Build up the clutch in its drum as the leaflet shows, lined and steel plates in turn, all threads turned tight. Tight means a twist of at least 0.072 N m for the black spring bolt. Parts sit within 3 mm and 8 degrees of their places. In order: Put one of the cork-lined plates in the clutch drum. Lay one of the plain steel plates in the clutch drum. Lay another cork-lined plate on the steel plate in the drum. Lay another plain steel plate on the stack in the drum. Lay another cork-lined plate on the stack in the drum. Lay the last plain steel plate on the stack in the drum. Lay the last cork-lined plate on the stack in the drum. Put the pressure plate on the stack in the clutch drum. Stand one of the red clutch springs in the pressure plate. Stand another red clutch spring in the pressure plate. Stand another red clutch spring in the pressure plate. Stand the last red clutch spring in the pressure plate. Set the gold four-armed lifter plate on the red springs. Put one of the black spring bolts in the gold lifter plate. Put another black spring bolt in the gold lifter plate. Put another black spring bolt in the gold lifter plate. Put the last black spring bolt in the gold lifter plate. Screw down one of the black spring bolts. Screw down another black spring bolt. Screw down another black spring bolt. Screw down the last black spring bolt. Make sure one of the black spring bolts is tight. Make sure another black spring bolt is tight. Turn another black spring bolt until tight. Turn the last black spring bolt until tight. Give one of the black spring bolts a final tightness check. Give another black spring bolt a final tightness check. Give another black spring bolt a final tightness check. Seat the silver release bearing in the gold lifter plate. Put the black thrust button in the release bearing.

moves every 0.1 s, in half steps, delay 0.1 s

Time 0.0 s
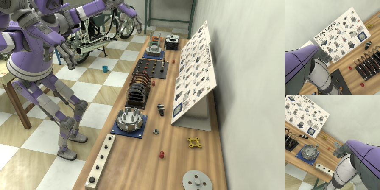C538 R428587405500600500597500474096t515488623i521606624m504606625r487607622e338573409 L485595514500600500403500526096t515512623i521394624m504394625r487393622e451576590

hold
R500506500 L500506500e510526492
R502522500e502520498 L502522500e523570477
R502538500e504534498 L502538498e527598467
R502542498e504544498 L502544500e525602463
R498536500e504542498 L498538500e521594461
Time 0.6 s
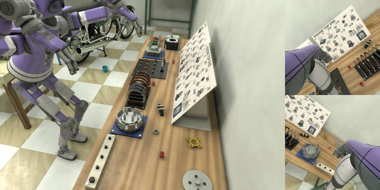C538 R429593405500600500597500474096t515488623i521606624m504606625r487607622e339577409 L485601514500600499403500526096t515512623i521394624m504394625r487393622e455589586

R498520500e502528498 L498520500e513566466
R498504500 L498504500e505528480
hold
hold
hold
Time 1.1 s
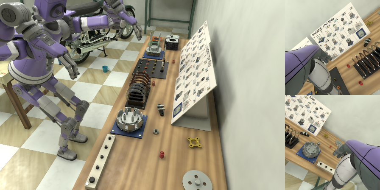C538 R428596405500600500597500474096t515488623i521606624m504606625r487607622e339583409 L485605514500600500403500526096t515512623i521394624m504394625r487393622e458604579

hold
R500502500
Ri501500500m501500500r500484501
Ri502500500r500456492
Ri502500500m502500500r502439465
Rr503454448
hold
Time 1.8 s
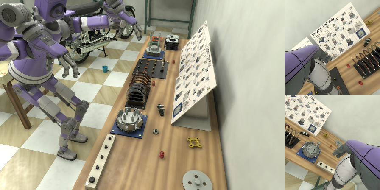C538 R428597404500600500597500474096t515488623i523605624m505606625r488559611e339583409 L485605514500600500403500526096t515512623i521394624m504394625r487393622e458604579

hold
Rr500499493
Rr500501495
Rr500501497 B500499501
B501496502
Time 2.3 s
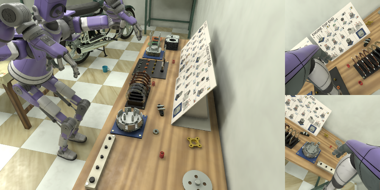C538 R428597405500600500597500474096t515488623i523606624m506606625r490540567e339583409 L485605514500600500403500526096t515512623i521394624m504394625r487393622e458604579

B503492504
B504488506
B505485508
B505481509
B506479511
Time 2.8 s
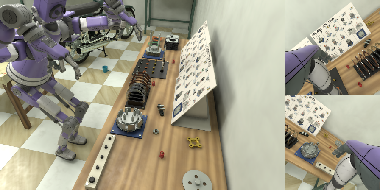C538 R430597402500600500597500475096t515488623i523606624m506606625r490540566e342583403 L485605512500600500403500525096t515512623i521394624m504394625r487393622e457604576

B508476513
B509473514
B509470515
B509468516
B510467517
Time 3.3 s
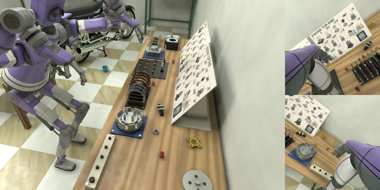C538 R438597391500600500598500480096t515488623i523606624m506606625r490540566e349583389 L487605504500600500402500519096t515512623i521394624m504394625r487393622e455604567

B511465518
B512464519
B512463519
B512462519
B512462519
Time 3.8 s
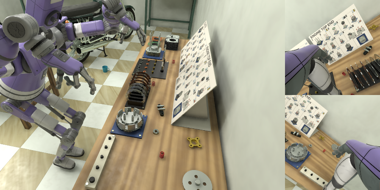C538 R449597377500600500599500487096t515488623i523606624m506606625r490540566e360583369 L490605493500600500401500513096t515512623i521394624m504394625r487393622e454604554

B512463519
B512463520
B511463519
B511464518
B511465518
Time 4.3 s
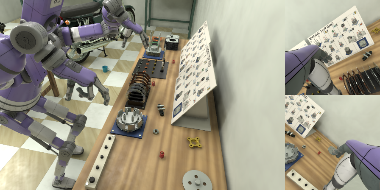C538 R462597363500600500600500495096t515488623i523606624m506606625r490540566e373583348 L494605482500600500400500505096t515512623i521394624m504394625r487393622e453604540

B511467517
B510470516
B509472515
B508474514
B507477512
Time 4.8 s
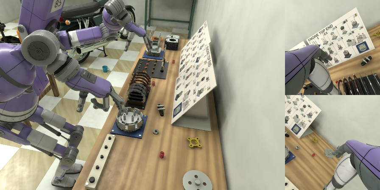C538 R474597352500600500600500501096t515488623i523606624m506606625r490540566e386583332 L498605473500600500400500499096t515512623i521394624m504394625r487393622e454604528

B506480510
B505483508
B504486507
B503489506
B502492504
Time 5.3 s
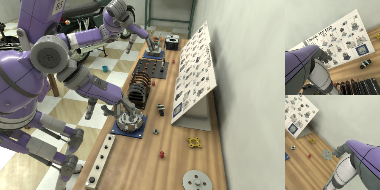C538 R481597346500600500600500505096t515488623i523606624m506606625r490540566e394583322 L500605467500600500400500495096t515512623i521394624m504394625r487393622e455604521

hold
hold
hold
hold
hold
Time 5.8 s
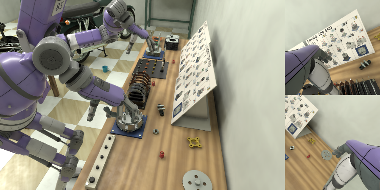C538 R482597345500600500600500506096t515488623i523606624m506606625r490540566e396583321 L501605467500600500400500494096t515512623i521394624m504394625r487393622e455604520

Rt500503501i500494501m500497500 L490504516500506500500e489498524
Rt500509501i500488501m500491500 L477510535500514500500e474500555
Rt500512501i501486501m500488500 L464516555500522500500e453498585
Rt500512500i501488500m500488500 L454520569500528500500e431492604
Rt500511500i500489500m500488500 L446520580500530500500e413494609
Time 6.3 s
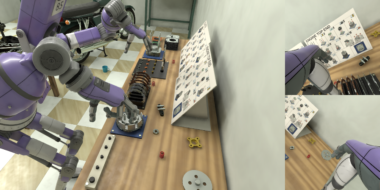C538 R482597345500600500600500506084t515496624i523594626m506598625r490540566e396583321 L496607473500600500400500504096t515512623i521394624m504394625r487393622e449603531

Rt500512500i500489500m500488500 L443524586500534502500e405512601
Rt500514500i500489500m500488500 L441526590500536502500
Rt500512500i500488500m500488500 L439526592500536502500
Rt500510500i500488500m500488500 L439526592500536502500
Rt500509500i500487500m500488500 L439526592500536502500
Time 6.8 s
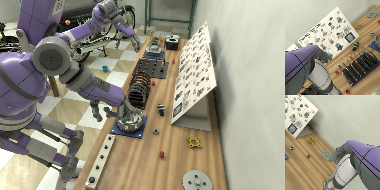C538 R482597345500600500600500506047t515516624i524575626m506579625r490540566e396583320 L481614497500600500406500535096t515512623i521394624m504394625r487393622e423607557

Rt500509500i500488500m500488500 L441526590500536502500
Rt500510500i500493500m500489500 L443524586500534502500
Rt500510500i500496500m500494500 L448522580500532500500
Rt500503499i499496499m500498499 L456518567500528500500
Rt502517494i498490496m500490496r500500498 L466514551500522502500
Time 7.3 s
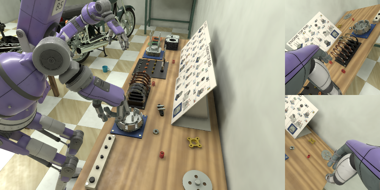C538 R482597345500600500600500506016t515530625i524560626m506561626r490540566e396583320 L465620521501600500423501564096t515512623i521394624m504394625r487393622e391609567

Rt500502500i500501500m500499500r500499500 L475512537502514502500
Rt501511497i500496499m500495498r500500499 L489506518502508500500
Rt502519492i499491497m499492496r500500497
Rt499498501i500501500m500501501r500500501
Rt499490504i501506502m501506503r500500502
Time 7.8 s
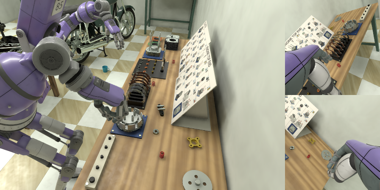C538 R482597345500600500600500506000t516544620i523553624m506553622r490540564e396583320 L459623529501600500431500573096t515512623i521394624m504394625r487393622e381606568

L500500500
R500502498
R502510492502500500500i500501500
R502522486504502500500t500499500
R503534482508502498500e496536488 L500500500
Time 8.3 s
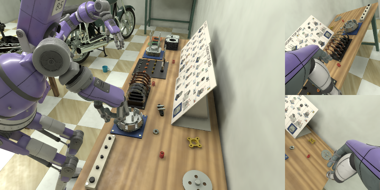C538 R482598344500600501600500506009t515535624i524559626m507559625r490540566e396585320 L459623529500600500431500573096t515512623i521394624m504394625r487393622e381606568

R507546480510502498500e496548486
R512556484510500498500e504560486
R520568493512498500500e514568488
R526576509512494498500e524572491
R535582531512490498500e530584495
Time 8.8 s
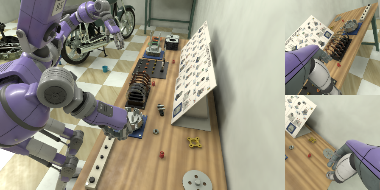C538 R485611340501599510600498505010t515534624i524559625m507559625r490540566e397599316 L459623529500600500431500573096t515512623i521394624m504394625r487393622e381607568

R544582557512484496500e548586505
R551580582510478496500e560582514
R555566612508472492500e575578526
R556550642504466490500e591568539
R551536669500460486500e602548551
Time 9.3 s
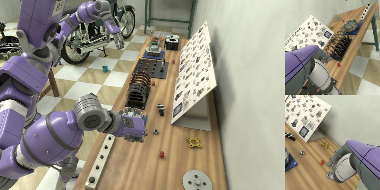C538 R496631356502598520598494519010t515534624i524559625m507559625r490540566e411622319 L459623529500600500431500573096t515512623i521394624m504394625r487393622e381607568

R542518683495456482500e602532559
R526502697491452478500e606516571
R508488700487452474500e602498579
R490482698483452473500e597478583
R474480689481452471500e587464585
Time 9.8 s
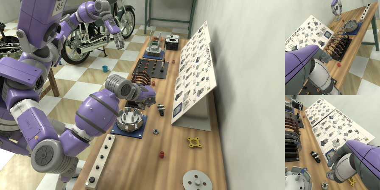C538 R507636410511598517577481561010t515534624i524559625m507559625r490540566e440629337 L459623529500600500431500573096t515512623i521394624m504394625r487393622e381607568

R461480667479456469500e570454580
R453484650479458467500e558448580
R448488630477460469500e548446579
R449496606479466471500e534448567
R453500585481470475500e526454561
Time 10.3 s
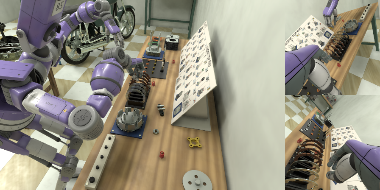C538 R497632454535594505538481590010t515534624i524559625m507559625r490540566e460616361 L459623529500600500431500573096t515512623i521394624m504394625r487393622e381607568

R460504565483476479500e518460549
R467506549485480482500e511464540
R477502533492486488500e505470524
R486502516496494494500e502486514
R494500506498498496500
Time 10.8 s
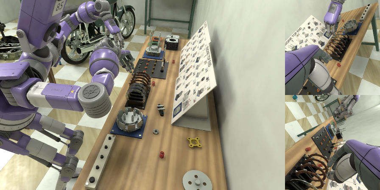C538 R488632471552585501515490598010t515534624i524559625m507559625r490540566e464605373 L459623529500600500431500573096t515512623i521394624m504394625r487393622e381607568

hold
hold
hold
R500522498
R500542498500500502500
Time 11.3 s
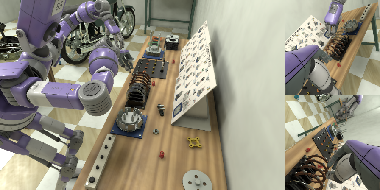C538 R487632472554584501514491599010t515534624i524559625m507559625r490540566e464604374 L459623529500600500431500573096t515512623i521394624m504394625r487393622e381606568

R502546500
R502540500
R500524500
hold
hold
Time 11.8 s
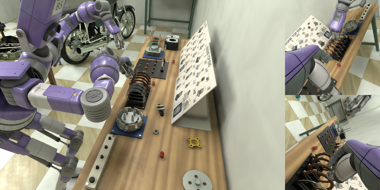C538 R487642472553585500514491599010t515534624i524559625m507559625r490540566e464611374 L459623529500600500431500573096t515512623i521394624m504394625r487393622e381606568

hold
R506508498500502500500
R514516498500506500500
R518522497
R518524497498502498500
R514522496
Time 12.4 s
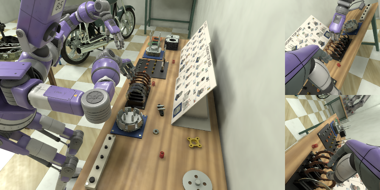C538 R490645471553585499517491598010t515534624i524559625m507559625r490540566e464613374 L459623529500600500431500573096t515512623i521394624m504394625r487393622e381606568

R510518498
R506510498
R504508498500502502500
Rt500505500i500495500m500496501
hold
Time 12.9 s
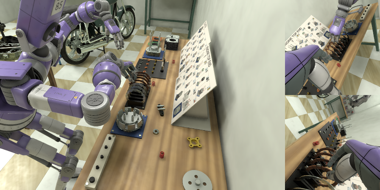C538 R492648471554584499517491598010t515534624i524559625m507559625r490540566e464615373 L459623529501600500431500573096t515512623i521394624m504394625r487393622e381606568

Rt500505500i500494500m500495500
Rt500505500i500494500m500495500
Rt500507497i499496498m499496498
Rt503525488i496488494m499489493r500500497
Rt506540476i495481489m498482488
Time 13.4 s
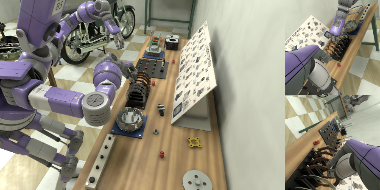C538 R492649471553585498517491598000t515538625i524553626m507553626r490540566e464615373 L459623529500600500431500573096t515512623i521394624m504394625r487393622e381606568

Rt507542472i495478488m498479486r500500497
Rt507541473r500500497
R500490500r500500497
R500472500r500500497
R500448500r500500497e502462502
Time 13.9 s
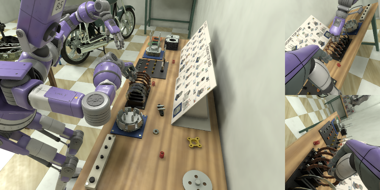C538 R492648471553585498517491598000t515542623i523553625m506553625r490540561e464615373 L459623529500600500431500573096t515512623i521394624m504394625r487393622e381606568

R498428500e500446502
R498404500t507540474r500501497e498438504
R500386500
R498382492492498500500
R495394476478494501500r500501499
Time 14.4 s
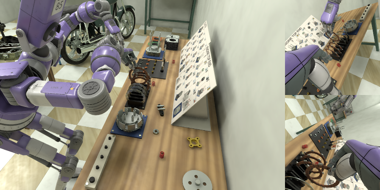C538 R492626471553585498517491598000t515542623i523553625m506553625r490541557e464601375 L459623529500600500431500573096t515512623i521394624m504394625r487393622e381606568

R491420460466488503500
R484458448454484505500
R484484440448482506500
R486498438446482506500
R484502438444482506500
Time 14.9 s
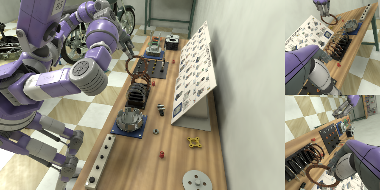C538 R489608458552582476505525597000t515542623i523553625m506553625r490542556e461585377 L459623529500600500431500573096t515512623i521394624m504394625r487393622e381606568

R484506438444482506500
R484516438446482506500e490478506
R484532436446482506500
R486552440450484504500
R486576448456486503500e504508496
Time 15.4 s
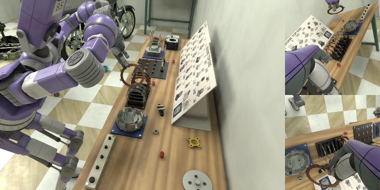C538 R485611440555565447487569571000t515542623i523553625m506553625r490542556e458579379 L459623529500600500431500573096t515512623i521394624m504394625r487393622e381607568

R489594454462488505500e504510496
R491600460466490505500e508518502
R491598466470490503500e514532506
R491588470476490503500e510522508
R491572474480494503500e504506512
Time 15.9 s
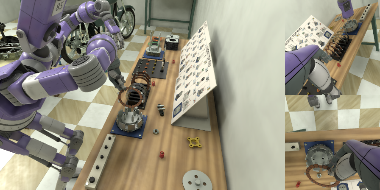C538 R482633428560547435478588542000t515542623i523553625m506553625r490542556e461584379 L459623529500600500431500573096t515512623i521394624m504394625r487393622e381607568

R493552482486496500500e504506512
R496532490492496500500e504508506
R500514496496498502500
hold
hold
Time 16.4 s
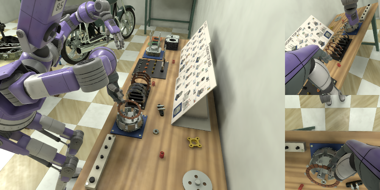C538 R481647423563537432475593527000t515542623i523553625m506553625r490542556e462586382 L459623529500600500431500573096t515512623i521394624m504394625r487393622e381607568

hold
R500514502504500500500
R500528502506498500500
R500532500504498500500
R500530502
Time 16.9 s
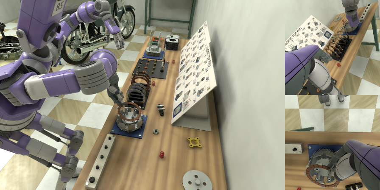C538 R481651423563539433474592529000t515542623i523553625m506553625r490542556e462588381 L459623529500600500431500573096t515512623i521394624m504394625r487393622e381607568

R500524502
R500518500
hold
hold
hold
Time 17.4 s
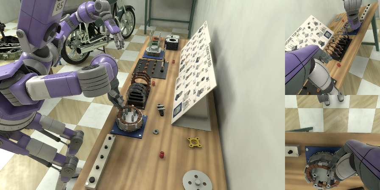C538 R481656423564540434474592530000t515542623i523553625m506553625r490542556e463591381 L459623529500600500431500573096t515512623i521394624m504394625r487393622e381607568

Rt503522490i498488495m499488494
R500500500t500499500i500499500m500499500
Ri500501500m500501500
Rt500499500i499502500m501502500
hold
hold
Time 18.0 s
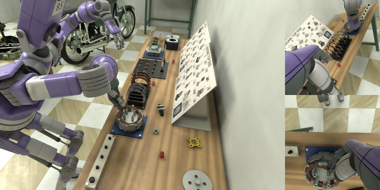C538 R481656423564540434474592530001t514539624i523555626m506555625r490542556e463591381 L459623529500600500431500573096t515512623i521394624m504394625r487393622e381607568

R498498502502500502500t500498499i500503499m500503499
R496496502t500497499m500504499
R496494504506500506500t500498500i500502500m500503500
R492496508512498514500m500501500
R492500508519498517500
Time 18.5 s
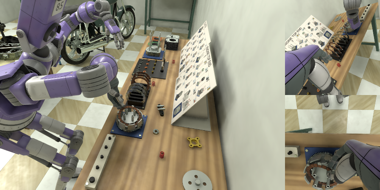C538 R480656424563543435472590532007t514537623i522558625m506559624r490542556e463591380 L459623529500600500431500573096t515512623i521394624m504394625r487393622e381607568

R494502506521500521500m500499500r500500501
R496506504523500523500t500499501i501501500m500500501r500499505
R500512502521500521500t501498501r500499505
R502514500516500516500r500499506
R502516500510498512500m500501500r500499505
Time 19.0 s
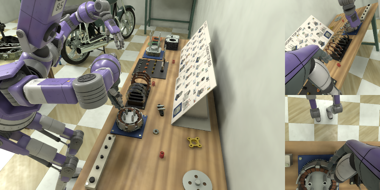C538 R478658426552566446455576548009t514535624i523559625m506559625r490541560e462595371 L459623529500600500431500573096t515512623i521394624m504394625r487393622e381607568

R500514500r500499504
hold
Rr500500501
hold
hold
R496480504e498484504
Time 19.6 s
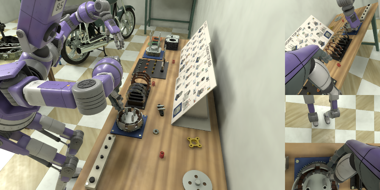C538 R478661426549571449451571551010t515535624i523559625m506560625r490540566e462598369 L459623529500600500431500573096t515512623i521394624m504394625r487393622e381607568

R492458510504502500500e494470504
R499448522514510500500
R507446534524518497500
R515446544532524495500
R519452547538528495500
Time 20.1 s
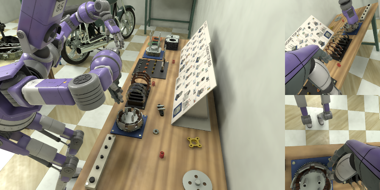C538 R478650431547575453456566561010t515535624i523559625m506560625r490540566e460593368 L459623529501600500431500573096t515512623i521394624m504394625r487393622e382608568

R522464551544530495500
R522476553546532495500
R520486553544532495500
R520496553544532493500e500516488
R520500555546532493500e500518488
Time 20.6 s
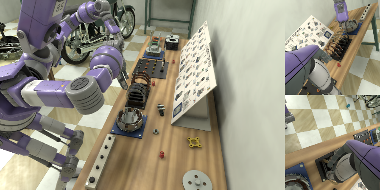C538 R483642446540588473481536591010t515535624i523559625m506560625r490540566e460594365 L459623529500600500431500573096t515512623i521394624m504394625r487393622e382607568

R520500553546530495500
R517502547542528495500
R513502540534524495500
R509500532526518495500
R507500522518512495500
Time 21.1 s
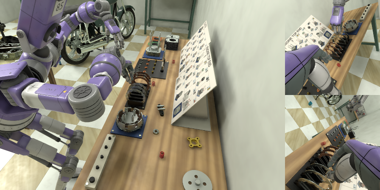C538 R488642461540592497510498599010t515535624i523559625m506560625r490540566e460601364 L459623529500600500431500573096t515512623i521394624m504394625r487393622e381607568

R504502512510506498500
hold
hold
R504510500
R510522500500498502500
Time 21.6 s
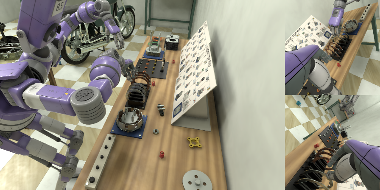C538 R489642464542591503516490598010t515535624i523559625m506560625r490540566e461603364 L459623529500600500431500573096t515512623i521394624m504394625r487393622e382607568

R512526500
R512526498
R510522498
R508518500
R504510500
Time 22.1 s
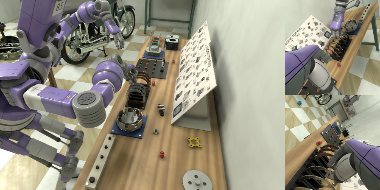C538 R492648463541591503515490598010t515535624i523559625m506560625r490540566e461607364 L459623529500600500431500573096t515512623i521394624m504394625r487393622e382607568

hold
hold
Rt500503500i500498500m500497500
Rt500505500i500495500m500495500
Rt500505500
Rt500505500i500495500m500495500
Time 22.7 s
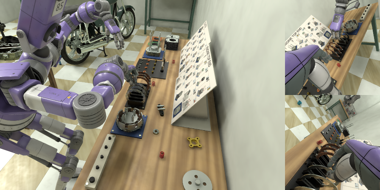C538 R492649463541591503515490598005t515537624i523557625m506557625r490540566e461608364 L459623529500600500431500573096t515512623i521394624m504394625r487393622e382607568

Rt500505500i500495500m500495500
Rt501509497i499496498m500496498
Rt503526487i497488494m499489493r500501498
Rt506540474i495481489m499482487r500500497
Rt507542472i495478488m499480486r500500497
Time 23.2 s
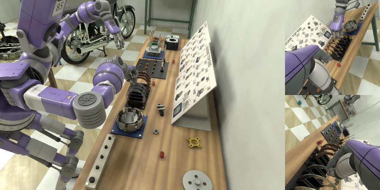C538 R492649463541591503515490598000t515542624i523553625m506553625r490540565e461608364 L459623529500600500431500573096t515512623i521394624m504394625r487393622e382607568

R500496500m499479487r500500497
R500480500t506540473i494478488r500500497
R500458500r500500497e498468502
R500430500r500501497
R500406500
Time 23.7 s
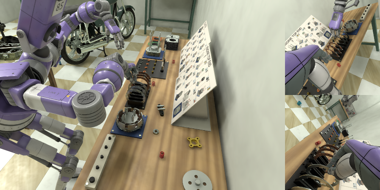C538 R493645463541591503515490598000t516543623i524553625m506553625r490540560e461605364 L459623529500600500431500573096t515512623i521394624m504394625r487393622e381607568

R498384500498500500500m498479486r500501498
R498372496494498500500
R493392480478492499500t506540474r500501498e487426520
R489414464462486499500e485424528
R483450455450480500500e487440528
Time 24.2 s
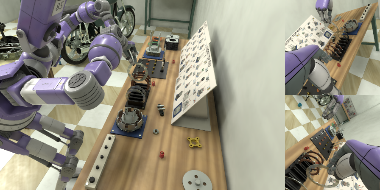C538 R492615461541591498512497599000t516543623i524553625m506553625r490542557e459588367 L459623529500600500431500573096t515512623i521394624m504394625r487393622e381607568

R480484447442476500500e489454526
R482502443438476500500
R480506443438476500500
R480514443438478500500
R482528443440478498500
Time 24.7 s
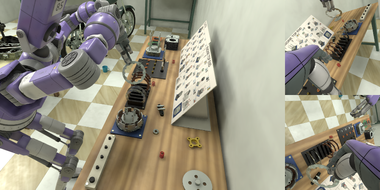C538 R488609447545582465493542590000t516543623i524553625m506553625r490543556e456576375 L459623529500600500431500573096t515512623i521394624m504394625r487393622e381607568

R484554448444480498500e502498514
R484580450448482500500e506508510
R487598458458484501500e514524508
R489608464464486501500e520536509
R489604468468488499500e520538513
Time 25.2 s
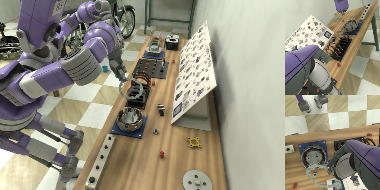C538 R483625431557553437478583551000t516543623i524553625m506553625r490543556e457577378 L459623529500600500431500573096t515512623i521394624m504394625r487393622e381607568

R489594472472488499500e519536517
R491570480480492501500
R494550486488494500500
R498524492494498500500
R500506498
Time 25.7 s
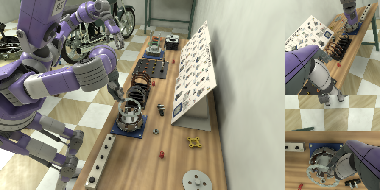C538 R481646424563538432475593528000t516543623i524553625m506553625r490543556e462586382 L459623529500600500431500573096t515512623i521394624m504394625r487393622e381607568

hold
hold
R500500500
R500502500
R500510500502500502500
R500518500502498506500
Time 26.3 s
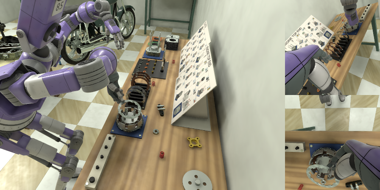C538 R481648423563538432475593528000t516543623i524553625m506553625r490543556e462586382 L459623529500600500431500573096t515512623i521394624m504394625r487393622e381607568

R502524500502498506500
R502526500502500504500
R500524498t506539474i494477487r500501500
R500520500500500502500
R500516500
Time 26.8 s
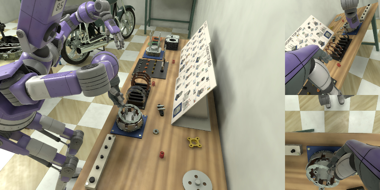C538 R481654423562541433471591529000t516543623i524553625m506553625r490543556e463590381 L459623529500600500431500573096t515512623i521394624m504394625r487393622e381607568

R500512500
R500506500
hold
hold
R500500500t502522490i497488495m499489494
Rt499500500i500499500m500499500
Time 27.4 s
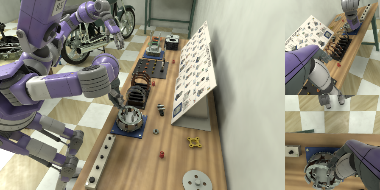C538 R481656423561542433470591529000t516543623i524553625m506553625r490543556e464592382 L459623529500600500431500573096t515512623i521394624m504394625r487393622e381607568

Rt500499500i500501500m500501500
Rt500499500i500502500m501502500
hold
Rt500500499
R498498502t500497499i500503499m500503499
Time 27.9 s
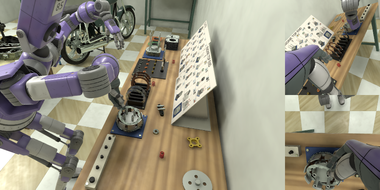C538 R481656423561542433470591529000t515540624i524555625m506555625r490543556e464592382 L459623529500600500431500573096t515512623i521394624m504394625r487393622e381607568

R496494502502500502500m500504499
R494494506508500506500i500502500m500503500
R492496508514500512500
R492500508518502515500t500499501i500501501r500498504
R494502506523502517500t500498501r500499505
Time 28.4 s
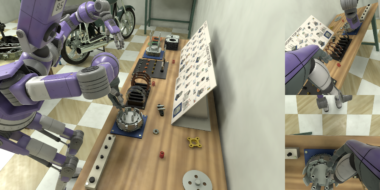C538 R479656425559548436466588534007t515537623i524558625m506559625r490543556e463592379 L459623529500600500431500573096t515512623i521394624m504394625r487393622e381607568

R496508504523500519500t500498501i499501500r500499505e493508460
R500512500521500517500r500499505e493512464
R502514500516502514500r500499504
R500516500510502510500t500499500r500499504
R500514500506500506500r500499502
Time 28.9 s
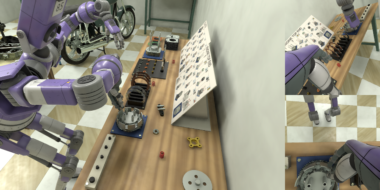C538 R478659426549569446454573551009t515535624i523559625m506559625r490541564e462596370 L459623529501600500431500573096t515512623i521394624m504394625r487393622e382607568

R500508498
hold
hold
hold
R496478506
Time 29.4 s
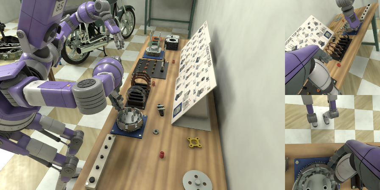C538 R478661426547571448452570553010t515534624i523559625m506559625r490540566e462597369 L459623529500600500431500573096t515512623i521394624m504394625r487393622e382607568

R492454516502502498500
R497440534512508496500
R508438552522512495500
R516438566528516493500
R518438573532522491500e499472520
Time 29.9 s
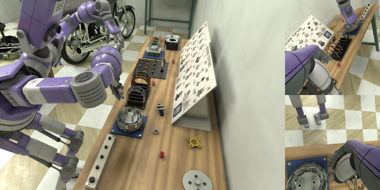C538 R479647435546575453458565563010t515534624i523559625m506559625r490540566e461593371 L459623529500600500431500573096t515512623i521394624m504394625r487393622e382607568

R519446581538524489500
R521460585540524489500
R521478583540524491500
R521490587540524489500
R521498587540524489500e509512528
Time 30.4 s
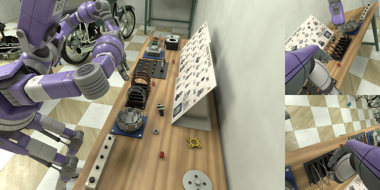C538 R484636459545585471481540589010t515534624i523559625m506559625r490540566e462589378 L459623529500600500431500573096t515512623i521394624m504394625r487393622e381607568

R521500587542524487500e507510526
R521502585542522487500
R521504587542522489500
R518508577536522491500
R514516566532518491500
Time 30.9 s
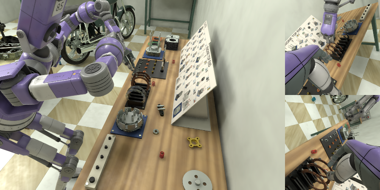C538 R490636484550586493506505600010t515534624i523559625m506559625r490540566e465594388 L459623529500600500431500573096t515512623i521394624m504394625r487393622e382607568

R509526544522512491500
R505532522512506496500
R502522508
R500508502
hold
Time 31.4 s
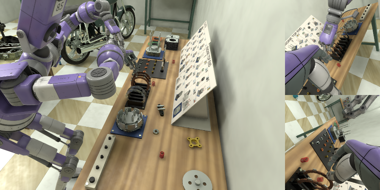C538 R492642492553585501514491599010t515534624i523559625m506559625r490540566e466601393 L459623529500600500431500573096t515512623i521394624m504394625r487393622e382607568

hold
R506510498500502498500
R514520496
R516526496
R516526496e500510496
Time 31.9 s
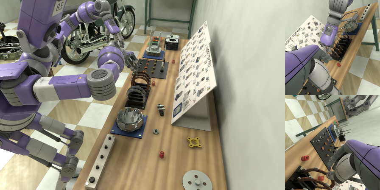C538 R494644492554584500514491599010t515534624i523559625m506559625r490540566e467603393 L459623529500600500431500573096t515512623i521394624m504394625r487393622e382607568

R512522498 Le500498500
R510516498
hold
hold
R500500500t500502500i500498500m500498500
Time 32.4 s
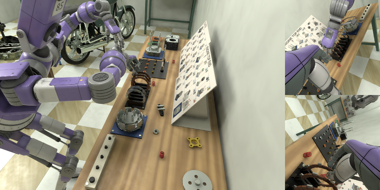C538 R496649491554584500514491599010t515534624i523559625m506559625r490540566e467606392 L459623529500600500431500573096t515512623i521394624m504394625r487393622e381607568

Rt500504500i500496500m500496500
Ri500496500
Rt500504500i500495500m500496500
Rt500504500i500495500m500496500
Rt500502500i500495500m500496500
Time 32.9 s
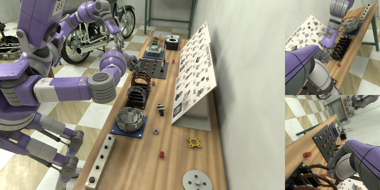C538 R496649491554584500514491599001t515538624i524554626m506555625r490540566e467606392 L459623529500600500431500573096t515512623i521394624m504394625r487393622e381607568

Rt501508497i499496498m500497498
Rt503526487i497488494m499490493r500500498
Rt506541475i495481489m498483488r500500497
Rt507542473i495479488m498480487r500500497
Ri494478488r500500497
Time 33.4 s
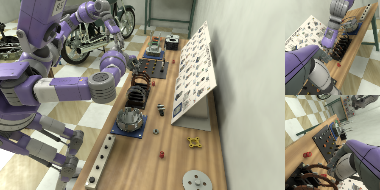C538 R496649491554584500514491599000t515541623i524553625m506553624r490540564e467606393 L459623529500600500431500573096t515512623i521394624m504394625r487393622e381607568

Rr500500497
Rr500500497
Rr500500497
hold
R500496500r500501498
R500480500
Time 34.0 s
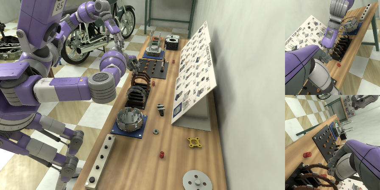C538 R496649491554584500514491599000t515542623i524553625m506553624r490540558e467606392 L459623529500600500431500573096t515512623i521394624m504394625r487393622e381607568

R500458500e498472500
R500430500r500501499e494452500 Le500500500
R500406498e490440498
R498386498
R498376494496500500500i494478488r499501499
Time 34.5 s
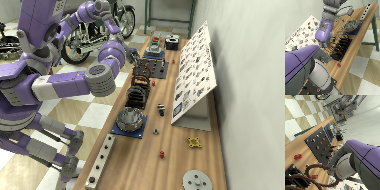C538 R496637491554584500514490599000t515542623i524553625m506553624r490542557e466597392 L459623529501600500431500573096t515512623i521394624m504394625r487393622e382607568

R493386472482496503500
R486418448468490503500
R484452430458486503500
R481482419450484506500e484460486
R479498415446484506500e486466484
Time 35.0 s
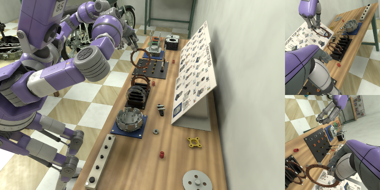C538 R494609480553584486508512599000t515542623i523553625m506553624r489543556e461581392 L459623529500600500431500573096t515512623i521394624m504394625r487393622e382608568

R479504415448484506500e488474486
R479506415448484506500e488478488
R479508413446484506500e490482488
R479520415448484506500e494490486
R481538419450486504500e495496482
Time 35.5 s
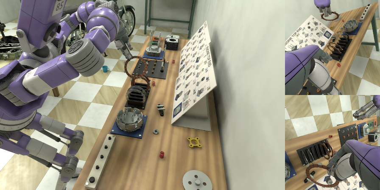C538 R488608455554572456490557582000t515542623i523553625m506553624r489543556e457573387 L459623529500600500431500573096t515512623i521394624m504394625r487393622e381607568

R484562422452486503500
R484584428456488503500
R484600436462490503500
R484608442466490505500t506539475
R486602450470490505500e516538498
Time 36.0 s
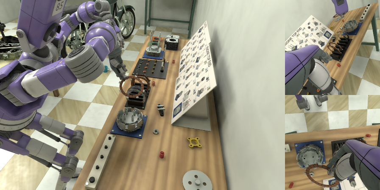C538 R483626435559551438479584550000t515542623i523553625m506553624r489543556e459578382 L459623529500600500431500573096t515512623i521394624m504394625r487393622e381607568

R489586456474492503500e512530500
R491566466480494501500e510526504
R493544478488496502500e508522500
R496524488494498502500e504512502
Re500500502
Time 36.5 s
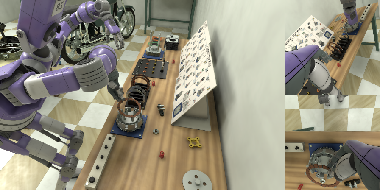C538 R480646424563538432474592529000t515542623i523553625m506553624r489543556e462586382 L459623529500600500431500573096t515512623i521394624m504394625r487393622e381607568

hold
hold
R502514502
R504528502502498500500
R502534502
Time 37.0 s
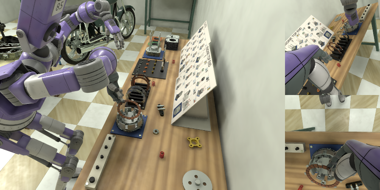C538 R480648423563538432474592528000t515542623i523553625m506553624r489543556e462587382 L459623529500600500431500573096t515512623i521394624m504394625r487393622e381607568

R500530500
R500524500
R500518500
hold
hold
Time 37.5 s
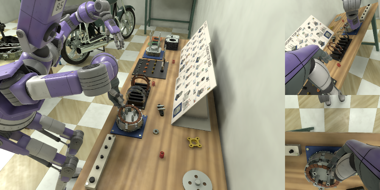C538 R481655424563539433474592528000t515542623i523553625m506553624r489543556e464591383 L459623529500600500431500573096t515512623i521394624m504394625r487393622e381607568

hold
R500500500t503522490i497488494m499489494
Rt500501500i500499500m500499500
Rt500499500i500501500m500501500
Rt500499500i500501500m500502500
Rt500500499i500501499
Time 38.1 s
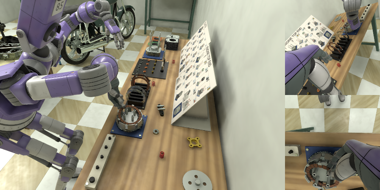C538 R481656423563539433474592528000t515539624i523554626m506554625r489543556e464591383 L459623529500600500431500573096t515512623i521394624m504394625r487393622e381607568

hold
R500498502t500498500i500503500m500502500
R498494504502500502500t500497500i500503500
R494494506508500508500t500498500i500502500
R492496506514500514500
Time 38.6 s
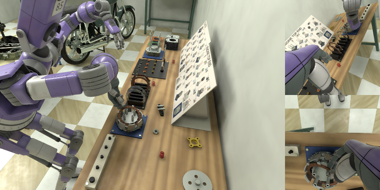C538 R480656424563539433473592529005t515537623i523558625m507557625r489543556e464591383 L459623529500600500431500573096t515512623i521394624m504394625r487393622e381607568

R492498506519500517500r500499502
R494502506523500521500m500501500
R498508504525500523500t500499500r500499504
R500512500523500521500t500498501i500501500m500501500r501499505
R500514500516500516500m500501500r501499506
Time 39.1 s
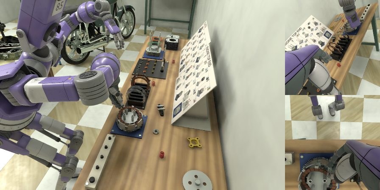C538 R478657426554561442458579545007t515536623i523558625m507558625r489542558e463594374 L459623529500600500431500573096t515512623i521394624m504394625r487393622e381607568

R500516500510500510500r500499505
R502514498506500506500
Rr500500502
R500502500
hold
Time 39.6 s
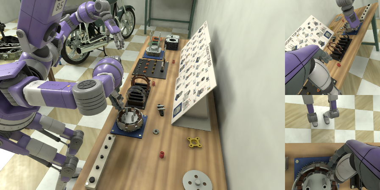C538 R478660426548571449452570552010t515535624i523559625m507559625r490540565e462598369 L459623529500600500431500573096t515512623i521394624m504394625r487393622e381607568

hold
R496480504
R492458510502500500500e496472506
R497442520510508498500
R503434528522516497500
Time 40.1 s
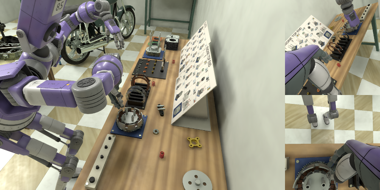C538 R478657427548571449452570552010t515535624i523559625m507559625r490541566e462596369 L459623529500600500431500573096t515512623i521394624m504394625r487393622e381607568

R511432532530522497500
R515432536536526495500
R517444541542530493500e487486476
R517462543544530493500
R519480543546532495500
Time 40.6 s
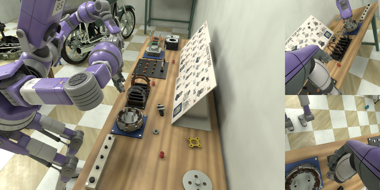C538 R480639437542583462469552580010t515535624i523559625m507559625r490541566e459590366 L459623529500600500431500573096t515512623i521394624m504394625r487393622e381607568

R519496543548532495500
R517506545548532493500
R515514544546532493500
R515518540540528493500
R513520534536522495500
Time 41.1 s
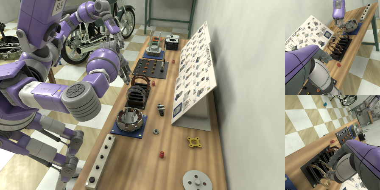C538 R485638451539591489500513599010t515535624i523559625m507559625r490541566e458597360 L459623529500600500431500573096t515512623i521394624m504394625r487393622e381607568

R509518524528516495500
R506512516518512497500e500518494
R502506510510508498500e500504498
Re500502500
R500502500500500500500
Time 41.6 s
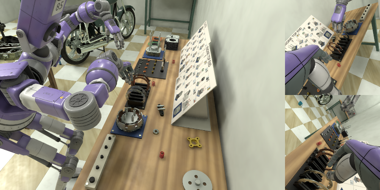C538 R487641457542591503515490598010t515535624i523559625m507559625r490541566e458603358 L459623529500600500431500573096t515512623i521394624m504394625r487393622e381607568

hold
hold
R504510500498500500500
R508522498
R512528498498500500500
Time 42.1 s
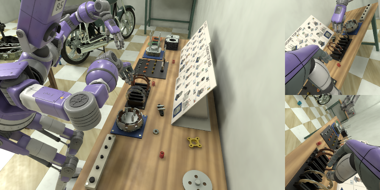C538 R488642457542591502515490598010t515535624i523559625m507559625r490541566e458604358 L459623529500600500431500573096t515512623i521394624m504394625r487393622e381607568

R514526498498502498500
R510522498
R506516498500500500500
R504510498
hold
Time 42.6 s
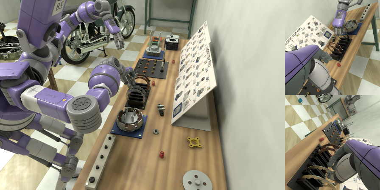C538 R491649457542591501516492598010t515535624i523559625m507559625r490541566e459608358 L459623529500600500431500573096t515512623i521394624m504394625r487393622e381607568

hold
Rt500502500i500499500m500498500
Rt500504500i500497500m500496500
Rt500504500
Rt500504500i500497500m500496500
Rt500504500i500496500m500496500
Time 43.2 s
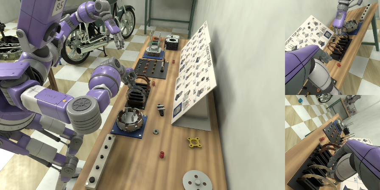C538 R491649457542591501516492598004t515538624i523557625m507556625r490541566e459608358 L459623529500600500431500573096t515512623i521394624m504394625r487393622e381607568

Rt500504500m500496500
Rt500499500i500496500m500501500
Rt501508497i500497499m499496498
Rt503527488i498490495m498488493r500500498
Rt506541476i496482490m498481488r500500497
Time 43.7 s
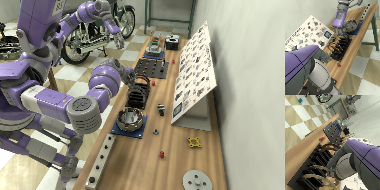C538 R491649457542591501516492598000t515539624i524553625m506554625r490541566e459608358 L459623529500600500431500573096t515512623i521394624m504394625r487393622e381607568

Rt507543472i495479489m499479487
Rm499478486r500500497
Ri497478489r500500497
hold
Rr500500497
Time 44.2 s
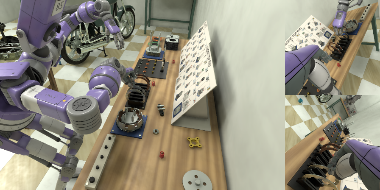C538 R491649457542591501516492598000t515543623i522553625m506553625r490541562e459608358 L459623529500600500431500573096t515512623i521394624m504394625r487393622e381607568

R500498500
R500482500
R500458500t506541473r500501498
R500432500
R500408500e496444506 Le500500498
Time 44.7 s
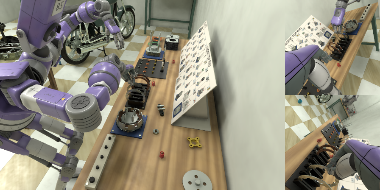C538 R491643457542591501516491598000t515543623i523553625m507553625r490541557e458606358 L459623529500600500431500573096t515512623i521394624m504394625r487393622e381607568

R500388500498500500500r500501499e492430508
R500378498494498500500
R496390486480492501500
R491410474464486499500
R487448462450480500500
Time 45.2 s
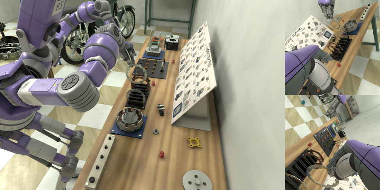C538 R490614454542590493511502599000t515543623i523553625m507553625r490542556e457589362 L459623529500600500431500573096t515512623i521394624m504394625r487393622e381606568

R483480457442478502500
R483498455440478502500
R485506452438476500500e493462536
R482516451438476500500e493468532
R483530453440478500500e499482528
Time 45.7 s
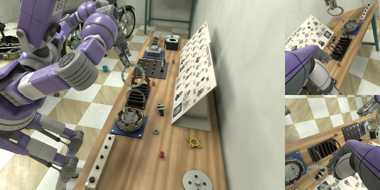C538 R486609440548576457490554584000t515543623i523553625m507553625r490542556e455576372 L459623529500600500431500573096t515512623i521394624m504394625r487393622e381607568

R485554456444478500500e507500524
R487580460450480502500e513514520
R489598466458484501500e518528515
R489608470464486499500e523538517
R489604474470488501500e521536519
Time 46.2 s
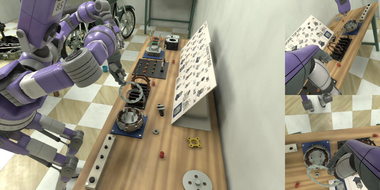C538 R482628428558550436477585547000t515543623i523553625m507553625r490542556e457577377 L459623529500600500431500573096t515512623i521394624m504394625r487393622e381607568

R491588478474490501500t506540474i495478488r500501499
R494570484480492501500
R496548490488496500500
R498524494494498500500
hold
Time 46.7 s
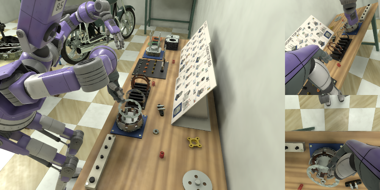C538 R481647424563538432475593528000t515543623i523553625m507553625r490543555e462586382 L459623529500600500431500573096t515512623i521394624m504394625r487393622e381607568

hold
hold
R498514500500498502500
R498530500
R498534500500498502500
R498530500
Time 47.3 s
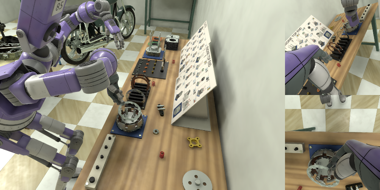C538 R480650423563538432473592527000t515543623i523553625m507553625r490543555e463588382 L459623529500600500431500573096t515512623i521394624m504394625r487393622e381607568

R498524500
R500516500
R500508500
hold
hold
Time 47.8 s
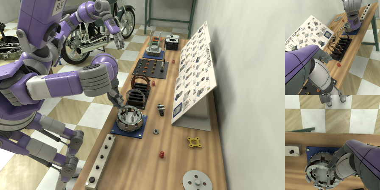C538 R480656423563538433473592527000t515543623i523553625m507553625r490543555e464592383 L459623529500600500431500573096t515512623i521394624m504394625r487393622e381607568

Rt504532483i496483492m498483490
Rt501511496i499494498m499494497
Rt500499500i499501500m500501500
Ri499502500
Rt500499499i499502500m500502500
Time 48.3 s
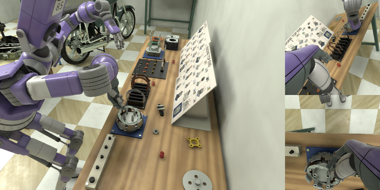C538 R480656423563538433473592527000t515541624i524553625m506554625r490543555e464592383 L459623529500600500431500573096t515512623i521394624m504394625r487393622e381607568

Rt500499499i499502500m500502500
Ri499502500m500502500
Rt500499500m500502500
Rt500495500i500503500m501505500r500499502
R498498502502500502500t500495501i501503500m500505500r500499505
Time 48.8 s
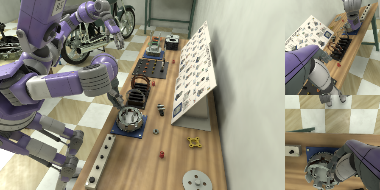C538 R480656424563538433473592527002t515539623i523557625m506556625r490543555e464592383 L459623529500600500431500573096t515512623i521394624m504394625r487393622e381607568

R496494504504500504500i501503500m500505500r500499505
R496494504510500510500r500499505
R494496506516500516500i500499500m500499500r500499505
R494502506523500519500i500499500r500499504
R496506504525502521500m500498500r500499503e493508456
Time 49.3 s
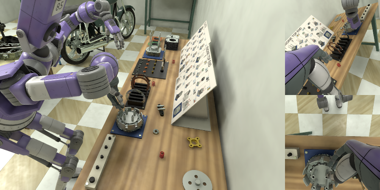C538 R479655425560548436466588534012t515534624i524560625m507562625r490541563e463592379 L459623529500600500431500573096t515512623i521394624m504394625r487393622e381607568

R498510502525502521500r500499502
R500512500521500519500
R502516498514500514500
R502516498508500508500
R500510500504500504500
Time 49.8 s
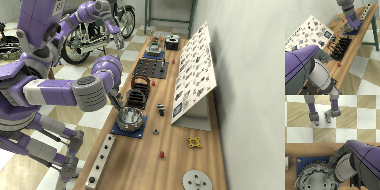C538 R478659426549569448452572551011t515534624i524559625m507560625r490540566e462596370 L459623529500600500431500573096t515512623i521394624m504394625r487393622e381607568

hold
hold
hold
R496480504
R490458514502502498500
R483450533510506496500
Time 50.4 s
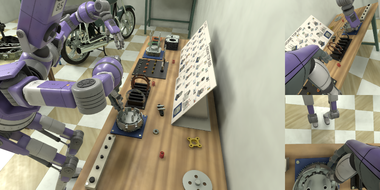C538 R478659426548571449451570552011t515534624i524559625m507560625r490540566e462597369 L459623529500600500431500573096t515512623i521394624m504394625r487393622e381607568

R480454551520512495500
R478454567528518493500
R480456575534522491500e501480522
R486464578538522491500e501484518
R494474580540524491500e503492518
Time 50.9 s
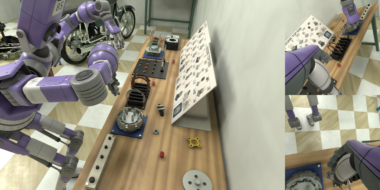C538 R472646441546578458463560571011t515534624i524559625m507560625r490540566e462591373 L459623529500600500431500573096t515512623i521394624m504394625r487393622e381607568

R505484582540526491500
R515490582542526489500
R524496577542524489500
R532500575542524489500
R542502571540524489500
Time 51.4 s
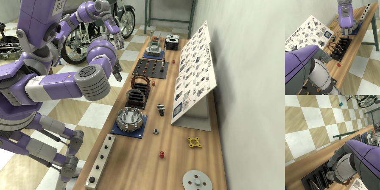C538 R474642464546586478488531594011t515534624i524559625m507560625r490540566e463592379 L459623529500600500431500573096t515512623i521394624m504394625r487393622e381607568

R550502566538524489500e511530520
R550502556534520489500e509528518 Le502502500
R547502547530518491500e506530514
R539504533522512493500e506530508
R529500523516508494500e504520508 Le500498500
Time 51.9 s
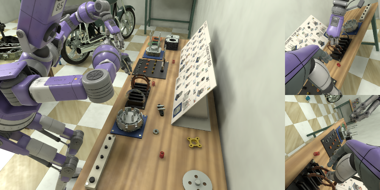C538 R487642482551586496510499600011t515534624i524559625m507560625r490540566e466600385 L459623529500600500431500573096t515512623i521394624m504394625r487393622e382607568

R514502512508506496500
R504500504
R500504498500500500500
hold
R502502500
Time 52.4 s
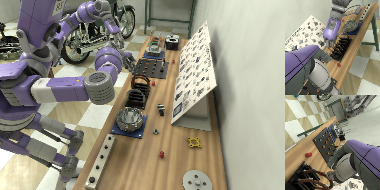C538 R491642485553585500514491599011t515534624i524559625m507560625r490540566e466602387 L459623529500600500431500573096t515512623i521394624m504394625r487393622e381607568

R508510498
R512518496
R516522496502500500500
R516524498
R514522498
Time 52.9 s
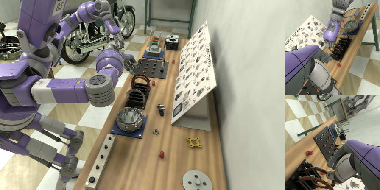C538 R493645485553585501514490599011t515534624i524559625m507560625r490540566e466605386 L459623529500600500431500573096t515512623i521394624m504394625r487393622e381607568

R510516498
hold
R502502500
Rt500502500i500498500m500498500
Rt500504500i500496500m500496500
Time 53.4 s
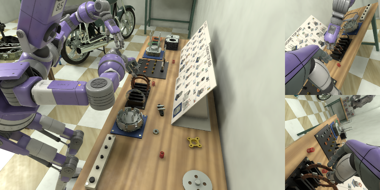C538 R495649484553585501514490599010t515534624i524559625m507560625r490540566e466607385 L459623529500600500431500573096t515512623i521394624m504394625r487393622e381607568

Rt500504500i500495500m500496500
Rt500504500i500495500m500495500
Rt500504500i500495500m500495500
Rt500501500i500498500m500495500
Rt502516493i498492496m499494496r500500499
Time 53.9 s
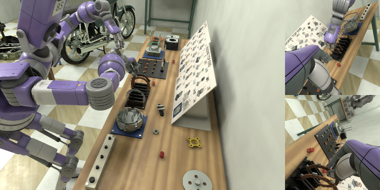C538 R495649484553585501514490599000t515538625i524553626m507554626r490540566e466607385 L459623529500600500431500573096t515512623i521394624m504394625r487393622e381607568

Rt504533482i496485492m498487491r500500497
Rt507544471i494479488m498481486
Rt507541473r500500497
Rr500500497
Rt507540474i494478488
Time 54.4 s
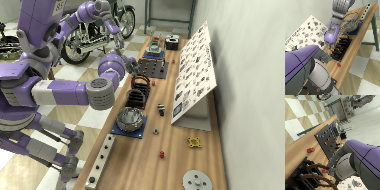C538 R495649484553585501514490599000t515542623i524553625m505553624r490540562e466607385 L459623529500600500431500573096t515512623i521394624m504394625r487393622e381607568

Rr500500497
R500496500
R500480500r500501497
R500460500
R504432498e496454502
R512408498r500501499e492440500 Le500500500
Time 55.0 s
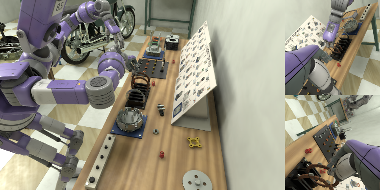C538 R495645484553585501514490599000t515542623i523553625m506553624r490541558e466605385 L459623529500600500431500573096t515512623i521394624m504394625r487393622e381607568

R526390493
R540378487496500500500
R539392467484496500500t506540475r500501499
R525410451472492503500
R506444434460488503500
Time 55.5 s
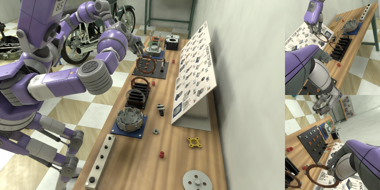C538 R503616480553585497513495599000t515542623i523553625m506553624r490542556e463589386 L459623529500600500431500573096t515512623i521394624m504394625r487393622e381607568

R490478424450484504500
R484496422446482504500e484462496
R480502423444482506500
R477504419444484506500
R480508421446484504500
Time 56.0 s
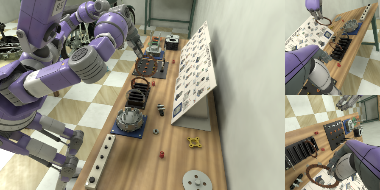C538 R500608459553579468497539592000t515542623i523553625m506553624r490543556e459578385 L459623529500600500431500573096t515512623i521394624m504394625r487393622e381607568

R476520423446484504500
R470540425446486506500e494492488
R466564433452486503500e500502486
R462584443458488503500e508520484
R460600451462490503500e512528492
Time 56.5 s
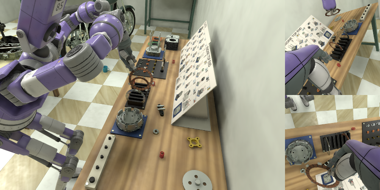C538 R493615438557559443483577562000t515542623i523553625m506553624r490543556e457576382 L459623529500600500431500573096t515512623i521394624m504394625r487393622e381607568

R459606457466490503500e514532498
R461600463470492503500e514530504
R467586467476492503500
R475564477482494503500
R481546483486496502500
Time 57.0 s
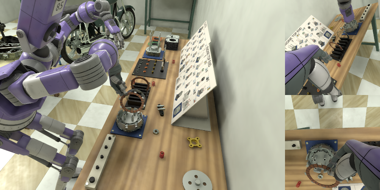C538 R483641426562541433476591534000t515542623i523553625m506553624r490543556e461584381 L459623529500600500431500573096t515512623i521394624m504394625r487393622e381607568

R490522492
hold
hold
hold
R502514500500500504500t505539475i495477487m499481488
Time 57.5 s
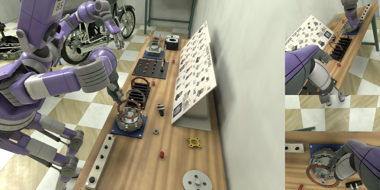C538 R480647424563537432475593528000t515542623i523553625m506553624r490543556e462587382 L459623529500600500431500573096t515512623i521394624m504394625r487393622e381607568

R504528500498500506500
R504532500
R502532502500500502500
R500524502
R498518500
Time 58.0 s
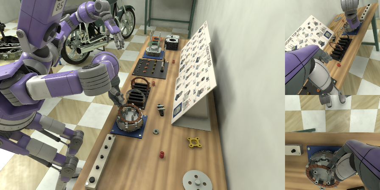C538 R481655424561539431472592527000t515542623i523553625m506553624r490543556e464591383 L459623529500600500431500573096t515512623i521394624m504394625r487393622e381607568

hold
R500502500
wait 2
Rt502522490i497488494m500490494
Rt499500500i500499500m500499500
Rt500499500i500501500m499501500
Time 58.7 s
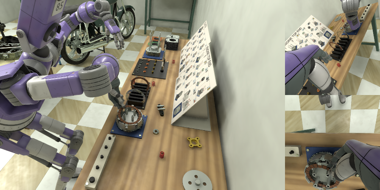C538 R481656424561539431472592527000t515541623i523553625m506553624r490543556e464592383 L459623529500600500431500573096t515512623i521394624m504394625r487393622e381607568

Rt500499500i501501500m499501500
Ri500501499
hold
R500498500t500498499i500503500m500503499
R498494502502500502500
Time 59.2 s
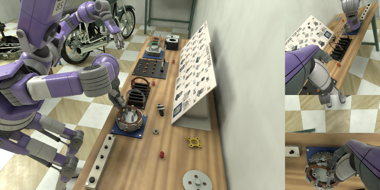C538 R481656424561539431472592527002t514538624i523555625m506555625r490543556e464592383 L459623529500600500431500573096t515512623i521394624m504394625r487393622e381607568

R494494506508500508500
R492496508514500512500
R494500506520502515500
R494502506525502519500
R496506504525502521500
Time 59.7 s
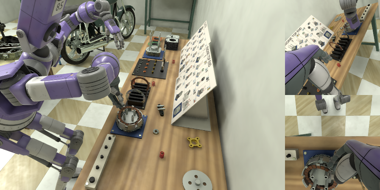C538 R479656425557551436465586537006t514537623i523558625m506558624r490543556e463593379 L459623529500600500431500573096t515512623i521394624m504394625r487393622e381607568

R498512500523502519500t500499501m500499501r500500501e493514458
R500516498518500515500i500501500m500500501r500498505
R502518500512500510500t501498501m500501501r500497506
R502514500506500506500r500498507
Rt501499501r500500505
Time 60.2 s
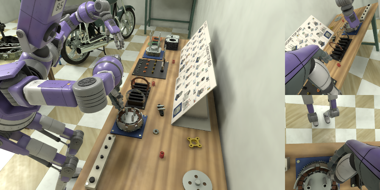C538 R478660426547570447453571552008t514535624i523558625m506558625r490541560e462597370 L459623529500600500431500573096t515512623i521394624m504394625r487393622e381607568

Ri500501500
Rr500500502
hold
R496488502
R492466508
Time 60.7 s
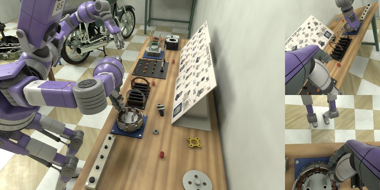C538 R478660426547571447452570553010t515534625i523560625m506559625r490540566e462598369 L459623529500600500431500573096t515512623i521394624m504394625r487393622e381607568

R494450516510506498500
R503440524524516495500
R511440528536526495500
R517446533544532495500e485490468
R519460537550534492500e483496461
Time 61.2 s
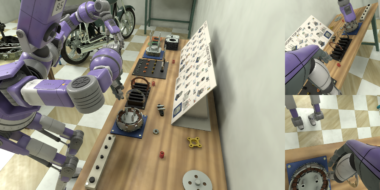C538 R479646432542579456463559572010t515534625i523560625m506559625r490540566e460594366 L459623529500600500431500573096t515512623i521394624m504394625r487393622e381607568

R519474539554536490500
R517490537554536490500
R517496537554536492500
R517500535552534492500
R515502532546530493500
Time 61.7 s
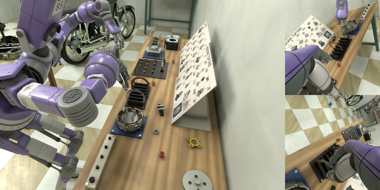C538 R484641444539591486497517599010t515534625i523560625m506559625r490540566e456598356 L459623529500600500431500573096t515512623i521394624m504394625r487393622e381606568

R511500526538524493500
R507500520528518495500
R504502512516512498500
R502502504506504498500
hold
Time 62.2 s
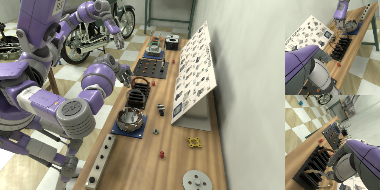C538 R486641450542591503515490598010t515534625i523560625m506559625r490540566e455605352 L459623529500600500431500573096t515512623i521394624m504394625r487393622e381606568

hold
R504510500500500502500
R510522498
R514528498e500510498
R514526498e500506500
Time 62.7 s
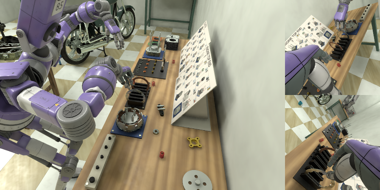C538 R487644450541591503515490598010t515534625i523560625m506559625r490540566e455607351 L459623529500600500431500573096t515512623i521394624m504394625r487393622e381606568

R510522498
R506518498
hold
R502502500
Rt500503500i500499500m500498500
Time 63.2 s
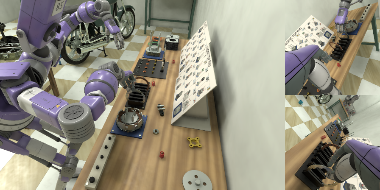C538 R490649449541591503515490598010t515534625i523560625m506559625r490540566e454609351 L459623529500600500431500573096t515512623i521394624m504394625r487393622e381607568

Rt500505500i500496500m500495500
Rt500505500
Rt500505500i500496500m500495500
Rt500505500i500496500m500495500
Rt500501500i500496501m501500500
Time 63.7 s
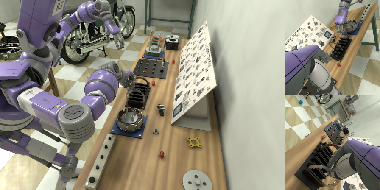C538 R490649450541591503515490598000t515540625i523555625m506554626r490540566e454609351 L459623529500600500431500573096t515512623i521394624m504394625r487393622e381607568

Ri500496500m500501499
R500500500500500502500t502519492i498493496m499491495r500500499
Rt505536481i496485492m498482491r500500497
Rt507546469i495479487m498477486
R500496500t507544471r500500497
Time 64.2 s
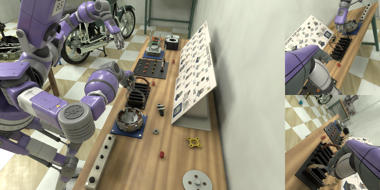C538 R490649449541591503515490598000t515542624i522553625m507553625r490540564e455609351 L459623529500600500431500573096t515512623i521394624m504394625r487393622e381607568

R500480500r500500497
R500460500
R504440496496498500500i496479489r500500497
R510426488488494498500
R519430473470488499500r500501497
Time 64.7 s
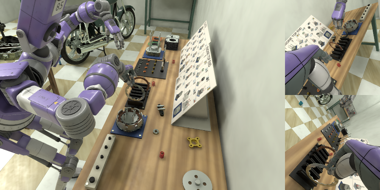C538 R490639449541591501514492599000t515543624i523553625m506552625r490540560e454605351 L459623529500600500431500573096t515512623i521394624m504394625r487393622e381607568

R529444461454482499500
R527456455444478500500
R517468455440478500500t506542472m498477485r500501499e507442546
R505482458440478500500e505446548
R495496460436476500500
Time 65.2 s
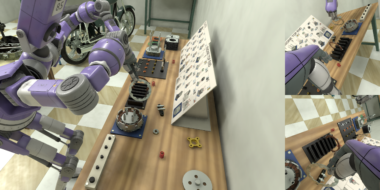C538 R496627438544586472498532595000t515543624i523553625m506552625r490542557e456589360 L459623529500600500431500573096t515512623i521394624m504394625r487393622e381607568

R483516465436476498500r500501499
R471534469440476498500
R461554473442478500500
R455568477448480500500e513502542
R455572483456482499500e513506540
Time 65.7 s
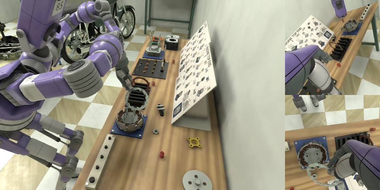C538 R489633427556556439479581555000t515543624i523553625m506552625r490543556e458583372 L459623529500600500431500573096t515512623i521394624m504394625r487393622e381607568

R460566489464486499500e515514540
R468554491474490501500e513516532
R478538495482494501500e509510524
R488518496
R496506500
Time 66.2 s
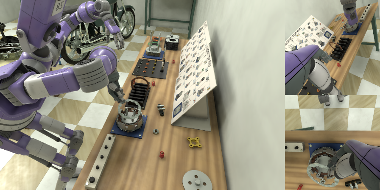C538 R481647423563538432475592528000t515543624i523553625m506552625r490543556e462586381 L459623529500600500431500573096t515512623i521394624m504394625r487393622e381606568

R500502500500500502500
hold
hold
R500508500498496500500t506541473m498477484
R500518500496494502500
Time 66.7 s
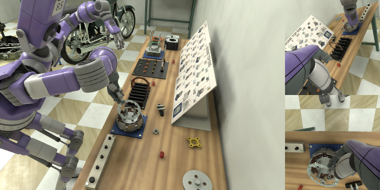C538 R481648423563538432474592528000t515543624i523553625m506552625r490543556e462586382 L459623529500600500431500573096t515512623i521394624m504394625r487393622e381606568

R500524500494492504500
R500524500494494504500
R500524500496496502500
R500522500
R500516500
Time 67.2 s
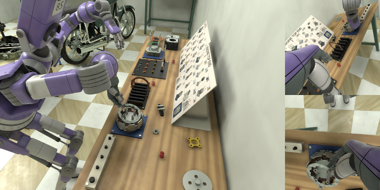C538 R481654423565537434470593523000t515543624i523553625m506552625r490543556e463589384 L459623529500600500431500573096t515512623i521394624m504394625r487393622e381606568

R500512500
hold
hold
R500500500
hold
Rt503533482i497483492m498482489
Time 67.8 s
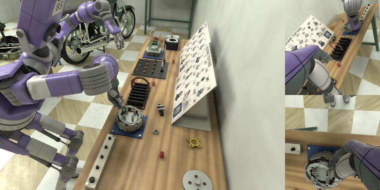C538 R481656423565537434470593523000t515543624i523553625m506552625r490543556e464591384 L459623529500600500431500573096t515512623i521394624m504394625r487393622e381606568

Rt501512496i499494498m499493497
Rt500499500i501500500m500501500
Rt500499500i501501500m500502500
Rt500499499i501501499m500502500
Rt500499499i500502500m500502500
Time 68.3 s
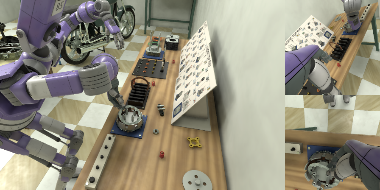C538 R481656423565537434470593523000t515540624i522555625m506554625r490543556e464591384 L459623529500600500431500573096t515512623i521394624m504394625r487393622e381606568

Rt500499499i501502500m500503500
Rt500499500i500502500
Rt500496500i500504500m500506500r500500501
R498498502502500502500t500495500i500503500m501506500r500498505
R496494504504500504500t500496501i501501501m501506501r500497506
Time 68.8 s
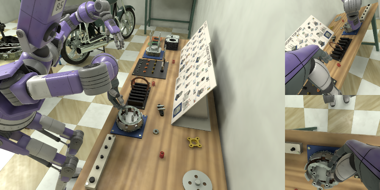C538 R481656424565537434470593523006t515537624i523559625m506558624r490543556e464591384 L459623529500600500431500573096t515512623i521394624m504394625r487393622e381606568

R494494506512500510500i501499500m500502501r500498507
R490496508518500513500m500499501r500499505
R492500506523502519500m500498500
R496504504527502521500r500500502
R498510502527504521500
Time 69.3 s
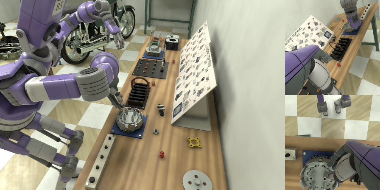C538 R479656426559555441459584537011t515534625i524559625m507560626r490540565e463592378 L459623529500600500431500573096t515512623i521394624m504394625r487393622e381606568

R498514500523502517500
R500516498516502512500e493510472
R502516498508500508500e498510486
R502510500504500504500e500510494
R500504500e500504500
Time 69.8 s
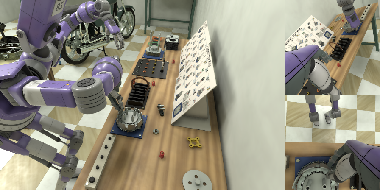C538 R478660426550570450450571550010t515534625i524559625m507560625r490540566e462597369 L459622529501600500431500573096t515512623i521394624m504394625r487393622e381607568

hold
hold
R496476506
R492456514502502500500
R499460534514510496500
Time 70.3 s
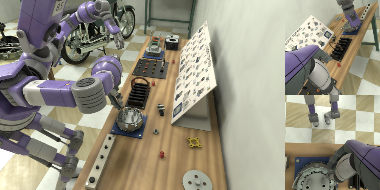C538 R478657427550571450450571551010t515534625i524559625m507560625r490540566e462596369 L459623529500600500431500573096t515512623i521394624m504394625r487393622e381607568

R510470554528518493500
R518476565538524491500e500494504
R520478571544528491500
R518480575546528489500
R518482575546528489500
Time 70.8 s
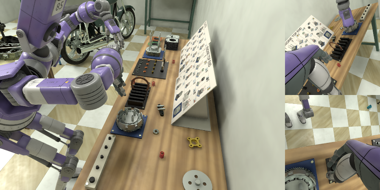C538 R481650444547581464469553579010t515534625i524559625m507560625r490540566e462594371 L459623529500600500431500573096t515512623i521394624m504394625r487393622e381606568

R520482573546528489500
R520482573546528489500
R518482575546528491500e506512514
R516482574544528489500
R516484568540524489500
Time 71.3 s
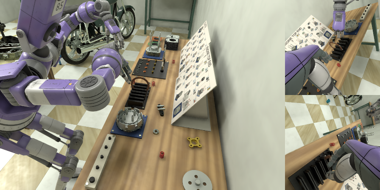C538 R486645465548587486497517598010t515534625i524559625m507560625r490540566e463598374 L459623529500600500431500573096t515512623i521394624m504394625r487393622e381607568

R514488560536522491500
R511492544528516493500
R507494530520510495500
R502496514510506498500
R500498504
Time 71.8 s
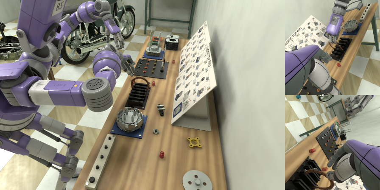C538 R489642478552585501513491599010t515534625i524559625m507560625r490540566e465604379 L459623529500600500431500573096t515512623i521394624m504394625r487393622e381607568

R500500500500500498500
hold
hold
R508510498
R514520496
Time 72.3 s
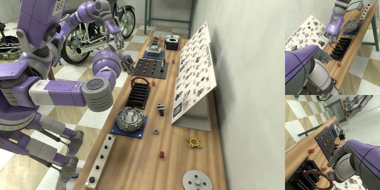C538 R489642478553585501514491599010t515534625i524559625m507560625r490540566e465604380 L459623529500600500431500573096t515512623i521394624m504394625r487393622e381607568

R518526495
R518526495
R514522498
R508518498
R504510498
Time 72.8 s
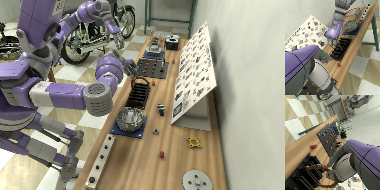C538 R494648477553585501514491599010t515534625i524559625m507560625r490540566e465608379 L459623529500600500431500573096t515512623i521394624m504394625r487393622e381607568

hold
hold
Rt500506500i500496500m500495500
hold
Rt500506500i500496500m500495500
Rt500505500i500495500m500494500
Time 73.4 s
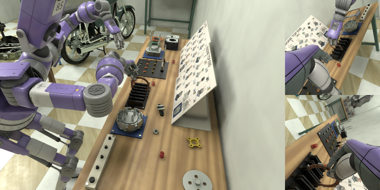C538 R494649477553585501514491599002t515539625i524556625m507556626r490540566e465609378 L459623529500600500431500573096t515512623i521394624m504394625r487393622e381607568

Rt500501499i500495500m500499499
Rt501511496i499496498m499496497
Rt503530486i497489494m498488493r500501498
Rt506543474i495482490m498481489r500500497
Rt507545470i495479488m498478486r500500497
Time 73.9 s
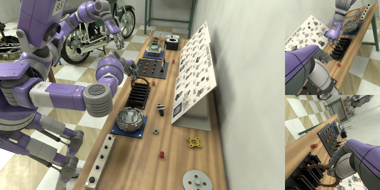C538 R494649477553585501514491599000t515542624i524554625m505554625r490541565e465609378 L459623529500600500431500573096t515512623i521394624m504394625r487393622e381607568

R500490500t507543471i494478488r500500497
R500472500t507543472r500500497e500478500
R500450498498500500500r500500497e498458502 Le502500500
R498432492492498500500r500500497
R493434474480494501500
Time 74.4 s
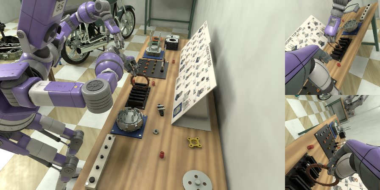C538 R494641477553585500514492599000t515542624i524554625m507554625r490540560e465605378 L459622529501600500431500573096t515512623i521394624m504394625r487393622e382607568

R487458452462488503500r500501497
R484472436450484506500
R482482431446482506500
R482488431446484506500r500501499
R482492429444484504500
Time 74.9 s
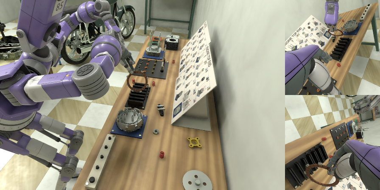C538 R490631461552581474500531595000t515542624i524554625m507554625r490541556e462589378 L459623529500600500431500573096t515512623i521394624m504394625r487393622e381607568

R480498429444482504500
R480504429444482506500e490470508
R480506431444484506500e490470512
R482504429444484506500
R482510429444484506500
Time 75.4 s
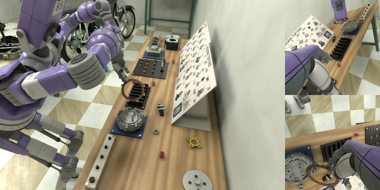C538 R485630440556562445484573566000t515542624i524554625m507554625r490542556e459581379 L459623529500600500431500573096t515512623i521394624m504394625r487393622e381607568

R480520427444484504500
R484538440454486503500
R489564456466490503500e510518510
R493570476482494501500
R496560490492498500500
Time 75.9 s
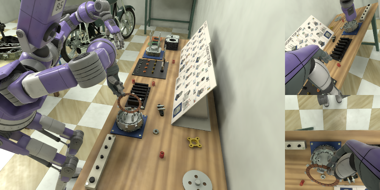C538 R481640424563539432475592529000t515542624i524554625m507554625r490542556e460581381 L459623529500600500431500573096t515512623i521394624m504394625r487393622e381606568

R498540498
R500518500
hold
R500500500
hold
R500506500
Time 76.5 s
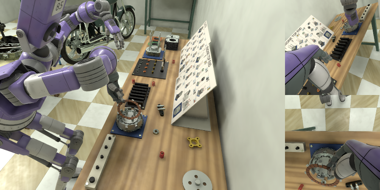C538 R480647423563537432475593527000t515542624i524554625m507554625r490542556e462585383 L459623529500600500431500573096t515512623i521394624m504394625r487393622e381606568

R500516500502498498500
R500524500502496498500
R498528498500496498500
R498526500500496498500
R500524502
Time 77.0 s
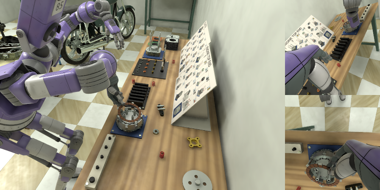C538 R480652423565537433475593527000t515542624i524554625m507554625r490542556e463588382 L459623529500600500431500573096t515512623i521394624m504394625r487393622e381606568

R500520500
R500514500
R500508500
hold
hold
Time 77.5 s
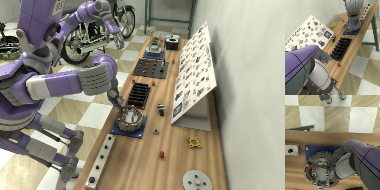C538 R480656424566537434475593527000t515542624i524553625m507554625r490542556e464591383 L459623529500600500431500573096t515512623i521394624m504394625r487393622e381606568

Rt505534481i495483491m498483490r500501500
Rt501512495i498494497m499494497
Rt500499500i499501500m500501500r500499500
Rt500499500i499502500m500501500r500499500
Rt500499500i500502500m500502500
Rt500499499i500502500m500503500
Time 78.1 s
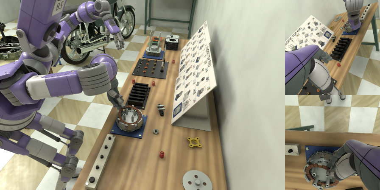C538 R480656424566537434475593527001t515539624i524555625m506555625r490542556e464591383 L459623529500600500431500573096t515512623i521394624m504394625r487393622e381606568

Rt500498499i500503500m500504500
R498496502502500500500t500495499i500504500m500506500r500499504
R496494504504500504500t500496500i500502500m500506500r500499505
R494494506510500512500t500497501m500503500r500500507
R492496506517500517500i499500501m500499501r500499506
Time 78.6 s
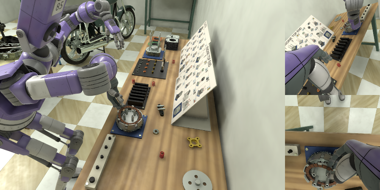C538 R480656424565539435474592529010t515535623i525560625m506561625r490541559e463590382 L459623529500600500431500573096t515512623i521394624m504394625r487393622e381606568

R494500506521500521500e495506464
R496506504523498525500m500498500r500499502
R498510502523498525500r500500501
R500512500521500521500
R502516500514500514500
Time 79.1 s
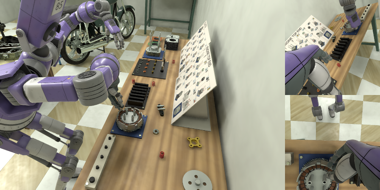C538 R478657426555563445456578545011t515534624i524560626m506560626r490540565e462593373 L459623529500600500431500573096t515512623i521394624m504394625r487393622e381606568

R502516500508500508500
R500510498
R500504500500500502500
hold
R500500500
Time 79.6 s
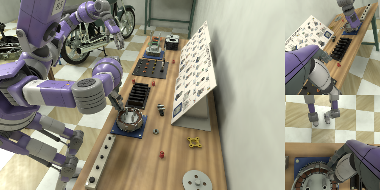C538 R478661426550571450450571551011t515534624i524560626m506560625r490540566e462597369 L459623529500600500431500573096t515512623i521394624m504394625r487393622e381606568

R500496500
R500480500
R500466500
R500474500
hold
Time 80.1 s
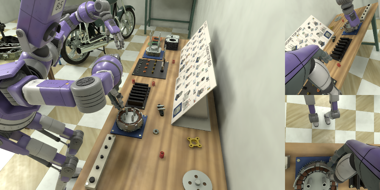C538 R478658426550571450450571550011t515534624i524560626m506560625r490540566e461595369 L459623529500600500431500573096t515512623i521394624m504394625r487393622e381606568

hold
hold
Rt500499500i500502500m500499499
Rt500489502i500514502m499493494
Rt499473502i497530502m499482476
Rt500462500i494538499m500484460
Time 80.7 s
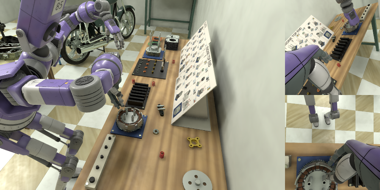C538 R478656426550571450450571550019t515528626i524569627m506555621r490540566e461595369 L459623529500600500431500573096t515512623i521394624m504394625r487393622e381606568

Rt500466497i494531496m501494461
Ri494516496m501500477
hold
Rt500497499m500500496
hold
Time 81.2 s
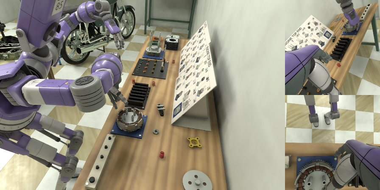C538 R478656426550571450450571550070t515489623i515605624m506542577r490540566e461595369 L459623529500600500431500573096t515512623i521394624m504394625r487393622e381606568

R500486500t500509501i500495501e496486496
R500462498t500515501i500489501e492472498
R508438492502504500500t500514501i500488501
R517420481508512500500t500512500i500487500
R533428463512522500500t500512500i500487500
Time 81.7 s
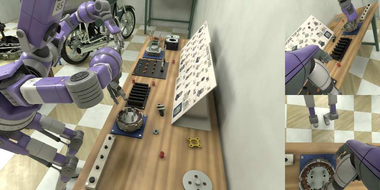C538 R479646425549572450451570553050t515503625i515593625m506543574r490540566e459590368 L459623529500600500431500573096t515512623i521394624m504394625r487393622e381607568

R552454444518534499500t500513500i500487500
R562478434522540499500t500512500i500487500
R566490428524544499500t500510500i500488500e470516439
R566496428524544499500t500502500i500496500e470518445
R568498428526544497500t501517496i502482496m500500498r500500498e475518455
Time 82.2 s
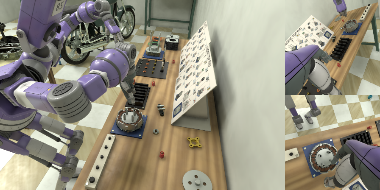C538 R494637408531582451475557579022t515521625i515573625m506543574r490540566e452590353 L459623529500600500431500573096t515512623i521394624m504394625r487393622e381607568

R566500428524542497500t500501500i500498500m500501500r500500501
R566500426524544499500t501508499i501492499m500501500r500500501
R566500426524544499500t500495502i499506502m500500501
R564500428524542497500t500497501
R566504426524544497500
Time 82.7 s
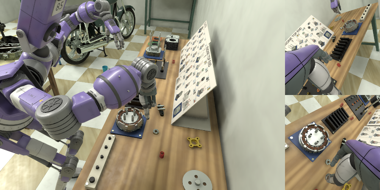C538 R511637388513592463512536593014t515527624i516567625m506543574r490540566e447596343 L459623529500600500431500573096t515512623i521394624m504394625r487393622e381606568

R564512428524544497500e498516492
R564526428524542497500e502518496
R560540430522540497500e506522500
R558552434522540499500
R556562438522538499500
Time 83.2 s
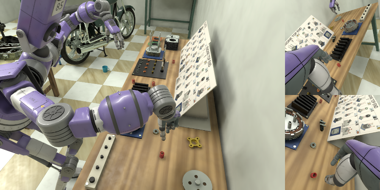C538 R528644369502598482550515585017t515524625i515569626m506543574r490540566e447601342 L459623529500600500431500573096t515512623i521394624m504394625r487393622e381606568

R550564444518534497500
R546560447516532498500
R539548459514526498500
R529536471510518498500
R517522483506510498500
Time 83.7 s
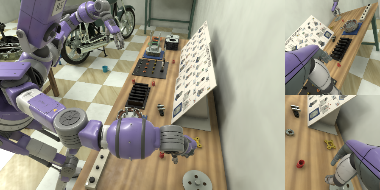C538 R540659355500600499573501568017t515524625i515569626m506543574r490540566e452611348 L459623529500600500431500573096t515512623i521394624m504394625r487393622e381607568

R508508494502504500500
hold
hold
hold
B502498500
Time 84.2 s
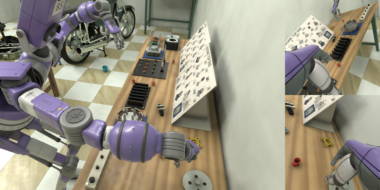C538 R542661354500600500575500566017t515524625i515569626m506543574r490540566e455613352 L459623529500600500431500573096t515512623i521394624m504394625r487393622e381607568

B506492500
B512483500
R502504496 B517476500
B521472500
B521472501
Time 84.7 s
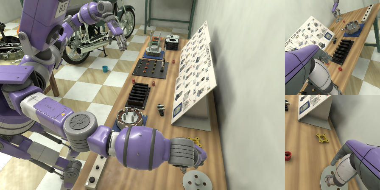C538 R548661346500600500575500566017t515524625i515569626m506543574r490540566e460613345 L465623521501600500431500573096t515512623i521394624m504394625r487393622e386607562

B519475501
B514481500
B508489500
hold
hold
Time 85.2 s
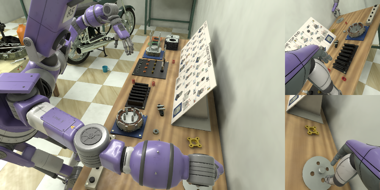C538 R557662336500600501575500566017t515524625i515569626m506543574r490540566e469613334 L474623511500600501431500572096t515512623i521394624m504394625r487393622e396607550

hold
hold
hold
hold
hold
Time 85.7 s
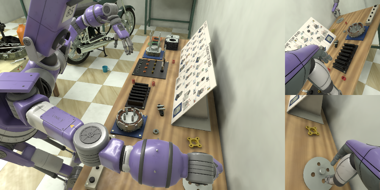C538 R556661337500600500575500566017t515524625i515569626m506543574r490540566e469613334 L473623512500600500431500572096t515512623i521394624m504394625r487393622e395607551

R500510506
R498522510
R498528512
R498530510
R500528506
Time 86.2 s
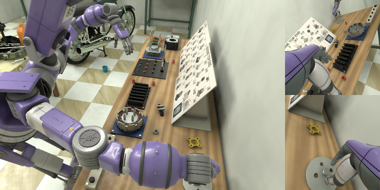C538 R556666339500600500575500566017t515524625i515569626m506543574r490540566e468615333 L473623512500600500431500572096t515512623i521394624m504394625r487393622e396607551

R500526502
R500520502
R500514502
R500508500
hold
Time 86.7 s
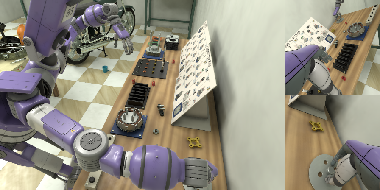C538 R556672340500600500575500566017t515524625i515569626m506543574r490540566e468618333 L473623512500600500431500572096t515512623i521394624m504394625r487393622e396607551

hold
Rt500505500i500497500
Rt500507500i500494500
Rt500507500
Rt500506500i500494500
Rt500505500i500494500
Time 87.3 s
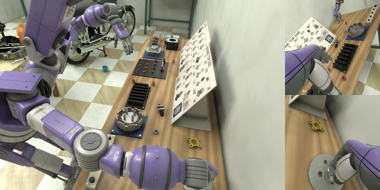C538 R556672340500600500575500566009t515530625i516565626m506543574r490540566e468618333 L473623512500600500431500572096t515512623i521394624m504394625r487393622e396607551

Rt500502499i500497499
Rt501507497i501493497m500500499r500500499
Rt501512496i502489496m500500497r500500497
Rt501513496i502488496
Rm500500497r500500497
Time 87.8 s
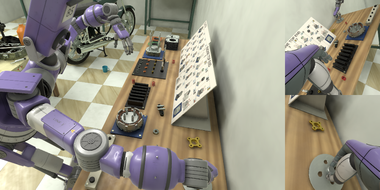C538 R556672339500600500575500566006t515532624i516562625m506543572r490540564e468618333 L473623512500600500431500572096t515512623i521394624m504394625r487393622e396607551

Rm500500497r500500497
Rm500500497r500500497
Rm500500497r500500497
R500496500
R500478502m500500497r500501497
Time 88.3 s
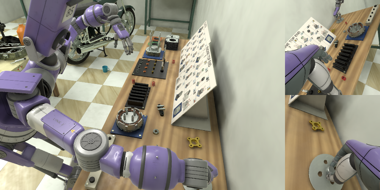C538 R556672340500600500575500566006t515532624i516562625m506544568r490540560e468618333 L473623512500600500431500572096t515512623i521394624m504394625r487393622e396607551

R496458506
R481446523500496500500m500500497
R461436541500490500500r500501499
R444428560500484500500e458462447
R436424572500482500500m500501499r500501499
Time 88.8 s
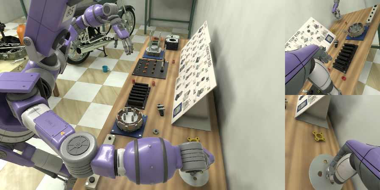C538 R550658346500600500572500570006t515532624i516562625m507544564r490542557e463613326 L473623512500600500431500572096t515512623i521394624m504394625r487393622e396607551

R428430580500480500500
R425440584500478500500
R421458588502476502500
R419474591502476502500e484490486
R417486593502476502500e488490490
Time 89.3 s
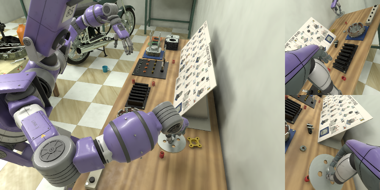C538 R530643369500600499556500583006t515532624i516562625m507545563r490542556e454606317 L473623512500600500431500572096t515512623i521394624m504394625r487393622e396607551

R417494593502476502500e496490496
R417500593500476502500
R417500595500476502500
R417500597502476500500
R417500595502476500500
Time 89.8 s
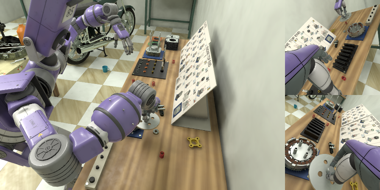C538 R507642395500600499536501593006t515532624i516562625m507545563r490542556e453604316 L473623512500600500431500572096t515512623i521394624m504394625r487393622e396607551

R426506582500478502500e525494521
R436512572500482502500e525492523
R455522549502488502500e519500519
R479528525502492500500
R490520510
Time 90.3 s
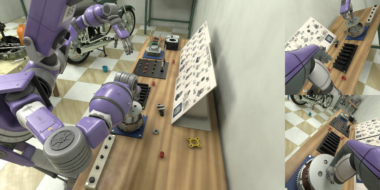C538 R490646413500600500520500598006t515532624i516562625m507545563r490542556e459603321 L473623512500600500431500572096t515512623i521394624m504394625r487393622e396607551

hold
R500500500
hold
R502500498
R502502498
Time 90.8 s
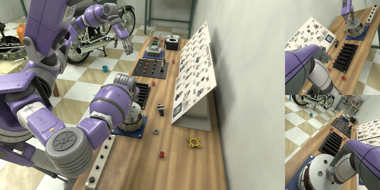C538 R489648414500600500519500598006t515532624i516562625m507545563r490542556e459604322 L473623512500600500431500572096t515512623i521394624m504394625r487393622e396607551

R500506498500502500500
R500508498502502498500
R502510498
R500510498
R500510500
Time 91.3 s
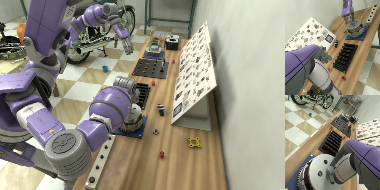C538 R490650413501600501520499598006t515532624i516562625m507545563r490542556e458605321 L473623512500600500431500572096t515512623i521394624m504394625r487393622e396607551

R500508500
R500508500
R500510500
R500510500
R500510500
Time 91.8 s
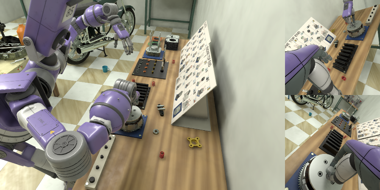C538 R490653413501600501520499598006t515532624i516562625m507545563r490542556e458607321 L473623512500600500431500572096t515512623i521394624m504394625r487393622e396607551

R500510500
R500510500
R500510500
R498510500
R498510500
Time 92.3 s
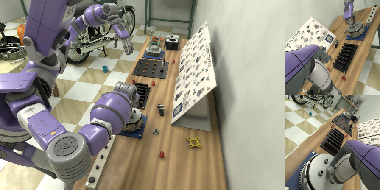C538 R490656413501600501520499598006t515532624i516562625m507545563r490542556e458608321 L473623512500600500431500572096t515512623i521394624m504394625r487393622e396607551

R500510500
R500510500
R500510500
R500508500
hold
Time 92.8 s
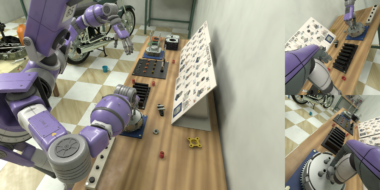C538 R490659413501600501520499598006t515532624i516562625m507545563r490542556e458610321 L473623512500600500431500572096t515512623i521394624m504394625r487393622e396607551

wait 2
R500500500t501506498i501494498
Rt500499500i500499500
Ri500501500
Rt500499500i500502500
Rt500498500i500502500
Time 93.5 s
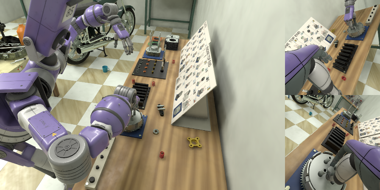C538 R490659413501600501520499598009t515530624i516564626m507545563r490542556e458610321 L473623512500600500431500572096t515512623i521394624m504394625r487393622e396607551

Rt500497500i500503500
Rt500497500i500502500m500500501r500500501
Rm500499505r500499505
Rm500500506r500498506
Rt500499500i499500500m500500506r500498506
R500494500i499500500m500500502r500499505
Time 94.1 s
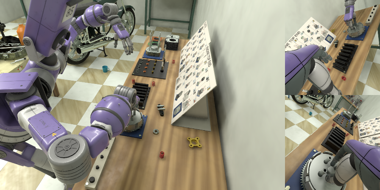C538 R490659413501600501520499598013t515527624i516567625m507544567r490541560e458610321 L473623512500600500431500572096t515512623i521394624m504394625r487393622e396607551

R500486500m500500502
R502476498m500500502r500500502
R506470494e498478500
R510474490m500500502e496480498
R512480488m500500502e496496496
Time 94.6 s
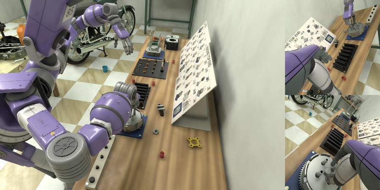C538 R490655413501600501520499598014t515527624i515567626m507544571r490540565e458607320 L473623512500600500431500572096t515512623i521394624m504394625r487393622e396607551

R510490490e498500498
R506496494m499500502
hold
Rm500500501
hold
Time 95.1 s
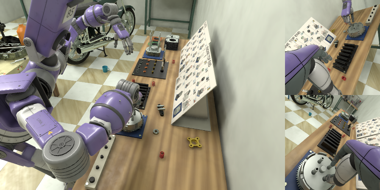C538 R492651411501600501520499598014t515527624i515567626m506543574r490540566e457606320 L473623512501600500431500572096t515512623i521394624m504394625r487393622e396607551

Lm500501500
Li498500500m500515500r500508501
Li496500500m500547485r500538496
Li495500500m501554465r502563471
Lm502540454r502552450
Li498500500m502517465r503526455
Lr501504474
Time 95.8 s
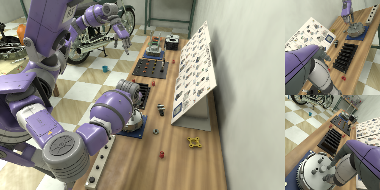C538 R492651411501600501520499598014t515527624i515567626m507543574r490540566e457606320 L473623512500600500431500572074t515512623i516396624m505452591r489456593e396607551

hold
Lr500499496
R500490494500502500500 L504510498500498500500t500495501i500505501
R497470480500504500500 L512528498500492500500t500489502i500511502r500500499
R495446464500508500500 L522548495500486500500t500488501i500512501
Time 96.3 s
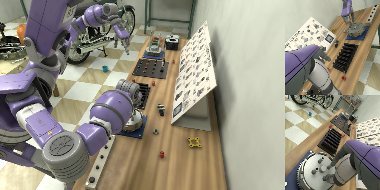C538 R492651410501600501521499598014t515527624i515567626m507543574r490540566e457606319 L474624512500600500431500572069t515511623i515396624m506457574r490460567e396607551

R492422448500510500500 L530566491500482500500t500488500i500513500
R490412434500512500500 L536580491500478500500t500490500i500511500
R490410420498516500500e445474466 L540592489500476500500t500489500i500512500
R489424402498520502500e433484460 L540594489500476498500t500488500i500512500
R486446386500522502500e419504454 L538586491500476498500t500490500i500512500
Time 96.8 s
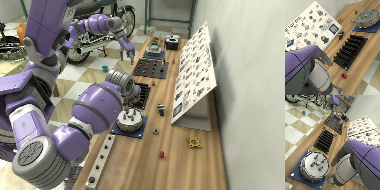C538 R490630395502600500531499595014t515527624i515567626m507543574r490540566e445601311 L482643510499600500419499558041t515492625i515416626m506457574r490460566e396608551

R484472378500522502500e413518457 L530568491500480498500t500491500i500510500
R484490372498524502500 L522550493500486498500t500491500i500505500
R484498378498524502500 L514530496500492500500t500498499i500505499
R487500390498522502500 Lt501482495i502521494m500500498r500500498
R489502412498518500500 Lt500497500i500501500m500499500r500499500
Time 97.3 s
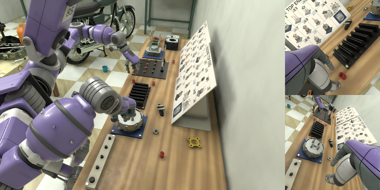C538 R486622362501600500551499586014t515526624i515567626m507543574r490540566e422605300 L490660508500600500411500545020t515478624i516430625m506457574r490460566e401612551

R492502434500512500500 Lt501487498i501510498m500500499r500500499
R495502460500508502500 L500500500t499506502i498490503m500500501r500500501
R500500484
R502500498498500500500
Li500497500
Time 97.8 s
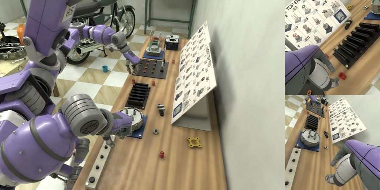C538 R484623346500600500560500580014t515526624i515567626m507543574r490540566e412608298 L490660508500600500410500544012t515473624i515434625m506457574r490460566e401612551

hold
hold
L502510494
L504520490
R500500500 L506528488
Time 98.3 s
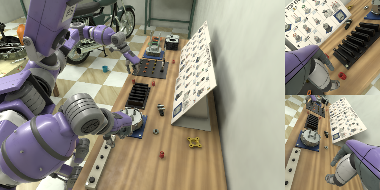C538 R484623347500600500560500580014t515526624i515567626m507543574r490540566e413608299 L490661507500600500410500544016t515476624i515432625m507457574r490460566e402613551

L504530488502500498500
L502530492
L500526496
L500520500
L500514500
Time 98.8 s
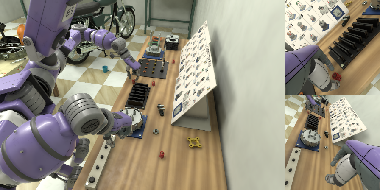C538 R484623347500600500560500580014t515526624i515567626m507543574r490540566e413608299 L491668505500600501410500545016t515476624i515432625m507457574r490460566e403615550

hold
L500502500
Lt501496500i500502500
Lt500494500i500505500
hold
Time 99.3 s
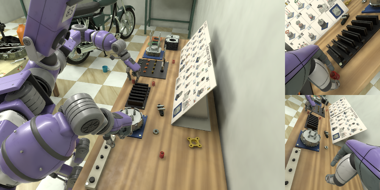C538 R484623347500600500560500580014t515526624i515567626m507543574r490540566e413608299 L491670505500600501410500544014t515474624i515433625m507457574r490460566e404615550

Lt500495500i500505500
Lt500496500i500505500
Lt500496500i500505500
Lt500499499i500502499
Lt501494498i501506498m500500498r500500498
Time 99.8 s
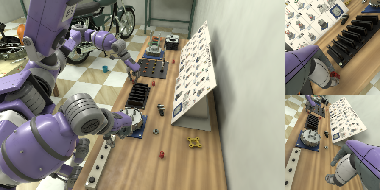C538 R484623347500600500560500580014t515526624i515567626m507543574r490540566e413608299 L491670505500600501410500544006t515469625i515438626m507457574r490460566e404615550

Lt501491497i501508497m500500497r500500497
Lm500500497r500500497
Lm500500497r500500497
Lm500500497r500500497
Lm500500497r500500497
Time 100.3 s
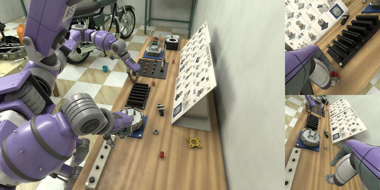C538 R484623347500600500560500580014t515526624i515567626m507543574r490540566e413608299 L491670505500600501410500544005t515468624i515439625m507456570r490460562e404615550

L500496500m500500497r500500497
L500482500
L502464496i501508498m500500497r500499497
L501448476500504500500
L502438450500508500500m500500497
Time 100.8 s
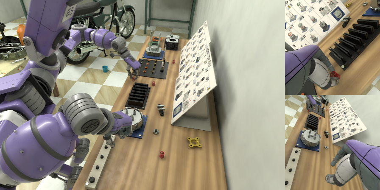C538 R484623347500600500560500580014t515526624i515567626m507543574r490540566e413608299 L491665504501600501411500545005t515468624i515439625m507456566r490459557e404615550

L504430428500510500500m500499498r500499499
L505428414500514502500
L505430402500516502500e587516479
L505438396500516500500
L505454388500518500500
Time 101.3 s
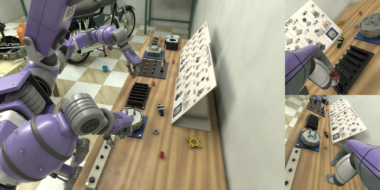C538 R484623347500600500560500580014t515526624i515567626m507543574r490540566e413608299 L492646481500600501417500555006t515468624i515439625m507455564r490458556e420619547

L506470382498520500500
L506486382498518500500
L506496380500518500500
L506500378500520500500e590502421
L506500378498520500500e579498418
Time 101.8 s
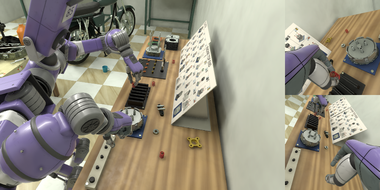C538 R484623347500600500560500580014t515526624i515567626m507543574r490540566e413608299 L493640449500600501428499570006t515468624i515439625m507455564r490458556e448622531

L504500378498520498500
L504502384500518498500
L505508394500518500500
L503514412498514500500
L502522442498510498500
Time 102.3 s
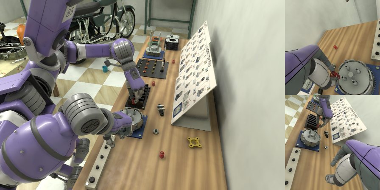C538 R484623346500600500560500580014t515526624i515567626m507543574r490540566e413608299 L495641417500600501442499581006t515468624i515439625m507455564r490458556e467622507

L501528470
L502520488498502500500
hold
hold
hold
L494506492
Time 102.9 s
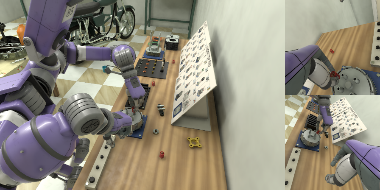C538 R484623347500600500560500580014t515526624i515567626m507543574r490540566e413608299 L495646411500600500445500583006t515468624i515439625m507455564r490458556e469625500

L487516482
L490524484
L494530492
L498530498
L500528500
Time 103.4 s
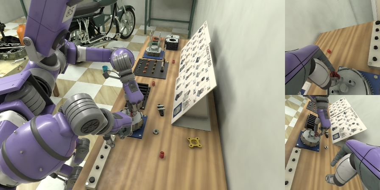C538 R484623346500600500560500580014t515526624i515567626m507543574r490540566e413608299 L493651408500600500444500583006t515468624i515439625m507455564r490458556e469628498

L500520500e496504506
L500512500
L500506500
hold
hold
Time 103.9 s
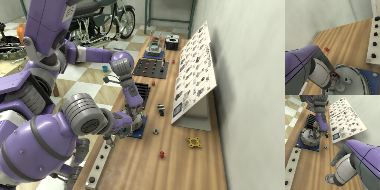C538 R484623347500600500560500580014t515526624i515567626m507543574r490540566e413608299 L493656408500600500444500583006t515468624i515439625m507455564r490458556e468630499

hold
Lt500496499i501504499
Lt500501500i500501500
Li500499500
Lt500502500i500498500
Lt500502500i500498500
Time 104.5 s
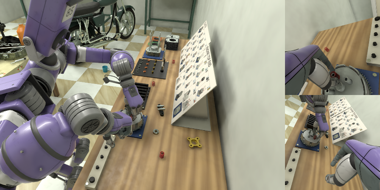C538 R484623347500600500560500580014t515526624i515567626m507543574r490540566e413608299 L493656408500600500444500583007t515469624i515438626m507455564r490458556e468630499

Lt500503500i499497500
Lt500502500i499497500m500500502r500501502
Li500498500m500501505r500501505
Lt500501500m500501504r500502506
Lm500502505r500501506
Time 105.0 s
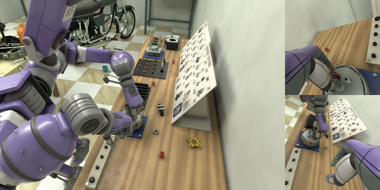C538 R484623347500600500560500580014t515526624i515567626m507543574r490540566e413608299 L493656408500600500444500583012t515472624i515434626m507456566r490459558e468630499

L500496500m500502504r500500505
L500486500r500500503
L502476504m499500502r500500502
L502470508m499499502
L504472512
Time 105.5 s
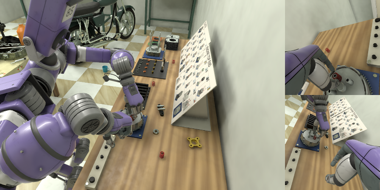C538 R484623347500600500560500580014t515526624i515567626m507543574r490540566e413608299 L493653408500600500444500583012t515473624i515433626m507458571r490460566e469628499

L506480516
L506490514m500499501
L504496508m500499501
Lm500499501
hold
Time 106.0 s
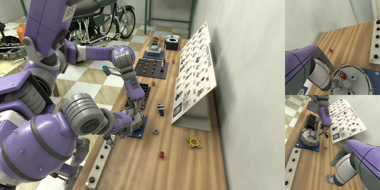C538 R484623347500600500560500580014t515526624i515567626m507543574r490540566e413608299 L495648412500600500444500583012t515473624i515433626m506457573r490460566e468626501

hold
B501501501
B503504505
B507509510
B512514514
B516518519
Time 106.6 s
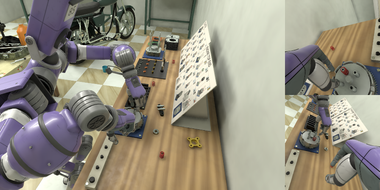C538 R487623351500600500558500581014t515526624i515567626m507543574r490540566e416608301 L496648416500600500443500582013t515473624i515433626m506457574r490460566e469626504

B519522524
B521525528
B523528531
B526531535
B528534538
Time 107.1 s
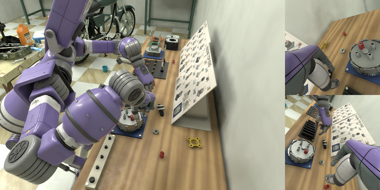C538 R504623377500600500549500587014t515526624i515567626m507543574r490540566e437608318 L507648443500600500435500576013t515473624i515433626m506457574r490460566e470626526

B530536540
B530537540
B531538541
B531538541
B530537541
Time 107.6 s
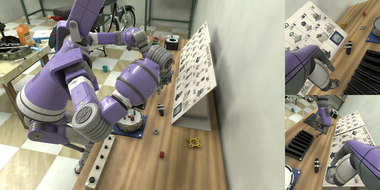C538 R525623420500600500535500594014t515526624i515567626m507543574r490540566e467608350 L517648485500600500424500565013t515473624i515433626m506457574r490460566e467626561

B530537541
B530536540
B528534537
B526531534
B523527530
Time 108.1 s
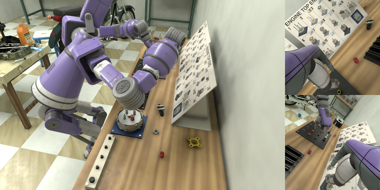C538 R538623463500600500521500598014t515527624i515567626m507543574r490540566e491608386 L520648527500600500415500552013t515473624i515433626m506457574r490460566e460626594

B520524527
B517521523
B514517518
B511512514
B507508509
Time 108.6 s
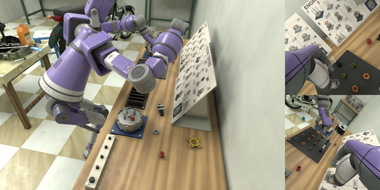C538 R542623489500600500512500599014t515527624i515567626m507543574r490540566e503608411 L519648551500600500410500545013t515473624i515433626m506457574r490460566e452626614

hold
hold
hold
hold
hold
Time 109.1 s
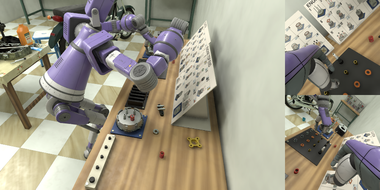C538 R542623492500600500511500599014t515526624i515567626m507543574r490540566e505608415 L519648553500600500410500544013t515473624i515433626m506457574r490460566e451626618

hold
hold
R507510520500496500500t500498500i500502500 L484494516
R513522546500492500500 L467488537500498500500
R520532571500490500500 L450482560500496500500
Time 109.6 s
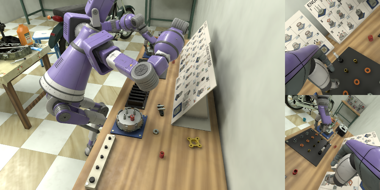C538 R543624495500600500509500600015t515526624i515568626m507544574r490540566e506608415 L516647556500600500410500543013t515473624i515433626m506457574r490460566e449626619

R527540589500488500500 L434476574500494500500
R531548603500484500500 L423472584500494500500
R531552607500482500500 L419472591500494502500
R533554611500482500500e561498588 L415470595500494502500e379478538
R533552613502482498500e555500596 L415468595500494502500e375476528
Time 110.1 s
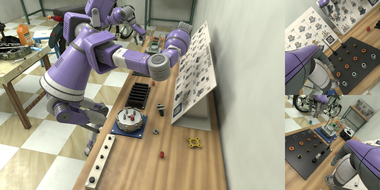C538 R551636521499600499495501600017t515525624i515569626m507544574r490540566e522606432 L497640578501600500408501538013t515473624i515433626m506457574r490460566e426624631

R534552615502482498500e551506604 L413468595500494502500e374474514
R534552615502484498500 L415470593500494502500e370474504
R536554617500484498500 L413468597500494502500e370470492
R535554613500482498500 L413468597500494502500e377466480
R531546601502484498500 L417468595500494502500
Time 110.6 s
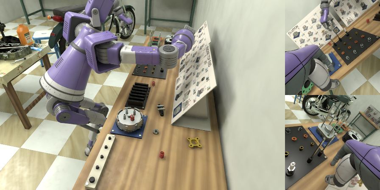C538 R561651553499600499478501598017t515525624i515569626m507544574r490540566e535608462 L473631604501600500406501533013t515473624i515433626m506457574r490460566e390616634

R527540587502488498500 L419470591500494502500
R520532567500490498500 L423472584
R515520546500492498500 L434476572500496502500
R511510524 L450480556500496500500
R504504508 L465488537
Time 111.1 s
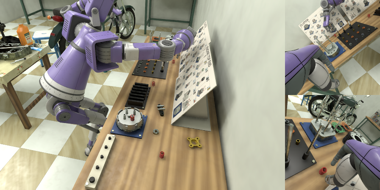C538 R566660572500600500468500595017t515525624i515569626m507544574r490540566e535613490 L452624626500600500404500528013t515473624i515433626m506457574r490460566e366607625

L483494519500498502500
hold
hold
L500500500
R498500500
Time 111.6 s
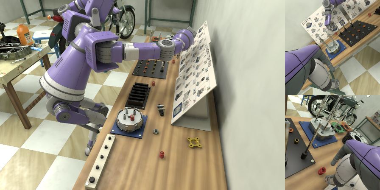C538 R567660572500600500468500595017t515525624i515569626m507544574r490540566e535613491 L449622630500600500404500527013t515473624i515433626m506457574r490460566e363606623

R494510502
R490520504
R488528506
R490530504
R492530502
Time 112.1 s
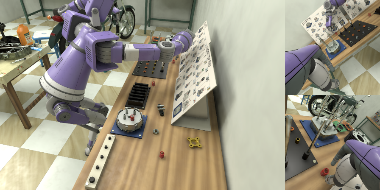C538 R564665573500600500468500595017t515525624i515569626m507544574r490540566e535615491 L449622630500600500404500527013t515473624i515433626m506457574r490460566e363606623

R496524502
R500518502
R500514500
R500508500
hold
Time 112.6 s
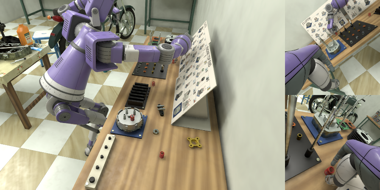C538 R564670573500600500468500595017t515525624i515569626m507544574r490540566e534619491 L449622630500600500404500527013t515473624i515433626m506457574r490460566e363606623

hold
Rt500503500i500497500
Rt500505500i500494500
Rt500505500
Rt500504500i500494500
Rt500504500i500494500
Rt500504500i501494500
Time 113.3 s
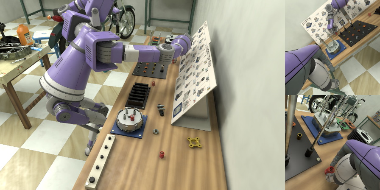C538 R564670573500600500468500595009t515530624i515563626m507544574r490540566e534619491 L449622630500600500404500527013t515473624i515433626m506457574r490460566e363606623

Rt500502499i500497499
Rt501506498i501493497m500500498r500500499
Rt501509497i501491496m500500497r500500497
Ri501492498m500500497
Ri501492498m500500497r500500497
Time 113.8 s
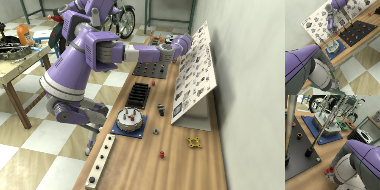C538 R564670573500600500468500595006t515531624i516560625m507544572r490540564e534619491 L449622630500600500404500527013t515473624i515433626m506457574r490460566e363606623

Rm500500497r500500497
Rm500500497
R500496500m500500497r500500497
R500478498
R500460492502502502500m500500497r500501497e506476486
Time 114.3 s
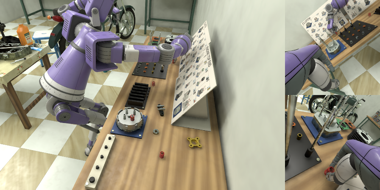C538 R564670573500600500468500595006t515531624i515560626m507544568r490540560e534619491 L449622630500600500404500527013t515473624i515433626m506457574r490460566e363606623

R495454464502508500500 L500500500
R488454428500516500500m500500497
R483452402500522502500m500500497r500501499
R481454391500524502500
R478452383500526500500
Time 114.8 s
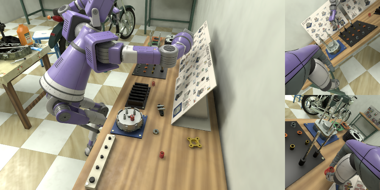C538 R561657556500600501481499598006t515531624i515560626m507544564r490542557e536612471 L449622630500600500404500527013t515473624i515433626m506457574r490460566e363606623

R478454385500526502500m500501499r499501499e466476377
R481456393498524502500
R483462406498520502500
R490472430500514502500
R492482450498510502500
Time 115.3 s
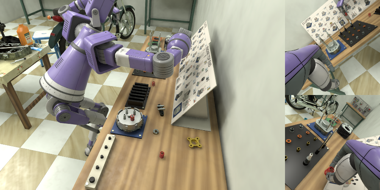C538 R556646530500600501501499600006t515531624i515560626m507545562r489543556e527608440 L449622630500600500404500527013t515473624i515433626m506457574r490460566e363607623

R497490476498506500500
hold
R500500500
R500500500
B500500499
B498501492
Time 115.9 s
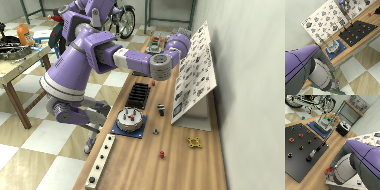C538 R555644523500600500506500600006t515531624i515560626m507545562r489543555e523607434 L449622630500600500404500527013t515473624i515433626m506457574r490460566e363607623

B496502480
B493504465
B491505452
B489507442
B488508434
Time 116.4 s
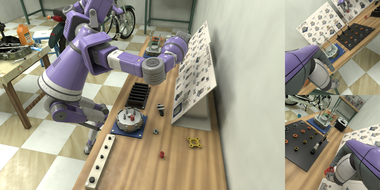C538 R553644509500600500516500599006t515531624i515560626m507545562r489543555e513607424 L458622626500600500407500537013t515473624i515433626m506457574r490460566e372607628

B487508431
B486509427
B486509429
B488507435
B490506443
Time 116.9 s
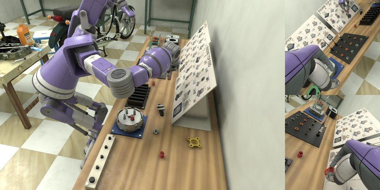C538 R540644473500600500542500591006t515531624i515560626m507545562r489543555e479607401 L480622610500600500420500560013t515473624i515433626m506457574r490460566e397607635

B492505455
B494504468
B496502481
hold
hold
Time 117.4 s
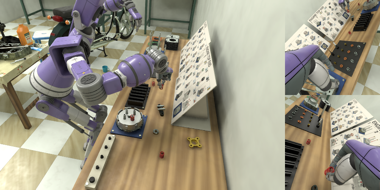C538 R529644453500600500555500583006t515531624i515560626m507545562r489543555e457607391 L490622598500600500430500572013t515473624i515433626m506457574r490460566e413607635

hold
hold
hold
hold
R488494484500504500500
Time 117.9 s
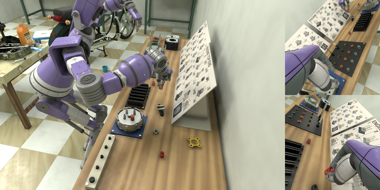C538 R529644453500600500555500583006t515531624i515560626m507545562r489543555e457607391 L490622598500600500430500572013t515473624i515433626m506457574r490460566e413607635

R473486469500510500500
R458480451500514500500
R448478438500518500500
R436482426500522500500
R429490418500524502500
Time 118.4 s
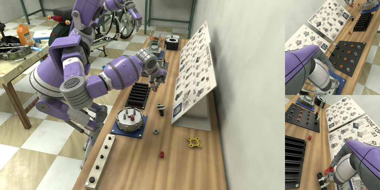C538 R521640443501600500564500577006t515531624i515560626m507545562r489543555e445608386 L490622598500600500430500572013t515473624i515433626m506457574r490460566e412607635

R425502414500524502500
R429514418500522500500
R438526428500520502500e402518499
R448528440500518502500e420518504
R463526455500514502500e438514506
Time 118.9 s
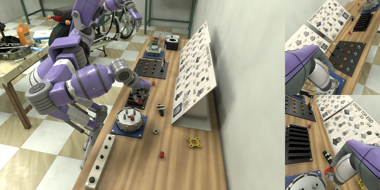C538 R500643419500600500580500560006t515531624i515560626m507545562r489543555e416612383 L490622598500600500430500572013t515473624i515433626m506457574r490460566e413607635

R475518471500508500500e462510505
R488510484e480504505
hold
hold
R500500500
R500502502
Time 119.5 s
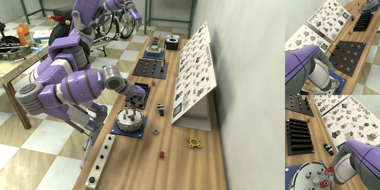C538 R495646414500600500583500556006t515531624i515560626m507545562r489543555e406614384 L490622598500600500430500572013t515473624i515433626m506457574r490460566e413607635

R500506512
R501514520
R501524518
R500530512
R500530506
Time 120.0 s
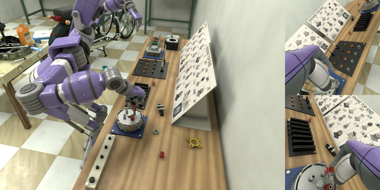C538 R495650417500600500583500556006t515531624i515560626m507545562r489543555e406614384 L490622598500600500430500572013t515473624i515433626m506457574r490460566e413607635

R500526500
R500520498
R500514500
R500508500
hold
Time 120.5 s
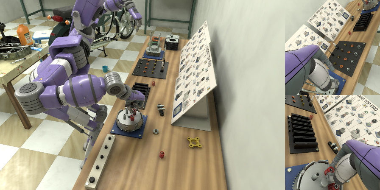C538 R495656418500600500583500556006t515531624i515560626m507545562r489543555e405614384 L490622598500600500430500572013t515473624i515433626m506457574r490460566e413607635

R500500500
hold
Rt500506499i501493498
Rt500502500i500498500
Rt500499500i500501500
Ri500501500
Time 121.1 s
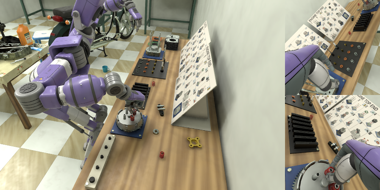C538 R495656418500600500583500556008t515531624i515561626m507545562r489543555e405614384 L490622598500600500430500572013t515473624i515433626m506457574r490460566e413607635

Rt500498500i500502500
Rt500498500i499502500
Rt500497500i499503500
Ri500504500m500500502r500499503
Rt500499500i500503499m500499507r501498506
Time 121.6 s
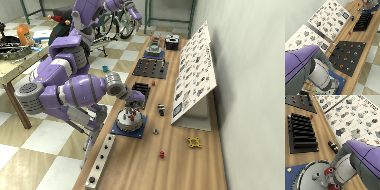C538 R495656418500600500583500556013t515527624i515564626m507545562r489543556e405614384 L490622598500600500430500572013t515473624i515433626m506457574r490460566e413607635

Rm500499505r501497507
R500498500m499499507r500499506
R500490500m499500505r500500504
R500482500m500500505r500500503
R500474496m500500502
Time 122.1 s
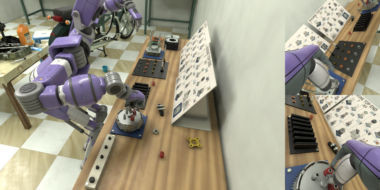C538 R495654418500600500583500556014t515527624i515567625m506544572r490540565e405614384 L490622598500600500430500572013t515473624i515433626m506457574r490460566e413607635

R500470490m500500502
R502476484e506508498
R499484482500500502500
R500492488
hold
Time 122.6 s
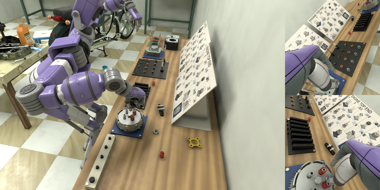C538 R495648414500600500583500556014t515527624i515567625m506543574r490540566e406614384 L490622598500600500430500572013t515473624i515433626m506457574r490460566e413606635

hold
R511494480t500498500i500502500
R527486457
R540480435
R551478416
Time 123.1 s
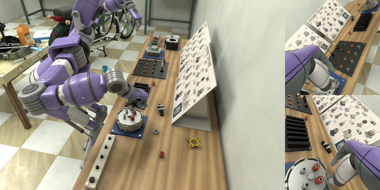C538 R499646408499600500583500556016t515525624i515569625m506544574r490540566e409614384 L490622598500600500430500572013t515473624i515433626m506457574r490460566e412606635

R561484402
R565496394498502498500
R567520392
R563544398
R553558412
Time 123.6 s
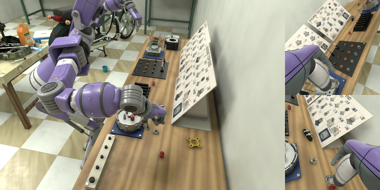C538 R516646380500600501583500555017t515525624i515569625m506544574r490540566e426611383 L490622598500600500430500572013t515473624i515433626m506457574r490460566e412606635

R542564431
R529554451
R519538467
R510520484
hold
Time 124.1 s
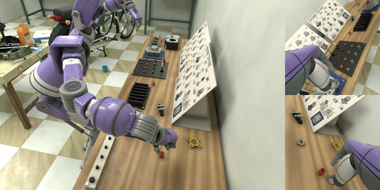C538 R525660366500600500583500555017t515525624i515569625m506544574r490540566e443611386 L490622598500600500430500572013t515473624i515433626m506457574r490460566e412606635

R500502498
hold
hold
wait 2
R500510506
R500520514
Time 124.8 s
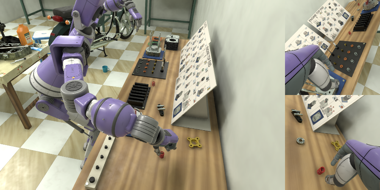C538 R525660365500600500583500555017t515525624i515569625m506544574r490540566e444612386 L490622598500600500430500572013t515473624i515433626m506457574r490460566e413606635

R500528516
R500530514
R500528510
R500526504
R500520502
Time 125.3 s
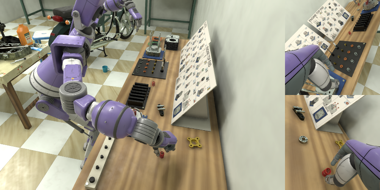C538 R525667369500600500584500555017t515525624i515569625m506544574r490540566e442613385 L490622598500600500430500572013t515473624i515433626m506457574r490460566e413606635

R500514500
R500508500
hold
hold
Rt501503500i500498500
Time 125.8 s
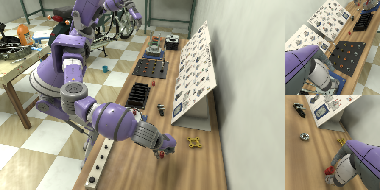C538 R525670369500600500584500555017t515525624i515569625m506544574r490540566e442613385 L490622598500600500430500572013t515473624i515433626m506457574r490460566e413606635

Rt501505500i500496500
Rt500505500
Rt500504500i500496500
Rt500504500i500496500
Ri500496500
Rt500504500i500496500
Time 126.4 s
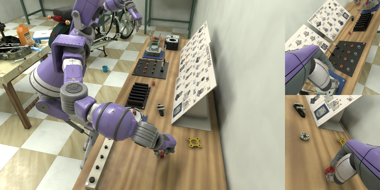C538 R525670369500600500584500555007t515531624i515563625m506544574r490540566e442613385 L490622598500600500430500572013t515473624i515433626m506457574r490460566e412606635

Rt500502499i500498499
Rt500506498i501494498m500500498r500501498
Rt500508497i501492497m500500497r500500497
Rt501508498i501493498m500500497r500500497
Ri501493498m500500497r500500497
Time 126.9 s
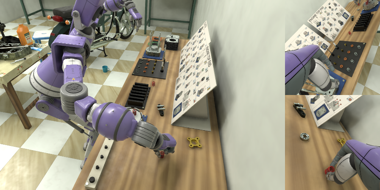C538 R525670369500600500584500555005t515533624i515562625m506544572r490540564e442613385 L490622598500600500430500572013t515473624i515433626m506457574r490460566e412606635

Rm500500497r500500497
Rm500500497r500500497
hold
R500496500m500500497r500501497
R500478500
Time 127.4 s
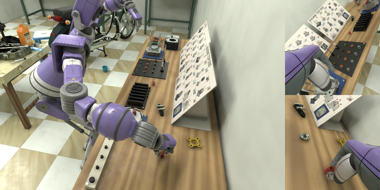C538 R525670369500600500584500555005t515533624i516562625m507544568r490540559e442613385 L490622598500600500430500572013t515473624i515433626m506457574r490460566e412606635

R496458504
R485436520m500500497r500501498
R469420539
R454410555
R440408570m500501498r500501500e430500492 Le500498500
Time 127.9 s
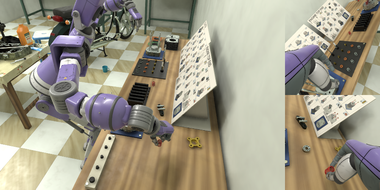C538 R520655375500600499584500555005t515533624i516562625m507544564r490542556e435611384 L490622598500600500430500572013t515473624i515433626m506457574r490460566e413606635

R428428582502498502500
R419450595
R415476601
R415494603e418516509
R421506594e428518512
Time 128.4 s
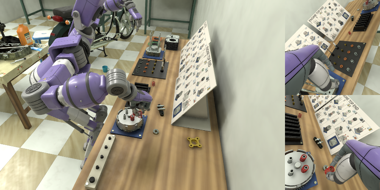C538 R499640399500600499583500555006t515533624i516562625m507545562r490543556e413612383 L490622598500600500430500572013t515473624i515433626m506457574r490460566e412606635

R430514582e438516514
R452526558
R475532533
R490520514
hold
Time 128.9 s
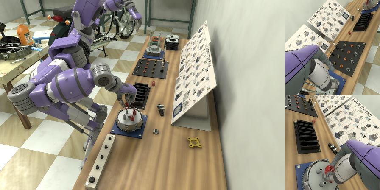C538 R486645415500600500583500556006t515533624i516562625m507545562r490543556e398616386 L490622598500600500430500572013t515473624i515433626m506457574r490460566e412606635

R500502500
hold
hold
hold
R498508512
R499516520500500498500
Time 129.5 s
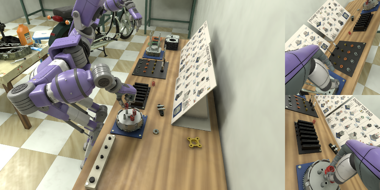C538 R486646416500600500583500556006t515533624i516562625m507545562r490543556e398616387 L490622598500600500430500572013t515473624i515433626m506457574r490460566e412606635

R499526518
R498532510
R500530504
R500528502
R500520500
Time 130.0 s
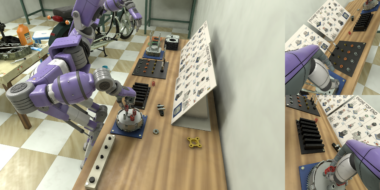C538 R486653419500600500583500556006t515533624i516562625m507545562r490543556e396616387 L490622598500600500430500572013t515473624i515433626m506457574r490460566e412606635

R500514498e500506500
R500506500
R500502500
hold
hold
Rt501506499i501495499
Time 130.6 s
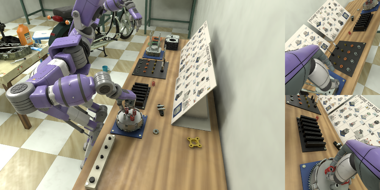C538 R486656419500600500583499556006t515533624i516562625m507545562r490543556e395616387 L490622598500600500430500572013t515473624i515433626m506457574r490460566e412606635

Rt500502500i500498500
Rt500499500i500501500
Rt500498500
Rt500498500i500502500
Rt500498500i500502500
Rt500498500m500500501
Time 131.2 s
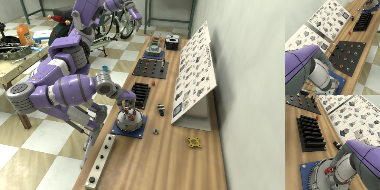C538 R486656419500600500583500556009t515530624i515564625m507545562r490543556e395616387 L490622598500600500430500572013t515473624i515433626m506457574r490460566e412606635

Rt500497500m500499505r500498504
Ri500501500m500499506r500499505
Rr500499505
R500498500m500498505r500499505
R500490500m500498504r500499505
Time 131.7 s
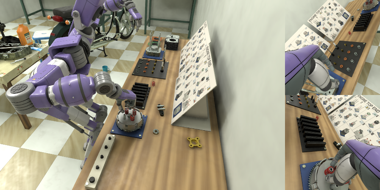C538 R486656419500600500583500556013t515527624i515566625m507544568r490541561e395616387 L490622598500600500430500572013t515473624i515433626m506457574r490460566e412606635

R500482500i499500500m500499504
R500474496
R500470490
R502474484m499501501
R501484482
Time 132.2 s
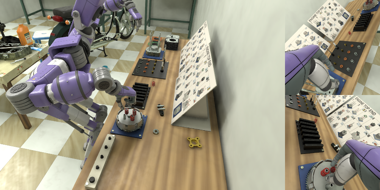C538 R486650418501600500583499556012t515527624i515566625m507542573r490541566e396616387 L490622598500600500430500572013t515473624i515433626m506457574r490460566e412606635

R500494488m500501501
Rm500501501
Rm500501501
hold
R502498502t500497500i500502500
R509496518500492500500
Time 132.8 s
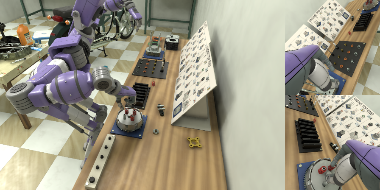C538 R486648416500600500583499556013t515527624i515567625m506543574r490541566e396616387 L490622598500600500430500572013t515473624i515433626m506457574r490460566e412606635

R519492539498484500500t500498500
R530488561498478500500e563496482
R538484577500472500500
R545482593500466500500
R547486599500464502500
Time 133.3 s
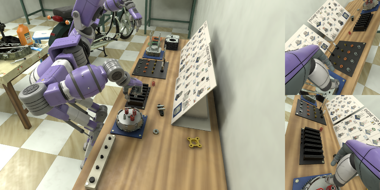C538 R493645431501600499570500571016t515525624i515568625m506544574r490541566e410614384 L490622598500600500430500572013t515473624i515433626m506457574r490460566e412606635

R549490601502464500500
R551494600502462500500
R549498601500462500500
R549504605500462500500e625482536
R549514603500462500500e616484548 Le500500502
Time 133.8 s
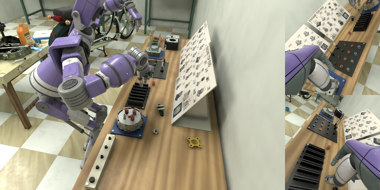C538 R506643456499600499544501590016t515525624i515568625m506544574r490541566e443609386 L490622598500600500430500572013t515473624i515433626m506457574r490460566e412606635

R549524601502464498500e610490557
R547536597502464498500
R545548595500466498500
R541552583500470500500
R536550573500474500500
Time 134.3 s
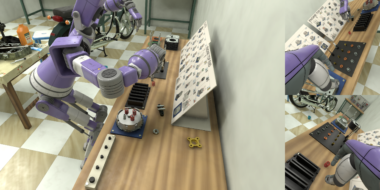C538 R520653486500600499508501600016t515525624i515568625m506544574r490541566e473608402 L490622598500600500430500572013t515473624i515433626m506457574r490460566e413607635

R526538553502480498500
R517526535502486498500
R509512518
R502504506500498500500
hold
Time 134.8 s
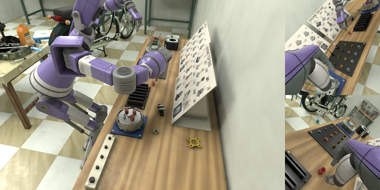C538 R525660497500600500494500600016t515525624i515568625m506544574r490541566e485613415 L490622598500600500430500572013t515473624i515433626m506457574r490460566e413607635

hold
R494510502
R490520506
R488526508e498504498
R490530508500500498500e498504498
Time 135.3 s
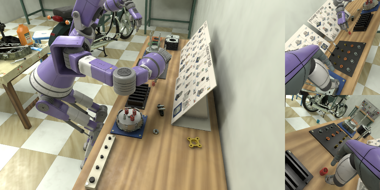C538 R524663498500600500493500600016t515525624i515568625m506544574r490541566e485614415 L490622598500600500430500572013t515473624i515433626m506457574r490460566e413607635

R494528504
R496526500
R500520500
R500512500
R500506500
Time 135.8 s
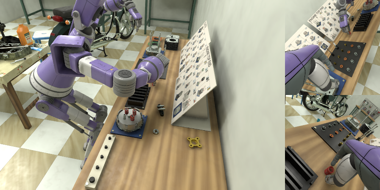C538 R523670498500600500493500600016t515525624i515568625m506544574r490541566e485616415 L490622598500600500430500572013t515473624i515433626m506457574r490460566e413607635

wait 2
Rt500503500i500497500
Rt500506500i500495500
Ri500495500
Rt500505500i500495500
Rt500504500i500495500
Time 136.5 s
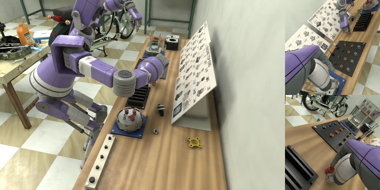C538 R523670498500600500493500600010t515529624i515564625m506544574r490541566e485616415 L490622598500600500430500572013t515473624i515433626m506457574r490460566e413607635

Rt500504500i501495500
Rt500503499i500497499
Rt501507498i501493498m500500498r500500498
Rt501509497i501492497m500500497r500500497
Rt501510497i501490497m500500497
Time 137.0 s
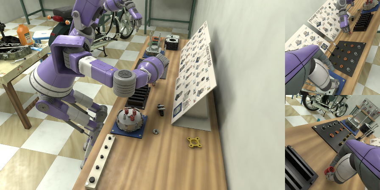C538 R523670498500600500493500600006t515532625i515561626m506544574r490541565e485616415 L490622598500600500430500572013t515473624i515433626m506457574r490460566e413607635

Rm500500497r500500497
Rm500500497r500500497
Rt501509498m500500497
R500498500m500500497r500501497
R500482500
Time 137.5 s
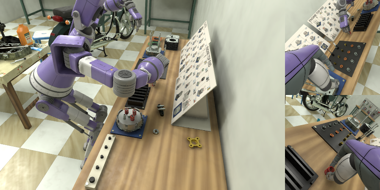C538 R523670498500600500493500600005t515532624i515561626m506544569r490541560e485616415 L490622598500600500430500572013t515473624i515433626m506457574r490460566e413607635

R498462496500502500500m500500497r500501497
R489448476500508500500
R481442455500514500500m500500497r500501498
R472434435502522500500e446466442
R468430421500526500500e430466432
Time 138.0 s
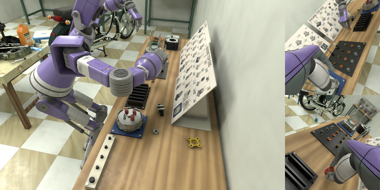C538 R520660493501600500499500600006t515532624i515561625m506544565r490542557e481612410 L491622598500600500430500572013t515473624i515433626m506457574r490460566e413607635

R463434415500528502500m500501499e420476432
R463442411500528502500e414486439
R461452405500530500500e404496441
R459468403500532502500e398504451
R459482399500532502500e393510455
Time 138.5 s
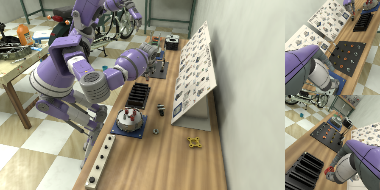C538 R512644472501600500523499597006t515532624i515561625m507545563r490543556e457606392 L491622598500600500430500572013t515473624i515433626m506457574r490460566e412606635

R457490395500534500500
R457498397498532502500
R459500397498534502500
R459500397500534502500
R457500395500534500500e398524501
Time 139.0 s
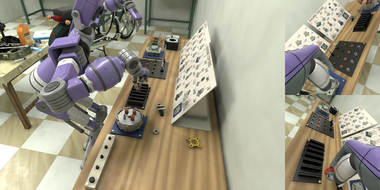C538 R499640441501600500555499583006t515532624i515561625m507545563r490543556e426610383 L490622598500600500430500572013t515473624i515433626m506457574r490460566e412606635

R457502397498532500500e408524509
R459502399498532502500e416522515
R463506409500530502500e428516516
R470512425500524500500e444512516
R480522451498516500500e462510513
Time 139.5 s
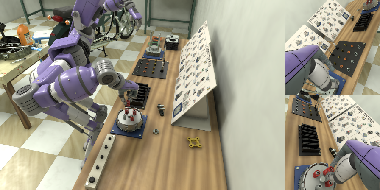C538 R487641414500600501578499562006t515532624i515561625m507545563r490543556e401616386 L490622598500600500430500572013t515473624i515433626m506457574r490460566e412607635

R489530472498508500500
R496520488500504500500
R500506498
hold
hold
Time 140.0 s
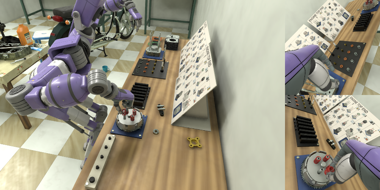C538 R484646406501600500583499555006t515532624i515561625m507545563r490543556e395618388 L490622598500600500430500572013t515473624i515433626m506457574r490460566e413607635

R500506512498500502500
R501514522
R501524520
R498530512
R498530506
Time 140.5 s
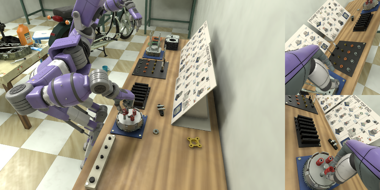C538 R484649409500600499583501555006t515532624i515561625m507545563r490543556e395617388 L490622598500600500430500572013t515473624i515433626m506457574r490460566e413607635

R500526502
R500520500
R500514500
R500508500
hold
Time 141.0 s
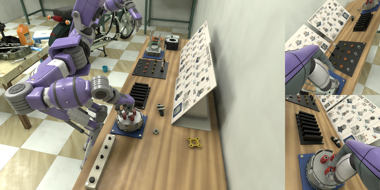C538 R484656410500600500583501555006t515532624i515561625m507545563r490543556e393617388 L490622598500600500430500572013t515473624i515433626m506457574r490460566e413607635

hold
Rt502507498i501494498
Rt500502499i500498499
Rt500499500i500501500
Rt500499500i500501500
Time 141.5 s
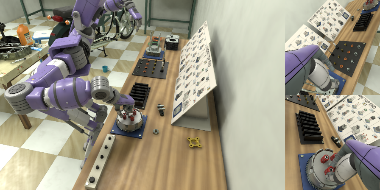C538 R484656410500600500583501555007t515531624i515561625m507545563r490543556e393617388 L490622598500600500430500572013t515473624i515433626m506457574r490460566e413607635

Rt500498500i500502500
Rt500498500i500502500
Rt500496500i500504500m500500502r500499501
Rt500497500m500501504r500499505
Rm500499505r500498506
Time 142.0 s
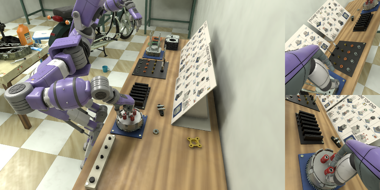C538 R484656410500600500583500555013t515527625i516565625m507545564r490542557e393617388 L490622598500600500430500572013t515473624i515433626m506457574r490460566e413607635

Rm500498507r500498506
Ri499501500r500499505
R500492500m500499504
R500480498e506506500
R500472496m500500502r500500501
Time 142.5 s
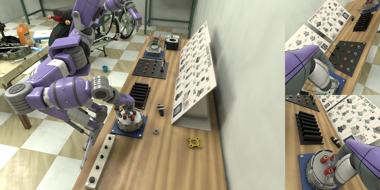C538 R484654410500600499583501555014t515526624i515567625m507543572r490540565e393617388 L490622598500600500430500572013t515473624i515433626m506457574r490460566e413607635

R500472490i500499500
R502476484
R501484482
hold
R500498496
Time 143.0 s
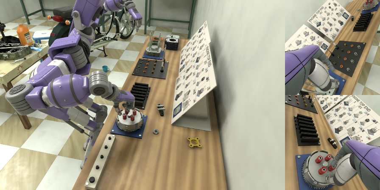C538 R484648407500600500583500555014t515526624i515567626m507543574r490540566e395618388 L490622598500600500430500572013t515473624i515433626m506457574r490460566e413607635

hold
hold
R512492494500508500500t500498500i500502500
R528482485500518500500t500492500i500508500
R551478478500526500500t500487500i500513500
R573480474500530500500t500489500i500512500
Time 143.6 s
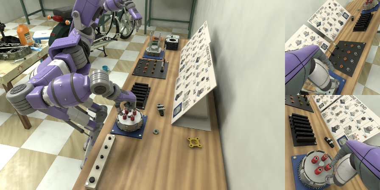C538 R487646405500600500587500550018t515524625i515570626m507543574r490540566e397616387 L490622598500600500430500572013t515473624i515433626m506457574r490460566e413607635

R595486469500530500500t500493500e579486480
R611494465500528500500e596488483
R619506464498526498500
R619518468498522498500
R617530470498520498500
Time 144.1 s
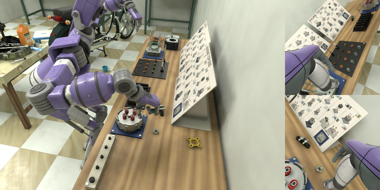C538 R513644396499600500597501525035t515512625i515581626m507543574r490540566e419612383 L490622598500600500430500572013t515473624i515433626m506457574r490460566e412606635

R615540468498518498500
R613550471500516498500
R611556471498514498500
R601552473498512498500
R585544477498510498500e585504537
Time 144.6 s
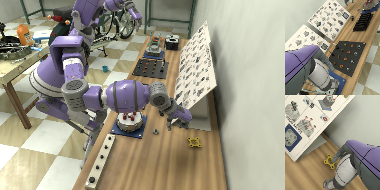C538 R542654389499600501600501510035t515512625i515581626m507543574r490540566e448611387 L490622598500600500430500572013t515473624i515433626m506457574r490460566e412606635

R567534482498508498500
R548522487498506498500
R522514493
R506504498
hold
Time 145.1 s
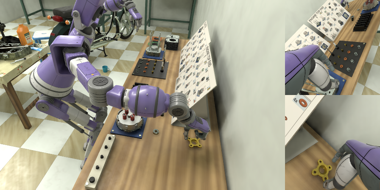C538 R561663384499600500600501502035t515512625i515581626m507543574r490540566e465612396 L491622598500600500430500572013t515473624i515433626m506457574r490460566e412606635

hold
R504510504
R508520508
R510526512
R510528512500502498500
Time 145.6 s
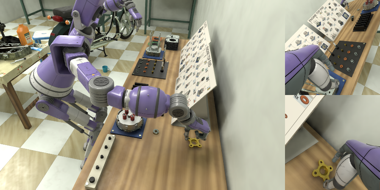C538 R562665385500600500600500502035t515512625i515581626m507543574r490540566e465613396 L490622598500600500430500572013t515473624i515433626m506457574r490460566e412606635

R506528508
R502526502
R500518500
R500514500
hold
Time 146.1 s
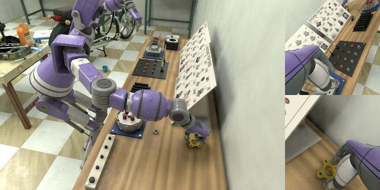C538 R563672387500600500600500502035t515512625i515581626m507543574r490540566e467616397 L490622598500600500430500572013t515473624i515433626m506457574r490460566e412606635

R500502500
Rt500503500i500497500
Rt500506500i500495500
Ri500495500
Rt500504500i500495500
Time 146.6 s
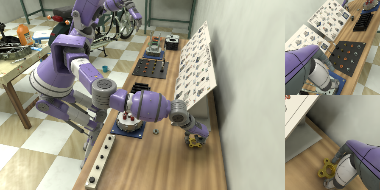C538 R563673387501600500600499502030t515516625i515578626m507543574r490540566e467616397 L490622598500600500430500572013t515473624i515433626m506457574r490460566e412606635

Rt500504500i500494500
Rt500504500i500494500
Rt500504500i500494500
Rt500502499i500497499
Rt501506499i501493499m500500499r500500499
Rt501511498i502489498m500500497r500500497
Rt501512498i502488498
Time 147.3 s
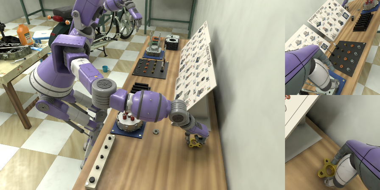C538 R563673386501600500600499502023t515519624i515572626m507543574r490540566e467616397 L490622598500600500430500572013t515473624i515433626m506457574r490460566e412606635

Rt501513497i501488497m500500497r500500497
Rm500500497r500500497
Rt501513498m500500497
Rt501512498m500500497r500500497
R500496500
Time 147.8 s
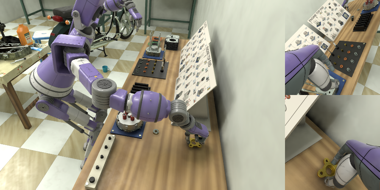C538 R563673386501600500600499502022t515521624i515571625m507543569r490540561e467616397 L490622598500600500430500572013t515473624i515433626m506457574r490460566e412606635

R500482500m500500497r500501497
R496464502
R480448515
R461436529m500501498r500501499
R441426542
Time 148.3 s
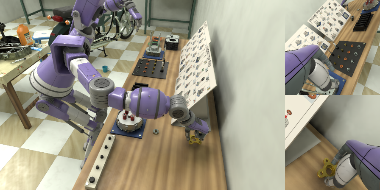C538 R561667388501600500600499502022t515520624i515571625m507543565r490541557e464614395 L491622598500600500430500572013t515473624i515433626m506457574r490460566e412606635

R430422552500498500500
R424420556t500512498m500501499r500501499
R422422558
R420428566
R422440572
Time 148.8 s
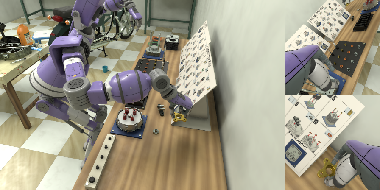C538 R543645402502600499600498502023t515520624i515571625m507545563r490543556e445609386 L490622598500600500430500572013t515473624i515433626m506457574r490460566e412606635

R423458584
R425474596502498502500
R435488606
R449496610500498504500
R473500603500496504500e542484511 Le500502500
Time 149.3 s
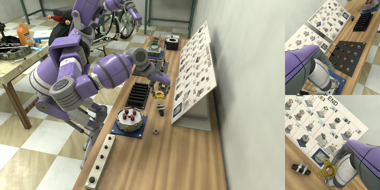C538 R522635426502600499600498503023t515520624i515571625m507545563r490543556e438608384 L490622598500600500430500572013t515473624i515433626m506457574r490460566e412606635

R493502592
R506500572
R509500548
R507498524
R502500508
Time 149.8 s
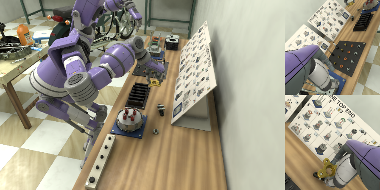C538 R520635448500600499600500504023t515520624i515571625m507545563r490543556e450605388 L491622598500600500430500572013t515473624i515433626m506457574r490460566e413606635

hold
hold
hold
B499498499
B498494497
B496489494
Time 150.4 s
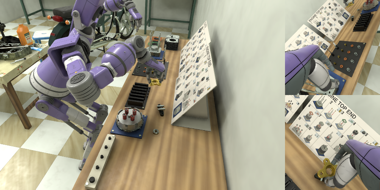C538 R520635448500600499600500504023t515520624i515571625m507545563r490543556e451604388 L491623598500600500430500572013t515473624i515433626m506457574r490460566e413606635

B494485492
B492481490
B491478488
B489474485
B488471484
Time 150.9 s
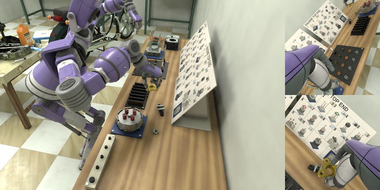C538 R515635435500600499600500501023t515520624i515571625m507545563r490543556e444604378 L490622586500600500433500574013t515473624i515433626m506457574r490460566e414606626

B487469483
B486466481
B485465480
B484464480
B484463480
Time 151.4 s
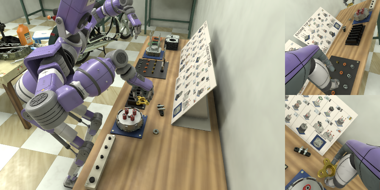C538 R503635409500600499600500494023t515520624i515571625m507545563r490543556e428604357 L489623561500600500438500579013t515473624i515433626m506457574r490460566e415606606

B484463480
B485463479
B486465480
B485465481
B486468483
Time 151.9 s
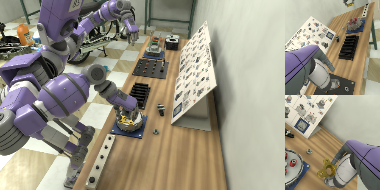C538 R489635383500600500599500487023t515520624i515571625m507545563r490543556e409604334 L486622535500600500444500583013t515473624i515433626m506457574r490460566e416606584

B487470483
B489473485
B490476486
B492479489
B493483491
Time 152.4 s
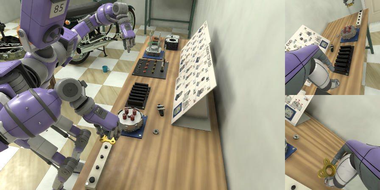C538 R475635360500600500598500481023t515520624i515571625m507545563r490543556e392604317 L481622513500600500449500586013t515473624i515433626m506457574r490460566e414606566

B495487493
B496491495
hold
hold
hold
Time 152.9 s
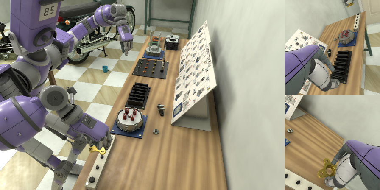C538 R468635350500600500598500478023t515520624i515571625m507545563r490543556e386604311 L479622502500600500452500588013t515473624i515433626m506457574r490460566e413606559

hold
hold
hold
hold
R502500504
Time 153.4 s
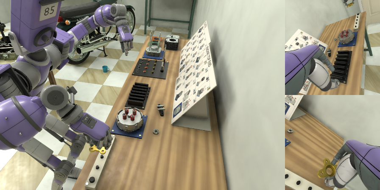C538 R468635351500600500598500478023t515520624i515571625m507545563r490543556e386604311 L479622503500600500452500587013t515473624i515433626m506457574r490460566e413606559

R507504524
R513508548
R524512575
R531516595500498500500
R535520613e605482537
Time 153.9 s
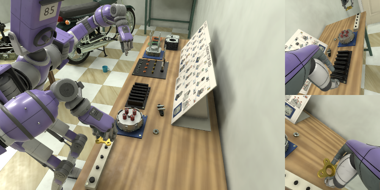C538 R471637360500600499597500478023t515520624i515571625m507545563r490543556e395603313 L479622503500600500452500587013t515473624i515433626m506457574r490460566e413606559

R538522621e616478554
R538520623500498500500
R538520621
R533518609
R529518597502498498500e572498574
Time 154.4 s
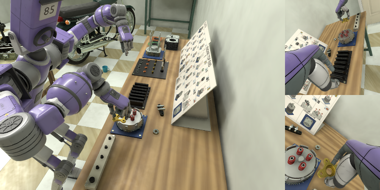C538 R483643396499600499598500480023t515520624i515571625m507545563r490543556e426600329 L479622503500600500452500587013t515473624i515433626m506457574r490460566e413606559

R522512573e550496556
R516506550e533498541
R507504526
R502502508
hold
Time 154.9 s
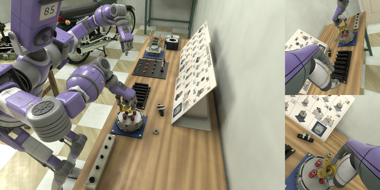C538 R487646411500600500598500480023t515520624i515571625m507545563r490543556e439599344 L479622503500600500452500587013t515473624i515433626m506457574r490460566e413606559

hold
R506510506502500500500
R512522510504502500500
R512526510504502498500
R508526506
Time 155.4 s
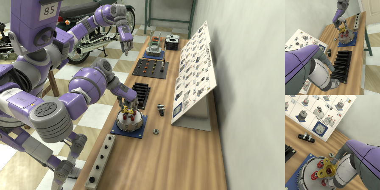C538 R489648412500600502598500480023t515520624i515571625m507545563r490543556e440601344 L479622503500600500452500587013t515473624i515433626m506457574r490460566e413606559

R504522504502500500500
R500516502t502513498
R500508500
hold
hold
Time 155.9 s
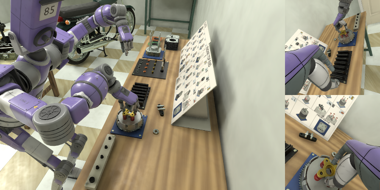C538 R490654413501600503598500479023t515520624i515571625m507545563r490543556e441605345 L479622503500600500452500587013t515473624i515433626m506457574r490460566e413606559

Rt500509498i501491498
Rt500503500i500497500
Rt500499500i500501500
Rt500499500i500501500
Rt500498500i500502500
Rt500498500i500502500
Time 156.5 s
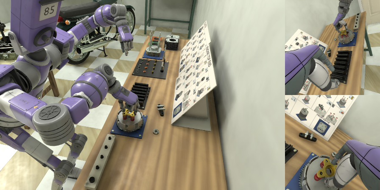C538 R490654413501600503598500479026t515519625i514573625m507545563r490543556e441605345 L479622503500600500452500587013t515473624i515433626m506457574r490460566e413606559

Rt500495500i500506500m500499502r500499502
Rt500496500m500499505r500499505
Rt500498500m500500506r500499505
Rm500500506r500499506
Rm499500506r500499505
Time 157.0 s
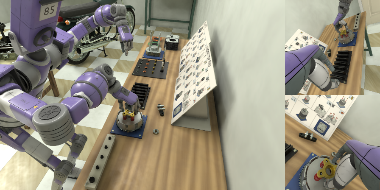C538 R490653413501600503598500479033t515514625i514579625m507544568r490541561e441605345 L479622503500600500452500587013t515473624i515433626m506457574r490460566e413606559

R500492500m499499505r500499504
R500480500
R496472496r500500501
R492470492
R490478488
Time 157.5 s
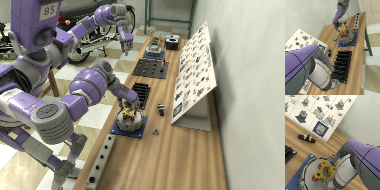C538 R489649413501600503598500479032t515514625i514579625m506543574r490540566e440603344 L479622503500600500452500587013t515473624i515433626m506457574r490460566e413606559

R488486488e490484488
R492492492e494486496
Re498496498
hold
hold
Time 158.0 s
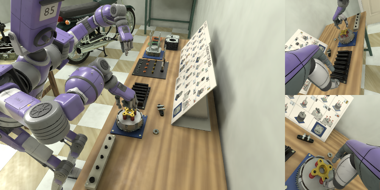C538 R487646411501600503598500479032t515514625i514579625m506543574r490540566e438600342 L479622503500600500452500587013t515473624i515433626m506457574r490460566e413607559

R496500492498488500500t500503500i501497500
R492500484498474500500t500509500i501491500
R487500476500462500500t500512500i500488500
R481500473500452500500t500511500i500489500
R479500467500442500500t500503499i500496499
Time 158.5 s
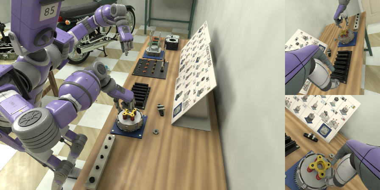C538 R485646407500600502600500501018t515524625i515570626m506543574r490540566e434601336 L479622503500600500452500588013t515473624i515433626m506457574r490460566e413607559

R479500463500434500500t500501500i500498500e432514440
R477500461498432500500i500499500e434512448
R477502461498434498500t500505499i500494499m500500499r500500499e441514458
R479506463500434500500t500502500i500498500m500500501r500500501e451518467
R479512463500432500500t500503500i500498500m500500501r500500501e461518477
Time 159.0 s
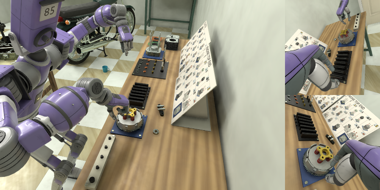C538 R479646397500600501581499559010t515528624i516564625m506543573r490540565e417606322 L479623503500600500452500588013t515473624i515433626m506457574r490460566e413607559

R479522463498434500500t500506499i500495499m500500499r500500499
R479532463498438500500t499500500i500501500m500501500r500499500
R481538469498444500500t500498500r500499500
R483538473498450498500m500500501r500500501
R487530478498462498500i499501500
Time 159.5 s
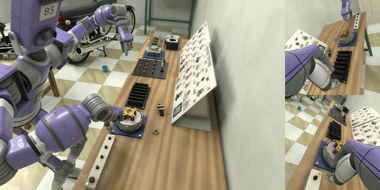C538 R473654387500600500536500593010t515529624i516564625m506544574r490540566e410612318 L479622503500600500452500587013t515473624i515433626m506457574r490460566e413606559

R492522484498474500500
R496512494500486500500
hold
hold
hold
R494510504498500502500
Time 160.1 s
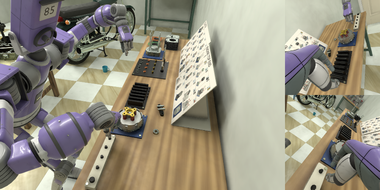C538 R471658385501600500520500598010t515529624i515564625m506544574r490540566e410615318 L479622503500600500452500587013t515473624i515433626m506457574r490460566e413606559

R490520508
R488528508
R490530508
R494528506
R496526504e500502500
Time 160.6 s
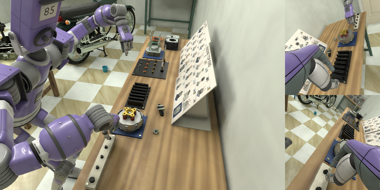C538 R469663386500600499520501598010t515529624i515564625m506544574r490540566e409617318 L479622503500600500452500587013t515473624i515433626m506457574r490460566e413606559

R500520500
R500514500
R500508500
R500504500
hold
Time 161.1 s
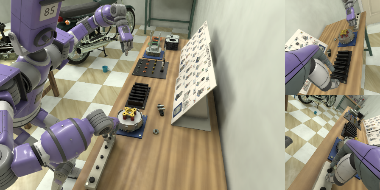C538 R469668387500600500520501598010t515529624i515564625m506544574r490540566e409618318 L479622503500600500452500587013t515473624i515433626m506457574r490460566e414607559

Rt500502500i500498500
Rt500504500i501496500
hold
Rt499504500i500496500
Rt500503500i500496500
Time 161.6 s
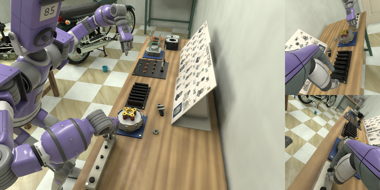C538 R469668387500600499520501598005t515532624i516561625m506543574r490540566e409618318 L479622503500600500452500587013t515473624i515433626m506457574r490460566e414607559

Rt500503500i500496500
Rt500503500i500496500
Rt500503500i500501500
Rt500501500i500498499
Rt500505499i501493498m500500498r500500498
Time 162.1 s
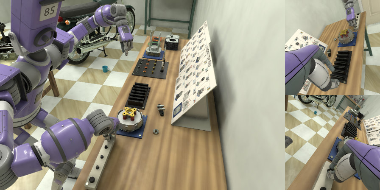C538 R469668387500600499520501598000t515536624i516559626m506543574r490540566e409618318 L479622503500600500452500587013t515473624i515433626m506457574r490460566e414607559

Rt501507498i502490497m500500497r500500497
Rm500500497r500500497
Rt501508497i501491497m500500497r500500497
Rm500500497r500500497
Rm500500497r500500497
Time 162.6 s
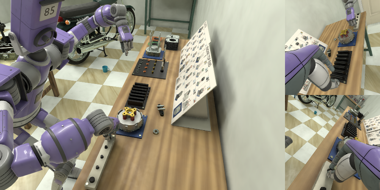C538 R469668387500600499520501598000t515536624i516556625m506544570r490540562e409618318 L479622503500600500452500587013t515473624i515433626m506457574r490460566e414607559

R500498500m500500497r500500497
R500482500
R502464502m500500497r500501497
R510444512
R523428523t501509498i501492498m500500497
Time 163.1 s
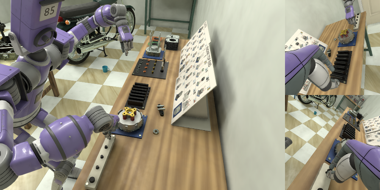C538 R469663387500600499520501598000t515536624i516556625m506544566r490541558e410617318 L479622503500600500452500587013t515473624i515433626m506457574r490460566e414607559

R539418537r500501499
R554416550e571460544
R570438568m500501498r500501499e584466559
R578470576e584480569
R574488574e574484572
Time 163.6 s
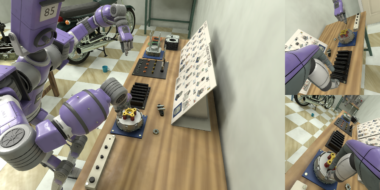C538 R484644401499600499520501598000t515536624i516556626m506545563r490542556e425609328 L479622503500600500452500587013t515473624i515433626m506457574r490460566e414607559

R564498562
R550502548
R535506533
R519504517
hold
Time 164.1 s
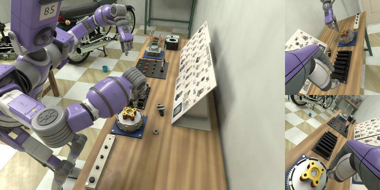C538 R498643415499600499520501598000t515536624i516556626m506545562r490542556e440606344 L479622503500600500452500587013t515473624i515433626m506457574r490460566e413606559

hold
R500500498
R500502500
R494508506
R488514510
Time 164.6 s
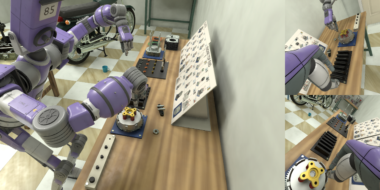C538 R498643415500600500520501598000t515536624i516556626m506545562r490542556e441607345 L479622503500600500452500587013t515473624i515433626m506457574r490460566e413606559

R488518510
R492520508
R496518504
R498514502
hold
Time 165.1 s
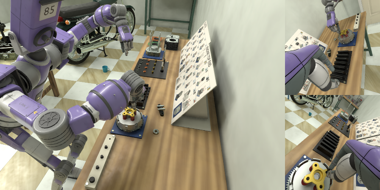C538 R495648417500600499520501598000t515536624i516556626m506545562r490542556e440609344 L479622503500600500452500587013t515473624i515433626m506457574r490460566e413606559

R500502500
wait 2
R500504500
R500508500
R500508500
R500506500
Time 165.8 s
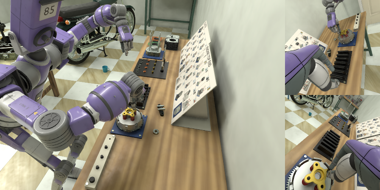C538 R495650417500600500520500598000t515536624i516556626m506545562r490542556e440610344 L479622503500600500452500587013t515473624i515433626m506457574r490460566e413606559

hold
R500504498
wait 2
Rt501506498i501493498r500501500
Rt500502499i500498499r500501500
Rt500499500i500501500r500499500
Rt500499500i500501500r500499500
Rt500498500i500502500
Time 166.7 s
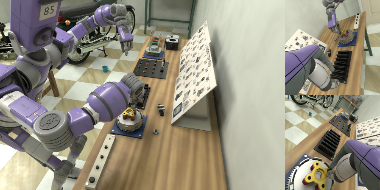C538 R495651417500600500520501598001t515535624i516558626m506545562r490542556e440611344 L479622503500600500452500587013t515473624i515433626m506457574r490460566e413606559

Rt500497500i500502500
Rt500494500i499506499m500500502r500500502
Ri499506499r500499505
Rm500499507r500498506
Ri500501500m500497506r500498506
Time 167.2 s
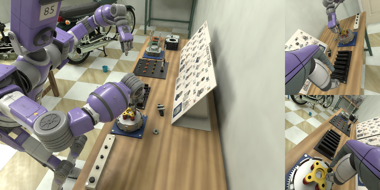C538 R495651417500600499520501598010t515530624i515564625m506545564r490541559e440611344 L479622503500600500452500587013t515473624i515433626m506457574r490460566e413606559

R500498500m500499507r500499505
R500490500m500500505
R500482500m500501504
R504476498r500500501
R508474494
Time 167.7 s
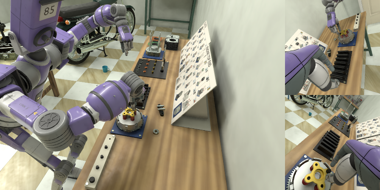C538 R495648417500600499520501598010t515529624i515565625m506543573r490540565e440610344 L479622503500600500452500587013t515473624i515433626m506457574r490460566e413606559

R510484490
R512494488
R510500492
hold
R500500500
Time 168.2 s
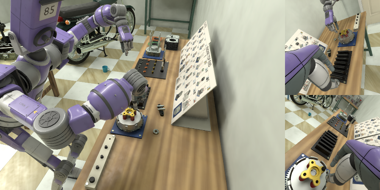C538 R498645415500600500520500598010t515529624i515565625m506543574r490540566e441609344 L479622503500600500452500587013t515473624i515433626m506457574r490460566e413606559

hold
R498498496e498490496
R487492482
R475484465
R462478443
R450480428
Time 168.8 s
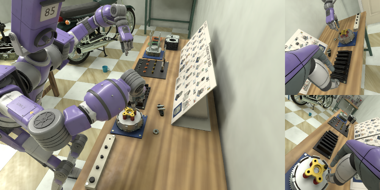C538 R495643411500600499520501598010t515529624i515565625m506543574r490540566e438607340 L479622503500600500452500587013t515473624i515433626m506457574r490460566e414607559

R439486414e428498430
R433498406e418502430
R435524406e414514437
R439550412
R452560429
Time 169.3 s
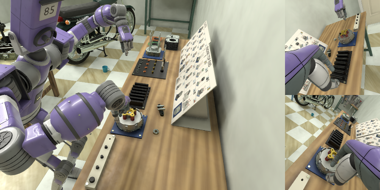C538 R479643387500600500520500598010t515529624i515565625m506543574r490540566e418608322 L479622503500600500452500588013t515473624i515433626m506457574r490460566e413606559

R462562445
R473552461
R483536475
R492518486500500500500
R498506496
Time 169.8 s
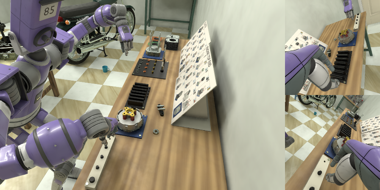C538 R469657373500600500520500598010t515529624i515565625m506543574r490540566e403614315 L479622503500600500452500587013t515473624i515433626m506457574r490460566e413606559

hold
hold
hold
R496510504
R492522508
R490528510
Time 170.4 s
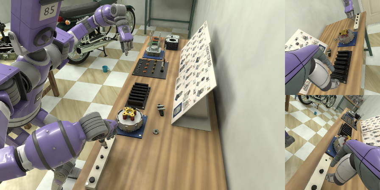C538 R469658373500600500520500598010t515529624i515565625m506543574r490540566e402615315 L479622503500600500452500587013t515473624i515433626m506457574r490460566e413606559

R492532510500502500500
R494530506
R496526504
R500518500
R500514500
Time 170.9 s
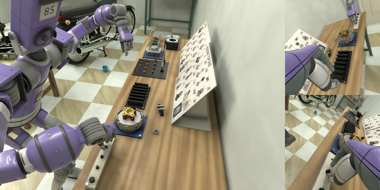C538 R466666375500600500521500598010t515529624i515565625m506543574r490540566e401618315 L479622503500600500452500587013t515473624i515433626m506457574r490460566e413606559

R500508500
hold
hold
Rt500502500i500498500
Rt500505500i500496500
Ri500496500
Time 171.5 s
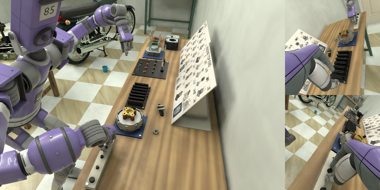C538 R467668375500600500521500598009t515530624i515564625m506543574r490540566e401618315 L479622503500600500452500587013t515473624i515433626m506457574r490460566e413606559

Rt500504500i500495500
Rt500504500i501495500
Rt500504500i501495500
Rt500504500i501495500
Rt500503499i500497499
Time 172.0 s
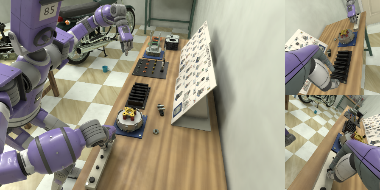C538 R467668375500600500521500598000t515535625i516558626m506543574r490540566e401618315 L479622503500600500452500587013t515473624i515433626m506457574r490460566e413606559

Rt501507497i501493497m500500498r500501498
Rt501508497i501492497m500500497r500500497
Rt501509497i501491497m500500497r500500497
Rm500500497r500500497
Rm500500497r500500497
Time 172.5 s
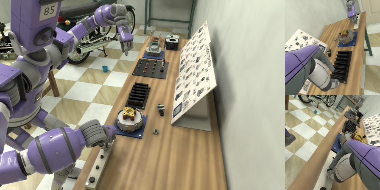C538 R467668375500600500521500598000t515536624i516557625m507544571r490540563e401618315 L479622503500600500452500587013t515473624i515433626m506457574r490460566e413606559

Rm500500497r500500497
hold
R500498500m500500497r500501497
R500484500e498490498
R502464502e504484500
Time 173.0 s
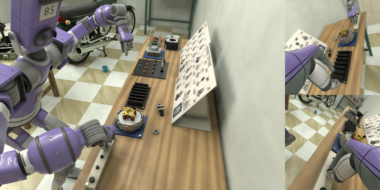C538 R467668375500600500521500598000t515536624i516556625m507544567r490541558e401618315 L479622503500600500452500587013t515473624i515433626m506457574r490460566e413606559

R506444512m500500497r500501498e514480504
R513428526e524476507
R521416541e540470515
R530408555m500501499r500501500
R538420573
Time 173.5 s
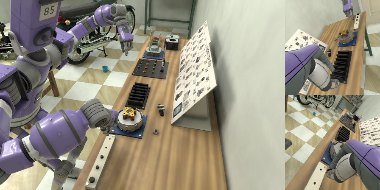C538 R470649382500600500521500598000t515536624i516556625m507544563r490542556e407612317 L479622503500600500452500587013t515473624i515433626m506457574r490460566e413606559

R547438589
R553464600e586476559
R553486602e580478566
R547502591e566488562
R540514577e554500554 Le500502500
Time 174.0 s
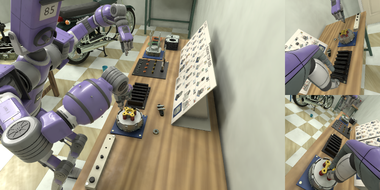C538 R483637407499600499521501598000t515536624i516556625m507545563r490543556e429605331 L479622503500600500452500587013t515473624i515433626m506457574r490460566e413606559

R528528549e533512535
R515530526e514514516
R504518508
hold
hold
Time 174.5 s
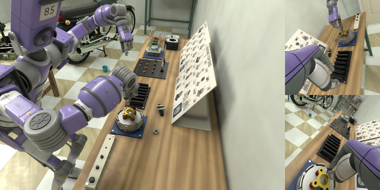C538 R489643417500600500521501598000t515536624i516556625m507545563r490543556e437606340 L479622503500600500452500587013t515473624i515433626m506457574r490460566e413606559

hold
R494508506
R486516512
R486522512
R490522508
R496518504
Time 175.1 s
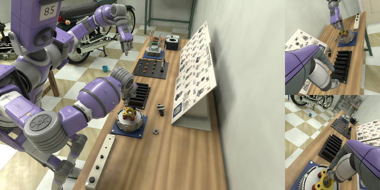C538 R486646419500600500521500598000t515536624i516556625m507545563r490543556e437608340 L479622503500600500452500587013t515473624i515433626m506457574r490460566e413606559

R500512500
R500508500
hold
hold
hold
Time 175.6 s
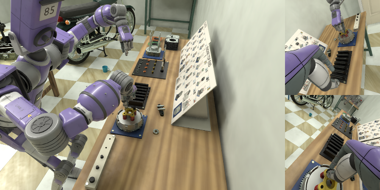C538 R486649419500600500521500598000t515536624i516556625m507545563r490543556e437609339 L479622503500600500452500587013t515473624i515433626m506457574r490460566e413606559

R500504500
R500508498
R500510498
R500508500
hold
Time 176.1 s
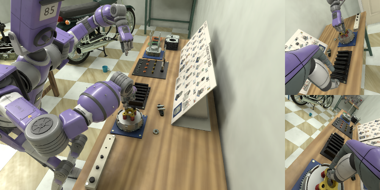C538 R486650419500600500521500598000t515536624i516557625m507545563r490543556e437610339 L479622503500600500452500587013t515473624i515433626m506457574r490460566e413606559

hold
Rt501506499i501493498
Rt500502499i500498499
Rt500499500i500501500
Rt500499500i500501500
Rt500498500i500502500
Rt500498500i499502500
Rt500495500i499506500m500500502r500499501
Rm500501504r500499505
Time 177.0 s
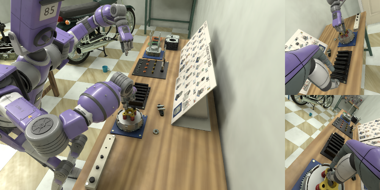C538 R486651419500600500521500598004t515533624i516560626m507545563r490543556e437610339 L479622503500600500452500587013t515473624i515433626m506457574r490460566e413606559

Rm500498507r500497506
Rm500499504r500498506
R502498500m500498505r500499505
R500490500t500499500
R500482500m499499503
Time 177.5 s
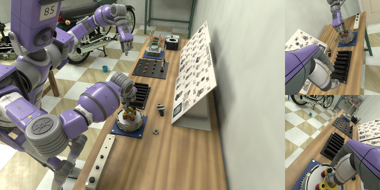C538 R486650419500600500521500598009t515530624i515565626m507543571r490540564e437610339 L479622503500600500452500587013t515473624i515433626m506457574r490460566e413606559

R504476496m499500502r500500501
R508476492
R510484490m500501501
R512494488m500501501e498492498
R508500492m500501501
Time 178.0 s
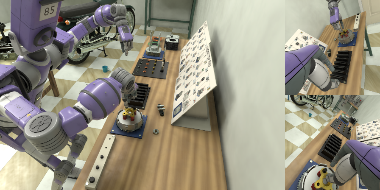C538 R488645418500600500521500598010t515529624i515565626m506543573r490540566e437608339 L479622503500600500452500587013t515473624i515433626m506457574r490460566e413606559

R504500496
hold
hold
R491492478
R481486453
R472480425
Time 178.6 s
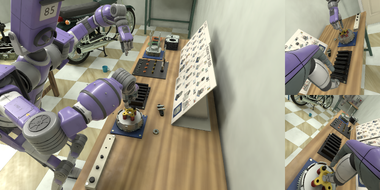C538 R488645415500600500521500598010t515529624i515565626m506544574r490540566e436607338 L479622503500600500452500587013t515473624i515433626m506457574r490460566e413606559

R463478403500498500500e436498440
R456484385e418498432
R452496379e414506439
R452520377e410518445
R457546387500498502500e415524457
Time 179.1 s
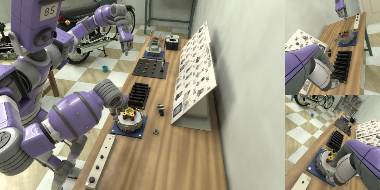C538 R479640391501600500520500598010t515529624i515565626m506544574r490540566e417608322 L479622503500600500452500587013t515473624i515433626m506457574r490460566e413607559

R463562403e427522468
R470566423
R478556445
R487538462
R493520482
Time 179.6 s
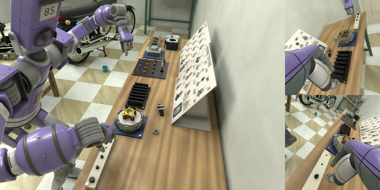C538 R468655364500600500519500598010t515529624i515565626m506544574r490540566e398614314 L479622503500600500452500587013t515473624i515433626m506457574r490460566e413607559

R498508494
hold
R500500500
R498502500
R494510504
R492518508
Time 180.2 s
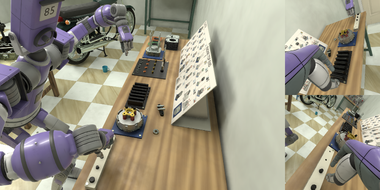C538 R467658361500600500520500598010t515529624i515565626m506544574r490540566e397615313 L479622503500600500452500587013t515473624i515433626m506457574r490460566e413607559

R490526510
R488530510
R492528506
R496524502
R500520500
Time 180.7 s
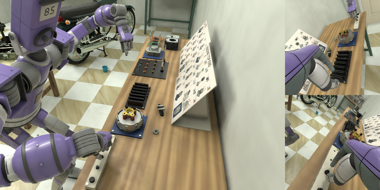C538 R464665363500600500520500598010t515529624i515565626m506544574r490540566e395616313 L479622503500600500452500587013t515473624i515433626m506457574r490460566e413607559

R500514500
R500508502
hold
hold
Rt500502501i500496500
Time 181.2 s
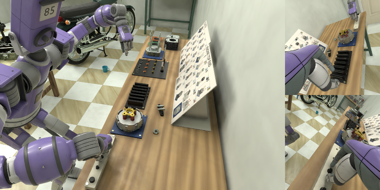C538 R464668364500600500520500598010t515529624i515565626m506544574r490540566e395618313 L479622503500600500452500587013t515473624i515433626m506457574r490460566e413607559

Rt501504500i501494500
Rt501505500i501494500
Rt500506500i501494500
Ri501494500
Rt500505500i501494500
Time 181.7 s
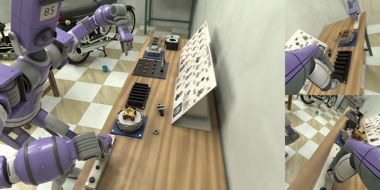C538 R464668364500600500520500598001t515534625i516558626m506544574r490540566e395617313 L479622503500600500452500587013t515473624i515433626m506457574r490460566e413607559

Rt500503499i500496499
Rt501507497i501492496m500500498r500501498
Rt501509497i501490496m500500497r500500497
Rt501511497m500500497r500500497
Ri502490497m500500497r500500497
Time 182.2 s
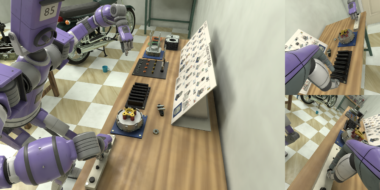C538 R464668364500600500520500598000t515535624i516556626m506544572r490540564e395617313 L479622503500600500452500587013t515473624i515433626m506457574r490460566e413607559

Rt501510497m500500497r500500497
Rm500500497r500500497
R500496500
R500482500i501489496m500500497r500501497
R502462502
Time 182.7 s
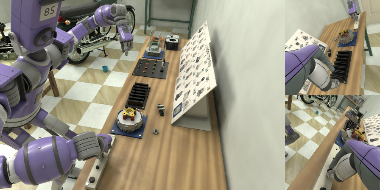C538 R464667364500600500520500598000t515536624i517556626m506544568r490540559e395617313 L479622503500600500452500587013t515473624i515433626m506457574r490460566e413607559

R510442514m500500497r500501498
R521424529e530476507
R535412545m500501497r500501499e550468514
R546406559
R556422576
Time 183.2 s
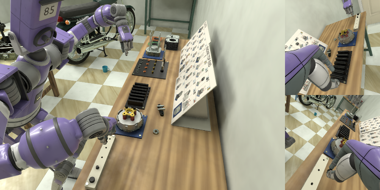C538 R470648371500600500520500598000t515536624i516556626m506545564r490542557e402612315 L479622503500600500452500587013t515473624i515433626m506457574r490460566e413606559

R565444588
R573468596e592478557
R573490596e590482567
R567504588e576490566
R556514574
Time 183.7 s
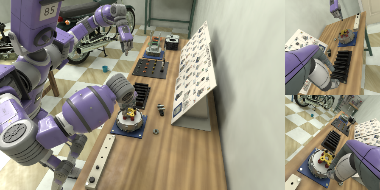C538 R489637396499600500519500598000t515536624i516556626m506545563r490542556e427606329 L479622503500600500452500587013t515473624i515433626m506457574r490460566e413606559

R538526549
R521532525
R508520508
R502508502
hold
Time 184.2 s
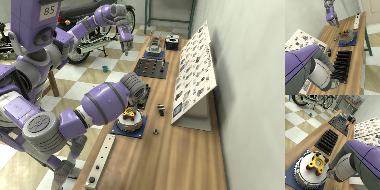C538 R496643406500600500519500598000t515536624i516556626m506545563r490542556e437607339 L479622503500600500452500588013t515473624i515433626m506457574r490460566e413606559

hold
R492508506
R486516512
R486520512
R490522510
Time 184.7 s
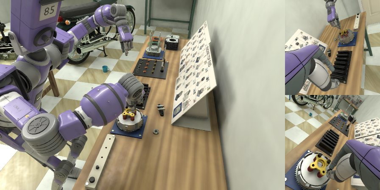C538 R494645407500600500520500598000t515536624i516556626m506545563r490542556e436608338 L479622503500600500452500587013t515473624i515433626m506457574r490460566e413606559

R494520506
R498514502
R500508500
hold
hold
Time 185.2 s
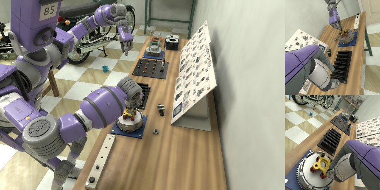C538 R493649408500600500520500598000t515536624i516556626m506545563r490542556e436611338 L479622503500600500452500587013t515473624i515433626m506457574r490460566e413606559

hold
R500504498
R500508498
R500508500
R500508500
hold
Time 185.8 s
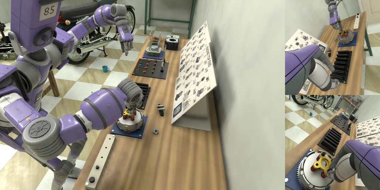C538 R493650408500600500520500598000t515536624i516556626m506545563r490542556e436611338 L479622503500600500452500587013t515473624i515433626m506457574r490460566e413606559

hold
Rt502507498i501492498r500501499
Rt500502499i500497499r500501500
Rt500499500i500501500r500499500
Rt500499500r500499501
Rt500498500i500502500
Rt500498500i500502500
Rt500495500i499507499m500500502r500500501
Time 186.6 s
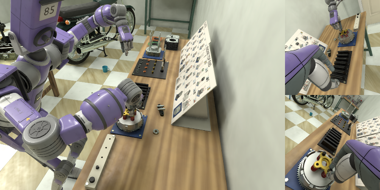C538 R493651408500600500520500598003t515533624i516558626m506545563r490542557e436612338 L479622503500600500452500587013t515473624i515433626m506457574r490460566e413606559

Ri499507499r500499505
Rm500499507r500499505
Rm500497506r500499506
Rm500499506r500499505
R500492500i500499500m500500505
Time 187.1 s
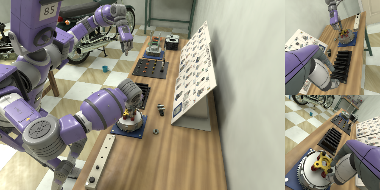C538 R493651408500600500520500598010t515529624i515566625m506543570r490541563e436612338 L479622503500600500452500587013t515473624i515433626m506457574r490460566e413606559

R500482500
R504474498
R508474494
R512484490e502484502
R512494488e502492502
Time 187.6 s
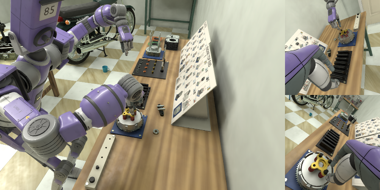C538 R494645407500600500520500598010t515529624i515565625m506543574r490540566e436610338 L479622503500600500452500587013t515473624i515433626m506457574r490460566e413606559

R508498492e502500502
hold
hold
hold
R489496482
R479488461
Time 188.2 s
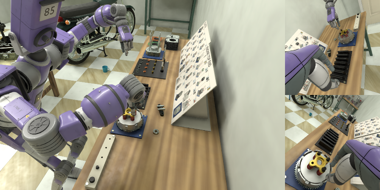C538 R495645405500600500519500598010t515529624i515565625m506543574r490540566e436609338 L479622503500600500452500587013t515473624i515433626m506457574r490460566e414607559

R468482439
R458480423e446494450
R449484408e430492442
R445488400
R443500396
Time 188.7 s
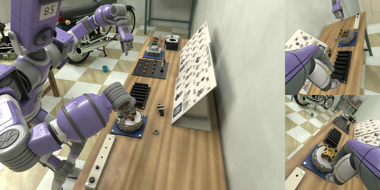C538 R484640385501600500520500598010t515529624i515565625m506543574r490540566e423608326 L479622503500600500452500588013t515473624i515433626m506457574r490460566e413606559

R443514394
R445534400
R449552410
R460558425
R468556441
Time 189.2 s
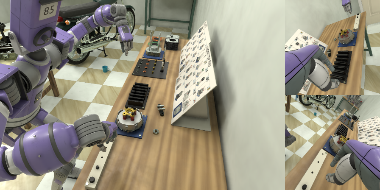C538 R469649358500600500520500598010t515529624i515565625m506543574r490540566e401612314 L479622503500600500452500587013t515473624i515433626m506457574r490460566e413606559

R477546457
R483532469
R492516484
hold
hold
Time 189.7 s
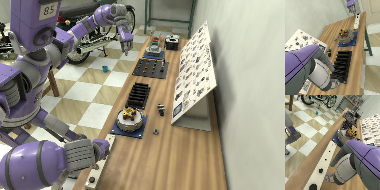C538 R464658349500600500520500598010t515529624i515565625m506543574r490540566e392615312 L479622503500600500452500587013t515473624i515433626m506457574r490460566e413606559

hold
hold
R494510504e494494498
R490520510
R488526510500502500500
R488530508
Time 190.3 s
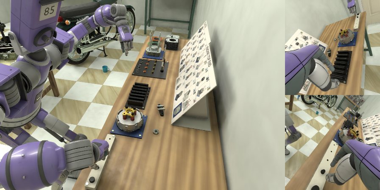C538 R463661351500600500520500598010t515529624i515565625m506543574r490540566e391614312 L479622503500600500452500587013t515473624i515433626m506457574r490460566e413606559

R492530508
R498526504
R500520500
R500514500
R500508500
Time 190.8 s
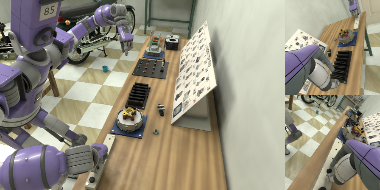C538 R462668352500600500520500598010t515529624i515565625m506543574r490540566e390616312 L479622503500600500452500587013t515473624i515433626m506457574r490460566e413606559

hold
R500500500
Rt500503500i500498500
Rt500505500i500496500
Rt500505500i500496500
Rt500505500i500495500
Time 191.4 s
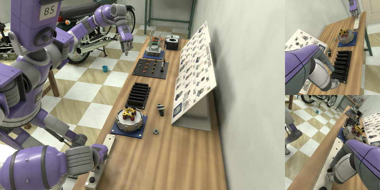C538 R462668352500600500520500598006t515532625i515562625m506543574r490540566e390616312 L479622503500600500452500587013t515473624i515433626m506457574r490460566e413606559

Rt500505500i500495500
Rt500505500i500495500
Rt500502500i500498500
Rt501505498i501495498
Rt501509497i501491497m500500497r500500497
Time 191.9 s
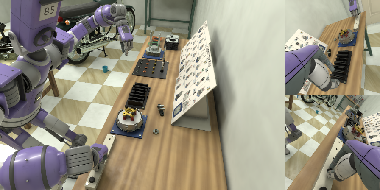C538 R462668352500600500520500598000t515536625i516558626m506543574r490540566e390616312 L479622503500600500452500587013t515473624i515433626m506457574r490460566e413606559

hold
Rt501509497m500500497r500500497
Ri501492497m500500497r500500497
Rm500500497
Rm500500497r500500497
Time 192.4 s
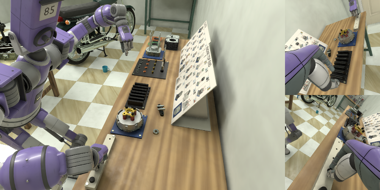C538 R462668352500600500520500598000t515537624i516557625m507544569r490540561e390616312 L479622503500600500452500587013t515473624i515433626m506457574r490460566e413606559

hold
R500496500m500500497r500501497
R500480500
R502458504
R509434522m500501497r500501499
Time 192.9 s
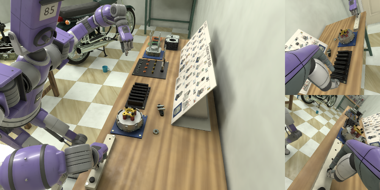C538 R462666352500600500520500598000t515537624i516558625m507544566r490541558e389616312 L479622503500600500452500587013t515473624i515433626m506457574r490460566e413606559

R519418543
R530408567e550474510
R537408583r500501499
R543424601
R549452613
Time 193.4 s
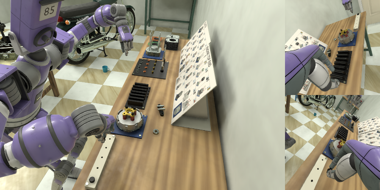C538 R468644366500600500520500598000t515537624i516558625m507545563r490542556e401610314 L479622503500600500452500587013t515473624i515433626m506457574r490460566e413606559

R554476620e589482545
R554492624e594482557
R549504613e578490556
R543512595
R530522567
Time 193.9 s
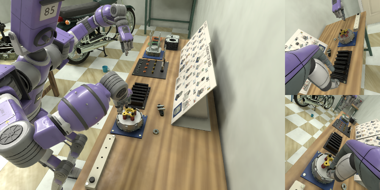C538 R482638398499600499520501598000t515537624i516558625m507545563r490543556e425606328 L479622503500600500452500588013t515473624i515433626m506457574r490460566e413606559

R515534536
R506524514
hold
hold
R500500500500500498500
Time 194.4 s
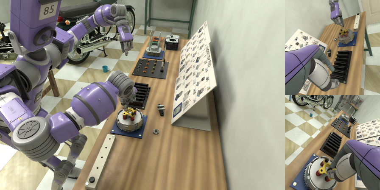C538 R486643408500600500520500598000t515537624i516558625m507545563r490543556e432608334 L479622503500600500452500588013t515473624i515433626m506457574r490460566e413606559

hold
hold
R494510504
R488518510
R488522512
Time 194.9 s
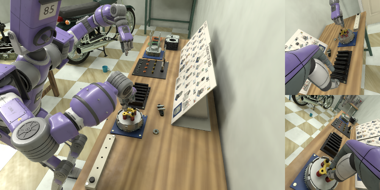C538 R486644408500600500520500598000t515537624i516558625m507545563r490543556e432608334 L479622503500600500452500587013t515473624i515433626m506457574r490460566e413606559

R490522510
R496518504
R498514500
hold
R500502500
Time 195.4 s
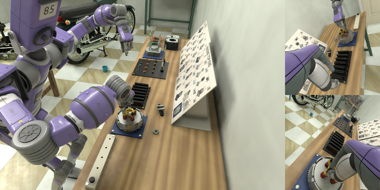C538 R484649410500600500520500598000t515537624i516558625m507545563r490543556e432611333 L479622503500600500452500587013t515473624i515433626m506457574r490460566e413606559

hold
hold
R500504500
R502508498
R502508498
R500506500
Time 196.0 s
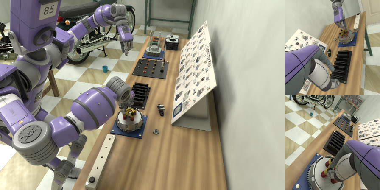C538 R484650410500600500520500598000t515537624i516558625m507545563r490543556e432611333 L479622503500600500452500587013t515473624i515433626m506457574r490460566e413606559

R500504500
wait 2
Rt501506498i501493498
Rt500502499i500498499
Rt500499500i500501500
Rt500499500i500501500
Rt500498500i500502500
Rt500498500i500502500
Rt500494500i499506500m500500502r500499502
Ri499504500r500499505
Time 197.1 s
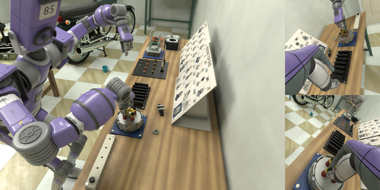C538 R484651410500600500520500598003t515534624i516560625m507545563r490543556e431612333 L479622503500600500452500587013t515473624i515433626m506457574r490460566e413606559

Rm500499507r500499505
Ri500501500m500499504r500499506
Rm500498505r500499505
R500492500m500499504r500499504
R500482500
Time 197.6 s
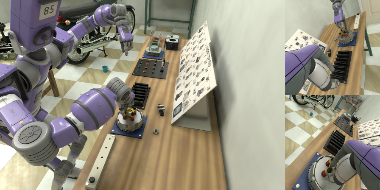C538 R484651410500600500520500598010t515529624i515565625m507543569r490541564e431612333 L479622503500600500452500587013t515473624i515433626m506457574r490460566e413606559

R502476498e500482500
R506474494m499501502
R512482488
R514494486
R508500492
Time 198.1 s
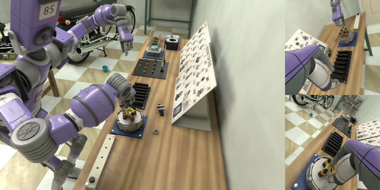C538 R486645408501600500520500598010t515529624i515565625m506543573r490540566e432609333 L479622503500600500452500587013t515473624i515433626m506457574r490460566e413606559

hold
hold
Rm500500501
Lt500505501i499494501
Lt500516503i499482502
Lt500529501i499470500
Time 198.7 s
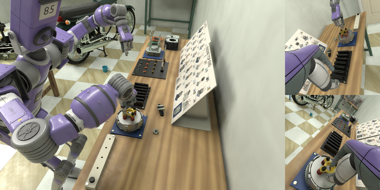C538 R486645407500600500520500598010t515529624i515565625m506543574r490540566e432609333 L479622503500600500452500587017t515476625i515430627m506456574r490460566e413606559

Lt501532498i501469497
Lt501524496i501480496
hold
hold
hold
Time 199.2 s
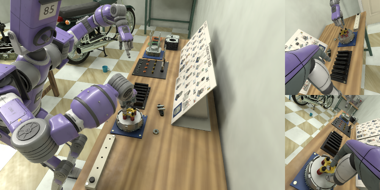C538 R486645407500600500520500598010t515529624i515565625m506543574r490540566e432609333 L479622503500600500452500587071t515512623i515395624m506456574r490460566e413606559

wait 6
R491494482500506500500 L501500480500492498500t500495501i500501500
R481488463500512500500 L503500458498482498500t500488502i500506502
R468480441500516500500 L504498434498472496500t500485501i500511502
R458476427500520502500 L507500416498464494500t500486495i500515498
R451470413500526502500e414484443 L509500402498458494500t500488490i500511496
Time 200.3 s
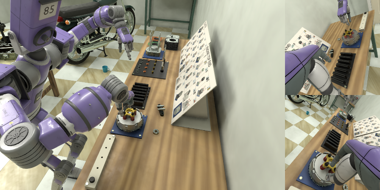C538 R483643400501600500528500596010t515529624i515565625m506543574r490540566e425608328 L479622495501600500441501581058t516502624i515401626m506456574r490460566e416607558

R447468406500528500500 L509500396498454494500t500488484i500509490
R445468404500528500500 L509500394496454494500t500490487i500510484
R445468404502528502500 L509498392496454494500t501488492i501511487e621508416
R447468404500528502500 L509500394496454494500t501490497i501510493e617492396
R447466404500528502500 L509504394496454492500t501491499i501510499e605480387
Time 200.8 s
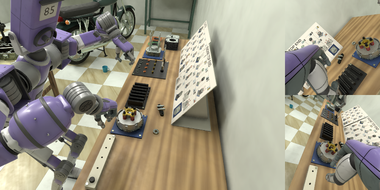C538 R468634374500600500552499586010t515529624i515565625m506543574r490540566e398606314 L482623466507600499414506550027t516482607i516422609m506456574r490460566e446614543

R445468406500526502500 L507520396496454492500i501505500e583462389
R447468406500526500500 L507536396496456494500t499502499i500501499m500500499r500500499e565448390
R451470413500524500500 L507552400496458494500t499506500i500502500m500500501r499500500e549442388
R460476427498520502500 L507566408496462494500t501500500i500505500m500500501r500500501e537448391
R470482445498516502500e474502501 L508570420496466496500t501497500r500500501e525454397
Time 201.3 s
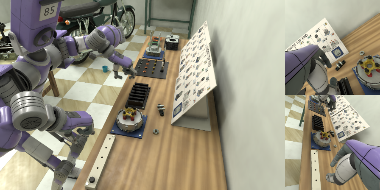C538 R453625349500600501572499570010t515529624i515565625m506543574r490540566e373607311 L484630438512599501401512510018t516477606i517430608m506456574r490460566e467603512

R479488463500512502500 L506564434498470498500e515464407
R489494482500506500500 L504548450498478496500t500496500i500501500e506470422
R496498494 L501536464498484498500t500499500i501502499m500500499r500500499e502482442
L501518482498492500500i500501500m500499500e499488472
Li500501500m500499500e500498494
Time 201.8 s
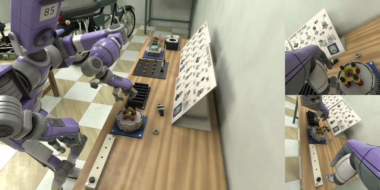C538 R448622340500600500578500563010t515529624i515565625m506543574r490540566e367608311 L486645421515599503402516484012t517472606i518435608m506457574r490460566e471594488

Lt500497499i500503499m500500499r500500499
Lt500498500i500499500m500501500r500500501
Li500499500r500500501
Lm500500501
L498506500
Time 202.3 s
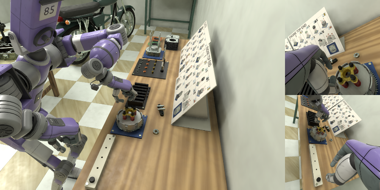C538 R448622340500600500578500563010t515529624i515565625m506543574r490540566e367607311 L486646420515599503403515483010t517471606i518435608m506457574r490460566e471593488

L498518498e500498496
L498528498e498490492
L500532500e498492492
L500528500
L500524500
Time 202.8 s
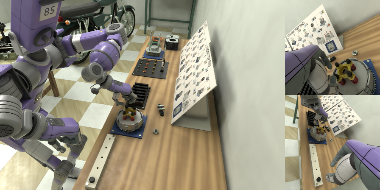C538 R448622340500600500578500563010t515529624i515565625m506543574r490540566e367608311 L486651420515599503403516483010t517471606i518435608m506457574r490460566e471592487

L500516500500502500500t500495500i500505500
L500506500500506498500
L500502500500508500500i500505500
L500500500500508500500i500505500
L500500500500506500500t500499500i500505500
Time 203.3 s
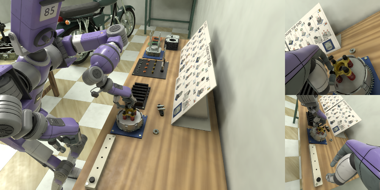C538 R448622340500600500578500563010t515529624i515565625m506543574r490540566e368608311 L486655420516599502402516486004t517467606i518439608m506457574r490460566e471594487

L500500500500504500500t500498500i500499500
Lt500497500i500499499
Lt500497500
Lt500499500
L500500500500526500500t501496497i501507497m500500498r500500498
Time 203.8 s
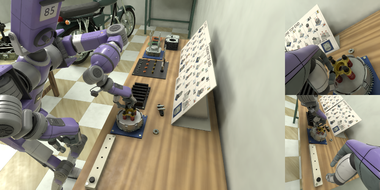C538 R448622340500600500578500563010t515529624i515565625m506543574r490540566e368608311 L486655420516599502402516490001t517464607i518440608m506456574r490460566e471594488

L502500500500572500500t501492494i502511494m500500497r500500497e487496588
L504500502500604502500t501493495i502509495m500500497r500500497
L502500502502612502500t501490494i502509495m500500497r500500497e466514627
L502500502500600500500t501487493i502511494m500500497r500500497e465506595
L502502500498580500500t501486492i502513493m500500497r500500497
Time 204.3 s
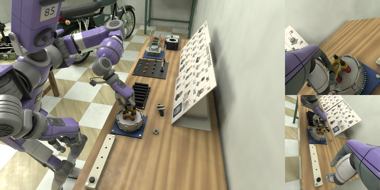C538 R448622340500600500578500563010t515529624i515565625m506543574r490540566e367608311 L486655419513599494412515546000t518464606i519442607m506456571r490460563e467595511

L502502500498564500500t502484490i503515491m500500497r500500497e479480533
L500502500500556500500t503483490m500500497r500499497
L500502500500554502500t504482490i501516491m500500497r500499497
L502502500500552502500m500500497e502510502
L504502498500552500500e510552508
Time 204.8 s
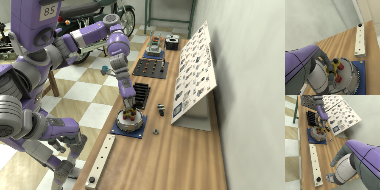C538 R448622340500600500578500563010t515529624i515565625m506543574r490540566e367608311 L486655419505599486465515593000t515463606i519442607m506456566r490459558e462591519

L504502498500552500500t505482489i503516490m500499498r500499499e516578504
L502502498500550500500t505483489i503515490e516582494
L502502496500568500500t502491496i501508496e523590467
L502502496500592500500t499500500i501500500m500501501r500501501
L500502496498584502500t499501500i500499500
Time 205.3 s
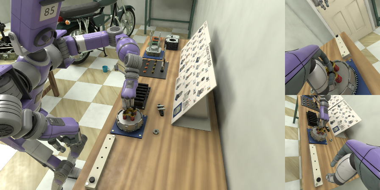C538 R448622340500600500578500563010t515529624i515565625m506543574r490540566e367608311 L486654419498599486517514597000t516464607i518443608m506455563r490458556e466609517

L500502496498550502500t499502499i500498500
L500502500502494500500t499502499i499497500
L500504502504440500500t500503500i500496500
L500502504502412500500t500503500i500497500e470466575
L500500504500418498500t500502500
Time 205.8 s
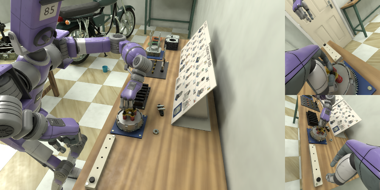C538 R448623340500600500578500563010t515529624i515565625m506543574r490540566e367607311 L486655418495599486534515593004t515468606i519441608m506456564r490459557e468614512

L500500500498430500500t500499500i500497501
L500500498498434500500t500499500
L498500500500434500500i499498500m500500502r500500501e494492508
L498498500500430500500t501500500i499500500m500500506r500501505e502530502
L502498500498428498500t502500500m500500506r500501506e510556486
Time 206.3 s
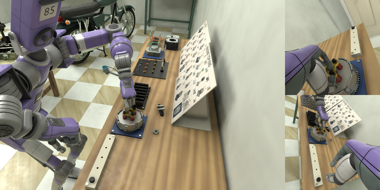C538 R448622340500600500578500563010t515529624i515565625m506543574r490540566e367608311 L486655419505599486467515593007t515468606i519437608m506456565r490459557e463605522

L502498500498420498500m500500506r500501506e519556463
L500500500498402500500m500500504r500500504
L500498500498386498500t501496500i501505500m500500504r500500503
L500498498500382498500t501495500e542490365
L498498498502398500500t500496500i500505500e528464369
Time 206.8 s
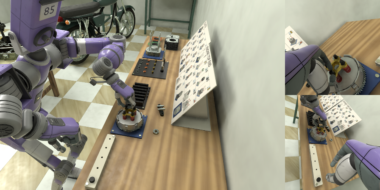C538 R448622340500600500578500563010t515529624i515565625m506543574r490540566e367607311 L486655420513599492413515547006t517468606i518437608m506457573r490460565e469616507

L498498500504440498500i500500499
L500500502504496498500e502484492
L502502502502558502500t500501500e490486570
L502502502502600502500t501498498i501507498m500500499r500500499
L502502502502616500500t501490494i502513494m500500497r500500497e460500637
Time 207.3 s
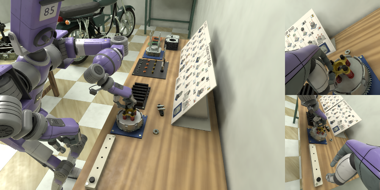C538 R448623340500600500578500563010t515529624i515565625m506543574r490540566e367608311 L486655419515599498402515510001t517464606i519440608m506457575r490460566e472610497

L502502502500614500500t502484490i503517490
L502502502500594502500m500500497r500500497
L502502500500580502500t502483490i504518489m500500497r500500497
L500502500500576500500t501483490m500500497r500500497
L500502500498572500500m500500497r500500497
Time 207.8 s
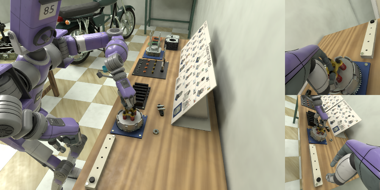C538 R448623340500600500578500563010t515529624i515565625m506543574r490540566e367607311 L486655419508599488451514586000t518464606i519442608m506457570r490460562e464609521

L502502498498570502500i504518488m500500497r500499497
L502502498500570502500t501484490i503516489e515546472
L502502498500584500500t500492496i501508496m500500499r500501500e522572449
L502502496500600502500t500500499i499500500m500500502r500501502
L500502496498584502500t500501500i499499500
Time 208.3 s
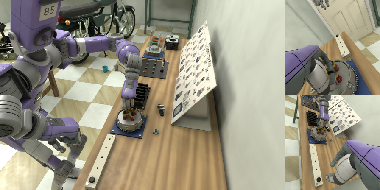C538 R448623340500600500578500563010t515529624i515565625m506543574r490540566e367608311 L486655419499599486508514599000t518464606i519443608m507457566r490459558e466618516

L500502496498544502500t500502500i500498500
L500502498500488500500t500503501i500497500
L500502500500432500500t499503501i499497500
L500502504500406500500t499503501
L500502504500412500500t499503500i499497500
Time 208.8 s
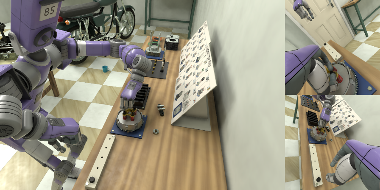C538 R448622340500600500578500563010t515529624i515565625m506543574r490540566e367608311 L486655419496599486532515594004t518467606i518441608m507457569r490460560e467621512

L498500500498422500500t500500499
L498500498498422500500t500499500i499497500r500500501e489494522
L498498500498420500500i500499500m500500503r500500503e498530496
L500498502500416498500m500500504r500500504e507544476
L502498500500406498500i500501500m500500504r500500504
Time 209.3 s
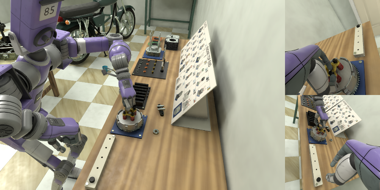C538 R448622340500600500578500563010t515529624i515565625m506543574r490540566e367608311 L486655419506599486464515592007t518469606i518437608m507457569r490460561e463619521

L502498500498392498500m500500503
L500498500498384498500t500495500i501505500r500500502e540510381
L498498498500382500500i501505500e540476361
L498498500502408500500i501505500e529446389
L500498502504450498500i500500499e512458436
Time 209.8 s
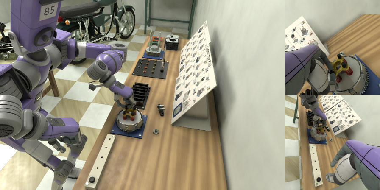C538 R448622340500600500578500563010t515529624i515565625m506543574r490540566e367607311 L486655420515599497402515511001t518465607i518440608m507457574r490460566e471623497

L502500502504508498500e502464508
L502502502502568500500t500497497i501507497m500500499r500499499
L502502502502606502500t501490493i502514493m500500497r500500497
L502500502502618502500t501485490i503517490
L502500502500610502500t502485490m500500497r500500497
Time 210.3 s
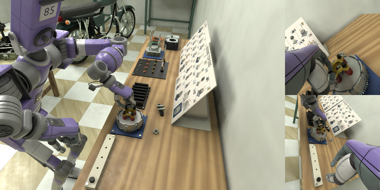C538 R448622340500600500578500563010t515529624i515565625m506543574r490540566e367608311 L486655419515599495408515535000t518464606i518443607m507457573r490460565e470615505

L502502502500596500500t502484490i504517490m500500497r500500497
L502502500498586500500m500500497r500500497
L502502500500580500500m500500497r500500497
L502502500500576500500i504517489m500500497r500499497
L502502498498574500500
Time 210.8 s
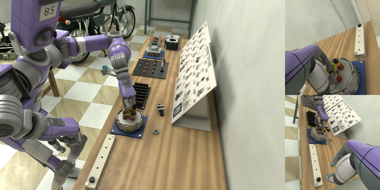C538 R448622340500600500578500563010t515529624i515565625m506543574r490540566e367608311 L486655419505599487469514594000t518464606i518443608m507457568r490460560e463614522

L502502498498580500500t501490495i502510495r500500499e517544459
L502502498500592500500t500499500i500501500m500500501r500501501e526560429
L502502496498592502500t500501500i500499500m500500502r500501502
L500502496498560502500t500502500i500498500
L500502498498518500500t500502500i500497500
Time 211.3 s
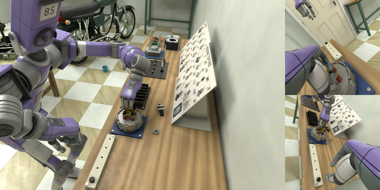C538 R448622340500600500578500563010t515529624i515565625m506543574r490540566e368608311 L486655419494599487544515589000t519465606i518443608m507457567r490460559e468623508

L502502500500458500500t499503501i499497500
L502502502500414500500t499503501e472488577
L500500504500406498500t499503501
L498500502498414498500t500501500i500498501
L498500498498418500500t500499499i500498500e485490532
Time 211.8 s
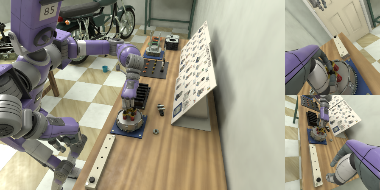C538 R448622340500600500578500563010t515529624i515565625m506543574r490540566e367608311 L486655419498599486513514598005t518468607i518440607m507457568r490460560e465621518

L498500500498416500500i500498500m500500502r500500502e494516506
L500500502498412500500m500500504r500500504
L502496500498406498500m500500505r500500504
L502496500500396498500t500501501r500500503
L500498500500382500500t499496501i500505500m499500503r500500503
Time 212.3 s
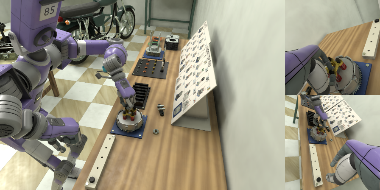C538 R448622340500600500578500563010t515529624i515565625m506543574r490540566e367608311 L486655419510599489433515573005t518468606i518437608m507457572r490460564e464623518

L498498498500382500500e540488365
L498498498500398498500t500496500i501505500e530454379
L500498502502438496500i500500499e516454425
L500500504504476498500i500499499
L500500502t500502499i500502499
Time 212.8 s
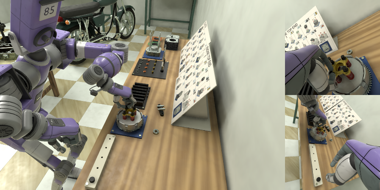C538 R448623340500600500578500563010t515529624i515565625m506543574r490540566e367607311 L486655420516599500402516491000t517464607i518441608m506457574r490460566e473619490

L500500500502498502500t501495496i502510496m500500498r500499498
Lt502488492i503515492m500500497r500500497
Lt502485491i503517490m500500497r500500497
L500500500500520500500m500500497r500500497e499474522
L502502500500564500500t502484490i504517489m500500497r500500497e490460580
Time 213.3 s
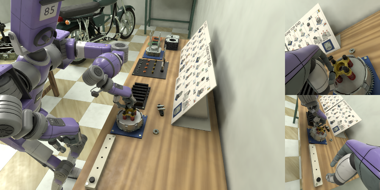C538 R448622340500600500578500563010t515529624i515565625m506543574r490540566e367608311 L486655420516599502402516488000t518463605i518442608m506457572r490460564e473618489

L502504500500602502500i503517489m500500497r500500497
L502504500502616502500m500500497r500500497
L500506500502614500500m500500497r500499497
L500506498500598500500
L500506498500584502500m501500497r500499498
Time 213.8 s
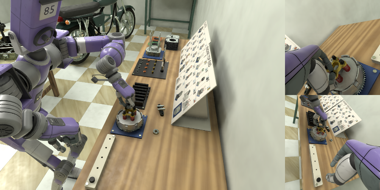C538 R448622340500600500578500563010t515529624i515565625m506543574r490540566e367607311 L487655420512599490427515567000t518463605i519443608m506457567r490459559e466613517

L500506498500580502500
L498506498500576500500
L500506496500574500500m500499499r500499499
L500506496500578502500t502488494i502513493e517550461
L498506496500594502500t500496498i500504498e526568433
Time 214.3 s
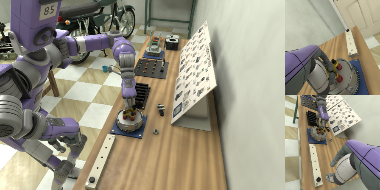C538 R448622340500600500578500563010t515529624i515565625m506543574r490540566e367607311 L487654419502599485491515598000t518464605i519443608m507457564r490458557e464614521

L498506496500600502500t500501500i500499500m500501501r500501501
L496504496500570502500i500498500
L496502498500524500500t500502500i500497500
L498502500500464500500t500502501i500497500
L500502502500418500500t500503501i499497500
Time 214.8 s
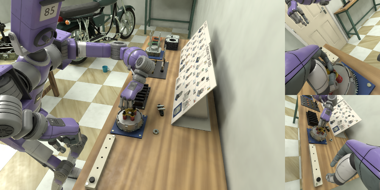C538 R448622340500600500578500563010t515529624i515565625m506543574r490540566e368608311 L486655419492599487551515584001t518465606i519441608m507457564r490459557e469623506

L498500504500408500500t500503500e470474577
L500502502500416500500t500501499
L500502500500418500500t500499499e485484532
L498500500498420500500i500498501m500500501r500500501e492518508
L498498500498416498500i500499500m500500505r500501504
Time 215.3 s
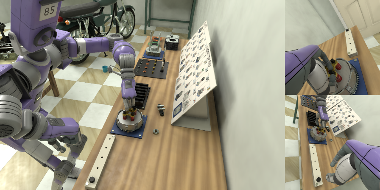C538 R448623340500600500578500563010t515529624i515565625m506543574r490540566e367608311 L486655419503599486477514596005t517468605i518438608m507457564r490459557e463618521

L502498500500408498500t500501501m500500506r500501506
L502498500500398498500m499500506r500501506
L500498500498388498500t500497501i500504500m499499506r500500505
L498498500498382500500t500495500i500505500e540496369
L498500500500390500500t500496500i500505500e532470365
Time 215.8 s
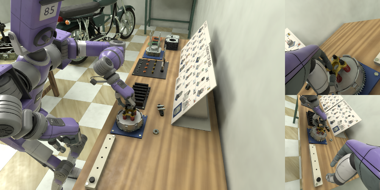C538 R448622340500600500578500563010t515529624i515565625m506543574r490540566e367608311 L486655420514599493411516542005t517468606i518438608m506457572r490460565e468624508

L500498500504430498500t500498500i500500499
L500498502504480498500i500499499e505482472
L502502502504546500500t500502500i500501499
L504502502502594502500t501496497i502508497m500500498r500500499e480484617
L502502502502614502500t502489493i503514493m500500497r500500497
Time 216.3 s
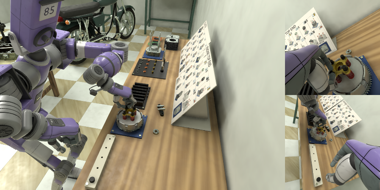C538 R448623340500600500578500563010t515529624i515565625m506543574r490540566e367608311 L486655420516599499401516506001t517464606i518440608m506456574r490460566e472618495

L502502502502618500500t502484490i503517490m500500497
L500500500500606500500m500500497r500500497e463488587
L500500500498590502500t503483490i500516490m500500497r500500497
L502500500500582502500m500500497
L504502500498580500500m500500497r500500497
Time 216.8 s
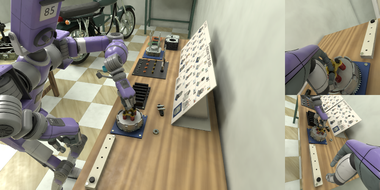C538 R448622340500600500578500563010t515529624i515565625m506543574r490540566e367608311 L486655419508599488450514586000t516464606i519443608m506456570r490460562e464615521

L506502500498576500500m500500497
L504502498498580500500t502488493i502513493e515548462
L504502496500590502500t500496498i501504498m500500501r500500501e524564431
L502502496500598502500t499501500i498499500m500500502
L500500496498572502500t499502500i495497500
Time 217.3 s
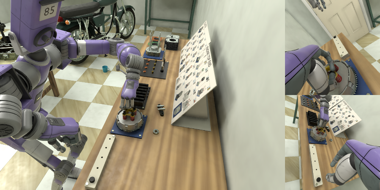C538 R448622340500600500578500563010t515529624i515565625m506543574r490540566e367608311 L486655419497599486523514596000t517464606i523444608m506456566r490460559e466623514

Lt500502500i499497500r500500501
L500502500500470500500t500502500i499497500
L500502502500422500500t500503500i499497500
L500500504500404500500t500504501e470480579
L500500500498410500500t500502501i499497501
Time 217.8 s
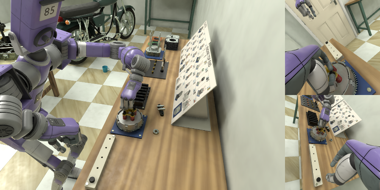C538 R448622340500600500578500563010t515529624i515565625m506543574r490540566e367608311 L486655419496599486527515595004t517467606i519441607m506456568r490460561e466625513

L498500498498416500500t500499500i499497501
L498500500500418500500m500500502r500500501e494498510
L500498502500416498500t500499500i500499500m500501503r500500503
L502498500498414498500m500501504r500500504
L500498500498400498500
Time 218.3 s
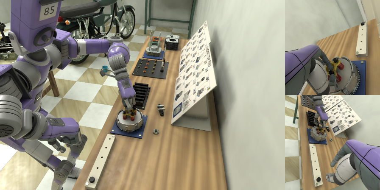C538 R448622340500600500578500563010t515529624i515565625m506543574r490540566e367608311 L486655419508599488450514585006t517468606i518437608m506457570r490460562e463621520

L500498500498388500500t500498500i500504500m500499503r500500503e539508399
L500498500498382500500t501495500i501506500e540492369
L500498500500388498500r500500501e534470365
L498498500504426498500t500497500i500501499m500500501
L498498502504474500500t500502500i500502499e507482466
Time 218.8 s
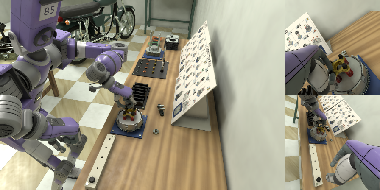C538 R448623340500600500578500563010t515529624i515565625m506543574r490540566e367608311 L486655420515599498401515503001t518464607i518441609m506456574r490460566e472621495

L502502502502540500500t500497497i501508496m500500499r500500498
L504502502502592500500t501490493i503515492m500500497r500500497
L502502502502612502500t502484490i504517489m500500497r500500497e466488633
L500502502502616502500m500500497r500500497
L500502502500604500500t503483490i504517489m500500497r500500497
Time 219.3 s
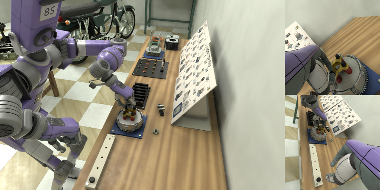C538 R448622340500600500578500563010t515529624i515565625m506543574r490540566e368608311 L486655419514599493412515545000t517464606i519443608m506457571r490460564e469617509

L500502500500592500500m500500497r500500497
L500502500500582500500m500500497r500500497
L500502500498578500500
L502502500498576502500m500500497r500499497
L502502498500580502500t502487492i503514492r500499498e515538464
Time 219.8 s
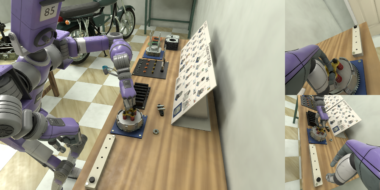C538 R448622340500600500578500563010t515529624i515565625m506543574r490540566e368608311 L486655419504599486476515596000t517464606i518443608m506457567r490460559e463616522

L502502498500588500500t501495498i501505498m500500501r500500501e522558435
L500502496498600500500t500501500i500499500
L500502496498574502500i500498500
L500502498498532502500t500502500i500498500
L500502500500474500500t499502500i499497500
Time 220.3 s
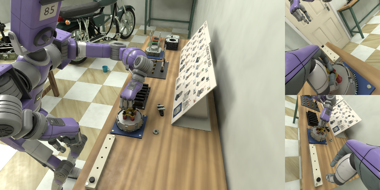C538 R448622340500600500578500563010t515529624i515565625m506543574r490540566e367607311 L486655419493599486547515587001t518466606i519443608m506457567r490459559e469625506

L500502502502420498500t499503500
L500500504500404498500t500503501i500498500e470478581
L500500500498410500500i499497501
L500500498498416500500t500499500i499497501
L500500500498416500500e492500514
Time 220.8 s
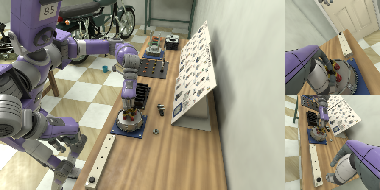C538 R448622340500600500578500563010t515529624i515565625m506543574r490540566e367608311 L486655419502599486493514599006t517469606i518440608m506457567r490459559e464621519

L500498502498416500500t500499500m500500503r500501503
L500498502498414500500m500500505r500501505
L500498500498400498500t500501500i500500499m500500505r500500505
L500498498500388498500t500497500i500504499m500500504r500500504e541508397
L500498498500382500500t501495500i501506500e542494367
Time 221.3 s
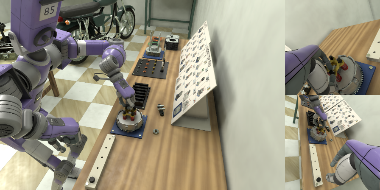C538 R448622340500600500578500563010t515529624i515565625m506543574r490540566e367608311 L486655420512599490423515562006t517468606i518438608m506457572r490460564e466623514

L498498500500388500500r500500501e534460365
L498498500502426498500t500498500i500499500e521452413
L500498502504468498500t500499500
Lt500501500e502488486
Lt500497497i501508496m500500499r500500499
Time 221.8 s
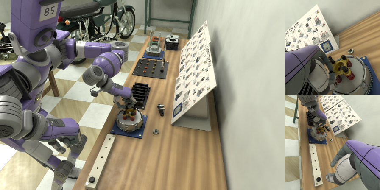C538 R448623340500600500578500563010t515529624i515565625m506543574r490540566e368608311 L486655420516599501402516489000t518464607i518440608m506457574r490460566e473617489

Lt501490493i503515492m500500497r500500497
L500502500t502485490i504518490
L500502500500508500500t502482488i504519488m500500497r500500497e498490506
L500502500500548500500t503480486i505520486m500500497r500500497e494468560
L502504500502594502500t503478485i505522485m500500497
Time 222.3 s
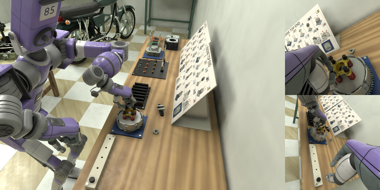C538 R448622340500600500578500563010t515529624i515565625m506543574r490540566e367607311 L486655420516599501402516491000t518464606i518443607m506457571r490460563e473615490

L502504500502614502500m500500497r500500497
L500506500502614502500m500500497
L500506498500602500500i505522484m500500497r500499497
L500508498500586500500
L498508498500580502500m500499498r500499498
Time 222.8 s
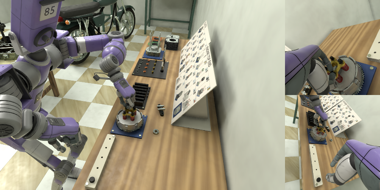C538 R448622340500600500578500563010t515529624i515565625m506543574r490540566e367608311 L487655420511599490429515569000t517463606i518443608m507457566r490460559e465612519

L498508498500576502500
L500508498500572500500
L500508496500572500500t504479486i505521485m500499499r500499499e513540472
L500506496502582502500t501489494i502511494r500499500e520568447
L498508496502600502500t499500500i500500501m500501500r500500501
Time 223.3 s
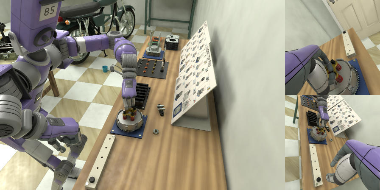C538 R448622340500600500578500563010t515529624i515565625m506543574r490540566e367608311 L487654419501599485499515599000t517464606i519443608m507455563r490458556e464615520

L498506496498588502500t500501500i500499500m500501501r500501501
L498506496498548502500t500502500i500498500r500501500
L498504500500494500500t500502500i500497500
L498502502502438500500t500503500i500496500
L498502502500408500500t500504501
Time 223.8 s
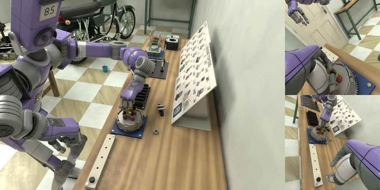C538 R448623340500600500578500563010t515529624i515565625m506543574r490540566e367608311 L486655418493599486548515587002t517466606i518441608m507456564r490459557e469623507

L500500502500410498500t500504501
L500500500500418500500t500501500i499496501
L498500498498420500500t500499499e489496522
L498500500498416500500m500500502r500500502e498516498
L500498502498410500500t500499500m500501506r500501505
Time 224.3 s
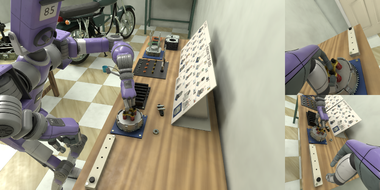C538 R448623340500600500578500563010t515529624i515565625m506543574r490540566e367608311 L486655419505599486472515595008t517469606i518438608m507456564r490459557e463620521

L502498500498402498500m500500506r500501506
L502498500500392498500i500501500m500500508r500500507
L502498500500384500500t500495500i500505500r500500505e540510377
L498498498500382500500e538480359
L498498500502408498500i500505500e527462387
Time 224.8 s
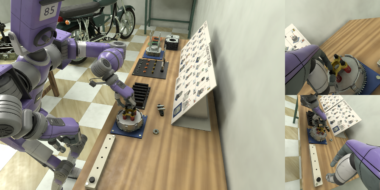C538 R448622340500600500578500563010t515529624i515565625m506543574r490540566e367608311 L486655420514599494406515532005t517467606i518439608m507457573r490460565e469624504

L500500502504454498500i500500499
L500500502502514500500i500499499e501482518
L502502502502574500500t501499498i501506497m500500499
L502502502502608500500t502490493i503515492m500500497r500500497
L502502502502616502500t503481487i505521487e458496633
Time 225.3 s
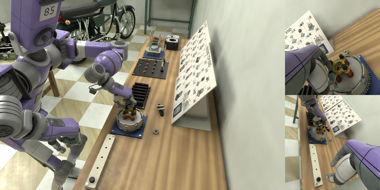C538 R448622340500600500578500563010t515529624i515565625m506543574r490540566e368608311 L486655419516599497403516516000t518464606i518441607m507456574r490460566e471618499

L502502502502610502500t503479486i505521486m500500497r500500497
L500502502500596500500t503478486m500500497r500500497
L500502500498586500500t503478485i505521485m500500497r500500497
L502504500498582500500i505522485m500500497r500500497
L502504500498576500500m500500497r500499497
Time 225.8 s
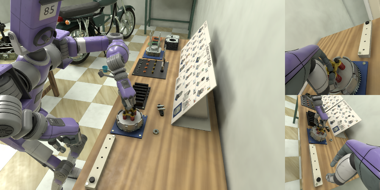C538 R448622340500600500578500563010t515529624i515565625m506543574r490540566e367607311 L486655419507599487458514589000t517464606i518443608m507456569r490460561e463616521

L504502498500576500500t504479486i505521486e511524476
L504502498500584500500t502489494i502511494m500500499r500500499e520554447
L502504498500598502500t500500499i500499500m500500502r500501502
L502504496498588502500t500501500
L502502496498550502500t500502500i500498500
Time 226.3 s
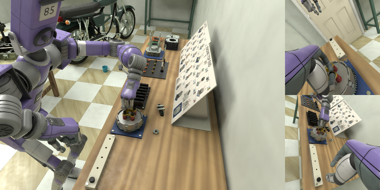C538 R448622340500600500578500563010t515529624i515565625m506543574r490540566e367608311 L486655419497599486524514596000t517464606i518443608m507456566r490459558e467623511

L500500498498500500500t500502500i500497500
L500502500500444498500t499504501i499496500
L500502504500410498500t499503500
L502500504498404500500t500503500
L502500500498412500500t500500499
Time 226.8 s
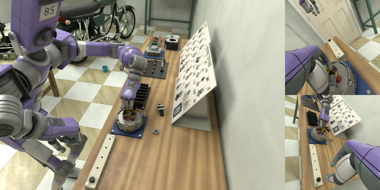C538 R448622340500600500578500563010t515529624i515565625m506543574r490540566e367608311 L486655419498599486518514597005t516469606i519441607m507456568r490460560e465624515

L500502498500418500500t500499500
L498500500498418500500i500499500m500500502r500500502
L500498502498416500500t501499501m500500504r500500504
L500498500498406500500t501500500m500500504r500500504
L500498498500394498500t501500500m499500503r500500503
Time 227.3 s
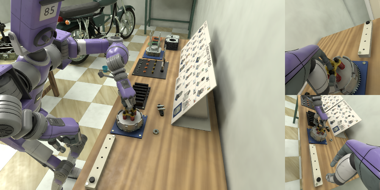C538 R448622340500600500578500563010t515529624i515565625m506543574r490540566e367608311 L486656419508599487450515585006t516468606i518438608m507456570r490460561e463621520

L500496498500382498500t501495500i501505500m499500502r500500502
L500498500500380500500t500495500e538482359
L498500500500404498500i500505500m500500501e526466385
L500498502504448498500i500499500
L500500502504508500500e500490506
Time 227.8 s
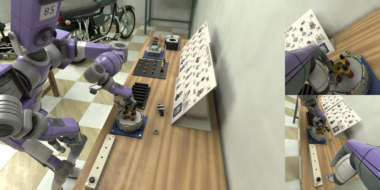C538 R448623340500600500578500563010t515529624i515565625m506543574r490540566e367608311 L486655419516599499401516497000t517464606i519441609m506457574r490460566e472620492

L502502502502570500500t501500498i501505497
L502502502502606502500t501491493i502514492m500500498r500499498e474486633
L502502502502618502500t503482488i504520487m500500497r500500497
L502502502500614500500t503479486i505521486m500500497r500500497
L500502502498598500500t503478486i505521486m500500497r500500497e466486573
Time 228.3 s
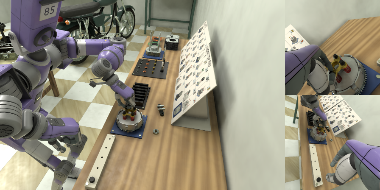C538 R448623340500600500578500563010t515529624i515565625m506543574r490540566e367608311 L486656419513599493417514554000t517464605i519443607m506457572r490460564e468617511

L500502500498586502500m500500497r500500497
L502502500500582502500m500500497r500500497
L502502500500578500500m500500497r500499497
L504502500498578500500e509530478
L504502498498586500500t502488493i502512493r500500499e517560453
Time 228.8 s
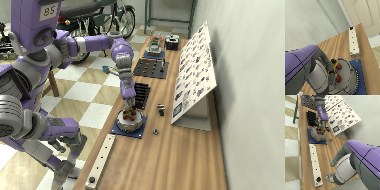C538 R448622340500600500578500563010t515529624i515565625m506543574r490540566e367608311 L486655419503599486482514597000t516464606i518443608m506457567r490459559e464615521

L504504498498596502500t500500499i500501500m500500502r500501502
L500502496498590502500t500501500i498498500m500500502r500501502
L500500496498554500500t500502500i495497500
L500500498498506500500t499502500i498497499
L500502500500448500500t499503501i499497500
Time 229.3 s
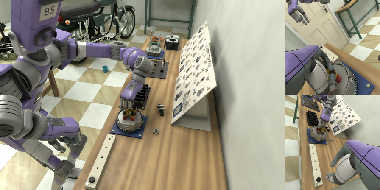C538 R448622340500600500578500563010t515529624i515565625m506543574r490540566e367608311 L486655419492599487552515584001t517465606i519442608m506457568r490460560e469624506

L502500502500412500500t499504500i499497500
L500500502500408500500
L500500500500414500500t500501500i499496501
L500502498498416500500t500499500e487492526
L500500500498416500500t501499500m500500501r500500501
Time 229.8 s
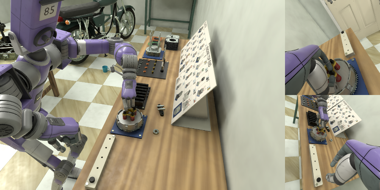C538 R448622340500600500578500563010t515529624i515565625m506543574r490540566e367608311 L486655419502599486487515598007t515470606i518439607m506457568r490460560e463621520

L500498502500416500500m500500503r500500503
L500498500500410498500t501500500m500500504r500500504
L500498500498396498500t501500500m500500502r500500504
L500498500498384498500t501495500i500505500m500500503r500500503
L500500500500382500500i501505500e540480363
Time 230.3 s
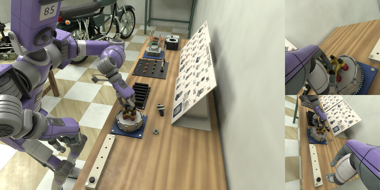C538 R448622340500600500578500563010t515529624i515565625m506543574r490540566e367607311 L486655420513599491418515554007t517469606i518437608m506457572r490460564e467623512

L498500498502400500500i501505500e532448381
L500498502504442498500i500499499e516454431
L500498502502478498500
L500500502t500499500
Lt501496497i501508497m500500499r500500499
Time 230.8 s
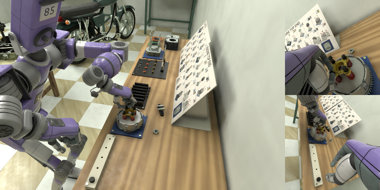C538 R448623340500600500578500563010t515529624i515565625m506543574r490540566e368608311 L486655420516599501402516489000t517464606i518440608m506457574r490460566e473617489

Lt502487492i503517492m500500497r500500497
Lt503480486i505521486m500500497
L500500500502520502500m500500497r500500497e499474522
L500502500502560502500t503478485i504521485m500500497r500500497e490460570
L502502500500590500500m500500497
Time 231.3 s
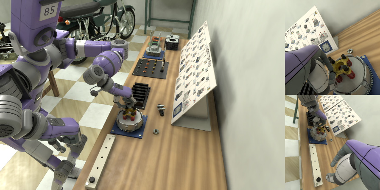C538 R448622340500600500578500563010t515529624i515565625m506543574r490540566e367608311 L486655420516599501401516500000t517463606i518442607m506457570r490460562e473614491

L502504500500602500500i505522485m500500497r500500497
L502502498500582500500m500500497
L500502498500540500500m500500497r500499497
hold
Lm500499498r500499498
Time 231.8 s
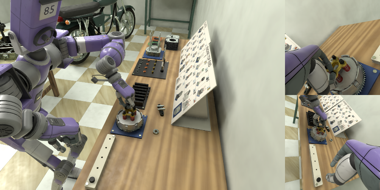C538 R448622340500600500578500563010t515529624i515565625m506543574r490540566e367607311 L487655420513599491421516559000t518463606i518443608m506457565r490459558e467612515

hold
L500504498500518500500
L500506498502556502500m500499499r500498499
L500508496502580502500
L498508496500580500500e487484526
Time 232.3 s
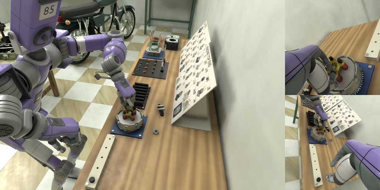C538 R448622340500600500578500563010t515529624i515565625m506543574r490540566e367607311 L487655420509599488440515579000t518463606i518442608m506455563r490457556e465612519

L498508496500572500500
L498506496500548500500
L498506496
hold
hold
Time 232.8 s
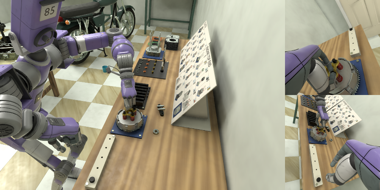C538 R448622340500600500578500563010t515529624i515565625m506543574r490540566e368608311 L487655419504599485478516596000t519463606i518443608m506455563r490457556e463610522

L498506496500518500500
L498506496500534500500t501483489i504517489
L496506496500528500500t500494497i501506497
L496506496500516502500t500501500i500499500
L496506496502510502500t500501500
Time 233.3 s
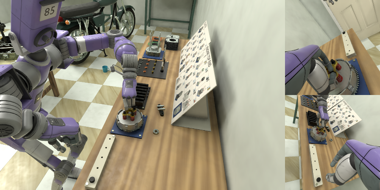C538 R448622340500600500578500563010t515529624i515565625m506543574r490540566e368608311 L487655419502599484495516599000t519464607i518443608m506455563r490457556e464612521

L498504498502508500500t500502500i500498500
L500492498t500502500i500497500
L500480500t500506500i499493500m500501502r500501502
L502478500500494500500t499506501m500501505r500501505
L506482500500484500500t499504500m500502507r500501505
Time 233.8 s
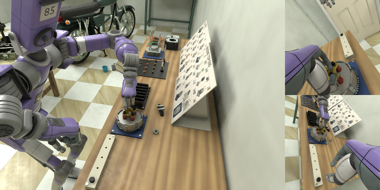C538 R448622340500600500578500563010t515529624i515565625m506543574r490540566e368608311 L486652419501599484498516599008t519469607i518437608m506456564r490457557e464612520

L508490500500476500500m500501507r500501505e496478506
L510494498500472500500m500500506r500501505e496476506
L510496498500470500500r500501504
L510498498500472500500r500501503
L512498498498472500500
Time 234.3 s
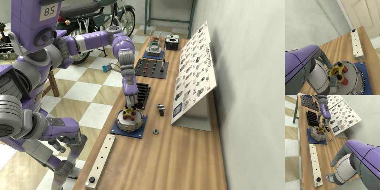C538 R448622340500600500578500563010t515529624i515565625m506543574r490540566e368608311 L489650418504599485475515596011t518471607i517435608m506457573r490459565e464607521

L510498498500470500500m500500501
L510498500500470500500
L510500498500470498500
L510500498500470498500
L510500498500470500500e506492488
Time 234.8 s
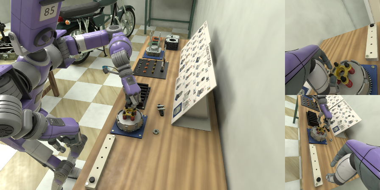C538 R448622340500600500578500563010t515529624i515565625m506543574r490540566e368608311 L492650418509599487449516585011t518471607i517435608m506457574r490460566e464605520

L512500500500470500500e506490488
L510500498500470500500
L510500498500470500500
L510500498500472500500
L506510498500480500500
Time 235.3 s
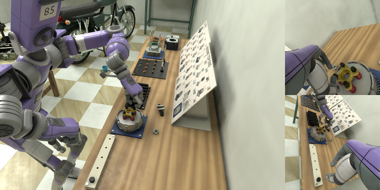C538 R448622340500600500578500563010t515529624i515565625m506543574r490540566e367608311 L495650418512599489428516567011t518471607i517435608m506457574r490460566e466604516

L502520500500488500500
L502524500
L502520500t499497500i500503500
L500510500500504500500t500495500i501505500
L500504500500508500500i501505500
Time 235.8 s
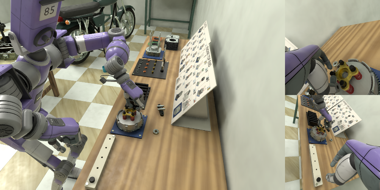C538 R448622340500600500578500563010t515529624i515565625m506543574r490540566e367608311 L496654417512599490423516561009t517470606i518436608m506457574r490460566e467607513

L500500502500510500500t500497500i501505500
L500500500500510500500i501505500
Lt500499500i500505500
Lt500498500i499500500
Lt500497500
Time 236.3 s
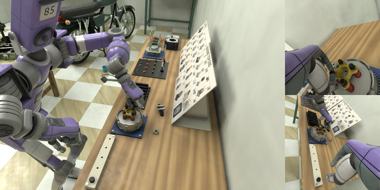C538 R448622340500600500578500563010t515529624i515565625m506543574r490540566e367608311 L496655417512599489427516566001t518466607i518443609m506457574r490460566e467607515

Lt500501500i500502499
L500500500500504500500t501493496i502511495m500500498r500500499
L500502500502530500500t502485490i504518489m500500497r500500497e492486516
L500502500502556500500t503481487i505520486m500500497
L500502502500566502500t503482488i504518487m500500497r500500497e491488518
L500502500500566502500i504519488m500500497r500500497
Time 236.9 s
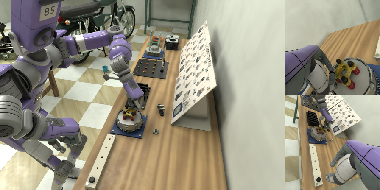C538 R448623340500600500578500563010t515529624i515565625m506543574r490540566e367608311 L496655417510599489438515577000t517464606i518443608m507457572r490460564e465605517

L500502500500564500500t503482489m500500497
L500502498500564500500i504518488m500500497r500500497e510548486
L502502498500570500500m500500497e515574468
L502502498500588500500m500500497r500499497
L502502498500602502500
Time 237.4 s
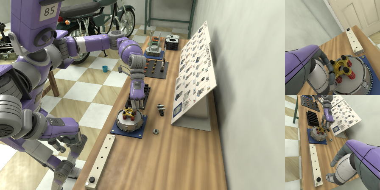C538 R448622340500600500578500563010t515529624i515565625m506543574r490540566e368608311 L496654417500599486501514599000t517464606i518444608m507456567r490460559e467613514

L500502496500608502500t503482489m500499497r500499498
L500502496500612502500t501489494i502511493m500500499
L500502496500610502500t500498499i500502499m500500501r500500501
L498502496500592502500t500501500i500499500
L498500496502556500500t500502500i500498500r500501501
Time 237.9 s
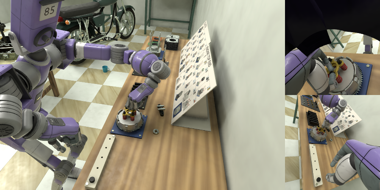C538 R448622340500600500578500563010t515529624i515565625m506543574r490540566e368608311 L495654417488599490578515560000t518464606i518444608m507456564r490458557e473617481

L498500498504504498500t500502500i500498500
L500502502502448498500t499503500i499497500e511510582
L502502504500408500500t499504501i499496500
L500502506500390500500t499504501e489518660
L500500504500386500500t500501500i500497500m500501503r500500503
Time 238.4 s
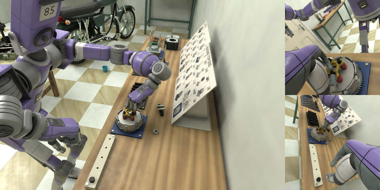C538 R448622340500600500578500563010t515529624i515565625m506543574r490540566e367608311 L495655416489599490577515563006t517469607i518440609m507456565r490459558e473618486

L498498502498392500500t500499499i500499499m500500506r500500505
L500498502498400500500t500498499m500500506r500501506e471468595
L504502502498412500500r500500504
L500502500498422500500
L496500500498430498500m500500502r500500501
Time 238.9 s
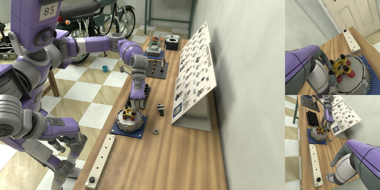C538 R448622340500600500578500563010t515529624i515565625m506543574r490540566e367608311 L496655417501599486493514599007t517469606i518438608m507457572r490460564e466613515

L496498500498430498500t500497500i500503500m500500502r500500502e496512508
L498498500498422500500t500495500i500505500e504556490
L502498502498412500500e513554464
L504496502498426498500i500505500
L504498500500458498500i500500499
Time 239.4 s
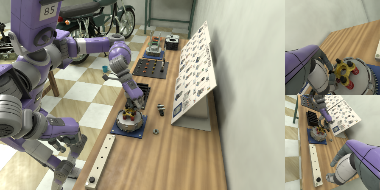C538 R448622340500600500578500563010t515529624i515565625m506543574r490540566e367607311 L495655417510599489436515575002t517465606i518440608m507457574r490460566e466618515

L502500500502506500500t500502500i500501499
L500504500502554500500t501496497i501507496m500500499r500500499
L500504502502580502500t502489493i503513493m500500497r500500497
L500502502500584502500t502484491i503517490
L502500500498582502500i502516490m500500497r500500497
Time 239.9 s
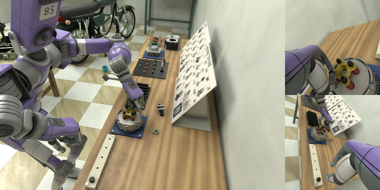C538 R448622340500600500578500563010t515529624i515565625m506543574r490540566e367607311 L496655417509599489442514580000t517464605i520443607m507457572r490460565e465618517

L502500498498580500500t503484491i499517489m500500497r500500497
L504500498500582500500m500500497r500500497e515532460
L504500496500590500500m500500497r500500497e522544431
L504502496498596502500m500500497r500499497
L502502496500606502500
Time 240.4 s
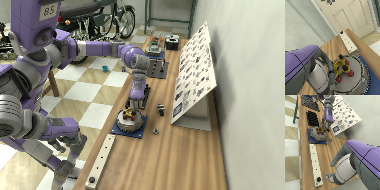C538 R448622340500600500578500563010t515529624i515565625m506543574r490540566e367608311 L495655417498599486516514598000t517464606i519443608m507457568r490460560e468624510

L502502494500614502500t501490494i501511493r500500499
L500502494500614502500t500498499i500502499m500500501r500501501e515460343
L498502494500598502500t500501500i501499500r500501502
L498500494502562502500t499502500i500498500e493464398
L498500496502518500500t499502500i500498500m500500501
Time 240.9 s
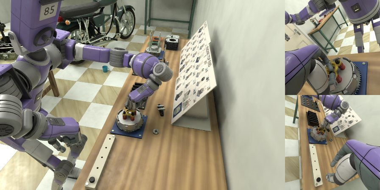C538 R448622340500600500578500563010t515529624i515565625m506543574r490540566e367607311 L495655417486599493590515540000t518465606i519443609m507457566r490460559e472618474

L500500500502460498500t499503501i500497500
L502500502500414500500t500503501
L502500504498390500500t500503500i500498500
L500500504498384500500t500501500i499497500m500500502r500500502
L498498502498388500500t500499500i499498500m500500504r500500504e470506633
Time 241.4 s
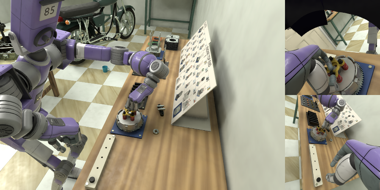C538 R448622340500600500578500563010t515529624i515565625m506543574r490540566e367608311 L496655417491599489566514574006t517469606i519439609m507457567r490460560e472622492

L498498502498398500500i499499499m500500505r500500504
L502500502498406500500r500500503
L502504500498414500500
L498500500498420498500e489494524
L496498500498418500500t500495500i500505500m499500502r500500501e496534496
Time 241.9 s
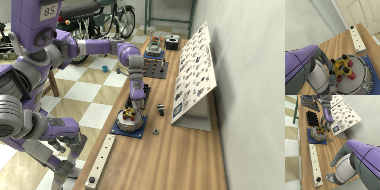C538 R448623340500600500578500563010t515529624i515565625m506543574r490540566e367608311 L496655417504599486478514597006t517468606i518437608m507457573r490460565e465620517

L500498500498406500500e503566468
L502498500498406498500m500500501
L502496502498440498500t500501500i500501500
L502498500500482498500t501495496i501507496m500500499r500500499
L502502500502538500500t502489492i503513492m500500497r500500497
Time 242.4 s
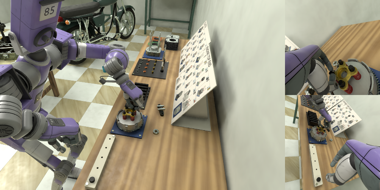C538 R448623340500600500578500563010t515529624i515565625m506543574r490540566e367608311 L495655417513599490421516560001t517465607i518441608m506457574r490460566e466629510

L500504500504580502500t502485491i503515490m500500497
L500504500502592502500m500500497r500500497
L502502498500594502500t502484491i500516490m500500497r500500497
L502502498498594500500i502516490m500500497
L502502498498596500500t503484491m500500497r500500497
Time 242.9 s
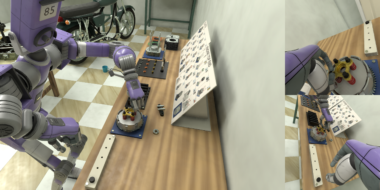C538 R448622340500600500578500563010t515529624i515565625m506543574r490540566e367608311 L496655417505599487469514594000t517464605i520443607m506457570r490460562e465627516

L502502496500598502500m500500497
L504504496500604502500m500500497r500499497
L502504494500612502500t502485491i503515490e530478375
L500504494500616502500t501493496i502507496m500500499r500500499
L498504494500610502500t499500500i499500500m500500502r500501502e509444350
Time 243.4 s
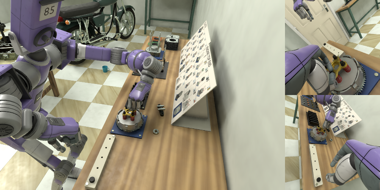C538 R448622340500600500578500563010t515529624i515565625m506543574r490540566e367608311 L495654417491599488560515579000t518464605i519443608m506457565r490459557e471626494

L498502494500588502500t499501500i499499500
L498500496500548500500t499502501i499497501
L498500500500494500500t500503501i500497500
L500500502500438500500t500503501i500497500
L502502504500402500500t500502500
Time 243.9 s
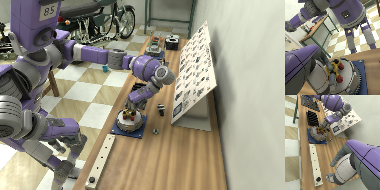C538 R448623340500600500578500563010t515529624i515565625m506543574r490540566e367608311 L495655416486599494592515535003t517467606i518440608m506457567r490460559e472618471

L500500504500386500500t500502500e485534659
L498498502498386500500t500500499i499499500m500500502r500500502
L498498502498394500500t500499500m500500505r500500504
L500500502498400500500t500500501m500500505r500500505
L500502500498410500500m500500502
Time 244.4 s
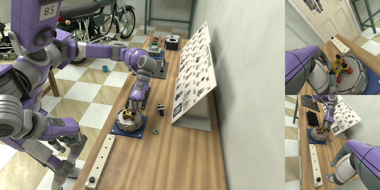C538 R448622340500600500578500563010t515529624i515565625m506543574r490540566e367608311 L496655417497599486522514597005t517468606i518439607m506457569r490460561e468625508

L498502500498416498500i500498501m500500502
L498500500498418498500t500498500i500502500m500499503r500500502e490514516
L498498500498408500500t500495500i500505500e497558480
L500498500498400500500e506564448
L504496502498422498500i500505500
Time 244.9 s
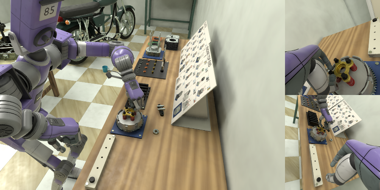C538 R448622340500600500578500563010t515529624i515565625m506543574r490540566e367608311 L495655417509599488443515581003t517466607i518440608m506456574r490460566e465628515

L504496502498460498500t500502499i500501499
L502500502500486500500t501494495i501507495m500500498r500499498
Lt502487492i503513491m500500497r500500497
Lt502484491i503516490m500500497r500500497
Lt502485491m500500497r500500497
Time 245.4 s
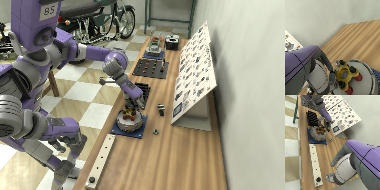C538 R448622340500600500578500563010t515529624i515565625m506543574r490540566e367608311 L496655418513599491418516554000t517464605i518443607m507456573r490460564e466633508

Lt502484491i503517490m500500497r500500497
L500502498502530500500t502484490i503517489m500500497r500500497
L500504498502574500500m500500497r500500497
L500506500502596502500m500500497r500499497e487478544
L500504500500596502500
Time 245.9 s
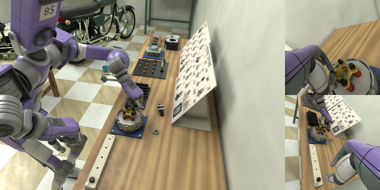C538 R448622340500600500578500563010t515529624i515565625m506543574r490540566e367608311 L496655417511599489434515574000t517464606i518443608m507456568r490460560e465632513

L502504498500594500500m500500497r500499498
L502504498500594500500
L502504498500596500500
L500506496500602502500m500499498r500499499
L500506496500610502500
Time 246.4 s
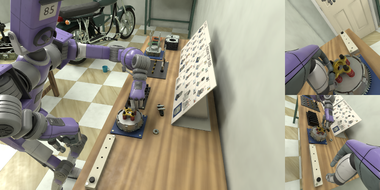C538 R448622340500600500578500563010t515529624i515565625m506543574r490540566e367607311 L496654417498599486516515598000t517464606i518443608m507456564r490458557e467629508

L500504496500614502500t502490495i502510494m500500499e528460363
L498506494500614502500t500499500i500501500m500501501r500501501e517436351
L496504494500596500500t500501500i500499500e504432366
L496502496500560500500t500502500i500498500
L498500500502512500500t500502500i500497500
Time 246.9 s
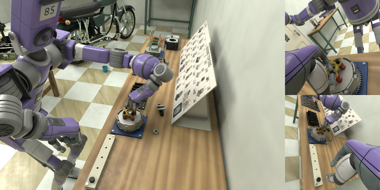C538 R448622340500600500578500563010t515529624i515565625m506543574r490540566e367608311 L495655417486599493591516539001t517465606i519443608m507456564r490458557e472618473

L500502502502454498500t499502500i499497500
L502502504500410498500t499502500i499497500
L502500506500390500500e491532658
L500500504498384500500t500502500i500499500
L498500502498392500500t501500500i500499500m500500505r500501504
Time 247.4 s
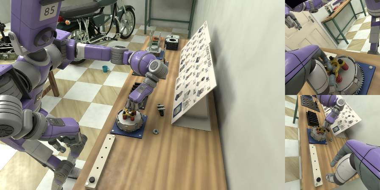C538 R448622340500600500578500563010t515529624i515565625m506543574r490540566e367608311 L496655417491599489563514576006t516468606i518439608m507456564r490459557e472622493

L500498502498400500500m500500506r500501506
L502502502498406498500m500500506e474474575
L500504500498414498500i499497501
L496500500498420500500m500500502r500500501e489500524
L496498500498416500500t500496500i500505500m500500504r500500503e496544496
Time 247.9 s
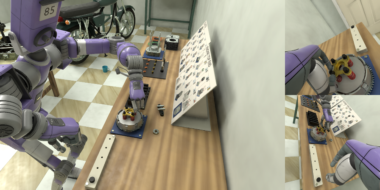C538 R448622340500600500578500563010t515529624i515565625m506543574r490540566e367608311 L496655417503599486485514598006t517469606i518438608m507456570r490460563e465618517

L500498502498404500500t500496501i500505500e505566464
L504496502498408498500t500496501i501505500
L504496500498444498500i500500499
L502500500500488500500
L500504500502542500500t501499498i501505498m499500499
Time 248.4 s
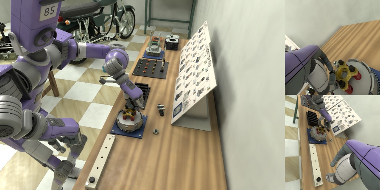C538 R448623340500600500578500563010t515529624i515565625m506543574r490540566e367608311 L496655417513599491419516557001t517465607i518441608m507456574r490460566e467628510

L502504500502582502500t501492494i502512495m500500497r500500498
L502502500502594502500t502486491i503516491r500500497
L502500500500592500500t502485490i504516490m500500497r500500497
L504500500498590500500t502483490i503517490m500500497r500500497
L504500498498592502500m500500497r500500497
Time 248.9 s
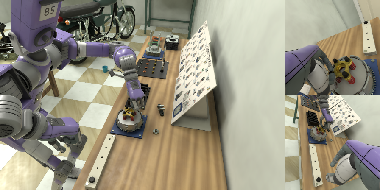C538 R448622340500600500578500563010t515529624i515565625m506543574r490540566e367608311 L496655417505599487471514595000t518464606i519443607m507456571r490460563e465627516

L502500498498598502500m500500497r500500497
L502502496500604500500m500500497r500499497
L502502496500614500500t502485490i502515490
L500502496500616502500t501493496i501507496m500500499r500501500e524458355
L500502494500612502500t500501500i500500501m500500502r500501502
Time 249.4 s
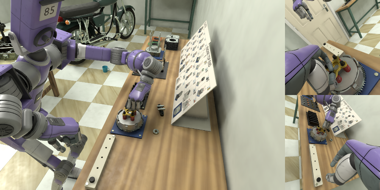C538 R448622340500600500578500563010t515529624i515565625m506543574r490540566e368608311 L495655417492599488560515579000t518464606i520444608m507456566r490459558e471626494

L500500494500586502500i500499500
L498500496502544502500t499502500i499498500
L498500500502494500500t500502500i500497499e502494512
L500502502502438498500t500503501i500497500e509520602
L502502504500402498500t500503501
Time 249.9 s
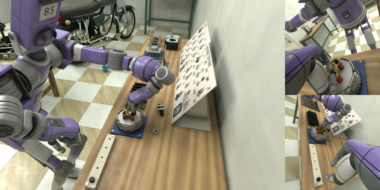C538 R448623340500600500578500563010t515529624i515565625m506543574r490540566e367608311 L495655416485599494592516535003t518467606i519442608m507456568r490460560e472618471

L500500504498386500500t500503501
L500500504498386500500i500498500m500500501r500500501e474520643
L500498502498394500500t500499500i499498500m500500503r500500503
L498498502498402500500m500500504r500500504
L500500500498410500500i498497501
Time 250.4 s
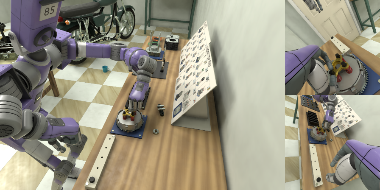C538 R448622340500600500578500563010t515529624i515565625m506543574r490540566e367608311 L496655417497599486522514597006t518469607i520440607m507456570r490460562e468624508

L500502500498414500500
L498500500498418500500t500498500i499501501m500500502r500500502e490516514
L496498500498410498500t500495499i500505500e497562478
L500498500498398498500t500495500e506568448
L504496500498420498500i501506500
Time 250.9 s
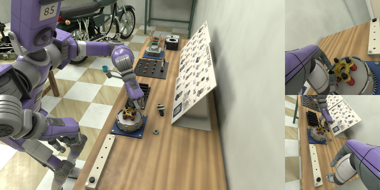C538 R448622340500600500578500563010t515529624i515565625m506543574r490540566e367608311 L495655417509599488444515581003t518466607i518439608m507456574r490460566e465628515

L504496502498458498500t500502499i500502499
L502502502502516500500t501493494i502507495m500500498r500500498
L500504500504570502500t502487491i503513491m500500497r500500497
L502504500502596502500t502484491i503515490m500500497r500500497
L502502500500596502500t502485492m500500497r500500497
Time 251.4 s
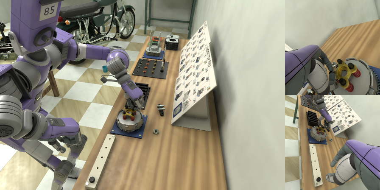C538 R448622340500600500578500563010t515529624i515565625m506543574r490540566e367608311 L496655417511599489434515574000t518464605i519443607m507456572r490460564e465631513

L502502500500590500500t502484491i504517489m500500497r500500497
L502502498500594500500m500500497r500500497
L502502498500598502500m500500497r500500497
L502502496500604502500m500500497r500499497
L502502496498614502500
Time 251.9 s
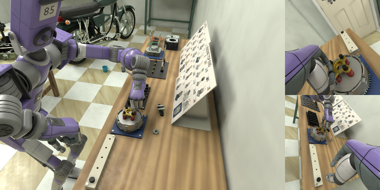C538 R448622340500600500578500563010t515529624i515565625m506543574r490540566e367608311 L495655417498599486515514598000t518464605i518443608m507456567r490460560e467630508

L500502494498616502500t501491495i502510494e528460363
L498504494500614502500t500499500i500501500m500500501r500501501e517436353
L498502494500600502500t500501500i500499500m500500502r500501502e502430360
L498500496500558502500t500501500i500498500
L498498498500510500500t499502500i499497500
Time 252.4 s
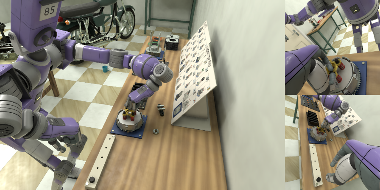C538 R448623340500600500578500563010t515529624i515565625m506543574r490540566e367608311 L495655417486599494591515538001t519465605i518443608m507456567r490460559e472618473

L500500500500454498500t499503501i499497500e508512574
L500500502500412498500t499503500i500498500
L500500504498390500500i500499500
L500498504498384500500t500499500i500498500m500500502r500500502
L500498502496392500500t500499500m500500504r500500504
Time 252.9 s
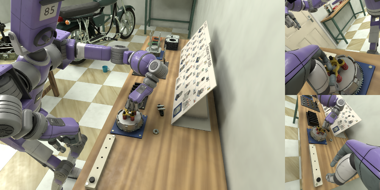C538 R448622340500600500578500563010t515529624i515565625m506543574r490540566e367608311 L495655417490599491571514569006t518469606i518439608m507456567r490460559e472622493

L500498502496400500500m500500505r500500505
L502502500498408500500i499497501r500500503
L500502498498414500500
L496500500498420500500t500500501e489496526
L496498502498418500500t500496501i501504501m499500502r500500502e496538496
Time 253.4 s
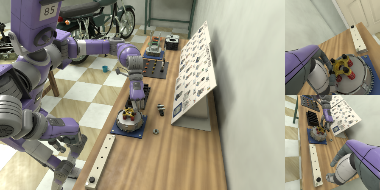C538 R448623340500600500578500563010t515529624i515565625m506543574r490540566e367608311 L496655417504599486478515596006t518468606i518437608m507456573r490460564e465620517

L500498500498406500500i501505500e505564462
L504496500498408498500t500496500i501505500m500500501
L504496502498442498500i500500499
L502498502500474498500t500498497i500505497m500500499r500500499
Lt501492494i502511494m500500497r500500497
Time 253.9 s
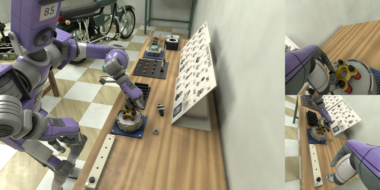C538 R448622340500600500578500563010t515529624i515565625m506543574r490540566e367608311 L496655417513599490419516557000t518464607i519441608m506456574r490460566e466629510

Lt502486490i503516490
Lt502485491m500500497r500500497
Lt502484491i502517490m500500497r500500497
L500502500500512500500t503480488i504520487m500500497r500500497
L500504500502550502500t503479486i504521485m500500497r500500497
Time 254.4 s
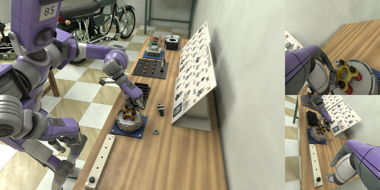C538 R448622340500600500578500563010t515529624i515565625m506543574r490540566e367608311 L496655418514599491418516554000t518464605i519443607m506456571r490460563e467629509

L500506500502584502500t503478485i505522484m500500497r500499497
L500506500500594502500m500500497e489482534
L502506500500590502500m500500497r500499498
L502506498500586500500
L502506498500592500500i505522483m500499498r500499498
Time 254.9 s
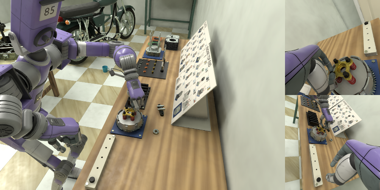C538 R448622340500600500578500563010t515529624i515565625m506543574r490540566e367608311 L496655417505599486470515594000t517464606i518443608m506456565r490459558e465626516

L502506496500596500500
L500506496500602502500
L500506496500610502500t503478486i504521484r500499499
L498506494500616502500t501489494i502511493e526462355
L498506494500612502500t500501500i500501500r500500501e511442348
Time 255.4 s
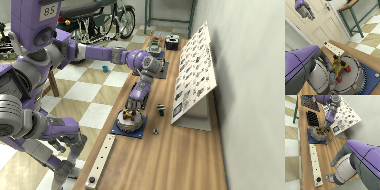C538 R448622340500600500578500563010t515529624i515565625m506543574r490540566e368608311 L496654417491599488557515581000t518464606i519443608m506455563r490457556e471626495

L496506494500592502500i499499500r500501501
L496504496500552500500t500502500i499498500
L498502500500500498500t500502500i500497500
L500502502502444498500t500503500i500496500
L502502502500404500500t500503500e502536640
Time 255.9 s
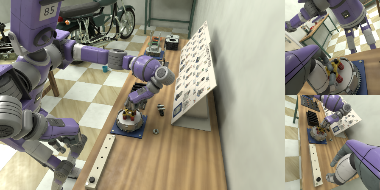C538 R448623340500600500578500563010t515529624i515565625m506543574r490540566e367608311 L495655416486599494593515534003t518466606i519441608m506455563r490458556e472618471

L502500504498388500500t500503500
L500500504498386500500t500501500i500498500m500501502r500500501
L498498502498394500500i499499500m500501505r500501505e470502619
L500498502498400500500t500499501m500500506r500501505
L504500500498408498500m500500505r500501505
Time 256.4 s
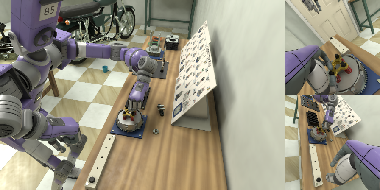C538 R448622340500600500578500563010t515529624i515565625m506543574r490540566e367608311 L495656417495599487533514594007t518469606i519439607m506456565r490458557e468624508

L502502498498414498500i499497501
L498500498498416500500t500498500i500501500m500500505r500501504e490514516
L496498500498410500500t500495500i501505500e498560484
L500498502498400498500e507568454
L504496502496418498500i501505500
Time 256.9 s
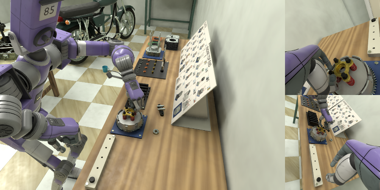C538 R448622340500600500578500563010t515529624i515565625m506543574r490540566e367608311 L495656417509599488445515582004t518467607i518439608m506456573r490460565e465627515

L502496500498454498500t500501500i500501500
L502500500502510500500t501492494i501509494m500500498r500499499
L502504500504566502500t502484489i503516489m500500497r500500497
L502504502502594502500t503479486i505520485m500500497
L502502502500596502500m500500497r500500497
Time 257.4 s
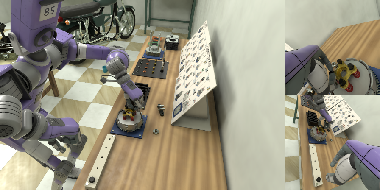C538 R448622340500600500578500563010t515529624i515565625m506543574r490540566e368608311 L496655417511599489433515573000t518464605i519443607m506456572r490460564e465631513

L504502500500594500500t503478486i505521485m500500497r500500497
L504502500498594500500m500500497
L504502498498596502500m500500497r500500497
L504504496500602502500m500500497
L502504496500612502500t502478485m500500497r500499497
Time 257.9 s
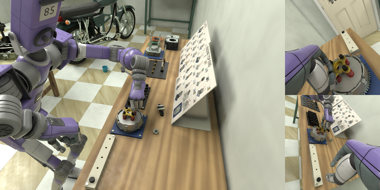C538 R448622340500600500578500563010t515529624i515565625m506543574r490540566e367608311 L495655417500599485505515599000t518464606i518443608m507456568r490460560e467630508

L502504494498614502500t501486492i503514492m500500499r500500499e528460365
L498504494498614502500t500497499i501503499m500500501r500500501e518438357
L498504494500600502500t499501500i500499500m500500502e502432360
L498502494500564502500t499502500i500498500
L498500496498516500500t499502500i499497500
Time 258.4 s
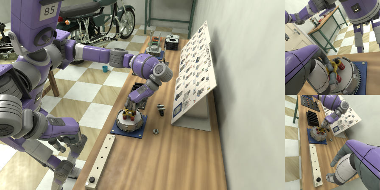C538 R448622340500600500578500563010t515529624i515565625m506543574r490540566e368608311 L495655417486599494591515540000t519465606i519443608m507456567r490459559e472618474

L500500500500460498500t499502501i499497500
L502502502500414500500t499503501e504528632
L500502504498390500500t500503500
L500500504498384500500i500499500
L500498502496388500500t500501500i500499500m500500502r500500502
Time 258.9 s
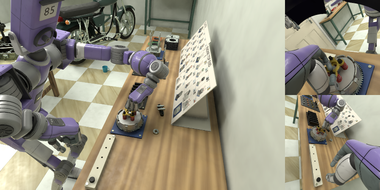C538 R448622340500600500578500563010t515529624i515565625m506543574r490540566e367608311 L495656417491599490565514574006t518468606i518439608m507456567r490459559e472621492

L500498502496398500500t500499500m500500503r500501503
L500500500496406500500i499497501
L500502498498414500500i499496501
L498500498498422500500e491490522
L496498500498418500500t499496500i501505500m500500504r500499504e496532498
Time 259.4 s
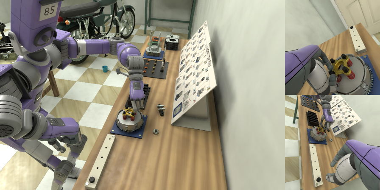C538 R448622340500600500578500563010t515529624i515565625m506543574r490540566e367608311 L496656417503599486486515598006t518468606i518438608m507456570r490460562e465620517

L500498502500408500500i501505500e503566470
L504498502498406498500t499496501i500505500
L504496502498436498500i500500499r500500501
L502498502500480498500t500499500i500499499
L502502500502536500500t501498497i501506497
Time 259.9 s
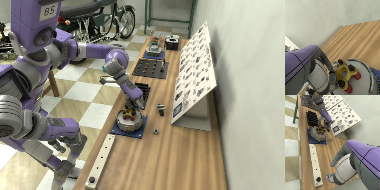C538 R448622340500600500578500563010t515529624i515565625m506543574r490540566e367608311 L496655417513599490422516560001t517464607i518441608m507456574r490459566e466629510

L500506500504580502500t502489492i503515493m500500497r500500497
L502504500502594502500t503481487i505521487
L502502500500592502500t503480487i505521486m500500497r500500497
L502502500498588502500t503478485i505522485m500500497r500500497
L502502498498592502500m500500497
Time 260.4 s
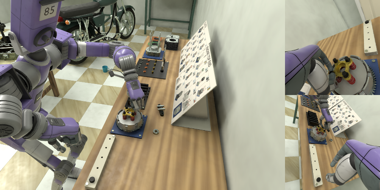C538 R448622340500600500578500563010t515529624i515565625m506543574r490540566e367608311 L496655417505599487469514594000t518464606i518443607m507456571r490460563e465627516

L502502498498598500500m500500497r500500497
L502504496500604500500m500500497r500500497
L500504496500612502500t503479486i505521485m500500497
L500504494500616502500t501489494i502511494m500500499r500499500e526462357
L498504494500614502500t499500500i500501500m500500502r500500502
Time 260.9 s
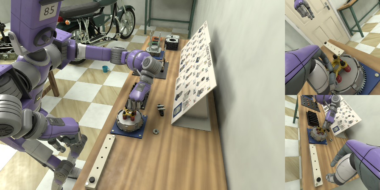C538 R448622340500600500578500563010t515529624i515565625m506543574r490540566e367608311 L495655417492599488557514581000t518464606i519443608m507456566r490460559e471626495

L498502494500590502500t500501500i500499500e498452364
L498502496500550502500t500502500i500498500
L500502498500500500500t500502500i500497500
L500502500500444500500t500503500i500496500
L502502502498404500500t499504501e502538644
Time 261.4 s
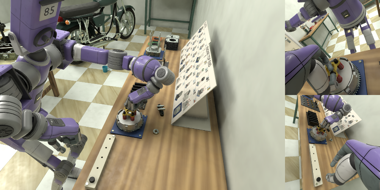C538 R448623340500600500578500563010t515529624i515565625m506543574r490540566e367608311 L495655416486599495593515535003t519466606i519441608m507456568r490460560e472618471

L500500504498390500500t499504501
L500500504498384500500
L498498502496392500500t500499500i499499500m500500503r500500503e470504621
L500498502496402498500m500501504
L504500500498410500500r500500503
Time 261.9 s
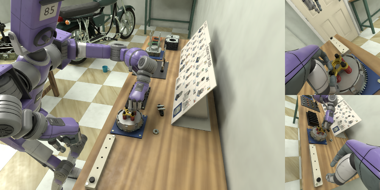C538 R448622340500600500578500563010t515529624i515565625m506543574r490540566e367608311 L495655417497599486523514596007t518470607i519441607m507456569r490460561e468624508

L502502498498416500500i499496501
L498500498498418500500t500498500i500501500m499500503r500500503e490514516
L496498500498410500500t500499500i501505500e497558480
L500498502498398500500e507568452
L504496502498418498500i501505500
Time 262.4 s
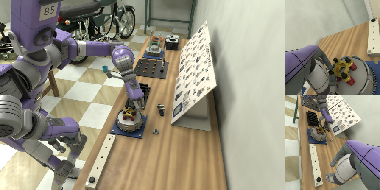C538 R448622340500600500578500563010t515529624i515565625m506543574r490540566e367608311 L495656417508599488445515582005t517468607i518439608m506457574r490460566e464627515

L502496500498454498500t501496498i500503498
L500498498500484500500t503487493i502510493m500500498r500500497
L500500498502496500500t504478487i504517488m500500497
Lt504476485i504520485m500500497r500500497
Lm500500497r500500497
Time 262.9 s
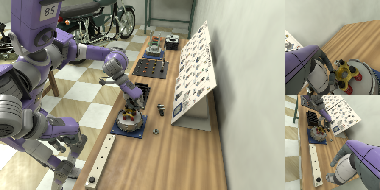C538 R448622340500600500578500563010t515529624i515565625m506543574r490540566e368608311 L496655418514599491418516554000t517464605i519443607m506457572r490460564e466632509

Li505520486m500500497r500500497
L500502500500526500500i504521485m500500497r500500497
L500506498502568502500m500500497r500500497
L500506498502592502500
L500506498502594502500m501500497r500499497e495480524
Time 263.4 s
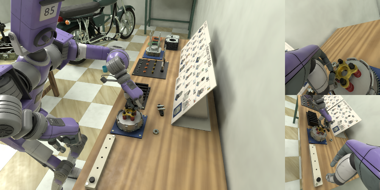C538 R448622340500600500578500563010t515529624i515565625m506543574r490540566e368608311 L496655418511599489432515572000t517463606i519442608m506457568r490459559e465631513

L500506498498574500500
L500504498498538500500m500500497
L500504498498512500500t503479486m500499498r500499499
hold
L498504498500502500500
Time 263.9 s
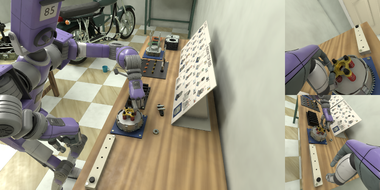C538 R448622340500600500578500563010t515529624i515565625m506543574r490540566e367608311 L496655417504599484478516596000t518464606i519443608m507456564r490458556e464629515

hold
hold
L498506498502532500500
L500506496502566500500
L500506496500578502500
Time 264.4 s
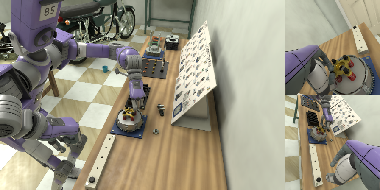C538 R448622340500600500578500563010t515529624i515565625m506543574r490540566e367608311 L496655417503599485488516598000t517464606i519443608m507456563r490458556e465629514

L498506496500576502500
L498506496500548500500
hold
L496506498500504500500
hold
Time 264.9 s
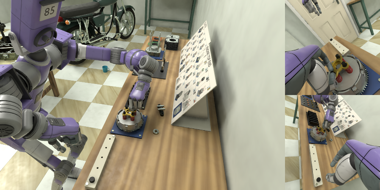C538 R448622340500600500578500563010t515529624i515565625m506543574r490540566e368608311 L496655417495599485535516592000t518464606i519443608m507456563r490458556e469629503

hold
L498506498500504500500
L498506496500508500500t502484490i503516489r500499500
L498506496500508500500t500494497i501506497r500499500
L498506498500508502500t500501500i500499500r500501500
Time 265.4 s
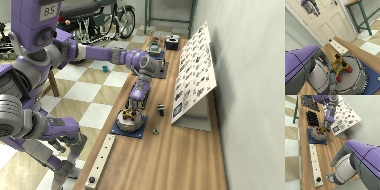C538 R448622340500600500578500563010t515529624i515565625m506543574r490540566e368608311 L496655417495599485538516591000t518464606i519443608m507456563r490457556e469629502

L498506498502508502500t500501500r500501500
L498504498502508500500t500502500i500498500
L498492498t500502500i500497500
L498480500t500506501i499494500m500500502r500500502
L500470500500494500500t500506500i499494500m500501506r500501505
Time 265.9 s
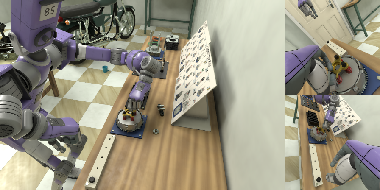C538 R448622340500600500578500563010t515529624i515565625m506543574r490540566e367608311 L495654417494599486543515589004t518467606i519440607m507456563r490458556e470629500

L502468500500486500500t500503500m500500506r500501505e498482516
L500472502500480500500m500500506r500501506e497482524
L500476502500476500500m499500505r500501505
L500482500500478500500
L500486500498484500500m500500502r500500502
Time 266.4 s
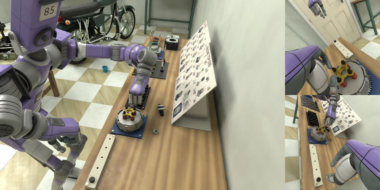C538 R448622340500600500578500563010t515529624i515565625m506543574r490540566e367608311 L496646417496599485528515595011t518471606i518435607m506457572r490460564e469625504

L500492500498492500500m500500501
Lm500500501
hold
Lt499500500
hold
Rt500495501i499506501
Rt500483502i499519502
Rt500469501i499532500
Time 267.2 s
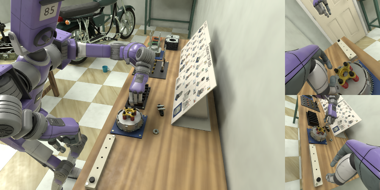C538 R448622340500600500578500563012t515528624i515566626m506543574r490540566e367608311 L495645417497599484523516596011t517471606i518435607m506457574r490460566e469624506

Rt500466498i500532497
Rt500475496i501521496
hold
hold
hold
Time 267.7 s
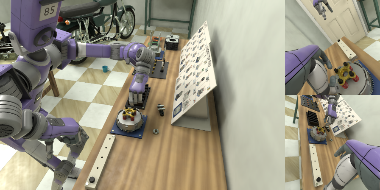C538 R448622340500600500578500563070t515489623i515605624m506543574r490540566e367608311 L495645417497599484523516596011t517471606i518435607m506457574r490460566e469624506

hold
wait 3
R511506518502494500500t501510502i500491502 L497496520502496500500
R521514539502488498500t501515502i500485502 L493490540504490500500
R530520561502482498500t501516498i500484496 L490484560504484500500
R538526577504478498500t500513492i500488491 L486480578504480500500
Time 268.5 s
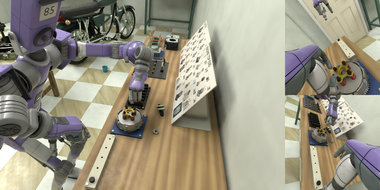C538 R451624344500600501575499566059t515496624i515597625m506543574r490540566e370607311 L495644421497599486519515597011t517471606i518435607m506457574r490460566e468624510

R547530589506474498500t500512484i500489484 L483476593504476502500e459480587
R549532595506470496500t500510486i501489487e574494504 L481474601506476502500e474484551
R551532598506470496500t500511490i501489492 L481472605506476502500e443478584
R551532598506470496500t501511496i501490498 L481472607504472502500e431464590
R551534598506470496500t501510499i501495500 L479472605506472502500e430470576
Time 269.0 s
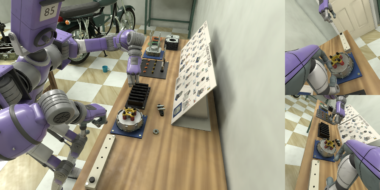C538 R463632368502600506555494583028t516517608i516575608m506543574r490540566e389606312 L490637446499600490498510599011t517471606i518435607m506457574r490460566e456620532

R551534598506470496500t501508500i500495500 L479472605506474502500e428476566
R551534596508472496500t500501500i500499499 L481472603506476502500e422476562
R551534598508470496500t500496499i501496498m500500498r500500499 L481472607506474502500
R547528591506472496500t500499500i500497500m500501500r500500501 L481472607508474502500
R540526575504478496500t500503500i500497501r500500501 L481472603508474502500
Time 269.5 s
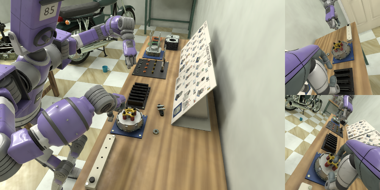C538 R477641396502599512529488595015t517525606i517568607m506543574r490540565e416609321 L485629476501600495472505596011t517471606i518435607m506457574r490460566e434612551

R530520555504484496500m500500501 L483474589506478502500
R519514539504488496500t500501499i500498499 L486478576504480502500
R511506520502494498500t501503498i501496498m500500498r500500498 L490484558504486502500
R504502506t500499500i500499500m500500501r500500499 L493490540502490500500
Rt500501500i500498500m500500499 L497496520502494500500
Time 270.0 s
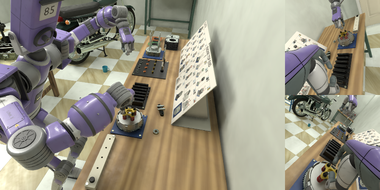C538 R485646410502599516515484598011t517528606i518564607m506543574r490540566e429613331 L480623499500600500453500588011t517471606i518435607m506457574r490460566e417608558

Rt500500501i500502501m500500501r500500501
L500500500
hold
hold
R500510498
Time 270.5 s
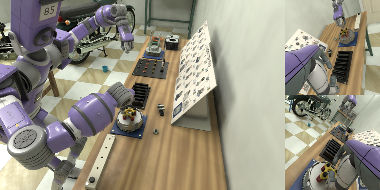C538 R485646410502599516515484598011t517529606i518565608m506543574r490540566e429613331 L480622502500600500451500587011t517471606i518435607m506457574r490460566e415607559

R500522498
R498530498500498500500
R498530500
R500526500
R500518500t500503500i500497500
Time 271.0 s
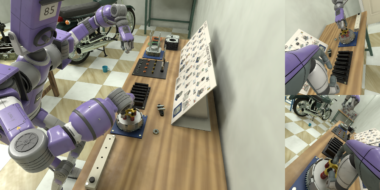C538 R485652410502599516514484598011t517529606i518565608m506543574r490540566e429616331 L480622502500600500451500587011t517471606i518435607m506457574r490460566e415607559

R500510500500504500500t500505500i500495500
R500502500500508500500i500495500
R500500498500510500500i500495500
R500500498500508500500t500502500i501495500
R500500500500506500500i500497500
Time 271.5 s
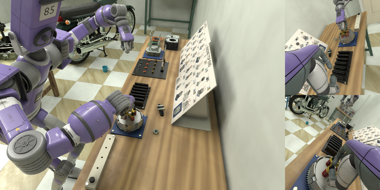C538 R485655410503599515520484597003t517534606i518559608m506543574r490540566e427617330 L480622502500600500451500587011t517471606i518435607m506457574r490460566e415607559

Rt500502500i500500499e500488498
R500500500t500503500i500501499
Rt500503500
R500500500500504500500t500501500
R500500498500530500500t501505496i501494497m500500499r500500499
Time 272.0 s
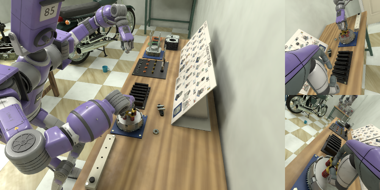C538 R485654410503599515522484596000t517536607i518559608m506543574r490540566e427615329 L480622502500600500451500587011t517471606i518435607m506457574r490460566e416608559

R500502498498560500500t501511492i502487493m500500497r500500497
R498500498500572500500t502516489i503483490
R496500498500570500500t502516490m500500497r500500497e484484488
R496500500500572500500m500500497r500500497
R496500500500576498500m500500497
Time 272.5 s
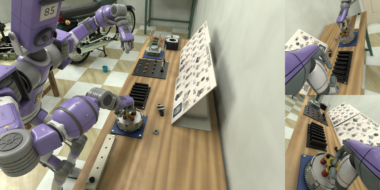C538 R485655409510599510570486570000t518537606i519558607m506544570r490540562e422611325 L480622502500600500451500587011t517471606i518435607m506457574r490460566e415608559

R496502502500584498500m500500497r500500497
R498500502502592500500m500500497
R498500502502598500500m500500497r500501497
R500500502500600498500t501510494i501490494m500500499r500500499e583500589
R500500502498600500500t500502499i500498499m500500501r500500501e581484604
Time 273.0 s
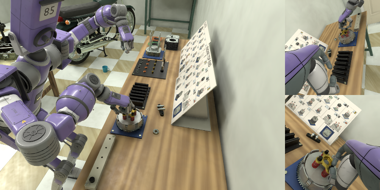C538 R484655409515599500599485494000t518537606i519558608m506544566r490541558e432612334 L480622502500600501451499587011t517471606i518435607m506457574r490460566e415608559

R500500502498586500500t500499500i500501500m500500502e563468592
R500500500498554500500i500502500
R500500500498504500500t501499499i500503500e504486508
R502502498498442502500t501498499i500504500e464486445
R502502496498398502500t501497500
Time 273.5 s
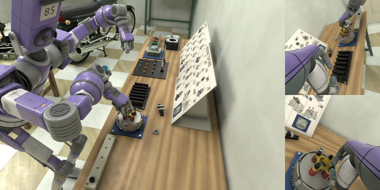C538 R484655409514599493589484456002t518535606i519560607m506544567r490541559e445608350 L480622502500600500451500587011t517471606i518435607m506457574r490460566e415608559

R500500498500384502500e406502387
R500500500500386500500m500500501r500500501
R502500500500402500500t499500500m500500504r500499504
R502500498502416500500t499500500i499500500m500500505r500499505e455494465
R502498500502424500500m500500505r500500504
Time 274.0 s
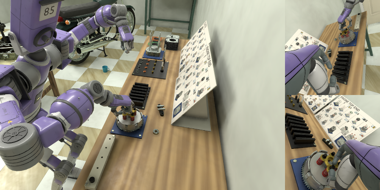C538 R484655409513599506586486549006t518532606i519562608m506543570r490540562e425607327 L480622502500600500451500587011t517471606i518435607m506457574r490460566e415607559

R504498500502428500500t500499500r500500503
R504498500502432500500
R504498502502432500500t500501500i500499500m500500501r500500501e518546511
R504500504500422500500t500505500i500495500e535582529
R502502502500408500500e554580552
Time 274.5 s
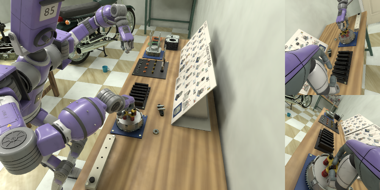C538 R485654410506599514536485592005t518532606i518562608m506543574r490540566e424610326 L480622502500600500451500587011t517471606i518435607m506457574r490460566e415608559

R498500502502418500500i501495500
R498500502502450500500i500500499
R500500500498500500500t500498500i500499500
R500502498498556500500t501503497i501494497m500500499r500500499
R498502496498588500500t501510493i502487493m500500497r500500497
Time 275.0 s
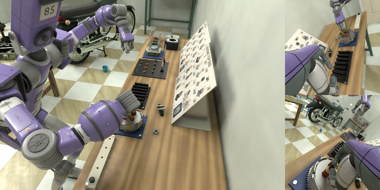C538 R485655410500599515500485599001t518535606i518558608m506543574r490540566e433621335 L480622502500600500451500587011t517471606i518435607m506457574r490460566e415607559

R498500496500590498500t502516490i504483489
R498500496502582498500t502514492m500500497r500500497
R496500498502576500500t502515491i504482489m500500497r500500497
R496500500500578500500t501515492m500500497r500500497
R496502500500578500500m500500497r500500497
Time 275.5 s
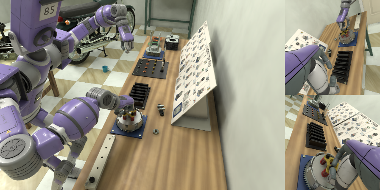C538 R485655409510599510571486569000t518537605i518557608m506543569r490540561e422616325 L480622502500600500451500587011t517471606i518435607m506457574r490460566e415607559

R496502500502584498500t501516491m500500497r500501497
R496502500502598498500
R498502502500614498500t501511494i503487492r500500499e587508583
R498502502500616500500t500503498i501496498m500500501r500499501e593488607
R498502502500608498500t500499500i500501500e581470612
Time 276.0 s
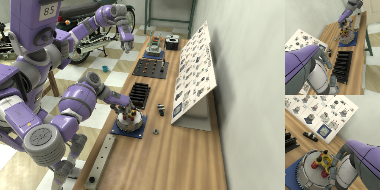C538 R484655409515599498598485486000t518536605i518557608m506543566r490541558e434618336 L480622502500600501451499587011t517471606i518435607m506457574r490460566e415607559

R500500502498570498500t500499500i500502500
R500500500498518498500t500498500i499503500
R502502498500454500500t501497501i500503500e470488451
R502502498500404502500t501496500i500503500
R500498498500386500500i500502500e411494391
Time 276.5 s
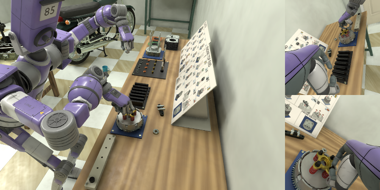C538 R484655409514599494591485462003t518534606i518560608m506543567r490540559e442613347 L480622502500600500451500587011t517471606i518435607m506457574r490460566e415607559

R500498500500384500500t500500499i500502500m500500501r500500501
R502498500500396500500t499501500m500500503r500500503
R502498500502410498500t499501501m500500505r500500505e449490460
R502498500504420500500t499500501m500500505r500500505
R504498500504424500500
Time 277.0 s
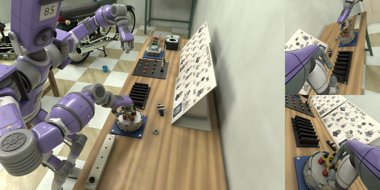C538 R484655409512599507583486554006t518532606i518562608m506543570r490540562e423612326 L480622502500600500451500587011t517471606i518435607m506457574r490460566e415607559

R506496500502426500500m500500502
R504498502500424500500t500502500i500497500r500500501e523536517
R502500504502414500500t500505500i500495500e541562537
R500500504502404500500i500495500
R500498504502424500500i500500499
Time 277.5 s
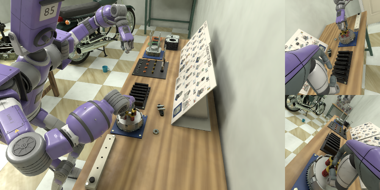C538 R485655410502599515516485598002t517535606i518560609m506543574r490540566e427618329 L480622502500600501451500587011t517471606i518435607m506457574r490460566e415608559

R498500502500460500500i500501499
R498500498500512498500t500500498i501495497
R500502498498566498500t501507495i502488495m500500497r500501498
R498502496498590500500t502514491i503483491r500500497
R498502496500590500500i503485492m500500497r500500497
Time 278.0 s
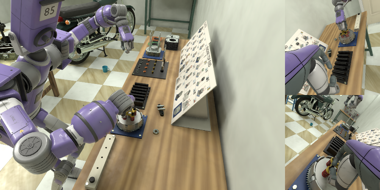C538 R485655410504599514522486597000t518536605i518558607m507543572r490540565e429621332 L480622502500600500451500587011t517471606i518435607m506457574r490460566e415608559

R498502496502580500500t502515491i503484490m500500497r500500497
R496502498502578500500i503483490m500500497r500500497
R496502500500580500500m500500497r500500497
R496502500500582498500i503483489m500500497r500500497
R496504500502590498500m500500497r500501497
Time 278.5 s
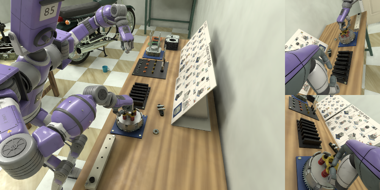C538 R485654409512599507583486554000t518537605i519557608m507543567r490540560e423616326 L480622502500600500451500587011t517471606i518435607m506457574r490460566e415608559

R498504500502602498500
R498502502500616498500t501509495i502490494
R498502502500620500500t500501500i500499500m500500501r500499501e593482611
R498502502500598498500t500499500i500501500m500500502r500499502e571466600
R500502502498556498500t500499500i499502500
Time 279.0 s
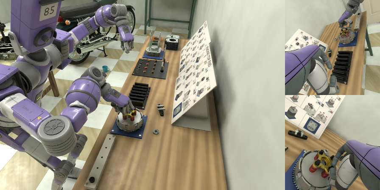C538 R484654409514599494591485460000t518536606i519557608m507543566r490540558e441617344 L480622502500600501451500587011t517471606i518435607m506457574r490460566e415607559

R500502500498500500500t500498500i499503500
R502502498500436500500t500497501i499503500e458488433
R504500496500396500500t500497501
R500498498500384500500t500498500
R500498500500388500500t500500499i500502500m500500501r500500501e413496415
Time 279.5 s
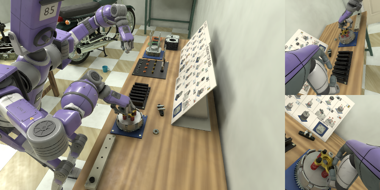C538 R484655409515599499599485499005t518532606i518561607m507543567r490540559e437613339 L480622502500600500451500587011t517471606i518435607m506457574r490460566e415607559

R502498500502404500500m500500504r500500504
R502498500502416500500t500500501m500500505r500500504
R502498500502422500500t500499501m500500504r500500504
R504498500502424500500m500500503r500500503
R506498502502426500500
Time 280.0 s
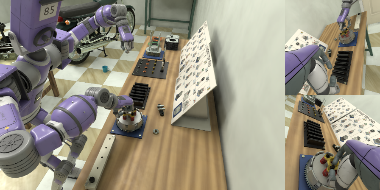C538 R484655409510599510567486573006t518532607i518562607m507543572r490540564e422612325 L480622502500600500451500587011t517471606i518435607m506457574r490460566e415607559

R504498504502422500500t500504500i500497501m500501502r500500502e527546523
R502500502502412500500t500505500i500496501e543560541
R500502502502406500500i500495500
R500498504502434500500i500500499
R498498502500470500500t500501500i500500499
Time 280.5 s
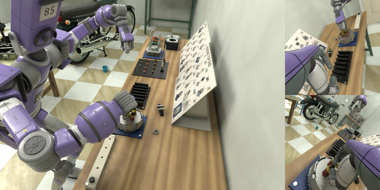C538 R485655410499599516496484599001t518536607i518559608m507544574r490540566e431621334 L480622502500600501451500587011t517471606i518435607m506457574r490460566e415607559

R498500500498490500500t500499498i501496498r500500499
R500500500t501507495i502489495m500500497r500500497
Rt502513491i503484491
Rt502515491i503484490m500500497r500500497
R500500498500506498500t502516490i503483489m500500497r500500497
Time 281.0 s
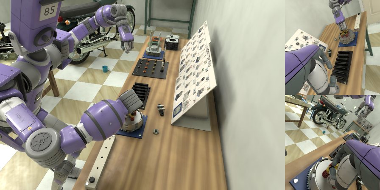C538 R485655410498599515488485598000t518536605i519557607m507544572r490540564e434622337 L480622502500600500451500587011t517471606i518435607m506457574r490460566e415607559

R500502498500540498500m500500497r500500497
R500502496500578500500m500500497r500500497
R500502496500592500500m500500497r500500497e444476448
R498504496500586500500
R498504496502578500500t501516490m500500497r500501498
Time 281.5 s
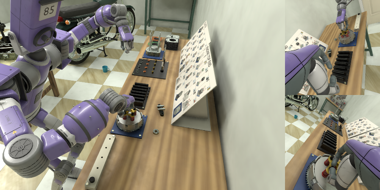C538 R485655410507599513542486590000t519537606i519557608m507544567r490540559e425619328 L480622502500600500451500587011t517471606i518435607m506457574r490460566e415607559

R498504498502580500500
R498504498502582500500m500500497r500501498
R498504498502582500500
R498504498500592500500
R498502498500608500500t501514491i502484490m500501499r500501500
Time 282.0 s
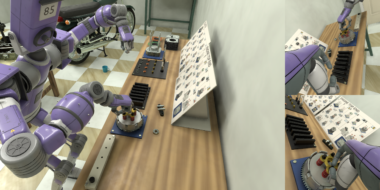C538 R485655409514599506589485543000t518537606i519557608m507544563r490541556e424617327 L480622502500600500451500587011t517471606i518435607m506457574r490460566e415607559

R498502500500618498500t501507496i501492496e593508601
R498502500500618498500t500499500i499500500m500500501r500500501e589478611
R498502500500588498500i500501500m500499501r500499500e563470592
R500502500498542500500t500498500i500503500
R500502498498478502500t500498500i500503500
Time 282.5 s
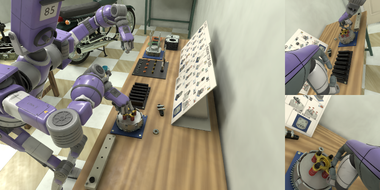C538 R484655409514599492584484448001t518535606i519558608m507544564r490541557e444615350 L480622502500600501451500587011t517471606i518435607m506457574r490460566e415607559

R502502498500420500500t500497501i500503500e445488416
R502500498500390500500t500498500i500502500
R500498498500382500500
R502500500500392500500i500502500m500500502r500500502e418496421
R502498500502406500500i499501500m500499506r500499505
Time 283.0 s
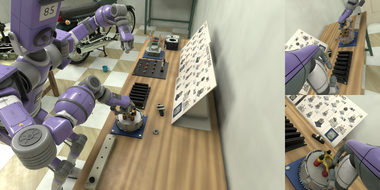C538 R484655409514599503596486525005t518532606i519561608m507544564r490541556e430614332 L480622502500600500451500587011t517471606i518435607m506457574r490460566e415607559

R502498500502414500500t500499501m500500506r500499506
R502498500502420500500t499499501i499500500m500500506r500499506
R504498500502426500500m499500505r500500505
R504498502502426498500t499500500e516526514
R504498504502418500500t500505500i500495500m500500502e535554531
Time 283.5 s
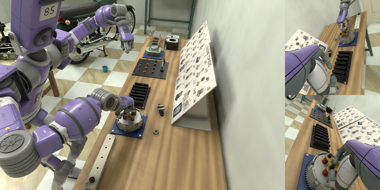C538 R485655409508599512551486585006t518531606i518562608m506543573r490540565e422612325 L480622502500600500451500587011t517471606i518435607m506457574r490460566e415608559

R502500502502406500500
R500500502502414500500i500495500
R498498502500448500500i500500499
R498500500500494500500t500501500i500501500
R500502498498550500500t500501498i501495498
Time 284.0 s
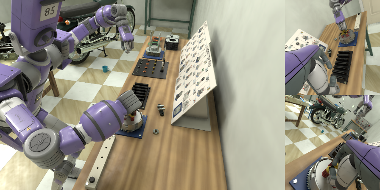C538 R485655410498599516491484598000t518536607i518559608m507543574r490540566e433622336 L480622502500600501451500587011t517471606i518435607m506457574r490460566e415608559

R500502496498588500500t501508494i502488494m500500497r500500497
R498500496500592498500t502514491i503483490
R496500498502582498500t502514491m500500497r500500497
R496500498502580498500t502515491i504482489m500500497r500500497
R494500500502580500500m500500497
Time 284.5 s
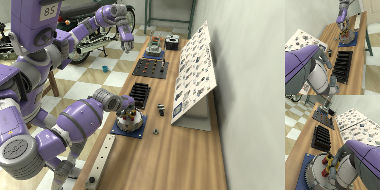C538 R485655409509599511560485579000t518537605i519558608m507543570r490540562e423617326 L480622502500600500451500587011t517471606i518435607m506457574r490460566e415608559

R496500500500580500500m500500497r500500497
R496500500500586498500m500500497r500500497
R496500502500600498500
R498500502502612498500t501511494i503487492
R498502502502618498500t500503498i501496498m500500501r500500501e591498607
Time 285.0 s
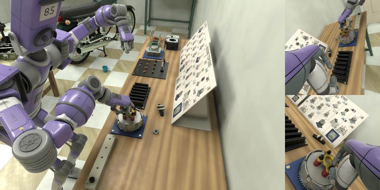C538 R484655409514599501599486508000t518537605i518557608m507543566r490540558e429618332 L480622502500600501451499587011t517471606i518435607m506457574r490460566e416608559

R498500502500608498500t500499500i500501500e579474608
R500500502498570498500t500499500i500502500
R500500500498520498500t500498500i499503500e515486524
R502500498500454500500t500498500i499503500
R502500498500406500500t501497500i500503500
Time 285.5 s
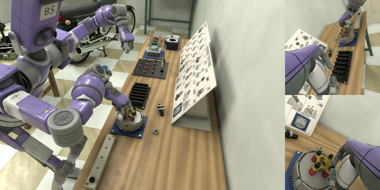C538 R484655409514599493587485454002t518534605i518559608m507543567r490540559e445615351 L480622502500600500451500587011t517471606i518435607m506457574r490460566e415607559

R500500498500386500500i500502500e411492389
R500500500500384500500t500499500i500502500m500500501r500500501
R502498502502396500500m500500502r500500502
R504498500502412500500m500500504r500500504e449490458
R502498500502420500500t500500501m500500505r500500504
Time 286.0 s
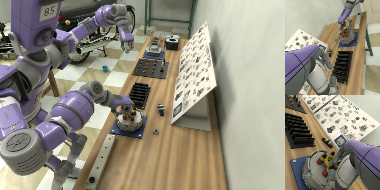C538 R484655409513599506587486548006t518532605i518563608m507543569r490540561e425613327 L480622502500600500451500587011t517471606i518435607m506457574r490460566e415608559

R504496500502422500500r500500504
R504498500502424500500m500500503
R504498502502424500500t499502500i500497500r500500502e523542519
R502500504502416500500t499505500i500495500e541564539
R500502504502404500500t500504500i501495500
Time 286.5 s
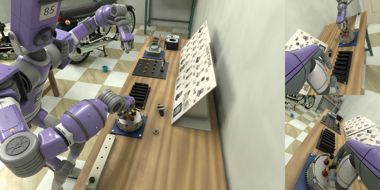C538 R485655409505599513532486594004t517533606i518561608m507543574r490540566e424616327 L480622502500600501451500587011t517471606i518435607m506457574r490460566e415607559

R500500504502424500500i500500499
R500498502500466500500t500501500
R498500498498520498500t500501498i500495498
R498500498498570498500t501508495i502488495m500500497r500500497
R498500496500592500500t502512492i503485492e442476444
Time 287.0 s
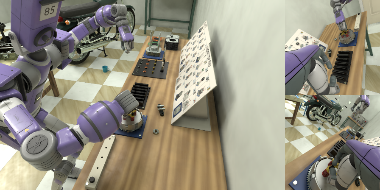C538 R485655410501599515505485599000t517536606i518558607m507543574r490540566e432622335 L480622502500600500451500587011t517471606i518435607m506457574r490460566e415607559

R498502496502588500500t502514491i503484490m500500497r500500497
R496502498502582500500t502514491m500500497r500500497
R496502498500580500500i503484490m500500497r500500497e484494486
R496502500500578498500m500500497r500500497
R496502500500580498500m500500497r500500497
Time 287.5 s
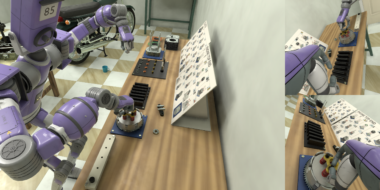C538 R485655409511599509575486565000t519537605i519558607m507543569r490540561e422617325 L480622502500600500451500587011t517471606i518435607m506457574r490460566e415607559

R496502500502590498500m500500497
R498502502502606498500m500500497r500501498e572508566
R498502502502614498500t501507496i502491495m500500499r500500499
R498502502500620500500t500501500i500500501m500500502r500500501e594480615
R498500502500596498500t500499500i500501500e569466596
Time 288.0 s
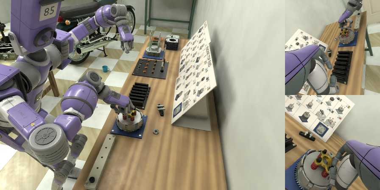C538 R484655409515599497596485477000t519536605i519557607m507543565r490541558e436619339 L480622502500600501451499587011t517471606i518435607m506457574r490460566e415608559

R500500502498550498500t500499500i499502500
R502502500498492500500t500498501i499503500
R502500498500432500500t500497501i499503500e456486429
R502500496500394500500i500502500
R500500498500382500500t500499499e405492389
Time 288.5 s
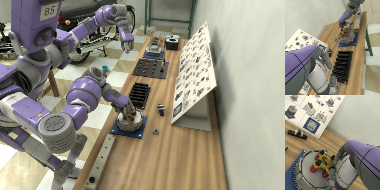C538 R484655409515599496596485478004t518533606i518560608m507543567r490541559e441614345 L480622502500600500451500587011t517471606i518435607m506457574r490460566e415607559

R500500500500388500500i500502500m500500501r500500501
R502498500502402500500m500500504r500499504
R504498500502416500500t500500501
R504498500502420500500t500499501m500500504r500500504
R504498500502424500500m499500503r500501503
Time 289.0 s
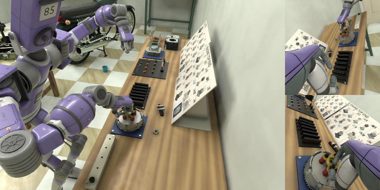C538 R485655409511599508575486564006t518532606i518562607m507543571r490540563e423613326 L480622502500600500451500587011t517471606i518435607m506457574r490460566e415607559

R504498502502426500500
R504498504502422500500t499505500i500496500m500500502r500500502e529546525
R502500502502410500500e547558545
R498502502502408500500i500496500
R498500504502436500500i500501500
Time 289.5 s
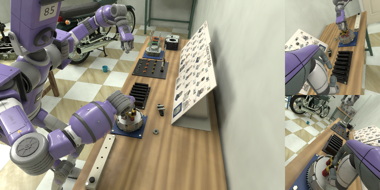C538 R485655410501599515510485598001t517536606i518560608m506543574r490540566e428620331 L480622502500600501451500587011t517471606i518435607m506457574r490460566e415607559

R498500502500470500500i500501500
Rt501500498i501496498
Rt502506495i502490495m500500497r500500497
Rt502512492i503485492
Rt502514492i503484491m500500497r500500497
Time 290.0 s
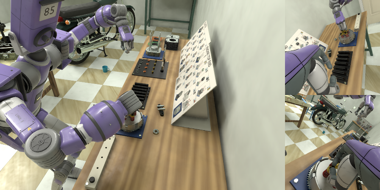C538 R485655410498599516488484598000t518536605i519558607m507543572r490540564e434622337 L480622502500600500451500587011t517471606i518435607m506457574r490460566e415607559

R502500498500508500500t502517489i504483488m500500497r500500497
R502500498500544500500t502519487i504481486m500500497r500500497
R502502496498582498500t503522486i505479485m500500497r500500497
R500502496500592498500t502522486m500500497r500500497
R500502496502584500500m500500497
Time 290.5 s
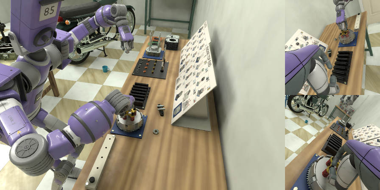C538 R485655410505599514528486595000t519537606i519558608m507543568r490540560e428621330 L480622502500600500451500587011t517471606i518435607m506457574r490460566e415607559

R500502496502580500500i505478484m500500497r500501498
R500504498500580500500
R500504498502582500500m500501498r500501499
R500504498502582500500
R500504498500594500500r499501499
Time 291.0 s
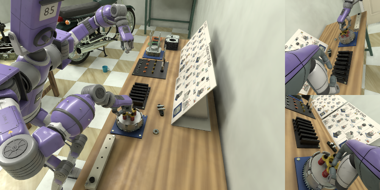C538 R484655409513599507586485549000t518537606i518558608m507544564r490541557e423617326 L480622502500600500451500587011t517471606i518435607m506457574r490460566e415607559

R500502498500610500500t502519488i504481487m500501499
R500502498500616500500t501508495i502491495r500501500e591500603
R500504498500616500500t500500499i500501500m500499500r501499501e588472615
R500502498498582498500t500499500m500499501e557472582
R500500498498536498500t500499500i499503500
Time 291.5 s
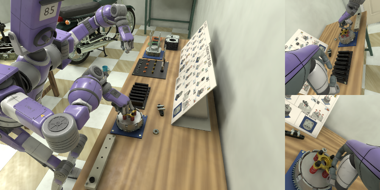C538 R484655409514599495591485461000t519536606i519557608m507545563r490542557e442617347 L480622502500600501451500587011t517471606i518435607m506457574r490460566e415607559

R500502498498472500500t500498500i499503500
R502504498498416502500t500497500i499504500e443486410
R502500496500388502500t500497500
R500500498500382502500e405494395
R500502500500392500500
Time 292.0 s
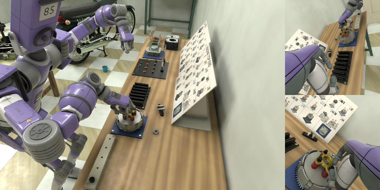C538 R485655409515599500599485506006t518532606i518562608m507544564r491541557e435614337 L480622502500600500451500587011t517471606i518435607m506457574r490460566e415607559

R502498500502408500500m500499505r500499504
R502498500502418500500m500499507r500499506
R502498500502422500500t499500501m500499507r500499506
R504498500502426500500m500501505r499500504
R504498502502426500500i500499500m500501504r499500503
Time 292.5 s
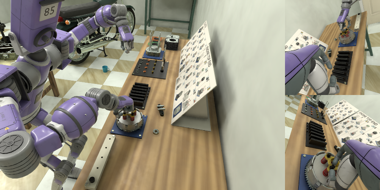C538 R485655409509599511562486577006t518531606i518562608m507543571r491540564e422612325 L480622502500600500451500587011t517471606i518435607m506457574r490460566e415608559

R504498504500418500500t500505500i501495500e535552531
R502500502500406500500r500500501
R500502502502412500500i500495500
R498498502502448500500i500500499
R498500500500494500500t500501500i500501499
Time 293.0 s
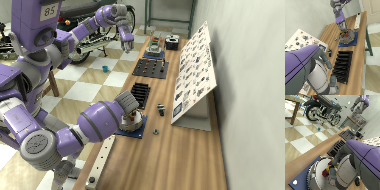C538 R485655410499599516493484598000t518536607i518559608m507544574r490540566e432621334 L480622502500600501451500587011t517471606i518435607m506457574r490460566e415608559

R500502498498550500500t501503497i502493497m500500499r500500499
R500502496498588500500t502512492i503484492m500500497r500500497
R498500496500592498500t503519486i504478485
R496500498502584498500m500500497r500500497
R496500498502580500500t503521486i505477484m500500497r500500497
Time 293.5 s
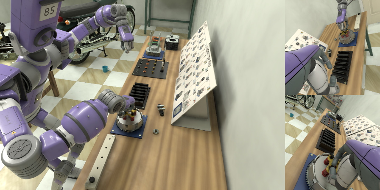C538 R485655410507599512547486587000t518537605i519558608m507544571r490540563e425619327 L480622502500600500451500587011t517471606i518435607m506457574r490460566e415608559

R496500500502578500500m500500497
R496502500500582498500m500500497r500501497
R496502500500584498500m500500497r500501497
R498502500502598498500
R498502500502612498500t502515490i504483488
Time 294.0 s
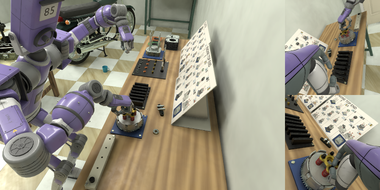C538 R485655409514599504595485528000t518537606i518557609m507544567r490541558e426618328 L480622502500600501451500587011t517471606i518435607m506457574r490460566e415608559

R498502502502618500500t500505497i501495497m500500501r500500501e593494609
R500502502500608500500t500499500i500501500e581470610
R500500502498568498500t500499500i500502500
R500500500498518498500t500498500i499503500e513488522
R502500498500454500500t500498500i499503500
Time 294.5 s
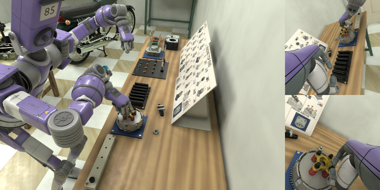C538 R484655409513599492585485449000t518535606i518558608m507544567r490541559e445616351 L480622502500600501451500587011t517471606i518435607m506457574r490460566e416608559

R504500498500406500500t500496501i499504500e433486400
R502500498500384500500t501496500
R500500500500382500500e407496403
R502502500500396500500t500500499
R502500500502412500500t499501500m500500503r500499503
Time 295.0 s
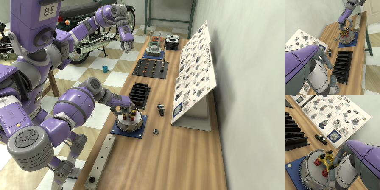C538 R484656409514599503594486532008t518530606i518563608m507544567r490541559e429613330 L480622502500600500451500587011t517471606i518435607m506457574r490460566e415607559

R502498502504418500500m500500505r500499505
R502496502502422500500m499500505r500499505
R504496500502428500500m499500504r500500504
R504498502502426500500t500502500i500497499e521532517
R504500502502414500500t500505500i501494499e539558537
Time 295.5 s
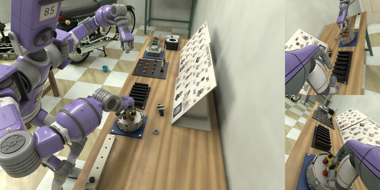C538 R485655409508599512554486583007t517531606i518563608m506544573r490540565e423613326 L480622502500600500451500587011t517471606i518435607m506457574r490460566e415607559

R500500504502402500500i501495500
R498500504502420500500i500499500
R500500502500460500500i500501499
R500500500500514500500t500501500
R500500498498566498500t501502498i501493498
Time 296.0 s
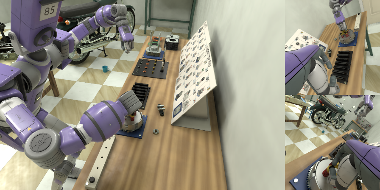C538 R485655410498599516491484598001t517536606i518560608m506544574r490540566e434622336 L480622502500600501451500587011t517471606i518435607m506457574r490460566e415607559

R498502496498592498500t502511493i503485493m500500497r500500497
R496500498500590498500t503518487i505479486
R496500498502582500500t503520486i505479485m500500497r500500497
R496500498502580500500t502521486i505478485m500500497r500500497
R496500500502578498500m500500497
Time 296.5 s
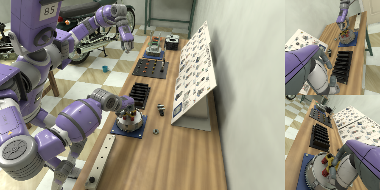C538 R485655409509599511563486576000t519537605i518558607m506544570r490540562e422618326 L480622502500600500451500587011t517471606i518435607m506457574r490460566e415607559

R496500500500580498500m500500497r500500497
R496502502500590500500i505478484m500500497r500501497
R498502502502602500500
R498502502502612498500t501512493i503487492r500500499e587508591
R498502504500618498500t500501499i500499499m500500501r500499502e593480611
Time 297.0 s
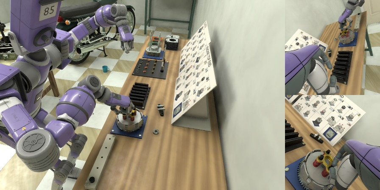C538 R484655409515599500599485501000t518537606i518557608m506544566r490541558e431619333 L480622502500600501451499587011t517471606i518435607m506457574r490460566e415607559

R500500502498600498500t500499500i500501500m500500502e573472600
R500500500498554498500t501499500i500502500
R500502500498498500500t502499500i500503500e502488502
R502502498500436500500t501498500i499503500e460482437
R504500498500396500500t501496500i500504500
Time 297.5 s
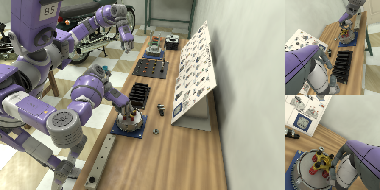C538 R484655409514599493590485459003t518534606i518560608m506544568r490540560e444615350 L480622502500600500451500587011t517471606i518435607m506457574r490460566e415607559

R502500498500384500500e407494391
R502502500500386500500t500499500i500503501
R502498500500404500500m500500501
R502498500502414500500m500500503r500500503
R502498500502422500500t499500500i500499500m500500505r500500504
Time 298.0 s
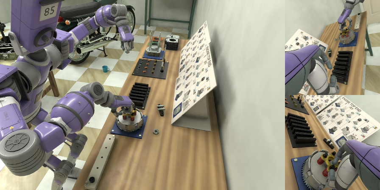C538 R484656409513599506584486552007t519532606i518563608m506544568r490540560e424613327 L480622502500600500451500587011t517471606i518435607m506457574r490460566e415608559

R504498500502426500500r500500504
R506498500502426500500i500499499m500500503r500500503
R504498502502424500500t499504500i500496499m500500502e527544523
R502498504500412500500i500495500e545560543
R500502504500406500500t500504500i500495500
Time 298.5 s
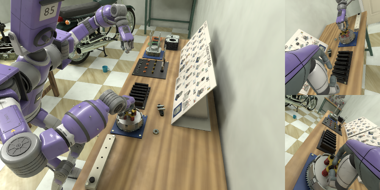C538 R485655410504599514529485595004t517533606i518561608m506543574r490540565e425617327 L480622502500600501451500587011t517471606i518435607m506457574r490460566e415607559

R498500504502432500500i500500499
R498500502502468500500t500502500i500500499
R498500498500490500500t501501498i501496498
Rt502510493i503487493m500500497r500501498
Rt502517488i504480488r500500497
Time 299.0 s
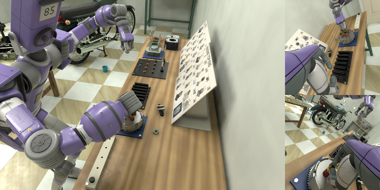C538 R485655410498599516488484598000t517536606i518559607m506543574r490540566e434623337 L480622502500600501451500587011t517471606i518435607m506457574r490460566e415608559

Rt502515491i502483490m500500497r500500497
R500502500498506500500m500500497r500500497
R502502498498540498500t503516490i503482488m500500497r500500497
R502504496500578498500t503518488i504481486m500500497e446484446
R502504496500590500500t503521486i505479484m500500497r500501497
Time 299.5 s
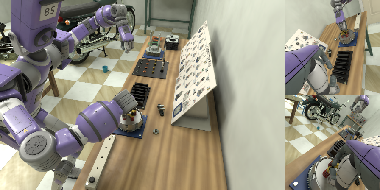C538 R485655410502599515508485599000t518536606i518558608m506544569r490540561e431622334 L480622502500600500451500587011t517471606i518435607m506457574r490460566e415608559

R502504496500584500500m500500497
R502502496502566500500m500500497r500501497
R502502496504536500500m500500497r500501498
R500504498502512500500
R500504498i505480485m500501498r500501499
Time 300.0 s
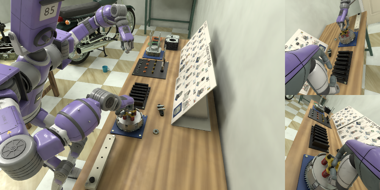C538 R485655410509599512559485579000t516536606i519557607m506544564r490542557e422617325 L480622502500600500451500587011t517471606i518435607m506457574r490460566e415607559

hold
R500504498500512500500
R498506498500544500500e498528502
R496506498498570500500e506554512
R496506498500588500500e525552529
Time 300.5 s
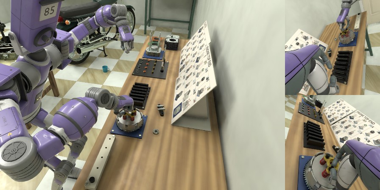C538 R485655410512599509575485564000t515537606i519557607m506545562r490543556e422619325 L480622502500600500451500587011t517471606i518435607m506457574r490460566e415608559

R498504498502594498500
R498502498502568498500
R500502498502530498500
R500502498
hold
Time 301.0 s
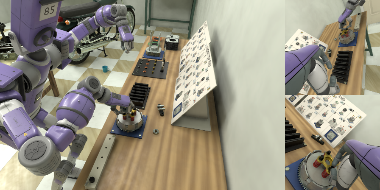C538 R485655409516599502598484515000t515536606i519557607m506545562r490543556e429627333 L480622502500600500451500587011t517471606i518435607m506457574r490460566e415607559

hold
R500502500500502500500
R500502500500506500500t506518488i504483488
R500502500500508500500t503508496i502492496
R500502500500508500500t500499500i500500501
R500502500500508500500i500501500
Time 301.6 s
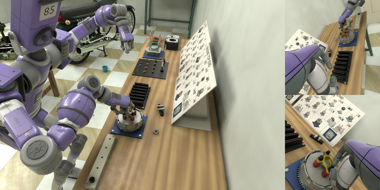C538 R485655409516599502598484511000t515536606i519557607m506545562r490543556e430627334 L480622502500600500451500587011t517471606i518435607m506457574r490460566e415607559

R500502500500506500500t500498500i499502500
R498494500500504500500t500497500i499503500
R498480500t500495500i499505500m500500501
R502476500500494500500t501494500i499506500m500499505r500498505
R504482500500484500500m500499506r500497506
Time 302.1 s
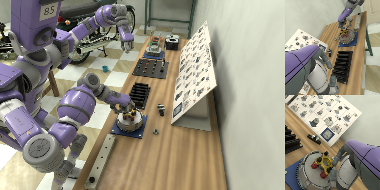C538 R484652409516599501598484508006t515532606i518561607m506544563r490543556e432626335 L480622502500600500451500587011t517471606i518435607m506457574r490460566e415607559

R504488500500476500500t502498500m500500506r500498506
R504494500500472500500m500500506r500500505
R504498498500470500500m500500505r500500504
R506500498500470500500m500500504
R506500498502470500500e481492483
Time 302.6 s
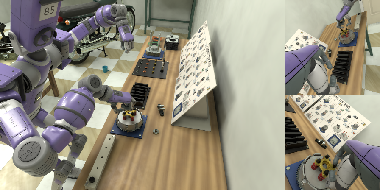C538 R486650409515599504594485532010t517529606i518565608m506543573r490540565e428625331 L480622502500600500451500587011t517471606i518435607m506457574r490460566e415607559

R504500500502470500500
R504498500500468500500
R504500498500468500500
R504500500500470500500
R506500500500470500500
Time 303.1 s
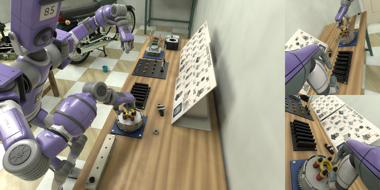C538 R487650409513599509580484558011t517529606i518565608m506544574r490540566e424623328 L480622502500600500451500587011t517471606i518435607m506457574r490460566e415607559

R506498500500470500500
R506498498500470500500
R506500500500470500500
R504500500500470500500
R504500500500468500500
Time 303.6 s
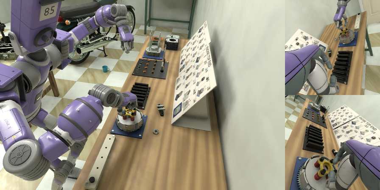C538 R488650409510599512560484578011t517529606i518565608m506544574r490540566e424623328 L480622502500600500451500587011t517471606i518435607m506457574r490460566e415607559

R506500500500468500500
R506500500500470500500
R504500500500470500500
R504500500500468500500e518496515
R504500500500468500500
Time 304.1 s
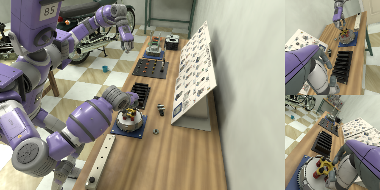C538 R489650409506599515534484593011t517529606i518565608m506544574r490540566e427625331 L480622502500600501451500587011t517471606i518435607m506457574r490460566e415607559

R506500498500470500500
R506500498498470500500
R504500500498470500500
R504500502500470500500
R504500500500470500500
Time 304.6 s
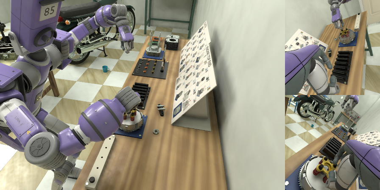C538 R490650409501599516506484599011t517529606i518565608m506544574r490540566e433625337 L480622502500600501451500587011t517471606i518435607m506457574r490460566e415607559

R504500500500470500500
R504500500498470500500
R504500500498468500500
R504500500500468500500
R506500500500470500500
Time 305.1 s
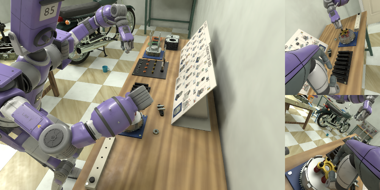C538 R491650409497599515476484596011t517529606i518565608m506544574r490540566e440624345 L480622502500600501451500587011t517471606i518435607m506457574r490460566e415607559

R504500500498470500500
R504500502498470500500
R504500500500470500500
R504500500500470500500
R504500500498470500500
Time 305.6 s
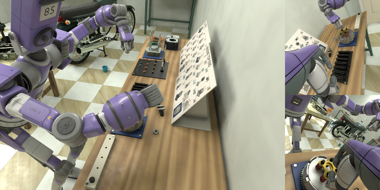C538 R492650409492599514450484585011t517529606i518565608m506544574r490540566e446622355 L480622502500600501451500587011t517471606i518435607m506457574r490460566e415607559

R504500502498468500500e521476545
R504500502500470500500
R504502500500472500500e515472540
R504510500498476500500
R502516500498484500500
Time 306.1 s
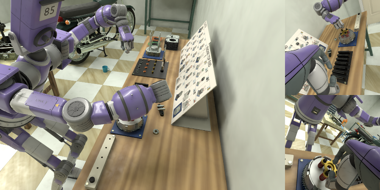C538 R493650409489599511428484568011t517529606i518565608m506544574r490540566e451616366 L480622502500600501451500587011t517471606i518435607m506457574r490460566e415607559

R500522500e502500508
R502520500t500501500i500499500e500498500
R502512498500502500500t500504500i500495500e498498496
R500504500500506500500
R500500500500510500500t500504500i500495500
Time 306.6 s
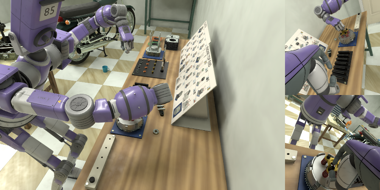C538 R494654408488599510426484565007t517531606i518562608m506544574r490540566e452615370 L480622502500600500451500587011t517471606i518435607m506457574r490460566e415608559

R500500500500510500500i500495500
Ri501495500
Rt500502500i501495500
Rt500503500i500500499
Rt500503500
R500502498500504500500t500501500
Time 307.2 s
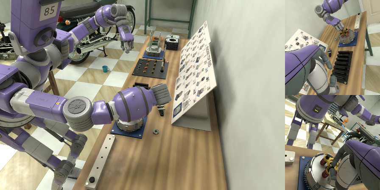C538 R493654409489599511429484569000t517535606i519557609m506544574r490540566e451616367 L480622502500600500451500587011t517471606i518435607m506457574r490460566e415607559

R500502498500540500500t501501499i501494498m500500499
R502502498500586498500m500500498r500501499
R500500494500610498500t500502498m500500498r500501498e426522362
R500502494502618500500t500503498i501495498m500500498r500501498
R500502494504608500500i501494497m500500498r500500498e421496400
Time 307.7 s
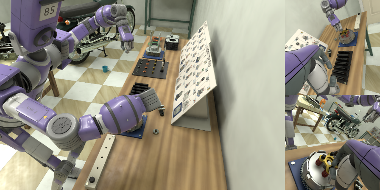C538 R494654409497599513474486596000t518536605i519557608m506544572r490541565e442619347 L480622502500600500451500587011t517471606i518435607m506457574r490460566e415607559

R500502494504596500500t500504499i501493497m500500498r500500498e434474426
R500502496502588500500t500504498m500500498r500500498
R498502496502580500500t500505498i501492496m500500498
R498502496502576500500r500500499
R496504498500574500500t501505498i502493496e492512492
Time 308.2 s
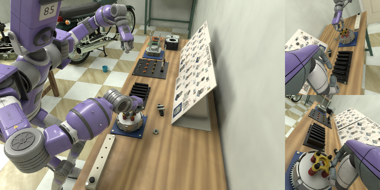C538 R494654408509599512558485580000t517536605i518557608m506544569r490541562e426613329 L480622502500600500451500587011t517471606i518435607m506457574r490460566e415607559

R496504498500584500500t500502499i500497499e510556512
R498502498500594498500t500499500i500501500m500500501e533562535
R500500498502580498500t500498500r500500501
R500500498502542498500t500497500i500502500
R500502500500490500500t500497500i499502500
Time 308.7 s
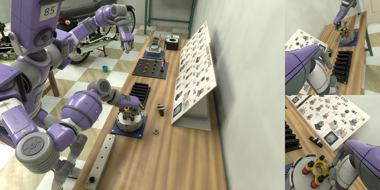C538 R494654407515599503597485518000t517536605i518558608m506544569r490541561e431622333 L480622502500600500451500587011t517471606i518435607m506457574r490460566e415608559

R500502500498438500500t500497500i499503500
R502500500498412500500t500499500
R502500500500410500500i500502500
R504498500502414500500t500500501m500500502r500500501
R506498500502418500500t500499501r500499502
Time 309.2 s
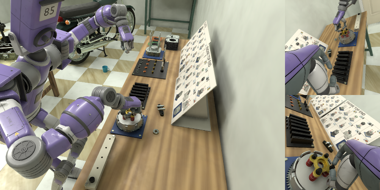C538 R494655407512599508581486557005t517533605i518561608m507544570r490541562e426621329 L480622502500600500451500587011t517471606i518435607m506457574r490460566e415608559

R504496502502414500500m500500503r500499503e531524533
R502498504500410500500
R500500504500400500500i500500499m500500502r500500502
R500502504500388500500t500501500i500498499
R500500504500384500500t500504501i500495500
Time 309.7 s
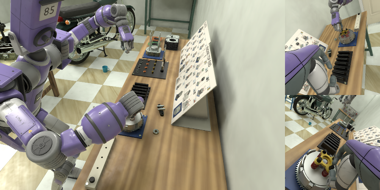C538 R494655408500599515503485599006t517532606i518562608m507544573r490540565e436625340 L480622502500600501451500587011t517471606i518435607m506457574r490460566e415607559

R498500506498384500500e576456638
R498498504498414500500t500504500i500501500
R500498500498462500500t500501500i500502499
R500500496496522498500t501503497i501494497r500500499
R502500496496580498500t502509494i503486494m500500497r500500497e455524393
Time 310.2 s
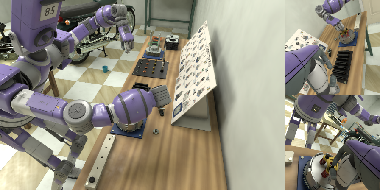C538 R494655409488599512430483569002t517536607i518560608m507544574r490540566e451618367 L480622502500600501451500587011t517471606i518435607m506457574r490460566e416608559

R500500494498610500500t503515490i504482490
R500502494500618500500m500500497r500500497e414522369
R498502494502612500500t502517490i502483489m500500497r500500497
R498502494502602500500m500500497
R498502496502592500500m500500497r500501497
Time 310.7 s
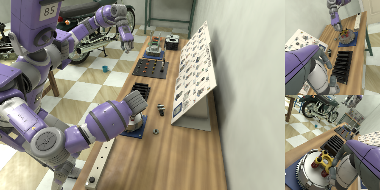C538 R494655408501599514503486599000t518536606i518557607m507544570r490540562e434624337 L480622502500600500451500587011t517471606i518435607m506457574r490460566e415608559

R496502496502588498500m500500497r500501497
R496504498502582498500e475500479
R496504500502584500500t501511494i503488493e494542504
R496504500502598500500t500503499i500497499m500500501r500500501e517558529
R498502500502598498500t500499500i500501500
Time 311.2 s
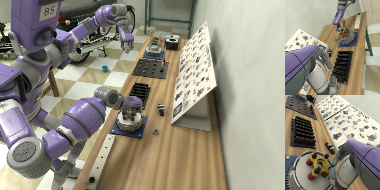C538 R494654407512599508581486558000t518537606i518557608m507544566r490541558e426625330 L480622502500600500451500587011t517471606i518435607m506457574r490460566e415607559

R498500500502564496500t500498500
R500502500500518498500t500497500i499502500m500500501
R500502500498462500500t501497500i500503500
R500502500498418502500t500497500
R502500500500404500500t500499500i500503500m500500501r500499502
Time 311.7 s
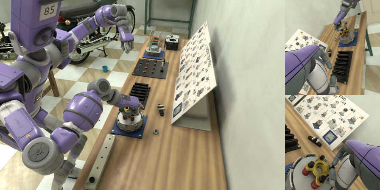C538 R494655407515599503595485527003t518534606i518559608m507544567r490541559e429629334 L480622502500600500451500587011t517471606i518435607m506457574r490460566e415607559

R504496500502406500500m500500503r500499503
R504496500502410500500
R504498502502408500500t500499500m500500503r500500503
R502498504502404500500m500500503r500500503
R502500504502400500500m500500503r500500503
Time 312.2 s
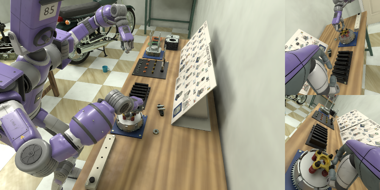C538 R494655408506599513539486591006t518532606i518562608m507544571r490540562e429628333 L480622502500600501451500587011t517471606i518435607m506457574r490460566e415607559

R502500504500390500500t500501501i500499500m500500503r500500502
R500500504500382500500t499504500i500495500
R498498504500380500500r500500501e578444636
R498498504498414500500t499504500i500497500
R498498500496462500500t500502500i500501499
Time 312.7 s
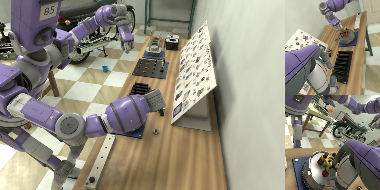C538 R494655409491599514441483579002t517535606i518559608m507543574r490540566e449622361 L480622502500600501451499587011t517471606i518435607m506457574r490460566e415607559

R500500496496522498500i500502500
R502502496498580498500t501502498i501495498m500500499r500500499e453532391
R500502494500612500500t501508494i502487494m500500497r500500497
R498500496500618500500t502514491i503482490
R498500496502612500500t503515491i504483490m500500497r500500497e419514394
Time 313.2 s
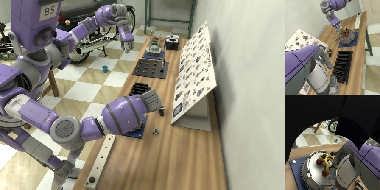C538 R494655408496599514471485594000t517536605i518558607m507544573r490540565e443625350 L480622502500600500451500587011t517471606i518435607m506457574r490460566e415607559

R498500496504602500500t503517490i504483490m500500497r500500497
R498502496502598500500t502517490m500500497
R496502498502590498500i504483489m500500497r500500497e459494461
R494502500502588498500m500500497e478528489
R494504500502594500500t500509495i502491495m500500499r500500499e501566522
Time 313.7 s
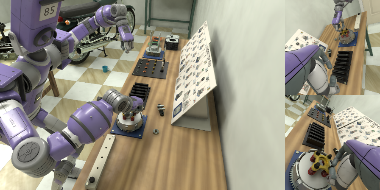C538 R494655408509599511560486579000t519536606i518557608m507544568r490540560e427625330 L480622502500600500451500587011t517471606i518435607m506457574r490460566e415607559

R496502500502608500500t500499500i500499500m500500502r500500502
R498500500502594498500i500501500r500500502
R498500502502550496500t500498500
R500502502500496498500t501498501i500503500
R500502500500438500500t501497501i500503500
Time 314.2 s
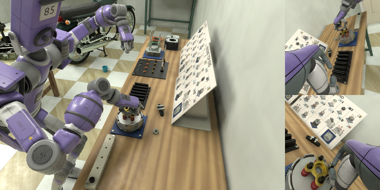C538 R494655407515599502598485514001t518535606i518558608m507544569r490540561e431634338 L480622502500600500451500587011t517471606i518435607m506457574r490460566e415607559

R502502498500406502500t501497501
R502498500500402500500t499498499i499502500m500500501r500500501
R504496502502404498500t499500499m500500502r500500502
R504496502502402500500m500500503r500500503
R504498502502398500500t499500500m499500503r500500503
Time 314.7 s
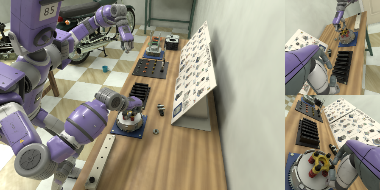C538 R494655407509599511561486578006t518532606i518562608m507544570r490540562e426632332 L480622502500600500451500587011t517471606i518435607m506457574r490460566e415607559

R502500504502392500500r500500503
R500500504500388500500m500500502
R498500504500382500500t500505500i501495500e581456610
R498500506500380500500m500500501
R498498504498406500500i501495500e557436610
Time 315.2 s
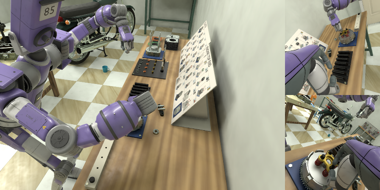C538 R494655408494599515465484592005t518533606i518561608m507543574r490540566e444627352 L480622502500600501451499587011t517471606i518435607m506457574r490460566e415607559

R498498502496450500500t500500501i500500499
R500498498496484498500t501504496i501494496m500500499r500500499
R500500498498496500500t501511493i502488492m500500497r500500497
Rt501511493i502487493
Rt501510495i502488494m500500497r500500497
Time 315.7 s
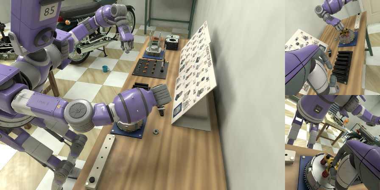C538 R494655409489599511428484568000t518536605i518558607m506543573r490540565e452619368 L480622502500600501451500587011t517471606i518435607m506457574r490460566e415608559

Rt501511494i502487493m500500497r500500497
R502502498500526498500i500487492m500500497e485498454
R502504498500574498500t501513492i503485490m500500497r500500497
R502504496500608500500t501515491i504484489m500500497r500501497
R502504494502620502500t501516491i503483489m500500497e416528367
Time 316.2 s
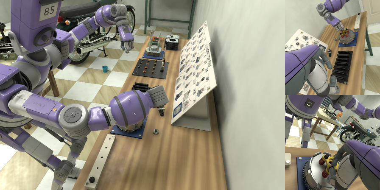C538 R494654409493599512446486583000t519536606i520557608m506543568r490540560e448620358 L480622502500600500451500587011t517471606i518435607m506457574r490460566e415607559

R500504494502612500500i503483489m500500497r500501498
R500504496502604500500r500501498
R500504496502594500500m500501498
R500504496502588500500
R498504496502584500500i504483488m500501499r500501499e473498477
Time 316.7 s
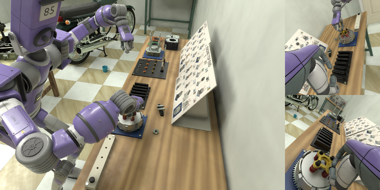C538 R494654408507599512542486590000t518536606i518557608m506544564r490542557e429621331 L480622502500600500451500587011t517471606i518435607m506457574r490460566e415608559

R498504498502582500500t501512493i503487491e492534500
R498506498502594500500t500504498i501495498e513574530
R498504498502602498500t500499500i500501500r500499501
R500502498502574498500t500498500e529532537
Rt500497500i500502500
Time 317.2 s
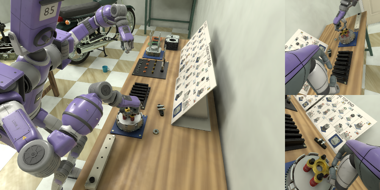C538 R494655407514599504595485527000t518536606i519557608m506545563r490543556e429630334 L480622502500600501451500587011t517471606i518435607m506457574r490460566e415607559

R500502498500470500500t500497501i499503500
R500502500498420502500t500497500i499503500
R502500500500402500500i500503500m500499505r500499503
R504498500502404500500t500499500i500502500m500499506r500499505
R504496500502408500500m500500506r500499506
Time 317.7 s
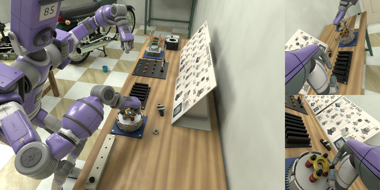C538 R494655407512599507581486557006t518532606i518561608m506544564r490541557e426630331 L480622502500600500451500587011t517471606i518435607m506457574r490460566e415607559

R504496502502406500500m500500506r500499505
R502498502502404500500m500500505r500500504
R502500504502394500500m500500502
R500500504500386500500t499501500i500499500m500500502r500500502
R500500504500384500500t499505500i500495500e582456614
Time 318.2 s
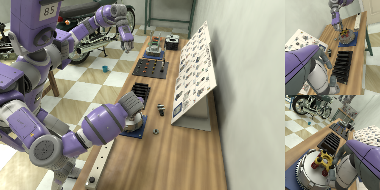C538 R494655408500599515503485599006t518532606i518562608m506544573r490540565e436630341 L480622502500600501451499587011t517471606i518435607m506457574r490460566e415607559

R498500506500382500500
R498498504498414500500i501495500e551446606
R498498500496460500500i500501499
R500500496496522498500t501502498i501496497m500500499r500500499
R502502496498580498500t502508494i502489493m500500497r500500497
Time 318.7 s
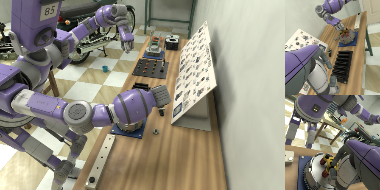C538 R494655409489599512430484569000t517536606i519558608m506543574r490540566e451619367 L480622502500600501451500587011t517471606i518435607m506457574r490460566e415607559

R500502494500612500500t502514491i503485491
R500502494500618500500m500500497r500500497e416530373
R498502494500610500500t502515491i504484491m500500497r500500497
R498502494502602500500t502516491m500500497
R498502496502598500500i504483490m500500497r500500497
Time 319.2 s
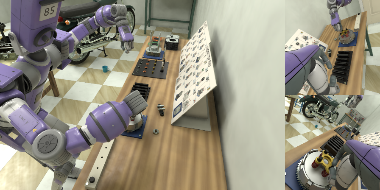C538 R494655408502599514512486598000t518536605i519557607m507544570r490540562e434626338 L480622502500600500451500587011t517471606i518435607m506457574r490460566e415608559

R496504496502590500500m500500497
R496504498502588498500m500500497r500501497e478528489
R496504500502594498500t501508495i502491495m500500499r500500499e499568520
R496504500502606498500t500499500i500499500m500500502r500500502e523562543
R498502500502590498500i500501500
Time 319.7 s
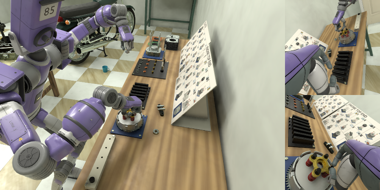C538 R494655407513599507584485553000t518536606i519557607m507544566r490541558e426631332 L480622502500600500451500587011t517471606i518435607m506457574r490460566e415607559

R498502500502552498500t500498500i500502500
R500502500500494500500t500497500i499503500
R500502500500438500500t500496501i499503500
R502500498500408500500t500498500i499503500m500500501
R502498500500402500500t500499500m500500502r500500503
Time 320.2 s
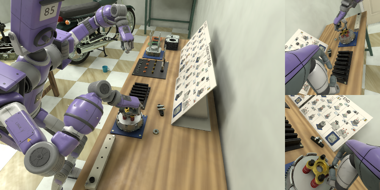C538 R494655407514599505593485535004t518533606i518560607m507544568r490540561e428635335 L480622502500600500451500587011t517471606i518435607m506457574r490460566e415607559

R504496502502404500500m500500504r500500504
R504498502502402500500m500500504r500500504
R504498502502400500500
R502500502502396500500m500500502
R500500504500388500500r500500501
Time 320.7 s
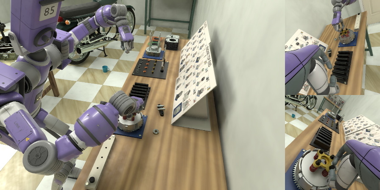C538 R494655408504599514527485595006t518532606i518562607m507543572r490540565e431633337 L480622502500600501451500587011t517471606i518435607m506457574r490460566e415607559

R500500504500384500500t500504500i501496500m500500502e581452608
R498500506500382500500
R498498504498406500500i501495500e555440612
R498498500496452500500t500502500i500501500
R500498496498508498500t500501499i500498499m500500499
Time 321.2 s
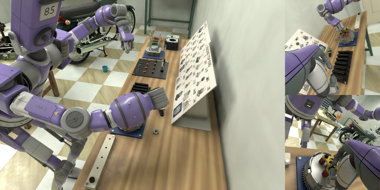C538 R494655409489599513434483573001t518535606i519558608m507543575r490540566e450621365 L480622502500600501451499587011t517471606i518435607m506457574r490460566e415607559

R502502496498570498500t501507495i502491495m500500497r500500498
R500502496498606500500t501509494i502489494r500500497
R500502494500620500500t501509496i501489495m500500497r500500497e418538370
R498502494502616500500t501510495m500500497r500500497
R498502494502610500500i502489494m500500497r500500497
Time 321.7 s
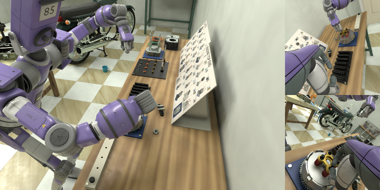C538 R494655408496599514476486596000t518536605i520558607m507543572r490540564e439628345 L480622502500600500451500587011t517471606i518435607m506457574r490460566e415607559

R498502496502602500500t501511494i502488493m500500497r500500497
R498502498502592498500m500500497r500501497
R496504498502586498500t501512493i502487492m500500497e475518483
R496504500502592500500t501507496i502492496m500500499r500500499e499558518
R496504500502608500500t500501500i499499500m500500502r500499501e521564543
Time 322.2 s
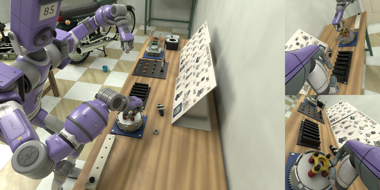C538 R494655408510599510565486575000t518537605i519558607m507544567r490541559e426629331 L480622502500600500451500587011t517471606i518435607m506457574r490460566e415607559

R498502502502594498500t500499500i497501500r500499502
R500500500502556496500t500498500i498502500
R500502500500502498500t500497501i499503500
R500502500498442500500t500497501i499503500
R502502500498408502500t500498500
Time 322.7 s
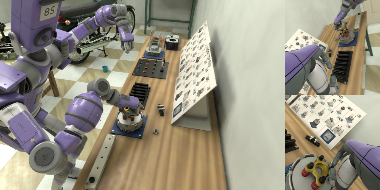C538 R494655407515599503597484518002t518535605i518559607m507544568r490540560e430638338 L480622502500600500451500587011t517471606i518435607m506457574r490460566e415608559

R502498500502400500500t500499500i500502500m500500503r500500502
R504496502504398500500t500499500i500501500m500500504r500500504
R504496502502400500500m500500504r500500504
R504498502502398500500m499500503r500500503
R502500504500396500500r500500502
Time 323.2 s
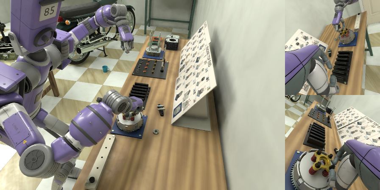C538 R494655408506599513545486588005t518532606i518562608m507543572r490540564e429634335 L480622502500600501451500587011t517471606i518435607m506457574r490460566e415608559

R500498504500388500500
R500500504500384500500t500504500i500495500m500500501e579450606
R498500504500382500500
R498498504498408500500i501495500e555432606
R498498502498452500500t500502501i500501500
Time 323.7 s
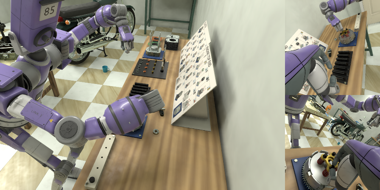C538 R494655408491599514445484582002t518535606i518560608m506543574r490540566e448625361 L480622502500600501451499587011t517471606i518435607m506457574r490460566e415607559

R500498498498484498500t500501499i500497498
Rt501508495i502491494m500500497r500500498
Rt502514491i503485491r500500497
R500502500498500500500t502513492m500500497r500500497
Rt502515492i503484491m500500497r500500497
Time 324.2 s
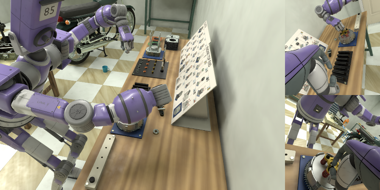C538 R494655409489599511428484568000t518536605i519558607m506543573r490540565e451620368 L480622502500600501451500587011t517471606i518435607m506457574r490460566e415607559

R502502498500526500500t502515491i503484490m500500497r500500497e487498458
R502504496500574500500t502516490i503483489m500500497
R502504496500608500500m500500497r500501497
R500504494500618500500t502517489i504482488m500500497
R500504494502614500500t501518489r500501498e419512390
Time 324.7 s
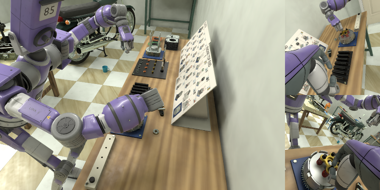C538 R494655409495599514466486593000t519536606i519557608m506543567r490541560e444623350 L480622502500600500451500587011t517471606i518435607m506457574r490460566e415607559

R498504496504602500500i504481487m500501498r500501499
R500504496502596500500t502519488r500501499
R500504496502588500500
R498504498502586500500t502520487i505480486m500501499r500501499e473504477
R498504498502588500500t501515491i503485490m500500499e492544502
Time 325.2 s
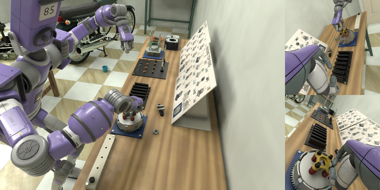C538 R494655408509599511556486582000t518537606i518557608m506544565r490542557e427622330 L480622502500600500451500587011t517471606i518435607m506457574r490460566e415607559

R498504498502596500500t500504498i501495498m500499500e513560528
R498504498502602498500t500499500i500501500m500499501r500499501
R500502498502572496500t500498500m500500501
R500502498502524498500t500497500i499502500
R500502500500464502500t500497500i499503500
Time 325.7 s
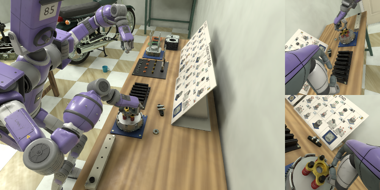C538 R494655407516599502597484516000t518536606i519558608m506544565r490542558e431631336 L480622502500600500451500587011t517471606i518435607m506457574r490460566e415607559

R502502500498418502500t500497500i499503500
R502500500500404500500i500503500m500500501r500500501
R504498500502404498500m500499505r500499504
R504496502502406500500i500501500m500500506r500499505
R504496502502404500500t500500501m500500506r500499505
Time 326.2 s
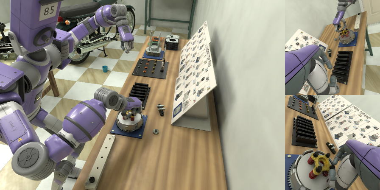C538 R494656407510599510568486572006t518532606i518562608m506544567r490542559e426629331 L480622502500600500451500587011t517471606i518435607m506457574r490460566e415607559

R504498502502402500500m500500504r500499504
R502500504500394500500m500500502
R500500504500388500500t499501500i500498500m500500502r500500502e577474594
R498500504500382500500t499505500i500495500
R498498504498386500500e574442632
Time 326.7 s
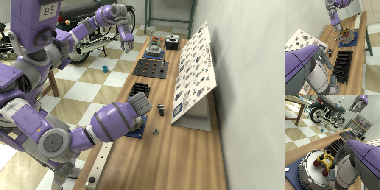C538 R494655408498599515490485598006t518532607i518562608m506543573r490540565e441627347 L480622502500600501451499587011t517471606i518435607m506457574r490460566e415607559

R498498504498420500500i500500499
R500498500498466500500t500499500i500499500
R500502496498528500500t501504496i501493496m500500499r500500499
R502502496496584498500t502513491i503484491m500500497r500500497e451532387
R500500494498612498500t504521486i505479486m500500497
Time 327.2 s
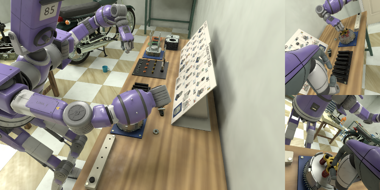C538 R494655409490599512437484576000t517536606i518558607m506543574r490540566e450621363 L480622502500600500451500587011t517471606i518435607m506457574r490460566e415607559

R500500494500620500500t503520487m500500497r500500497
R498500494502608500500t503521486i505478485m500500497r500500497e421510398
R498502496504600500500m500500497
R498502496502594500500m500500497r500500497
R496504498502588500500m500500497e461494463
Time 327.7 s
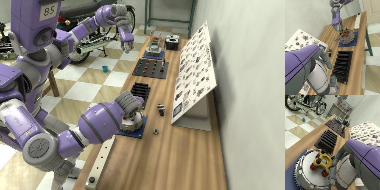C538 R494655408505599514531486594000t518537606i518557608m506544569r490540561e431625334 L480622502500600500451500587011t517471606i518435607m506457574r490460566e415608559

R496504498502586498500m500500497r500501497e478528489
R496504500502590498500t502513493i503487492m500500499r500500499e496564516
R496504500502606500500t500501499i500498499m500500502r500500501e521562541
R498502500502596498500t500499500i500501500
R500502500502556496500t500498500i500501500
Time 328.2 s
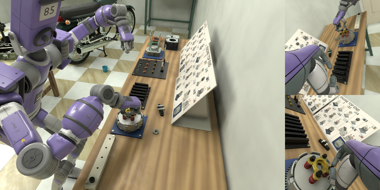C538 R494655407513599505592486537000t518537606i518557608m506543566r490541558e428633334 L480622502500600501451500587011t517471606i518435607m506457574r490460566e415607559

R500502500502502498500t501498500i500502500r500500501
R500502500500444500500t501497500i500503500
R502502500498408502500t500496500i499504500
R502498500500400500500t500498500
R504496500502404498500m500500502r500500502
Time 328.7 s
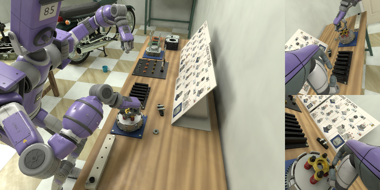C538 R494656407512599506586486550005t518533606i518561608m506544568r490541560e426634333 L480622502500600500451500587011t517471606i518435607m506457574r490460566e415607559

R504496500502406500500m500500504r500499504
R502498502502404500500m500500505r500499504
R502500504502400500500m500499503r500500503
R502498506500390500500m500500502r500500502
R500500506500382500500t500504501i501495500m500501502e583458605
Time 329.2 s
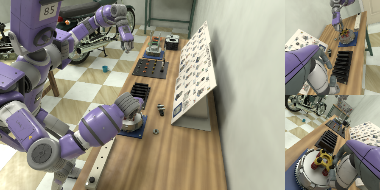C538 R494655408502599515513485598006t518532606i518563608m506543572r490540564e434632340 L480622502500600501451500587011t517471606i518435607m506457574r490460566e415607559

R498500504498382500500r500500501
R498498502498398500500t500504500i501495500e562440620
R498498502498440500500i500500499
R500500498498496500500t500500498i500497498
R500502496496558500500t501509494i502489493m500500498r500501498
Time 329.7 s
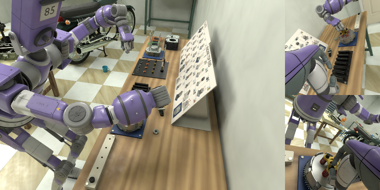C538 R494655409489599512430484569001t518536607i519559608m507544574r490540566e451620367 L480622502500600501451500587011t517471606i518435607m506457574r490460566e415608559

R500502496498602500500t502517488i504481488m500500497r500500497e438542372
R500500494500618498500t503521486i504479486m500500497r500500497
R500502494500616500500m500500497r500500497
R500502494502608500500t505522485i504479486m500500497r500500497
R498502494502600498500t506522485m500500497r500500497
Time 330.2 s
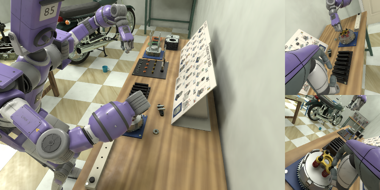C538 R494655408501599514505486599000t515536606i519556607m507544571r490540562e436628340 L480622502500600500451500587011t517471606i518435607m506457574r490460566e415608559

R496502494502596500500t507522484m500500497r500501497
R496504496502588500500e471506477
R496504498500592500500t505515490i502486491r500500499e492548510
R496504498500604500500t501504498i500496498m500500501r500499501e515564538
R496502498502602498500t500499500i500501500
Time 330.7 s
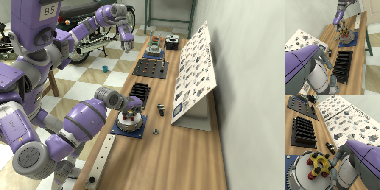C538 R494655407512599508580486558000t514537606i519557607m507544567r490541558e426632332 L480622502500600500451500587011t517471606i518435607m506457574r490460566e415607559

R498502500502566496500t501498500
R498502502502512498500t501497500i500502500
R500502502500452500500t501497500i500503500
R502502500498408500500t500496500i499504500
R502500498500396500500i500504500
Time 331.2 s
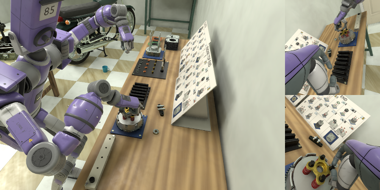C538 R494655407514599504594485530003t514534606i519559607m507544568r490540559e428637336 L480622502500600500451500587011t517471606i518435607m506457574r490460566e415607559

R504498500502402500500i500502500
R504496502502400500500t501499500m500500502r500500502
R504498502502398500500t502500500i499500500m500500504r500500504
R502498502502394500500t503500501i499500501m500499505r500500505
R500498504500388500500r500500504
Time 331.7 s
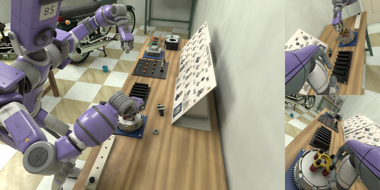C538 R494655408505599513538486591007t514531606i519562607m507544569r490540561e431634337 L480622502500600501451500587011t517471606i518435607m506457574r490460566e415607559

R500500506500384500500t502504500i500496500m500500503r500500503e581454606
R500502506500384500500t501505500i500495500
R498498504498404500500i500495500e557434610
R496498502498444500500i500501500
R500498498498480498500t500501498i500497498
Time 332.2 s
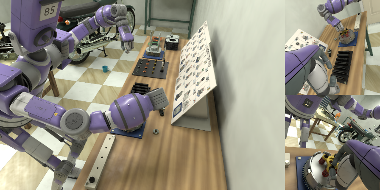C538 R494655409489599513435483574001t518535607i518559608m507544574r490540566e450622365 L480622502500600501451499587011t517471606i518435607m506457574r490460566e415607559

Rt501510493i502488493m500500497r500500498
Rt502518488i504481488r500500497
R500502500498500500500t503516490i504483489m500500497r500500497
Rt503518489i504482489m500500497r500500497
R502502498498520500500i504481488m500500497r500500497e491494468
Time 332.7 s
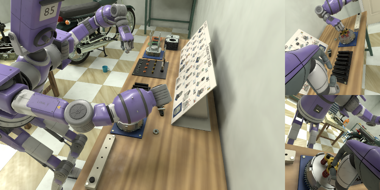C538 R494655409489599511428484568000t518536606i518558607m507544572r490540563e451620368 L480622502500600500451500587011t517471606i518435607m506457574r490460566e415608559

R502504498500560500500t502519488i504481487m500500497r500500497e467504411
R502506496500590500500t503520487i505480487m500500497r500501497
R502506494502602500500t503520486m500500497r500501497
R500504496502584500500
R500502496502542500500t505521486i505479485m500500497r500501498
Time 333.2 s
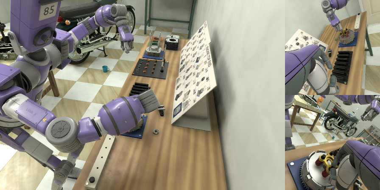C538 R494655409497599514477486596000t516536606i518557607m507544567r490541559e441623347 L480622502500600500451500587011t517471606i518435607m506457574r490460566e415607559

hold
R502504498502504502500
Rt507521485i505479484m500501499r500501499
hold
R500504498500508500500
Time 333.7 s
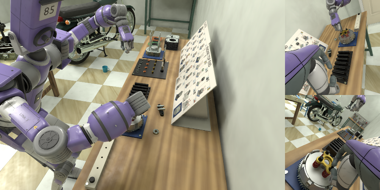C538 R494655408499599515495485599000t514536606i519557608m507544564r490542556e437624341 L480622502500600500451500587011t517471606i518435607m506457574r490460566e415607559

R500504498500522500500
R500504498500528500500t504513492i503487492
R500504498500522500500t500501499i500498499
R500504498500512500500t500499500i500501500
R500504498500508500500t501498500i500502500
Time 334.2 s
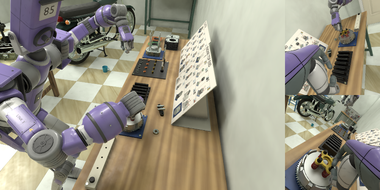C538 R494655408502599515510485598000t514536606i518557608m507545563r490543556e434624338 L480622502500600500451500587011t517471606i518435607m506457574r490460566e415607559

R500496498500508500500t501497500i500503500
R500480498t500497500i500503500
R496468500502508500500t501494500i499506500m500499504r500499503
R488470502500520500500t502496500m500500506r500499505
R480478503500532500500m500500506r500499505
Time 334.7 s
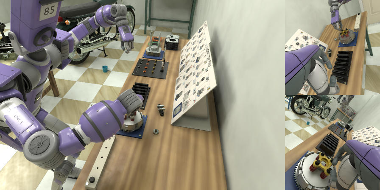C538 R494651408503599515517484597006t515532606i518562608m507544564r490543557e433623336 L480622502500600500451500587011t517471606i518435607m506457574r490460566e415607559

R474482503502538500500m499500506r500499505
R474486505502538500500t501499501m499499505r500499505
R474486505500540500500r500499504
R478488505500536500500m500500502e477476479
R482490503500530500500
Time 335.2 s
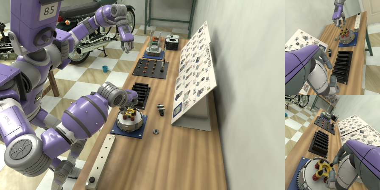C538 R488647409508599514545484588010t517529606i517565608m506543573r490541564e425619328 L480622502500600500451500587011t517471606i518435607m506457574r490460566e415607559

R488494502500518502500
R494498502502508502500
hold
R500500500500500500500
hold
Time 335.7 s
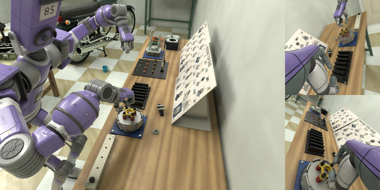C538 R485645410510599512561484577011t517529607i517565608m506543574r490540566e423616326 L480622502500600500451500587011t517471606i518435607m506457574r490460566e415607559

R500502500500496500500
R500506500500488500500
R500510500500480500500
R502512500500474500500
R502514500500470500500
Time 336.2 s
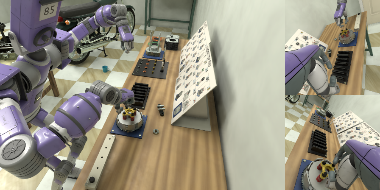C538 R485646410508599513552484584011t517529607i517565608m506543574r490540566e423617326 L480622502500600500451500587011t517471606i518435607m506457574r490460566e415607559

R500516502500468500500
R500516502498468500500
R500514500498470500500
R502516500500474500500
R500520500500482500500
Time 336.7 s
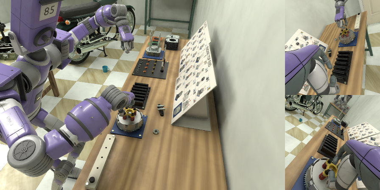C538 R485650410504599515526485595011t517529607i517565608m506543574r490540566e427621330 L480622502500600501451500587011t517471606i518435607m506457574r490460566e415607559

R500522500500490500500
R500520500
R500516500
hold
hold
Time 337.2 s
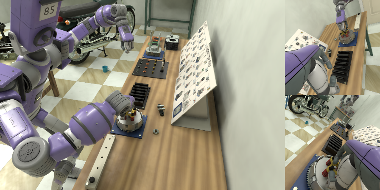C538 R485655410503599515519485597011t517529607i517565608m506543574r490540566e428625331 L480622502500600500451500587011t517471606i518435607m506457574r490460566e415607559

Rt500502500i500498500
Rt500505500i500495500
hold
Ri501495500
Ri501495500
Rt500501500i501495500
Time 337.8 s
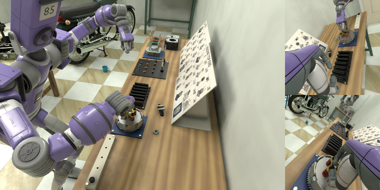C538 R485655410503599515519485597004t517533607i518561608m506543574r490540566e428625331 L480622502500600500451500587011t517471606i518435607m506457574r490460566e415607559

Rt500502500i500497500
Rt500503500i499500500
Rt500503499
Rt500499499i500498499
Rt501506496i502490495m500500499r500500499
Rt502515490i504482489m500500497r500500497
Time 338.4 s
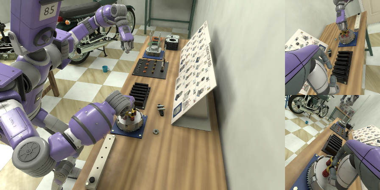C538 R485655410503599515519485597000t517536606i518557608m506544574r490540566e428625331 L480622502500600500451500587011t517471606i518435607m506457574r490460566e415607559

Rt503522485i505478483m500500497
Rm500500497r500500497
Ri505478483m500500497r500500497
Ri505477483m500500497
Rt503520487i505479485m500500497r500500497
R500502500500502500500t503522485i505477483m500500497
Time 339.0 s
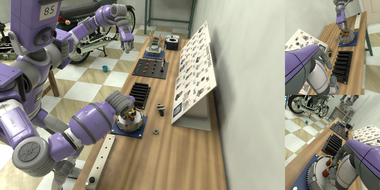C538 R485655410503599515519485597000t518537606i519557608m506544569r490540561e428625331 L480622502500600500451500587011t517471606i518435607m506457574r490460566e415607559

R500502498500526500500m500500497r500501497e486488484
R500502498500554500500m500500497
R500502498500544500500i505477482r500501498
Rm500501498r500501499
hold
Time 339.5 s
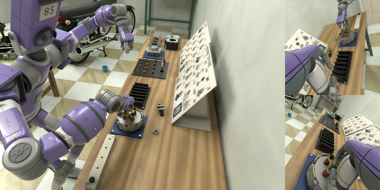C538 R485655410507599513544485589000t516537606i519557609m506544564r490542557e424622327 L480622502500600500451500587011t517471606i518435607m506457574r490460566e415607559

hold
R502502498500516500500
R500502498500530500500
R500502498500522498500
hold
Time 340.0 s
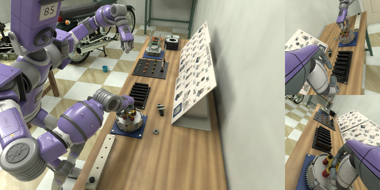C538 R485655410508599512554485583000t516537606i519557609m506545563r490542556e423621326 L480622502500600500451500587011t517471606i518435607m506457574r490460566e415607559

hold
R502502498502512500500
R502502498502522500500t504517489i504482487r500501499
R502502498500518500500t501506497i501493497r500501500
R502502498500510500500t500499500i500501500r500499500e500494500
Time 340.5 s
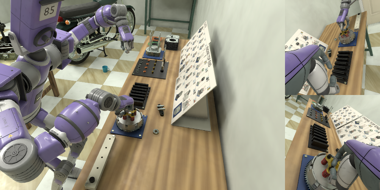C538 R485655410510599512562484576000t516537606i519557609m506545563r490543556e422621326 L480622502500600500451500587011t517471606i518435607m506457574r490460566e415607559

R502502498500508500500r500499501e500494500
R500498498500508500500t500498500i500502500e500494500
R500482500t500497500i500503500
R502468500500496500500t500494500i499506499m500500502r500500501
R508470500500480502500t501494501i499507499m500499506r500499505
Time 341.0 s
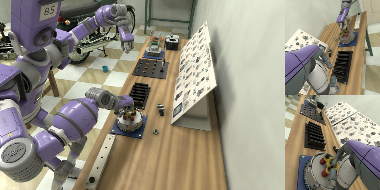C538 R485655409511599511568484572002t516535606i519559609m506545563r490542557e422619325 L480622502500600500451500587011t517471606i518435607m506457574r490460566e415607559

R514478500500466500500t501496500i499504499m500500506r500498506
R518486497500458500500m500500506r500499506
R520488497500454500500m500500505r500499504
R520490497500454500500m500499504r500500503
R520490497500454500500m500500502
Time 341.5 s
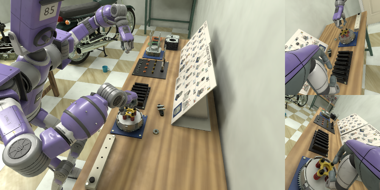C538 R488648409507599513546485587011t517529606i518565608m506544570r490540564e426619329 L480622502500600501451500587011t517471606i518435607m506457574r490460566e415607559

R520490497500454500500m500500502
R518492497500456500500m500500501
R516492498498462500500
R512494500498474500500
R506496500500486498500
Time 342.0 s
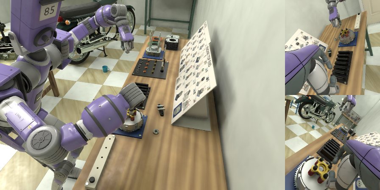C538 R493645408500599515503485599010t517529606i518565608m506544574r490540566e436620339 L480622502500600501451500587011t517471606i518435607m506457574r490460566e415607559

hold
hold
hold
R500506500500492502500
R500510500500484502500e510498514
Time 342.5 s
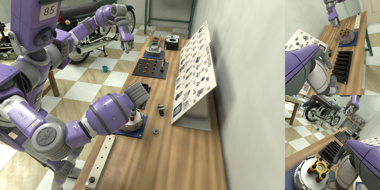C538 R494645408500599516497484599010t517529606i518565608m506544574r490540566e438619341 L480622502500600500451500587011t517471606i518435607m506457574r490460566e415607559

R502512502500478500500e515496520
R502514502498476500500
R500516502498474500500
R500518500500472500500
R500516500500474500500
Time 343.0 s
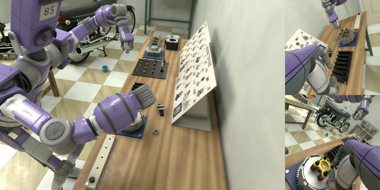C538 R494648408496599515477485596010t517529606i518565608m506543574r490540566e442619347 L480622502500600501451500587011t517471606i518435607m506457574r490460566e415607559

R500516502500476500500
R500518500500484500500
R500522500498492500500
R500520500498496500500
R500516500
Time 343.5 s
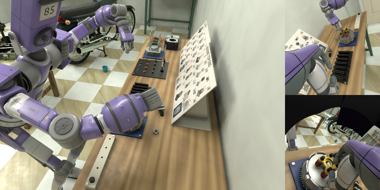C538 R494653408494599514460485590010t517529606i518565608m506543574r490540566e445621353 L480622502500600501451500587011t517471606i518435607m506457574r490460566e415607559

hold
hold
R500500500t500502500i500497500
Rt500505500i500495500
hold
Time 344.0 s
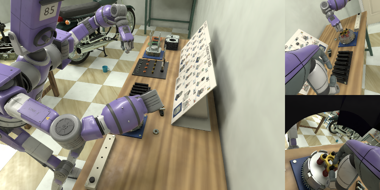C538 R494655408494599513459485590009t517530606i518564608m506543574r490540566e445622353 L480622502500600500451500587011t517471606i518435607m506457574r490460566e415607559

Ri500495500
Ri500495500
Rt500501500i500495500
Rt500502500i500500499
Rt500503500
Rt500503500
Rt501502498i501496498
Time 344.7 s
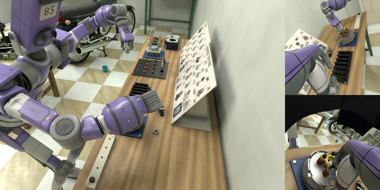C538 R494655408494599513459485590000t517536606i518559608m506543574r490540566e445622353 L480622502500600500451500587011t517471606i518435607m506457574r490460566e415607559

Rt502510493i503487493m500500498r500500498
Rt503518488i504480487m500500497r500500497
Rt503521486i503479486m500500497r500500497
Rt503522485i502479485m500500497r500500497
Rm500500497r500500497
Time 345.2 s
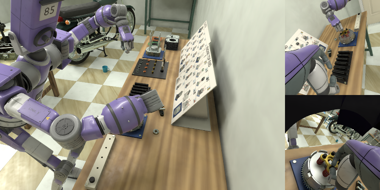C538 R494655409494599513460485590000t517537606i519557608m506544571r490540563e445622353 L480622502500600500451500587011t517471606i518435607m506457574r490460566e415607559

Rm500500497
Rm500500497r500501497
R500502500502504500500
R500502500502530500500m500500497r500501497
R500502500500554500500e462508439
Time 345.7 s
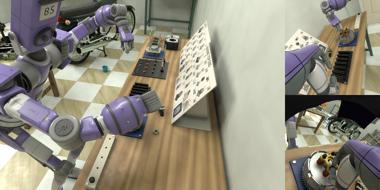C538 R494655408494599514463485592000t517537606i519557608m506544567r490541558e445622352 L480622502500600500451500587011t517471606i518435607m506457574r490460566e415607559

R500500498500542500500
Rm500501498r500501499
hold
hold
R500502500502516500500
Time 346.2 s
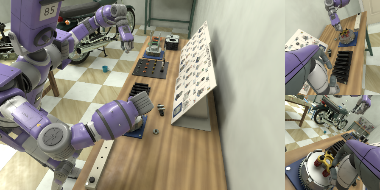C538 R494655408498599515485485598000t516537606i518557608m506545563r490543556e439623344 L480622502500600500451500587011t517471606i518435607m506457574r490460566e415607559

R500502500500530500500
R500500500500522500500
hold
hold
R500502500500516502500
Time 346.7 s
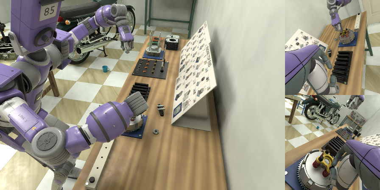C538 R494655408500599515499485599000t516537606i518557608m506545563r490543556e436624340 L480622502500600500451500587011t517471606i518435607m506457574r490460566e415607559

R500502500500530500500
R500500500502522500500
hold
R502502500500502500500
hold
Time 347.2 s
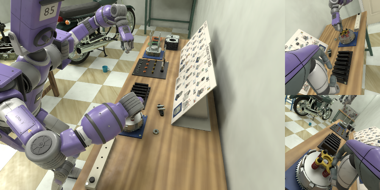C538 R494655408502599515513484598000t515537606i518558608m506545563r490543556e434624337 L480622502500600500451500587011t517471606i518435607m506457574r490460566e415607559

hold
R502502500500504500500
R502502500500506500500t505517489i504483489
R502502500500508500500t502506497i501494497
R500502500500508500500t500499500i500501500
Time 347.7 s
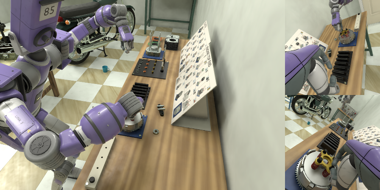C538 R494655408502599515515485598000t515537606i518557608m506545563r490543556e433624336 L480622502500600500451500587011t517471606i518435607m506457574r490460566e415607559

R500502500500508500500t500499500
R502500500500508500500t500498500i500503500
R500490498t500497500e500488496
R500476500t500494500i499506500m500500502r500499501e502482498
R500464500500496500500t501494500m500499506r500499505e506482504
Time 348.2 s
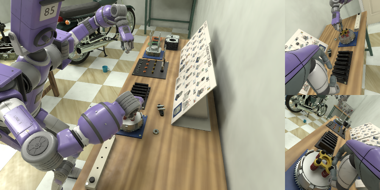C538 R494654408503599515521485597004t515534606i518560608m506545563r490543556e432623335 L480622502500600501451500587011t517471606i518435607m506457574r490460566e415608559

R500462502500490500500t502496500m500498507r500498506e510480508
R500466500500490500500m500499507r500498506e512484510
R500474500500490502500m500500505r500499505e510490510
R500484500
R500494502500498500500
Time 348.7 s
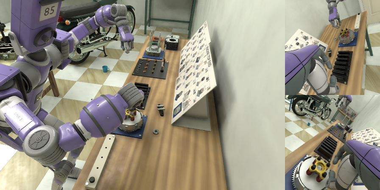C538 R494645408502599515513485598010t517529606i517565608m506543573r490540564e434619337 L480622502500600501451500587011t517471606i518435607m506457574r490460566e415607559

R500500500m500500501r500500501
hold
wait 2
R487494482500506500500 L503506478498502500500
R475488461498512502500 L509512452498506500500
R460482441496518502500 L514520428498508498500
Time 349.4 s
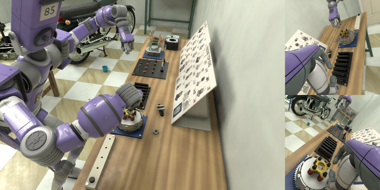C538 R492644406502599515516485598010t517529606i517565608m506543574r490540566e433618335 L480623498500600500452500588011t517471606i518435607m506457574r490460566e416608558

R450476428496524502500 L517524409496510498500
R441470412496528502500e412478435 L521528391494512498500e573516472
R437468404494530504500e404474439 L522530383492512496500
R435470404494530504500e398476447 L522532381492512496500
R435470406494530504500 L522534381494512498500
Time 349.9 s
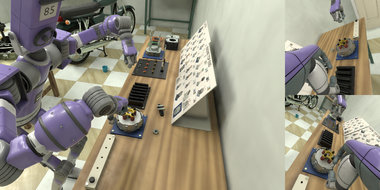C538 R477637383503600509540490591010t517529606i517565608m506543574r490540566e413614319 L486630470502600495462505592011t517471606i518435607m506457574r490460566e434612551

R437468406494530504500 L522532381494512496500
R437468404494530504500 L522532379492512496500
R435468404494530504500 L522532379492512496500e570522420
R437470406494530504500 L522532381492512496500e562520418
R443472416496526504500 L521528395494510496500e550520422
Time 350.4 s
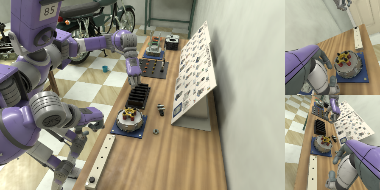C538 R461629359502600504563496577010t517529606i517565608m506543574r490540566e384609311 L491639440502599490472511595011t517471606i518435607m506457574r490460566e456619531

R450476426496522504500 L519526409494508498500e538518431
R462482443496518502500 L514520432496506498500
R473486461496514502500 L511514452498506498500
R485492480 L505506476
hold
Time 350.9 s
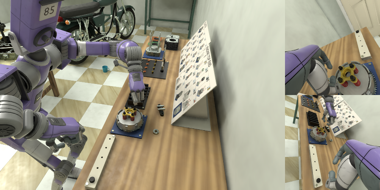C538 R448623340500600500578500563010t517529606i517565608m506543574r490540566e367608311 L496645417503599485481515597011t517471606i518435607m506457574r490460566e466623514

hold
hold
L500502500498490500500
L500506500498480500500
L500508502500474500500
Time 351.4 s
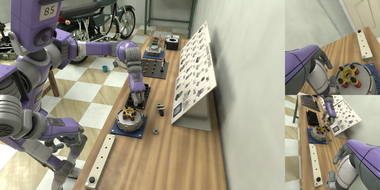C538 R448623340500600500578500563010t517529606i517565608m506543574r490540566e367608311 L496645417504599485475516596011t517471606i518435607m506457574r490460566e466623514

L500510502500470500500
L500512500500466500500
L500512500500464500500
L500510502500466498500
L500512502500466498500
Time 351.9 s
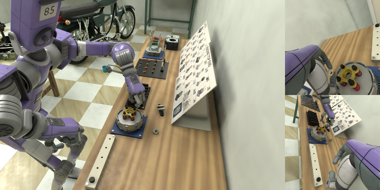C538 R448623340500600500578500563010t517529606i517565608m506543574r490540566e367608311 L496648417508599487447515584011t517471606i518435607m506457574r490460566e465624515

L500510500498466500500
L500510500498468500500e504502490
L500514500500476500500
L500518500500484500500
L500520500
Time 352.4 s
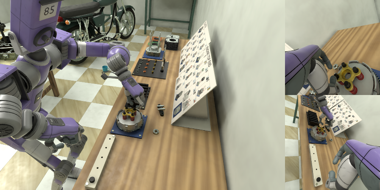C538 R448623340500600500578500563010t517529606i517565608m506543574r490540566e367607311 L496652418512599489427516566011t517471606i518435607m506457574r490460566e466626513

L500520500
L500512500
hold
hold
Lt500495500i500505500
hold
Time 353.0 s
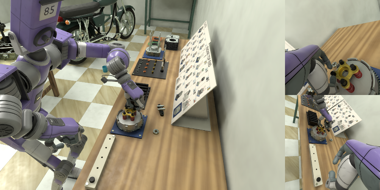C538 R448623340500600500578500563010t517529606i517565608m506543574r490540566e367607311 L496655418512599489426516565010t517471606i518435607m506457574r490460566e466628513

Li500505500
Li500505500
Lt500499500i500505500
Lt500498500i500505500
Lt500497500i500505500
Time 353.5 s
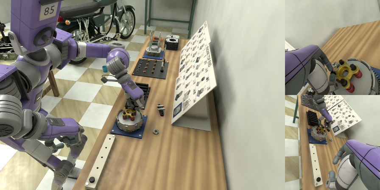C538 R448623340500600500578500563010t517529606i517565608m506543574r490540566e367607311 L496655418512599489426516565001t517466606i518443608m506457574r490460566e466628513

Lt501500500i500501500
Lt501493496i502508495m500500499r500500499
Lt503484490i504516488m500500497r500500497
Lt503478485i505521483
Lm500500497r500500497
Lt503477484i505522483m500500497r500500497
Lm500500497
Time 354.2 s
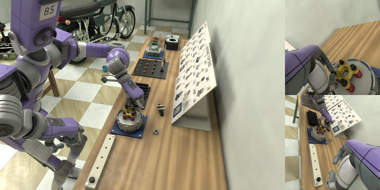C538 R448623340500600500578500563010t517529606i517565608m506543574r490540566e367607311 L496655418512599489426516565000t518465606i519444608m506457570r490459562e466628513

Lm500500497r500500497
hold
Lm500500497r500499497
L500502500502516500500
L500504498502546500500i505523482m500500497
L500502498500550500500m500499498r500499499
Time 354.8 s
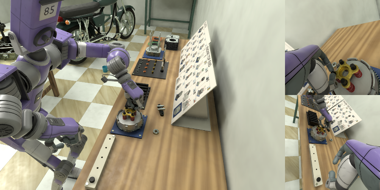C538 R448623340500600500578500563010t517529606i517565608m506543574r490540566e367607311 L496655418511599489429516568000t518464606i519444608m506457565r490459557e465627513

L500502498498526500500
hold
R500500498
hold
L500502498500514500500
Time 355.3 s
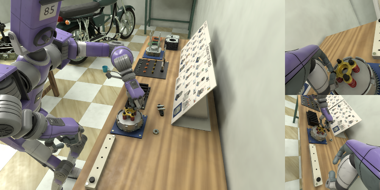C538 R448623340500600500578500563010t517529606i517565608m506543574r490540566e367607311 L496655418509599486446516583000t519464606i519444609m506456563r490458556e464627516

L500504498500538500500
L500504498500554500500
L500504498500558500500
L498504498500548500500
L498504498
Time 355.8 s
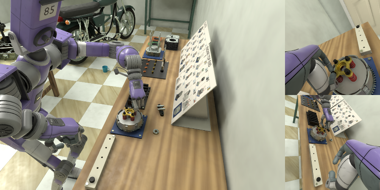C538 R448623340500600500578500563010t517529606i517565608m506543574r490540566e367607311 L496655417503599484481516597000t519464606i519444609m506456563r490458556e464627516

hold
L498504498500502500500
hold
hold
L498504498500518500500
L498504498500534500500t500482489i504518487r500499499
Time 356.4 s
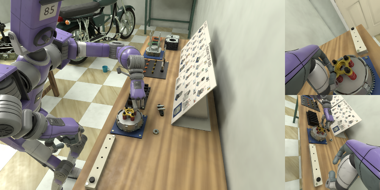C538 R448623340500600500578500563010t517529606i517565608m506543574r490540566e367607311 L496655417502599483488517598000t519464606i518444609m506456563r490458556e465627515

L498504498500528500500t500494497i502507497r500499500
L498504498502516500500t500501500i500499500r500501500
L498504500502510500500r500501501
L498502500500508500500t499502500i499498500
L498484500t499503500i499498500e504486500
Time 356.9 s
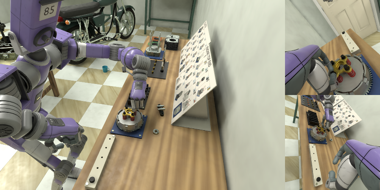C538 R448623340500600500578500563010t517529606i517565608m506543574r490540566e367607311 L496655417499599484507516598001t520466606i518442609m506456563r490458557e466628511

L498468500500496500500t499506500i499493499m500500502r500500501
L494468502500480500500i499493499m500501506r500501505
L488480504500464500500t499503500m500500506r500502506
L484488504500456500500m500500506r500501506
L484490504500454500500t499500500m500500505r500501504
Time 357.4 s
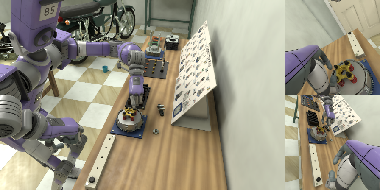C538 R448623340500600500578500563010t517529606i517565608m506543574r490540566e367608311 L494649417502599484489516598011t518471606i517435608m506456569r490460562e466624514

L484490504500454500500r500500503
L484492504500454500500
L484492504500452500500m500500501
L484492502500452500500m500500501
L484492502498454500500e508488486
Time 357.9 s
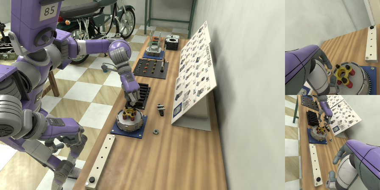C538 R448623340500600500578500563010t517529606i517565608m506543574r490540566e367608311 L490646419509599487448516584011t517471606i517434608m506457573r490460566e464620519

L486492502498456500500
L488492502500462500500
L490494502500472500500
L494498502500484500500
L498500500
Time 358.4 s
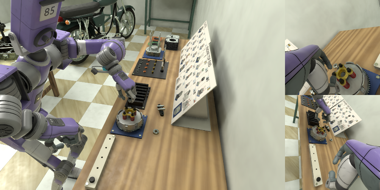C538 R448623340500600500578500563010t517529606i517565608m506543574r490540566e367608311 L487644420513599489423517561011t517471606i517434608m506457574r490460566e467618514

hold
hold
L500506500500492502500
L500512500500482502500
L500516500500476500500
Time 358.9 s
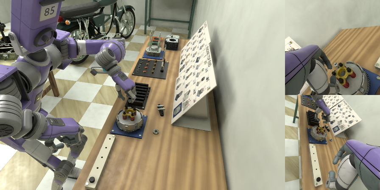C538 R448623340500600500578500563010t517529606i517565608m506543574r490540566e367608311 L487645420513599490420516557011t517471606i517434608m506457574r490460566e467619513

L498518498500472500500
L498518500502472500500
L500520500502472500500
L500522500500478500500e505504478
L500524500500486500500
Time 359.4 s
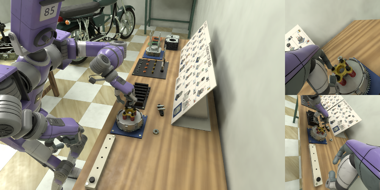C538 R448623340500600500578500563010t517529606i517565608m506543574r490540566e367608311 L487651420514599494408516535011t517471606i517434608m506457574r490460566e469621506

L500522500
L498520500
L500510500
hold
hold
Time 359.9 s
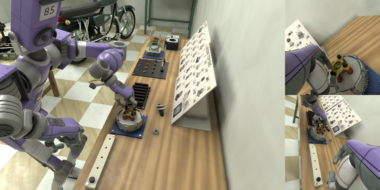C538 R448623340500600500578500563010t517529606i517565608m506543574r490540566e367608311 L487655420515599495406516531011t517471606i517434608m506457574r490460566e470623504

Lt500497500i500503500
Lt500495500i501505500
Li501505500
Li501505500
Li500505500
Lt500499500i500505500
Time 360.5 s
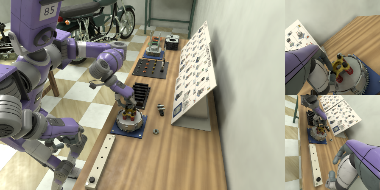C538 R448623340500600500578500563010t517529606i517565608m506543574r490540566e367608311 L487655420515599495406515531003t518467606i518440608m506457574r490460566e470623504

Lt500498500i500505500
Lt500497500i500500499
Lt500498498i501505497
Lt502489493i503513492m500500498r500500498
Lt503481487i505520486m500500497r500500497
Lt503478485i505521484m500500497
Lt503477485i505522484m500500497r500500497
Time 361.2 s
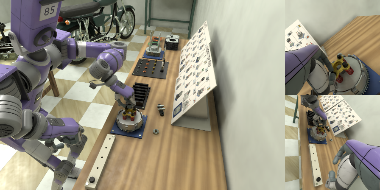C538 R448623340500600500578500563010t517529606i517565608m506543574r490540566e367608311 L487655420515599495406515531000t518465606i519444608m506456572r490460563e470623504

Lt503478486i505521485m500500497r500500497
Lt502482489i504518488m500500497
Lt502481488i504519487m500500497r500500497
Lt503479486i505521485m500500497
L500502500500504500500t503477484i505522483m500500497r500499497
L500502500500530500500m500500497
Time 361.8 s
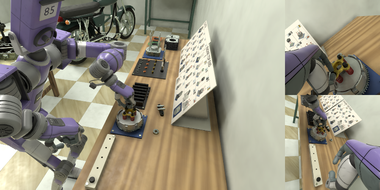C538 R448623340500600500578500563010t517529606i517565608m506543574r490540566e367608311 L487655420515599495406515531000t518465607i519444608m507456566r490460559e470623504

L500502500500554500500m500499498
L500502500500540500500m500499498r500499499
hold
hold
hold
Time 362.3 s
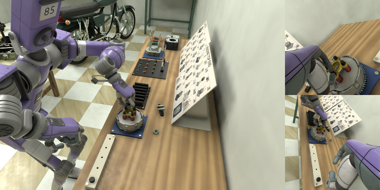C538 R448623340500600500578500563010t517529606i517565608m506543574r490540566e367608311 L487655420513599491418515555000t518465607i519444609m507455563r490458556e467623512

L500504500500544500500
L500506498502586502500e476484557
L500506500500592502500e481472543
L500506500500586500500
L500504498498562500500
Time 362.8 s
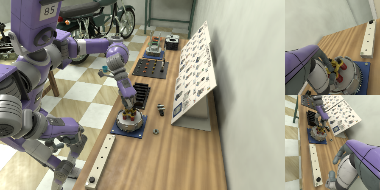C538 R448623340500600500578500563010t517529606i517565608m506543574r490540566e367608311 L487655419506599487453514587000t518464607i519444608m507455563r490458556e463619521

L498504500498530500500
L498504500
hold
hold
L498504500500516500500
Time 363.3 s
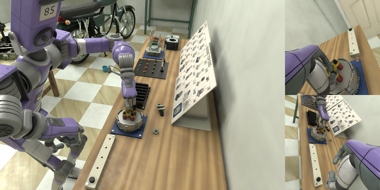C538 R448623340500600500578500563010t517529606i517565608m506543574r490540566e367608311 L487655419503599485479515597000t518465607i519444609m507455563r490458556e463619521

L498504500500530500500
L498504500500524500500
L498504500
hold
hold
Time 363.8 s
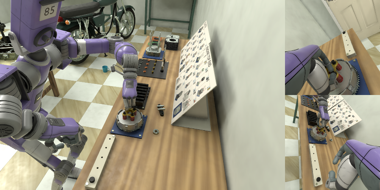C538 R448623340500600500578500563010t517529606i517565608m506543574r490540566e367608311 L487655419501599485493515599000t519465607i518444609m507455563r490458556e464620520

L498504500500504500500
L498504500500506500500t501482488i504518487r500499500
L498504500500508500500t500493497i501507497
L498504500500508500500t500501500i500499500r500501500
L498504500500508500500r500501500
L498502500500508500500t500502500i500498500
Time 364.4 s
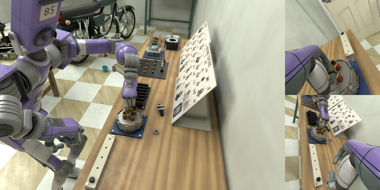C538 R448623340500600500578500563010t517529606i517565608m506543574r490540566e367608311 L487655419500599484498516599000t519465607i518444609m507455563r490457556e464621519

L500492500t500503500i500498500
L500478500t500506500i499493499m500500502r500500502
L500464500500496500500t499506501i499492499m500501506r500501505e502476502
L500460500500492500500t499503500i499495499r500501505
L502466500500490500500m500500506r500501506
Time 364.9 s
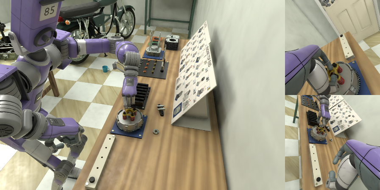C538 R448623340500600500578500563010t517529606i517565608m506543574r490540566e367608311 L487650419500599484500516599010t519471607i518436608m507456565r490458558e465618518

L502474500500490500500m500500506r500501505
L500486500500494500500
hold
Lm500500501r500500501
hold
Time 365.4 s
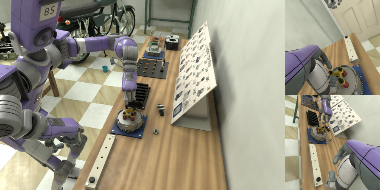C538 R448623340500600500578500563010t517529606i517565608m506543574r490540566e367608311 L487645419501599484494516599011t518472607i517435608m507456573r490460566e465615519

L504500500500498500500
L520500497500492500500
L536500493500484500500
L540500491500482498500
L538500491500484498500
L522500495500490500500
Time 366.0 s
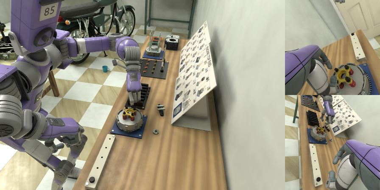C538 R448623340500600500578500563010t517529606i517565608m506543574r490540566e367608311 L493645418502599485484516598011t518472607i517435608m507457574r490460566e466615517

L508500498
hold
hold
L500516500500496498500
L500534500500492498500e496504508
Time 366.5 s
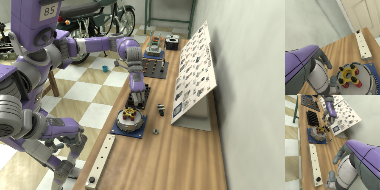C538 R448623340500600500578500563010t517529606i517565608m506543574r490540566e367608311 L496645417503599485480516597011t518472607i517435608m507457574r490460566e466615516

L498540500500492500500e496510506
L498536500500494500500e496512506
L500530500e496514506
L500522500
L500510500
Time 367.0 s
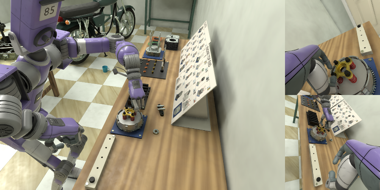C538 R448623340500600500578500563010t517529606i517565608m506543574r490540566e367608311 L496654417504599485475515595011t518472607i517435608m507457574r490460566e465618517

hold
hold
L500500500t500495500i501505500
hold
Li501505500
Li500505500
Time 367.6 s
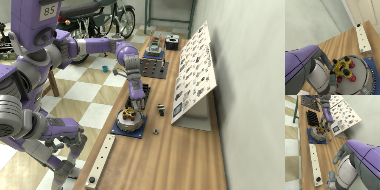C538 R448623340500600500578500563010t517529606i517565608m506543574r490540566e367608311 L496655417504599485475516595005t518468607i518439608m507457574r490460566e465618517

Lt499499500i500505500
Lt499498500i500505500
Lt500497500i501505500
Lt501497498i501504498
Lt502488492i503512491m500500498r500500498
Lt503480486i504519485m500500497r500500497
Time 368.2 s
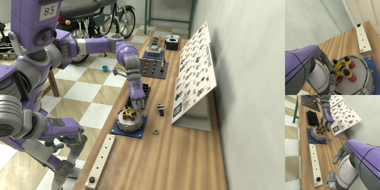C538 R448623340500600500578500563010t517529606i517565608m506543574r490540566e367608311 L496655417504599485475516595000t518466607i519444609m507457574r490460566e465618517

Lt503478485i505520484m500500497
Lt503476485i505522484m500500497r500500497
Lt503476484m500500497r500500497
Li505522483m500500497r500500497
Lm500500497r500500497
L500502500500512500500
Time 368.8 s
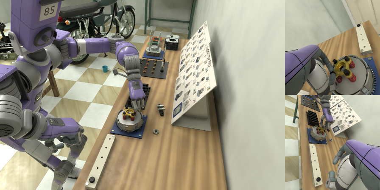C538 R448623340500600500578500563010t517529606i517565608m506543574r490540566e367608311 L496655417504599485475515595000t518465607i519445608m507456568r490460561e465618517

L500502500500534500500m500500497r500499497
L500502498500538500500
L500502498500520500500
Lm500499498r499499499
hold
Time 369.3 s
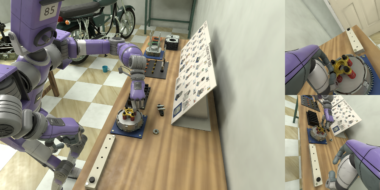C538 R448623340500600500578500563010t517529606i517565608m506543574r490540566e367608311 L496655417501599485494515599000t519465607i519445608m507456564r490459557e466620515

hold
L498502498498528500500r500499499
L498502498498550500500
L498502498498536502500
L498502498500512500500
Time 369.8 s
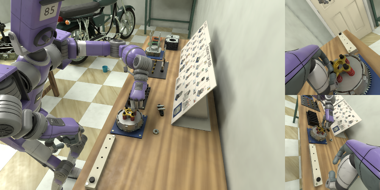C538 R448623340500600500578500563010t517529606i517565608m506543574r490540566e367608311 L496655417499599485513515598000t519465607i519445608m507455563r489457556e467622511

hold
hold
L498502498500504500500
L498502498500506500500t501481488i504518487
L498502498500506500500t500493497i501507497
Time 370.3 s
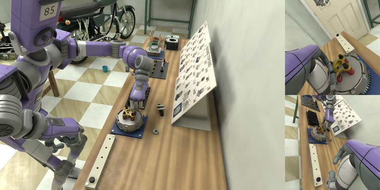C538 R448623340500600500578500563010t517529606i517565608m506543574r490540566e367608311 L496655417498599485519515597000t519465607i519445608m507455563r490457555e468622509

L498502500500508500500t500501500i500499500
L500502500498508500500t500501500
L500500500498506500500t500502500i500498500
L500490500500504500500t500503500i500498500
L500476500t499506500i499493499m500500502r500501502
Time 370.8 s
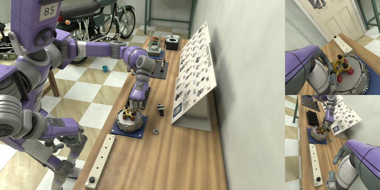C538 R448623340500600500578500563010t517529606i517565608m506543574r490540566e367608311 L496655417497599485525516596003t519467607i518442609m507455563r490457555e468623508

L500466500500496500500i499492499m500501506r500501505e502474504
L500460500500490500500t499502500i499494499r501503506e500474508
L500466500500490500500i500498500m500500506r500502506e500482506
L500474500500490500500t499499500m499500506r500501505
Lr500500504
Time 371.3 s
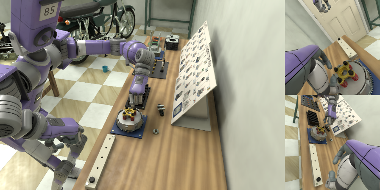C538 R448623340500600500578500563010t517529606i517565608m506543574r490540566e367608311 L496646417497599485520515597011t518472607i517435608m507456570r490460563e469618509

L500496500m500500503
L500500500
hold
R502502504 L498498504
R509506518502498500500 L495494522502494500500
R519512535502496498500 L491488546502488500500
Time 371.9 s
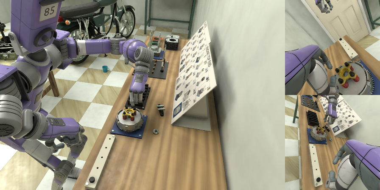C538 R449623341500600500578500563010t517529606i517565608m506543574r490540566e367608311 L495644417498599485517515597011t517471607i518435608m506456574r490460566e469617509

R530518557502496496500 L488482572504484502500
R538522575504494496500 L485476595506478502500
R545528587504492496500 L481472607506476502500e443476594
R549532597504492496500 L478468615506474502500
R551532602506490496500e576506504 L476468621506472502500
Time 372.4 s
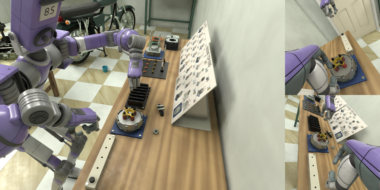C538 R459629360503600503574496568010t517529606i517565608m506543574r490540566e378609310 L491638441500599489498511599011t517471607i518435608m506456574r490460566e459613528

R553530600506490494500 L478470619506472502500
R553532600506492494500 L478468619508472504500
R551532600506492494500 L480468617508474504500
R553532600506490494500 L478468619506474502500
R551532596506490496500e587516537 L478470617506474502500
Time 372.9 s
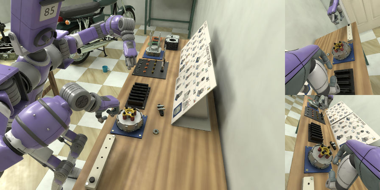C538 R473638388507599508567489573010t517529606i517565608m506543574r490540566e402612315 L485629474500600495472505596011t517471607i518435608m506456574r490460566e436609550

R545528587504492496500e575510538 L481472607508476502500
R538522573504494494500 L483476593506478502500
R532516555 L488480572504482502500
R521514537502498498500 L491488548504488502500
R511508518 L497494524
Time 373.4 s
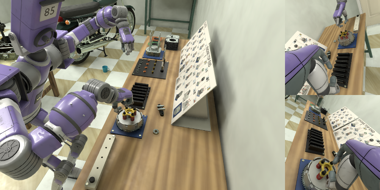C538 R484644409509599512562485577010t517529606i517565608m506543574r490540566e421616325 L480623500500600499452501588011t517471607i518435608m506456574r490460566e417608558

hold
hold
L500500498
R500500500500498500500
R502508500500492498500
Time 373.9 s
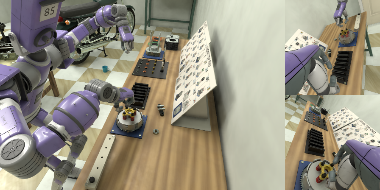C538 R485645410509599512561484577010t517529606i517565608m506543574r490540566e423617326 L480623502500600500451500587011t517471607i518435608m506456574r490460566e416608559

R502518500500484498500 L500500500
R500524500500480500500
R500524500500478500500
R500526500500482500500
R500528500500488500500
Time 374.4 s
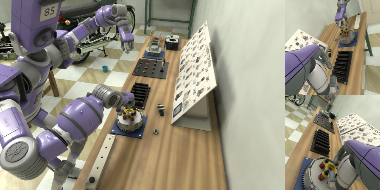C538 R485650410508599514548484586010t517529606i517565608m506543574r490540566e424620327 L480622502500600500452500587011t517471607i518435608m506456574r490460566e416608559

R500526500
R500520500
R500510498
hold
R500500500
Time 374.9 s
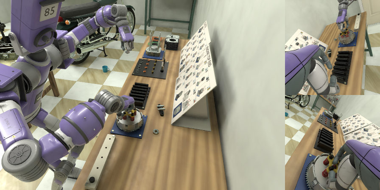C538 R485655410508599514545484588010t517529606i517565608m506543574r490540566e423623327 L480622502500600500452500587011t517471607i518435608m506456574r490460566e416608559

Rt501502500i501496499
Rt501505500i501494499
hold
Rt500503500i500495500
Ri500496500
Rt500502500i501495500
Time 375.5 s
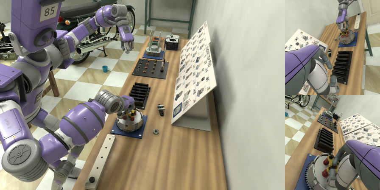C538 R485655410508599514545484588003t518533606i518559608m506543574r490540566e423623327 L480622502500600500452500587011t517471607i518435608m506456574r490460566e416608559

Rt500503500i500501500
Rt500503500i500501500
Rt500502499i500495498
Rt501511493i502486492m500500498r500501498
Rt503518487i505479486m500500497r500500497
Rt503521485i504478484m500500497r500500497
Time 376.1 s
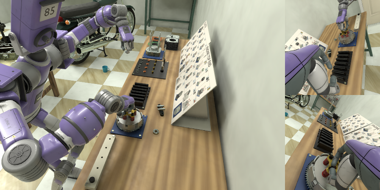C538 R485655410508599514545484588000t518536606i520557608m506543573r490540565e423623327 L480623502500600500452500587011t517471607i518435608m506456574r490460566e416608559

Rt503523485i502478484m500500497r500500497
Rm500500497r500500497
Rt505523484m500500497r500500497
Ri505478482m500500497r500501497
hold
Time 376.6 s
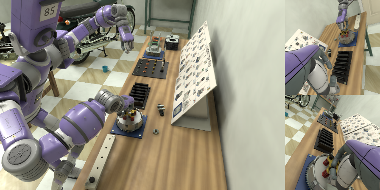C538 R485655410508599514545484588000t517536607i519556609m507543568r490540560e423623327 L480623502500600500452500587011t517471607i518435608m506456574r490460566e416608559

R502502498500504500500m500500497r500501497
R500502498500524500500
R500502498500546500500
R500502498500556500500m500501498r500501499e490486490
R500502498502554500500
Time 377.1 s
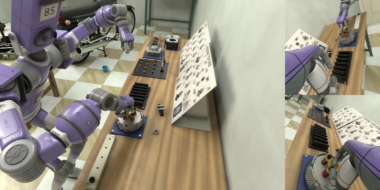C538 R485655410510599512563484576000t517536607i519556609m507543564r490542556e422622326 L480622502500600500452500587011t517471607i518435608m506456574r490460566e416608559

R500502498502536500500
hold
hold
hold
R500502498500504500500
R500502498500506500500t504518488i504482487m500501500
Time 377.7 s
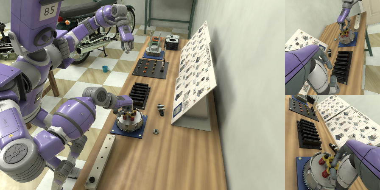C538 R485655410513599510578484561000t517536607i519556609m507544563r490543556e422621326 L480623502500600500452500587011t517471607i518435608m506456574r490460566e415608559

R500502498500506500500t501506497i501493497m500501500
R500502498500508500500t500499500i500501500m500499500
R500502498500508500500t500498500m500499500
R500498498500506500500t500497500i500502500
R500482500t500497500i500503500
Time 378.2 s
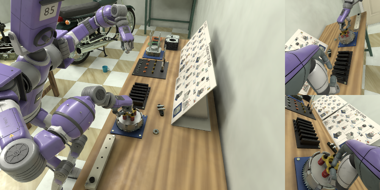C538 R485655409513599509581484556000t516535607i519557609m507544563r490543556e422621326 L480623502500600500452500587011t517471607i518435608m506456574r490460566e415608559

R502466502500496500500t500495500i499507499m500500502r500499502
R506470500500480500500t501495500i499507499m500499506r500499505
R512482498500464500500m500499507r500498506
R516488498500454500500t501499500m500500506r500498506
R516490498500452500500m500500505r500499505
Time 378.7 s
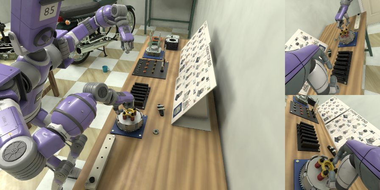C538 R486649409512599510573484566010t517529606i518565608m507543568r490541560e423619326 L480622502500600500452500587011t517471607i518435608m506456574r490460566e415608559

R516492498500452500500
R518492497500450500500i500499500m500500503
R518492497500450500500r500500501
R516492500500452500500
R516492500500452498500e537498535
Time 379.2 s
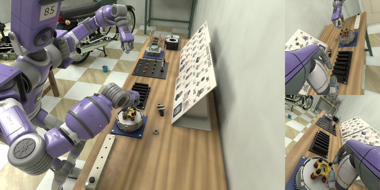C538 R491647409506599515536484592010t517529606i518565608m507543574r490540565e428620331 L480622502500600500452500587011t517471607i518435608m506456574r490460566e415608559

R514492500500454498500
R512494498498462500500
R510494500498470500500
R506496500500484500500
hold
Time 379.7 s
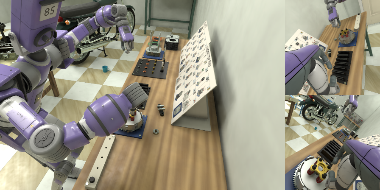C538 R494645408500599516499484599010t517529606i518565608m507543574r490540566e437620340 L480622502500600500451500587011t517471607i518435608m506456574r490460566e416608559

hold
hold
R500512500498496500500
R500522500498490500500
R500528500500486500500
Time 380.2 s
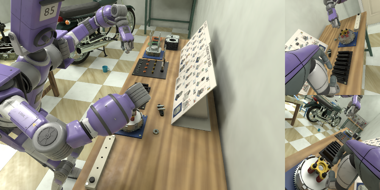C538 R494646408499599515494485599010t517529606i518565608m507543574r490540566e438620341 L480622502500600500452500587011t517471607i518435608m506456574r490460566e416608559

R500530500500486500500
R500530500498490500500
R500526500
R500522500500498500500
R500516500
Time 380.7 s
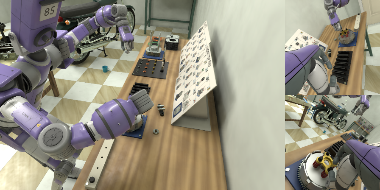C538 R494654408498599515485485598010t517529606i518565608m507543574r490540566e440623344 L480623502500600500452500587011t517471607i518435608m506456574r490460566e416608559

R500508500
hold
hold
R500500500t500505500i500495500
hold
Ri501495500
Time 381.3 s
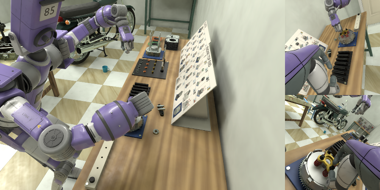C538 R494655408498599515485485598006t517531606i518562608m507543574r490540566e439625344 L480622502500600500452500587011t517471607i518435608m506456574r490460566e416608559

Rt500502500i501495500
Ri501495500
Rt500502500i499500500
Rt500503500
Rt500503500
Rt500502498i501494498m500500499
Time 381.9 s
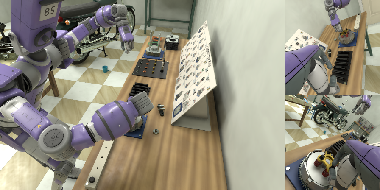C538 R494655408498599515485485598000t517536607i518559608m507543574r490540566e439625344 L480623502500600500452500587011t517471607i518435608m506456574r490460566e416608559

Rt502511493i503485492m500500497r500501498
Rt503519487i505479486r500500497
Rt503521485i505479484m500500497r500500497
Rt503522485i505478484m500500497r500500497
Rm500500497r500500497
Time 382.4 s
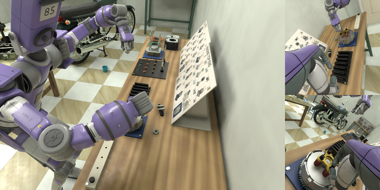C538 R494655408498599515485485598000t518537606i518557608m507543571r490540563e439625344 L480623502500600500452500587011t517471607i518435608m506456574r490460566e416608559

Rm500500497r500500497
Rt503522484i505477483m500500497r500501497
hold
R500502498500520500500m500500497r500501497e483496479
R500502498500556500500
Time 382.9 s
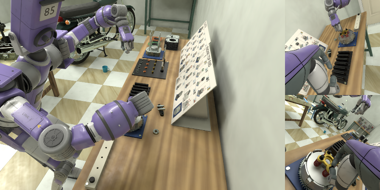C538 R494655408498599515487485598000t518537607i519557609m507543566r490541558e439625344 L480623502500600500452500587011t517471607i518435608m506456574r490460566e416608559

R500502498502560500500
R500502498502532500500m500501498r500501499
R500502498502510500500
hold
hold
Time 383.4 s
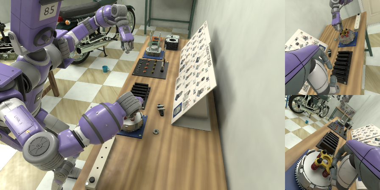C538 R494655408503599515518485597000t516537607i519557609m507544563r490543556e432624336 L480623502500600500452500587011t517471607i518435608m506456574r490460566e415607559

R502502500500504500500
R502502500500506500500t504518488i503482487
R502502498500508500500t502507497i501493497
R502502498500508500500t500499500i500501500
R502502500500508500500t500498500
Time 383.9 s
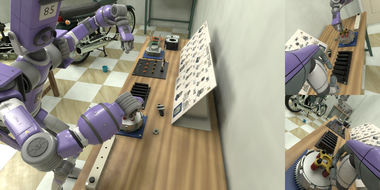C538 R494655408504599515521485597000t516537607i519557609m507544563r490543556e432624335 L480622502500600500452500587011t517471607i518435608m506456574r490460566e415607559

R502500500500508500500t500497500i500502500
R500490498t500497500i499503500
R500476500500500500500t500495500i499506499m500500502r500499502
R498466500500496500500t501495500i499507499m500499506r500499505
R498460502500492500500i499504499m500498507r500498506e510478506
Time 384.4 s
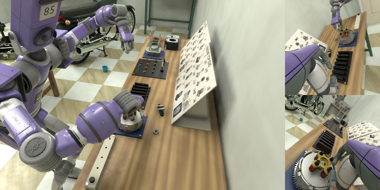C538 R494652408504599514525485596007t515531607i518563609m507544564r490542557e431623334 L480622502500600500452500587011t517471607i518435608m506456574r490460566e415607559

R500464502500490500500t501498500m500499507r500498506e512478508
R500474502500490500500t501499500m499500505r500499505e510484508
R500486500500494500500t501500500
Rm500501502
Rr500500501
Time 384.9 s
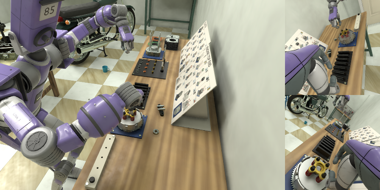C538 R494645408504599515519485597011t517529607i517566608m506543573r490540565e433619336 L480622502500600500452500587011t517471607i518435608m506456574r490460566e415608559

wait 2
Rt501497504i499504506
Rt501487514i498516515
Rt501474517i498530516
Rt498466511i499533507
Rt498472503i500521500
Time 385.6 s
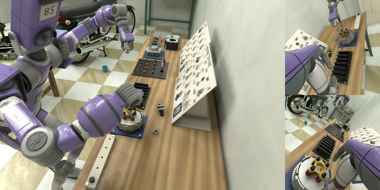C538 R494645408503599515519485597033t518515620i515584624m506544574r490540566e433619336 L480623502500600500452500587011t517471607i518435608m506456574r490460566e415608559

Rt497485499i500509499
hold
hold
R495496480500502500500t500503501i500498501
R489492456498506502500t500508501i500494501
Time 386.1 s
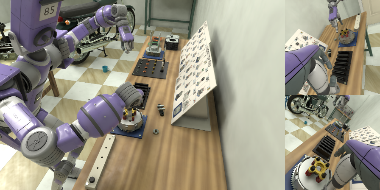C538 R494645408503599515519485597070t515488623i515604624m506544574r490540566e433619336 L480623502500600500451500587011t517471607i518435608m506456574r490460566e415608559

R482488433498510502500t500511501i500489501
R477484417496512502500t500512500i500487500
R473484403496514502500t500511500i500489500e440488452
R471484391496518502500t500511500i500489500e432484450
R471488387496518504500t500513500i500488500e431488456
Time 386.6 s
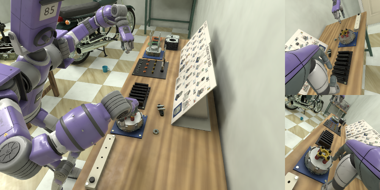C538 R488641385504599512530488595046t515505624i515587625m506544574r490540566e422617325 L480623502500600500452500587011t517471607i518435608m506456574r490460566e415608559

R471492387494516504500t500512500i500489500e435490464
R471496387494516504500t500509500i500495500e439488470
R471498387494516502500t500502500i500497500
R470506383494518502500t500502500
R471516389496518504500t500502499i500494499
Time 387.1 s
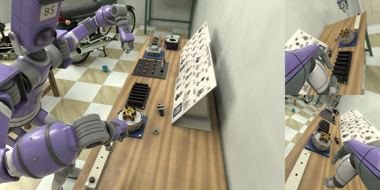C538 R480640353503600506545493589027t515518625i515575625m506544574r490540566e403614315 L480622502500600500452500587011t517471607i518435608m506456574r490460566e415608559

R473528393496516504500t501513497i502485497m500500498r500501498
R473542397494516502500t500501500i500501500m500500501r500500501
R473556397494516502500m500500501r500500501
R475564403496514502500t499494501
R480562421496512502500e476502497
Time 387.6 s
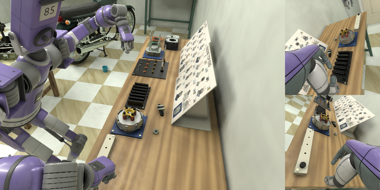C538 R472651324501600503559497581022t515521624i515573625m507544574r490540566e390616312 L480622502500600500452500587011t517471607i518435608m506456574r490460566e415608559

R482554433496510502500
R486540446496508500500
R491528464496506500500
R495514482
R498504494
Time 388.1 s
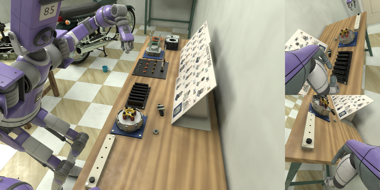C538 R468662309500600500565500576024t515520624i515574625m507544574r490540566e386617311 L480623502500600500452500587011t517471607i518435608m506456574r490460566e415607559

hold
hold
B500501503
B501504513
B502509528
B503513542
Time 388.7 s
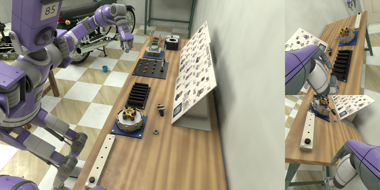C538 R471663312500600500563500578024t515520624i515574625m507544574r490540566e388617312 L478622506500600500449500586011t517471607i518435608m506456574r490460566e414607560

B504517553
B504519562
B505521569
B505522572
B504522571
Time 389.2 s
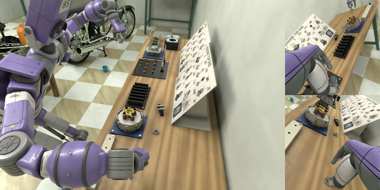C538 R501663350500600500544500590024t515520624i515574625m507544574r490540566e418617329 L464622539500600500431500572011t517471607i518435608m506456574r490460566e391607577

B504521568
B504520563
B504516552
B503512540
B502508527
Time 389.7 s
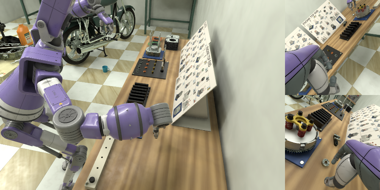C538 R522662394500600499522501598024t515520624i515574625m507544574r490540566e447617356 L442623570500600500416500554011t517471607i518435608m506456574r490460566e360608589

B501504513
hold
hold
hold
hold
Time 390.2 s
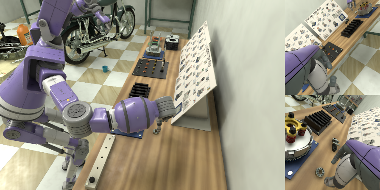C538 R524663401500600500518500598024t515520624i515574625m507544574r490540566e452617362 L438622574500600500414500551011t517471607i518435608m506456574r490460566e354608591

R494510502
R488522502
R486528502
R486530504
R490530502
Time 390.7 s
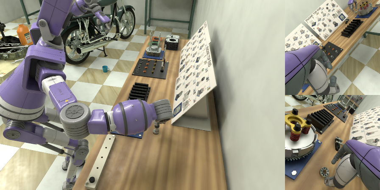C538 R522667401500600500518500598024t515520624i515574625m507544574r490540566e450617361 L438622574500600500414500551011t517471607i518435608m506456574r490460566e354607591

R494526500
R498520500
R500516500
hold
hold
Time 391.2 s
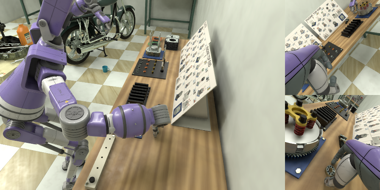C538 R521673401500600500518500598024t515520624i515574625m507544574r490540566e449618360 L438622574500600500414500551011t517471607i518435608m506456574r490460566e354607591

Rt500503500i500498500
Rt500505500i500495500
hold
Rt500504500i500495500
Rt500503500i500495500
Rt500503500i500495500
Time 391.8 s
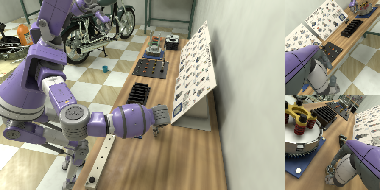C538 R521673401500600500518500598017t515525624i515569625m507544574r490540566e449618360 L438623574500600500414500551011t517471607i518435608m506456574r490460566e354607591

Rt500503500i500495500
Rt500501500i500498500
Rt500505499i500495498m500500499r500500499
Rt500509498i501491497m500500497r500500497
Rt501511497i502489497
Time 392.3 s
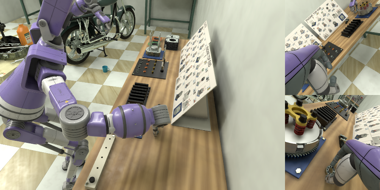C538 R521673401500600500518500598014t515526624i515566626m507544574r490540566e449618360 L438623574500600500414500551011t517471607i518435608m506456574r490460566e354607591

Rt501512497m500500497r500500497
Rm500500497r500500497
Ri501489497m500500497
Rt501510498m500500497r500500497
R500498500
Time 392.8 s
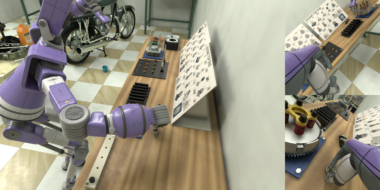C538 R521673401500600500518500598012t515527624i516565625m507544569r490540561e449618360 L438623574500600500414500551011t517471607i518435608m506456574r490460566e354607591

R500482500m500500497r500501497
R498462502
R490440504m500500497r500501498
R482420507
R470402511m500501498r500501498
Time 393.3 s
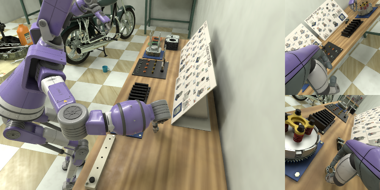C538 R520665402500600500518500598013t515527624i515565625m507544565r490541558e448617359 L438623574500600500414500551011t517471607i518435608m506456574r490460566e354608591

R456398515
R435412522
R417434529500502502500
R409468531
R419502527
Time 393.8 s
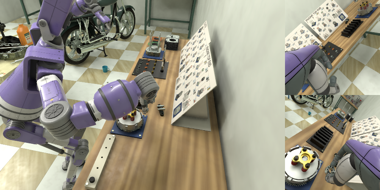C538 R505641407500600499519501598013t515527624i515565625m507545563r490542556e439610354 L438623574500600500414500551011t517471607i518435608m506456574r490460566e354607591

R447524518
R472532511
R490522504502500500500
hold
hold
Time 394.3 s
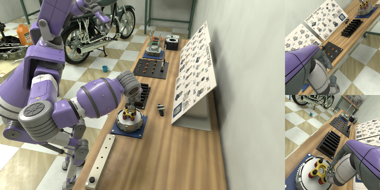C538 R492645411500600499520501598013t515527624i515565625m507545563r490542556e428606350 L438623574500600500414500551011t517471607i518435608m506456574r490460566e354608591

hold
R498504502506500500500
R492508504512500500500e484502494
R488510504514500500500
R488510506514500498500
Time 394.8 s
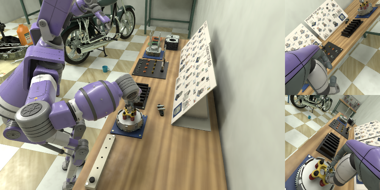C538 R491646412501600505520495598013t515527624i515565625m507545563r490542556e427606349 L438623574500600500414500551011t517471607i518435608m506456574r490460566e354608591

R492514504512500498500
R494514502508500500500
R498514502504500500500
R498512502
R500508500
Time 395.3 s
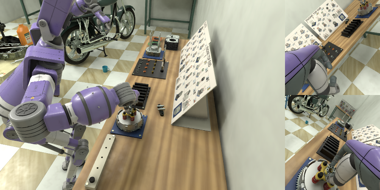C538 R489650414502599513520487597013t515527624i515565625m507545563r490542556e423606348 L438622574500600500414500551011t517471607i518435608m506456574r490460566e354608591

R500504498
R500502498
hold
R500500496
hold
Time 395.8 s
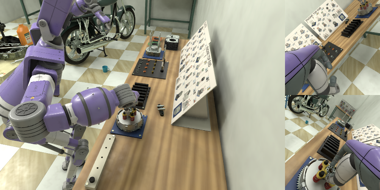C538 R489651413502599513519487597013t515527624i515565625m507545563r490542556e423606348 L438623574500600500414500551011t517471607i518435608m506456574r490460566e354608591

R500502498496500500500
R500502500494500500500
R500502502490500502500
R500504502488500502500
R500504504486500502500
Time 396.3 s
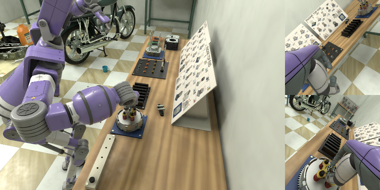C538 R489651413501600508520492598013t515528624i515566625m507545563r490542556e424606348 L438623574500600500414500551011t517471607i518435608m506456574r490460566e354608591

R500504504488500502500
R500504502492500502500
Rt500510497r500501500
hold
hold
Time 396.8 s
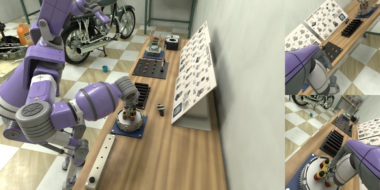C538 R489651414499600500520500598013t515527624i515565625m507545563r490543556e427606349 L438623574500600500414500551011t517471607i518435608m506456574r490460566e354608591

R500500500
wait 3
Rt500506499i501493499
Rt500501500i500499500
Rt500499500i500501500
Rt500499500i500501500
Rt500498500i500502500
Rt500497500i500502500
Ri500503500
Rt500498500i500503500m500499504r500499503
Rm500500506r500499505
Rt500499500m500500506r500499505
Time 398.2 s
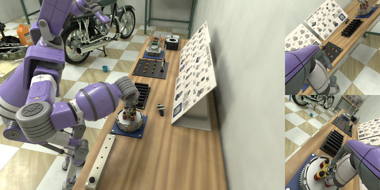C538 R489652413499600500520500598019t515523624i515570625m507545564r490543556e427606349 L438622574500600500414500551011t517471607i518435608m506456574r490460566e354608591

R500498500m499500506r500499505
R500490500m499500502r500499505
R500484502m500500502r500499504
R502484510m500500502r500499503
R505486518
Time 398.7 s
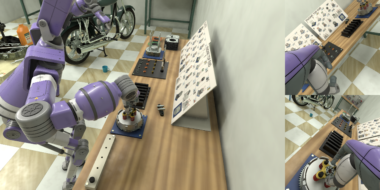C538 R489650414499600500520500598021t515522624i515572625m506544571r490541564e427606349 L438622574500600500414500551011t517471607i518435608m506456574r490460566e354608591

R505492526m500500502
R505500526
R505506518m500500501
R502506512
hold
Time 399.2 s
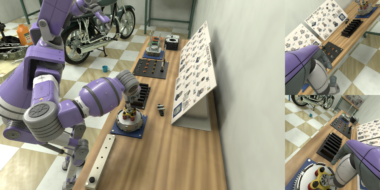C538 R491648419499600500520500598021t515522624i515572625m506544574r490540566e431608351 L438623574500600500414500551011t517471607i518435608m506456574r490460566e354608591

hold
hold
R500502500
R500508500500500498500
R500512500
R500514500
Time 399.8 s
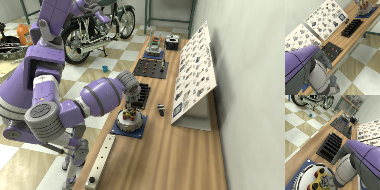C538 R491650420500600500520500598021t515522624i515572625m506544574r490540566e432608351 L438623574500600500414500551011t517471607i518435608m506456574r490460566e354608591

R502514500
R502518500
R500522500t500498501
R500524498
R500528498
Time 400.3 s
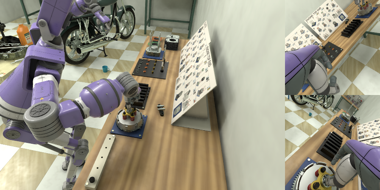C538 R491651420501600500520500598019t515523624i515572625m506544574r490540566e432608351 L438622574500600500414500551011t517471607i518435608m506456574r490460566e354608591

R500528498t501496501
R500530498t501495502
Rt501494502
R502532498
Rt501493502
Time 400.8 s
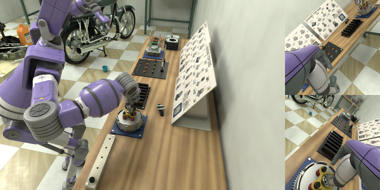C538 R491652420501600499520501598018t514525623i515572625m506544574r490540566e431608351 L438623574500600500414500551011t517471607i518435608m506456574r490460566e354608591

Rt501493502
Rt501492502
Rt501491502
R500522498
R500502498t501490502
R502478496
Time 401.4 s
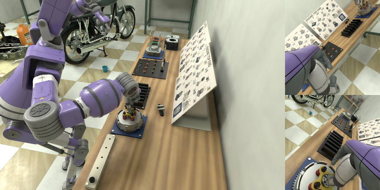C538 R491652420501600499520501598019t515524624i515572625m506544574r490540566e432608351 L438623574500600500414500551011t517471607i518435608m506456574r490460566e354608591

R506458492t502490502
R510452490
R512460490t499503499
R512472490t499506499
R508488494t499506499
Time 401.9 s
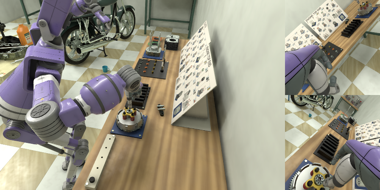C538 R493642418500600500520500598026t516517625i515572625m506544574r490540566e433608351 L438622574500600500414500551011t517471607i518435608m506456574r490460566e354608591

R502498498
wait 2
Ri500501500
Rt500495500i500508501
Rt500483501i500520501
Rt500473500i500528499
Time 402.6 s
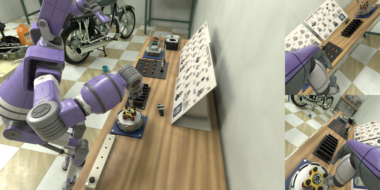C538 R493641417500600500520500598027t515518625i515577626m506544574r490540566e433608351 L438622574500600500414500551011t517471607i518435608m506456574r490460566e354608591

Rt500473498i501524497
hold
hold
hold
hold
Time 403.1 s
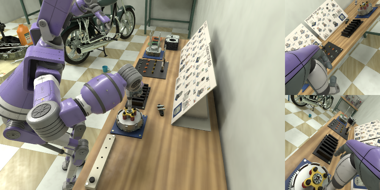C538 R493641417500600500520500598071t515488623i516605624m506544574r490540566e433608351 L438622574500600500414500551011t517471607i518435608m506456574r490460566e354608591

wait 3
R491500478500498500500t500505501i499496501
R481500453500496500500t500511501i499488501
R472500427500494500500t500514501i500483498
R465500407500492500500t500513496i500486494
R459500391500490500500t500511490i500488486e426484486
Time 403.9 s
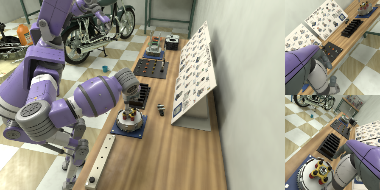C538 R490641408500600500517500599055t515499624i515592625m506544574r490540566e425605349 L438622574500600500414500551011t517471607i518435608m506456574r490460566e354608591

R454500383498488502500t500512483i501489485
R452500379498488502500t500509486i501490490
R452504379498488500500t501511492i502490497
R454514381498488500500t500504498i500500499
R456528383498488502500t500505499i500497499m500500499r500500498
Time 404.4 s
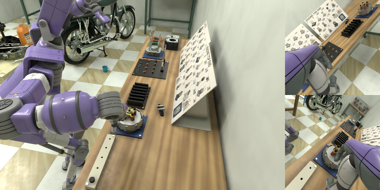C538 R479641379501600500508500600029t516516608i516575608m506544574r490540566e407601347 L438622574500600500414500551011t517471607i518435608m506456574r490460566e354608591

R459546387498490502500i500498500m500499500r500499500
R459562395498490502500t501503499r500500501
R465566411498490502500t501502500i500498500m500500501r500500501
R472562425498492502500t500499500
R480550445t500502500i501497499m500500499r500500499
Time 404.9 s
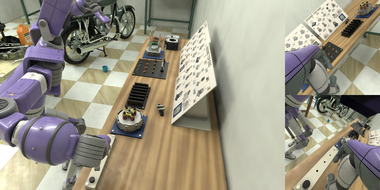C538 R466654347501600501497499600019t517523606i517570608m506543574r490540566e403602347 L438622574500600500414500551011t517471607i518435608m506456574r490460566e354608591

R487536462498496500500t500501500i500500501m500501500r500500499
R493520480i500499500m500500499
Ri499501500m500500501r500500501
Ri500501500r500500501
hold
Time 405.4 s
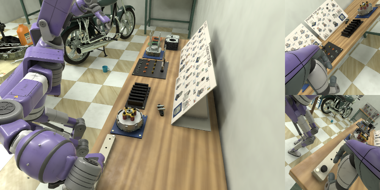C538 R462663338500600500494500600017t517524606i517569608m506544574r490540566e405603346 L438622574500600500414500551011t517471607i518435608m506456574r490460566e354608591

R500502500
R496510504
R492520508
R490528508
R490530506
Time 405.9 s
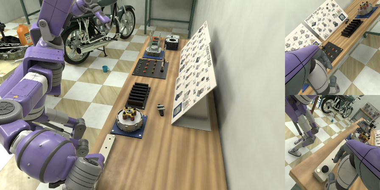C538 R462665339500600500494500600018t517524606i517570608m506543575r490540566e404603346 L438622574500600500414500551011t517471607i518435608m506456574r490460566e354608591

R494528504
R498526502
R498522502
R500514500
hold
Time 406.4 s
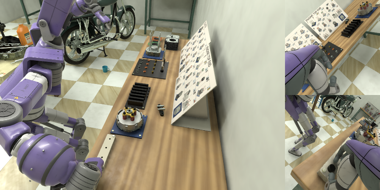C538 R460672340500600500494500600018t517524606i517570608m506543575r490540566e404604346 L438622574500600500414500551011t517471607i518435608m506456574r490460566e354608591

R500502500
Rt500503500i500497500
Rt501505500i501495500
hold
Ri500495500
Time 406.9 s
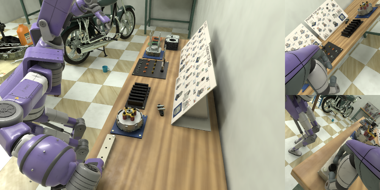C538 R460673340500600500494500600013t517527606i518566608m506543575r490540566e404605346 L438623574500600500414500551011t517471607i518435608m506456574r490460566e354608591

Rt500502500i500495500
Rt500502500i500495500
Rt500503500i501495500
Rt500500499i500499499m500500499r500500499
Rt500503498i500497498m500500497r500500497
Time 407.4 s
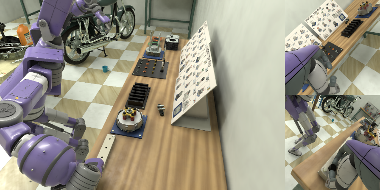C538 R460673340500600500494500600008t517529607i518561608m506543575r490540566e404605346 L438623574500600500414500551011t517471607i518435608m506456574r490460566e354608591

hold
Rt501505498i501495498m500500497r500500497
Rm500500497r500500497
Rt500503499m500500497r500500497
Rm500500497r500500497
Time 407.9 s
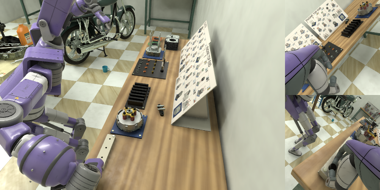C538 R460673340500600500494500600006t518531606i518561608m506544570r490540562e404605346 L438622574500600500414500551011t517471607i518435608m506456574r490460566e354608591

Rm500500497r500501497
R500498500e496504500
R500484500m500500497r500501498e492504500
R502464504
R509446520500502502500m500500497r500501498
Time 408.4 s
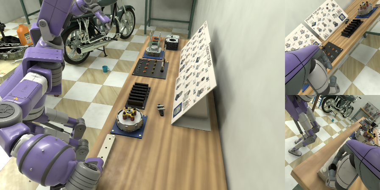C538 R460672340500600500494500600006t518531606i518561608m506544566r490541558e403605346 L438622574500600500414500551011t517471607i518435608m506456574r490460566e354608591

R517434539500504502500
R528426559500506500500
R534420575500508500500m500501499r500501499
R539426585500510500500
R545436595500510500500
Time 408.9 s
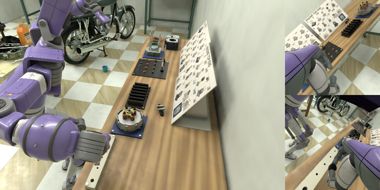C538 R466653352500600499498501600007t518531606i518561608m506544563r490542556e401601347 L438623574500600500414500551011t517471607i518435608m506456574r490460566e354608591

R547456601502512500500
R551474608502512500500
R551490608502512500500
R551498608502512498500
R551502610502512498500
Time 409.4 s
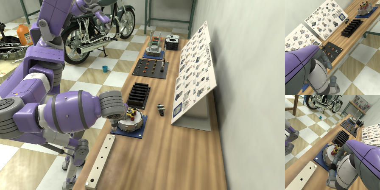C538 R480642383499600499510501600007t518531606i518561608m506545563r490543555e409601347 L438622574500600500414500551011t517471607i518435608m506456574r490460566e354608591

R549504607502512500500
R545508595502510500500
R539514581500508498500
R526524553500506498500
R513528528
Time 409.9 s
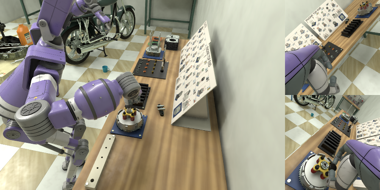C538 R492645409499600499519501598007t518531606i518561608m506545563r490543555e427606349 L438623574500600500414500551011t517471607i518435608m506456574r490460566e354608591

R504520510
hold
hold
hold
R500502500
R496506504
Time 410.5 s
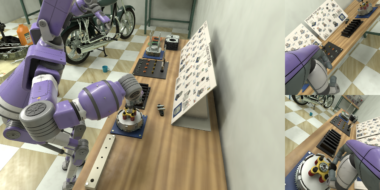C538 R493648411500600499520501598007t518531606i518561608m506545563r490543555e429607350 L438622574500600500414500551011t517471607i518435608m506456574r490460566e354608591

R494508506502502500500
R494508506
R494506506
R494506506
R494508506
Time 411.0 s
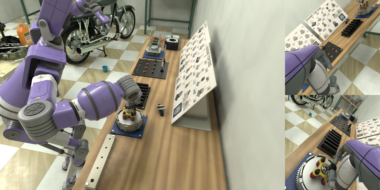C538 R492650413500600500520500598007t518531606i518561608m506545563r490543555e428606350 L438623574500600500414500551011t517471607i518435608m506456574r490460566e354608591

R494508504
R496508504
R498508504
R500510502
R500512500
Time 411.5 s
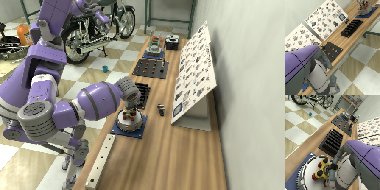C538 R491652414500600500520500598007t518531606i518561608m506545563r490543555e428606350 L438623574500600500414500551011t517471607i518435608m506456574r490460566e354608591

R500512500
R500512500
R500510500
R500500500
hold
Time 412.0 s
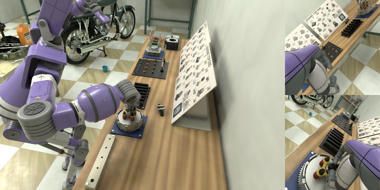C538 R491655414500600500520500598007t518531606i518561608m506545563r490543555e428606349 L438622574500600500414500551011t517471607i518435608m506456574r490460566e354608591

hold
hold
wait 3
Rt500501499i500497499
Rt500499500i500500501
Ri500501500
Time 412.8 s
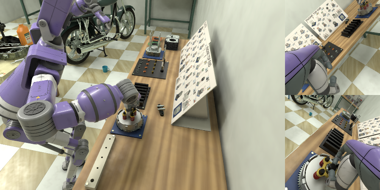C538 R491655414500600500520500598007t518531606i518561608m506545563r490543555e428606350 L438622574500600500414500551011t517471607i518435608m506456574r490460566e354608591

Rt500498500i500502499
Rt500497500i500502499
Rt500496500i500503499
Rt499497500i499504500m500499505r500498504
Rm500499506r500497506
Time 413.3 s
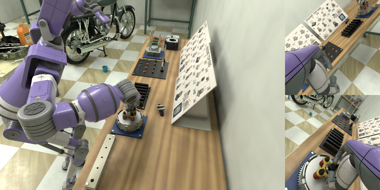C538 R491655414500600500520500598012t518527606i518565608m506545563r490543555e428606349 L438622574500600500414500551011t517471607i518435608m506456574r490460566e354608591

Rm500500506r500497507
Ri500501500m500500506r500499506
R500494500m500500505r500500504
R500484500m500500504r500501503
R502476498
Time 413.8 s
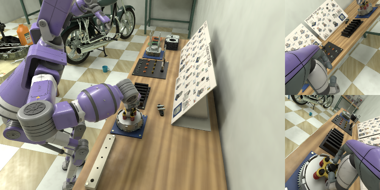C538 R491654414500600500520500598015t517526606i517568608m506544572r490540564e428606349 L438623574500600500414500551011t517471607i518435608m506456574r490460566e354608591

R506470496
R510474492
R512482488
R510490490
R506496496500498498500
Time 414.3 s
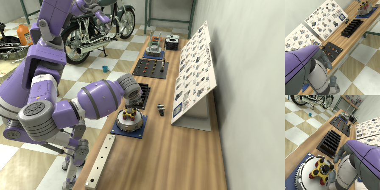C538 R493648412500600500521500598015t517526606i517568608m506544574r490541566e429606350 L438623574500600500414500551011t517471607i518435608m506456574r490460566e354608591

hold
R500500500500500500500
Rt500499500
R490492494t499494500i499506500
R478476487t498488502i498511502
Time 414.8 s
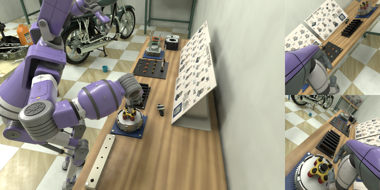C538 R493647411500600500520500598016t517525606i517568608m506544574r490541566e429606350 L438623574500600500414500551011t517471607i518435608m506456574r490460566e354608591

R461458479t498489503i498511503
R447444474
R443436470t500498501
R443438470
R451448473
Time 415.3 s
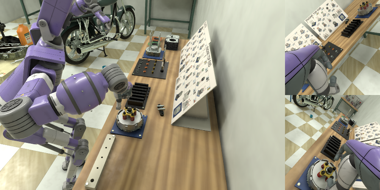C538 R482635405501600500520500598034t515513609i515580611m506544574r490541566e417601348 L438622574500600500414500551011t517471607i518435608m506456574r490460566e354608591

R463460479
R480476489
hold
hold
hold
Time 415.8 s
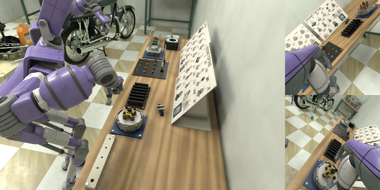C538 R474626401501600500520500598034t515513609i515580611m506544574r490541566e409599347 L438623574500600500414500551011t517471607i518435608m506456574r490460566e354608591

hold
hold
hold
hold
hold
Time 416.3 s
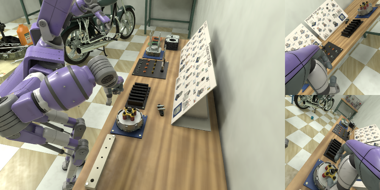C538 R474626401500600500520500598034t515513609i515580611m506544574r490541566e409599347 L438622574500600500414500551011t517471607i518435608m506456574r490460566e354608591

hold
hold
hold
hold
hold
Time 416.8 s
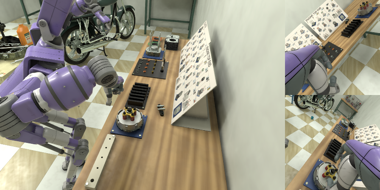C538 R474626401500600500520500598034t515513609i515580611m506544574r490541566e409599347 L438622574500600500414500551011t517471607i518435608m506456574r490460566e354608591

done
